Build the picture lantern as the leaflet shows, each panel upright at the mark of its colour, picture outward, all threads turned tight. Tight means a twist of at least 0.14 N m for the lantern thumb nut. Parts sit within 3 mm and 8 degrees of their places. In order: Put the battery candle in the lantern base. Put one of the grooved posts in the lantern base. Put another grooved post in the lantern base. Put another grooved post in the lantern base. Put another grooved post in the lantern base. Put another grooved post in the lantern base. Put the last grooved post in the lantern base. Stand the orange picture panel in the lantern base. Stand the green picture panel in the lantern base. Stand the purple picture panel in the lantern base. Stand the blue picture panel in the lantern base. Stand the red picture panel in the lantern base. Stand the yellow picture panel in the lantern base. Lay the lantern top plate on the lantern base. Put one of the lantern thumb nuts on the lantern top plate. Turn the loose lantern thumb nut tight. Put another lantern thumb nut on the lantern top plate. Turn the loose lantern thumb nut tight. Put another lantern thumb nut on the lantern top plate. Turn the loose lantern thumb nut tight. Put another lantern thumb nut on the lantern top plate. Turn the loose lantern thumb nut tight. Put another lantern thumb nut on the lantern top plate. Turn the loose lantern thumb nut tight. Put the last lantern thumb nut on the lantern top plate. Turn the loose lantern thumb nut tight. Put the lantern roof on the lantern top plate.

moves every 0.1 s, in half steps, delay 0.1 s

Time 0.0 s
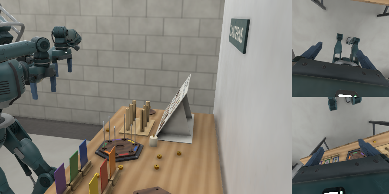C517 R393587524500600500530500595110e344544468 L392579593501600499469499405110e388538668

hold
R500496500 L500496500
R500484500e500484500 L500484500e500484500
R500466500e500466500 L500466500e500466500
R500452500e500454500 L500452500e500454500
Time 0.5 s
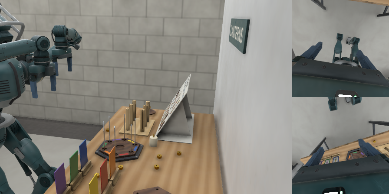C517 R393584524500600500530500595110e344543468 L392576593500600499469499405110e388537668

R500444500e499450502 L500444500e498452499
R500448500e499454502 L500450500e498454499
R500456500e500458500 L500458500e500458500
R500462500e500460500 L500460500e500460500
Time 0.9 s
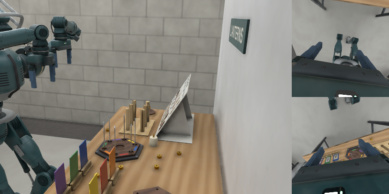C517 R393573524500600500531500595110e343533468 L392566593501600499469499405110e388527667

R500462500e500460500 L500460500e500460500
R500460500e500460500 L500460500e500460500
R500462500e501462498 L500464500e502460501
R500472500e502462497 L500472500e503462502
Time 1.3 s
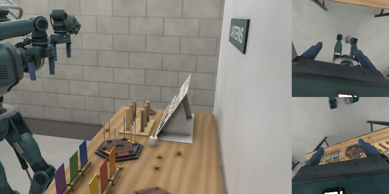C517 R393564524500600500531500595110e344523468 L392557593501600499469499405110e388517667

L500486500
R500498500
hold
hold
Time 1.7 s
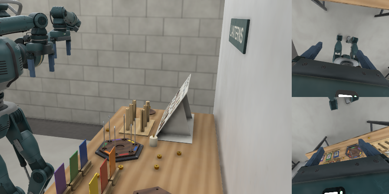C517 R393563524500600500531500595110e344520468 L392555593500600499469499405110e388514668

hold
hold
B506502506
B517506515
B531511527
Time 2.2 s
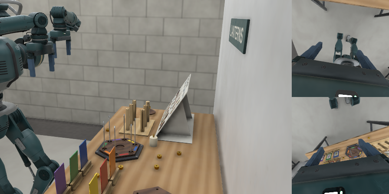C517 R394562524500600500530500595110e345520468 L392555593501600499469500405110e388514668

B542516536
B550520545
B556523550
B560524554
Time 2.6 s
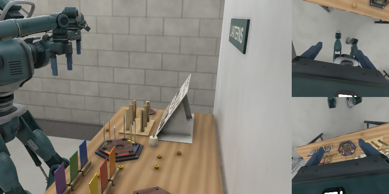C517 R420563536500600500519500598110e383520476 L410555605501600499480500402110e399514680

B562525555
B560524554
B556523550
B549520544
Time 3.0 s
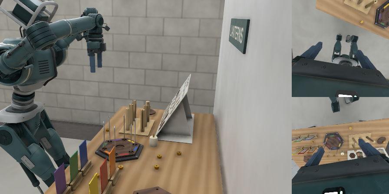C517 R449563555500600500505500600110e415520488 L430555621501600499494499400110e407514692

B539515535
B528510525
B516506515
hold
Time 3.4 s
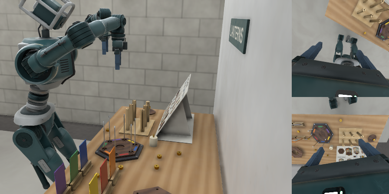C517 R470563572500600500494500600110e443520502 L444555636501600499505499400110e413514704

hold
hold
hold
hold
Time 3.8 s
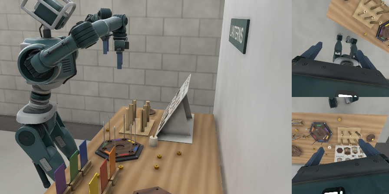C517 R470562573500600500493500600110e445520503 L444555637501600500506499400110e413514705

hold
hold
R512518488500504500460
R528538477500508500460
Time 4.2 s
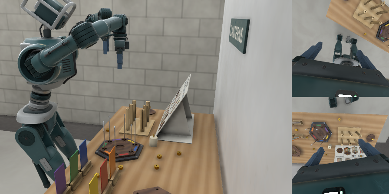C517 R471562573500600500493500600110e445520503 L444555637501600500506499400110e413514705

R545562462500514500460
R555576452500518500463
R562586444500520500500
R566590442500520500500e503542476
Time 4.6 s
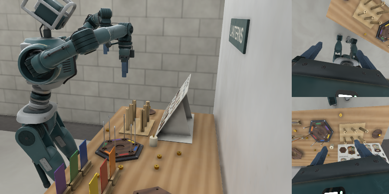C517 R479574566500600500502500600081e446527498 L444555637501600499506499400110e413514705

R568590443500520500500
R567588445498522499500
R565590444498522499500
R566590442501522498500
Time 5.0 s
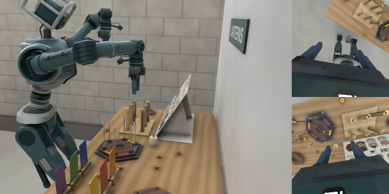C517 R493592554500600500517500598062e447536494 L444555637501600499506499400110e413514705

R566592442501520498500
R564590446499520497500
R558594451498520499500
R550590460500520500500e515540518
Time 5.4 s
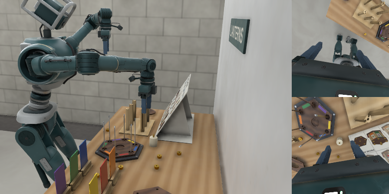C517 R506611542500600500532500595062e449546494 L444555637501600499506499400110e413514705

R532576475501516498500
R516554489499510497500
R507528497
R503508499500502500500
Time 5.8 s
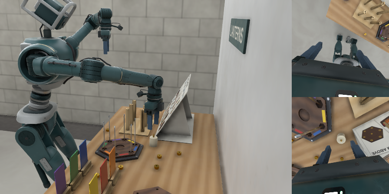C517 R514627536500600500543500590062e452554497 L444555637501600500506499400110e413514705

hold
hold
hold
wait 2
R502518501
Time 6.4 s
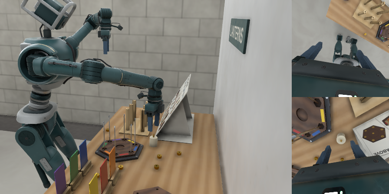C517 R514628536500600500544500590062e452554497 L444555637501600499506499400110e413514705

R503538502
R503556502
R503560502
R502552501
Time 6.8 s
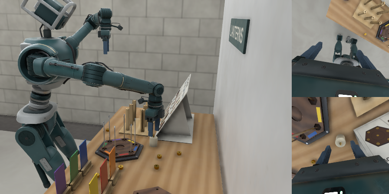C517 R515637537500600500543500590062e453558499 L444555637501600499506499400110e413514705

R500540500
R500522500
hold
R500500500
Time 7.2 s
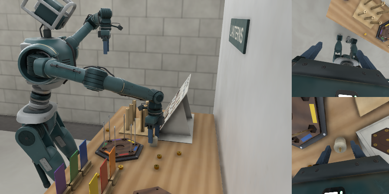C517 R515644537500600500543500590062e454562501 L444555637501600500506499400110e413514705

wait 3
R500500500500500500460
R500500500500500500460
R500500500500500500460
R500500500500500500460
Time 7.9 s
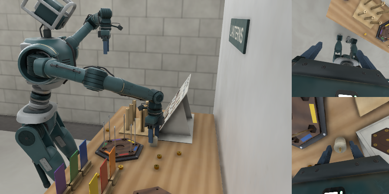C517 R515644537500600500543500590052e453562501 L444555637501600499506499400110e413514705

R500500500500500500460
R500500500500500500490
R500500500500500500490
R500500500500500500490
R500486500
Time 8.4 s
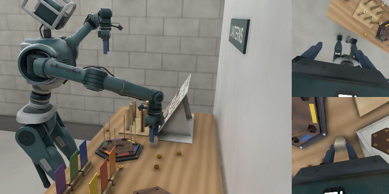C517 R515644537500600500544500590036e453562501 L444555637501600499506499400110e413514705

R500462500
R500430500
R500402500
R497384501e491440485
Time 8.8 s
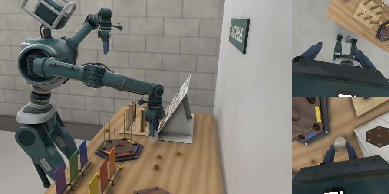C517 R515634537500600500543500590036e453559499 L444555637501600499506499400110e413514705

R491376499500498500500e485436482
R476376493500494500500e477440472
R458384484500488500500e468444461
R433404475499482502500e452458445
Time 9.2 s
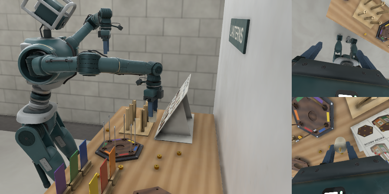C517 R511608536501600500541499591036e449546494 L444555637501600499506499400110e413514705

R409432468499476502500e436476428
R392460462501472503500e426490422
R382482458501468503500
R390508461501470503500
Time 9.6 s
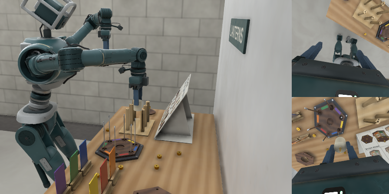C517 R492595529501600500524500597036e437540481 L444555637501600499506499400110e413514705

R407538468499476502500
R438572478499484502500
R470604491
R492620498e504532498
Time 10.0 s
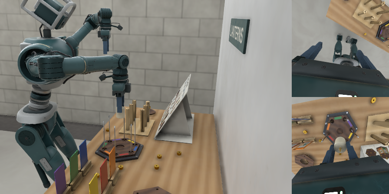C517 R476608523501600499509500600036e423547469 L444555637501600499506499400110e413514705

R499622502e516526508
R500604500
R500576500
R500546500
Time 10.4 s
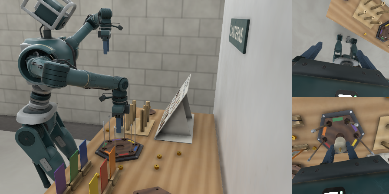C517 R476628523500600499509501600036e425551470 L444555637501600499506499400110e413514705

R500520500
hold
hold
hold
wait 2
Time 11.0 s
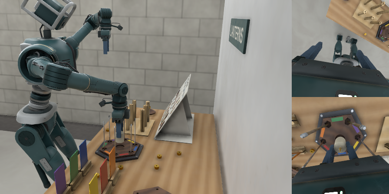C517 R476632523501600500509500600036e426553471 L444555637501600500506499400110e413514705

hold
R500514500
R501528498
R501534498500498500500
R501528498
R500522500
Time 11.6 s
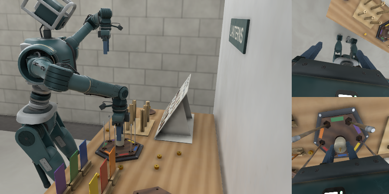C517 R476637523500600500509500600036e427555471 L444555637501600500506499400110e413514705

R498516499
R500510500
R500504500
hold
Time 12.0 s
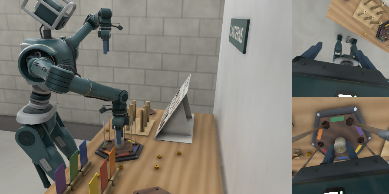C517 R476640523501600500508500600036e428556472 L444555637501600499506499400110e413514705

hold
R500500500500500500526
hold
hold
hold
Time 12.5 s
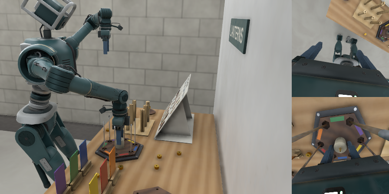C517 R476640523501600500508500600049e428556472 L444555637501600499506499400110e413514705

hold
hold
R500488500
R500466500
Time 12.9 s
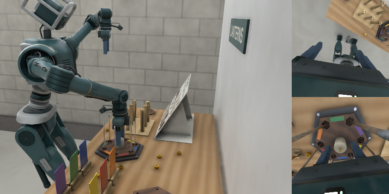C517 R476640523501600500508500600062e428556471 L444555637501600499506499400110e413514705

R500434500
R500404500
R500386500e480462490
R502378501500500500500
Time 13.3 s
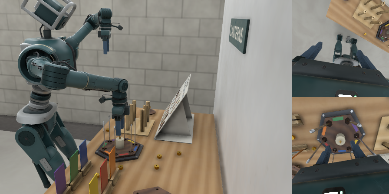C517 R476622523501600500508500600062e424551469 L444555637501600500506499400110e413514705

R502392523500496500500
R504420561500486500500
R508458597499478502500
R511494615499474502500e582476569
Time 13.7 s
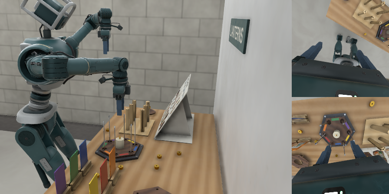C517 R476605531502600500502500600062e426545471 L444555637501600500506500400110e413514705

R513518621502472501500e583484579
R513528621502472501500
R511528619502472501500
R510528617501474498500
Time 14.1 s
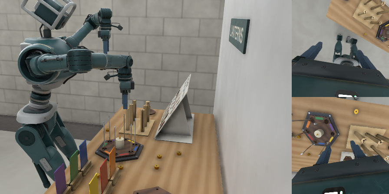C517 R479608555500600500482500598062e443542486 L444555637501600500506500400110e413514705

R509524600501478498500
R507518572503482499500
R504510543
R503504518500496500500
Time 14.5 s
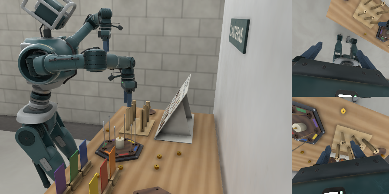C517 R480613575500600500467500595062e454545504 L444555637501600500506499400110e413514705

hold
hold
hold
hold
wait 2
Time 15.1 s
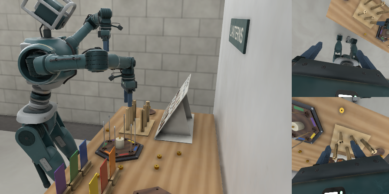C517 R481613575500600500467500594062e455545505 L444555637501600499506499400110e413514705

R499522497500490500478
R499544497500482500500e503516502
R499560497500484500500e503520502
R500560500501490498500
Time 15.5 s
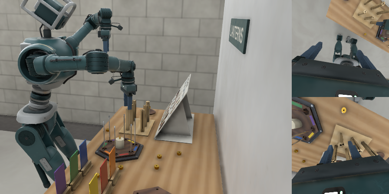C517 R481619575500600500460500591043e455546505 L444555637501600499506499400110e413514705

R500554500
R500542500
R500526500
R499510502
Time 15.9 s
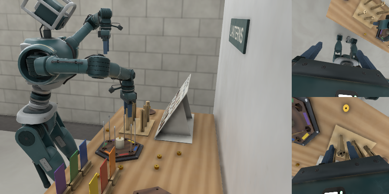C517 R481629575501600500457500590040e456552506 L444555637501600499506499400110e413514705

hold
hold
R500500500500500500460
hold
R500500500
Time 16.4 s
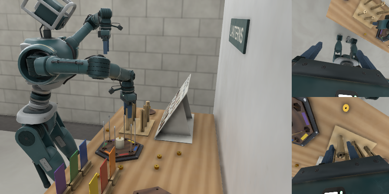C517 R481629575501600500457500590040e456552507 L444555637501600499506499400110e413514705

hold
hold
hold
R500496500
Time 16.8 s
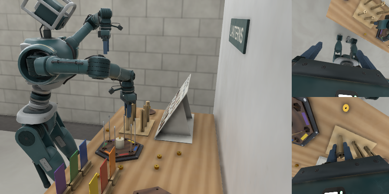C517 R481629575501600500457500590019e456552507 L444555637501600499506499400110e413514705

R500478500
R500454500
R499424497500504500500
R496404491500510500500
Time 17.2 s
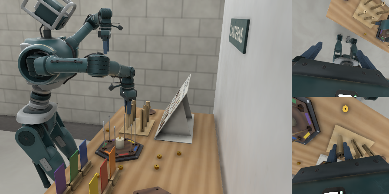C517 R480621575501600500458500591019e455548505 L444555637501600499506499400110e413514705

R487400471500534500500
R477408450499558502500e465450450
R471426433499578502500e454456437
R466442425499588502500e449468431
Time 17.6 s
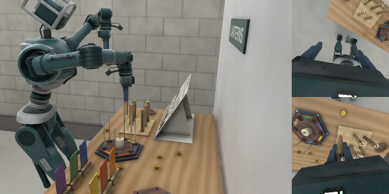C517 R477603568501600500485500599019e451540499 L444555637501600499506499400110e413514705

R464456421500592500500e443480429
R464458421500592500500e437484431
R464458421500592500500e433490433
R465458424499592502500e435494441
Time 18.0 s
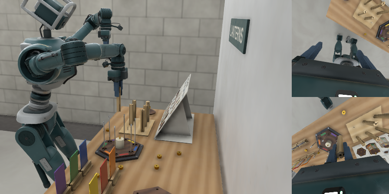C517 R470593551502600500549499587019e439535484 L444555637501600499506499400110e413514705

R466460425499590502500e433498445
R469466432500580500500
R477484450500560500500
R486504470500536500500
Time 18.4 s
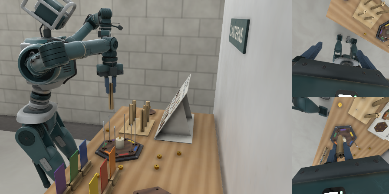C517 R463586537502600500590498544019e425535473 L444555637501600499506499400110e413514705

R494510487499518502500
hold
hold
hold
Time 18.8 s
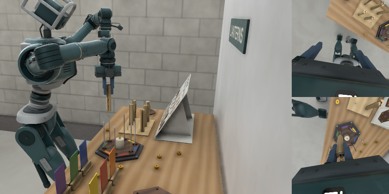C517 R462587534501600499594499533019e421537470 L444555637501600499506499400110e413514705

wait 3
R500518500
R500536500
R501540498
R500532500
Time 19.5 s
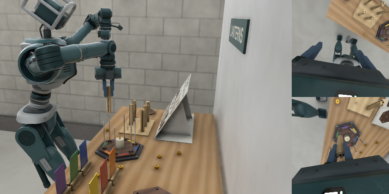C517 R462590534501600499594499533019e422538470 L444555637501600499506499400110e413514705

R500534500
R500546500
R500566500e504514498
R500582500
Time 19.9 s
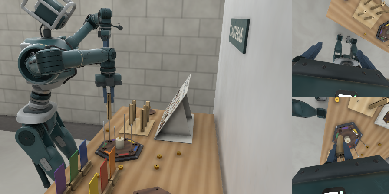C517 R462598534501600499594499533019e422541470 L444555637501600499506499400110e413514705

R500588500
R500586500
R500580500501500498500
R500570500
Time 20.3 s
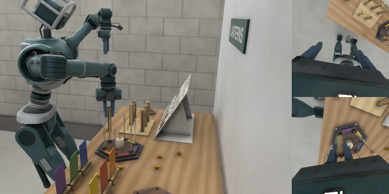C517 R462616534501600499594500533019e425546470 L444555637501600499506499400110e413514705

R500552500
R500534500
R500516500
hold
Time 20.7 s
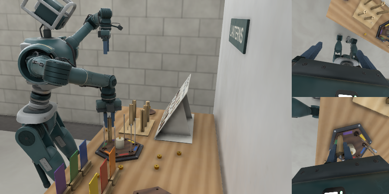C517 R462628534501600500594499533019e427550471 L444555637501600499506499400110e413514705

hold
hold
R500502500500500500521
hold
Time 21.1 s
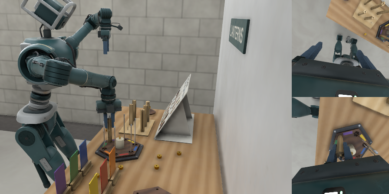C517 R462628534501600500594499533020e427550471 L444555637501600499506499400110e413514705

hold
hold
hold
hold
R500488500e498486499
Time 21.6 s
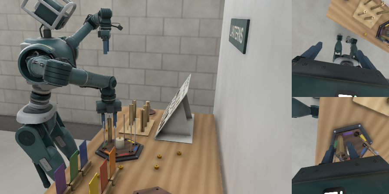C517 R462628534501600500594499533040e427550471 L444555637501600499506499400110e413514705

R500466500e491482495
R500436500e485480493
R500410500e483474494
R519412519500498500500
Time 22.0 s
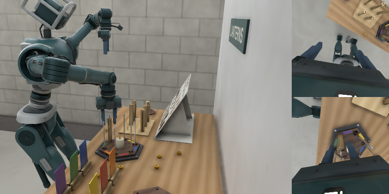C517 R462622534502600500594499533040e425547470 L444555637501600500506499400110e413514705

R551442550500492500500
R577478573499490502500
R585502583501490503500
R587510584502490501500
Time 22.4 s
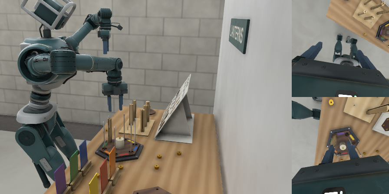C517 R473609545501600500593499538040e438541482 L444555637501600500506499400110e413514705

R587514584500488500500e574500593
R585514583501488498500e565500596
R581514578501490498500
R570512566501492498500
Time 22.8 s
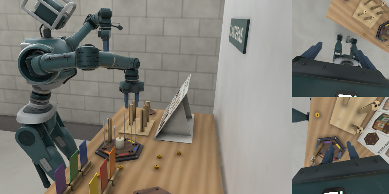C517 R488611560500600500590500545040e450541497 L444555637501600500506500400110e413514705

R552510549501494498500
R532508529501496498500
R514504511
hold
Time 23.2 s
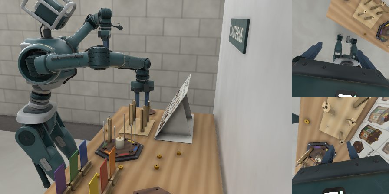C517 R500613571500600500587500549040e457543510 L444555637501600500506500400110e413514705

hold
hold
hold
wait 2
R500520500498496499500
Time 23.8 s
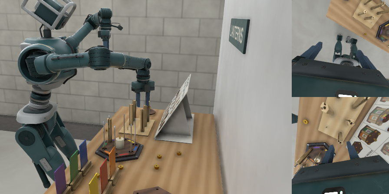C517 R500613571501600501587499549040e457543510 L444555637501600499506499400110e413514705

R502542501497494501500
R502558501499494502500
R502560501
R498556499
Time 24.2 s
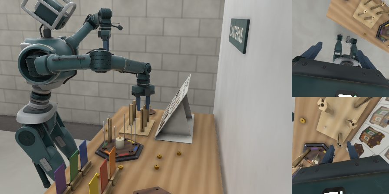C517 R500620572500600500586500551040e458547512 L444555637501600499506499400110e413514705

R500544500
R500524500
R500510500
hold
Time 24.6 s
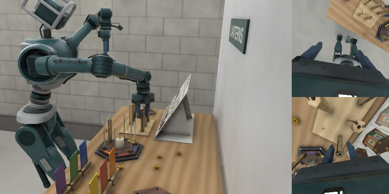C517 R500629572500600500586500552040e458552513 L444555637501600499506499400110e413514705

hold
R500498500500500500460
hold
hold
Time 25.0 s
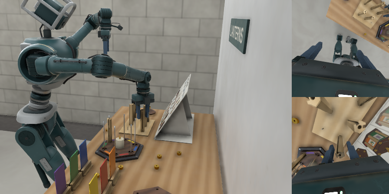C517 R500629571500600500586500552038e458552513 L444555637501600499506499400110e413514705

hold
hold
hold
R500496500
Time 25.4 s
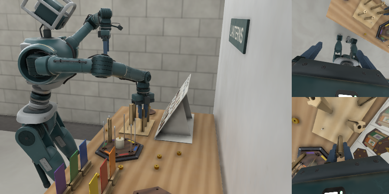C517 R500629572500600500586500552019e458552513 L444555637501600499506499400110e413514705

R500478500
R500454500
R499422497
R497402489
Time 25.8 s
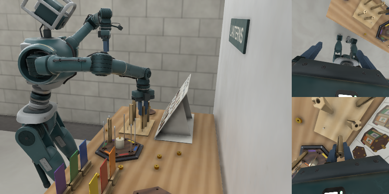C517 R500620571500600500586500552019e458548511 L444555637501600499506499400110e413514705

R493398465500504500500e479444466
R488406439500508500500
R486420416500512500500
R484434403499514502500
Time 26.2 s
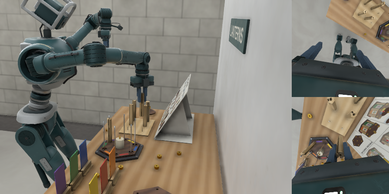C517 R499603563501600500587499549019e453539505 L444555637501600499506499400110e413514705

R483444398499516502500
R481446397499514502500
R482448400500514500500
R484454408500514500500e448490447
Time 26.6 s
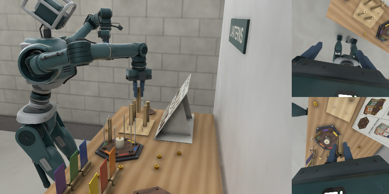C517 R495590541501600500592499539019e443535489 L444555637501600499506499400110e413514705

R488478432499510502500
R494498456499506502500
R498508480
hold
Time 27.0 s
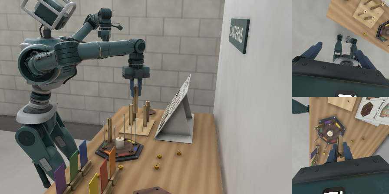C517 R493586528500600500594500533019e434535480 L444555637501600499506499400110e413514705

hold
hold
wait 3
R499518502
R499534502
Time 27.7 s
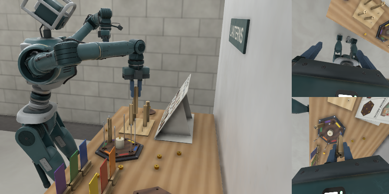C517 R493587528500600500594500533019e434536480 L444555637501600499506499400110e413514705

R499538502
R499530502
R499536502
R500548500
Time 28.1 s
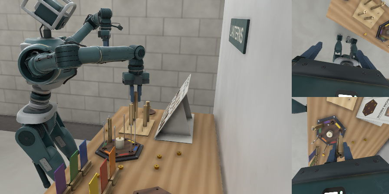C517 R492593529500600500594500533019e435538480 L444555637501600500506499400110e413514705

R500566500
R500582500e506524499
R500590500501500498500e507526500
R500588500
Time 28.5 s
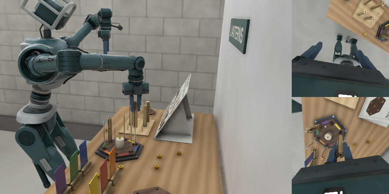C517 R493607529500600500594500533019e436542479 L444555637501600500506499400110e413514705

R500580500
R500570500
R500552500
R500532500
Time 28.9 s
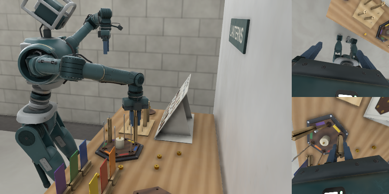C517 R493624529501600500594499533019e438548480 L444555637501600500506499400110e413514705

R500514500
hold
hold
R500502500500500500521
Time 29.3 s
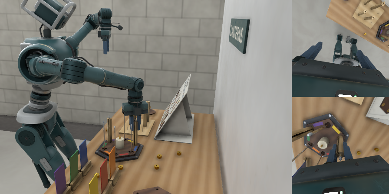C517 R493628529501600500594499533019e438550480 L444555637501600499506499400110e413514705

hold
hold
hold
hold
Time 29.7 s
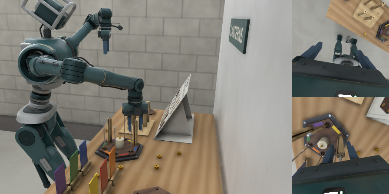C517 R493628529501600500594499533040e438550480 L444555637501600499506499400110e413514705

hold
R500496500
R500478500
R500452500
R500422500
R499406509500496500500e491460499
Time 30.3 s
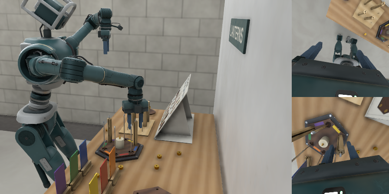C517 R493624529501600500594499533040e438549480 L444555637501600499506499400110e413514705

R493424545499480502500
R487456586499464502500
R484486610499454502500
R484504617500450500500
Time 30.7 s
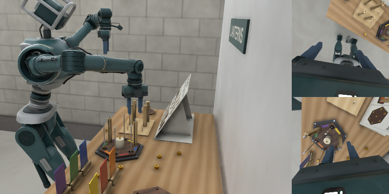C517 R491608537501600500589499545040e439542483 L444555637501600500506500400110e413514705

R484512617500448500500e552496572
R484514617500450500500e549496577
R484510617500450500500e546500585
R484512617502450501500e541504586
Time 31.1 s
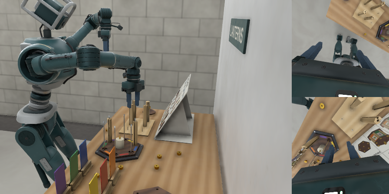C517 R488610562501600499567500574040e450541498 L444555637501600500506500400110e413514705

R485512613502452501500
R485510604500456500500
R487508581500464500500
R491506556501476498500
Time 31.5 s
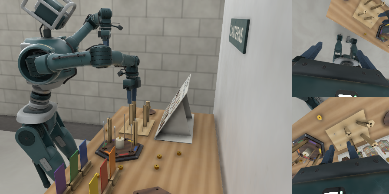C517 R485612585500600499538501592040e458542516 L444555637501600500506500400110e413514705

R498504527503488499500
R499500509
hold
hold
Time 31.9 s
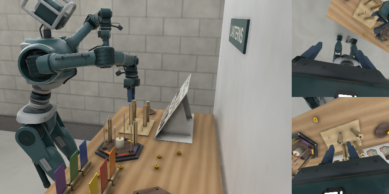C517 R484613593500600500527500596040e460543522 L444555637501600500506499400110e413514705

hold
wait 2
R501510498500488500500
R501520498500474500500
R500534500498462499500
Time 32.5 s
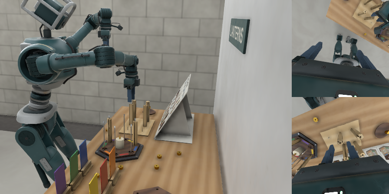C517 R484614593500600500525500597040e460544522 L444555637501600499506499400110e413514705

R500542500498458499500
R500550500500470500500
R500550500
R500546500
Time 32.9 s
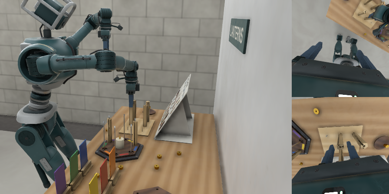C517 R484623592501600500499500600040e461550523 L444555637501600499506499400110e413514705

R499536502500500500500
R500520500
hold
R500500500
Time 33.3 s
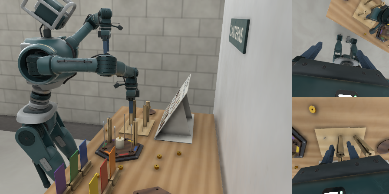C517 R484629593501600500498500600040e461553524 L444555637501600499506499400110e413514705

hold
R500500500500500500460
hold
hold
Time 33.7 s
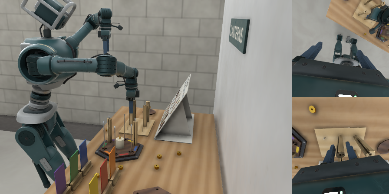C517 R484629593501600500498500600030e461553524 L444555637501600499506499400110e413514705

hold
hold
hold
R500496500
R500476500
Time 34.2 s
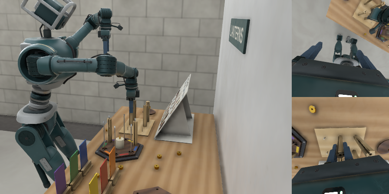C517 R484629592501600500498500600019e461553523 L444555637501600499506499400110e413514705

R500452500
R500422496
R501402487e490442482
R502398459500504500500
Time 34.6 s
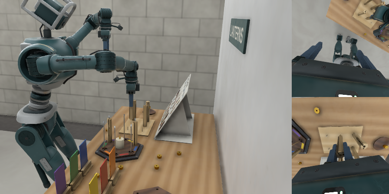C517 R484618592501600500498500600019e460548522 L444555637501600499506499400110e413514705

R504412429500506500500
R507432405499506502500
R509446393499508502500
R508456388499508502500
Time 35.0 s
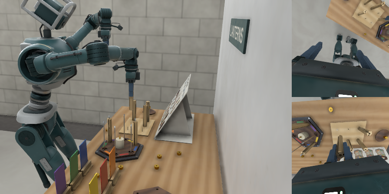C517 R485600576501600500502500600019e455538509 L444555637501600499506499400110e413514705

R508458385500508500500
R508458385498508499500
R508458388497510501500e445490429
R509458386497508501500e446490439
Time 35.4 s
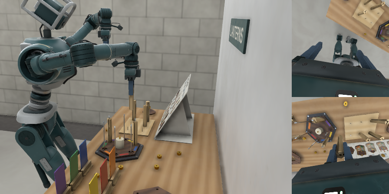C517 R486591553501600500508500600019e445537491 L444555637501600499506499400110e413514705

R509460386499508502500
R508460385500508500500
R508464388500510500500
R509482390498508499500
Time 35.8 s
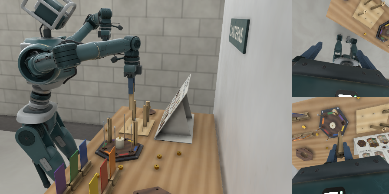C517 R488583529501600500514500599019e433537479 L444555637501600499506499400110e413514705

R507502401497508501500
R504524432
R502534466
R501526491
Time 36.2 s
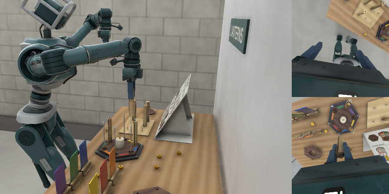C517 R489584511500600499519500598019e426540472 L444555637501600499506499400110e413514705

hold
hold
hold
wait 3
R502518501501500498500e497500498
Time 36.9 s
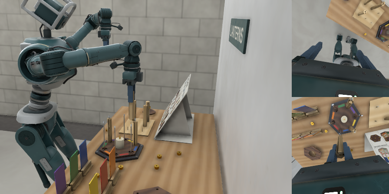C517 R489587511501600499519501598019e425542471 L444555637501600499506499400110e413514705

R501536503503500499500e495502497
R499538502e496510495
R500532500e498512496
R500536500
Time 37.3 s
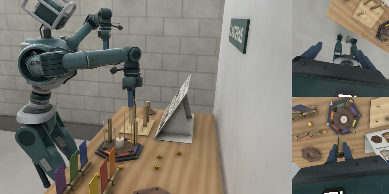C517 R489593511501600500519500598019e425543471 L444555637501600500506499400110e413514705

R500548500
R500566500
R500582500
R500588500
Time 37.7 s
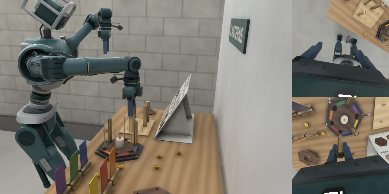C517 R489604511501600500519500598019e425546470 L444555637501600499506499400110e413514705

R500588500
R500582500
R500570500e510512506
R500552500e509506505
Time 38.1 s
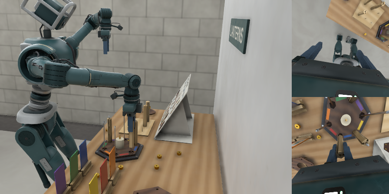C517 R489622511501600500519500598019e426551471 L444555637501600499506499400110e413514705

R500532500e505506503
R499514502e502504501
R499506502e502502501
Re500500500
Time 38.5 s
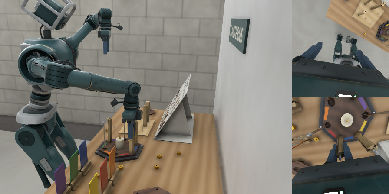C517 R489628511501600500519500598019e428552471 L444555637501600499506499400110e413514705

hold
R500502500500500500521
hold
hold
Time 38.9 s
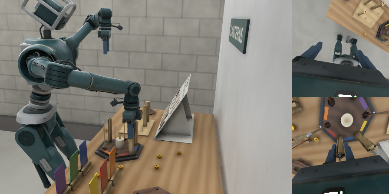C517 R489628511501600500519500598029e428552471 L444555637501600500506499400110e413514705

hold
R500496500
R500476500
R500452500
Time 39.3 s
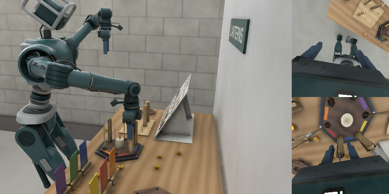C517 R489628511501600500519500598040e428552471 L444555637501600499506499400110e413514705

R501420503
R501406510
R509422546
R516458588500498500500
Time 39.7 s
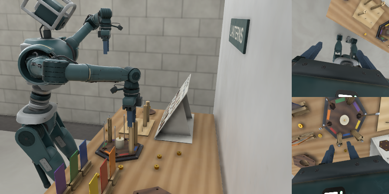C517 R489611513501600500519500598040e426549471 L444555637501600500506499400110e413514705

R521488614500496500500
R523502620500496500500e571486565
R523508620502496501500e572488575
R522510621502496501500e567494579
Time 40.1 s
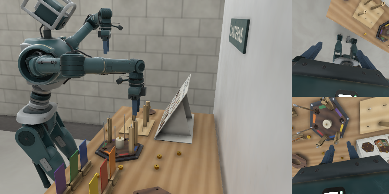C517 R494608536501600500517500599040e438545481 L444555637501600500506500400110e413514705

R522512621500496500500e562500585
R523510620500496500500e557500591
R521510619500496500500
R521510619501496498500
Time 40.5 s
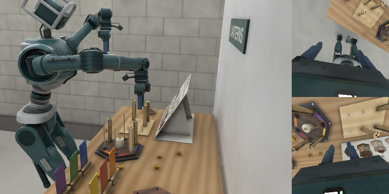C517 R499611564500600500513500599040e454545504 L444555637501600500506500400110e413514705

R520510613501496498500
R519508603
R515506582500498500500
R512504557
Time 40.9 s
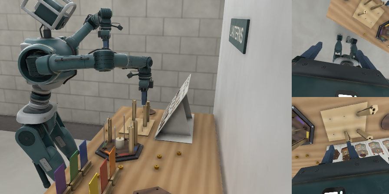C517 R502613583500600500512500599040e460547519 L444555637501600500506500400110e413514705

R507502528501498498500
hold
R500500500
hold
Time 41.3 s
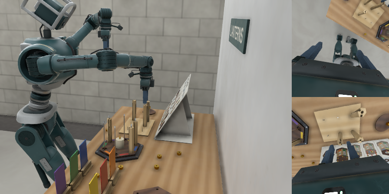C517 R503613589501600500510500599040e461548527 L444555637501600500506500400110e413514705

hold
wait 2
R501520498500494500500
R500542500500488500500
R500558500499488502500
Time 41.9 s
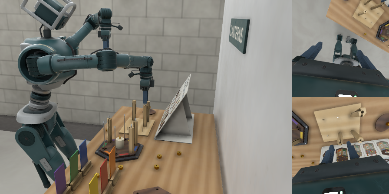C517 R503614589501600500509500600040e461548526 L444555637501600499506499400110e413514705

R500560500
R500556500500498500500
R500544500
R500524500
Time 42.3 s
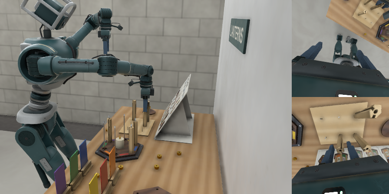C517 R503626589500600500504500600040e462555528 L444555637501600499506499400110e413514705

hold
R500500500
hold
R500500500500500500460
hold
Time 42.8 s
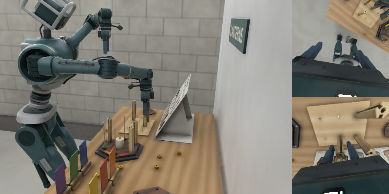C517 R503629589501600500504500600040e462557528 L444555637501600499506499400110e413514705

hold
hold
hold
hold
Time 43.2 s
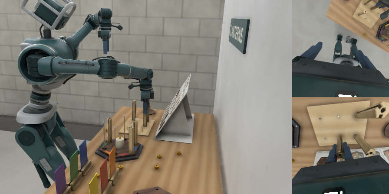C517 R503629589500600500504500600020e462557528 L444555637501600499506499400110e413514705

R500496500
R500478500
R500452500
R501420498e496452491
R497398493
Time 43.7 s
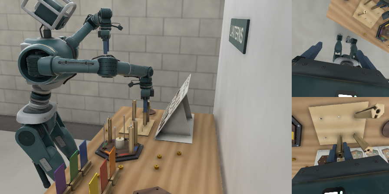C517 R504625589501600500503500600019e462554527 L444555637501600499506499400110e413514705

R492388479
R485394460500502500500
R477408434500504500500
R468430415501506503500
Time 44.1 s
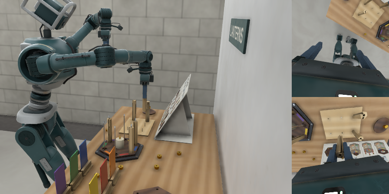C517 R501601583501600500504500600019e458540517 L444555637501600499506499400110e413514705

R463450400501506503500
R461464391499506502500e452482398
R459470388499506502500e444484400
R458472389499506502500
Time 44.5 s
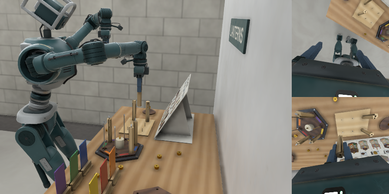C517 R495591565501600501508499600019e451537502 L444555637501600499506499400110e413514705

R457474387499506502500
R459474388499506502500
R460474386500506500500
R459474388500506500500
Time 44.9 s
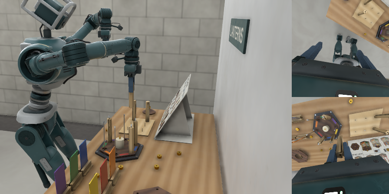C517 R486585542501600501512499599019e438536483 L444555637501600499506499400110e413514705

R459474388497508501500e419512436
R459478388497508501500
R462496394499506502500
R466518406499504502500
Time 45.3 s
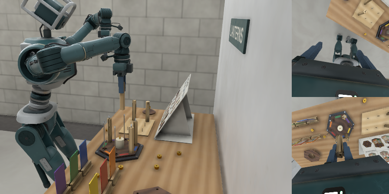C517 R477580519501600500517500599019e421540469 L444555637501600499506499400110e413514705

R477536434499504502500
R489540468
R498526492
R500510500
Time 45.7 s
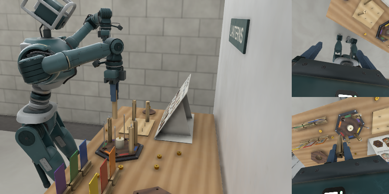C517 R472585505501600500520500598019e410546463 L444555637501600499506499400110e413514705

hold
hold
hold
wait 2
R500518500
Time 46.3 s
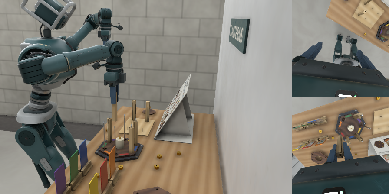C517 R472587505501600500520500598019e410547463 L444555637501600499506499400110e413514705

R500536500
R498540499
R498532499
R500534500
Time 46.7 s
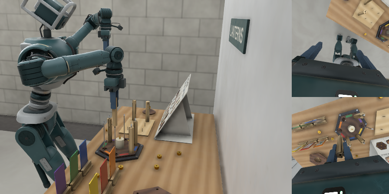C517 R472593505501600500520500598019e410548463 L444555637501600500506499400110e413514705

R500548500
R500566500
R500580500
R499588502
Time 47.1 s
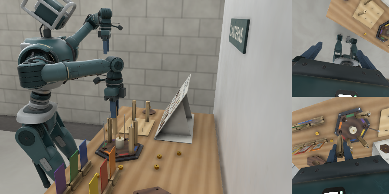C517 R472607505500600500520500598019e409551462 L444555637501600499506499400110e413514705

R499588502e503506502
R500582500e508504502
R500570500
R500552500
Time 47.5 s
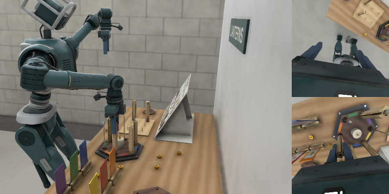C517 R472624505500600500520500598019e411553463 L444555637501600499506499400110e413514705

R500534500
R500516500
hold
hold
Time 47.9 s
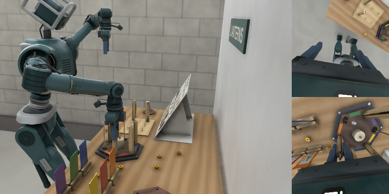C517 R472628505501600500520500598019e412554463 L444555637501600499506499400110e413514705

hold
R500502500500500500521
hold
hold
hold
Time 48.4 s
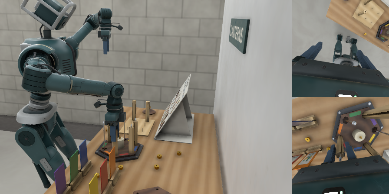C517 R472628505501600500520500598035e412554463 L444555637501600500506499400110e413514705

hold
hold
R500486500 L502504508500496500500
R500464500 L504510524500492500500
R499434502 L508520547500484500500
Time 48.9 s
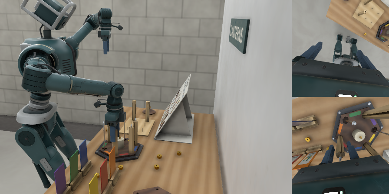C517 R472627505501600500520500598040e412554463 L444555638501600500507499400110e413514705

R500406504 L514528569500476500500
R496408530500496500500 L516536585500470500500e462544547
R491440576500492500500 L518540593502466501500e457546546
R486476611500488500500 L517538590502466501500e459546540
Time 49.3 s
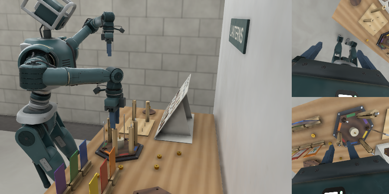C517 R472611507501600500519500598040e410551463 L447560651501600499522499403110e407522713

R483496623499486502500 L518536586502468501500e463548534
R484504624501484503500 L515530570500474500500e468540525
R488508626502484501500 L511522551500482500500
R494508623503486499500 L506512532502490501500
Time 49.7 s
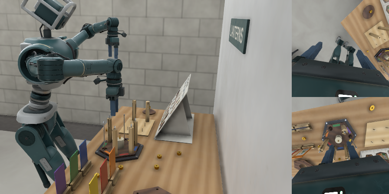C517 R469608534500600499508501600040e429545473 L451568669500600499545499411110e399533721

R501508625503486499500
R509508623500484500500e587486596
R517508625500484500500e582490607
R526508622500486500500e569494609
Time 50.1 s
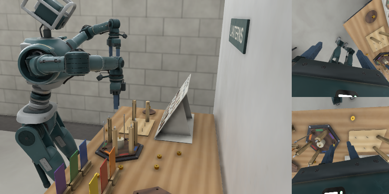C517 R469610557501600500498500600040e443543487 L452569672500600500548500412110e398533722

R533508621503486499500
R539506616503484499500
R546506615500484500500
R550506613500486500500
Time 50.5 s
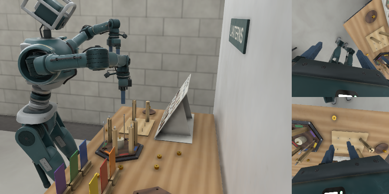C517 R475611582500600500488500599040e456543510 L452569672500600500547500412110e398533721

R551508609501486498500
R543506590501488498500
R532504567501490498500
R521502539
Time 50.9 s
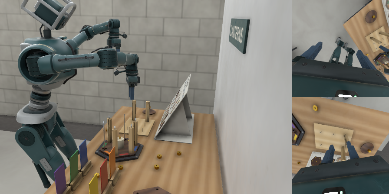C517 R484613605500600499478500598040e461547533 L452569672500600500547500412110e398533721

R512500515
R506500501
hold
R501500498
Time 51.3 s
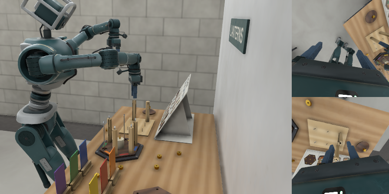C517 R487613610500600500476500597040e462548539 L452569672500600500547500412110e398533721

hold
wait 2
R500520500500508500500
R500542500500514500500
R500558500500512500500
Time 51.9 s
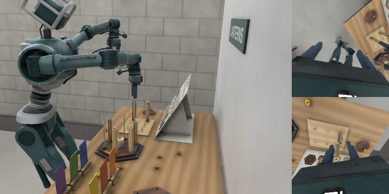C517 R487614610501600500478500597040e462549539 L452569672500600500547500412110e398533721

R500560500500508500500
R498554499e501524506
R500544500e501518503
R500526500e501510503
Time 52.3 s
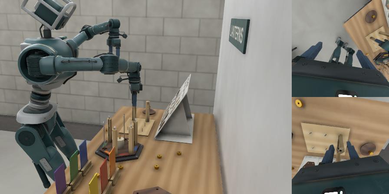C517 R487626610500600500484500599040e462555540 L452569672500600500547500412110e398533721

Re500504500
hold
hold
R500500500500500500460
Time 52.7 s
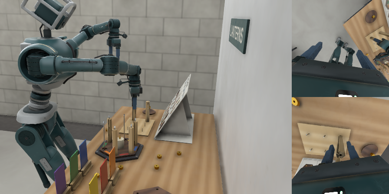C517 R487629610500600500484500599040e462556540 L452569672500600500547500412110e398533721

hold
hold
hold
hold
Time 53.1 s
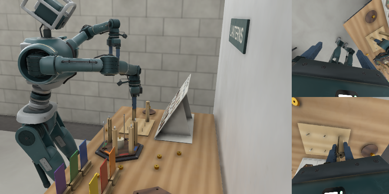C517 R487629610500600500484500599020e462556540 L452569672500600500547500412110e398533721

hold
R500496500
R500474500
R499448497
R499420483500502500500
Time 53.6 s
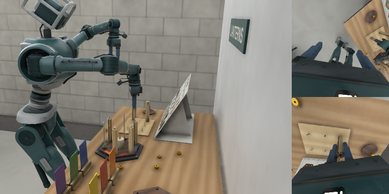C517 R487626610500600500484500599019e462553540 L452569672500600500547500412110e398533721

R495406462500506500500
R493412428500510500500
R489432399499514502500
R487444384499518502500
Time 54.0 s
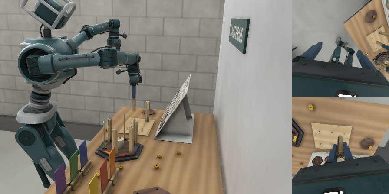C517 R486608599501600500489500599019e460543525 L452569672500600500547500412110e398533722

R486448381499518502500e466466387
R486450381499518502500e458470392
R486450378499518502500e449478391
R486452378499518502500e444484397
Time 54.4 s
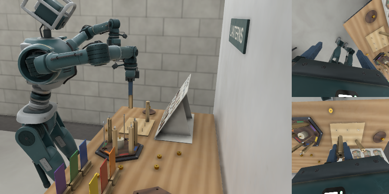C517 R483597575501600500502500600019e452537502 L452569672500600500547500412110e398533722

R487454379500518500500
R487454384499516502500
R487458391499516502500
R490478417497512501500
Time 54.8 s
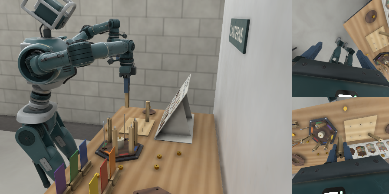C517 R480587550501600501514499599019e438536483 L452569672500600500547500412110e398533722

R495500447497508501500
R499508476
hold
R501502498500500500500
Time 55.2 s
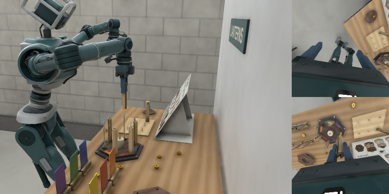C517 R479586541501600500519500598019e434538479 L452569672500600500547500412110e398533722

hold
hold
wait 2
R499518502
R497536501
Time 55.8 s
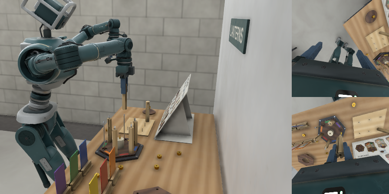C517 R479587540501600500519500598019e434538479 L452569672500600500547500412110e398533721

R497540501e499508497
R500532500503500499500
R499534502
R500546500
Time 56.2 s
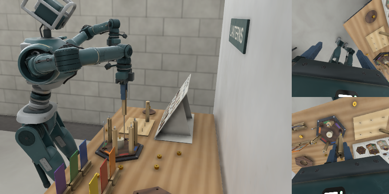C517 R479594540501600501519499598019e434540479 L452569672500600500547500412110e398533721

R500566500
R500582500
R500588500
R500588500
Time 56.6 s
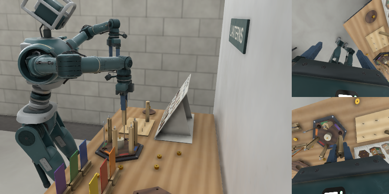C517 R479609540500600501519499598019e435545478 L452569672500600500547500412110e398533721

R500582500e510526506
R500572500e511518509
R500552500e507512507
R500534500e503514502
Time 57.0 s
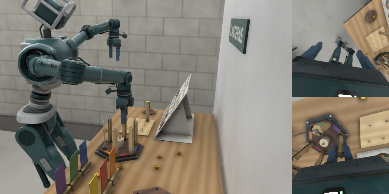C517 R479625541500600501519499598019e437551479 L452569672500600500547500412110e398533721

R500514500
hold
hold
hold
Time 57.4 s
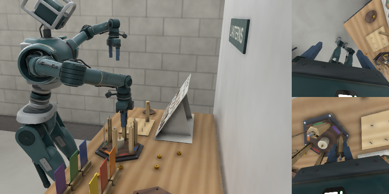C517 R479628540501600501519499598019e438552480 L452569672500600500547500412110e398533721

R500502500500500500521
hold
hold
L500500500
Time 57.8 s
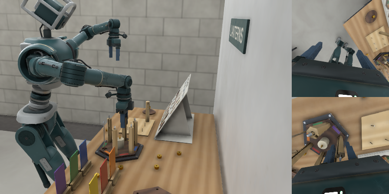C517 R479628541501600500519499598040e438552480 L452569672500600500547500412110e398533721

R500496500
R500476500
R502448501
R502416504500502500500
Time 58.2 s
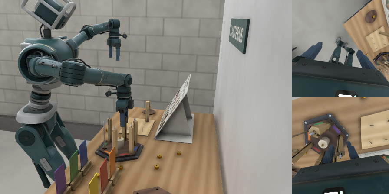C517 R479625541501600501519499598040e438552479 L452569672500600500547500412110e398533721

R505402515500504500500
R521426553500514500500
R539462592499524502500e565474578
R549494615499530502500e576482601
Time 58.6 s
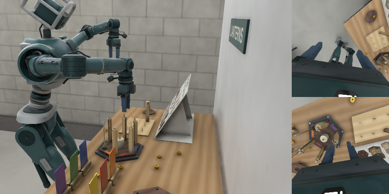C517 R482609548501600501526499597040e439546481 L451569672500600500547500412110e398533721

R550506618500532500500
R550512618500532500500
R549512615500530500500
R550514618501530498500
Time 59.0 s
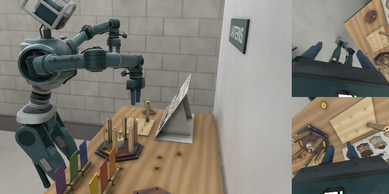C517 R492609572500600500546500589040e454544503 L452569672500600500547500412110e398533721

R550514618501532498500
R549512615501532498500
R545512605501528498500
R536510583501522498500
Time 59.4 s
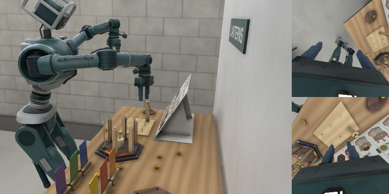C517 R502612596500600500565500576040e461547529 L452569672500600500547500412110e398533721

R525508558501516498500
R515504528
hold
hold
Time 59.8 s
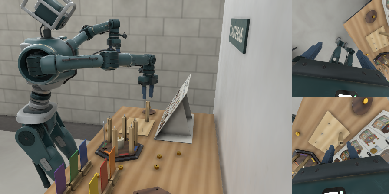C517 R506613606500600500572500570040e461551546 L452569672500600500547500412110e398533721

R500500500
hold
hold
hold
R500520500500510500500
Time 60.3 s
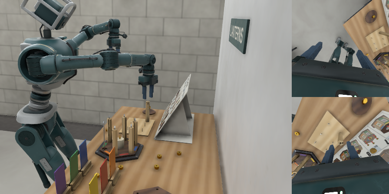C517 R506613606500600500572499570040e461551545 L452569672500600500547500412110e398533721

R502542501500518500500
R502560501500516500500
R500562500500510500500
R500554500
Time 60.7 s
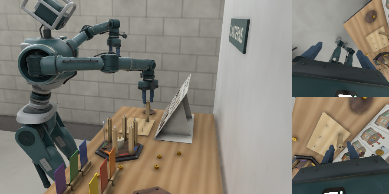C517 R507622606500600501578500563040e461554546 L452569672500600500547500412110e398533721

R500542500
R500526500
hold
hold
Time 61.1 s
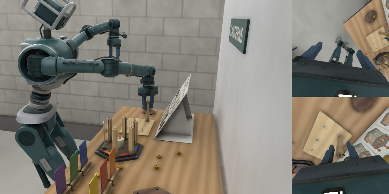C517 R507629606500600501579500562040e461559547 L452569672500600500547500412110e398533721

hold
R500500500500500500460
hold
hold
hold
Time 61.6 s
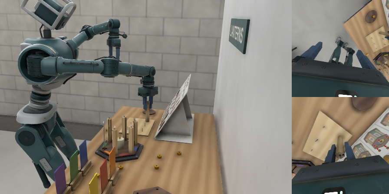C517 R507629606500600501579499562020e461560547 L452569672500600500547500412110e398533721

hold
hold
R500486500
R500464500
R497436493e502456485
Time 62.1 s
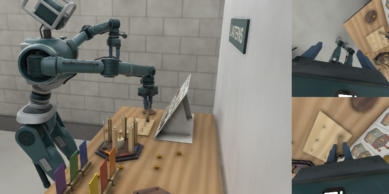C517 R507629606500600500579500562019e461559547 L452569672500600500547500412110e398533721

R491412480500496500500
R478410456500490500500
R461426426500484500500
R448444405500478500500
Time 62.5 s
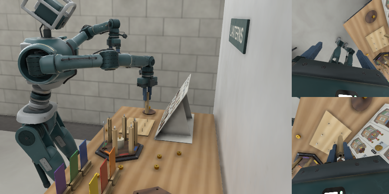C517 R503611600501600500576499566019e461546534 L452569672500600500547500412110e398533722

R445454398499476502500
R444458397499476502500
R445458395499476502500
R443458394499476502500
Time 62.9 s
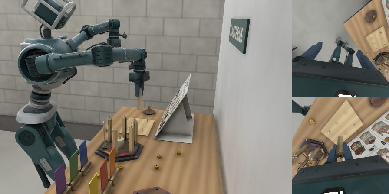C517 R493602582501600500565499576019e458541515 L452569672500600500547500412110e398533722

R445458395499476502500
R445460395499476502500e437486400
R443458394499476502500e429490405
R443458394499476502500e424498411
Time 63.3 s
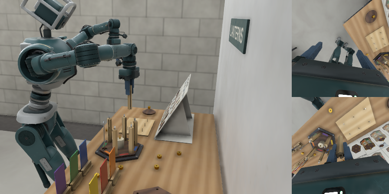C517 R482594560502600501551499586019e446538493 L452569672500600500547500412110e398533722

R445460395499476502500e419506417
R446458394499476502500e413514420
R446458394499476502500e410520428
R445470395499476502500e408528436
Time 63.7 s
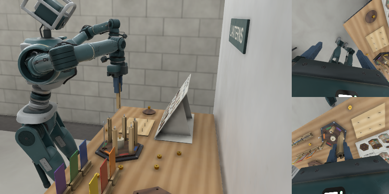C517 R470585539501600501536499593019e429538475 L452569672500600500547500412110e398533721

R445490398499478502500e407538445
R457514417498482503500e422536459
R476532452497490501500
R491534480497494501500
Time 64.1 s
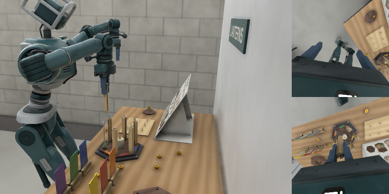C517 R459582519501600501521499598019e410545463 L452569672500600500547500412110e398533721

hold
hold
hold
hold
hold
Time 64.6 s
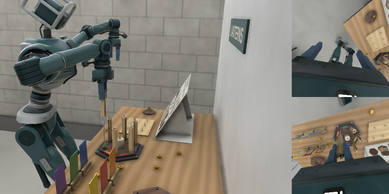C517 R458587516501600500519500598019e408547462 L452569672500600500547500412110e398533721

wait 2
R499520502
R498538503
R498540503502500501500
R499532502
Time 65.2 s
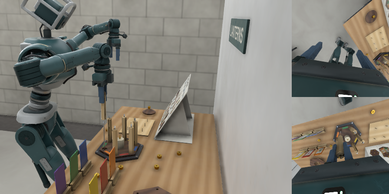C517 R458592517500600500519500598019e407548462 L452569672500600500547500412110e398533721

R500536500
R500546500
R500564500
R499580502
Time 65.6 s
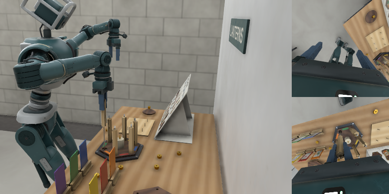C517 R458602517500600500519500598019e406551461 L452569672500600500547500412110e398533721

R499590502
R499590502
R499580502
R499570502
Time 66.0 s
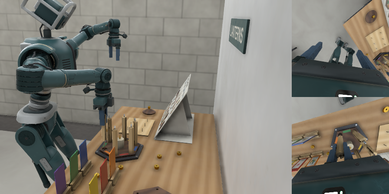C517 R458619517500600500519500598019e407554462 L452569672500600500547500412110e398533721

R500552500
R500536500
R500516500
hold
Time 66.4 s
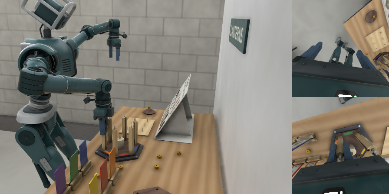C517 R458628517500600500519500598019e409556462 L452569672500600500547500412110e398533721

hold
R499502502502500501521
hold
hold
hold
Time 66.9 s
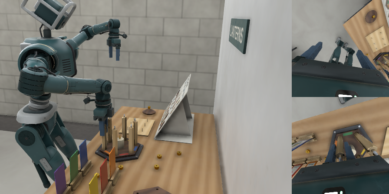C517 R458629517500600501519499598031e409556462 L452569672500600500547500412110e398533721

R500496500
R501476498
R501450498
R500416496500504500500
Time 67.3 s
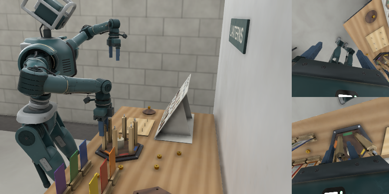C517 R458627517500600501519499598040e408556462 L452569672500600500547500412110e398533721

R504402486498514499500
R517428449498546499500
R530470413499578502500
R535500390501596503500
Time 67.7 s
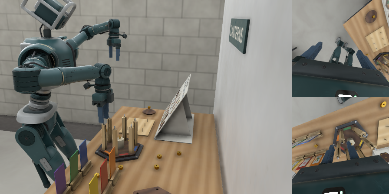C517 R460610513501600500532499595040e404554461 L452569672500600500547500412110e398533721

R537514387500600500500
R536518388498598499500
R538518389498598499500
R537520394498596499500
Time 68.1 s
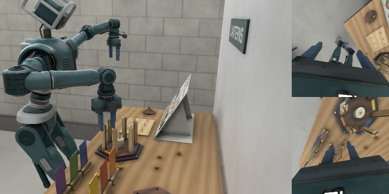C517 R467611490500600501586499552040e397556459 L452569672500600500547500412110e398533721

R535520402498588499500
R527514422498570499500
R519510446498550499500
R511506474500526500500
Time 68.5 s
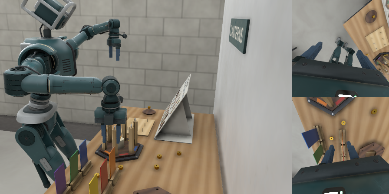C517 R474615468500600501599500487040e399556459 L452569672500600500547500412110e398533721

hold
hold
R500498500498498499500
hold
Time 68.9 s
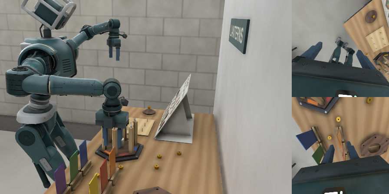C517 R475616467500600501598500480040e399556460 L452569672500600500547500412110e398533721

R500500500
hold
hold
R496522502500500500482
R495544504
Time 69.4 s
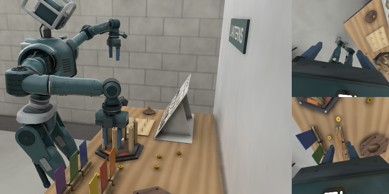C517 R475616466501600500598499481040e399556460 L452569672500600500547500412110e398533721

R495558504502500501500
R498560503
R497554501
R498544499
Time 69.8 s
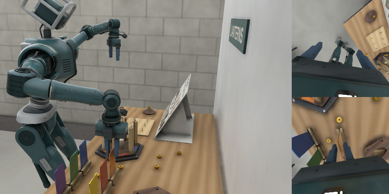C517 R474628467500600501598500481022e400557460 L452569672500600500547500412110e398533721

R500526500
hold
hold
hold
R500500500500500500478
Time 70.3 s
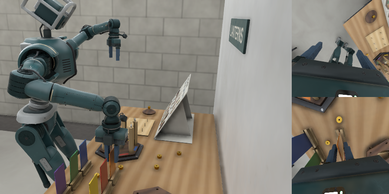C517 R474632467500600501598500481022e401558460 L452569672500600500547500412110e398533721

hold
hold
hold
hold
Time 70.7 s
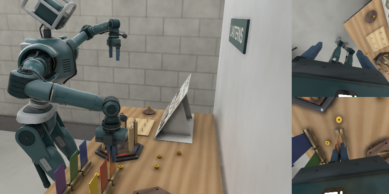C517 R475632467501600501598499481003e401558460 L452569672500600500547500412110e398533721

hold
R496488500
R494464499
R494434499
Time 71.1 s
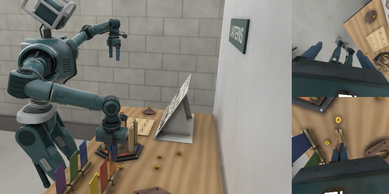C517 R475629467501600501598499481002e400557460 L452569672500600500547500412110e398533721

R493406500499500502500
R494388510499492502500
R491386530500478500500
R485400554500460500500
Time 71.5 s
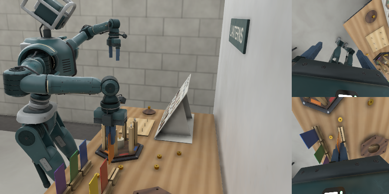C517 R473611468501600500599499485002e398556459 L452569672500600500547500412110e398533721

R480416579499442502500
R475438597499430502500
R472458610501422503500
R472470614501420503500
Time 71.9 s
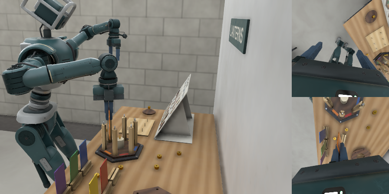C517 R469595485501600500596499527002e398555459 L452569672500600500547500412110e398533721

R471474611501422503500e534486509
R477484591502434501500e529482511
R486502562502454501500e520490505
R492512532502476501500
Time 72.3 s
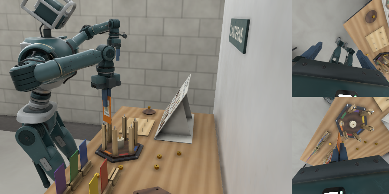C517 R463591506500600499571501570002e404552461 L452570672500600500547500412110e398533722

R496510514
hold
hold
hold
hold
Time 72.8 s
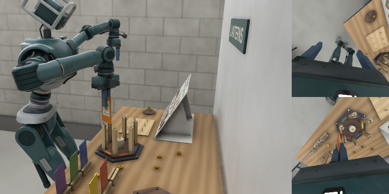C517 R463592508500600500566500575002e406552461 L452569672500600500547500412110e398533721

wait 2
R506510509500498500500
R511520516499496497500
R511528516
R506528509
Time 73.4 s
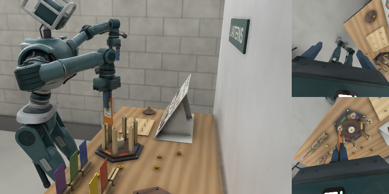C517 R464595511501600500565500576002e407552462 L452569672500600500547500412110e398533721

R502524504
R500518500
hold
hold
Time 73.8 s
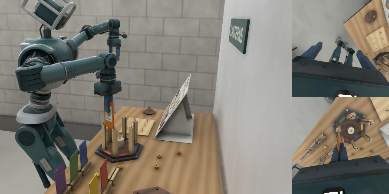C517 R465600511501600500565500576002e408553462 L452569672500600500547500412110e398533721

R500500500
hold
R500504500
R500518500
R499538502
R500558500
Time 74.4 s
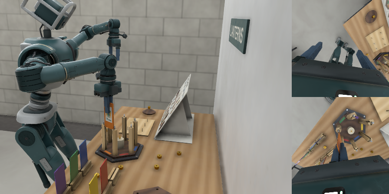C517 R465601511501600500565500576002e408553462 L452569672500600500547500412110e398533721

R500572500
R500578500
R499578502
R499568502
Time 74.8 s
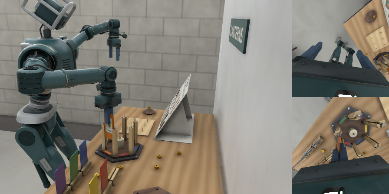C517 R465615511500600499565500576002e408556462 L452569672500600500547500412110e398533721

R500556500
R500540500
R500528500
hold
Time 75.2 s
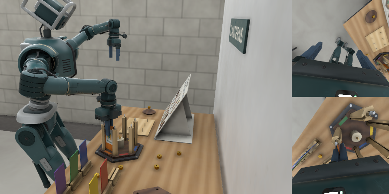C517 R465628511501600500565500576002e409558462 L452569672500600500547500412110e398533721

R499504502
hold
hold
R500502500500500500520
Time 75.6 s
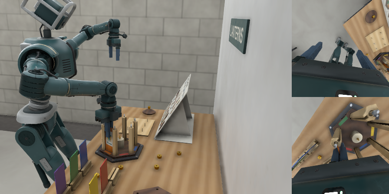C517 R465629511501600500565500576002e409558462 L452569672500600500547500412110e398533721

hold
R500502500
hold
hold
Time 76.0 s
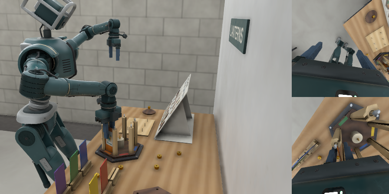C517 R465629512500600500565500576022e409559462 L452569672500600500547500412110e398533721

hold
R500486500
R500462500
R499430497500502500500
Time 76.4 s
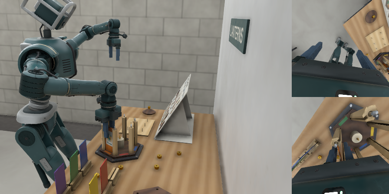C517 R465627512501600500565500576022e409558462 L452569672500600500547500412110e398533721

R496404491500504500500
R483412466500518500500
R463452426502542501500
R450490394503560502500
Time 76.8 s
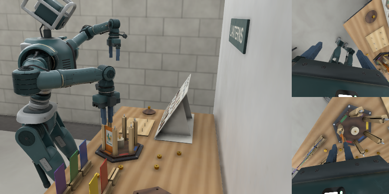C517 R463610507501600500572499570022e404556461 L452569672500600500547500412110e398533721

R446510385502566501500
R448516386499566502500
R448518386499564502500e406512503 Le500498500
R448518386500564500500
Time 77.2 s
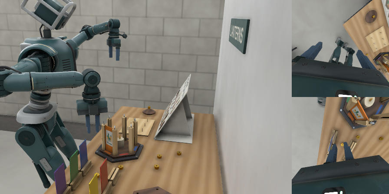C517 R452612483500600501596499530022e382556458 L452569672500600500547500412110e398533721

R449518389498562499500
R455516404497554501500
R469510429499540502500
R481506458499524502500
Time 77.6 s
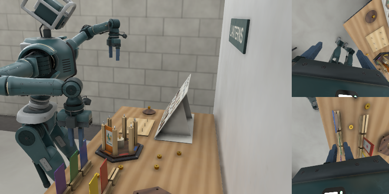C517 R442616462501600501599499489022e366558460 L452569672500600500547500412110e398533722

R493502481
hold
hold
R500500500
hold
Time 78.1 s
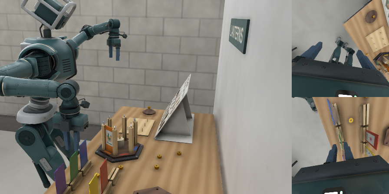C517 R440616458500600500598500482022e364558461 L452569672500600500547500412110e398533722

hold
hold
R500520496500502500500e497506501
R502540489e503506499
R502554489e506502499
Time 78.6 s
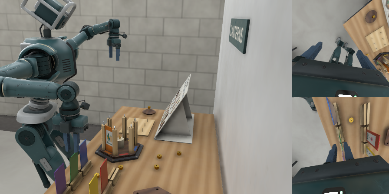C517 R440619457500600500598500481022e364558461 L452569672500600500547500412110e398533721

R501558494e508500498
R500554500
R498542499
R498524499
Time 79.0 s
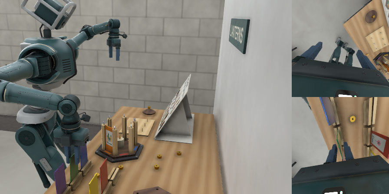C517 R441630456500600500598500481022e366558460 L452569672500600500547500412110e398533721

hold
hold
hold
R500500500498500499478
hold
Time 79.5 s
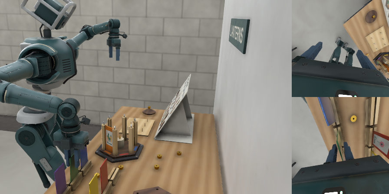C517 R440632456500600500598500481022e367558460 L452569672500600500547500412110e398533721

hold
hold
hold
hold
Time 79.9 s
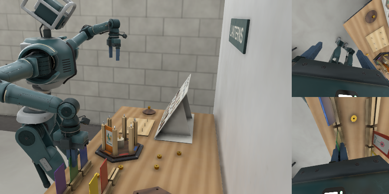C517 R440632456500600499598500481002e366558460 L452569672500600500547500412110e398533721

R503488499501500498500
R503466499
R502436501
R503408502
R500390507e486506503
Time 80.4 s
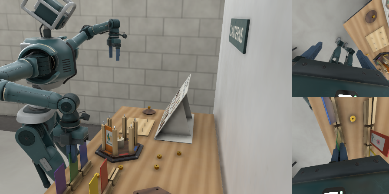C517 R440625456501600500598500481002e365558461 L452569672500600500547500412110e398533721

R497382517e500506500
R493386531e506504499
R490398555e511504497
R487418579e509486496
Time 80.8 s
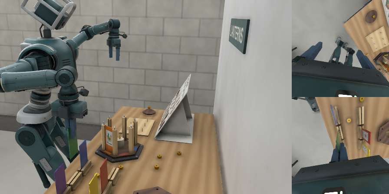C517 R440599461502600500598498481002e365559461 L452569672500600500547500412110e398533721

R485448601e506472499 Le501498498
R487476616
R496492622
R509498623503500502500
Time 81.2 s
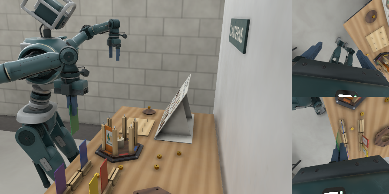C517 R437590479502600499598498481002e366555460 L452569672500600500547500412110e398533721

R526500622
R542500615
R555500609
R565500601
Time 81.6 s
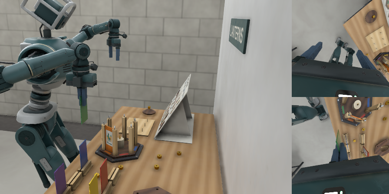C517 R443589506500600500598500481002e392554458 L452569672500600500547500412110e398533721

R567498593500500500500e635496532
R556504577e607494533
R537514551
R518520525
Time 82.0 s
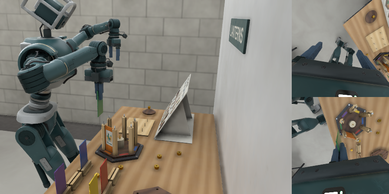C517 R455589523500600500598500481002e412554463 L452569672500600500547500412110e398533721

R506512509501498498500
hold
hold
hold
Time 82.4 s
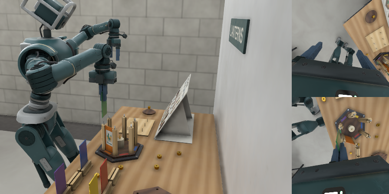C517 R457592526500600500598500482002e415554465 L452569672500600500547500412110e398533721

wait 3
R509510494497500501500
R515520491
R514528492
R508530495
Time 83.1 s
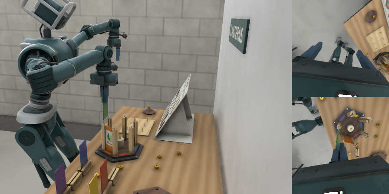C517 R459595525500600499598500482002e416555465 L452569672500600500547500412110e398533721

R503524499
R500516500
R500508500
R500504500
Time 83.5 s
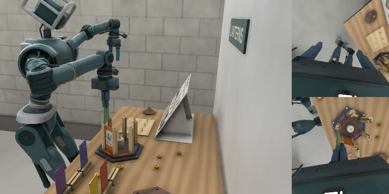C517 R460599524500600499598500482002e415556465 L452569672500600500547500412110e398533721

hold
hold
R500518500
R500538500
R500560500
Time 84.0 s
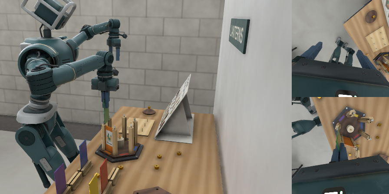C517 R460601524500600499598500482002e415556464 L452569672500600500547500412110e398533721

R500572500
R499578502
R500576500
R500568500
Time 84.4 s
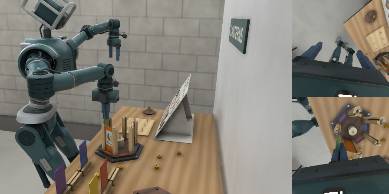C517 R460615524500600499598500482002e414560464 L452569672500600500547500412110e398533721

R500556500
R500540500
R500526500
R500514500
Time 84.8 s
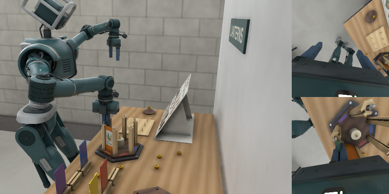C517 R460628524500600499598500482002e415564465 L452569672500600500547500412110e398533721

R500504500
hold
hold
R500502500500500500520
hold
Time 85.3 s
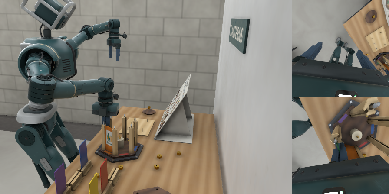C517 R460628524500600499598500482002e415564465 L452569672500600500547500412110e398533721

hold
hold
hold
hold
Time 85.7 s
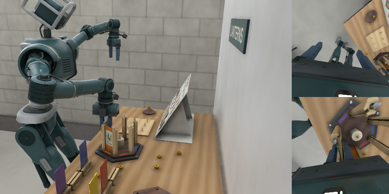C517 R460629524500600499598500482022e415564465 L452569672500600500547500412110e398533721

R500486500
R500464500
R500436500e498476496
R499410497
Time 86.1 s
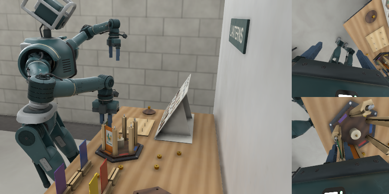C517 R460624524500600499598500482022e414563464 L452569672500600500547500412110e398533721

R493412472
R481442432
R471474398
R468498384502502501500
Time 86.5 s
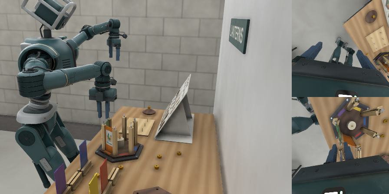C517 R457609515501600499598499482022e408558462 L452569672500600500547500412110e398533721

R468510384
R469512382
R469512382
R469512382
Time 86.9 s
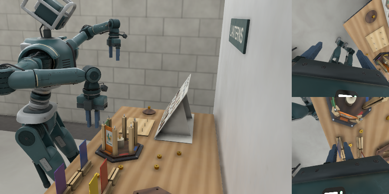C517 R450611488500600501598500481022e380554458 L452569672500600500547500412110e398533721

R469512382e430492506
R469512382e441498508
R469512382e453498508
R468512384e463496507
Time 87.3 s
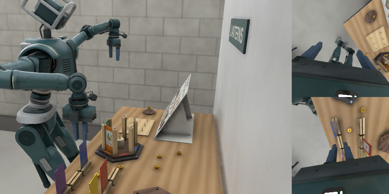C517 R444613467501600501598500481022e370553460 L452569672500600500547500412110e398533721

R470510388
R471510391
R475510407
R482506430
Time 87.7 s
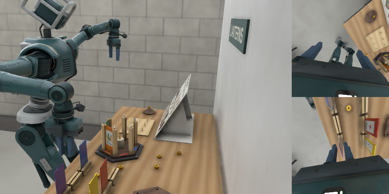C517 R437616441501600501598500481022e364551461 L452569672500600500547500412110e398533721

R490504459
hold
hold
hold
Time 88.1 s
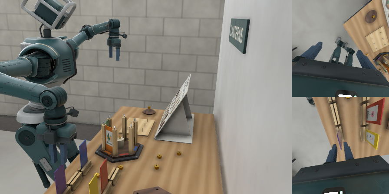C517 R436616436501600500598499481022e365551461 L452569672500600500547500412110e398533722

R500500500
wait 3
R497520501
R496540500e500506500
R497556501e503506499
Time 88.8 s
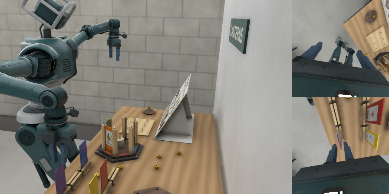C517 R436619436500600500598500481022e365552461 L452569672500600500547500412110e398533721

R498558499e508506498
R500552500e511502497
R500542500e508502498
R500524500e506500499
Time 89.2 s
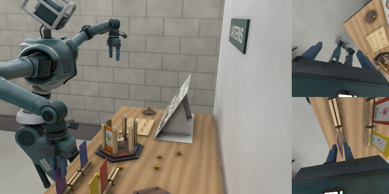C517 R435630436500600500598500481022e367553460 L452569672500600500547500412110e398533721

Re500500500
hold
hold
R500500500500500500478
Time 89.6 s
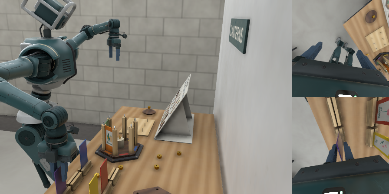C517 R435632436501600500598499481022e367553460 L452569672500600500547500412110e398533721

hold
hold
hold
hold
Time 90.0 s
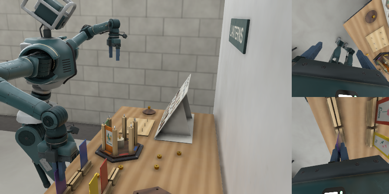C517 R436632436501600500598499481003e367553460 L452569672500600500547500412110e398533721

hold
R497496501
R497476501
R497450501
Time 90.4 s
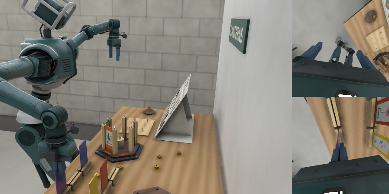C517 R436630436501600500598499481002e367552460 L452569672500600500547500412110e398533721

R498418503499502502500
R499394509500504500500e483498504
R509386527500508500500e489504503
R516394550500514500500
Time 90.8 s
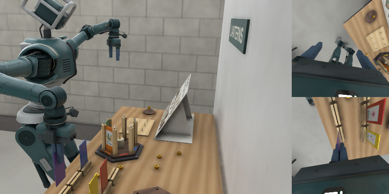C517 R436611438501600500598499478002e363552461 L452569672500600500547500412110e398533721

R527416578502522501500
R534438601502528501500
R538460613502532501500
R538472617500534500500
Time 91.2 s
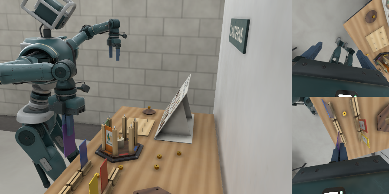C517 R442596457500600500592500460002e367551460 L452569672500600500547500412110e398533721

R540480618501534498500e553510490
R540480621503534499500e565512490
R540478618503536499500e578512492
R538480617502536501500
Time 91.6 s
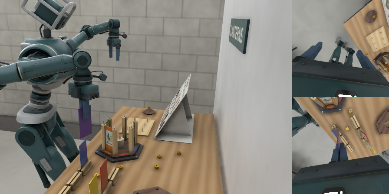C517 R449592479501600500581500442002e375553459 L452569672500600500547500412110e398533721

R538480617500534500500
R540480618500534500500
R538478617500536500500
R539476616498536499500
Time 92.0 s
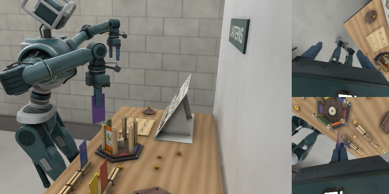C517 R458587506500600500562500421002e402555460 L452569672500600500547500412110e398533721

R540476618499534497500
R541482620501534498500e618492556 Le500500500
R536502614502532501500e597484555
R531522602502530501500e581488555
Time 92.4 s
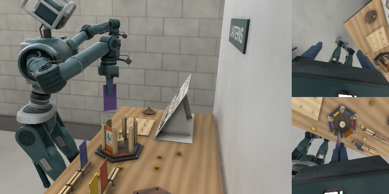C517 R465584528500600499544499410002e422555468 L452569672500600500547500412110e398533721

R522538567501520498500e546500533
R512542531501510498500
R503528507
R500512500
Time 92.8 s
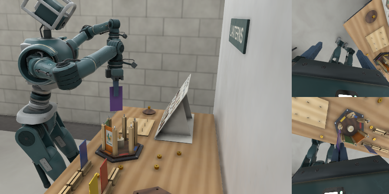C517 R469591540500600499533499406002e434554476 L452569672500600500547500412110e398533721

R500502500
hold
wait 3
R502512492
R504522486502500501500
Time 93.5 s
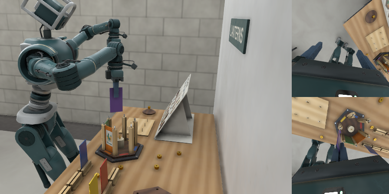C517 R469592540500600499533499406002e433554476 L452569672500600500547500412110e398533721

R503530488
R502528492
R501524498
R500516500
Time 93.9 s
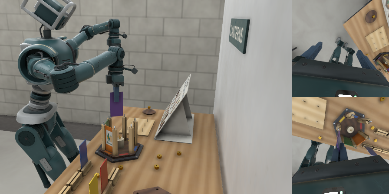C517 R470598538500600500533500406002e431557474 L452569672500600500547500412110e398533721

R500508500
hold
hold
R500518500
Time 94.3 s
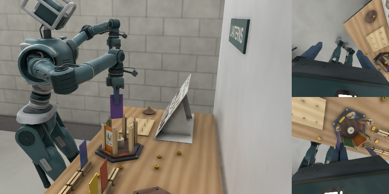C517 R470599538500600500533500406002e431557474 L452569672500600500547500412110e398533721

R500540500
R500562500
R500572500
R500578500
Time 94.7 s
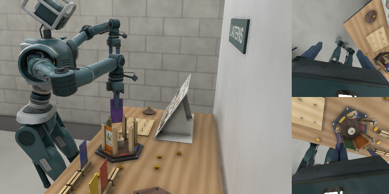C517 R470606538500600500533500406002e431560474 L452569672500600500547500412110e398533721

R500578500
R500568500
R499554502
R499538502
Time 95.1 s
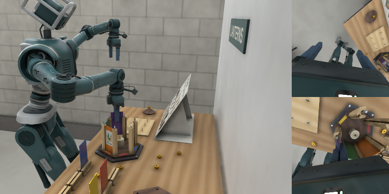C517 R470622538500600500533500406002e430566474 L452569672500600500547500412110e398533721

R500526500
R500514500
hold
hold
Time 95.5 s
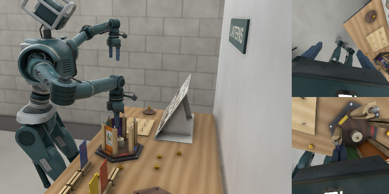C517 R470628538500600500533500406002e430568474 L452569672500600500547500412110e398533721

R500502500500500500520
hold
hold
hold
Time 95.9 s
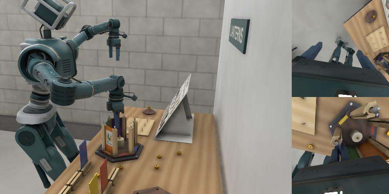C517 R470629538500600500533500406016e430568474 L452569672500600500547500412110e398533721

hold
hold
R500486500
R500464500
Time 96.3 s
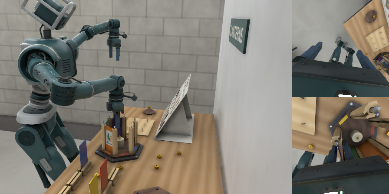C517 R470628538500600500533500406022e430568474 L452569672500600500547500412110e398533721

R500436500
R500408500e504460498
R493402484500516500500
R481414458499544502500
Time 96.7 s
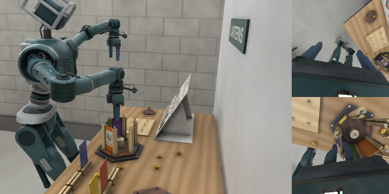C517 R470616538500600500533500406022e430564473 L452569672500600500547500412110e398533721

R469446432499570502500
R463482416500586500500
R460512409500594500500
R460524409500596500500
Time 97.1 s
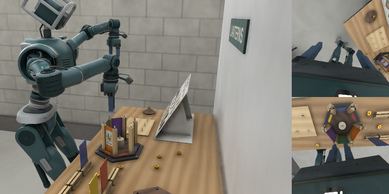C517 R465604526500600500490500401022e418558466 L452569672500600500547500412110e398533721

R461524408500596500500
R460522405497596501500
R457522406497596501500
R458524408498596499500
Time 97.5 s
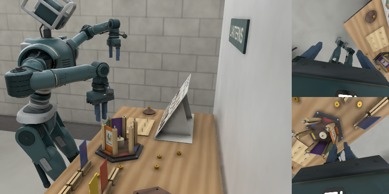C517 R455610504500600500422500437022e391555458 L452569672500600500547500412110e398533721

R461524415500592500500
R464522417500588500500e426488502
R469518429500574500500
R477514446500556500500
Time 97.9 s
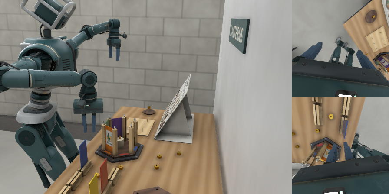C517 R448614488500600500400500490022e378553458 L452569672500600500547500412110e398533721

R485510467500534500500
R494504487498516499500
hold
R500500500
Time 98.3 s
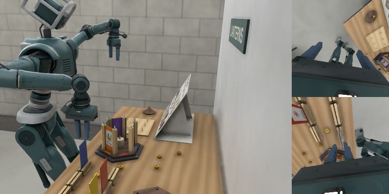C517 R444616480501600500402501519022e372551459 L452569672500600500547500412110e398533721

hold
hold
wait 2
R497520501
R497540501
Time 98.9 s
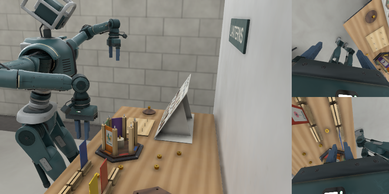C517 R444616480501600500402501519022e372551459 L452569672500600500547500412110e398533721

R497554501502500501500
R498556499
R500552500
R498542499
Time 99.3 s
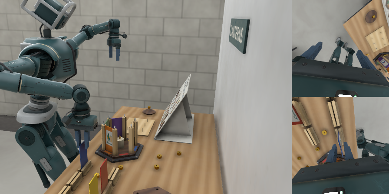C517 R444628480500600501402500519022e374551459 L452569672500600500547500412110e398533721

R500524500
hold
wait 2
R500500500500498500478
hold
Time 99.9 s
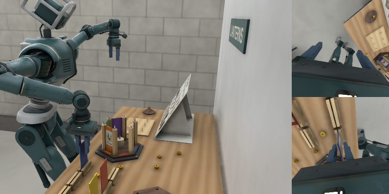C517 R444632480500600500402500519022e376551459 L452569672500600500547500412110e398533721

R500500500500500500500
hold
hold
R497500501
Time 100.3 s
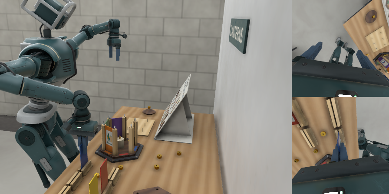C517 R444632480501600500402500519002e376551459 L452569672500600500547500412110e398533721

R497488501
R497466501
R497436501e482502503
R497410501e479502504
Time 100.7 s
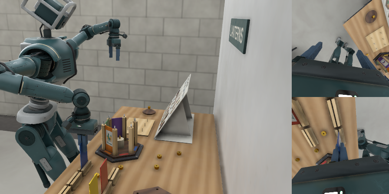C517 R444627480501600500402501519002e373551459 L452569672500600500547500412110e398533721

R502390504500492500500e485504502
R509384508500482500500e498508499
R519386514500464500500
R531394526500442500500
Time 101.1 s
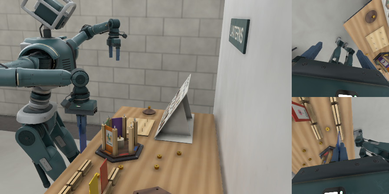C517 R445605481501600500400501510002e373553459 L452569672500600500547500412110e398533721

R540414534500422500500
R546442540500410500500
R548466541500404500500
R546482543500404500500
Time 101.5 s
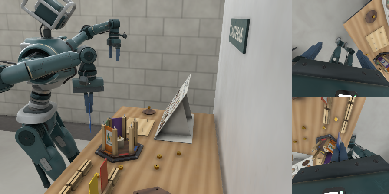C517 R453589488501600500411501455002e387554458 L452569672500600500547500412110e398533721

R546488543500406500500
R548490541501406498500
R548490541500404500500
R548488541498404499500e568502519
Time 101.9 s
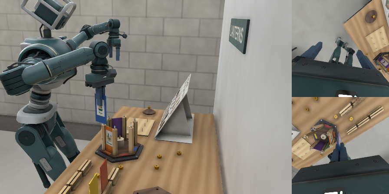C517 R462586497501600501459501409002e402555460 L452569672500600500547500412110e398533721

R549488542498404499500e567498520
R546490543498406499500e564496523 Le497496501
R546492543498406499500e559498527
R546492543500404500500
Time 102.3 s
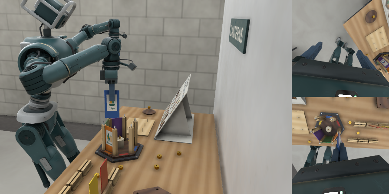C517 R471584505501600500518500402002e413555463 L452569672500600500547500412110e398532722

R546492543500404500500
R545494544500404500500e553488533
R544506543500408500500e544490527
R543524541500412500500e538498526
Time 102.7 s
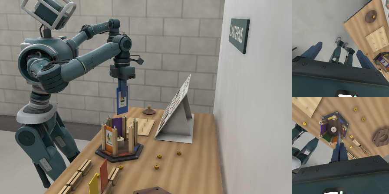C517 R482582515501600500582499443002e427554471 L452569672500600500547500412110e398533721

R533540530500430500500
R520546517500460500500
R507536507501484498500
hold
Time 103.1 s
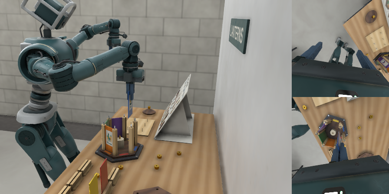C517 R488589520501600500598499479002e431555474 L452569672500600500547500412110e398533721

R498504499500500500500
hold
hold
hold
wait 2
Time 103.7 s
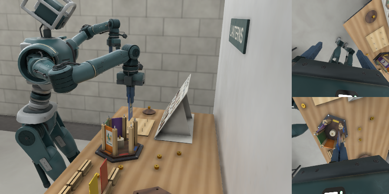C517 R488592520501600500598499481002e431556473 L452569672500600500547500412110e398533721

R512510500
R519522500
R516530501
R509530501
R503524499
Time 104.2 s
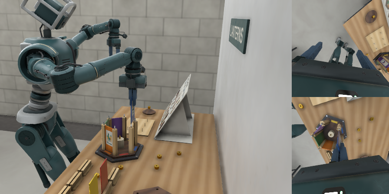C517 R490595520501600500598499481002e432557474 L452569672500600500547500412110e398533721

R500516500
R500508500
hold
hold
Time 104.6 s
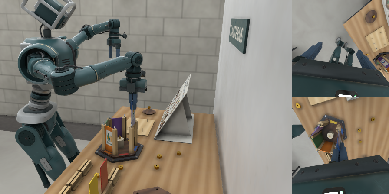C517 R491599520501600500598499481002e432558474 L452569672500600500547500412110e398533721

hold
R500518500
R500540500
R500562500
R500572500
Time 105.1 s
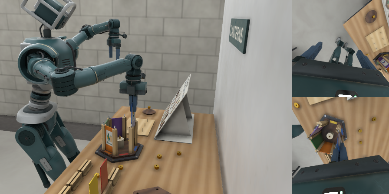C517 R491603520501600500598499481002e431560474 L452569672500600500547500412110e398533721

R499578502
R500576500
R500568500
R500556500
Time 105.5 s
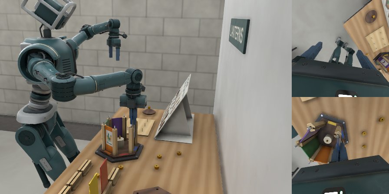C517 R491621520501600500598499481002e430566474 L452569672500600500547500412110e398533721

R500540500
R500526500
R500512500
hold
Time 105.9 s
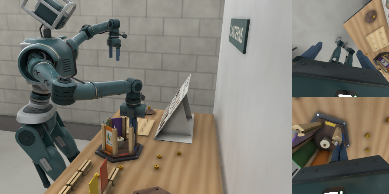C517 R491628520501600500598499481002e430568474 L452569672500600500547500412110e398533721

hold
R500504500500500500520
hold
hold
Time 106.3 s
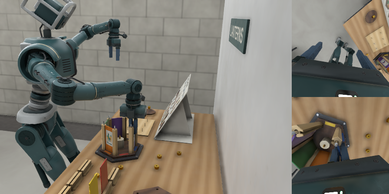C517 R491628520501600500598499481012e430568474 L452569672500600500547500412110e398533721

hold
R499494502
R500476500
R500452500
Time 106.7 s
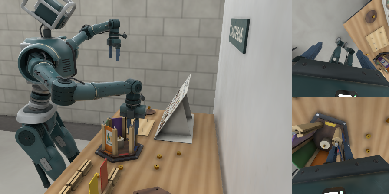C517 R491628521501600500598499481022e430568474 L452569672500600500547500412110e398533721

R500422500
R499406494500508500500
R494422468500538500500
R485456441500570500500
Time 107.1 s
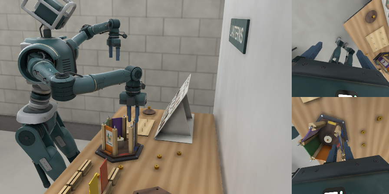C517 R491612519501600500597499476022e430564473 L452569672500600500547500412110e398533721

R479486424502588501500e452486468
R478502421502594501500e449488469 Le502506501
R480508422500594500500e450490471
R480510422500594500500
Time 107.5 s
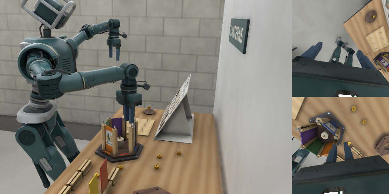C517 R486609504501600501565500424022e421560468 L452570672500600500547500412110e398532721

R480508422500594500500
R478510421500594500500
R478510421500594500500
R480510422500594500500
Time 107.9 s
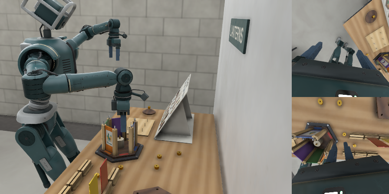C517 R482611488501600500502500400022e411560463 L452569672500600500547500412110e398533721

R480510422500594500500
R478510421500594500500
R478510421500594500500
R479510424500594500500
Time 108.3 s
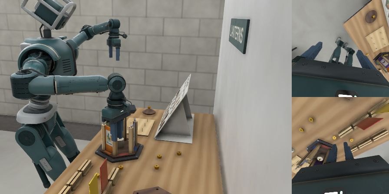C517 R478613471501600501439501421022e403559460 L452569672500600500547500412110e398533721

R479510424500594500500
R478512421500594500500
R479510424500590500500
R479510431500582500500
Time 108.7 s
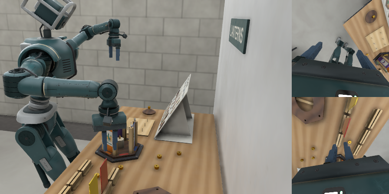C517 R473615455501600501403501477022e397557459 L452569672500600500547500412110e398533721

R486506447500564500500
R490504463499544502500
R495502481499524502500
R499502494
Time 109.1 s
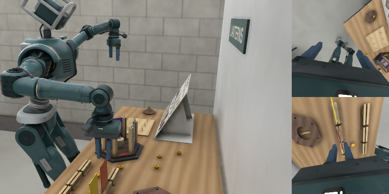C517 R470617445501600501402500518022e396557459 L452569672500600500547500412110e398533721

hold
hold
hold
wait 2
R497520501
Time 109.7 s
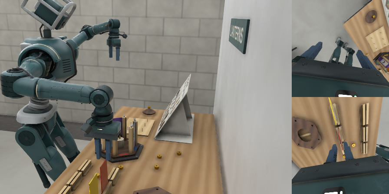C517 R470617445500600501402500519022e396557459 L452569672500600500547500412110e398533721

R496542502
R496558500500502500500
R498558499
R500552500
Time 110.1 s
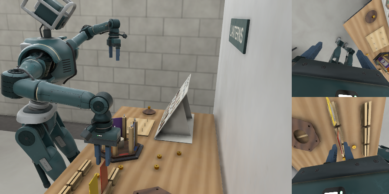C517 R470626445500600501402500520022e396558459 L452569672500600500547500412110e398533721

R499542502
R500524500
hold
R500500500
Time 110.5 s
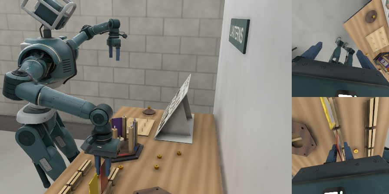C517 R470633445501600501402500520022e397559459 L452569672500600500547500412110e398533721

hold
hold
hold
R498500499
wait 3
R500500500500500500478
hold
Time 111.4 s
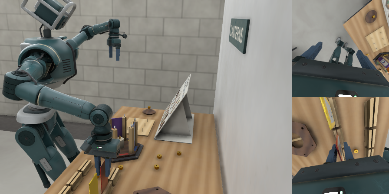C517 R469633445501600501402500520022e397559459 L452569672500600500547500412110e398533721

hold
hold
hold
hold
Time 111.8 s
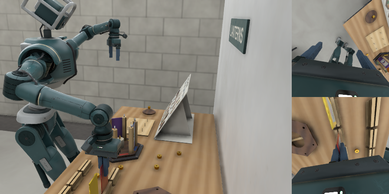C517 R470633445502600500402502520002e397559459 L452569672500600500547500412110e398533721

R494486499
R494462499
R494430499499500502500
R497402501498496503500
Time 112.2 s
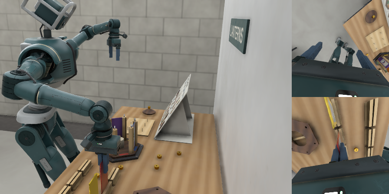C517 R470628445502600501402502520002e396558459 L452569672500600500547500412110e398533721

R512394519499478502500
R533408549499450502500
R551428578500426500500
R560448593500412500500e558502512 Le500500500
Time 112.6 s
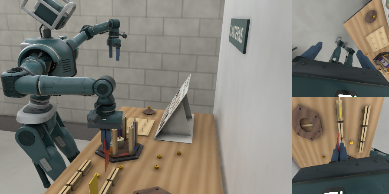C517 R475606453501600500401501488002e399557460 L452569672500600500547500412110e398533721

R554464599500406500500e559498515
R548468602500404500500e556498516
R532472604501404503500
R519470606501404503500
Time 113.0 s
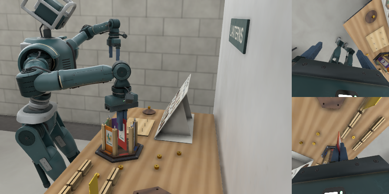C517 R485599474501600500430500428002e411557463 L452569672500600500547500412110e398533721

R502470607500404500500
R487468609500404500500
R476470607502406501500
R474472606501410503500
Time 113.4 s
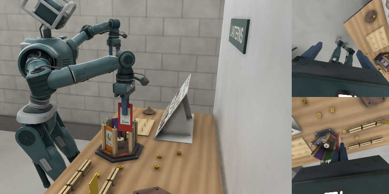C517 R484593494501600499484499401002e415557465 L452569672500600500547500412110e398533721

R477484587501426503500
R485502559502450501500
R491512530502474501500
hold
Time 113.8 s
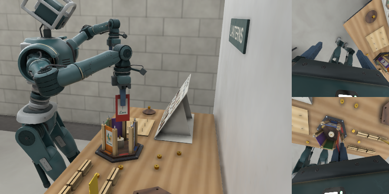C517 R480591510501600500530499405002e420557467 L452569672500600500547500412110e398533721

R499502502500498500500
hold
R500500500
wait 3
R504512493
R507524488502500501500
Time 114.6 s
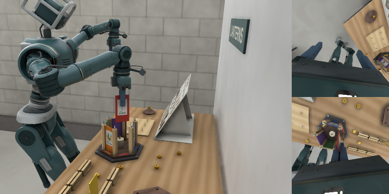C517 R479592510500600500532499405002e421558467 L452569672500600500547500412110e398533722

R506530487e491500495
R502530492
R501522498
R500518500
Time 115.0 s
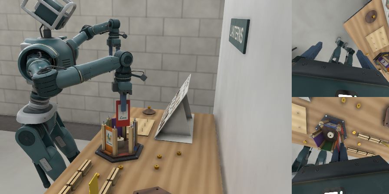C517 R481597508500600500532500405002e419558466 L452569672500600500547500412110e398533721

R500510500
hold
hold
R500518500
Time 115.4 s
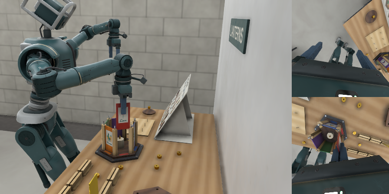C517 R481600508500600500532500405002e419559466 L452569672500600500547500412110e398533721

R500538500
R500560500
R500572500
R500580500
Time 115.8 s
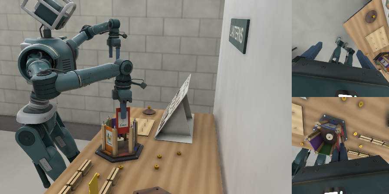C517 R481607508500600500532500405002e418561466 L452569672500600500547500412110e398533721

R500578500
R500568500
R499556502
R500540500
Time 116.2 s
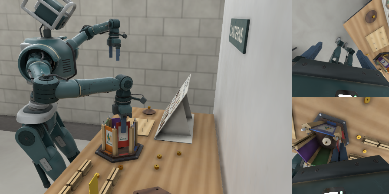C517 R481623508500600500532500405002e418565466 L452569672500600500547500412110e398533721

R500528500
R500512500
hold
hold
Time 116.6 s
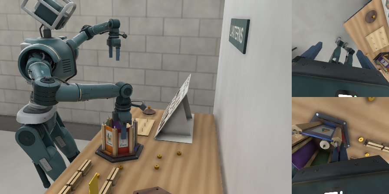C517 R481629508500600500532500405002e418566466 L452569672500600500547500412110e398533721

R500502500500500500520
hold
hold
hold
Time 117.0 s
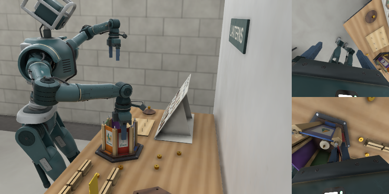C517 R481629508500600500532500405014e418566466 L452569672500600500547500412110e398533721

R500496500
R500478500
R500456500
R500428500
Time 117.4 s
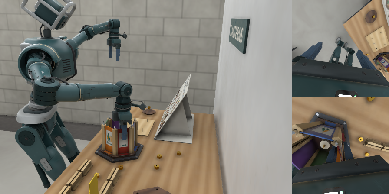C517 R481628508500600500532500405022e418566466 L452569672500600500547500412110e398533721

R498412499500496500500
R494420494500470500500
R487444487499440502500
R483470482499422502500e482484491
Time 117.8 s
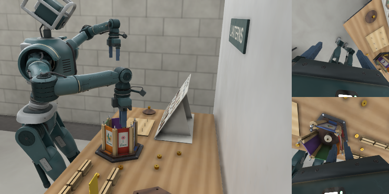C517 R480612508501600500540500408022e417562465 L452569672500600500547500412110e398533721

R480488483500414500500e477484488
R480500483500412500500
R480502483500412500500
R482502484502416501500
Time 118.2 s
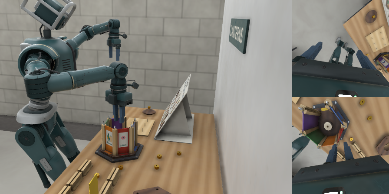C517 R476608504501600500584499446022e412559463 L452570672500600500547500412110e398534721

R483502485499424502500
R487502490499440502500
R491500492500458500500
R496500495500478500500
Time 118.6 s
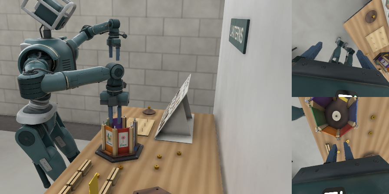C517 R473608502500600500600500497022e408559462 L452569672500600500547500412110e398533721

hold
hold
hold
hold
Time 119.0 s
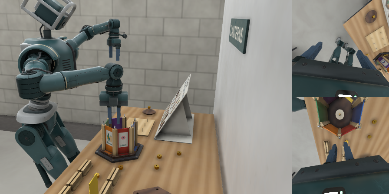C517 R472608501500600500600500507022e407559462 L452569672500600500547500412110e398534721

B500499499
B502495497
B504490493
B507484489
B509478485
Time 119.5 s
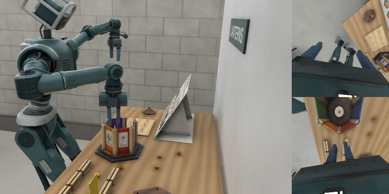C517 R472608497501600500600499505022e407559459 L454569668500600500546500411110e400534719

B511473482
B513470479
B514467477
B515465475
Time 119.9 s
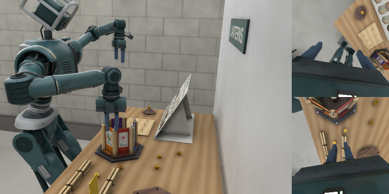C517 R472608480501600500600499500022e405559447 L463569652500600500541500409110e412534707

B516463474
B516461473
B516462474
B515462474
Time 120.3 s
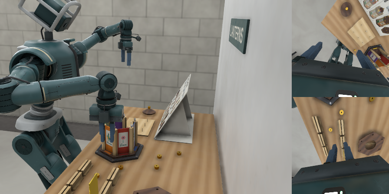C517 R471608457500600500600500492022e401559430 L475569630500600500534500406110e427534689

B515464475
B514467477
B513471480
B511475483
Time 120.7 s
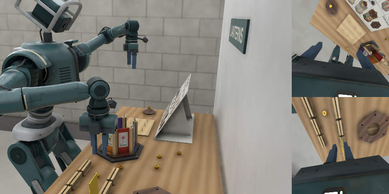C517 R468608436501600500599499485022e396559413 L484569608500600500528501404110e441533670

L499500502498498499500 B509479486
B506484489
B504490493
hold
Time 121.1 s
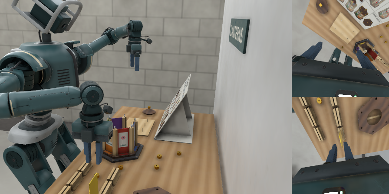C517 R465608425500600500598500481022e393559403 L488569595500600500525500403110e448534658

hold
hold
hold
hold
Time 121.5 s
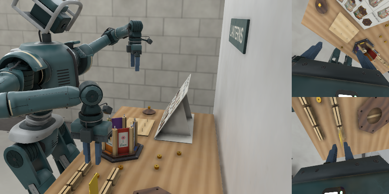C517 R465608424500600500598499481022e393559403 L488569595500600500525500403110e449534657

hold
hold
R501516498
R501532494
R500538493
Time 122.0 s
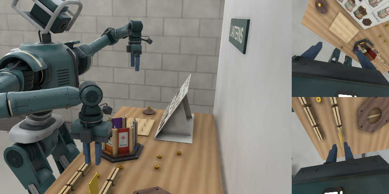C517 R465609424501600500598499481022e393559402 L488569595500600500525500403110e449534656

R501532494
R500520496
hold
hold
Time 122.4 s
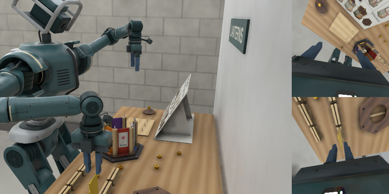C517 R466616423500600500598500481022e392560403 L488569595500600500525500403110e449534656

hold
hold
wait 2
R497520498503500499500
R496540495
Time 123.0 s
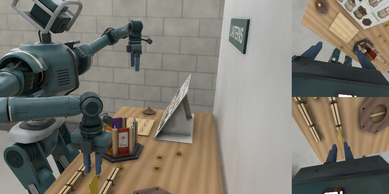C517 R466616423501600500598499481022e392560402 L488569595500600500525500403110e449534656

R497556493
R498560496
R498554499
R500544500
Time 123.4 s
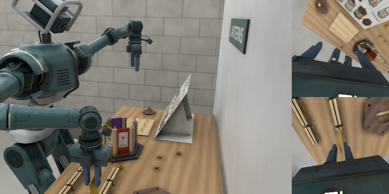C517 R465628422501600501598500481022e392562403 L488569595500600500525500403110e449534656

R500524500
hold
hold
hold
hold
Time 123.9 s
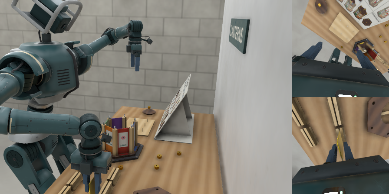C517 R465632422501600501598499481022e392563403 L488569595500600500525500403110e449534656

R502500501
hold
R502500501
hold
hold
R500500500500500500478
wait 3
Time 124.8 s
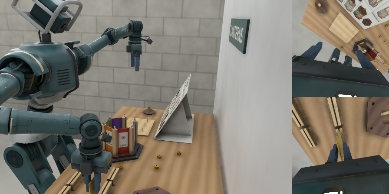C517 R465632422501600501598499481008e392563403 L488569595500600500525500403110e449534656

R500500500
hold
R497488501
R497466501
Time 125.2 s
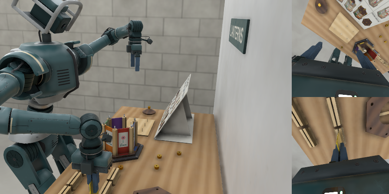C517 R466632422502600501598499481002e393563403 L488569595500600500525500403110e449534656

R497434501
R496408502499502502500
R502392513499508502500
R508388533500518500500
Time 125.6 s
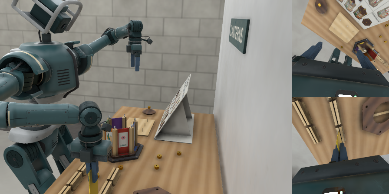C517 R465620422501600501598499481002e391561403 L488569595500600500525500403110e449534656

R513402559500530500500
R518426586500544500500e558490505
R520450604500554500500e574492510
R523468615500560500500e586496517
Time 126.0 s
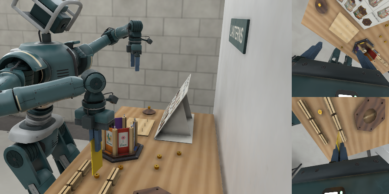C517 R467600434501600500592499461002e399559403 L488569595500600500525500403110e449534656

R523480620502562501500e593496524
R524482621502564501500
R523482620501564498500
R523482620501562498500e596480550 Le500500500
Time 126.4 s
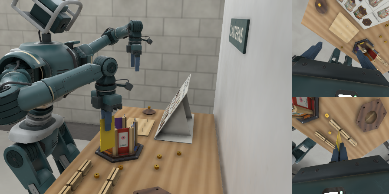C517 R472594458500600500567500426002e418557408 L488569595500600500525500403110e449534656

R521482619503562499500e591462558
R524480618502564501500
R524480618500564500500
R523482620501564498500
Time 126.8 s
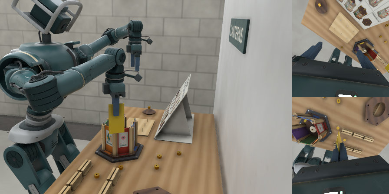C517 R477590482500600500529500404002e437552419 L488569595500600500525500403110e449534656

R521482619501562498500
R523482620501564498500
R523482620501564498500
R523484620501564498500
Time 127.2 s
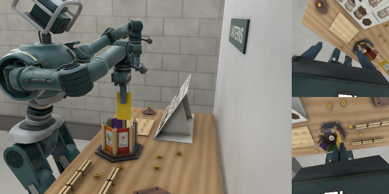C517 R482586511501600499478499403002e457545444 L488569595500600500525500403110e449534656

R522494612503560499500
R519514606503556499500
R516532580501544498500
R509542546500524500500
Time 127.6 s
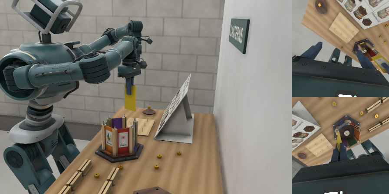C517 R486586531500600500444500417002e463543460 L488569595500600500525500403110e449534656

R504536517501510498500
hold
R501504498
hold
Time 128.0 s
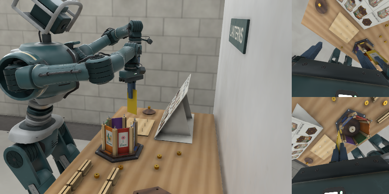C517 R487592537501600500435501424002e464545465 L488569595500600500525500403110e449534656

hold
hold
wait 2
R491510495501500503500
R484520488
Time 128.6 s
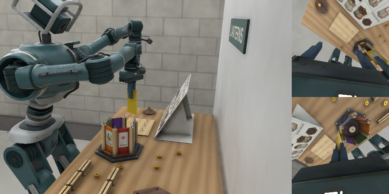C517 R487592537501600500435501424002e464545465 L488569595500600500525500403110e449534656

R486528489
R493528493
R497524498
R498516499
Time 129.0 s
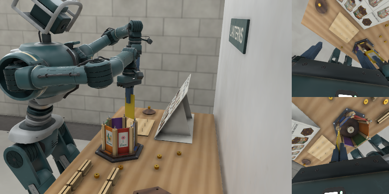C517 R485598535500600500435500424002e464548462 L488569595500600500525500403110e449534656

R500510500
hold
hold
hold
R500518500
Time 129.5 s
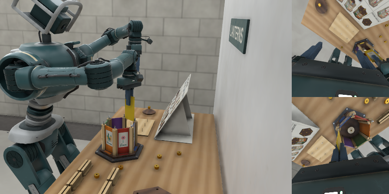C517 R484599535500600500435500424002e464549462 L488569595500600500525500403110e449534656

R500538500
R500560500
R500570500
R498580499
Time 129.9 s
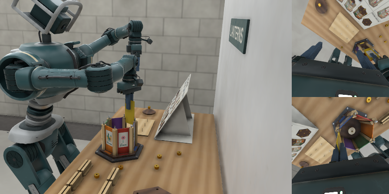C517 R485606535500600500435500424002e465553462 L488569595500600500525500403110e449534656

R498578499
R500568500
R502556501
R500540500
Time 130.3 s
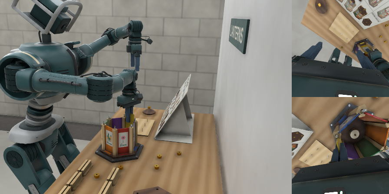C517 R485622535500600500435500424002e465561462 L488569595500600500525500403110e449534656

R498528499
R500514500
hold
hold
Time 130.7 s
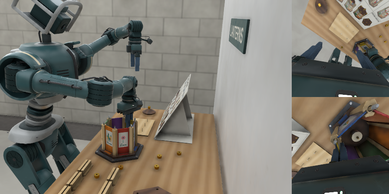C517 R485628535500600500434500424002e464564463 L488569595500600500525500403110e449534656

hold
R500502500500500500540
R500502500500500500540
R500502500500500500540
R500500500500500500540
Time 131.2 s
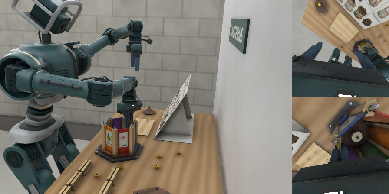C517 R485628535500600500434500424011e464564463 L488569595500600500525500403110e449534656

R500498500500500500540
R500498500500500500537
hold
hold
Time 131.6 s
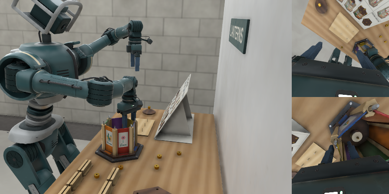C517 R485628535500600500434500425047e464564463 L488569595500600500525500403110e449534656

hold
hold
R500486500
R500462500
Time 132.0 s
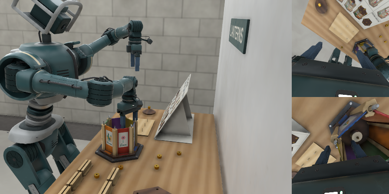C517 R485628535500600500434500425066e464564463 L488569595500600500525500403110e449534656

R500430500
R501400498
R504400474500508500500
R509426433500520500500
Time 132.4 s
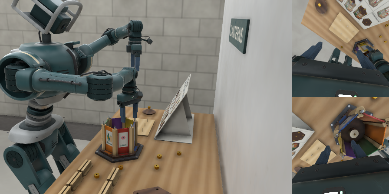C517 R485612535501600500434500425066e464555460 L488569595500600500525500403110e449534656

R515468396499528502500
R515504380501534503500
R514528377499534502500
R516538376500536500500
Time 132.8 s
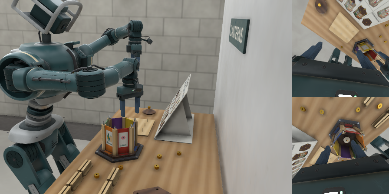C517 R487606517500600500422500437066e459553446 L488569595500600500525500403110e449534656

R518538375500536500500e444512416
R517540374500536500500
R517538377498534499500
R516538376499534502500
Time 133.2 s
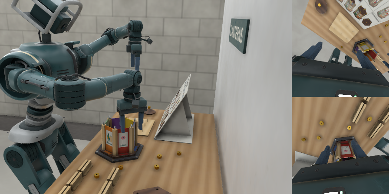C517 R491615488500600501407500462066e444558425 L488569595500600500525500403110e449534656

R517536377500534500500
R517536377500534500500
R516538376498536499500
R517538377497536501500
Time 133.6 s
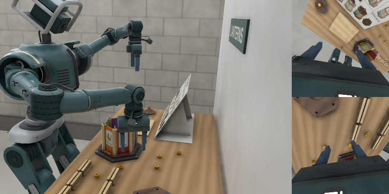C517 R494622465500600501401500483066e435560417 L488569595500600500525500403110e449534656

R515538380497534501500e466506479
R515534385500532500500e474502484
R512530400500528500500
R511522422498522499500
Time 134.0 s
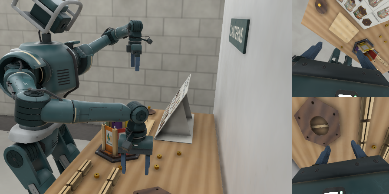C517 R497629440500600500400500508066e427562413 L488569595500600500525500403110e449534656

R507514455498514499500
R503506480
hold
hold
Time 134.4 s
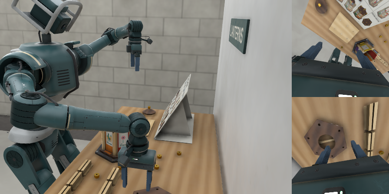C517 R498633429500600500402500519066e426563412 L488569595500600500525500403110e449534656

hold
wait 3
R500518500
R500540500
R500560500
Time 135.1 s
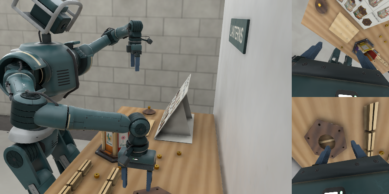C517 R499634429500600500402500519066e426563412 L488569595500600500525500403110e449534656

R501564498
R500556500
R500544500
R500524500
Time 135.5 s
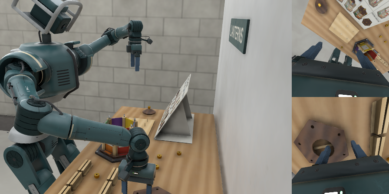C517 R499646429500600500402500519066e428569414 L488569595500600500525500403110e449534656

hold
hold
R500476500
R500450500
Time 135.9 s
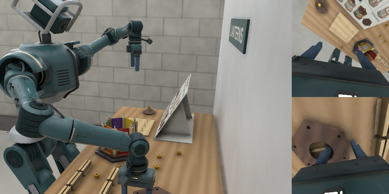C517 R499649429500600500402500519066e428570414 L488569595500600500525500403110e449534656

R501420498
R500412500
R500440500
hold
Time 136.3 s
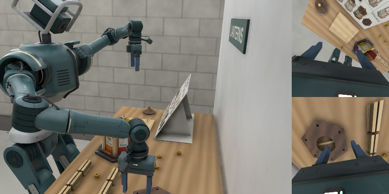C517 R499635429500600500402500519066e426565412 L488569595500600500525500403110e449534656

hold
hold
hold
hold
hold
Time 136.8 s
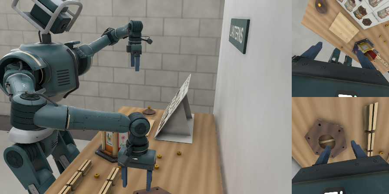C517 R498633429500600500402500519066e426564412 L488569595500600500525500403110e449534656

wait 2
R502520501
R502542501501500498500
R500560500
R498564499
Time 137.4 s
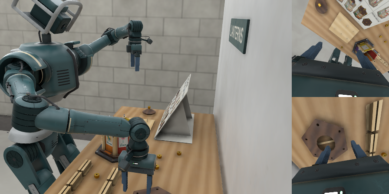C517 R499638429501600500402500519066e426565412 L488569595500600500525500403110e449534656

R500558500
R500544500
R500524500
hold
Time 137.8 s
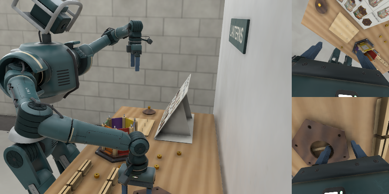C517 R499649429501600501402500519066e428570414 L488569595500600500525500403110e449534656

hold
hold
R500500500500500500460
R500500500500500500460
R500500500500500500460
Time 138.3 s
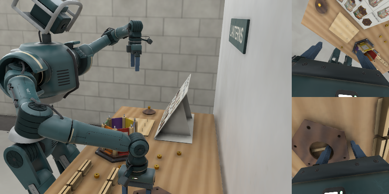C517 R499649429501600500402501519054e428571414 L488569595500600500525500403110e449534656

R500500500500500500460
R500500500500500500460
R500500500500500500490
R500486500500500500490
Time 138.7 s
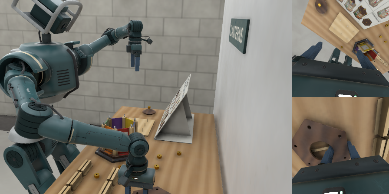C517 R499649429501600500402501519043e428571414 L488569595500600500525500403110e449534656

R500462500500500500490e499476494
R499432506500498500500
R497404517500494500500
R490394539500486500500
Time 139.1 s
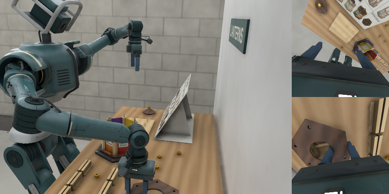C517 R498637430501600500401501517043e426564412 L488569595500600500525500403110e449534656

R482400564500478500500
R474420588500470500500
R469438603500464500500
R466456613501460503500
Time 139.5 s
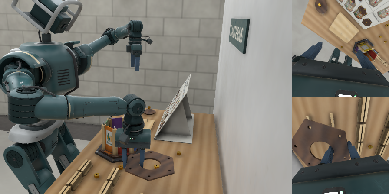C517 R494621444501600500400501501043e425559411 L488569595500600500525500403110e449534656

R465464617501458503500
R466466620502458501500e540486522
R464466619500458500500e543482529
R464466619500458500500e553480540
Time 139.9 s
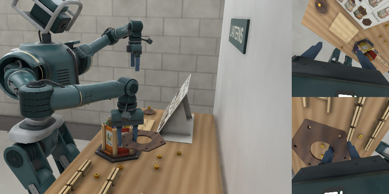C517 R486612471501600500405500467043e434556416 L488569595500600500525500403110e449534656

R464468619502458501500
R467466618502460501500
R465466617502460501500
R466478616501460498500
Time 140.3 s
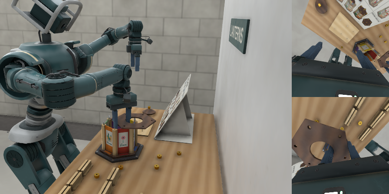C517 R479605496500600500419500441043e446552428 L488569595500600500525500403110e449534656

R467498611500460500500
R474518588502470501500
R485536552502482501500
R495534520
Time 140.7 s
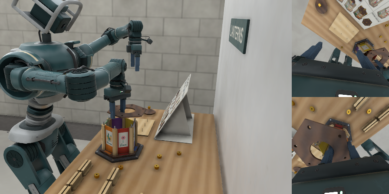C517 R474606514500600500433500425043e455552439 L488569595500600500525500403110e449534656

R500518504
R500504500
hold
hold
hold
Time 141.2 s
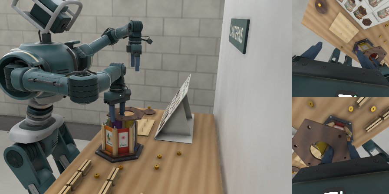C517 R473610515500600500434500424043e456555441 L488569595500600500525500403110e449534656

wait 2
R484506492
R468512487
R462522486499500497500
R470528488
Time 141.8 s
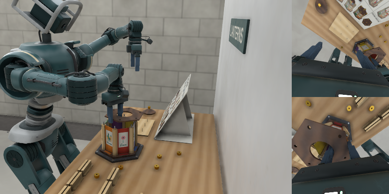C517 R469612513500600500434500425043e455556438 L488569595500600500525500403110e449534656

R483528494e495508492
R492522498
R500510500
hold
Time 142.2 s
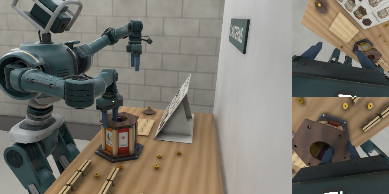C517 R466617512501600500434501424043e454557437 L488569595500600500525500403110e449534656

hold
hold
R500510500
R500520500
R500518500
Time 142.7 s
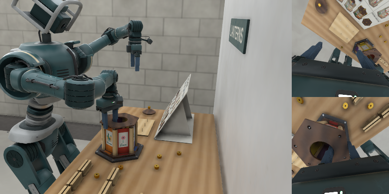C517 R466618512501600500435501424043e454558437 L488569595500600500525500403110e449534656

hold
hold
R501502498500500500523
hold
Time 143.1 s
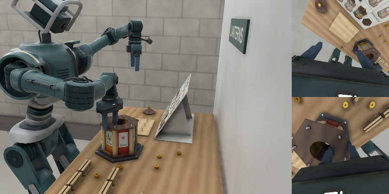C517 R466620512501600500434500425043e454559437 L488569595500600500525500403110e449534656

hold
hold
hold
hold
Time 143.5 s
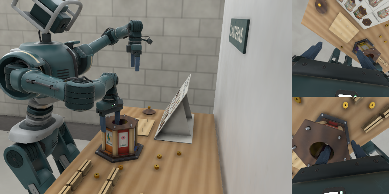C517 R466620512501600500434500425066e454559437 L488569595500600500525500403110e449534656

R500488500
R500466500
R496452483500490500500
R492450453500472500500
R485464421500454500500
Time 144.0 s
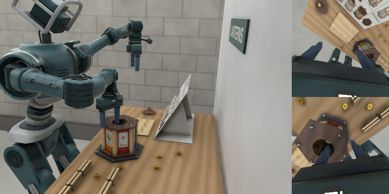C517 R466614511501600500436500423066e453556436 L488569595500600500525500403110e449534656

R484488396500440500500
R482514388499430502500
R480530387499424502500
R481548397500418500500
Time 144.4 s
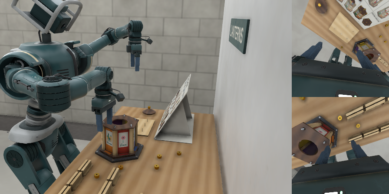C517 R463611491501600500471501404066e438555419 L488569595500600500525500403110e449534656

R484568408498412499500e409518449
R487584426498412499500
R493594451498418499500
R496588472499432502500
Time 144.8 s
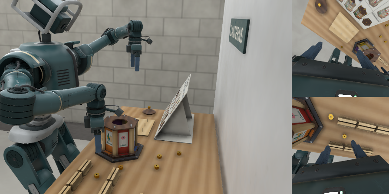C517 R459624472501600501530500405066e419560408 L488569595500600500525500403110e449534656

R497568489499452502500
R498542496500472500500
R500518500
hold
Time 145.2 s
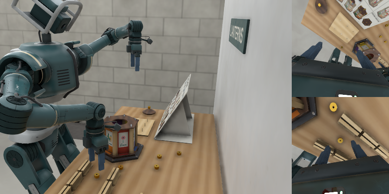C517 R459639468500600500563500422066e417565408 L488569595500600500525500403110e449534656

hold
hold
hold
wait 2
R498524499500500500474
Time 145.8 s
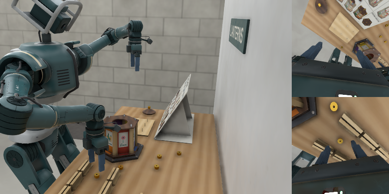C517 R459639468500600500563500423066e417565408 L488569595500600500525500403110e449534656

R498548499
R497560501
R500550500
R500530500
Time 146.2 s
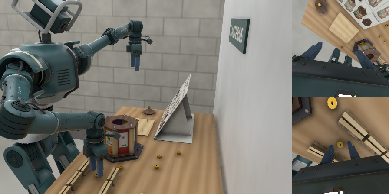C517 R458648468500600500563500423040e418568409 L488569595500600500525500403110e449534656

hold
hold
hold
R500500500498500499460
hold
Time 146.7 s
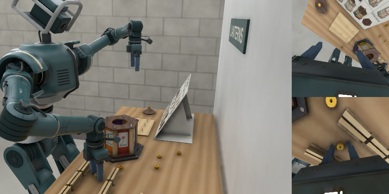C517 R459651468500600500563500423040e418570409 L488569595500600500525500403110e449534656

R499500502500500500500
hold
R500500500
hold
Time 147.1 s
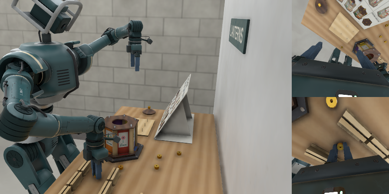C517 R459651469501600500563500423019e418570409 L488569595500600500525500403110e449534656

R500488500
R500464500
R502434501500496500500e494466491
R502406504500488500500e495454492
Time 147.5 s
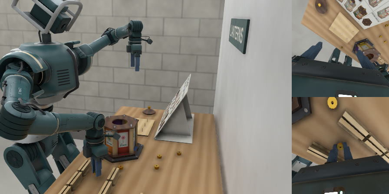C517 R459644469501600500564500423018e417567408 L488569595500600500525500403110e449534656

R505388510500472500500
R507384519499450502500
R510398530499428502500
R513422536499412502500
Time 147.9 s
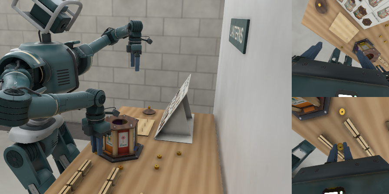C517 R460623471501600500581499442018e418560408 L488569595500600500525500403110e449534656

R514450539500404500500
R514470539500402500500e542480523
R514480539500402500500
R515484537499404502500
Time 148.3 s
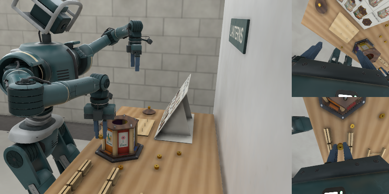C517 R462613479501600500600499507018e426554412 L488569595500600500525500403110e449534656

R516484538500404500500
R514486539500402500500
R514486539500402500500e537490528
R514486539500402500500e536486529
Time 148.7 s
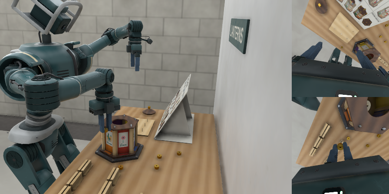C517 R465610487501600500572500569018e434553417 L488569595500600500525500403110e449534656

R514484539500402500500
R515484537500402500500
R515484537500402500500
R514486539500404500500
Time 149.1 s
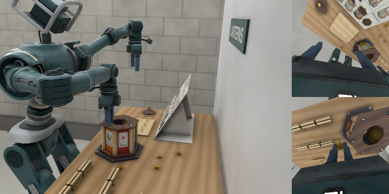C517 R468607495501600500510500599018e442551423 L488569595500600500525500403110e449534656

R514486539500404500500
R513486536498408499500
R511494528498424499500
R506510520500448500500e515500518
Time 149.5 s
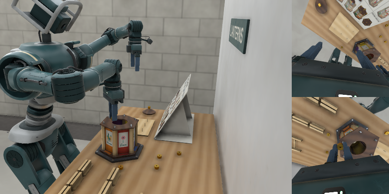C517 R471604503501600499446501584018e448551430 L488569595500600500525500403110e449534656

R505516510500470500500
hold
hold
hold
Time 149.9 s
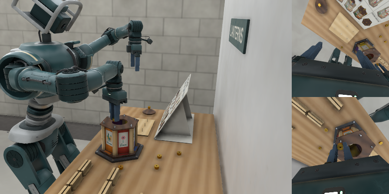C517 R472606505501600499432501573018e450551432 L488569595500600500525500403110e449534656

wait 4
R499506502500486500500
R499514502502470501500
R497518501502460501500
R498520499500460500500
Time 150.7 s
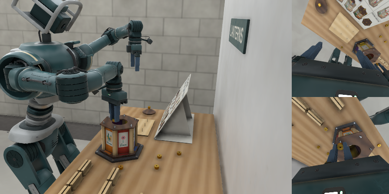C517 R472607505501600500425501566018e450552432 L488569595500600500525500403110e449534656

R499520502500466500500
R499520502500476500500
R500520500500486500500
R498518499
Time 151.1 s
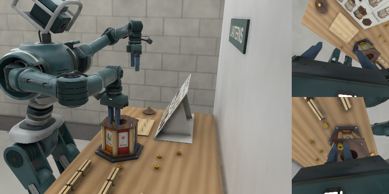C517 R471612505500600500411500546018e450555432 L488569595500600500525500403110e449534656

R498512499
hold
hold
R500502500500550500500
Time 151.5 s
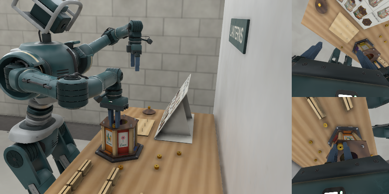C517 R471614505501600500410501543018e450556432 L488569595500600500525500403110e449534656

R500502500500600500500
R498500499500626500500e500498500
R498500499502626501500
R498500499502626501500
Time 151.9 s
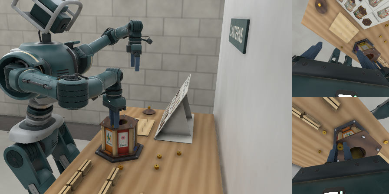C517 R471614505501600500447501584018e450556432 L488569595500600500525500403110e449534656

R498500499500624500500
R500500500500624500500e500498500
R500500500500624500500
R498500499500626500500
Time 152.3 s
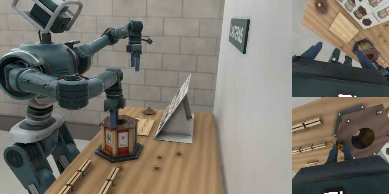C517 R471614505500600500543500590018e450556432 L488569595500600500525500403110e449534656

R498500499500624500500
R498500499500624500500e498500499
R498500499500626500500
R497500501500626500500
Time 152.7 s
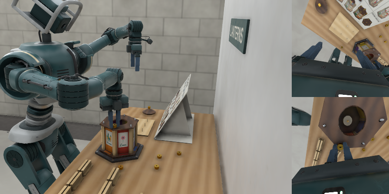C517 R471614505500600500597500523018e450556432 L488569595500600500525500403110e449534656

R497500501500624500500e500500500
R499500502500624500500
R499500502500624500500
R499500502500622500500e499500497
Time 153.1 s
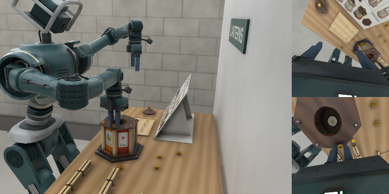C517 R471614505500600500585500448018e450556432 L488569595500600500525500403110e449534656

R499500502500624500500
R499500502500624500500
R499500502500626500500e499500497
R499500502500624500500
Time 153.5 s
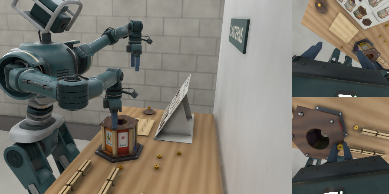C517 R471614505500600500513500401018e450557432 L488569595500600500525500403110e449534656

R499500502500624500500
R499500502500626500500e501498498
R499500502500626500500
R499500502500624500500
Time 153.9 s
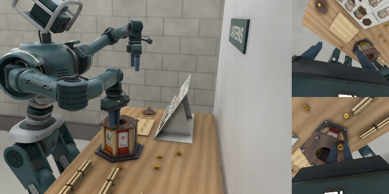C517 R471614505500600501431500427018e450557432 L488569595500600500525500403110e449534656

R499500502500616500500
R499500502500576500500
hold
hold
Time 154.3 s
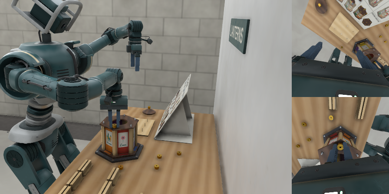C517 R471614505501600500400501494018e450557432 L488569595500600500525500403110e449534656

R499500502500500500500
hold
hold
R499500502500450500510
R500500500500400500509e501494498
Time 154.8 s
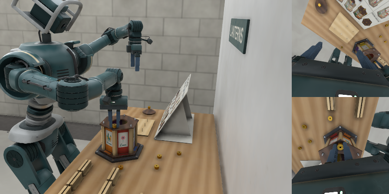C517 R471614505501600500400501495018e450557432 L488569595500600500525500403110e449534656

R500500500500376500500
R500500500500374500500
R500502500500374500500
R500500500500376500500
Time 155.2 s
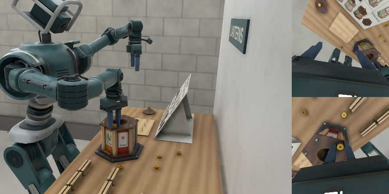C517 R471614505500600501450500414027e450557432 L488569595500600500525500403110e449534656

R500500500500376500500
R500500500500376500500e502496501
R500500500501376498500
R500500500501374498500
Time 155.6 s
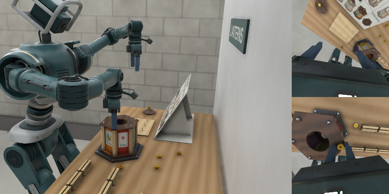C517 R471614505500600500524500403027e450557432 L488569595500600500525500403110e449534656

R500500500500374500500
R501500498500374500500
R500500500500376500500e501496498
R500500500500376500500
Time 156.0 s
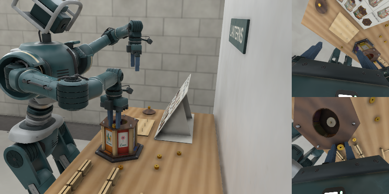C517 R471614505500600500591500458027e450557432 L488569595500600500525500403110e449534656

R500500500500374500500
R500500500500374500500
R500500500500376500500
R500500500500376500500e499494502
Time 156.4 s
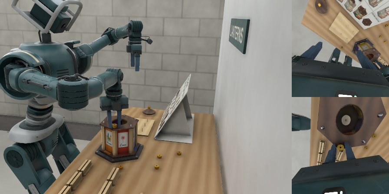C517 R471614505500600500589500545027e450557432 L488569595500600500525500403110e449534656

R500500500500376500500
R500500500500376500500
R500500500500376500500
R500500500500374500500
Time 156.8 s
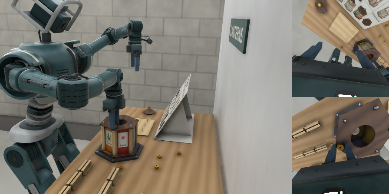C517 R471614505500600500511500599027e450556432 L488569595500600500525500403110e449534656

R500500500500374500500
R500500500500376500500
R500500500500376500500
R500500500500384500500e499492502
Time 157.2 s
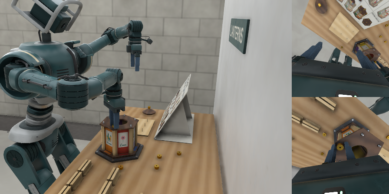C517 R471614505500600500438500578027e450556432 L488569595500600500525500403110e449534656

R500500500500424500500
R500500500500470500500
hold
R500500500500500500500
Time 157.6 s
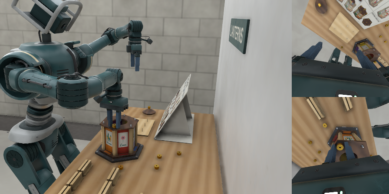C517 R471614505500600500410500543027e450556432 L488569595500600500525500403110e449534656

hold
R500500500500508500473
R500500500500550500500
R500500500500596500500
R498500499500620500500
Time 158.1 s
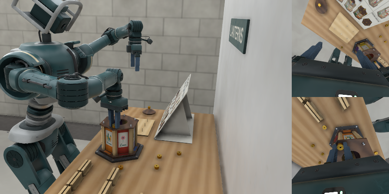C517 R471614505500600500422500563019e450556432 L488569595500600500525500403110e449534656

R498500499500624500500
R498500499500624500500e501496503
R497500501500624500500
R497500501500624500500
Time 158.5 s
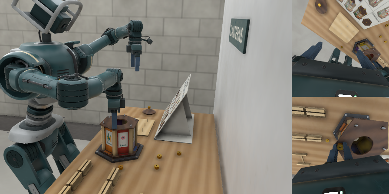C517 R471614505501600500499500600018e450556432 L488569595500600500525500403110e449534656

R497500501500624500500
R497500501500626500500
R497500501502626501500e499498502
R497500501502626501500
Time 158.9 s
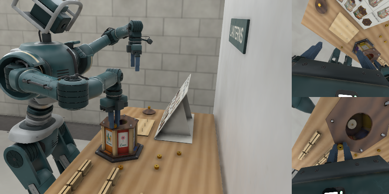C517 R471614505501600500577500563018e450556432 L488569595500600500525500403110e449534656

R497500501502624501500
R499500502500624500500
R499500502500624500500
R499500502502624501500e501500498
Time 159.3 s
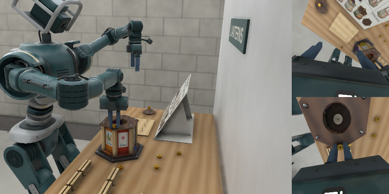C517 R471614505500600500598500480018e450557432 L488569595500600500525500403110e449534656

R499500502502624501500
R499500502500626500500
R499500502500626500500
R499500502500624500500e501498498
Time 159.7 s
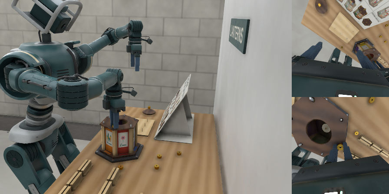C517 R471614505500600500546500411018e450557432 L488569595500600500525500403110e449534656

R499500502500626500500
R499500502500624500500
R500500500500624500500
R500500500500624500500e499498497
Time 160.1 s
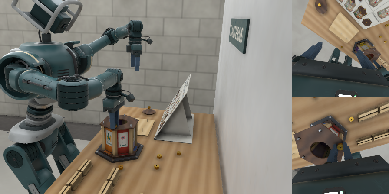C517 R471614505500600500459500409018e450557432 L488569595500600500525500403110e449534656

R500500500500624500500
R500500500500624500500
R500500500500618500500
R500500500500576500500
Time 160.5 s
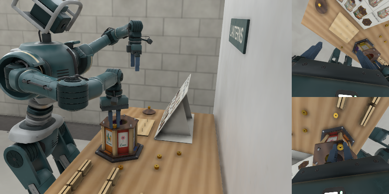C517 R471614505500600500404500473018e450557432 L488569595500600500525500403110e449534656

hold
hold
R500500500500500500500
R500500500500492500510
R500500500500450500508e499494497
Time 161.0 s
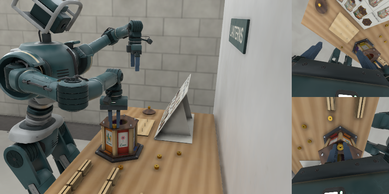C517 R471614505500600500400500496018e450558432 L488569595500600500525500403110e449534656

R500500500500406500500
R500498500500382500500
R500500500500376500500
R500500500500374500500
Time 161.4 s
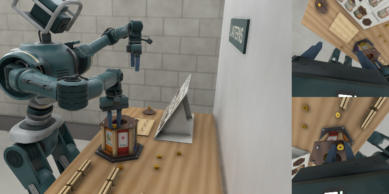C517 R471614505500600500423500436026e450557432 L488569595500600500525500403110e449534656

R500500500500374500500
R500500500500376500500e501494498
R500500500500376500500
R500500500500376500500
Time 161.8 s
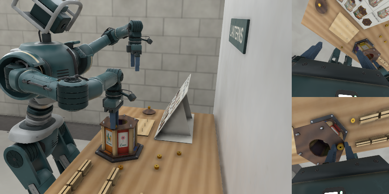C517 R471614505500600500491500400026e450557432 L488569595500600500525500403110e449534656

R500500500500376500500
R500500500500376500500
R498500499500374500500
R498500499502374501500e500496500
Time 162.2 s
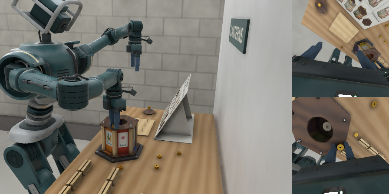C517 R471614505500600500572500430026e450557432 L488569595500600500525500403110e449534656

R500500500502376501500
R502500501500376500500
R500500500500376500500
R500500500500374500500
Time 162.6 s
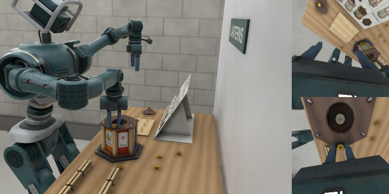C517 R471614505500600500597500523026e450557432 L488569595500600500525500403110e449534656

R500500500500374500500
R500500500500376500500e501496498
R500500500500376500500
R500500500500376500500
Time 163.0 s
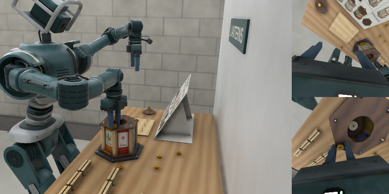C517 R471614505500600500552500585026e450556432 L488569595500600500525500403110e449534656

R500500500500376500500
R500500500500376500500
R500500500500376500500e497494501
R500500500500376500500
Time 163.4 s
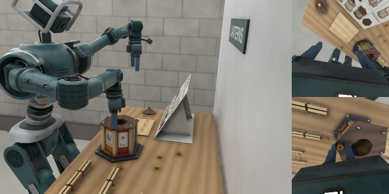C517 R471614505500600500467500594026e450556432 L488569595500600500525500403110e449534656

R500500500500384500500
R500500500500424500500
hold
hold
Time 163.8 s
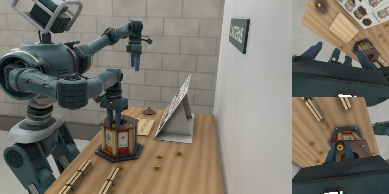C517 R471614505500600500411500546026e450556432 L488569595500600500525500403110e449534656

hold
R500500500500550500474
R500500500500598500500
R500500500500622500500e500496500
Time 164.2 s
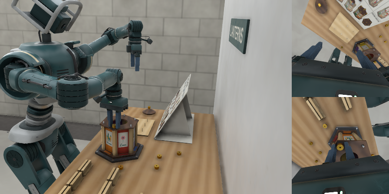C517 R471614505501600500416500554025e450556432 L488569595500600500525500403110e449534656

R499500502500624500500
R500500500500626500500
R500500500500626500500
R500500500500624500500
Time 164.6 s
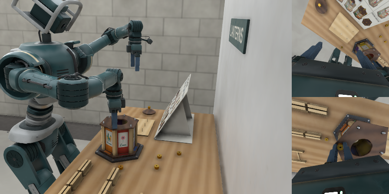C517 R471614505500600500500500600018e450556432 L488569595500600500525500403110e449534656

R500500500500624500500e498498499
R500500500500624500500
R500500500500624500500
R500500500500624500500
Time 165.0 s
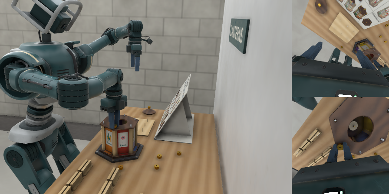C517 R471614505500600500570500572018e450556432 L488569595500600500525500403110e449534656

R500500500500626500500e498496499
R498500499500626500500
R498500499500624500500
R498500499500624500500
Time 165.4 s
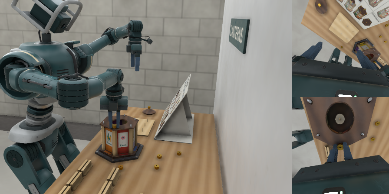C517 R471614505500600500600500490018e450556432 L488569595500600500525500403110e449534656

R498500499500624500500
R497500501500624500500
R497500501500624500500e501496498
R497500501500626500500
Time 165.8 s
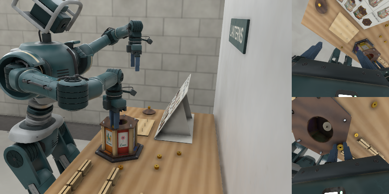C517 R471614505500600500555500417018e450557432 L488569595500600500525500403110e449534656

R497500501500624500500
R497500501500624500500
R497500501500624500500
R499500502500624500500e502496501
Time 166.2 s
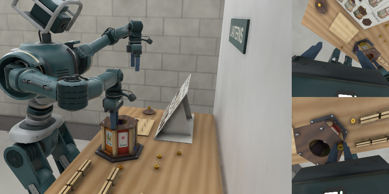C517 R471614505500600501470501405018e450557432 L488569595500600500525500403110e449534656

R499500502500624500500
R499500502500624500500
R499500502500616500500
R499500502500576500500
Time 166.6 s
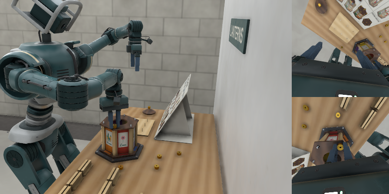C517 R471614505501600500407501463018e450557432 L488569595500600500525500403110e449534656

R499500502500530500500
hold
hold
R499500502500450500510
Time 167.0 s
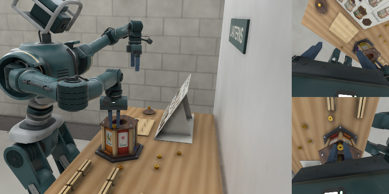C517 R471614505501600500400501496018e450558432 L488569595500600500525500403110e449534656

R499500502500400500509
R499500502500376500500e499494497
R500500500500374500500
R501500498500376500500
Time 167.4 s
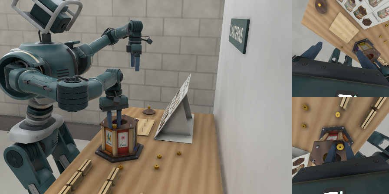C517 R471614505501600500417501444027e450557432 L488569595500600500525500403110e449534656

R501500498500376500500
R500500500500376500500
R500500500500376500500
R500500500500376500500
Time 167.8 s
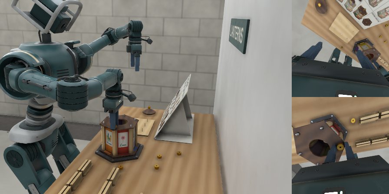C517 R471614505500600501492501400027e450557432 L488569595500600500525500403110e449534656

R500500500500374500500e502494501
R500500500500374500500
R500500500500376500500
R500500500500376500500
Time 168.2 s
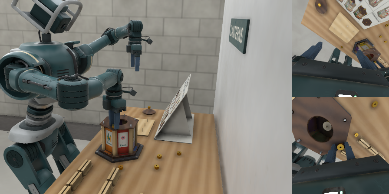C517 R471614505500600500572500431027e450557432 L488569595500600500525500403110e449534656

R500500500500376500500
R500500500500376500500
R500500500500374500500e498492499
R500500500500376500500
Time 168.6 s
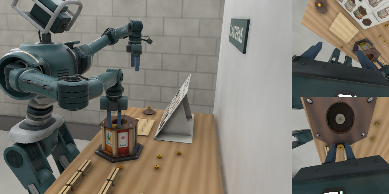C517 R471614505500600500599500513027e450557432 L488569595500600500525500403110e449534656

R500500500500374500500
R500500500502376501500
R500500500500376500500
R500500500500376500500
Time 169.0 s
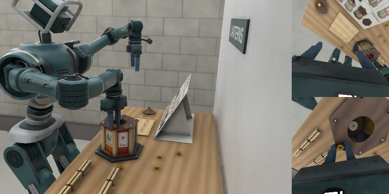C517 R471614505500600500542500591027e450556432 L488569595500600500525500403110e449534656

R500500500500376500500
R500500500500376500500
R500500500500376500500e498494499
R500500500500376500500
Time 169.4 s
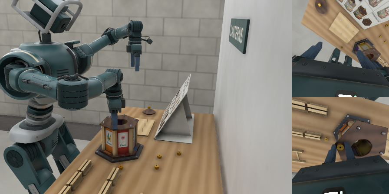C517 R471614505501600500466500594027e450557432 L488569595500600500525500403110e449534656

R500498500500382500500
R500500500500426500500
R500500500500470500500
hold
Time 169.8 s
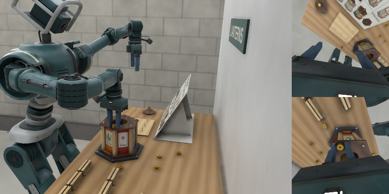C517 R471614505500600500411500545027e450556432 L488569595500600500525500403110e449534656

hold
R500500500500550500473
R500500500500600500500
R500500500500624500500e500498500
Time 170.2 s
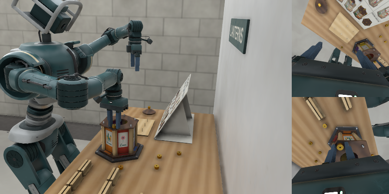C517 R471614505500600500416500554024e450556432 L488569595500600500525500403110e449534656

R500500500500624500500
R500500500500624500500
R500500500500624500500
R500500500500626500500e501494503
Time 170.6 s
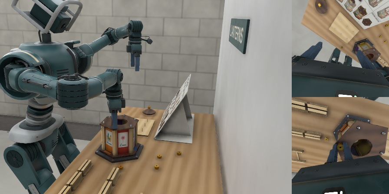C517 R471614505501600500488500599018e450556432 L488569595500600500525500403110e449534656

R500500500500624500500
R500500500500626500500
R500500500500626500500
R500500500500624500500
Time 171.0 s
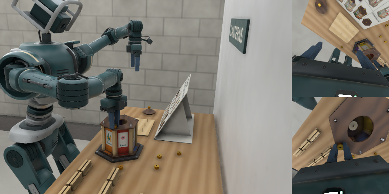C517 R471614505500600500578500563018e450556432 L488569595500600500525500403110e449534656

R500500500502624501500
R498500499502624501500e500500500
R498500499500624500500
R498500499500624500500
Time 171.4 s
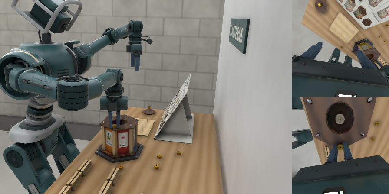C517 R471614505500600500600500490018e450557432 L488569595500600500525500403110e449534656

R497500501500626500500
R499500502500626500500e502498501
R499500502500624500500
R497500501500624500500
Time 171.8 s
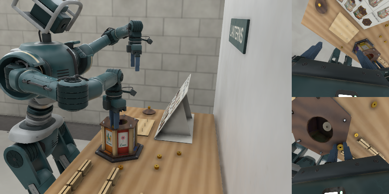C517 R471614505500600500545500411018e450557432 L488569595500600500525500403110e449534656

R497500501502624501500
R497500501502626501500e500498500
R499500502500624500500
R499500502500624500500
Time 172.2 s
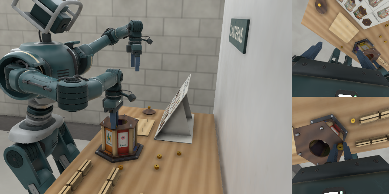C517 R471614505500600500469501405018e450557432 L488569595500600500525500403110e449534656

R499500502502624501500
R499500502502624501500
R499500502500616500500e502496501
R499500502500574500500
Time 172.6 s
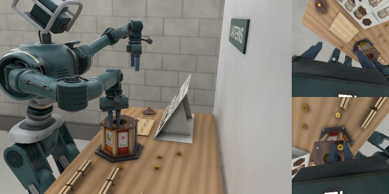C517 R471614505501600500407501464018e450558432 L488569595500600500525500403110e449534656

R499500502500530500500
hold
hold
R499500502500450500510
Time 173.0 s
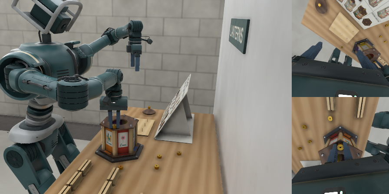C517 R471614505501600500400501497018e450557432 L488569595500600500525500403110e449534656

R499500502500400500508
R499500502500376500500
R500500500500376500500
R501500498500378500500
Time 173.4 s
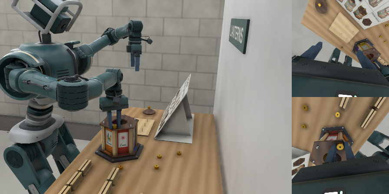C517 R471614505500600500417501445026e450557432 L488569595500600500525500403110e449534656

R501500498500378500500
R500500500500378500500e502492501
R500500500500378500500
R500500500500378500500
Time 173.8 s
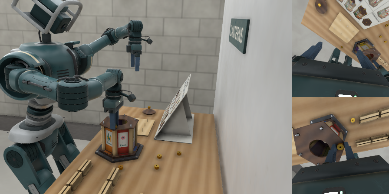C517 R471615505500600500489500401026e450557432 L488569595500600500525500403110e449534656

R500500500500378500500
R500500500500376500500
R500500500500378500500
R500500500500378500500
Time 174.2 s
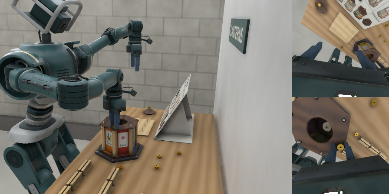C517 R471614505500600500569500428026e450557432 L488569595500600500525500403110e449534656

R500500500502376501500e499496497
R500500500502376501500
R501500498500378500500
R500500500500378500500
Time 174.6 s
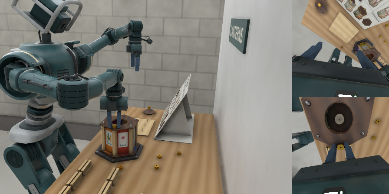C517 R471614505499600500600501508026e450556432 L488569595500600500525500403110e449534656

R500500500500376500500
R500500500500376500500e498494499
R500500500500378500500
R500500500500378500500
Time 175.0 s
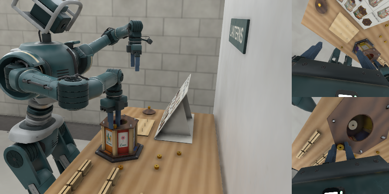C517 R471615505500600500557500582026e450556432 L488569595500600500525500403110e449534656

R500500500500376500500
R500500500500378500500
R500500500500386500500
R500500500500426500500
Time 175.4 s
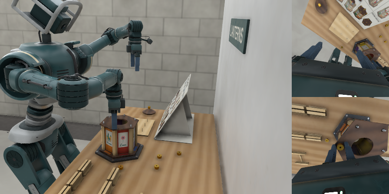C517 R471615505500600500464500593026e450557432 L488569595500600500525500403110e449534656

hold
hold
R500500500500500500500
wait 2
R500500500500550500474e500492500
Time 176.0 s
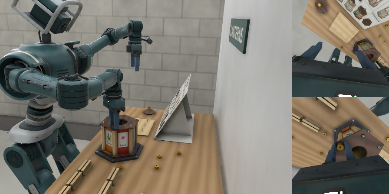C517 R471615505501600500444500583026e450557432 L488569595500600500525500403110e449534656

R500500500500598500500
R500500500500622500500
R500500500500622500500
R500500500500622500500
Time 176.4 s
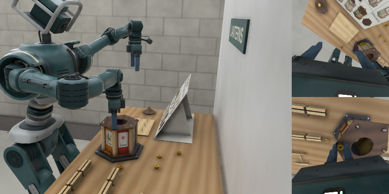C517 R471615505500600500496500600020e450556432 L488569595500600500525500403110e449534656

R500500500500624500500
R500500500500624500500e500496500
R500500500500624500500
R500500500500622500500
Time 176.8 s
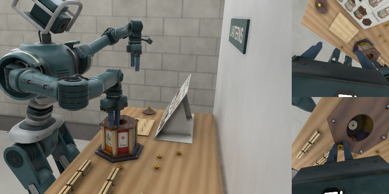C517 R471615505500600500574500567020e450556432 L488569595500600500525500403110e449534656

R500500500500624500500
R498500499500624500500
R498500499500624500500e499498497
R498500499500622500500
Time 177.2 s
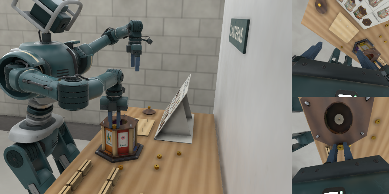C517 R471615505500600500599500485020e450557432 L488569595500600500525500403110e449534656

R498500499500622500500
R498500499500624500500
R498500499500624500500e500498500
R497500501500624500500
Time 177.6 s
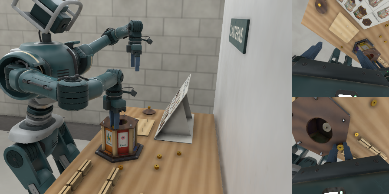C517 R471615505500600501552500414020e450557432 L488569595500600500525500403110e449534656

R499500502500624500500
R500500500500624500500
R500500500500624500500
R500500500500624500500e499496497
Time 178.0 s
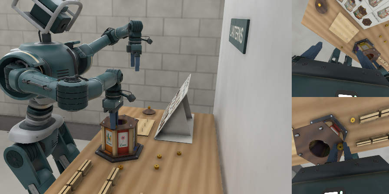C517 R471615505500600500467501405019e450557432 L488569595500600500525500403110e449534656

R500500500500618500500
R501500498500578500500
hold
hold
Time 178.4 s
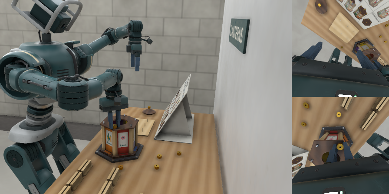C517 R471615505501600500411501455020e450557432 L488569595500600500525500403110e449534656

hold
R498500499500530500500
R498500499500554500500
R498500499500544500500
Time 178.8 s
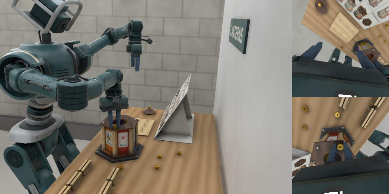C517 R471615505501600500408501462020e450557432 L488569595500600500525500403110e449534656

hold
hold
hold
R498500499501500503522
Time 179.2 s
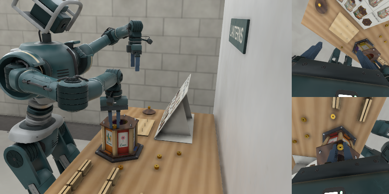C517 R471615505501600500402501480018e450558432 L488569595500600500525500403110e449534656

hold
R500500500500500500500
hold
hold
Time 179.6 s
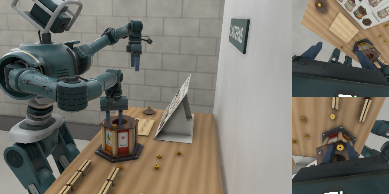C517 R471615505501600500402501480040e450558432 L488569595500600500525500403110e449534656

hold
R501486498
R500464496
R511462471500494500500
R528488432500486500500
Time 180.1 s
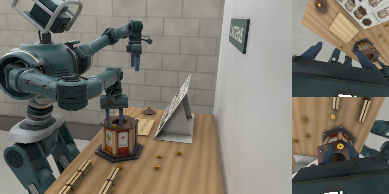C517 R471611505501600500402501480040e450556432 L488569595500600500525500403110e449534656

R539530409500478500500
R535572416500474500500
R525600440499474502500e472538476
R515612464499474502500
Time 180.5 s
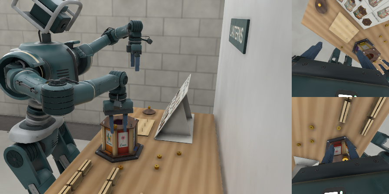C517 R478616489501600501406501466040e441559422 L488569595500600500525500403110e449534656

R506602483498478499500
R501578494499486497500
R501546498501492498500
R500520500
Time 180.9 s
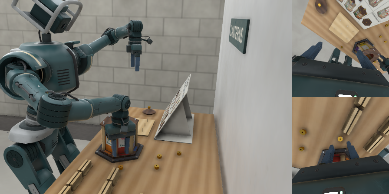C517 R480636484500600500412500453040e439567422 L488569595500600500525500403110e449534656

hold
hold
hold
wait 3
R500524500
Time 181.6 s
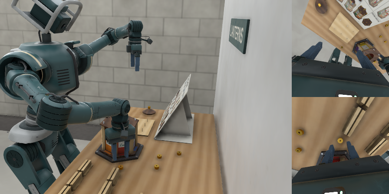C517 R480639484500600501413501451040e439568422 L488569595500600500525500403110e449534656

R500548500
R500560500
R500552500
R500532500498500499500
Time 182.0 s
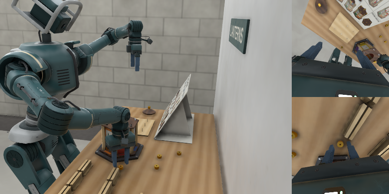C517 R480649484500600501413500452040e439573423 L488569595500600500525500403110e449534656

hold
hold
hold
R501500498500500500460
hold
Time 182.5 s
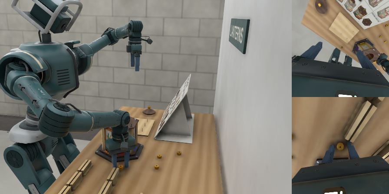C517 R480651484501600500413500451040e440574424 L488569595500600500525500403110e449534656

R500500500
hold
hold
hold
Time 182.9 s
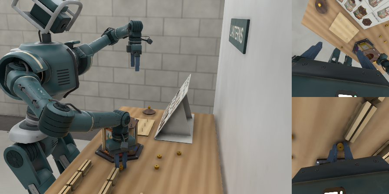C517 R480651484501600500413500451020e440574424 L488569595500600500525500403110e449534656

R500486500
R500464500
R500432500e501462491
R500404500
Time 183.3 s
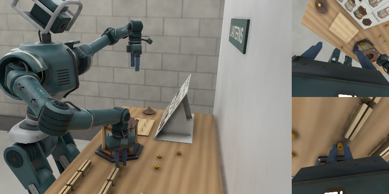C517 R480646484501600500413500451020e439573423 L488569595500600500525500403110e449534656

R502384501500494500500
R499380502499486502500
R496382507499468502500
R492386514500442500500
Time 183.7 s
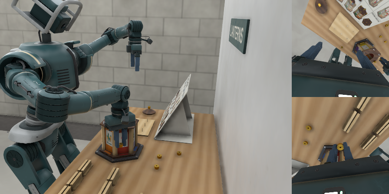C517 R480619485501600500419500442020e439559421 L488569595500600500525500403110e449534656

R488408516502422501500
R486440519499408502500e507466507
R487470520499404502500
R486488522500402500500
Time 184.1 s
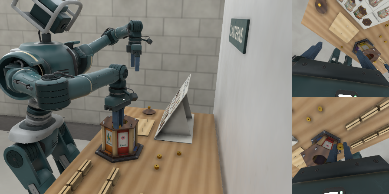C517 R477605489500600500468500405020e441552422 L488569595500600500525500403110e449534656

R486496522500402500500
R486500519500402500500
R487500520500402500500
R486500522500402500500
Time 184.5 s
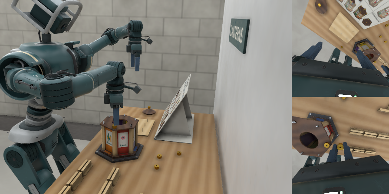C517 R474605492500600500528500404020e442553423 L488569595500600500525500403110e449534656

R486498522500402500500
R486498519499402502500e512498512
R486500519501402503500e510494511
R486500519502402501500
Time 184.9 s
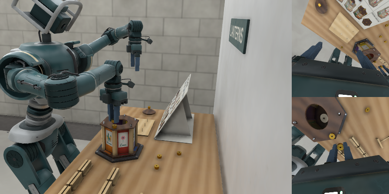C517 R471604497500600499584500446020e445554426 L488569595500600500525500403110e449534656

R486498522500402500500
R486498522500402500500
R487498520500402500500
R486498519500404500500
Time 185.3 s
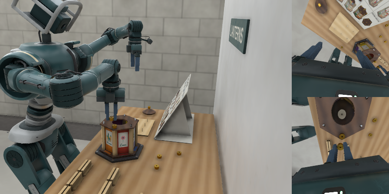C517 R468604502500600500598500522020e447554429 L488569595500600500525500403110e449534656

R486498519500402500500
R486500522500402500500
R486500522500402500500
R486500519499402502500
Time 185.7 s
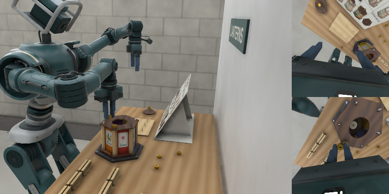C517 R466604506501600500567500574020e449555431 L488569595500600500525500403110e449534656

R486498519499402502500e513498517
R486498522502402501500e511496516
R486498522502402501500
R486500519500402500500
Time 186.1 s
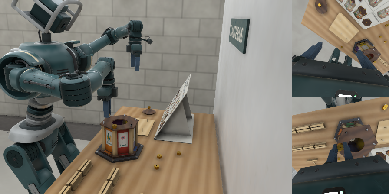C517 R463604510500600500503500600020e452555435 L488569595500600500525500403110e449533656

R486498519500402500500
R487498520500402500500
R487498520500406500500
R487500520500410500500
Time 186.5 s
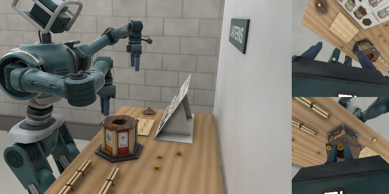C517 R460603515500600500431500573020e455556439 L488569595500600500525500403110e449534656

R488506516500426500500
R491516511500446500500
R497520505500470500500
hold
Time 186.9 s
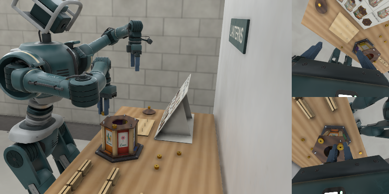C517 R458606517500600500409500541020e457558441 L488569595500600500525500403110e449534656

R500502500500498500500
hold
hold
R500500500
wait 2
R500512500500484500500
R500524500500472500500
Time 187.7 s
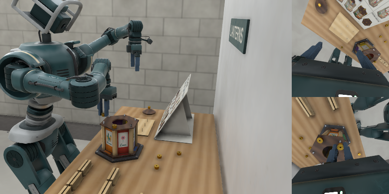C517 R458606517500600500408500539020e457558442 L488569595500600500525500403110e449534656

R501530498500470500500
R501528498500476500500
R500524500500486500500
R500518500
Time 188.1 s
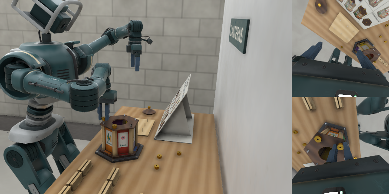C517 R458612517500600500402500519020e456562441 L488569595500600500525500403110e449534656

R500510500
hold
hold
R503502499500550500500
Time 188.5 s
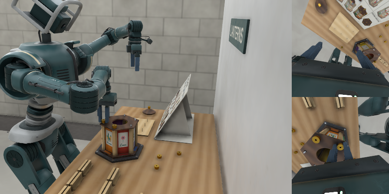C517 R458614517500600500402500518020e456563441 L488569595500600500525500403110e449534656

R501502498500600500500
R501502498500624500500e499500502
R501502498500626500500
R501502498500626500500
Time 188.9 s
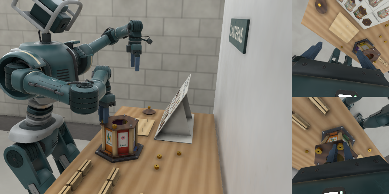C517 R458614517500600500434500575020e456563441 L488569595500600500525500403110e449534656

R501502498500626500500
R501502498500626500500
R501502498498626499500
R501502498498626499500
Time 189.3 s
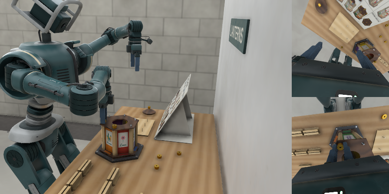C517 R458614517500600500517500599020e456564441 L488569595500600500525500403110e449534656

R500502500500626500500
R500502500500626500500
R500502500500626500500
R500502500500626500500
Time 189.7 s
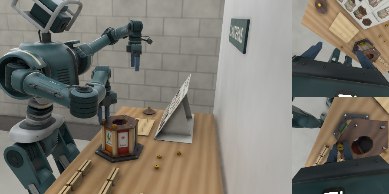C517 R458614517500600500587500548020e456566442 L488569595500600500525500403110e449533656

R500502500500626500500e500504500
R500502500500626500500
R500502500500626500500
R500502500500626500500
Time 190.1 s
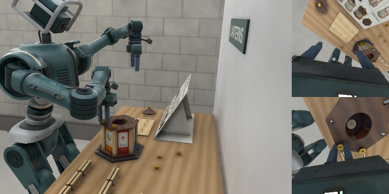C517 R458614517500600500592500462020e456568442 L488569595500600500525500403110e449534656

R500502500500624500500
R500502500500626500500
R500502500500626500500
R502502501500626500500
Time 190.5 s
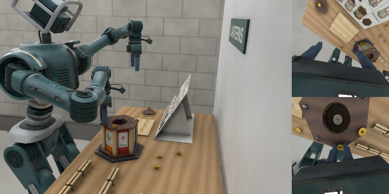C517 R458614517500600500528500404020e455570442 L488569595500600500525500403110e449534656

R502502501500626500500e503484499
R502502501500626500500
R502502501500626500500e501492498
R503502499500624500500
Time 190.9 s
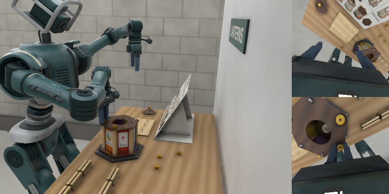C517 R458614517500600500443500418020e456569442 L488569595500600500525500403110e449534656

R503502499500618500500
R503502499500576500500
R503502499500532500500
hold
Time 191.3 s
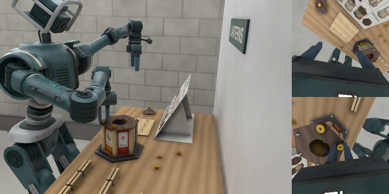C517 R458614517500600500404500471020e455570442 L488569595500600500525500403110e449534656

hold
R502502501500450500510
R500502500500400500507
R500502500500374500500
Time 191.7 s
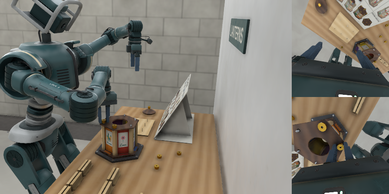C517 R458614517500600500413500451027e455570442 L488569595500600500525500403110e449534656

R500500500500374500500
R500498500500376500500
R500498500500376500500
R500500500500374500500
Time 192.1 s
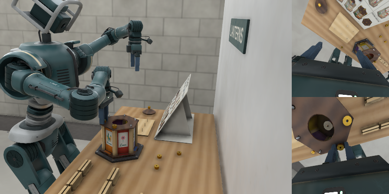C517 R458614517500600500483500401027e456568442 L488569595500600500525500403110e449534656

R500500500500376500500
R500500500500376500500
R500500500500376500500
R500500500500376500500
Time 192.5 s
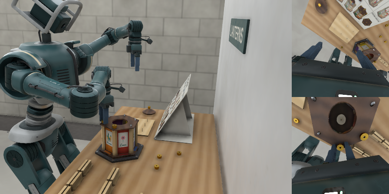C517 R458614517500600500574500433027e456566442 L488569595500600500525500403110e449534656

R500500500500376500500
R500500500500376500500
R500500500500376500500
R500500500500376500500
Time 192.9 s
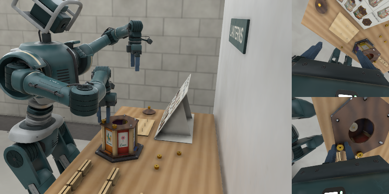C517 R458614517501600500600499504027e456565442 L488569595500600500525500403110e449534656

R500500500499376502500
R500500500499376502500
R500500500500374500500
R500500500500374500500
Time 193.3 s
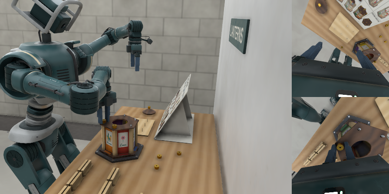C517 R458614517500600500560500580027e456564442 L488569595500600500525500403110e449534656

R500500500500376500500
R500500500500376500500
R500500500500376500500
R500500500500376500500
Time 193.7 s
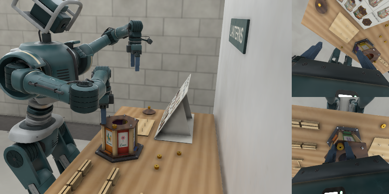C517 R458614517500600500475500597027e456562441 L488569595500600500525500403110e449534656

R500500500500376500500
R500500500499374502500
R500500500499384502500
R500500500500424500500
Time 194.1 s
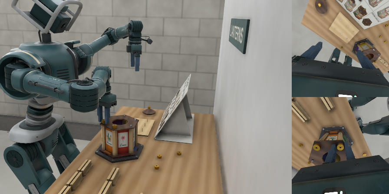C517 R458614517500600500405500533027e456561441 L488569595500600500525500403110e449534656

hold
hold
R500500500500500500500
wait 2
R500500500500550500473e501494503
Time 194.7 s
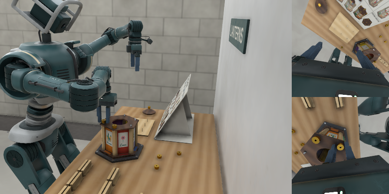C517 R458614517500600500402500520027e456561441 L488569595500600500525500403110e449534656

R500500500500600500500
R500500500500622500500
R500500500500624500500
R500500500500624500500
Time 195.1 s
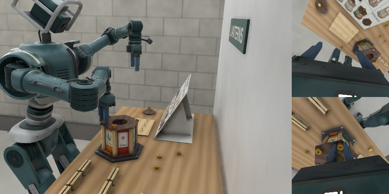C517 R458614517500600500444500583020e456561441 L488569595500600500525500403110e449534656

R500500500500624500500
R500500500500626500500
R500500500500626500500
R500500500500624500500
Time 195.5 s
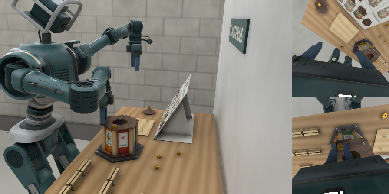C517 R458614517500600500530500595020e456563441 L488569595500600500525500403110e449534656

R500500500500624500500e500500500
R500500500500624500500
R500500500500624500500
R500500500500626500500
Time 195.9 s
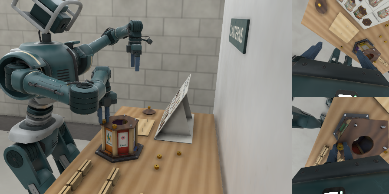C517 R458614517500600500588500548020e456563441 L488569595500600500525500403110e449534656

R500500500500624500500
R500500500500624500500
R500500500500626500500
R500500500500626500500
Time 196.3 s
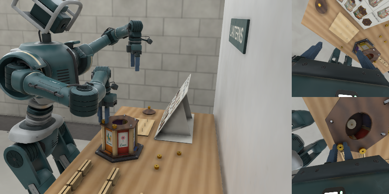C517 R458614517500600500592500461020e456565441 L488569595500600500525500403110e449534656

R500500500500624500500e501502503
R500500500500624500500
R500500500500624500500
R501500498500626500500
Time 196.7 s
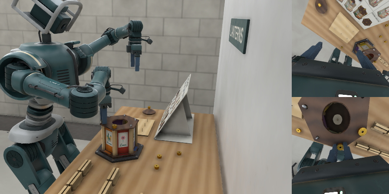C517 R458614517500600500528500404020e456566441 L488569595500600500525500403110e449534656

R501500498500626500500
R503500499500624500500
R502500501500624500500
R502500501500626500500
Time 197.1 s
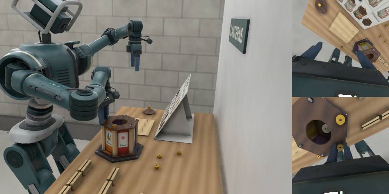C517 R458614517500600500443500418020e456569442 L488569595500600500525500403110e449534656

R502500501500616500500
R501500498500574500500
R501500498500530500500
hold
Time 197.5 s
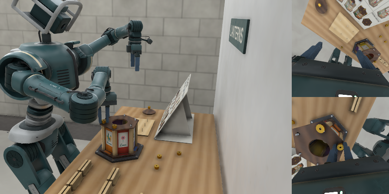C517 R458614517500600500404500470020e455571442 L488569595500600500525500403110e449534656

hold
R502500501500450500510
R502500501500400500507
R500500500500376500500
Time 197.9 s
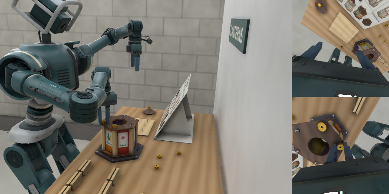C517 R458614517500600500413500451026e455571442 L488569595500600500525500403110e449534656

R498500499500376500500e501482498
R500500500500374500500
R500500500500376500500
R500500500500374500500
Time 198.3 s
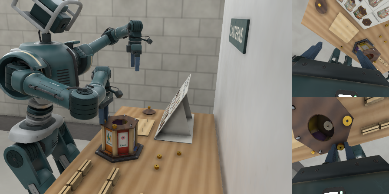C517 R458614517500600500483500401027e456568442 L488569595500600500525500403110e449534656

R500500500500376500500
R500500500500376500500
R500500500500374500500
R500500500500374500500
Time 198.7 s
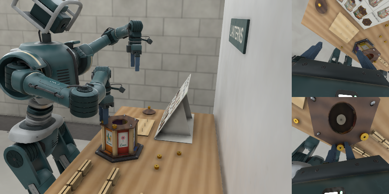C517 R458614517500600500566500425027e456566442 L488569595500600500525500403110e449534656

R500500500500376500500
R500500500500376500500
R500500500500376500500
R500500500500376500500
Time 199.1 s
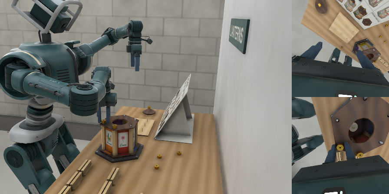C517 R458614517501600500600499504027e456565441 L488569595500600500525500403110e449534656

R500500500500374500500
R500500500500376500500
R500500500500376500500
R500500500500376500500
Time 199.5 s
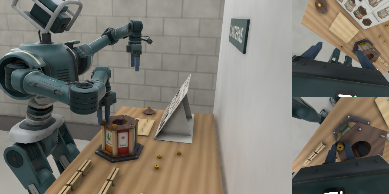C517 R458614517500600500559499580027e456563441 L488569595500600500525500403110e449534656

R500500500499376502500
R500500500499374502500
R500500500500374500500
R500500500500376500500
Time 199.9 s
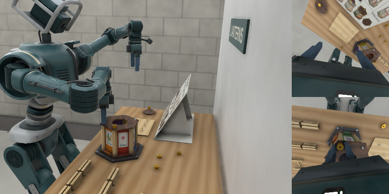C517 R458614517500600500475500597027e456562441 L488569595500600500525500403110e449534656

R500500500500376500500
R500500500500376500500
R500500500500384500500
R500500500500424500500
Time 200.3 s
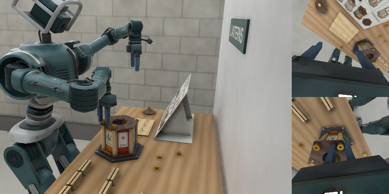C517 R458615517500600500406500533027e456561441 L488569595500600500525500403110e449534656

hold
hold
R500500500500500500500
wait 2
R500500500500550500473
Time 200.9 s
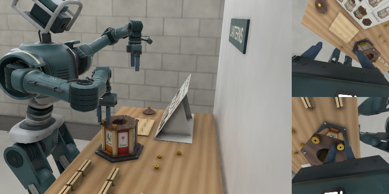C517 R458615517500600500402500520027e456561441 L488569595500600500525500403110e449534656

R500500500500600500500e500496500
R500500500500622500500
R500500500500622500500
R500500500500626500500
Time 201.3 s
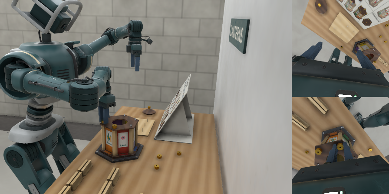C517 R458615517500600500435500576020e456561441 L488569595500600500525500403110e449534656

R500500500498626499500
R500500500498624499500
R500500500500624500500
R500500500500624500500
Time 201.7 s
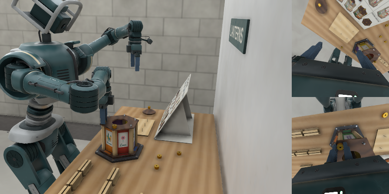C517 R458615517500600500519500598020e456562441 L488569595500600500525500403110e449534656

R499500502500624500500
R499500502500624500500
R499500502500624500500
R500500500500624500500e499500497
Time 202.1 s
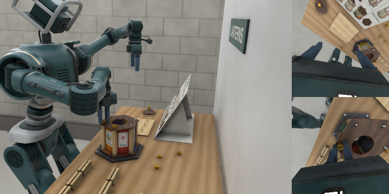C517 R458615517500600500588500547020e456564441 L488569595500600500525500403110e449534656

R502500501500626500500
R502500501500626500500
R502500501500624500500
R502500501500624500500
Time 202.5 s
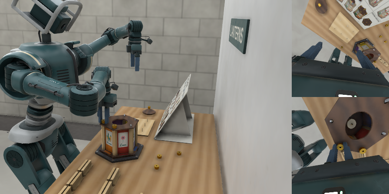C517 R458615517500600500592500461020e456565441 L488569595500600500525500403110e449534656

R502500501500626500500
R502500501498624499500
R503500499498626499500
R503500499500626500500
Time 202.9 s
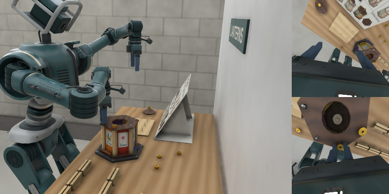C517 R458615517500600500528500404020e456567442 L488569595500600500525500403110e449534656

R503500499500624500500
R503500499498624499500
R503500499498626499500
R503500499500624500500e499504502
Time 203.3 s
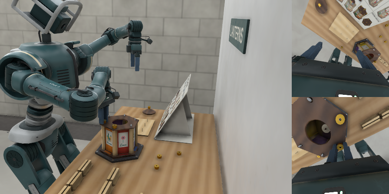C517 R458615517500600500443500418020e456569442 L488569595500600500525500403110e449534656

R503500499500616500500
R501500498500576500500
hold
hold
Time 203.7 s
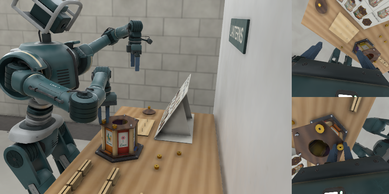C517 R458615517500600500404500471020e455570442 L488569595500600500525500403110e449534656

hold
R501500498500450500510
R501500498500402500507
R500500500500378500500
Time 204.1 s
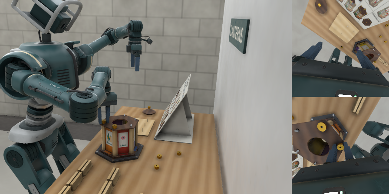C517 R458615517500600500413500451026e455570442 L488569595500600500525500403110e449534656

R499500502500376500500
R499500502500374500500
R500500500500374500500
R500500500500376500500
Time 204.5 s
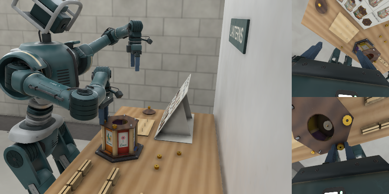C517 R458615517500600500483500401027e456568442 L488569595500600500525500403110e449534656

R500500500500376500500
R500500500500376500500
R500500500500374500500
R500498500500376500500
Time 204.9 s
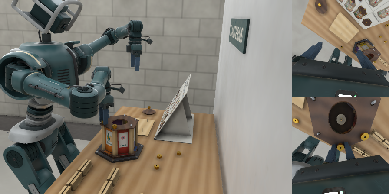C517 R458615517500600500566500425027e456566442 L488569595500600500525500403110e449534656

R500498500500376500500
R500500500502376501500
R500502500502376501500
R500500500500376500500
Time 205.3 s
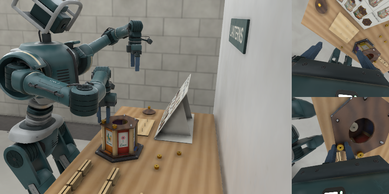C517 R458615517500600500600500504027e456565441 L488569595500600500525500403110e449534656

R500500500500376500500
R500500500500376500500
R501500498500374500500
R500500500500374500500
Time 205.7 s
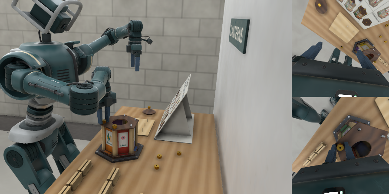C517 R458615517500600500560500580027e456564441 L488569595500600500525500403110e449534656

R500500500500376500500
R500500500500376500500
R500500500500378500500e501486498
R500500500500376500500
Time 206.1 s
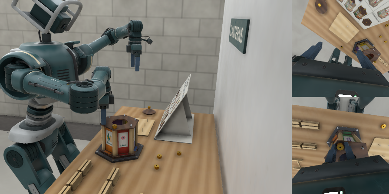C517 R458615517500600500475500597027e456563441 L488569595500600500525500403110e449534656

R500500500500376500500
R500500500500376500500
R500500500500384500500
R500500500500426500500
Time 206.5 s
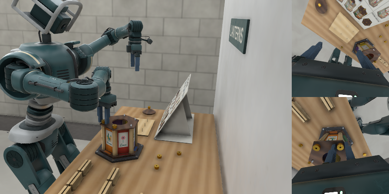C517 R458615517500600500409500542027e456561441 L488569595500600500525500403110e449534656

R500500500500470500500
hold
hold
R500500500500550500473
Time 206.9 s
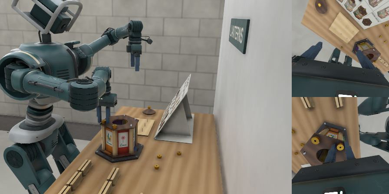C517 R458615517500600500402500520027e456560441 L488569595500600500525500403110e449534656

R500500500500598500500
R500500500500622500500
R500500500500626500500
R500500500500626500500
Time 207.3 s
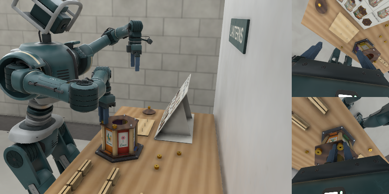C517 R458615517500600500435500576019e456561441 L488569595500600500525500403110e449534656

R500500500500626500500
R500500500500624500500e500500500
R500500500500624500500
R500500500500624500500
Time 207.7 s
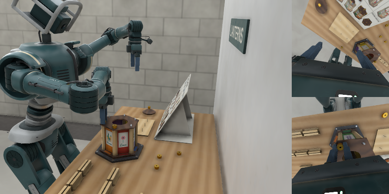C517 R458615517500600500519500598019e456563441 L488569595500600500525500403110e449534656

R499500502500624500500
R499500502500626500500
R499500502500624500500
R500500500500624500500
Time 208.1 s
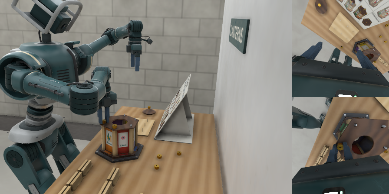C517 R458615517500600500588500547019e456564441 L488569595500600500525500403110e449534656

R500500500500624500500
R502500501500624500500
R502500501500624500500e501502503
R502500501500626500500
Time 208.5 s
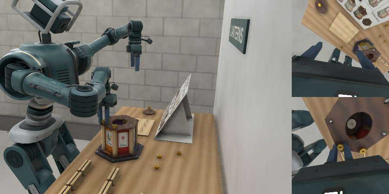C517 R458615517500600500587500451019e456566442 L488569595500600500525500403110e449534656

R502500501500626500500
R502500501500624500500
R502500501500624500500
R502500501500624500500
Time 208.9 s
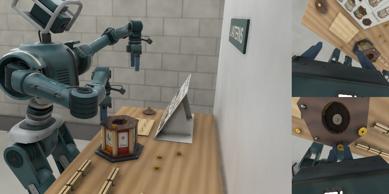C517 R458615517500600500528500404019e456567442 L488569595500600500525500403110e449534656

R502500501500624500500
R502500501498626499500
R501500498498626499500
R501500498500624500500e498502499
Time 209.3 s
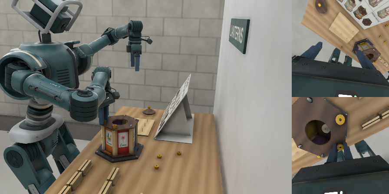C517 R458615517500600500443500418019e456569442 L488569595500600500525500403110e449534656

R501500498500616500500
R500500500500576500500
hold
R500500500500506500500
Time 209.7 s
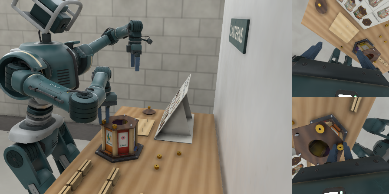C517 R458615517500600500404500471019e455570442 L488569595500600500525500403110e449534656

hold
hold
R500500500500450500510
R500500500500402500508
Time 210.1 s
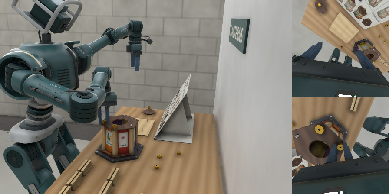C517 R458615517500600500405500469019e455570442 L488569595500600500525500403110e449534656

R500500500500378500500
R500500500500378500500
R500500500500378500500
R500500500500376500500
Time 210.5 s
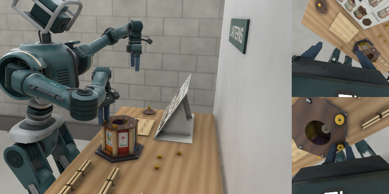C517 R458615517500600500460500408027e456569442 L488569595500600500525500403110e449534656

R500500500500376500500
R500500500500376500500
R500500500502376501500
R500500500502378501500
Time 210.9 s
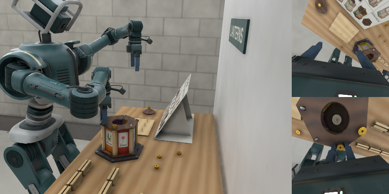C517 R458615517500600499546499411027e456567442 L488569595500600500525500403110e449534656

R500500500500378500500
R500500500500378500500
R500500500500378500500
R500500500500376500500
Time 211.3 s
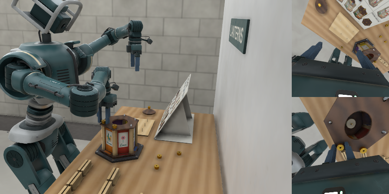C517 R458615517500600500598500478027e456565442 L488569595500600500525500403110e449534656

R500500500500376500500
R500500500500378500500
R500500500500378500500
R500498500500376500500
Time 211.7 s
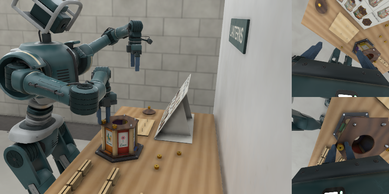C517 R458615517500600500579500561027e456564441 L488569595500600500525500403110e449534656

R500500500500378500500
R500500500500378500500
R500500500499378502500
R500500500499376502500
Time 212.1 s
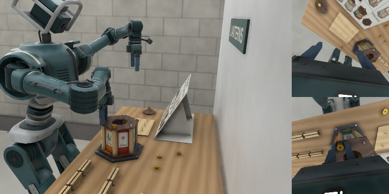C517 R458615517500600500493500600027e456562441 L488569595500600500525500403110e449534656

R500500500500376500500
R500500500500384500500
R500500500500426500500
hold
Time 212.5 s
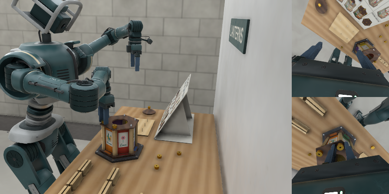C517 R458615517500600500429500570027e456562441 L488569595500600500525500403110e449534656

R500500500500496500500
hold
R500500500500508500473
R500500500500550500500e501494503
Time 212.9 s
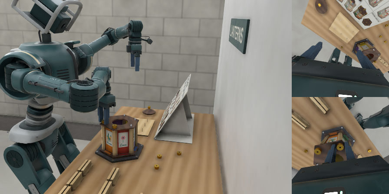C517 R458615517500600500425500566027e456562441 L488569595500600500525500403110e449534656

R501500498500594500500
R500500500500618500500
R500500500500622500500
R500500500500624500500
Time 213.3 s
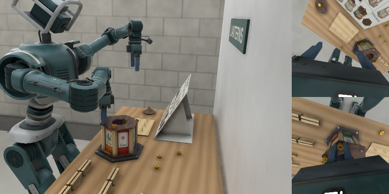C517 R458615517500600500482500598019e456561441 L488569595500600500525500403110e449534656

R500500500500622500500
R500500500500624500500
R500500500500624500500
R500500500500624500500
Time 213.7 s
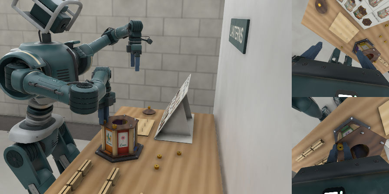C517 R458615517500600500565500576018e456563441 L488569595500600500525500403110e449534656

R500500500500622500500
R500500500500622500500e500498500
R502500501500624500500
R502500501500624500500
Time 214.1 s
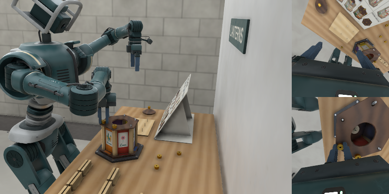C517 R458615517500600500599500489018e456564441 L488569595500600500525500403110e449534656

R502500501500626500500
R502500501498624499500
R502500501498624499500
R502500501500624500500
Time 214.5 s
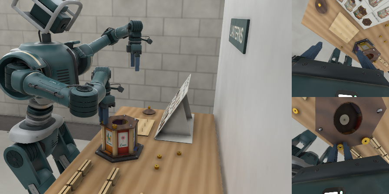C517 R458615517500600500563500422018e456566441 L488569595500600500525500403110e449534656

R503500499500624500500
R503500499500626500500
R501500498498626499500
R500500500498628499500
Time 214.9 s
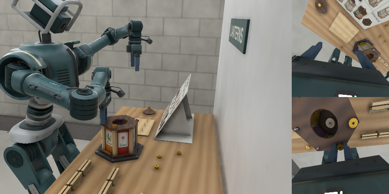C517 R458615517500600500481500402020e456568442 L488569595500600500525500403110e449534656

R500500500500618500500
R500500500500576500500
hold
R500500500500508500500
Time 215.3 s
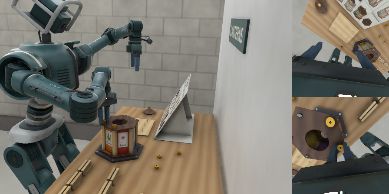C517 R458615517500600500425500434019e455570442 L488569595500600500525500403110e449534656

hold
R500500500500508500500
R500500500500532500500
R500500500500554500500
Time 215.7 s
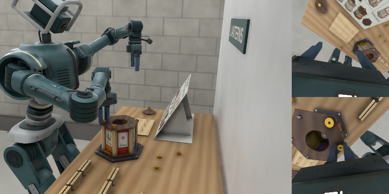C517 R458615517500600500422500437019e455570442 L488569595500600500525500403110e449534656

R500500500500544500500
hold
hold
hold
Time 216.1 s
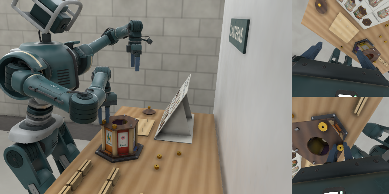C517 R458615517500600500410500457020e455571442 L488569595500600500525500403110e449534656

R500500500500502500520
hold
hold
hold
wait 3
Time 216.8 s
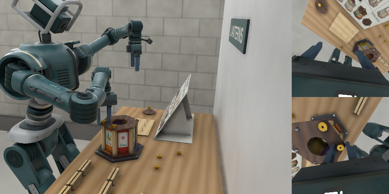C517 R458615517500600500409500457038e455571442 L488569595500600500525500403110e449534656

hold
R500488500
R500468500
R515448495500490500500e505448491
R540438480500476500500e498428477
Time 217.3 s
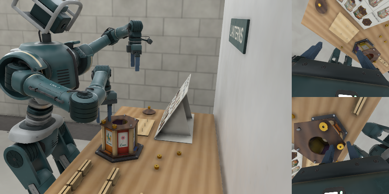C517 R458612517500600500409500458040e456570442 L488569595500600500525500403110e449534656

R569452465500460500500e489446472
R588482453500448500500
R598510448500442500500
R604520446500440500500
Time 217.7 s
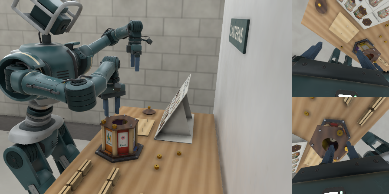C517 R470603511500600500423500436040e454560437 L488569595500600500525500403110e449535656

R604528446500438500500
R604528446500438500500
R601534447498436499500
R600542449499434497500
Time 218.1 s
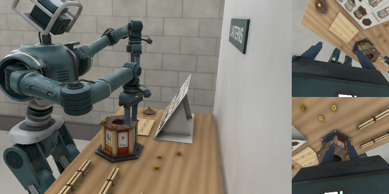C517 R492608499499600500457500410040e452562435 L488569595500600500525500403110e449535656

R589560454501430498500
R578578461501426498500
R561592469499426497500
R540598480499430497500
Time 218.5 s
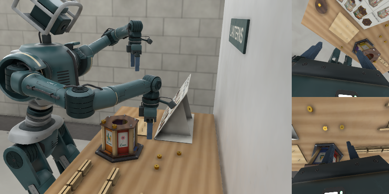C517 R510619490499600501505501400040e454566438 L488569595500600500525500403110e449535656

R522592488498442499500
R510572495498458499500
R504544500501476498500
hold
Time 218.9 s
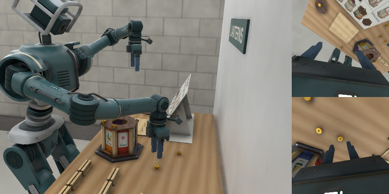C517 R516636486500600500545500411040e455573442 L488569595500600500525500403110e449535656

hold
hold
R500500500
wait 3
R500526500
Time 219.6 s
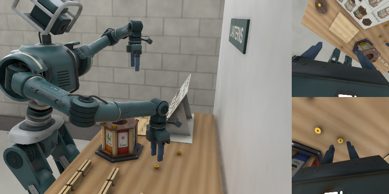C517 R516639486500600501549500413040e455574442 L488569595500600500525500403110e449535656

R500550500
R500560500
R502548501
R500530500498500499500
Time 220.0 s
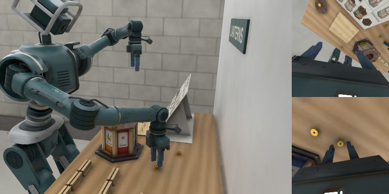C517 R517648486500600501549501413040e455579445 L488569595500600500525500403110e449535656

hold
hold
hold
R502500501500500500460
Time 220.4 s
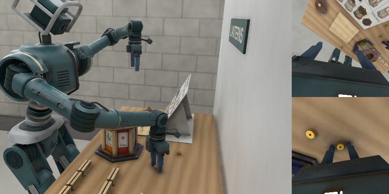C517 R517651486500600500549500413040e455580445 L488569595500600500525500403110e449535656

hold
hold
hold
hold
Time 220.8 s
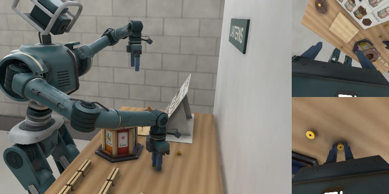C517 R517651487500600500549500413020e455580445 L488569595500600500525500403110e449535656

hold
R500494500
R500474500
R500448500500496500500
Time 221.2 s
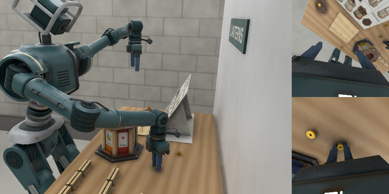C517 R517650487500600500549500413019e455580445 L488569595500600500525500403110e449535656

R496416502500484500500
R490396508500468500500
R483396516502442501500
R476412520499418502500
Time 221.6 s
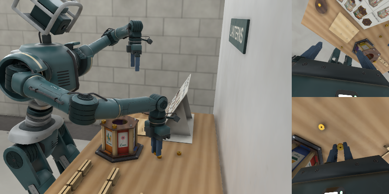C517 R515629488501600500568499426019e455570441 L488569595500600500525500403110e449535656

R472436523499406502500
R471456524499402502500
R472468527501400503500
R473468525502400501500
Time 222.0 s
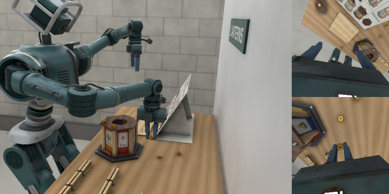C517 R510619493501600500598499478019e455565440 L488569595500600500525500403110e449535656

R472468527502400501500
R471468524500400500500
R471468524499400502500
R471468524500400500500
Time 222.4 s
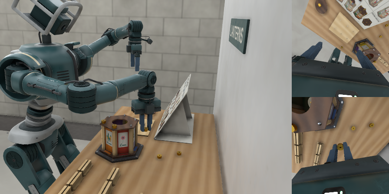C517 R503612499500600500583500556019e455561439 L488569595500600500525500403110e449535656

R473468525500400500500
R473468525500400500500
R473468525499400502500
R471468524499400502500
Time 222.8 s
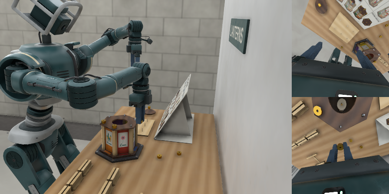C517 R498606503501600500534500594019e456558440 L488569595500600500525500403110e449535656

R470468526500400500500
R473470525502400501500
R474486524500404500500
R475506522500412500500
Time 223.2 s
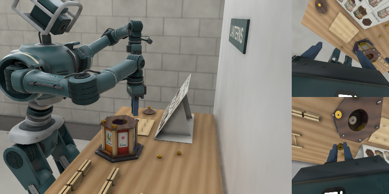C517 R492600508500600500464500593019e456556441 L488569595500600500525500403110e449535656

R481530516500438500500
R490540508499468502500
R496530502
hold
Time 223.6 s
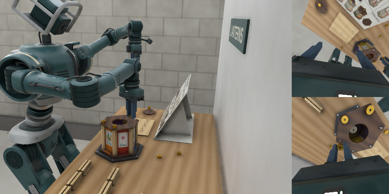C517 R488606511500600500431500573019e457558442 L488569595500600500525500403110e449535656

hold
R500500500
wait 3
R499512497503484499500
R499524497503470499500
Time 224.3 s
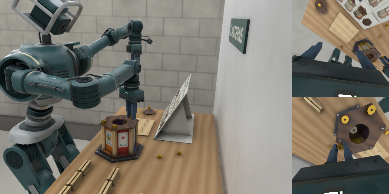C517 R488606511500600500432500573019e457559443 L488569595500600500525500403110e449535656

R498530496501470498500
R498528499501476498500
R498526499500486500500
R500520500
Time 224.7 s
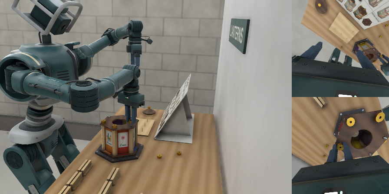C517 R488612511501600501419500559019e456562441 L488569595500600500525500403110e449535656

R500512500
hold
hold
R500502500500548500500
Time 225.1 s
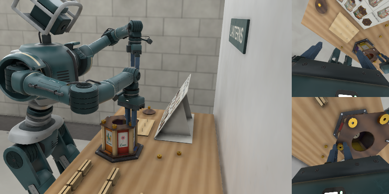C517 R488614511501600501418500557019e456563441 L488569595500600500525500403110e449535656

R500502500500598500500
R500502500502624501500
R500502500502626501500
R500502500502628501500
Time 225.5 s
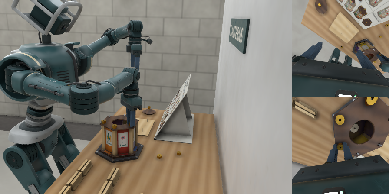C517 R488614511501600501459499591019e456564441 L488569595500600500525500403110e449535656

R500502500500626500500
R500502500500624500500e500500500
R500502500502624501500
R500502500502626501500
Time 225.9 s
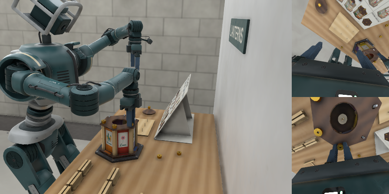C517 R488614511501600500546499589019e456564442 L488569595500600500525500403110e449535656

R500502500502624501500
R500502500500624500500
R500502500500626500500
R500502500500626500500
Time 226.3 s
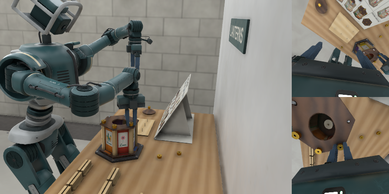C517 R488614511501600500598499520018e456565442 L488569595500600500525500403110e449534656

R500502500500624500500
R500502500502624501500
R500502500502624501500
R500502500500626500500
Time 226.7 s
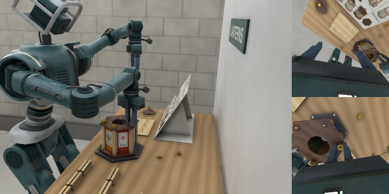C517 R488614511500600500577500437018e456567442 L488569595500600500525500403110e449534656

R500502500500626500500
R500502500500626500500e500502500
R500502500500626500500
R500502500500624500500
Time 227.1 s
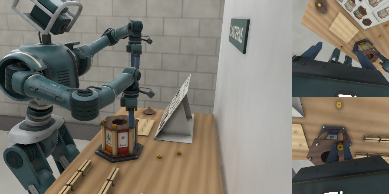C517 R488614511500600500498500400018e456568442 L488569595500600500525500403110e449535656

R500502500502624501500
R500502500502624501500
R500502500500624500500
R500502500500626500500
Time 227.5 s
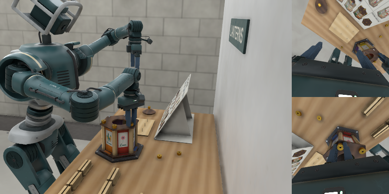C517 R488614511500600501421500438018e456570442 L488569595500600500525500403110e449535656

R500502500500618500500
R500502500500574500500
R500502500500530500500
hold
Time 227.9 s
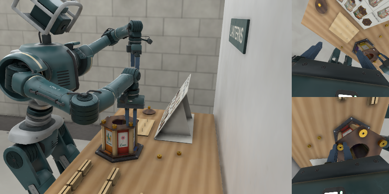C517 R488614511500600501400500509018e456572443 L488569595500600500525500403110e449535656

hold
R500502500500450500510
R500502500500400500508
R500500500500376500500
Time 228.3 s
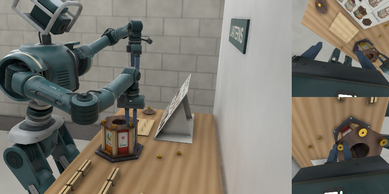C517 R488614511500600501400500501020e456572443 L488569595500600500525500403110e449535656

R500498500500374500500
R500498500500376500500
R500500500500376500500
R500500500500376500500
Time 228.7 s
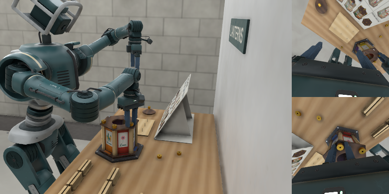C517 R488614511500600500437500423026e456570443 L488569595500600500525500403110e449535656

R500500500501376498500
R500500500501376498500
R500500500500374500500
R500500500498376499500
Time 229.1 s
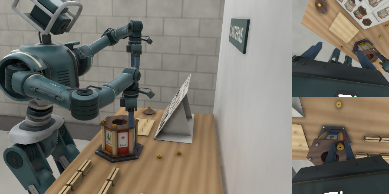C517 R488614511500600500520500402026e456568442 L488569595500600500525500403110e449535656

R500500500500376500500
R500500500500376500500
R500500500500376500500
R500500500500376500500
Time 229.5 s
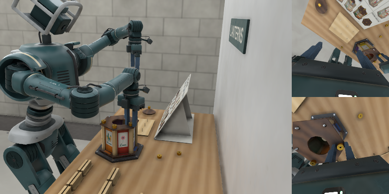C517 R488614511500600500589500454026e456566442 L488569595500600500525500403110e449535656

R500500500500376500500
R500500500500376500500
R500500500501378498500
R500500500501378498500
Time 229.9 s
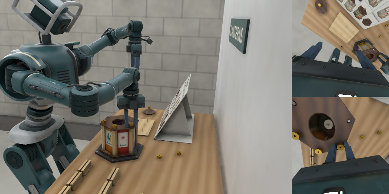C517 R488614511501600500592499540026e456565442 L488569595500600500525500403110e449535656

R500500500500376500500
R500500500498376499500
R500500500498376499500
R500500500500376500500
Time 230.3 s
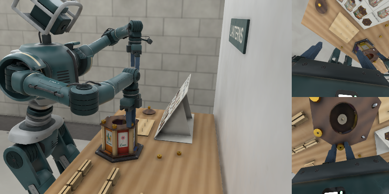C517 R488614511501600501527499596026e456564441 L488569595500600500525500403110e449535656

R500500500500374500500
R500500500500376500500
R500500500498384499500
R500500500500426500500
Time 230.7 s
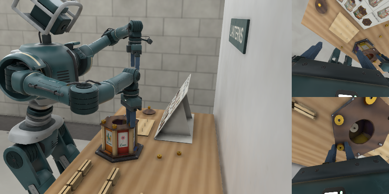C517 R488614511500600501434499575026e456563441 L488569595500600500525500403110e449535656

R500500500500470500500
hold
hold
R500500500500550500474
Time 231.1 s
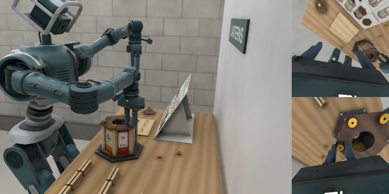C517 R488614511500600501418499558026e456563441 L488569595500600500525500403110e449535656

R500500500500600500500
R500500500500624500500
R500500500500624500500
R500500500500624500500
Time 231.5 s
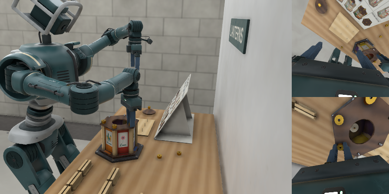C517 R488614511501600501462499592019e456563441 L488569595500600500525500403110e449535656

R500500500502626501500
R500500500502626501500
R500500500500624500500
R500500500500624500500
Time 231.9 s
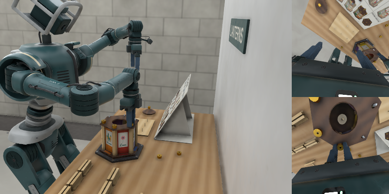C517 R488614511501600501548499588018e456565442 L488569595500600500525500403110e449535656

R500500500502624501500
R500500500502624501500
R500500500500624500500e500502500
R498500499500626500500
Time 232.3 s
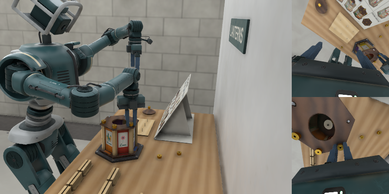C517 R488614511501600500598499519018e456566442 L488569595500600500525500403110e449535656

R498500499500626500500
R498500499500624500500
R498500499500624500500
R498500499500626500500
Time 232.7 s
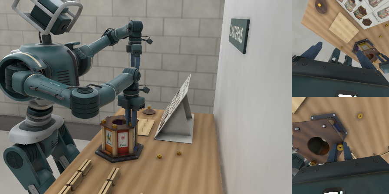C517 R488614511500600500576500435018e456567442 L488569595500600500525500403110e449535656

R498500499500626500500
R498500499502624501500
R498500499502624501500
R498500499500624500500
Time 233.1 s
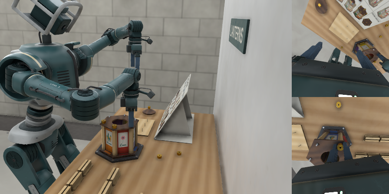C517 R488614511500600500487500401018e456569442 L488569595500600500525500403110e449535656

R498500499500626500500e501504503
R497500501500626500500
R497500501502624501500
R499500502502622501500
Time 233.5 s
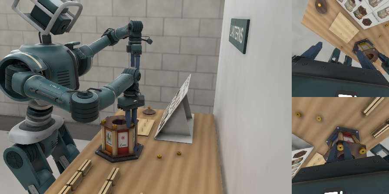C517 R488614511500600500420500440018e456570442 L488569595500600500525500403110e449535656

R499500502502616501500
R500500500500576500500
R500500500500530500500
hold
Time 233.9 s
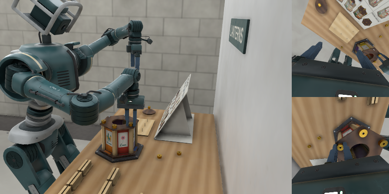C517 R488614511500600501401500510018e456572443 L488569595500600500525500403110e449535656

hold
R499500502500450500510
R499500502500402500509
R500500500500378500500
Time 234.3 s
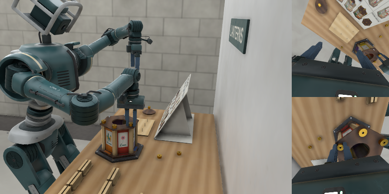C517 R488614511500600501401500490024e456572443 L488569595500600500525500403110e449535656

R501500498500376500500
R501500498500376500500
R500500500500376500500
R500500500500376500500
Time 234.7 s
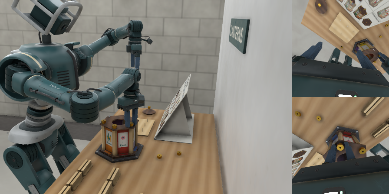C517 R488614511500600501436500423027e456570442 L488569595500600500525500403110e449535656

R500498500501376498500
R500498500501376498500
R500500500498374499500
R500502500498376499500
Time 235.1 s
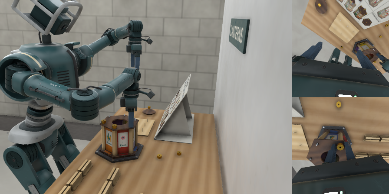C517 R488614511500600501519501402027e456568442 L488569595500600500525500403110e449535656

R500500500500376500500
R500498500500378500500
R500500500500374500500
R500500500500374500500
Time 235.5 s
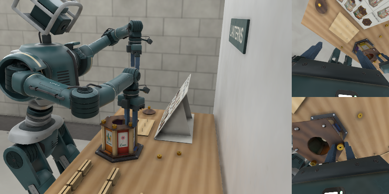C517 R488614511500600500588499453027e456566442 L488569595500600500525500403110e449535656

R500500500500376500500
R500500500500376500500
R500500500500376500500
R500500500500376500500
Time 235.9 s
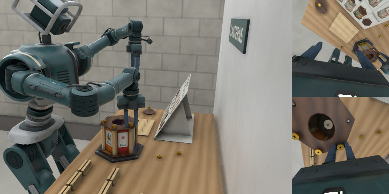C517 R488614511501600500592499539027e456565442 L488569595500600500525500403110e449535656

R500500500500376500500
R500500500500376500500
R500500500500376500500
R500500500500376500500
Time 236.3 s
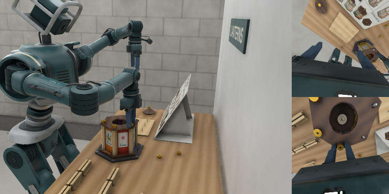C517 R488614511501600501528499596027e456564441 L488569595500600500525500403110e449535656

R500500500501376498500
R500500500501376498500
R500500500498384499500
R500500500498424499500
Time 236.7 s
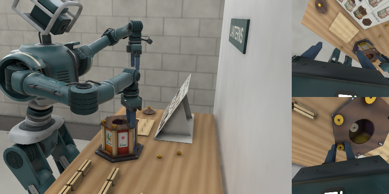C517 R488614511501600502443499582027e456563441 L488569595500600500525500403110e449535656

R500500500500470500500
R500500500
hold
R500500500500508500473
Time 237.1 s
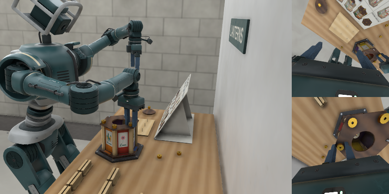C517 R488614511501600502419499558027e456563441 L488569595500600500525500403110e449535656

R500500500500550500500
R500500500500596500500
R500500500500620500500
R500500500500624500500
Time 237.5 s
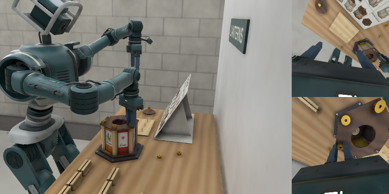C517 R488614511501600501442500582019e456563441 L488569595500600500525500403110e449535656

R500500500502624501500
R500500500502626501500
R500500500502624501500
R500500500502624501500e500500500
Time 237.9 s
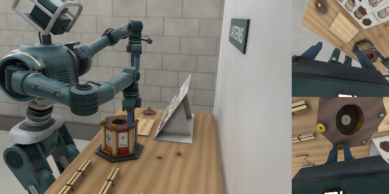C517 R488614511501600501527499596018e456565441 L488569595500600500525500403110e449535656

R500500500502624501500
R500500500502624501500
R500500500502624501500
R500500500500624500500
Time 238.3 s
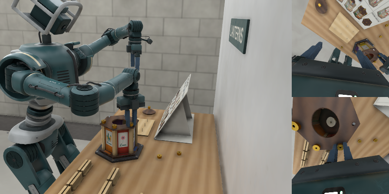C517 R488614511501600500592499539018e456565442 L488569595500600500525500403110e449534656

R500500500500626500500
R500500500500624500500
R498500499500624500500
R498500499502624501500
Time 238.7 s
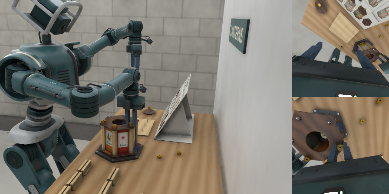C517 R488614511501600500583499444018e456567442 L488569595500600500525500403110e449534656

R500500500502624501500
R500500500500626500500
R500500500500624500500
R498500499500624500500
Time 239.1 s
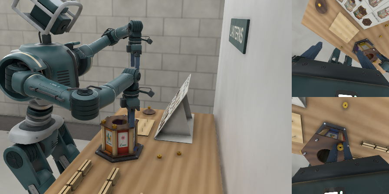C517 R488614511500600500520500402018e456568442 L488569595500600500525500403110e449534656

R498500499502624501500
R500500500502624501500e498504496
R500500500500626500500
R500500500500624500500
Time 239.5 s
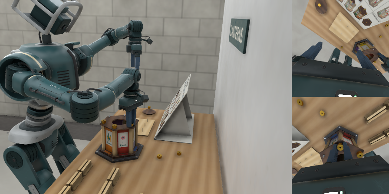C517 R488614511500600501436500423018e456570442 L488569595500600500525500403110e449535656

R500500500500624500500
R500500500500616500500
R500500500500576500500
hold
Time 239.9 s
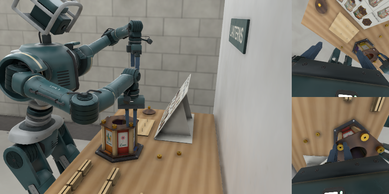C517 R488615511500600501400500499018e456572443 L488569595500600500525500403110e449535656

hold
hold
R500500500500450500510
R500500500500402500509
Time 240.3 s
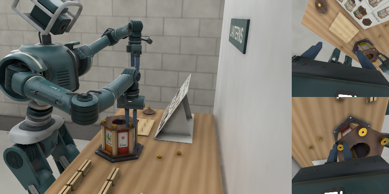C517 R488615511500600501401500512018e456572443 L488569595500600500525500403110e449535656

R500500500500378500500
R500500500500378500500
R500500500500376500500
R500500500500376500500
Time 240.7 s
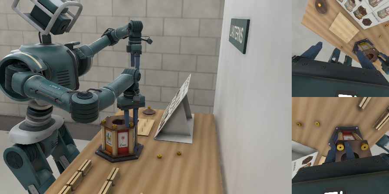C517 R488615511500600501421500439027e456570443 L488569595500600500525500403110e449535656

R500500500500374500500
R500500500500374500500
R500500500500376500500
R500500500501376498500
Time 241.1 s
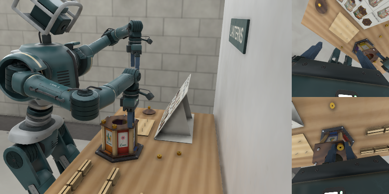C517 R488615511500600500497500400027e456568442 L488569595500600500525500403110e449535656

R500500500501376498500
R500498500500376500500
R500498500498376499500
R500500500500376500500
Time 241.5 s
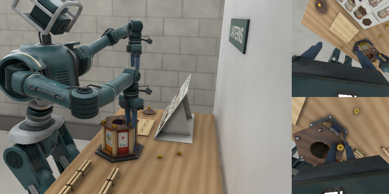C517 R488614511500600500583500444027e456566442 L488569595500600500525500403110e449535656

R500502500500376500500
R500500500500376500500
R500500500501376498500
R500500500500374500500
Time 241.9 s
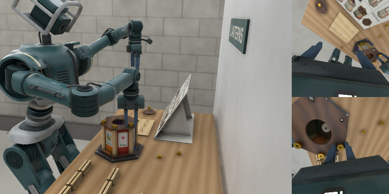C517 R488615511501600500596499528027e456565442 L488569595500600500525500403110e449535656

R500500500500374500500
R500500500500376500500
R500500500498378499500
R500500500498376499500
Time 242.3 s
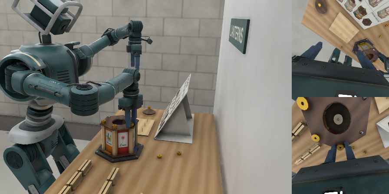C517 R488615511501600501548499588027e456564441 L488569595500600500525500403110e449535656

R500500500500374500500
R500500500500376500500
R500500500500378500500
R500500500500384500500
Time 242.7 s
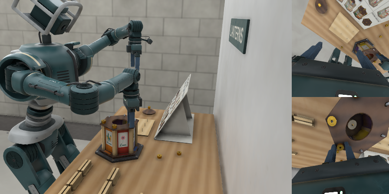C517 R488615511501600501462499593027e456563441 L488569595500600500525500403110e449535656

R500500500500424500500
hold
hold
hold
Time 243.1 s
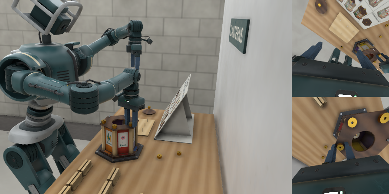C517 R488615511500600501419499558027e456563441 L488569595500600500525500403110e449535656

R500500500500550500473
R500500500500598500500
R500500500500622500500
R500500500500624500500
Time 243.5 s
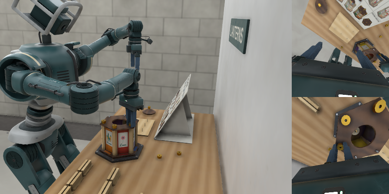C517 R488615511501600501451499587019e456564441 L488569595500600500525500403110e449535656

R500500500500626500500
R500500500502624501500
R500500500502624501500
R500500500500624500500
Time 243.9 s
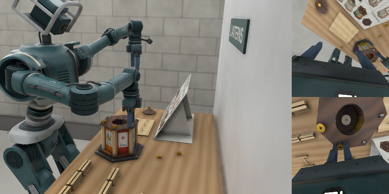C517 R488615511501600501538499593018e456565442 L488569595500600500525500403110e449535656

R500500500500624500500
R500500500502626501500
R500500500502626501500e500500500
R500500500500626500500
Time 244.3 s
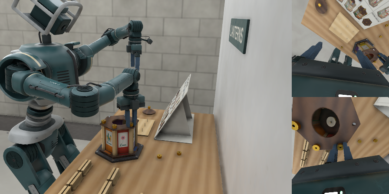C517 R488615511501600500592499540018e456566442 L488569595500600500525500403110e449535656

R500500500500626500500
R500500500500624500500
R500500500500624500500
R500500500500624500500
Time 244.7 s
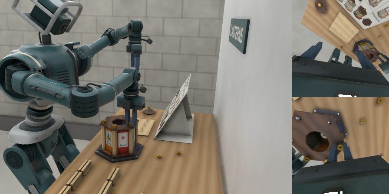C517 R488615511500600500583500444018e456567442 L488569595500600500525500403110e449535656

R500500500500624500500
R500500500500624500500
R500500500500626500500
R500500500500624500500
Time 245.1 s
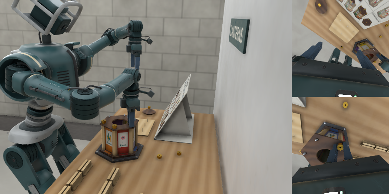C517 R488615511500600500520500402018e456568442 L488569595500600500525500403110e449535656

R500500500500624500500
R500500500500626500500
R500500500500626500500
R500500500501624498500
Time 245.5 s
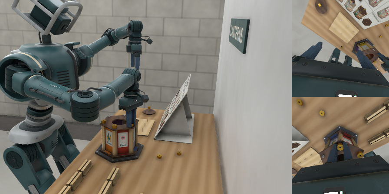C517 R488615511500600500436500423018e456570443 L488569595500600500525500403110e449535656

R500500500501624498500
R500500500502616501500
R500500500502574501500
R500500500500530500500
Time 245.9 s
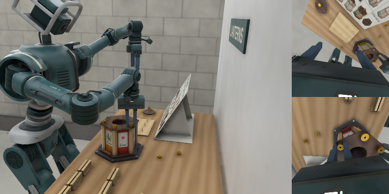C517 R488615511500600501400500499018e456573443 L488569595500600500525500403110e449535656

hold
hold
R500500500500452500510
R500500500500402500509
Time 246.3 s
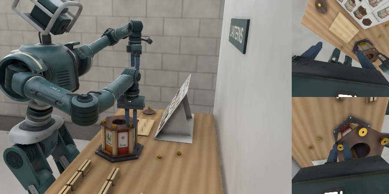C517 R488615511500600501401500512018e456573443 L488569595500600500525500403110e449535656

R500500500500378500500
R498500499500378500500
R500500500500376500500
R500500500501376498500
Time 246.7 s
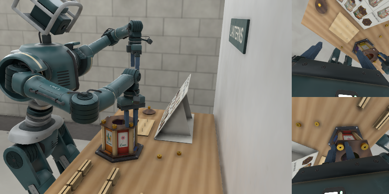C517 R488615511500600501420500440027e456571443 L488569595500600500525500403110e449535656

R500500500501378498500
R500500500498378499500
R500498500498376499500
R500500500500378500500
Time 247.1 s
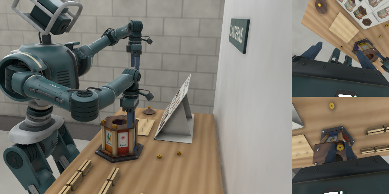C517 R488615511500600500496500400027e456569442 L488569595500600500525500403110e449535656

R500500500500378500500
R500500500500376500500
R500500500500376500500
R500500500500378500500
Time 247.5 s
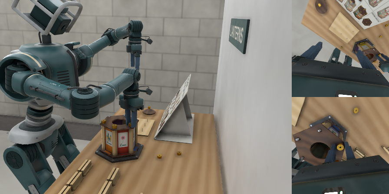C517 R488615511500600500581500442027e456567442 L488569595500600500525500403110e449535656

R500500500500378500500
R500500500500378500500
R500500500501378498500
R500500500501378498500
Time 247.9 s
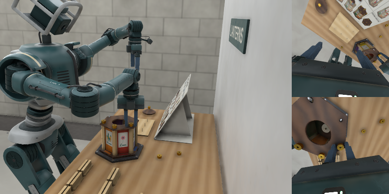C517 R488615511501600500599499514027e456566442 L488569595500600500525500403110e449535656

R500500500500376500500
R500500500498376499500
R500500500498376499500
R500500500500376500500
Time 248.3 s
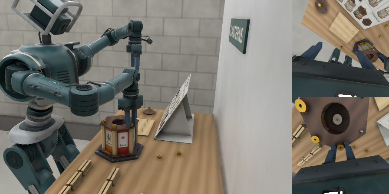C517 R488615511501600501552499585027e456565441 L488569595500600500525500403110e449535656

R500500500500378500500
R500500500500386500500
R500500500500426500500
hold
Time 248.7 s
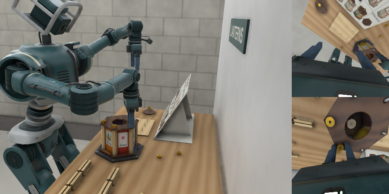C517 R488615511501600501469499595027e456564441 L488569595500600500525500403110e449535656

hold
hold
R500500500500550500473
R500500500500598500500
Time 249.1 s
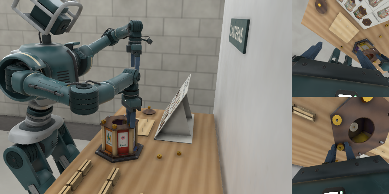C517 R488615511501600502457499590027e456564441 L488569595500600500525500403110e449535656

R500500500500622500500
R500500500500622500500
R500500500500624500500
R500500500500624500500
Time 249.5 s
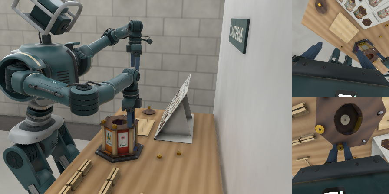C517 R488615511501600501532499595019e456565441 L488569595500600500525500403110e449535656

R500500500502624501500
R500500500502624501500e500500500
R500500500500624500500
R500500500500624500500
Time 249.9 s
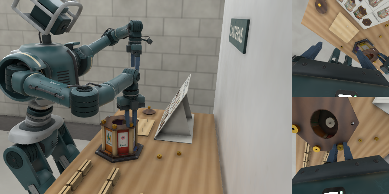C517 R488615511501600500597499524019e456565442 L488569595500600500525500403110e449534656

R500500500500624500500
R498500499502624501500
R498500499502624501500
R498500499500624500500
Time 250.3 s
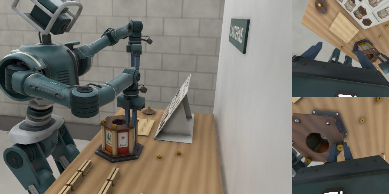C517 R488615511501600500580500440019e456567442 L488569595500600500525500403110e449535656

R498500499499624502500
R498500499499626502500
R500500500500624500500
R500500500500624500500
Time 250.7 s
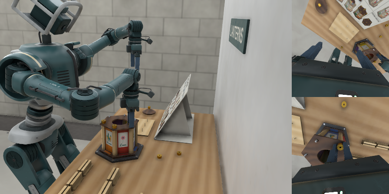C517 R488615511500600500504500400019e456569442 L488569595500600500525500403110e449535656

R500500500500626500500
R501500498500624500500
R501500498500626500500
R501500498500618500500
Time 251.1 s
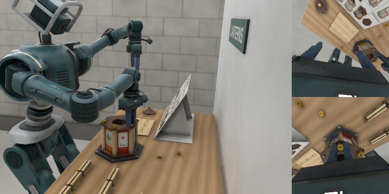C517 R488615511500600501426500432019e456571443 L488569595500600500525500403110e449535656

R500500500500578500500
R500500500500532500500
hold
hold
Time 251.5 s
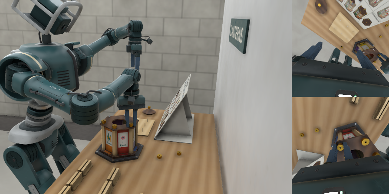C517 R488615511500600501404500472020e456572443 L488569595500600500525500403110e449534656

R500500500502530501500e499496497
R499500502502554501500
R500500500500544500500
hold
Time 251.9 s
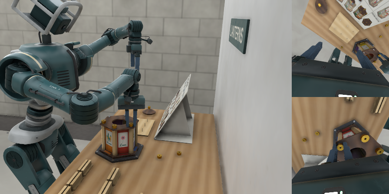C517 R488615511500600501400500491019e456572442 L488569595500600500525500403110e449534656

hold
hold
R500500500500500500522
hold
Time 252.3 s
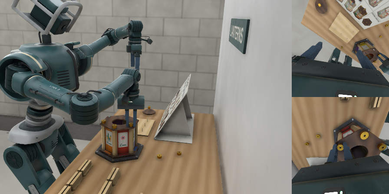C517 R488615511500600501400500498018e456572443 L488569595500600500525500403110e449534656

hold
hold
hold
hold
R500488500
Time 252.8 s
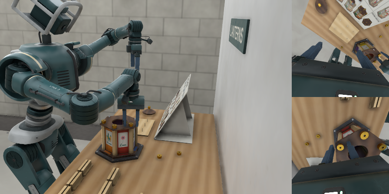C517 R488615511500600501400500498040e456572443 L488569595500600500525500403110e449534656

R500468500
R522462499500480500500
R559474496500448500500
R587494492500424500500
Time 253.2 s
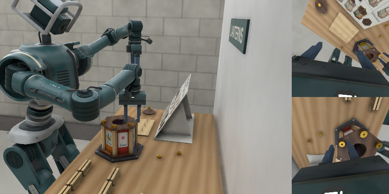C517 R491609511500600501401500488040e456569443 L488569595500600500525500403110e449534656

R597514492501414498500
R591534490499408497500
R578548492499408497500
R563560494499408497500
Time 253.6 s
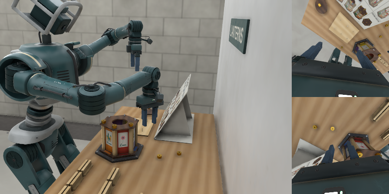C517 R512614509500600501432501427040e461567452 L488569595500600500525500403110e449534656

R549574497499406497500
R534582498499410497500
R520586498499414497500
R511578497501428498500
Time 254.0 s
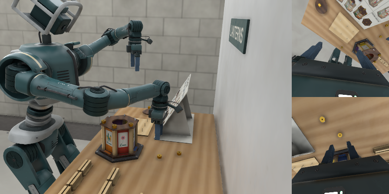C517 R519628508500600501482501402040e462571457 L488569595500600500525500403110e449534656

R504560500501446498500
R502538501501466498500
R500516500
hold
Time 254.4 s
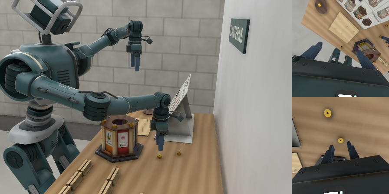C517 R520639508501600501516501401040e462576459 L488569595500600500525500403110e449534656

hold
hold
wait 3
R502524501497500501500
R503548499
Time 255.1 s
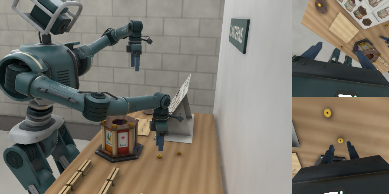C517 R520639508501600501516501401040e462577460 L488569595500600500525500403110e449534656

R502560501
R500550500
R500532500
hold
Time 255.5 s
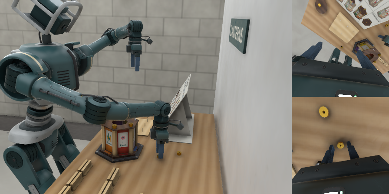C517 R520649508500600500516500401040e461581462 L488569595500600500525500403110e449534656

hold
hold
R500498500500500500460
hold
R500500500
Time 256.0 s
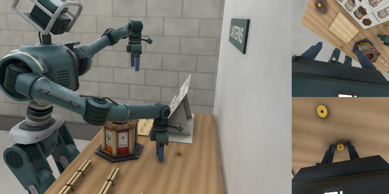C517 R521651508500600500516500401040e461581463 L488569595500600500525500403110e449534656

hold
hold
hold
R500486500
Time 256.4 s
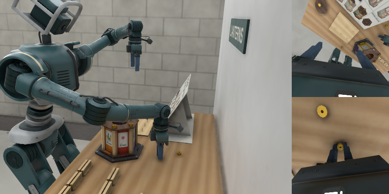C517 R521650508500600500516500401019e461581463 L488569595500600500525500403110e449534656

R500462500
R500430500
R500400500
R496380502500494500500
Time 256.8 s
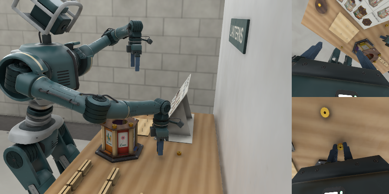C517 R520643508501600500516500401018e462578461 L488569595500600500525500403110e449534656

R492372505500484500500
R481378507499462502500
R468386513499436502500
R458414519499416502500
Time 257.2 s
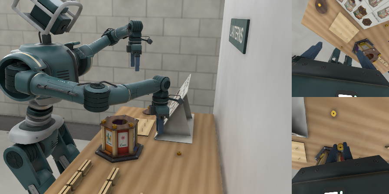C517 R518618509501600500529500404018e463566457 L488569595500600500525500403110e449534656

R451444522502404501500
R450474523501400503500
R451490522499398502500
R450498523499398502500
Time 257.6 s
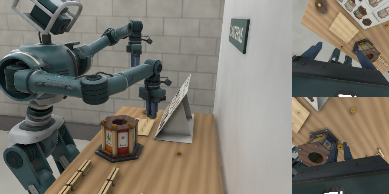C517 R508604514500600500586500449018e462559453 L488569595500600500525500403110e449534656

R449500522500398500500
R449498522502398501500
R450498521502400501500
R451498522499398502500
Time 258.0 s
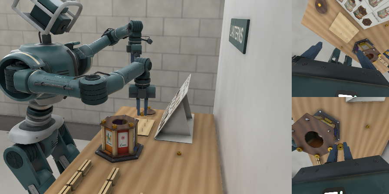C517 R499604518501600500599499511018e461559452 L488569595500600500525500403110e449534656

R450500523499398502500
R450498523500398500500
R450498523500400500500
R450498523500398500500
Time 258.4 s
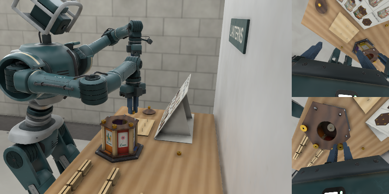C517 R487604523501600500560499580018e461559452 L488569595500600500525500403110e449534656

R449498522499398502500
R450498521499398502500
R451498522502400501500
R450498523502400501500
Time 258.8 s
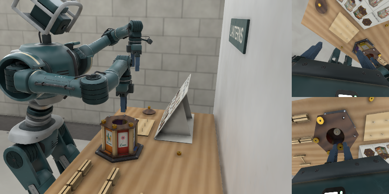C517 R478604527500600500499500600018e462559453 L488569595500600500525500403110e449534656

R450500523500400500500
R451500522500400500500
R451498522500404500500
R461504518500420500500
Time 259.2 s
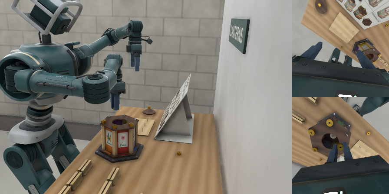C517 R467604532500600500433500574018e463560456 L488569595500600500525500403110e449534656

R474516512500444500500
R487520506499470502500
R494512501500488500500
hold
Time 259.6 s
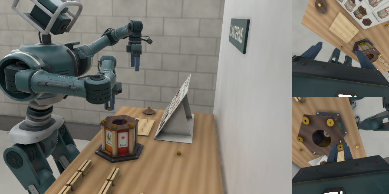C517 R461606534500600500408500540018e464561459 L488569595500600500525500403110e449534656

hold
hold
hold
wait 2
R502510501500484500500
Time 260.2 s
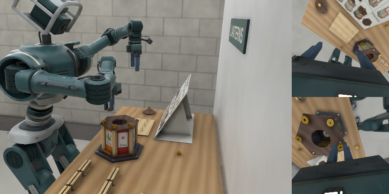C517 R461606534500600500408500539018e464561459 L488569595500600500525500403110e449534656

R502520501500468500500
R502526501500464500500
R502528501500468500500
R502526501500480500500
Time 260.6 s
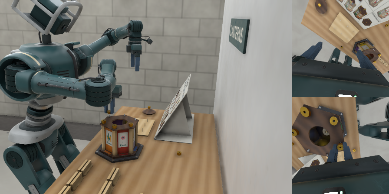C517 R461610535500600500402500519018e464563459 L488569595500600500525500403110e449534656

R502520501
R500512500
hold
hold
R502502501500548500500
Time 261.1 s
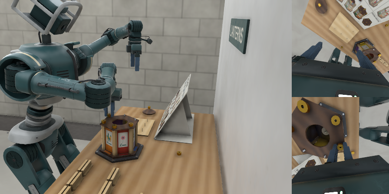C517 R461614535500600500401500513018e463565459 L488569595500600500525500403110e449534656

R500500500500594500500e499514502
R500500500500614500500
R500500500500616500500
R500500500500616500500
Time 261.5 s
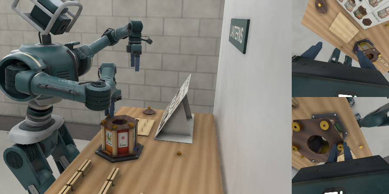C517 R461614535500600500420500561018e463567459 L488569595500600500525500403110e449535656

R502500501500618500500
R500500500500616500500
R500500500500616500500
R500500500500616500500
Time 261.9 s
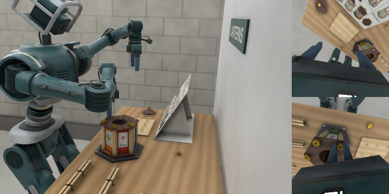C517 R461614535500600500502500600018e463569459 L488569595500600500525500403110e449535656

R500500500500616500500
R500500500500614500500e502486501
R500500500498616499500
R500500500498618499500
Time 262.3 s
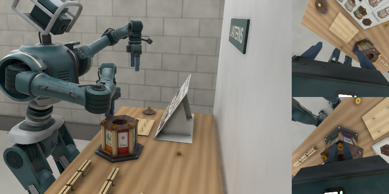C517 R461614535500600500567500574018e463568460 L488569595500600500525500403110e449535656

R500500500500616500500
R500500500500614500500
R500500500500616500500
R500500500500616500500
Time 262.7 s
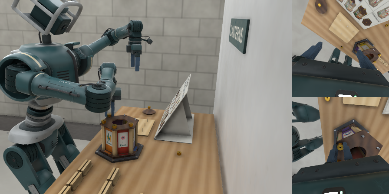C517 R461614535500600500600500500018e463569460 L488569595500600500525500403110e449535656

R500500500498616499500
R500500500498616499500
R500500500500616500500e502478497
R500500500500616500500
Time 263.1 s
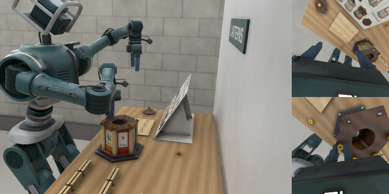C517 R462614535500600499567500426018e463570460 L488569595500600500525500403110e449535656

R500500500498616499500
R500500500498616499500
R500500500500616500500e500500500
R500500500500616500500
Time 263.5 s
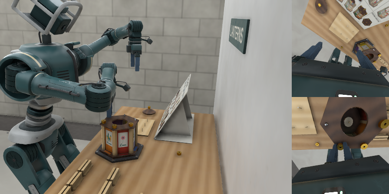C517 R462614535500600500491500400018e463568460 L488569595500600500525500403110e449535656

R500500500500616500500
R500500500500616500500
R500500500498608499500
R500500500500570500500
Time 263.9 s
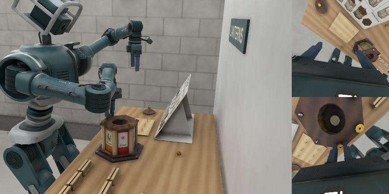C517 R462614535499600500420500439018e463569459 L488569595500600500525500403110e449535656

R502500501500528500500
hold
hold
R500500500500450500510
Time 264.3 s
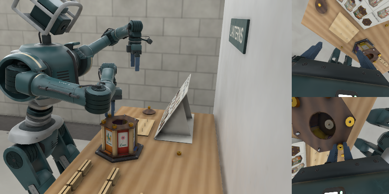C517 R462614535500600500406500467018e463570460 L488569595500600500525500403110e449535656

R499500502500402500508
R499500502500376500500
R500500500500376500500
R500500500500374500500
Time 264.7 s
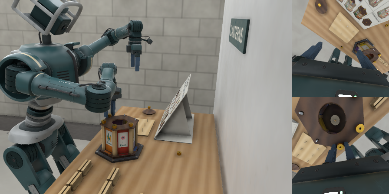C517 R461614535500600500437500422026e463568460 L488569595500600500525500403110e449535656

R500500500500374500500
R500500500500374500500
R500500500500376500500
R500500500500376500500
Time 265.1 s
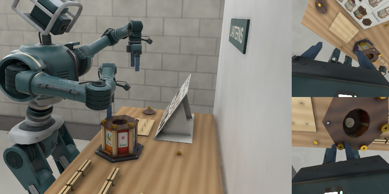C517 R461614535500600499521499402026e464566460 L488569595500600500525500403110e449535656

R500500500500376500500
R500500500500376500500
R501500498499376502500
R500500500499376502500
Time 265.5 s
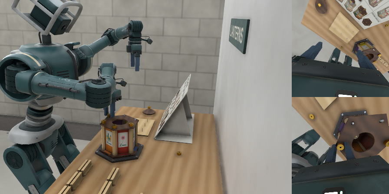C517 R461614535501600499589499455026e464565460 L488569595500600500525500403110e449535656

R500500500502376501500
R500500500502376501500
R500500500500374500500
R500500500500376500500
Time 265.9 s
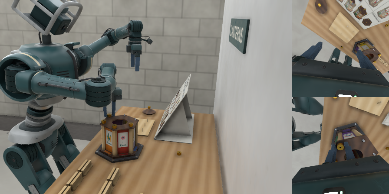C517 R461614535500600500591500541026e464563459 L488569595500600500525500403110e449535656

R500500500500376500500
R500500500500376500500
R500500500500376500500
R500500500500374500500
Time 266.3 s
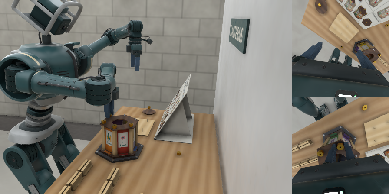C517 R461614535501600500514500599026e464562459 L488569595500600500525500403110e449535656

R500500500500376500500
R500500500500376500500
R500500500500376500500
R500500500500376500500
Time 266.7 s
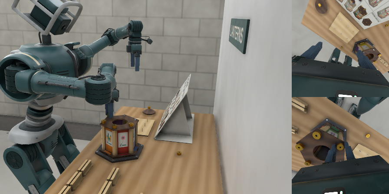C517 R461614535500600500440500580026e464561459 L488569595500600500525500403110e449535656

R500500500500384500500
R500500500500426500500
R500500500500470500500
hold
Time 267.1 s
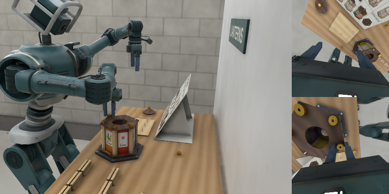C517 R461614535500600501402500518026e464561459 L488569595500600500525500403110e449535656

hold
R500500500500550500474
R500500500500598500500
R500500500500622500500
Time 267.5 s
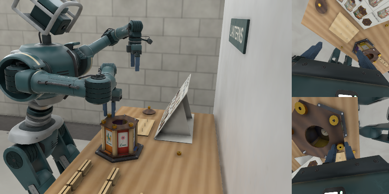C517 R461614535500600501404500527026e464561459 L488569595500600500525500403110e449535656

R500500500500624500500
R500500500500624500500
R500500500500624500500
R500500500500624500500
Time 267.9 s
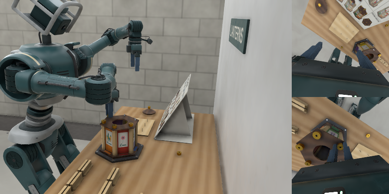C517 R462614535501600500470500595018e464562459 L488569595500600500525500403110e449535656

R500500500500626500500
R500500500500624500500
R500500500500624500500
R500500500500624500500
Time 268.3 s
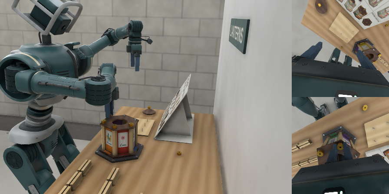C517 R462614535501600500555500583018e464563459 L488569595500600500525500403110e449535656

R500500500500626500500
R500500500500624500500
R500500500500624500500
R500500500500626500500
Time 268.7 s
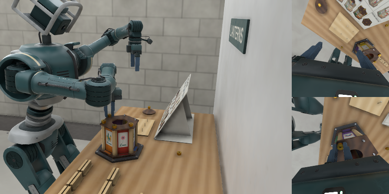C517 R461614535500600500598500521018e464563459 L488569595500600500525500403110e449535656

R500500500500626500500
R500500500500626500500
R500500500500624500500e499512502
R500500500500624500500
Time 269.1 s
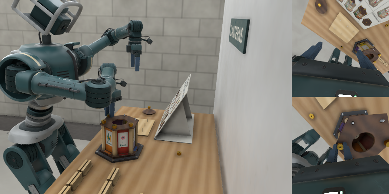C517 R461614535500600500578500437018e464565459 L488569595500600500525500403110e449535656

R500500500500624500500
R500500500498626499500
R500500500498626499500
R500500500500624500500
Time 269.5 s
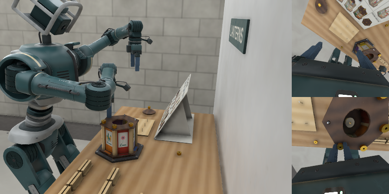C517 R461614535500600500499500400018e463567459 L488569595500600500525500403110e449535656

R500500500500624500500
R500500500500624500500
R500500500500616500500
R500500500500576500500
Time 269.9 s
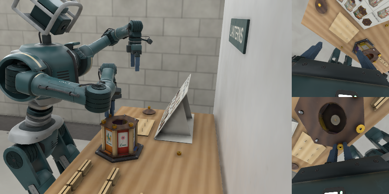C517 R461614535500600500422500437018e463569459 L488569595500600500525500403110e449535656

hold
hold
hold
R500500500500450500510
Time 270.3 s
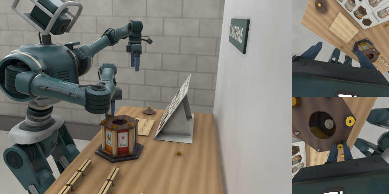C517 R461614535500600500406500466018e463570459 L488569595500600500525500403110e449535656

R500500500500402500509
R500500500500378500500
R500500500500376500500
R500500500500376500500
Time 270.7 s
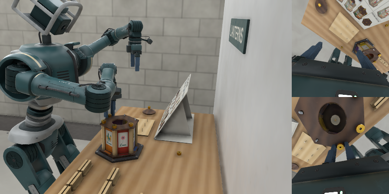C517 R461614535500600500438500422027e463568459 L488569595500600500525500403110e449535656

R500500500500376500500
R500500500500374500500
R500500500500374500500
R500500500500376500500
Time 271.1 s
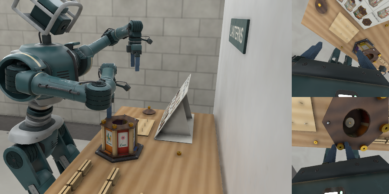C517 R461614535500600500522500402027e464566460 L488569595500600500525500403110e449535656

R500500500500376500500
R500500500500376500500
R500500500500376500500
R500498500500376500500
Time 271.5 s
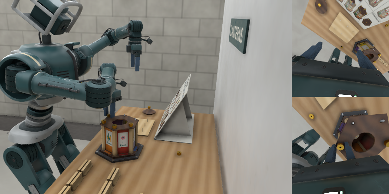C517 R461614535500600499589499455027e464565460 L488569595500600500525500403110e449535656

R500498500502376501500
R500500500502376501500
R501500498500376500500
R500500500500374500500
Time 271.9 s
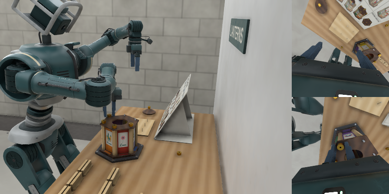C517 R461614535500600500591500541027e464563459 L488569595500600500525500403110e449535656

R500500500500376500500
R500500500500376500500
R500500500500376500500
R500500500500376500500
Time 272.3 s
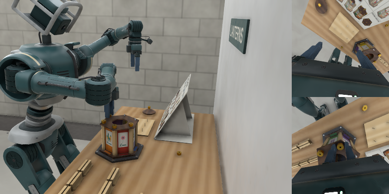C517 R461614535500600500514500599027e464562459 L488569595500600500525500403110e449535656

R500500500500376500500
R500500500500376500500
R500500500500374500500
R500500500500376500500
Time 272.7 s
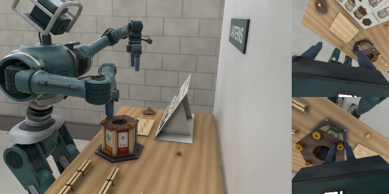C517 R461614535500600501440500580027e464561459 L488569595500600500525500403110e449535656

R500500500500384500500
R500500500500426500500
R500500500500470500500
hold
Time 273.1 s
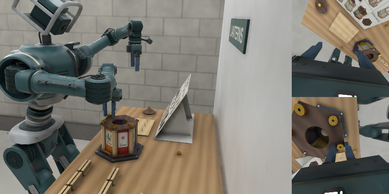C517 R461614535500600500402499518027e464561459 L488569595500600500525500403110e449535656

hold
R500500500500550500473
R500500500500600500500
R500500500498624499500
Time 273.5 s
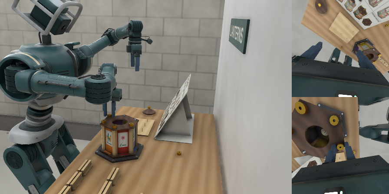C517 R461614535500600500404499526027e464561459 L488569595500600500525500403110e449535656

R500500500500624500500
R500500500500624500500
R500500500500624500500
R500500500500624500500
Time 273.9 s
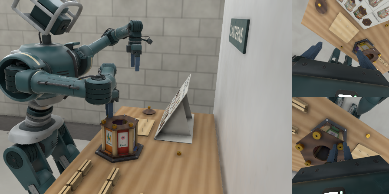C517 R461614535500600500460500592018e464562459 L488569595500600500525500403110e449535656

R500500500500626500500
R500500500500626500500
R500500500500624500500
R500500500500624500500
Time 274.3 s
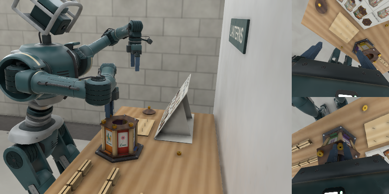C517 R461614535500600500546500589018e464562459 L488569595500600500525500403110e449535656

R500500500500624500500
R500500500500624500500
R500500500500626500500e500510504
R500500500500624500500
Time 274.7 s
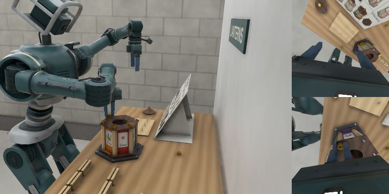C517 R461614535500600500600500510018e464564459 L488569595500600500525500403110e449535656

R500500500500624500500
R500500500500626500500
R500500500500626500500
R500500500500624500500
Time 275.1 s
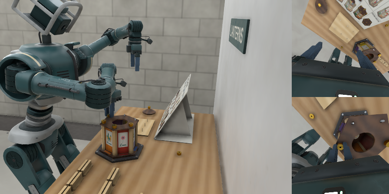C517 R461614535500600500578500437018e464565459 L488569595500600500525500403110e449535656

R500500500500624500500
R500500500500626500500
R500500500500624500500
R500500500500624500500
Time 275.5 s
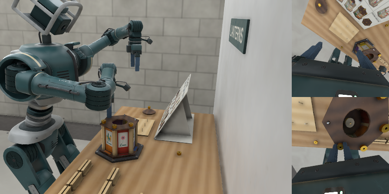C517 R461614535500600500499500400018e463567459 L488569595500600500525500403110e449535656

R500500500500626500500
R500500500500626500500
R500500500500616500500
R500500500500574500500
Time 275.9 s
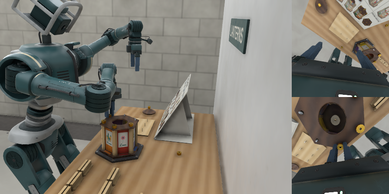C517 R461614535500600500422500438018e463569460 L488569595500600500525500403110e449535656

R500500500500530500500
hold
hold
R500500500500450500510
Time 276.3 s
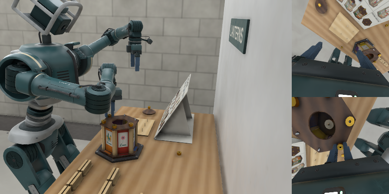C517 R461614535500600500405500467018e463570460 L488569595500600500525500403110e449535656

R500500500500400500508
R500500500500376500500
R500500500500374500500
R500500500500376500500
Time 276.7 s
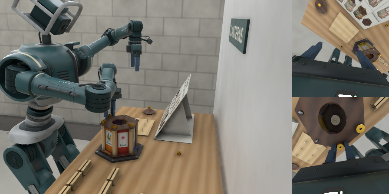C517 R461614535500600500438500422026e463568460 L488569595500600500525500403110e449535656

R500500500500376500500
R500500500500376500500
R500500500500376500500
R500500500500374500500
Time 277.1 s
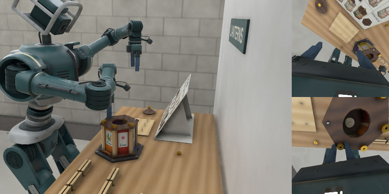C517 R461614535500600500521500402026e464566459 L488569595500600500525500403110e449535656

R500500500500376500500
R500500500500374500500
R500500500500376500500
R500500500500376500500
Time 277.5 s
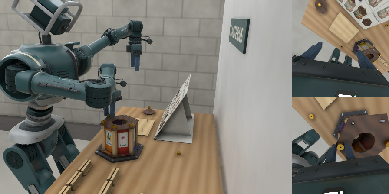C517 R461614535500600500590499456026e464564459 L488569595500600500525500403110e449535656

R500500500499376502500
R500500500499376502500
R500500500500376500500
R500500500500376500500
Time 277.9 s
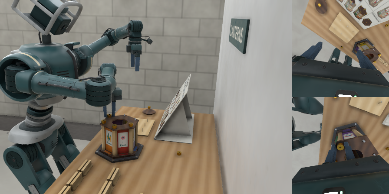C517 R461614535500600499591500542026e464563460 L488569595500600500525500403110e449535656

R500500500500376500500
R500500500502376501500
R500500500502374501500
R500500500500374500500
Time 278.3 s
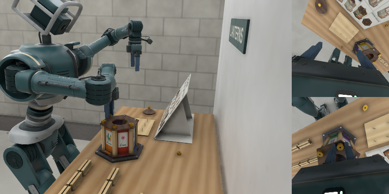C517 R461614535500600500525500597026e464562459 L488569595500600500525500403110e449535656

R500500500500376500500
R500500500500374500500
R500500500500376500500
R500500500500376500500
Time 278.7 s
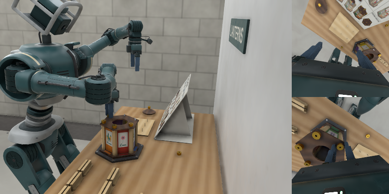C517 R461614535500600501440499580026e464561459 L488569595500600500525500403110e449535656

R500498500500382500500
R500498500500424500500
R500500500
R500500500500496500500
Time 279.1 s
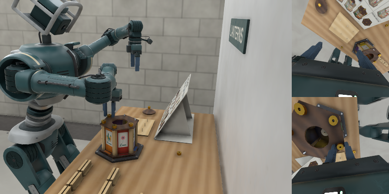C517 R461614535500600500401499515026e464561459 L488569595500600500525500403110e449535656

hold
R500500500500508500474
R500500500500550500500
R500502500500594500500
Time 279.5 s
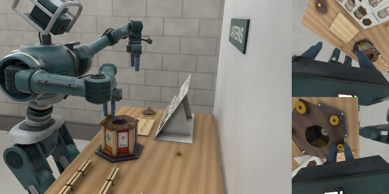C517 R461614535500600500402500520021e464561459 L488569595500600500525500403110e449535656

R500502500500620500500
R500502500500624500500
R500502500500626500500
R500502500500624500500
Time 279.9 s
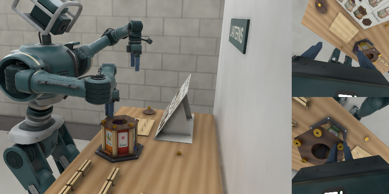C517 R462614535500600501449500586020e464561459 L488569595500600500525500403110e449535656

R500502500500624500500
R500502500500626500500
R500502500500624500500
R500502500500624500500
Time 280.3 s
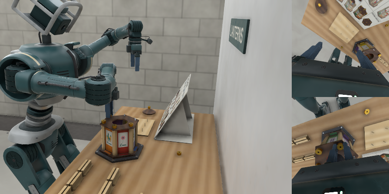C517 R462614535501600500535499594020e464562459 L488569595500600500525500403110e449535656

R500502500500626500500
R500502500500626500500
R500502500500624500500
R500502500500622500500
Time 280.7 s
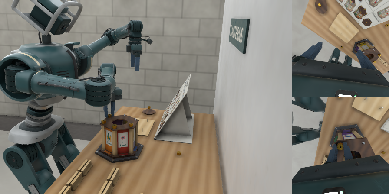C517 R461614535501600500595499531020e464563459 L488569595500600500525500403110e449535656

R500502500500624500500
R500502500500626500500
R500502500500624500500
R500502500500626500500
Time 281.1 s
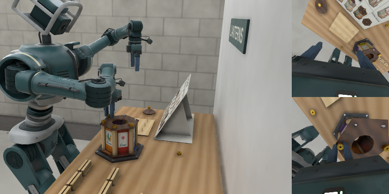C517 R461614535500600500578499437020e464565459 L488569595500600500525500403110e449535656

R500502500500624500500e499514502
R500502500500624500500
R500502500500624500500
R500502500500626500500
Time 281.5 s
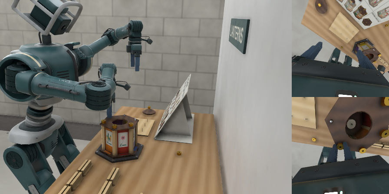C517 R461614535500600500500500400020e463567460 L488569595500600500525500403110e449535656

R500502500500626500500
R500502500500624500500
R500502500500624500500
R500502500500616500500
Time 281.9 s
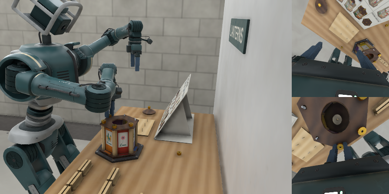C517 R461614535500600500422500437020e463569460 L488569595500600500525500403110e449535656

R500502500500576500500
hold
hold
hold
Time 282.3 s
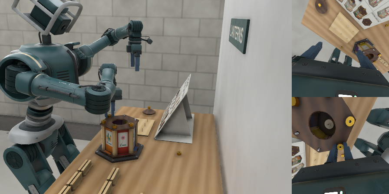C517 R461614535500600500406500467019e463570460 L488569595500600500525500403110e449535656

R500502500500450500510
R500502500500402500507
R500500500500378500500
R500498500500378500500
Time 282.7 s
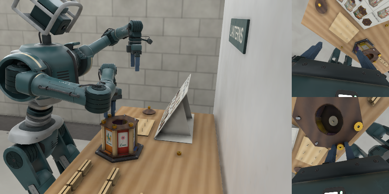C517 R461615535500600500429500430027e463569460 L488569595500600500525500403110e449535656

R500500500500378500500
R500500500500376500500
R500500500500378500500
R500500500502378501500
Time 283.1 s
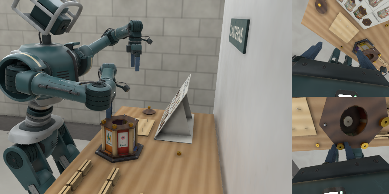C517 R461614535500600499509499400026e463567460 L488569595500600500525500403110e449535656

R500500500502378501500
R501500498500378500500
R500500500500378500500
R500500500500378500500
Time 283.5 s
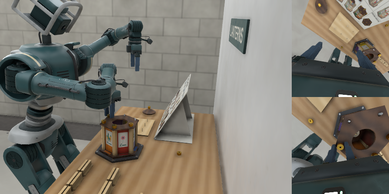C517 R461614535500600499582500443026e464565459 L488569595500600500525500403110e449535656

R500500500500378500500
R500500500500378500500
R500500500500378500500
R500500500500376500500
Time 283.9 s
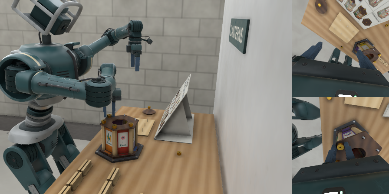C517 R461615535501600500596500527026e464564459 L488569595500600500525500403110e449535656

R500500500500378500500
R500500500500378500500
R500500500499378502500
R500500500499378502500
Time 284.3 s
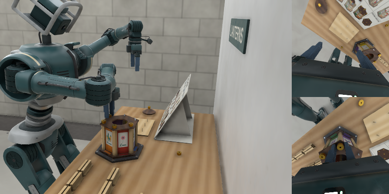C517 R461614535501600500541500591026e464563459 L488569595500600500525500403110e449535656

R502500501500376500500
R500500500502378501500
R500500500500376500500
R500500500500386500500
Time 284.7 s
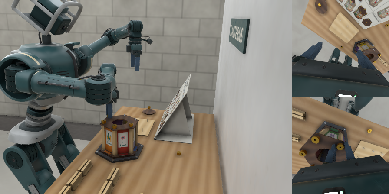C517 R461615535500600500456500590026e464562459 L488569595500600500525500403110e449535656

R500500500500426500500
hold
hold
R500500500500500500500
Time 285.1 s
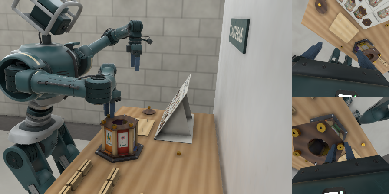C517 R461615535500600500422500562026e464561459 L488569595500600500525500403110e449535656

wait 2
R500500500500550500473
R500500500500598500500
R500500500500620500500
R500500500500624500500
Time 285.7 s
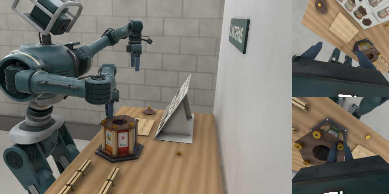C517 R461615535500600500466500594019e464562459 L488569595500600500525500403110e449535656

R500500500500624500500
R500500500500624500500
R500500500500622500500
R500500500500622500500
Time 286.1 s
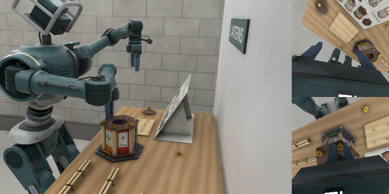C517 R461615535500600500542500591019e464562459 L488569595500600500525500403110e449535656

R500500500500624500500
R500500500500624500500
R500500500500624500500
R500500500500622500500
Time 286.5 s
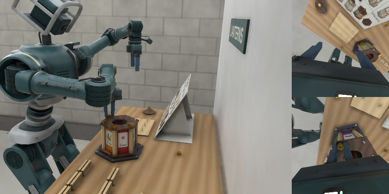C517 R461615535500600500597500526019e464563459 L488569595500600500525500403110e449535656

R500500500500624500500
R500500500500624500500
R500500500500624500500
R500500500500624500500
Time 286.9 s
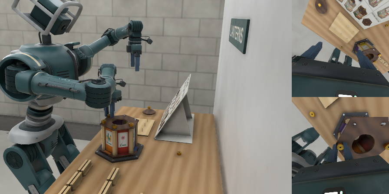C517 R461615535500600500581500442019e464565459 L488569595500600500525500403110e449535656

R500500500500624500500
R500500500500626500500e498516499
R500500500500626500500
R500500500500624500500
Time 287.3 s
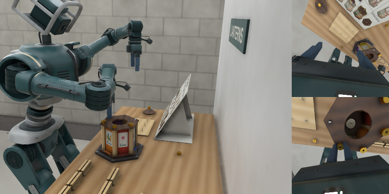C517 R461615535500600500507500400019e463567459 L488569595500600500525500403110e449535656

R500500500500624500500
R500500500499618502500
R500500500499578502500
R500500500500532500500
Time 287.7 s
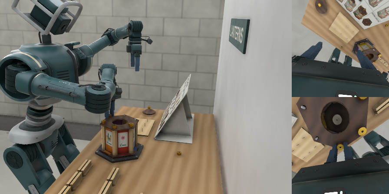C517 R461615535499600500432499427020e463569459 L488569595500600500525500403110e449535656

hold
hold
R500500500500528500500
R500500500500552500500
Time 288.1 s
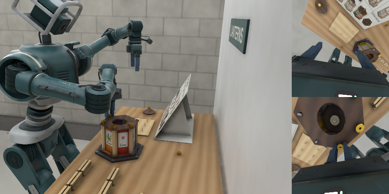C517 R461615535500600500426500433019e463569460 L488569595500600500525500403110e449535656

R500500500500542500500
R500500500500520500500
hold
hold
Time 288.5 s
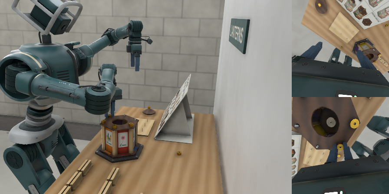C517 R461615535500600500412500452019e463570460 L488569595500600500525500403110e449535656

R500500500500502500521
hold
hold
hold
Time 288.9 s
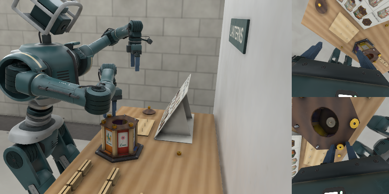C517 R461615535500600500412500452038e463570460 L488569595500600500525500403110e449535656

R500496500
R500482500
R500464500500496500500
R500446500500480500500e506446501
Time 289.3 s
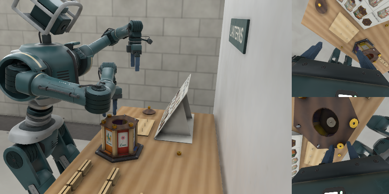C517 R462612535500600500412500452040e463569460 L488569595500600500525500403110e449535656

R500438500500458500500e506434499
R500444500500438500500e503428499 Le500500500
R500456500500426500500e499444497
R500462500500424500500
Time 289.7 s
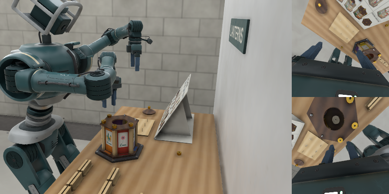C517 R461601535500600500433500426040e464558460 L488569595500600500525500403110e449535656

R500468500500430500500
R500476500500446500500
R500482500500464500500
R500492500500482500500
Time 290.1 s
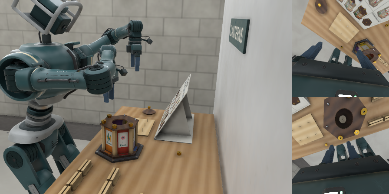C517 R461594535500600500473500404040e464552460 L488569595500600500525500403110e449534656

hold
hold
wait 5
B500499497
B498496486
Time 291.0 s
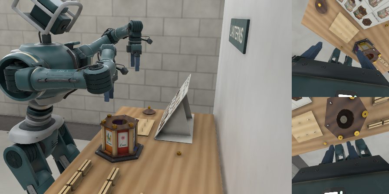C517 R461594535500600500476500403040e464552460 L488569595500600500525500403110e449534656

B496491471
B495485456
B493480444
B492478434
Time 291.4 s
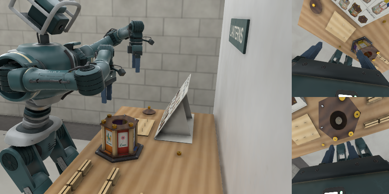C517 R458594524500600500467500406040e451552447 L491569582500600499515500401110e459534643

B490476427
R497500501 B490475424
B490475424
B491476428
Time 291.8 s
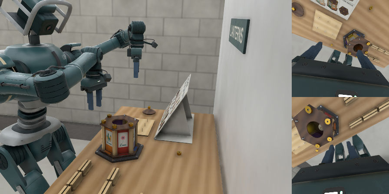C517 R449594504500600500450500413040e431552431 L491569554500600500497500400110e470534624

B492479435
B493482446
B495487459
B497491473
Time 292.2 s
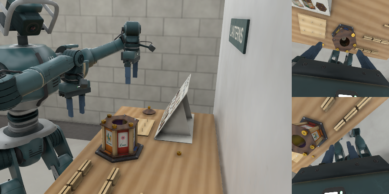C517 R436594485500600501435500424040e405552417 L487569526500600500478500402110e480534599

hold
hold
hold
hold
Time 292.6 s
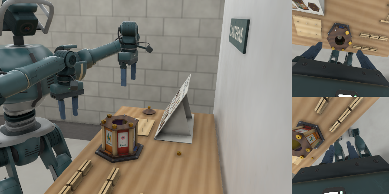C517 R432594481500600500431500427040e397552414 L485569519500600500474500404110e481534592

hold
L513514498500482500460
L526532500500460500460
L542552497500436500460
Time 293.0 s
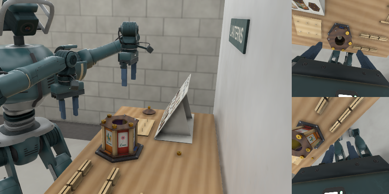C517 R432594481500600500431500427040e398552414 L486570520500600500478500402106e481535592

L553566498501420498460
L560574497501408498460e507516497
L563576497500404500461e507510493
L564576495500402500500
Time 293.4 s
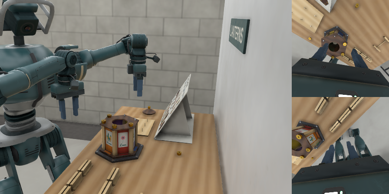C517 R432594481500600500431500427040e398552414 L498585519500600500539500408065e483539592

L563578497501404498500
L563578497499404497500
L563576497499404497500
L563576497501404498500
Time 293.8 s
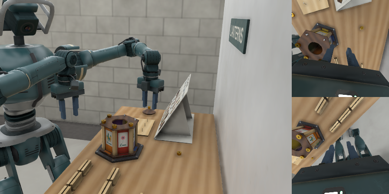C517 R432594481500600500431500427040e398552414 L510599518500600500585500447040e485541589

L564576495501402498500
L564578495499402497500
L564576495499404497500
L563576497499404497500
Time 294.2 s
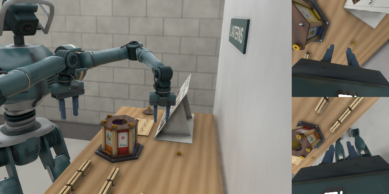C517 R432594481500600500431500427040e398552414 L523615517500600500599500515040e489545582

L563576494501402498500
L560574495501406498500
L557566495499414497500
L544552497499432497500
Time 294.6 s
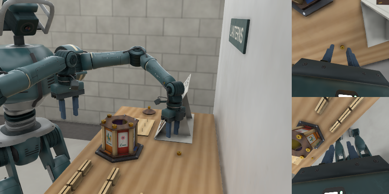C517 R432594481500600500431500427040e398552414 L536631516500600501567500574040e493551572

L531536496498452499500
L517518496498476499500
hold
hold
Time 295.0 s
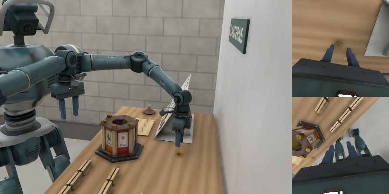C517 R432594481500600500431500427040e398552414 L543639515500600500536500593040e494556565

hold
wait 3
L500512493
L500528488
L500542488
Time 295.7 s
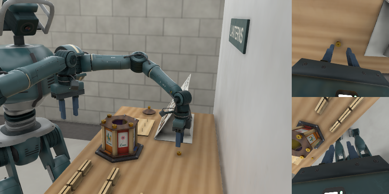C517 R432594481500600500431500427040e398552414 L543640515500600499536500593040e494556565

L501546491
L500540496e502514478
L501530498e502508482
L500518500e500504493
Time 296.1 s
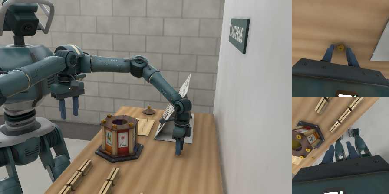C517 R432594481500600500431500427040e398552414 L543649513500600500536500593040e494560560

Le499506502
hold
hold
hold
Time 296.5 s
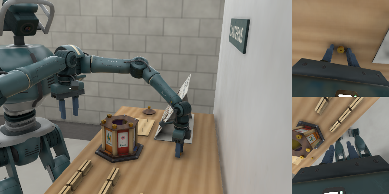C517 R432594481500600500431500427040e398552414 L543651513500600499536500593040e494561560

hold
L500500500500500500460
hold
hold
hold
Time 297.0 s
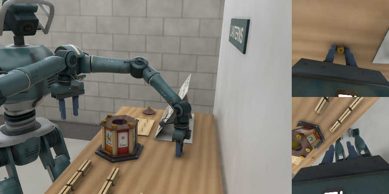C517 R432594481500600500431500427040e398552414 L543651513500600499536500593026e495561560

hold
hold
L499488502500498500500
L497470501500496500500
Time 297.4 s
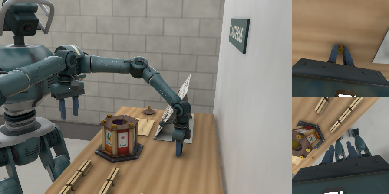C517 R432594481500600500431500427040e398552414 L543651513500600499536500593019e495561560

L483448504500486500500
L460430511500468500500e494466560
L440420517500448500500
L429418520500436500500
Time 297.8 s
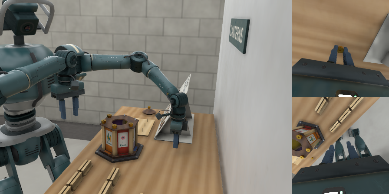C517 R432594481500600500431500427040e398552414 L538639515501600499520500598019e494555567

L419424521502432501500
L416424521501428503500
L416424521501428503500e469494573
L418424522501428503500e469502566
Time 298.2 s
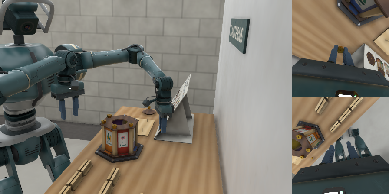C517 R432594481500600500431500427040e398552414 L519621520501600499465501594019e487548587

L415424523502428501500e469500558
L415424523502426501500e471494548
L416436521501426503500
L416454521501426503500
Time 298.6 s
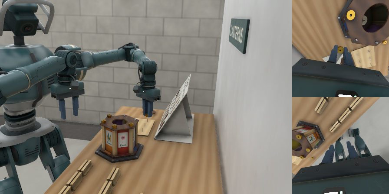C517 R432594481500600500431500427040e398552414 L504607524502600499427502569019e483548596

L432482519501442503500
L459512513501466503500
L483526504501486503500
hold
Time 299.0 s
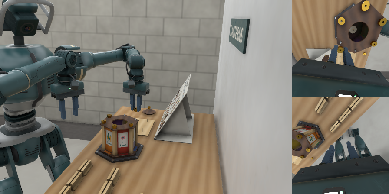C517 R432594481500600500431500427040e398552414 L492606528500600499408500539019e479551602

hold
L500500500
hold
hold
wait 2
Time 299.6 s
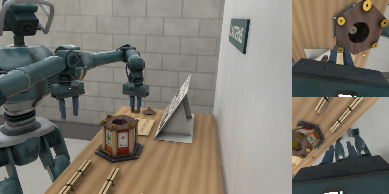C517 R432594481500600500431500427040e398552414 L492606528500600499408500539019e479551602

L501510498498482499500
L500520496499466497500
L500526496501460498500
L499528497500466500500
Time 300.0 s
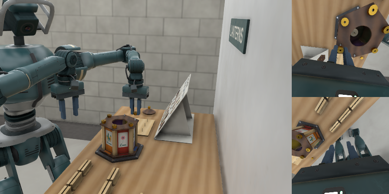C517 R432594481500600500431500427040e398552414 L492609527501600499403501525019e479551602

L501526498498480499500
L500522500
L500512500
hold
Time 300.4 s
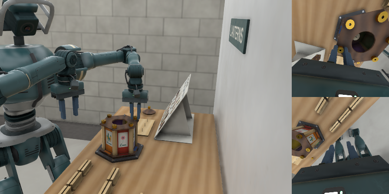C517 R432594481500600500431500427040e398552414 L492614527501600499401501512019e479552601

hold
L502502501500546500500
L502502501500592500500
L502500501500616500500e499494497
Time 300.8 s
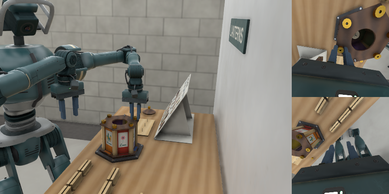C517 R432594481500600500431500427040e398552414 L492614527501600498409502542019e479553602

L502500501501616498500
L502500501501616498500
L502500501501618498500
L503500499501616498500
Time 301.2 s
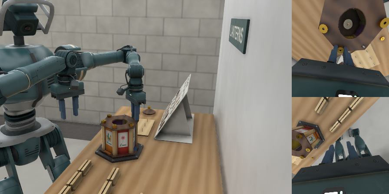C517 R432594481500600500431500427040e398552414 L492614527501600498460502592019e479552601

L503500499501616498500
L503500499501616498500
L503500499501616498500e500494500
L503500499500616500500
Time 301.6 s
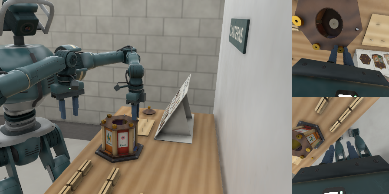C517 R432594481500600500431500427040e398552414 L492614527500600499541501591019e479553601

L503500499500616500500
L503500499501616498500
L503500499501616498500
L503500499500618500500
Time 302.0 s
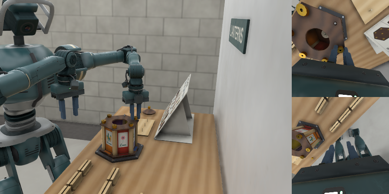C517 R432594481500600500431500427040e398552414 L492614526500600499595500532019e479552601

L503500499498616499500e498494499
L503500499498616499500
L503500499500616500500
L503500499501616498500
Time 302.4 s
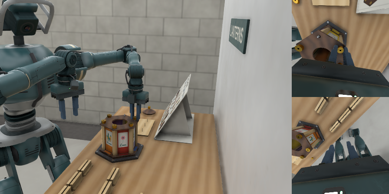C517 R432594481500600500431500427040e398552414 L492614527500600499587499451019e479552601

L503500499498616499500
L502500501500616500500
L502500501501616498500
L502500501501616498500e499496502
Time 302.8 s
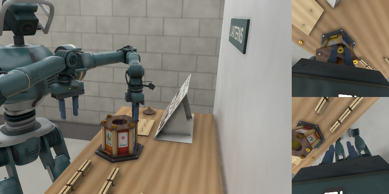C517 R432594481500600500431500427040e398552414 L492614527500600499522499403019e479552601

L502500501500616500500
L502500501500616500500
L502500501500616500500
L502500501501616498500
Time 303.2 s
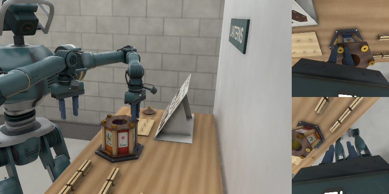C517 R432594481500600500431500427040e398552414 L492614527501600499435500424019e479552601

L502500501500610500500e498498503
L502500501500570500500
L502500501501528498500
hold
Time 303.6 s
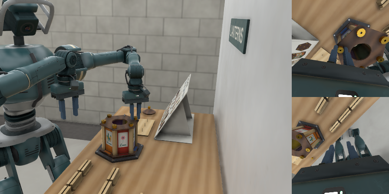C517 R432594481500600500431500427040e398552414 L492614527501600499406500466019e479552601

hold
L502500501500450500510
L503500499500400500509
L501502498500376500500e501494498
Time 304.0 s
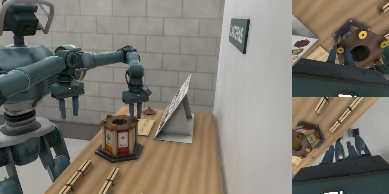C517 R432594481500600500431500427040e398552414 L493614527501600499416500446027e479552601

L500502500500376500500
L500500500500376500500
L500500500500376500500
L500500500500374500500
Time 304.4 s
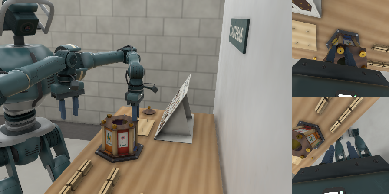C517 R432594481500600500431500427040e398552414 L493614527501600499489499401028e479552601

L500500500500374500500
L500500500500374500500e499494497
L500500500500376500500
L500498500500376500500
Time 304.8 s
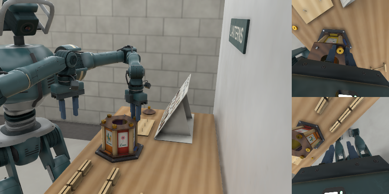C517 R432594481500600500431500427040e398552414 L493614527501600499570499429028e480552601

L497500501500374500500
L500500500500376500500
L500500500500376500500e499496502
L500500500500376500500
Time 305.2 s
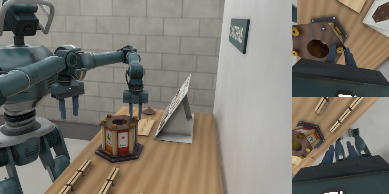C517 R432594481500600500431500427040e398552414 L493614527500600499599500510028e479552601

L500500500498376499500
L500500500500376500500
L500500500500376500500
L500500500500374500500e500496496
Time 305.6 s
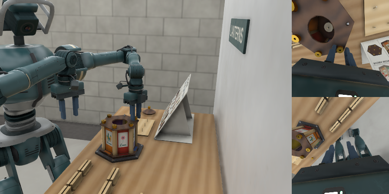C517 R432594481500600500431500427040e398552414 L493614527500600499555501584028e479552601

L500500500500376500500
L501500498500376500500
L500500500500376500500
L500500500500374500500
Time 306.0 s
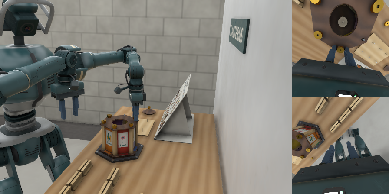C517 R432594481500600500431500427040e398552414 L493614527501600499469501595028e479552601

L500500500500376500500e500496500
L500500500500376500500
L500500500500384500500
L500500500500424500500
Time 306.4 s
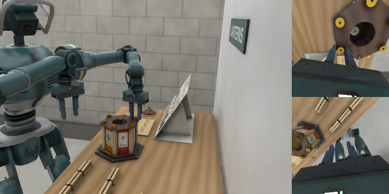C517 R432594481500600500431500427040e398552414 L493614527501600499407502536028e479552601

L500500500500470500500
hold
hold
L500500500500550500473
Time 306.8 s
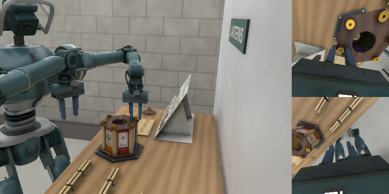C517 R432594481500600500431500427040e398552414 L493614527501600499401501514028e479552601

L500500500500600500500
L500500500500622500500e498498503
L503500499500624500500
L503500499500626500500
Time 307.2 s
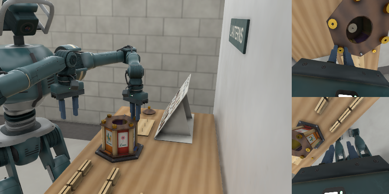C517 R432594481500600500431500427040e398552414 L492614527501600499431501572019e479552601

L502500501500626500500
L502500501500624500500e499498502
L502500501500624500500
L503500499500624500500
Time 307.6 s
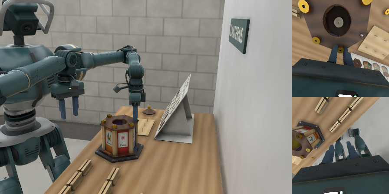C517 R432594481500600500431500427040e398552414 L492614527500600499524501597019e479552601

L503500499500626500500
L503500499500626500500e500498500
L502500501498624499500
L502500501498626499500
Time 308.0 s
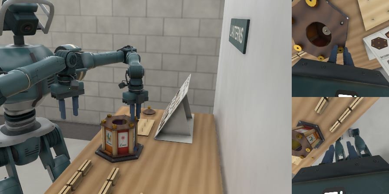C517 R432594481500600500431500427040e398552414 L492614527500600499585500552019e480552601

L502500501500626500500e499498502
L503500499500626500500
L503500499500624500500
L502500501501624498500
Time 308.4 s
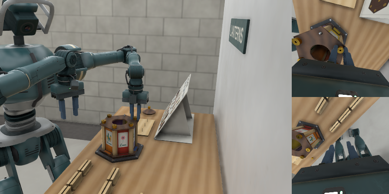C517 R432594481500600500431500427040e398552414 L492614527500600499594499466019e479552601

L502500501501624498500e499498502
L502500501500626500500
L503500499500626500500
L503500499500626500500
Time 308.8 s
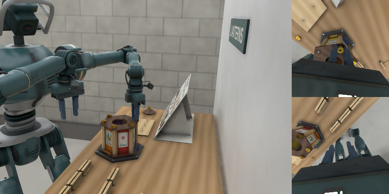C517 R432594481500600500431500427040e398552414 L492614527501600499533499405019e479552601

L502500501500624500500e499494497
L502500501500624500500
L502500501500626500500
L503500499500626500500
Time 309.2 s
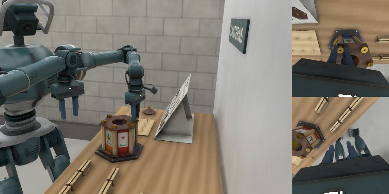C517 R432594481500600500431500427040e398552414 L492614527501600499438500422019e479552601

L503500499500616500500
L503500499500576500500
L502500501500530500500
hold
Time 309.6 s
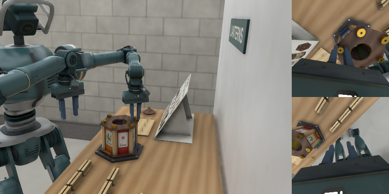C517 R432594481500600500431500427040e398552414 L492614527501600499406500466019e479552601

hold
L503500499500450500510
L503500499500400500509e499492502
L500500500500376500500
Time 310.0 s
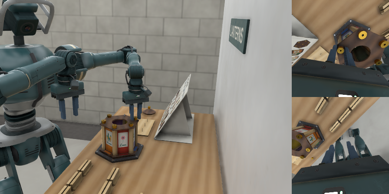C517 R432594481500600500431500427040e398552414 L493614527501600499422500438028e480552601

L500500500500376500500
L497500501500374500500
L500500500500376500500
L500500500500374500500
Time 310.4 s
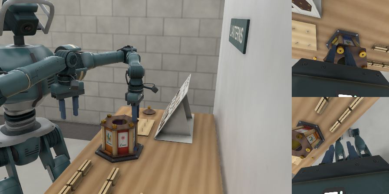C517 R432594481500600500431500427040e398552414 L493614527501600499488499401028e480552601

L500500500500374500500e499498502
L500500500500376500500
L500500500500376500500
L500500500500374500500
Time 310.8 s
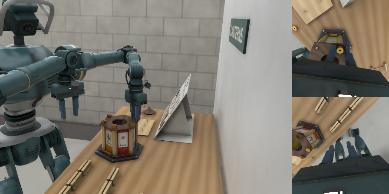C517 R432594481500600500431500427040e398552414 L493614527501600499570499428028e480552601

L500500500498376499500e497494501
L500500500500376500500
L500500500500376500500
L500502500500376500500
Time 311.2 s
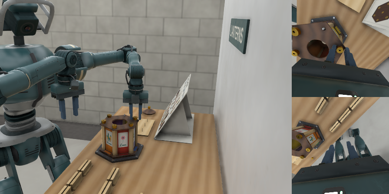C517 R432594481500600500431500427040e398552414 L493614527500600499600500510028e479552601

L500500500500374500500
L500498500500374500500
L500500500500376500500
L500500500500376500500e499498502
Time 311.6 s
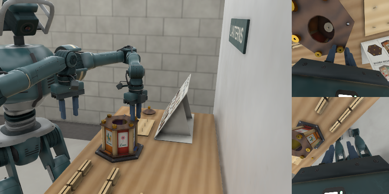C517 R432594481500600500431500427040e398552414 L493614527501600499555501584028e479552601

L500500500500374500500
L500500500500374500500
L500502500500374500500e499498502
L500500500500376500500
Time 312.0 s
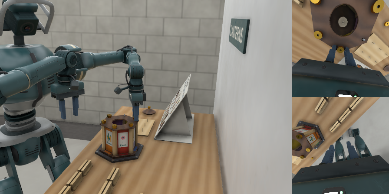C517 R432594481500600500431500427040e398552414 L493614527501600499469501595028e479552601

L500498500500376500500
L500500500500374500500
L500500500500384500500e499496502
L500500500500424500500
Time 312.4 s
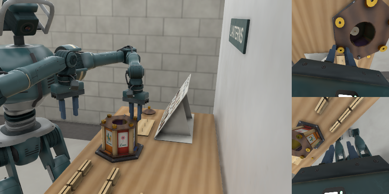C517 R432594481500600500431500427040e398552414 L493614527501600499404501527028e479552601

hold
hold
hold
L500500500500550500473
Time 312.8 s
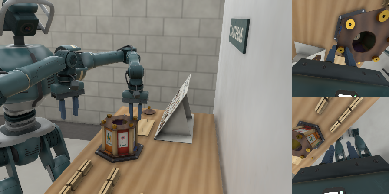C517 R432594481500600500431500427040e398552414 L493614527501600499401501514028e479552601

L500500500500598500500
L500500500500622500500
L503500499500626500500
L503500499500626500500e499494502
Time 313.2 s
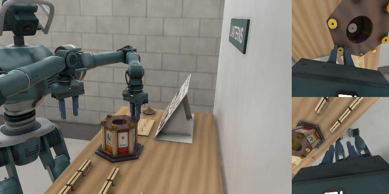C517 R432594481500600500431500427040e398552414 L492614527501600499439501579019e479553601

L503500499500626500500
L502500501500624500500
L502500501500624500500
L502500501500624500500
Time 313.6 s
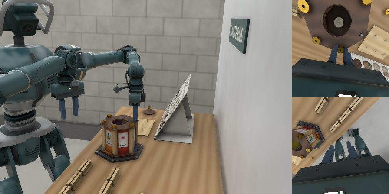C517 R432594481500600500431500427040e398552414 L492614527500600499514501599019e479552601

L502500501500624500500
L502500501500624500500e499496502
L502500501500624500500
L502500501500626500500
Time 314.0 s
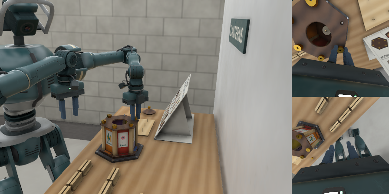C517 R432594481500600500431500427040e398552414 L492614527500600499585500552019e479552601

L502500501500626500500
L502500501500624500500e499498502
L502500501500624500500
L502500501500624500500
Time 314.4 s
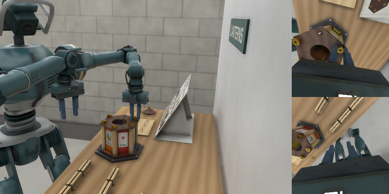C517 R432594481500600500431500427040e398552414 L492614527500600499594499466019e480552601

L502500501500624500500
L502500501500624500500e499498502
L502500501500624500500
L503500499500624500500
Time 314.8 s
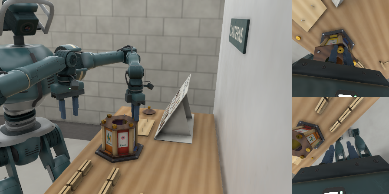C517 R432594481500600500431500427040e398552414 L492614527501600499533499405019e480552601

L503500499500624500500
L503500499500626500500e499498502
L503500499500626500500
L503500499500624500500
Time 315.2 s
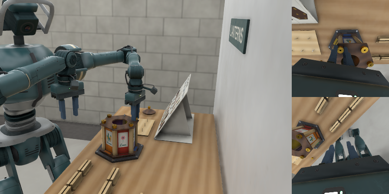C517 R432594481500600500431500427040e398552414 L492614527501600499447500415019e479552601

L503500499500616500500
L503500499500576500500
hold
hold
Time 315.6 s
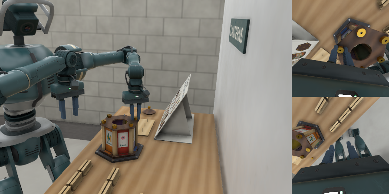C517 R432594481500600500431500427040e398552414 L492614527501600499406500466019e479553601

hold
L503500499500450500510e499494502
L503500499498400499509
L500500500500376500500
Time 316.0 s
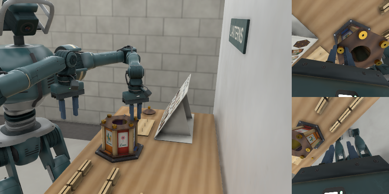C517 R432594481500600500431500427040e398552414 L493614527501600499416500446027e479552601

L497500501500376500500
L500500500500376500500e500496500
L500500500500376500500
L500500500500374500500
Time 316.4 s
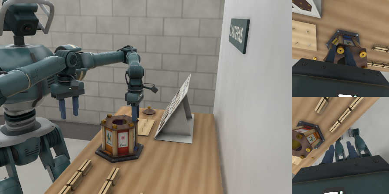C517 R432594481500600500431500427040e398552414 L493614527501600499488500401028e479552601

L500500500500374500500
L500500500498376499500e498496499
L500500500498376499500
L500500500498376499500
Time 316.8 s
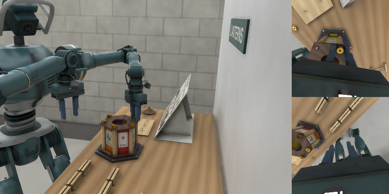C517 R432594481500600500431500427040e398552414 L493615527501600499570499429028e480552601

L500500500499376502500
L500500500499374502500
L500500500500374500500
L500500500500376500500e499496502
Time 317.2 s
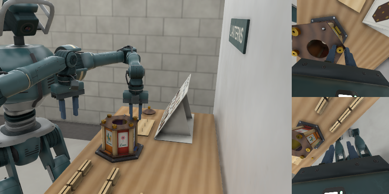C517 R432594481500600500431500427040e398552414 L493614527500600499599500510028e479552601

L500500500500376500500
L500500500500376500500
L500502500500376500500
L500500500500376500500
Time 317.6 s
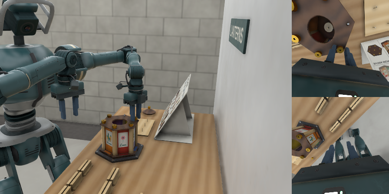C517 R432594481500600500431500427040e398552414 L493615527501600499545501589028e479552601

L500500500500376500500e499496502
L500500500500376500500
L500500500500374500500
L500500500500374500500
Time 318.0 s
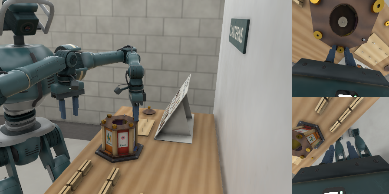C517 R432594481500600500431500427040e398552414 L493614527501600499470501595028e479552601

L500500500500374500500
L500500500500376500500e499496502
L500500500500384500500
L500498500500426500500
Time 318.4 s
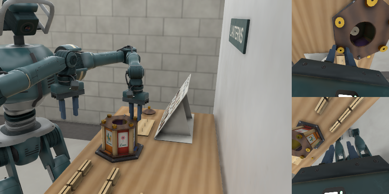C517 R432594481500600500431500427040e398552414 L493615527501600499407501536028e479552601

L500500500500470500500
hold
hold
L498500499500552500473
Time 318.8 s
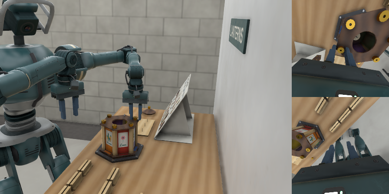C517 R432594481500600500431500427040e398552414 L493614527501600499401501514028e479552601

L498500499500600500500
L500500500500624500500e499496497
L502500501500624500500
L502500501500626500500
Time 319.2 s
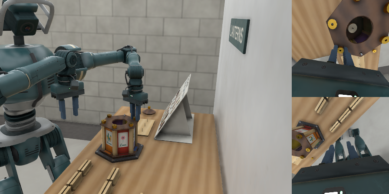C517 R432594481500600500431500427040e398552414 L492614527501600499431502573019e479552601

L503500499500624500500
L503500499500624500500
L503500499501624498500e500494500
L503500499501624498500
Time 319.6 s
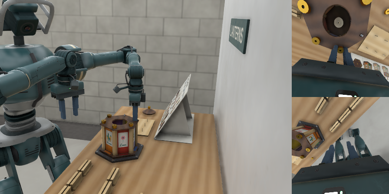C517 R432594481500600500431500427040e398552414 L492615527500600499524501597019e479552601

L503500499500626500500
L503500499500624500500
L503500499500624500500
L503500499500626500500
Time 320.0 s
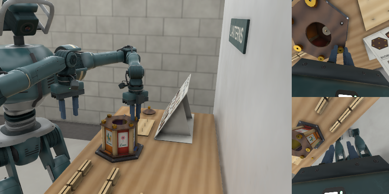C517 R432594481500600500431500427040e398552414 L492615527500600499586500552019e479552601

L503500499500624500500e500496500
L503500499498626499500
L503500499498624499500
L503500499500624500500
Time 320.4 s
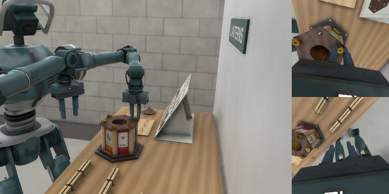C517 R432594481500600500431500427040e398552414 L492615527500600499590499456019e479552601

L503500499500624500500e500498500
L503500499500626500500
L503500499500626500500
L502500501500624500500
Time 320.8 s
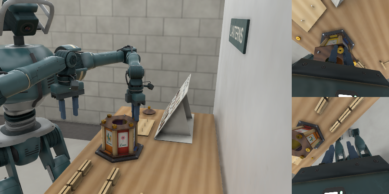C517 R432594481500600500431500427040e398552414 L492615527500600499532499405019e479552601

L502500501500624500500e499498502
L502500501500624500500
L502500501500626500500
L502500501500626500500
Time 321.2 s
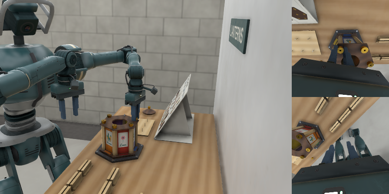C517 R432594481500600500431500427040e398552414 L492615527501600499438500422019e480552601

L502500501500616500500e498498503
L502500501498574499500
L502500501500530500500
hold
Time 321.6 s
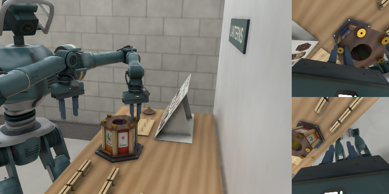C517 R432594481500600500431500427040e398552414 L492615527501600499406500466019e479552601

hold
L502500501500450500510
L502500501500402500509
L502500501500378500500e499498502
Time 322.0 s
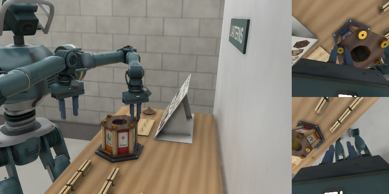C517 R432594481500600500431500427040e398552414 L492615527501600499421500439019e479553601

L502500501500376500500
L502500501500374500500
L502500501500376500500
L500500500500378500500e500494496
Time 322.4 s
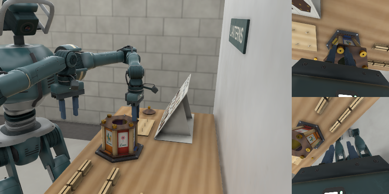C517 R432594481500600500431500427040e398552414 L493615527501600499486499401028e479552601

L498500499500378500500
L498500499500378500500
L500500500500378500500
L502500501500378500500
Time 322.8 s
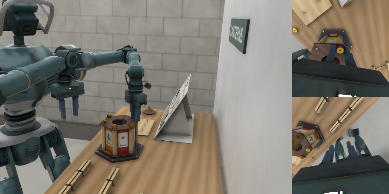C517 R432594481500600500431500427040e398552414 L493615527501600499574499433028e480552601

L500500500500378500500
L500500500500378500500e499496502
L500500500498378499500
L500500500498378499500
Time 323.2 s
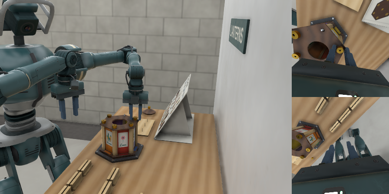C517 R432594481500600500431500427040e398552414 L493615527500600499600500503028e480552601

L500500500500378500500
L500500500500378500500
L500500500500378500500e499492497
L500500500500378500500
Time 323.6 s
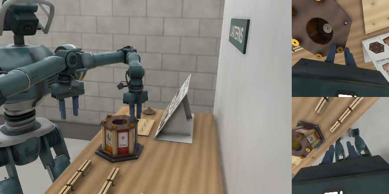C517 R432594481500600500431500427040e398552414 L493615527501600499562500579028e479553601

L501498498500378500500
L498502499500378500500
L500500500500378500500
L500500500500378500500
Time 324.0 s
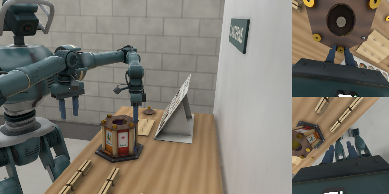C517 R432594481500600500431500427040e398552414 L493615526501600499479501598028e479552601

L500500500500386500500
L500500500500426500500
hold
L500500500500496500500
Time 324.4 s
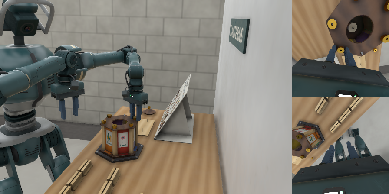C517 R432594481500600500431500427040e398552414 L493615526501600499424501565028e480553601

hold
hold
L500500500500548500473e499494502
L499500502500598500500
L500500500500620500500
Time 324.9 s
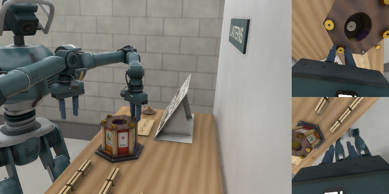C517 R432594481500600500431500427040e398552414 L493615527501600499440501580022e479552601

L501500498500622500500
L500500500500622500500
L500500500500622500500e499496497
L500500500500624500500
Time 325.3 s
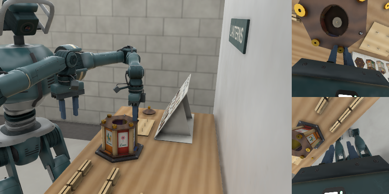C517 R432594481500600500431500427040e398552414 L492615527501600499522501597020e479553601

L500500500500622500500
L502500501500622500500
L502500501500622500500
L502500501500624500500e499496502
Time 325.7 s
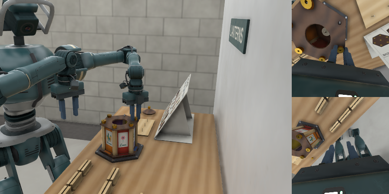C517 R432594481500600500431500427040e398552414 L492615526501600499589500545020e479552601

L502500501500622500500
L502500501500622500500
L502500501500622500500
L502500501500622500500
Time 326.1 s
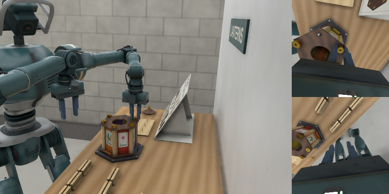C517 R432594481500600500431500427040e398552414 L492615526500600499592499460020e479552601

L502500501501622498500e499496502
L502500501501622498500
L503500499500622500500
L503500499500622500500
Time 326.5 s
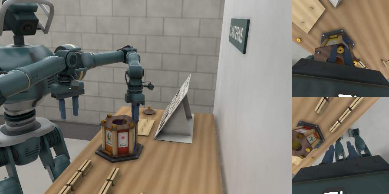C517 R432594481500600500431500427040e398552414 L492615527501600499528499404020e479552601

L503500499500622500500
L500500500500622500500e499496497
L500500500500614500500
L500500500501576498500
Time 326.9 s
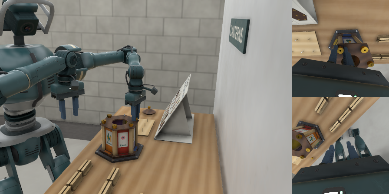C517 R432594481500600500431500427040e398552414 L493615526501600499438500421019e479552601

hold
L502500501500508500500
hold
hold
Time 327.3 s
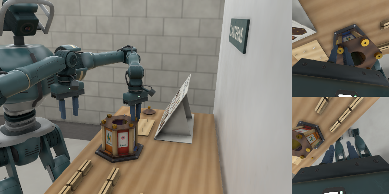C517 R432594481500600500431500427040e398552414 L493615526501600499429500430019e479552601

L501500503500530500500
L501500503500554500500
L501500503500546500500
hold
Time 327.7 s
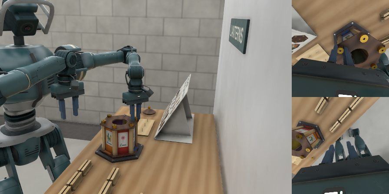C517 R432594481500600500431500427040e398552414 L492615526501600499415500447019e479552601

L502500501
hold
L502500501501502498521
hold
hold
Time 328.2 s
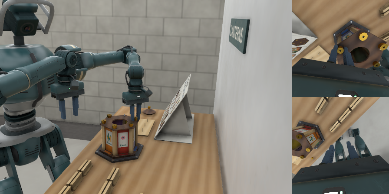C517 R432594481500600500431500427040e398552414 L492615526501600499413500451021e479553601

hold
hold
hold
R498500496500502500500 L500496500
R488500478500508500500 L498476499500498500500
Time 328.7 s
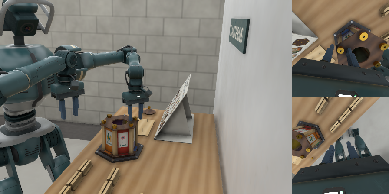C517 R432594481500600500431500427040e398552414 L493615527501600499413501451040e479553601

R475500456500516500500 L498452499500490500500
R459500430500526500500e431480444 L494442491500458500500
R447500411500532500500e405472432 L488448485500424500500
R441500398500538500500 L484458483499404502500
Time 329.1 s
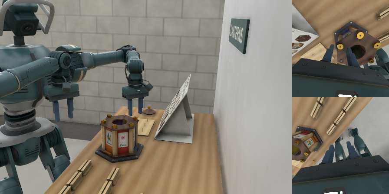C517 R426594470500600500422500437040e384549404 L492606526501600499424500435040e480550600

R437500393500540500500 L484468483499400502500e507478485
R437500393499540502500 L486474484499398502500
R437500393499538502500 L487476483500400500500
R437500393499538502500 L484476483500402500500
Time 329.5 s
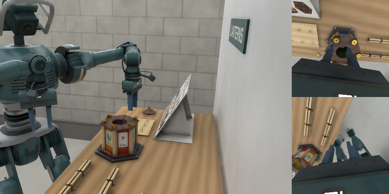C517 R413594448501600500408501462040e358551393 L489599522501600498485499401040e481547598

R437500393499540502500 L486478484500408500500
R437500393499540502500 L488482488499426502500e503482488
R437500393500540500500 L494488491499448502500
R439500397500538500500 L498494496500472500500
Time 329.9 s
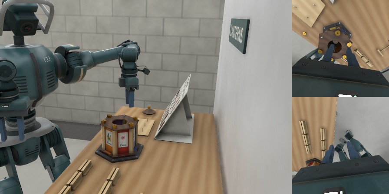C517 R401594429500600500401500486040e337553391 L486595520501600499539499408040e482544595

R446500405497534501500
R457500424497528501500 L500500500
R470500446499520502500
R485500472
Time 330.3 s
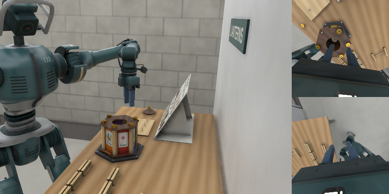C517 R390594409501600500401501511040e317555395 L486594519501600499550499413040e482543595

hold
hold
hold
hold
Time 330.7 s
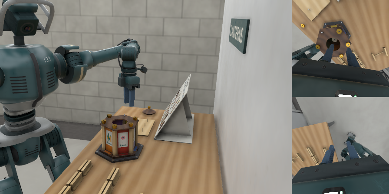C517 R388594406500600500401500515040e314555396 L486594519501600499550499413040e482543595

B500501501
B498503508
B493507521
B488513537
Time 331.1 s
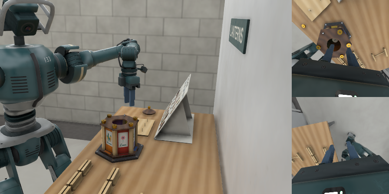C517 R390594407500600500401500513040e316555396 L486594521501600499551499414040e482543596

B483518551
B479521562
B476524570
B475525574
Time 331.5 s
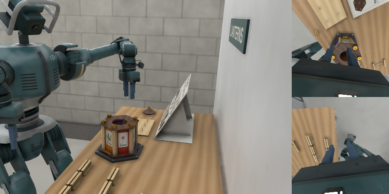C517 R406594422500600500400500498040e332555399 L483594550501600499564499423040e470543620

B475525576
B476524573
B478522567
B481520557
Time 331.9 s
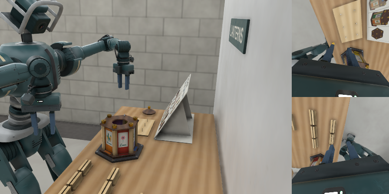C517 R425594446500600500403500476040e357555408 L473594588501600499579498438040e444543653

B485516546
B490511531
B495505516
hold
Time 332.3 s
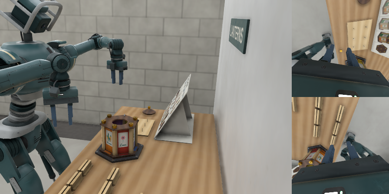C517 R432594462500600500406500465040e373555418 L463594608502600499586498448040e423543673

L501500498
hold
hold
hold
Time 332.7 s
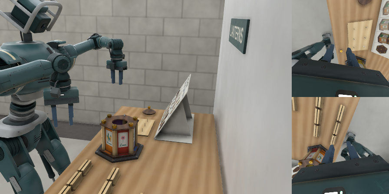C517 R433594461500600500406500465040e373555417 L463594608501600500585498448040e423543673

hold
L497518486500496500500
L492538471500492500500
L487560452500486500500
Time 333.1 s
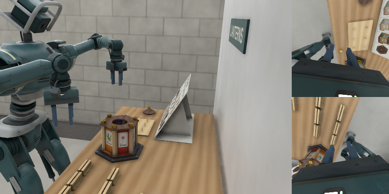C517 R432594462500600500406500465040e373555417 L463597606501600500586499450040e424543672

L486576439500482500500
L484586431500480500500
L481592427500480500500e570500444
L481592427498480499500e571506434
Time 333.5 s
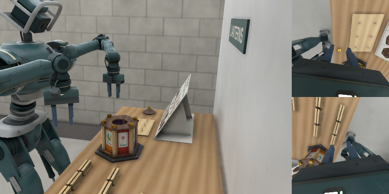C517 R433594462500600500406500465040e373555417 L459612594501600500592499461040e434543665

L481592427497480501500e570516428
L484588431497480501500
L486582435498480499500
L489564449498484499500
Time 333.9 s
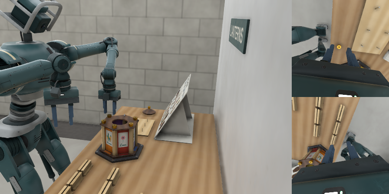C517 R433594462500600500406500465040e373556417 L455631579500600500597500474040e448546650

L491544464498490499500
L496522483
L499506494500498500500
hold
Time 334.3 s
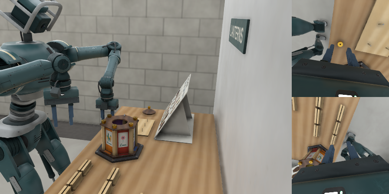C517 R433594462500600500406500465040e373555417 L454639573500600499598499481040e455551641

hold
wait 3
L500514500
L500530500
L498542499
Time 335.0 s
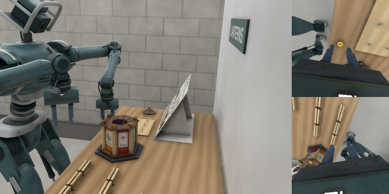C517 R433594462500600500406500465040e373555417 L454640573500600499598499481040e455552641

L498546499
L498542499e507516488
L500532500
L500516500
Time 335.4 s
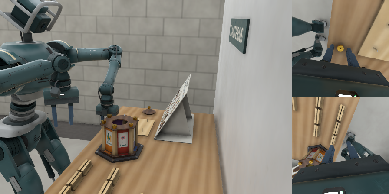C517 R433594462500600500406500465040e373556417 L453650572500600499598500481040e457557638

hold
hold
L500500500500500500460
hold
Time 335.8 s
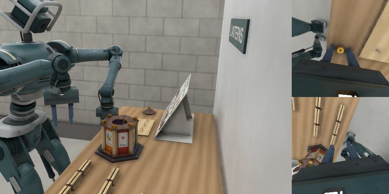C517 R433594462500600500406500465040e373556417 L453651572500600499598500481039e457557637

hold
hold
hold
hold
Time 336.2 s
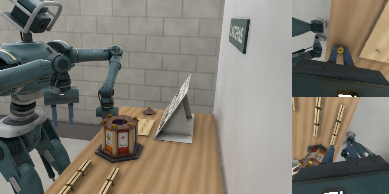C517 R433594462500600500406500465040e373556417 L453651572500600499598500481019e457557637

L500496500
L500476500
L503448499
L505416496500492500500
L507392493500480500500
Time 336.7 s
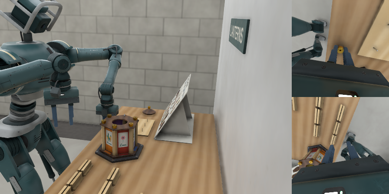C517 R433594462500600500406500465040e373556417 L454646572500600499598499481019e456555639

L512382484500458500500e488438509
L518388474500438500500e493440493
L525410466500418500500e500454481
L529436461500406500500e506466471
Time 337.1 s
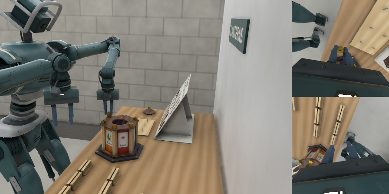C517 R433594462500600500406500465040e373555417 L456623569501600499600499509019e453543641

L531462461500402500500e511476462
L531476461500400500500e512478458
L531482461500400500500
L530482462500402500500
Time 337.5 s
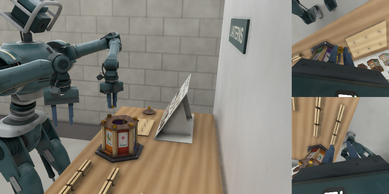C517 R433594462500600500406500465040e373555417 L463613560501600499564500576019e456536632

L529484461500402500500
L530484460498400499500
L530482460498400499500
L531482461498400499500e503478457
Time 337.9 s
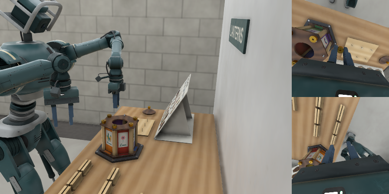C517 R433594462500600500406500465040e373555417 L468610553500600499508501600019e457534625

L531482461500400500500
L530484462500400500500
L529484464500404500500
L528486466498412499500
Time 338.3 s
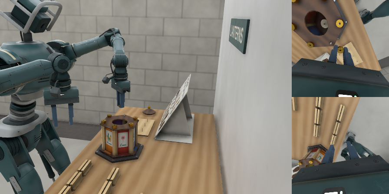C517 R433594462500600500406500465040e373555417 L474606545500600499440501580019e458531616

L520500475498434499500
L512514484500458500500
L506514494500480500500
hold
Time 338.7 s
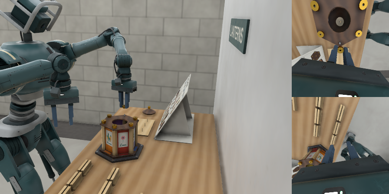C517 R433594462500600500406500465040e373555417 L479606539501600499409501542019e458530609

L500500500
L498500499500500500500
hold
hold
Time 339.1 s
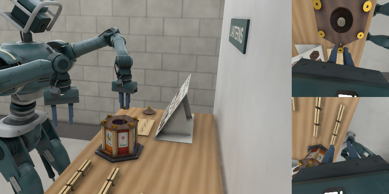C517 R433594462500600500406500465040e373555417 L479606539501600499408501540019e458530609

hold
L500506500500486500500
L500512500502470501500
L499518497502460501500
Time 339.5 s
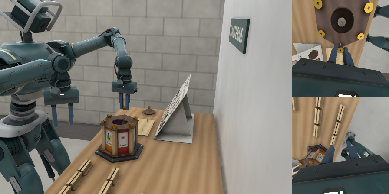C517 R433594462500600500406500465040e373555417 L479607539501600499406501533019e458530609

L499520497500456500500
L501520498500462500500
L500520500500474500500
L500520500500486500500
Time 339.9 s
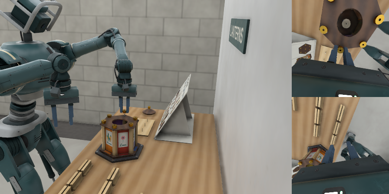C517 R433594462500600500406500465040e373555417 L479611538500600500400500506019e458531607

L498518499
L500512500
hold
hold
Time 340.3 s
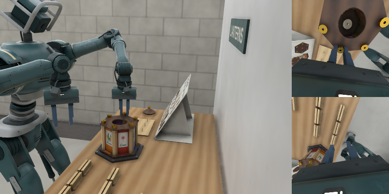C517 R432594462500600500406500465040e373555417 L479614538501600499400501502019e459532606

L500502500500550500500e502504501
L500502500500600500500
L500502500500624500500
L500502500499626502500
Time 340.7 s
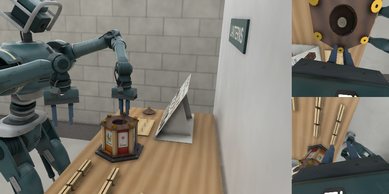C517 R433594462500600500406500465040e373555417 L479614538501600499410501544019e459533607

L500502500499628502500
L500502500500628500500
L500502500500626500500
L500502500500626500500
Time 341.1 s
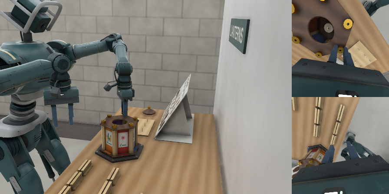C517 R432594462500600500406500465040e373555417 L479614538501600499479501598019e460537609

L500502500500626500500e502512504
L500502500499626502500
L500502500499626502500
L500502500500626500500
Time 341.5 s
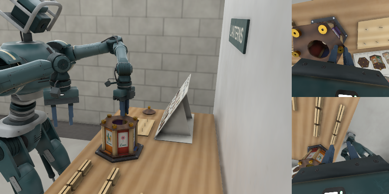C517 R432594462500600500406500465040e373555417 L479614538500600499562501578019e461541610

L500502500500626500500
L500502500499626502500
L500502500500626500500e502510501
L500502500500624500500
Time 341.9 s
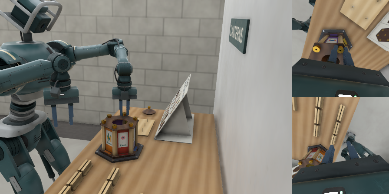C517 R433594462500600500406500465040e373555417 L479614539500600499600500499019e462544611

L500502500499624502500
L500502500499626502500
L500502500500626500500
L500502500500624500500e501504498
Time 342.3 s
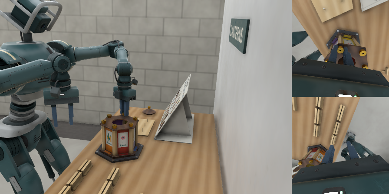C517 R433594462500600500406500465040e373556417 L479614538500600499562499422019e462546612

L500502500500624500500
L500502500500624500500
L500502500502624501500
L500502500500624500500
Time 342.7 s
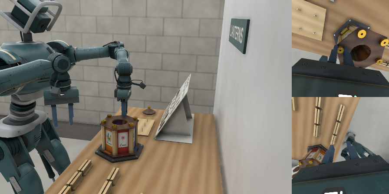C517 R433594462500600500406500465040e373555417 L479614538500600499479499402019e462548612

L500502500500626500500
L500502500500618500500
L500502500500576500500
hold
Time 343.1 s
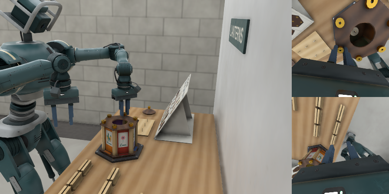C517 R432594462500600500406500465040e373555417 L479614538500600499413500451019e463550612

hold
hold
L500502500500450500510e499490497
L500502500500402500509
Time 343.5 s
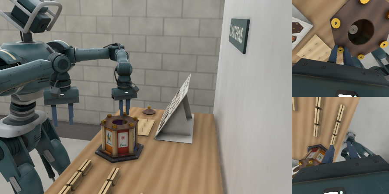C517 R432594462500600500406500465040e373555417 L479614538501600499412500453019e463551612

L500500500500378500500
L500498500500378500500
L500498500500378500500
L500500500500378500500
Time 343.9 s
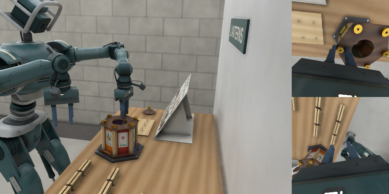C517 R433594462500600500406500465040e373555417 L479614538500600499477499403028e462549612

L500500500500376500500e498486499
L500500500500376500500
L501500498500378500500
L500500500500378500500
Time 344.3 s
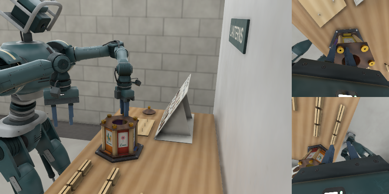C517 R433594462500600500406500465040e373555417 L479614538500600499561499421028e462547611

L500500500500378500500
L500500500500378500500e498484496
L500500500500378500500
L500498500501376498500
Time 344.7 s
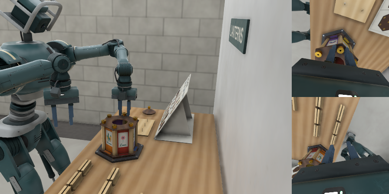C517 R433594462500600500406500465040e373555417 L479614538500600499600500496028e462545611

L500500500500378500500
L500500500500378500500
L500500500500376500500e497482493
L500500500500376500500
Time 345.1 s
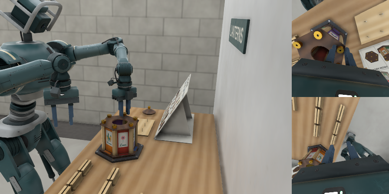C517 R433594462500600500406500465040e373555417 L479614538500600499567501574028e461542611

L500500500500376500500
L500500500500376500500
L500500500502376501500
L500500500500376500500
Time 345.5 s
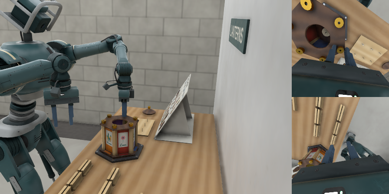C517 R433594462500600500406500465040e373555417 L479614538500600499485501599028e461539610

L500500500500378500500e494476487
L500500500500378500500
L500498500502376501500
L500500500502384501500
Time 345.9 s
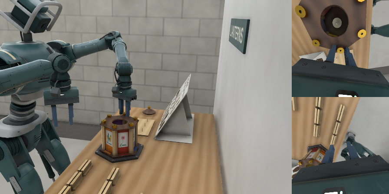C517 R432594462500600500406500465040e373555417 L479614538500600499414501551028e460535608

L502500501500426500500
L500500500
L500500500500496500500
L500500500
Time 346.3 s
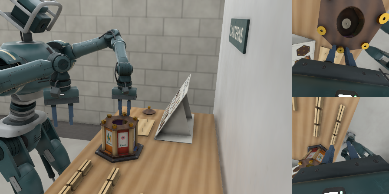C517 R433594462500600500406500465040e373555417 L479614538500600499400500510028e459532606

L500500500500508500473
L500500500500548500500
L500500500500594500500
L500500500500618500500
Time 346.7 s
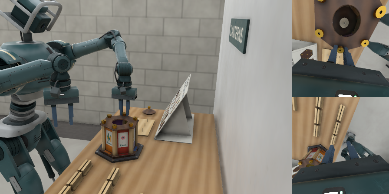C517 R433594462500600500406500465040e373555417 L479614538500600499409500541019e459534607

L500500500500624500500
L500500500500624500500
L500500500500624500500
L500500500500622500500e504516505
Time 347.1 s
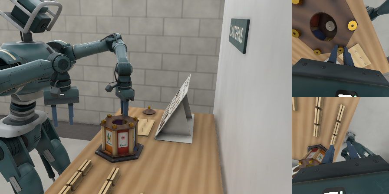C517 R433594462500600500406500465040e373555417 L479614538501600499464501593019e460537609

L500500500499622502500
L500500500499624502500
L500500500500624500500
L500500500500624500500e502508501
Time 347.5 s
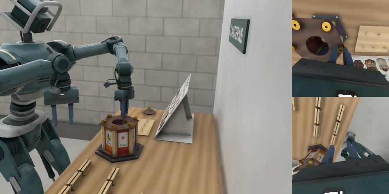C517 R433594462500600500406500465040e373555417 L479614538500600499558500581019e461542610

L500500500499622502500
L500500500499622502500
L500500500500622500500
L500500500500622500500
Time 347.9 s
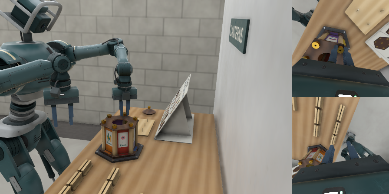C517 R433594462500600500406500465040e373555417 L479614539500600499598500518019e462543611

L500500500499622502500
L500500500499624502500e502510501
L500502500499624502500
L500502500500622500500
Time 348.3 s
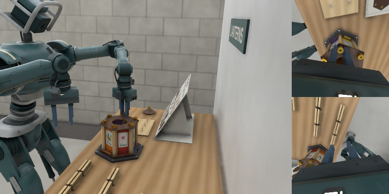C517 R433594462500600500406500465040e373555417 L479614539500600499577499436019e462546611

L500500500500622500500
L500502500500624500500
L500502500500622500500e501504498
L500502500502622501500
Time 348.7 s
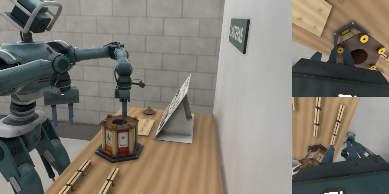C517 R433594462500600500406500465040e373555417 L479614538500600499500499400019e462549612

L500502500502624501500
L500502500500624500500
L500502500500616500500
L500502500500574500500
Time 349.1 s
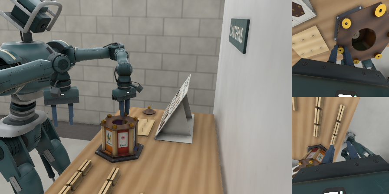C517 R433594462500600500406500465040e373555417 L479614538501600499423500436019e463550612

hold
hold
L500500500500500500500
L500500500500492500510
L500500500500452500509
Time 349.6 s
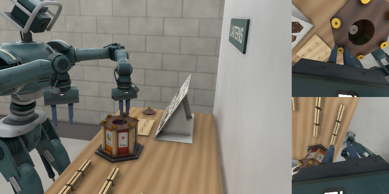C517 R432594462500600500406500465040e373555417 L479614538501600499411500455019e463551612

L500500500500406500500e499490497
L500500500500382500500
L500500500500378500500
L500500500500378500500
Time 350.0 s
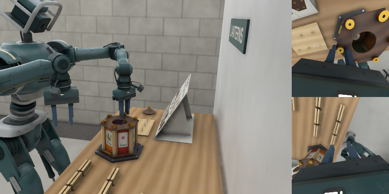C517 R433594462500600500406500465040e373555417 L479614539500600499457500410028e462549612

L500500500500378500500e498488499
L500500500500378500500
L500498500500376500500
L501498498500376500500
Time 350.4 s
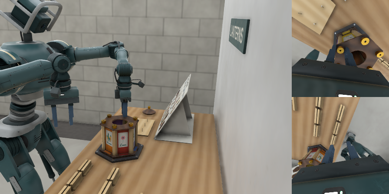C517 R433594462500600500406500465040e373556417 L479615539500600499531500405028e462548612

L501500498500378500500
L500500500500378500500e499486494
L500500500500376500500
L500500500501376498500
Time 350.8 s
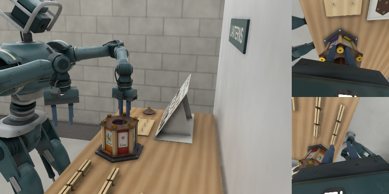C517 R433594462500600500406500465040e373555417 L479614538500600499593500464028e462546611

L500500500500378500500
L499500502500378500500
L500500500500378500500e497482498
L500500500500378500500
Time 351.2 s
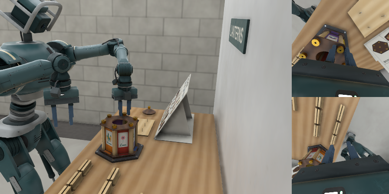C517 R433594462500600500406500465040e373555417 L479614538500600499587501549028e462544611

L500500500500376500500
L500500500500378500500
L500500500502378501500
L500500500502376501500e496480488
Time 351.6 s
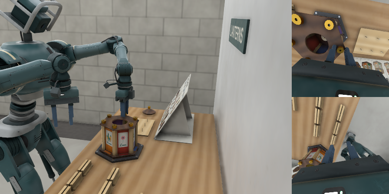C517 R433594462500600500406500465040e373555417 L479614538500600498518501598028e461540610

L500500500501376498500
L500498500501378498500
L500500500500378500500
L500500500500378500500
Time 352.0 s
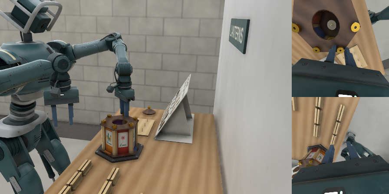C517 R432594462500600500406500465040e373555417 L479614538501600499428501569028e460535608

L500500500500386500500
L500500500500424500500
hold
L500500500
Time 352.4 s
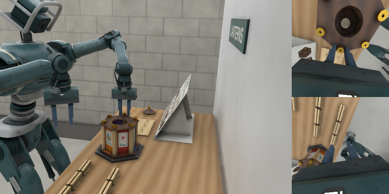C517 R433594462500600500406500465040e373555417 L479614538501600499401501512028e459533607

hold
L500500500500508500473
L500500500500548500500
L500500500500594500500
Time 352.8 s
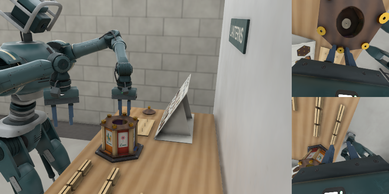C517 R433594462500600500406500465040e373555417 L479614538501600499401501512027e459533607

L500500500500620500500
L500500500500622500500e504514505
L500500500500622500500
L500500500500624500500
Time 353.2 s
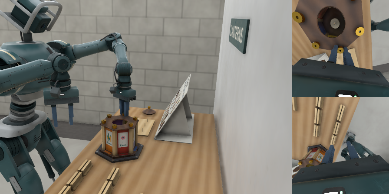C517 R433594462500600500406500465040e373555417 L479614538501600499435501576019e460537608

L500502500500624500500
L500502500500624500500
L500502500500622500500
L501502498500624500500
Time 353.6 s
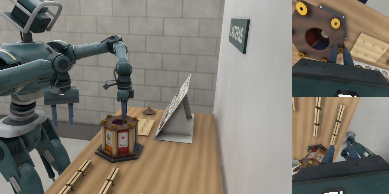C517 R433594462500600500406500465040e373555417 L479614539501600499518501598019e461540610

L501502498500624500500e502510501
L501502498500624500500
L501502498502624501500
L501502498502622501500
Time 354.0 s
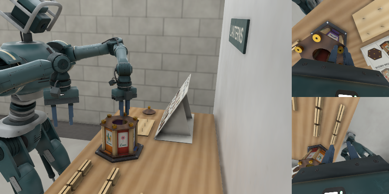C517 R432594462500600500406500465040e373556417 L479614539500600499588500548019e462543611

L501502498499624502500
L501502498499622502500
L501502498499622502500e501506503
L500502500499624502500
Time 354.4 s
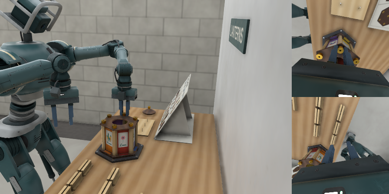C517 R432594462500600500406500465040e373556417 L479614539500600499589500454019e462546611

L498502499499624502500
L498502499499622502500
L498502499500622500500
L498502499500624500500
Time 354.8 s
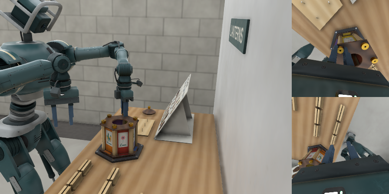C517 R433594462500600500406500465040e373555417 L479614539500600499532499405019e462548612

L500502500502622501500e500502500
L500502500502622501500
L500502500502624501500
L500502500502616501500
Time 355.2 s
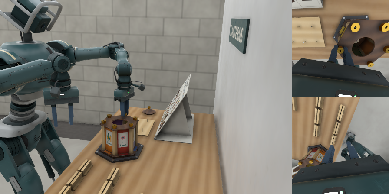C517 R432594462500600500406500465040e373555417 L479614538501600499447500415019e462549612

L500502500500576500500
hold
hold
L500502500500500500500
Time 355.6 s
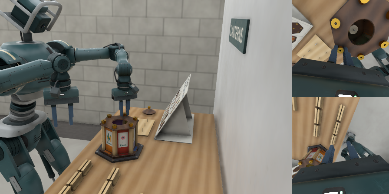C517 R432594462500600500406500465040e373555417 L479614538501600499410500456019e463550612

hold
L500502500500492500510
L500500500500450500509
L500500500500406500500
L500498500500382500500e499490497
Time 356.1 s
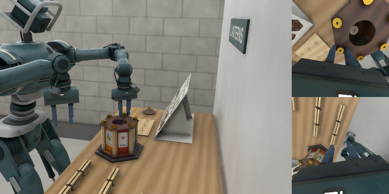C517 R433594462500600500406500465040e373555417 L479615538500600499417500445028e463551612

L500500500500376500500
L500500500500378500500
L500500500500376500500
L500498500500376500500e498486499
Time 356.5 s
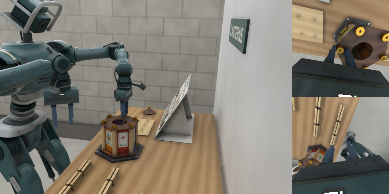C517 R433594462500600500406500465040e373555417 L479615538500600500487500401028e462549612

L500500500500378500500
L500500500500378500500
L500500500500376500500
L500500500501376498500
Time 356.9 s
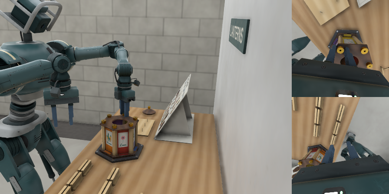C517 R433594462500600500406500465040e373555417 L479615538500600499576500435028e462547611

L500500500501376498500e498484496
L500500500500378500500
L500498500500376500500
L500500500500376500500
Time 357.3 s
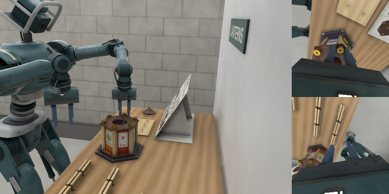C517 R433594462500600500406500465040e373556417 L479614538500600499600500506028e462544611

L500500500500376500500
L500500500500376500500e497482498
L500500500500378500500
L500500500501378498500
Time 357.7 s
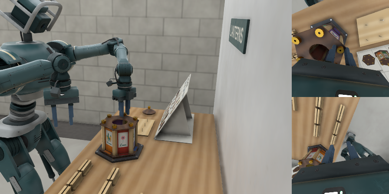C517 R433594462500600500406500465040e373555417 L479615539500600499558501582028e461542611

L500500500501378498500
L500500500500376500500
L500500500500376500500e495480492
L500500500500378500500
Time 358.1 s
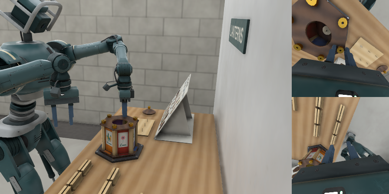C517 R433594462500600500406500465040e373555417 L479615539501600499474501597028e461539610

L500500500500376500500
L500500500500376500500
L500498500500384500500
L500500500500426500500
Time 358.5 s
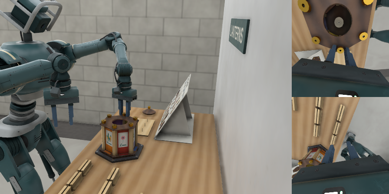C517 R433594462500600500406500465040e373555417 L479615538501600499405501532028e460534607

L500500500
hold
hold
L500500500500550500473
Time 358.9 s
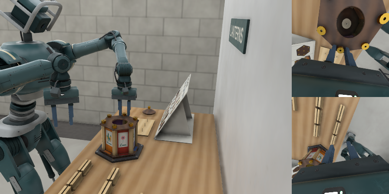C517 R433594462500600500406500465040e373555417 L479615538501600499400501510028e459534607

L500500500500598500500e504512505
L500502500500622500500
L500500500500622500500
L500500500500624500500
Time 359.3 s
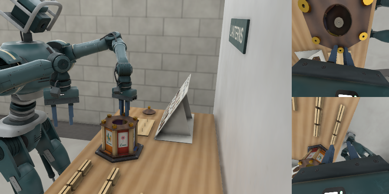C517 R433594462500600500406500465040e373555417 L479615538501600499420501560019e460536608

L500500500500622500500
L500500500500624500500
L500500500500624500500
L500500500500624500500e503512499
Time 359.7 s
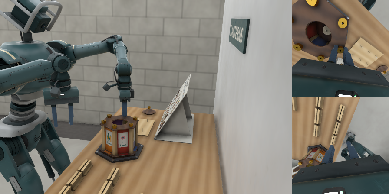C517 R433594462500600500406500465040e373555417 L479615538501600499496501600019e461540610

L500500500500624500500
L500502500500624500500
L500502500500624500500
L500502500500624500500
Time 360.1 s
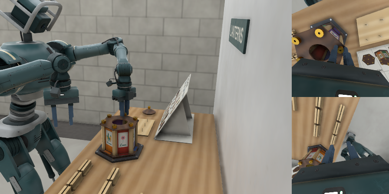C517 R433594462500600500406500465040e373555417 L479615539501600499575500567019e462543611

L500502500502622501500
L500502500502622501500e501506498
L500502500499622502500
L500502500499624502500
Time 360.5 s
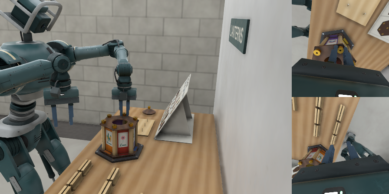C517 R433594462500600500406500465040e373555417 L479615539500600499599500485019e462545611

L500502500499624502500
L500502500500624500500
L500502500500624500500
L500502500500624500500e501504498
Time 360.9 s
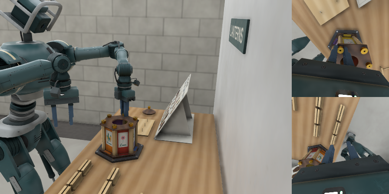C517 R433594462500600500406500465040e373555417 L479615539500600499551499414019e462548612

L500502500500624500500
L500502500500624500500
L500502500502624501500
L500502500502624501500
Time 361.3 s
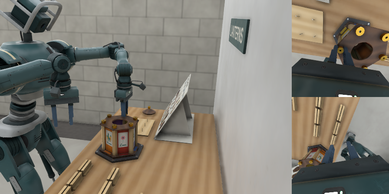C517 R433594462500600500406500465040e373555417 L479615538500600499466499406019e462549612

L500502500500616500500
L500500500500576500500
hold
hold
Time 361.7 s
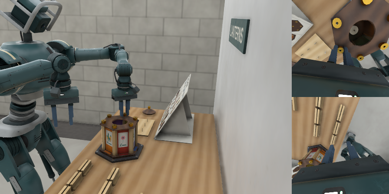C517 R433594462500600500406500465040e373555417 L479615538501600499411500455019e463551612

hold
L500500500500454500510
L500500500500408500509e499490497
L500500500500386500500
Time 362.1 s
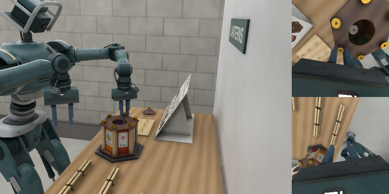C517 R433594462500600500406500465040e373555417 L479615538500600499415500447022e463551612

L500500500500384500500
L500500500500384500500
L500500500500384500500
L500500500500384500500e498488499
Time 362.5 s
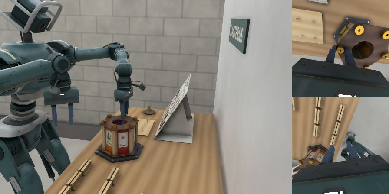C517 R433594462500600500406500465040e373555417 L479615538500600500491500400028e462549612

L500500500500384500500
L500498500500384500500
L500500500500384500500
L500500500500384500500
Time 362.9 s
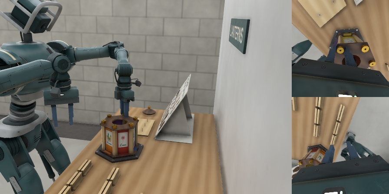C517 R433594462500600500406500465040e373556417 L479615538500600499560500420028e462547611

L500500500500384500500e498486499
L500500500501384498500
L500500500501384498500
L500500500500384500500
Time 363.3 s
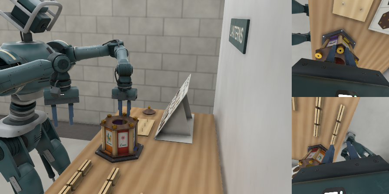C517 R433594462500600500406500465040e373555417 L479615539500600499600500491028e462545611

L500500500500384500500
L500500500500384500500e498486496
L500500500500386500500
L500500500500384500500
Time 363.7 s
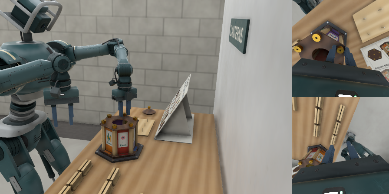C517 R433594462500600500406500465040e373555417 L479615539500600499574501567028e462543611

L500500500500384500500
L500500500500384500500e496480491
L500500500500384500500
L500498500500384500500
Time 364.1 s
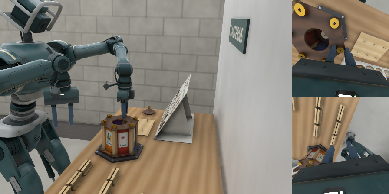C517 R433594462500600500406500465040e373555417 L479615539500600499500501600028e461540610

L500500500500384500500
L500500500502384501500
L500500500502392501500
L500498500500430500500
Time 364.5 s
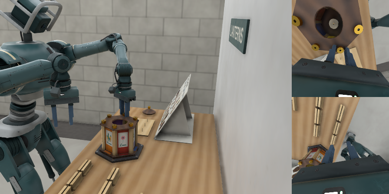C517 R433594462500600500406500465040e373555417 L479615538500600499420501560028e460536608

L500500500
L500500500500496500500
hold
hold
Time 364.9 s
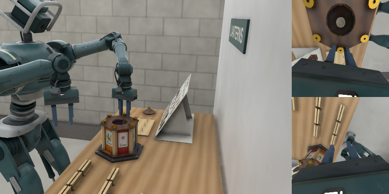C517 R433594462500600500406500465040e373555417 L479615538500600499409501542028e460536608

L500500500500548500473
L500502500500594500500
L500502500500616500500
L500502500500616500500
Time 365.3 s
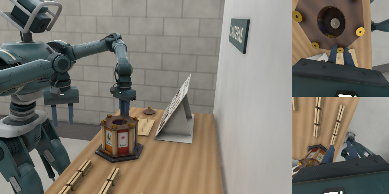C517 R432594462500600500406500465040e373555417 L479615538500600499443501582020e461538609

L500502500500616500500e502512504
L500502500500618500500
L500502500500620500500
L500502500500618500500
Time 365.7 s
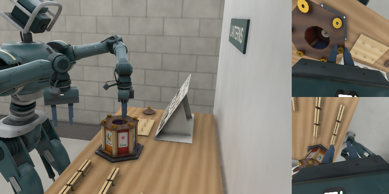C517 R432594462500600500406500465040e373556417 L479615538500600499513501599020e461540610

L500502500500616500500
L500502500499618502500
L500502500499618502500e502508501
L500502500499618502500
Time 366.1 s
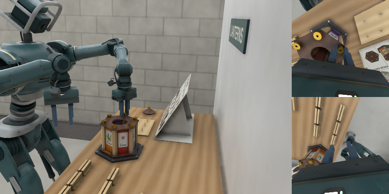C517 R433594462500600500406500465040e373556417 L479615539500600499582500557020e462544611

L501502498500618500500
L500502500500616500500
L500502500499618502500
L500502500499618502500
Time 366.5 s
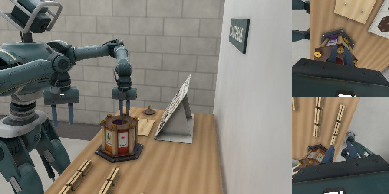C517 R433594462500600500406500465040e373556417 L479615539500600499597499477020e462545611

L500502500499618502500
L500502500500618500500e501504498
L500502500500618500500
L498502499500620500500
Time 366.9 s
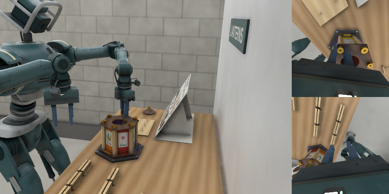C517 R433594462500600500406500465040e373556417 L479615539500600499548499413020e462548612

L500502500502618501500
L500502500502618501500
L500502500500620500500
L500500500500612500500
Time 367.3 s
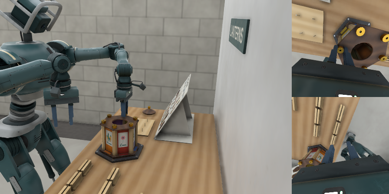C517 R433594462500600500406500465040e373556417 L479615539500600500468500405020e462549612

L500500500500574500500
hold
hold
hold
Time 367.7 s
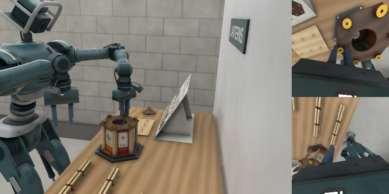C517 R433594462500600500406500465040e373556417 L479615538501600499431500428019e463551612

L500500500500530500500
L500500500500554500500e499494502
L500500500500542500500
L500500500500518500500
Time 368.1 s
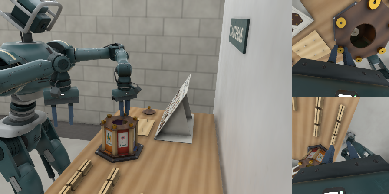C517 R433594462500600500406500465040e373556417 L479615539500600499417500444019e463551612

hold
hold
L500500500500502500521
hold
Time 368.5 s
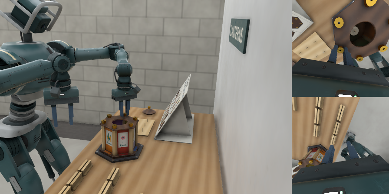C517 R433594462500600500406500465040e373556417 L479615539500600499415500447019e462550612

hold
L500500500500502500500
L500496500
L502476504500498500500
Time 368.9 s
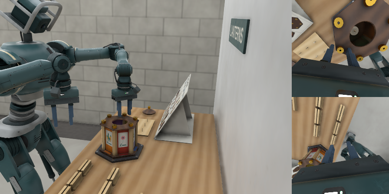C517 R433594462500600500406500465040e373556417 L479615539500600499415500448040e462550612

L505458515500492500500
L514466553500474500500
L524490595500454500500
L533514619500440500500
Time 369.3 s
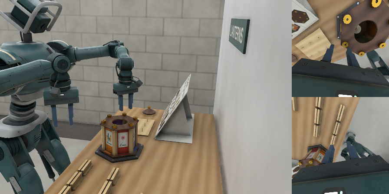C517 R432594461500600500406500465040e373556417 L481609546501600499422500438040e462547617

L533526621500438500500
L532530620502438501500
L532530623502438501500e463508583
L532530623500438500500
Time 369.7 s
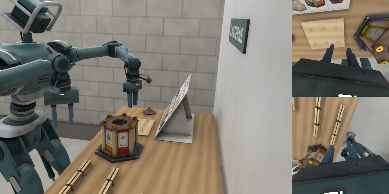C517 R433594462500600500406500465040e373556417 L489615574500600500462500408040e454550641

L532530620500438500500
L532530620500438500500
L532530623502438501500
L532530623500438500500
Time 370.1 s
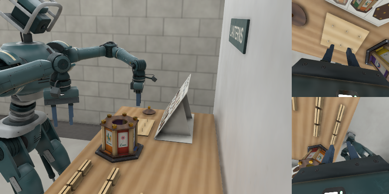C517 R433594462500600500406500465040e373556417 L495620596501600499500499400040e448552652

L533532621500438500500e467508538
L533530621501438498500
L532530620503440499500
L530530619502440501500
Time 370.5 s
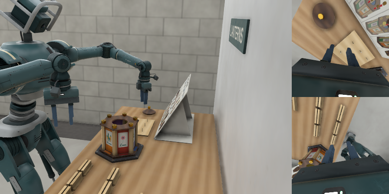C517 R433594462500600500406500465040e373555417 L503627625501600500548499412040e439556662

L529526609500444500500
L524520587501456498500
L517514560501470498500
L508506529501484498500
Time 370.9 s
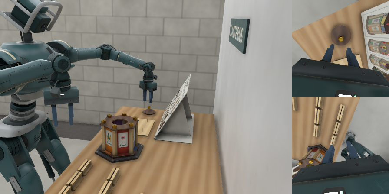C517 R433594462500600500406500465040e373555417 L508632643501600499574499433040e438558664

L504502509
hold
hold
hold
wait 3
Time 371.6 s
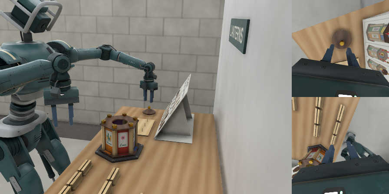C517 R433594462500600500406500465040e373555417 L509632645501600500576499435040e438558664

hold
L501500498
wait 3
L504514500
L509530501
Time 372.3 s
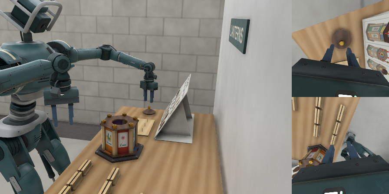C517 R433594462500600500406500465040e373555417 L509632644501600500576499435040e438558664

L511544502
L508548502
L504544500500500500500
L500534500
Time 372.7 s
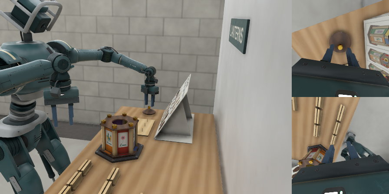C517 R433594462500600500406500465040e373555417 L511640644501600500576499435040e440562661

L500518500
hold
hold
hold
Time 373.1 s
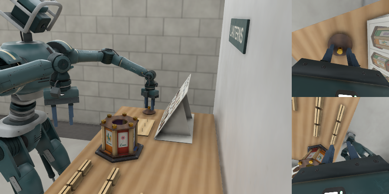C517 R433594462500600500406500465040e373555417 L511644645501600500576499435040e441564660

L500498500500500500460
hold
L500500500
hold
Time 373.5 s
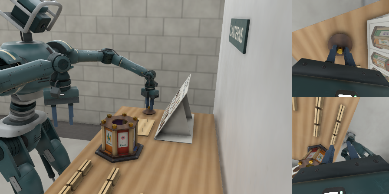C517 R433594462500600500406500465040e373555417 L511644645501600500576499435018e441564660

hold
hold
L499488497
L497466493500502500500
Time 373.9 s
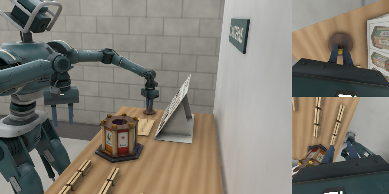C517 R433594462500600500406500465040e373555417 L511644645501600500576499435017e441564660

L493446472500508500500
L484438438500516500500e496468507
L477438408500524500500
L472442393499528502500
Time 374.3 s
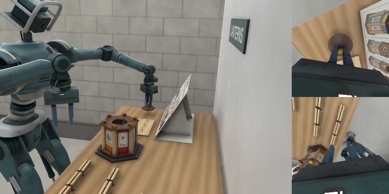C517 R433594462500600500406500465040e373555417 L509633636501600500570499429017e440559662

L469450390499530502500
L469452387499530502500
L469452387500530500500
L470450388500530500500e528472466
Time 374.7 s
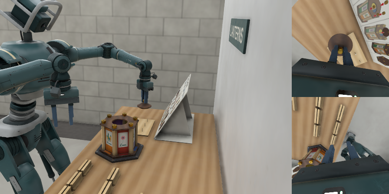C517 R433594462500600500406500465040e373555417 L502622613501600500553499415017e442555660

L470450388500530500500
L469450387499530502500
L470452388499530502500
L470452388499530502500
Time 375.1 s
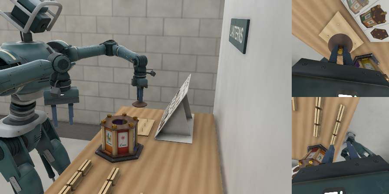C517 R433594462500600500406500465040e373555417 L495612590501600500534499406017e448550651

L470452388500530500500
L468452388500530500500e532468426
L468452388500530500500
L470452388500528500500
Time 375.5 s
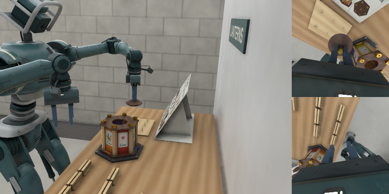C517 R433594462500600500406500465040e373555417 L488602566500600500513500401017e456545637

L470452388497528501500
L470450388497530501500
L470454388500530500500
L470460385500530500500
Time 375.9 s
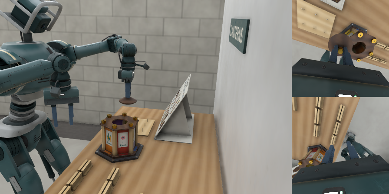C517 R433594462500600500406500465040e373556417 L481592543500600499491499400017e460540619

L472488393500528500500
L476530413498524499500e500510420
L485560441498516499500
L492562471498508499500
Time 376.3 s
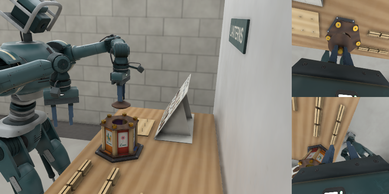C517 R433594461500600500406500465040e373555417 L475593523500600500473500404017e460539598

L498542492
L498520499
L500504500500500500500
hold
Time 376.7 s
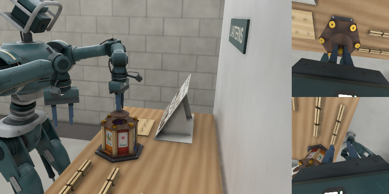C517 R433594462500600500406500465040e373555417 L475600521500600499471499404017e461543595

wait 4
L499516502
L501534503
L501540503
L499532502
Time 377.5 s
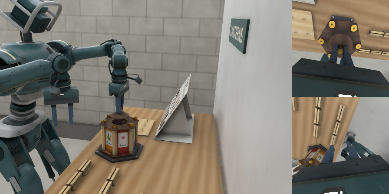C517 R433594462500600500406500465040e373555417 L475605521500600500471500404017e461546595

L497522501
L499518502
hold
hold
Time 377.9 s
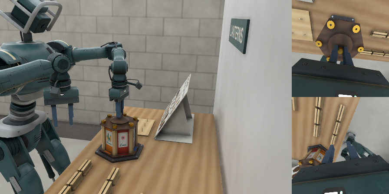C517 R432594461500600500406500465040e373555417 L475609521500600499471499404017e462547595

L499502502
hold
L499502502500500500540
L501502503500500500540
L500500500500500500540
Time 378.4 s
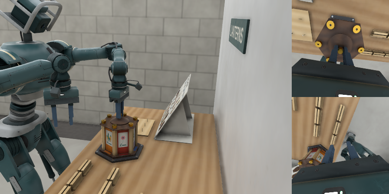C517 R433594462500600500406500465040e373555417 L475610521500600499471499404022e462548596

L500500500500500500540
L500500500500500500540
L500500500
hold
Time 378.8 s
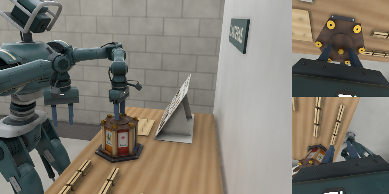C517 R433594462500600500406500465040e373555417 L475610521501600499471499404058e462548596

hold
hold
hold
L500496500
L500474500
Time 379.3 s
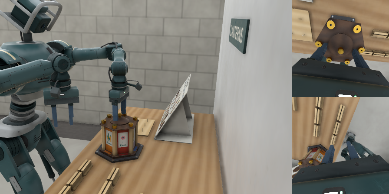C517 R433594462500600500406500465040e373555417 L475610521501600499471499404080e462548596

L496450507
L477440537
L454446570
L439458596
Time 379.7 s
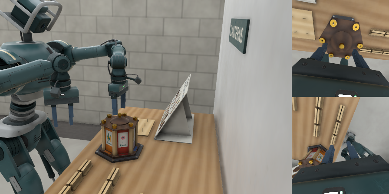C517 R433594461500600500406500465040e373555417 L473602524501600499471499404080e461543599

L432470603e486472607
L431478605501500503500
L434480600
L448486581
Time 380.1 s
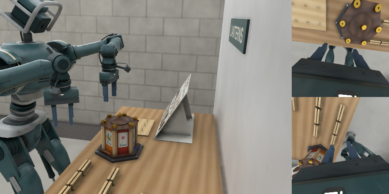C517 R433594462500600500406500465040e373555417 L460595544501600499471499404080e459538621

L464490555
L482496526
hold
L499500502
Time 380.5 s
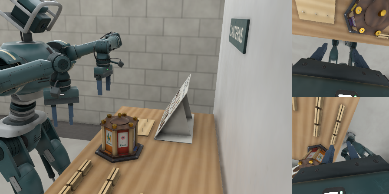C517 R432594462500600500406500465040e373555417 L452592557500600499471499404080e456537633

hold
hold
hold
hold
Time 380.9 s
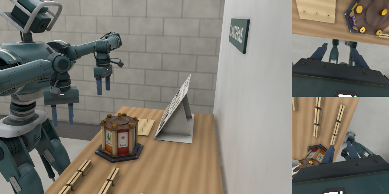C517 R433594462500600500406500465040e373555417 L452592557500600499471499404080e455537633

hold
hold
hold
hold
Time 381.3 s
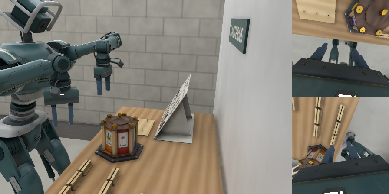C517 R433594462500600500406500465040e373555417 L452592557500600499471499404080e456537633

hold
hold
hold
hold
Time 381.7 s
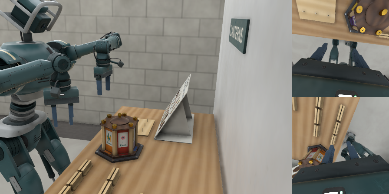C517 R433594462500600500406500465040e373555417 L452592557500600499471499404080e456537633

done
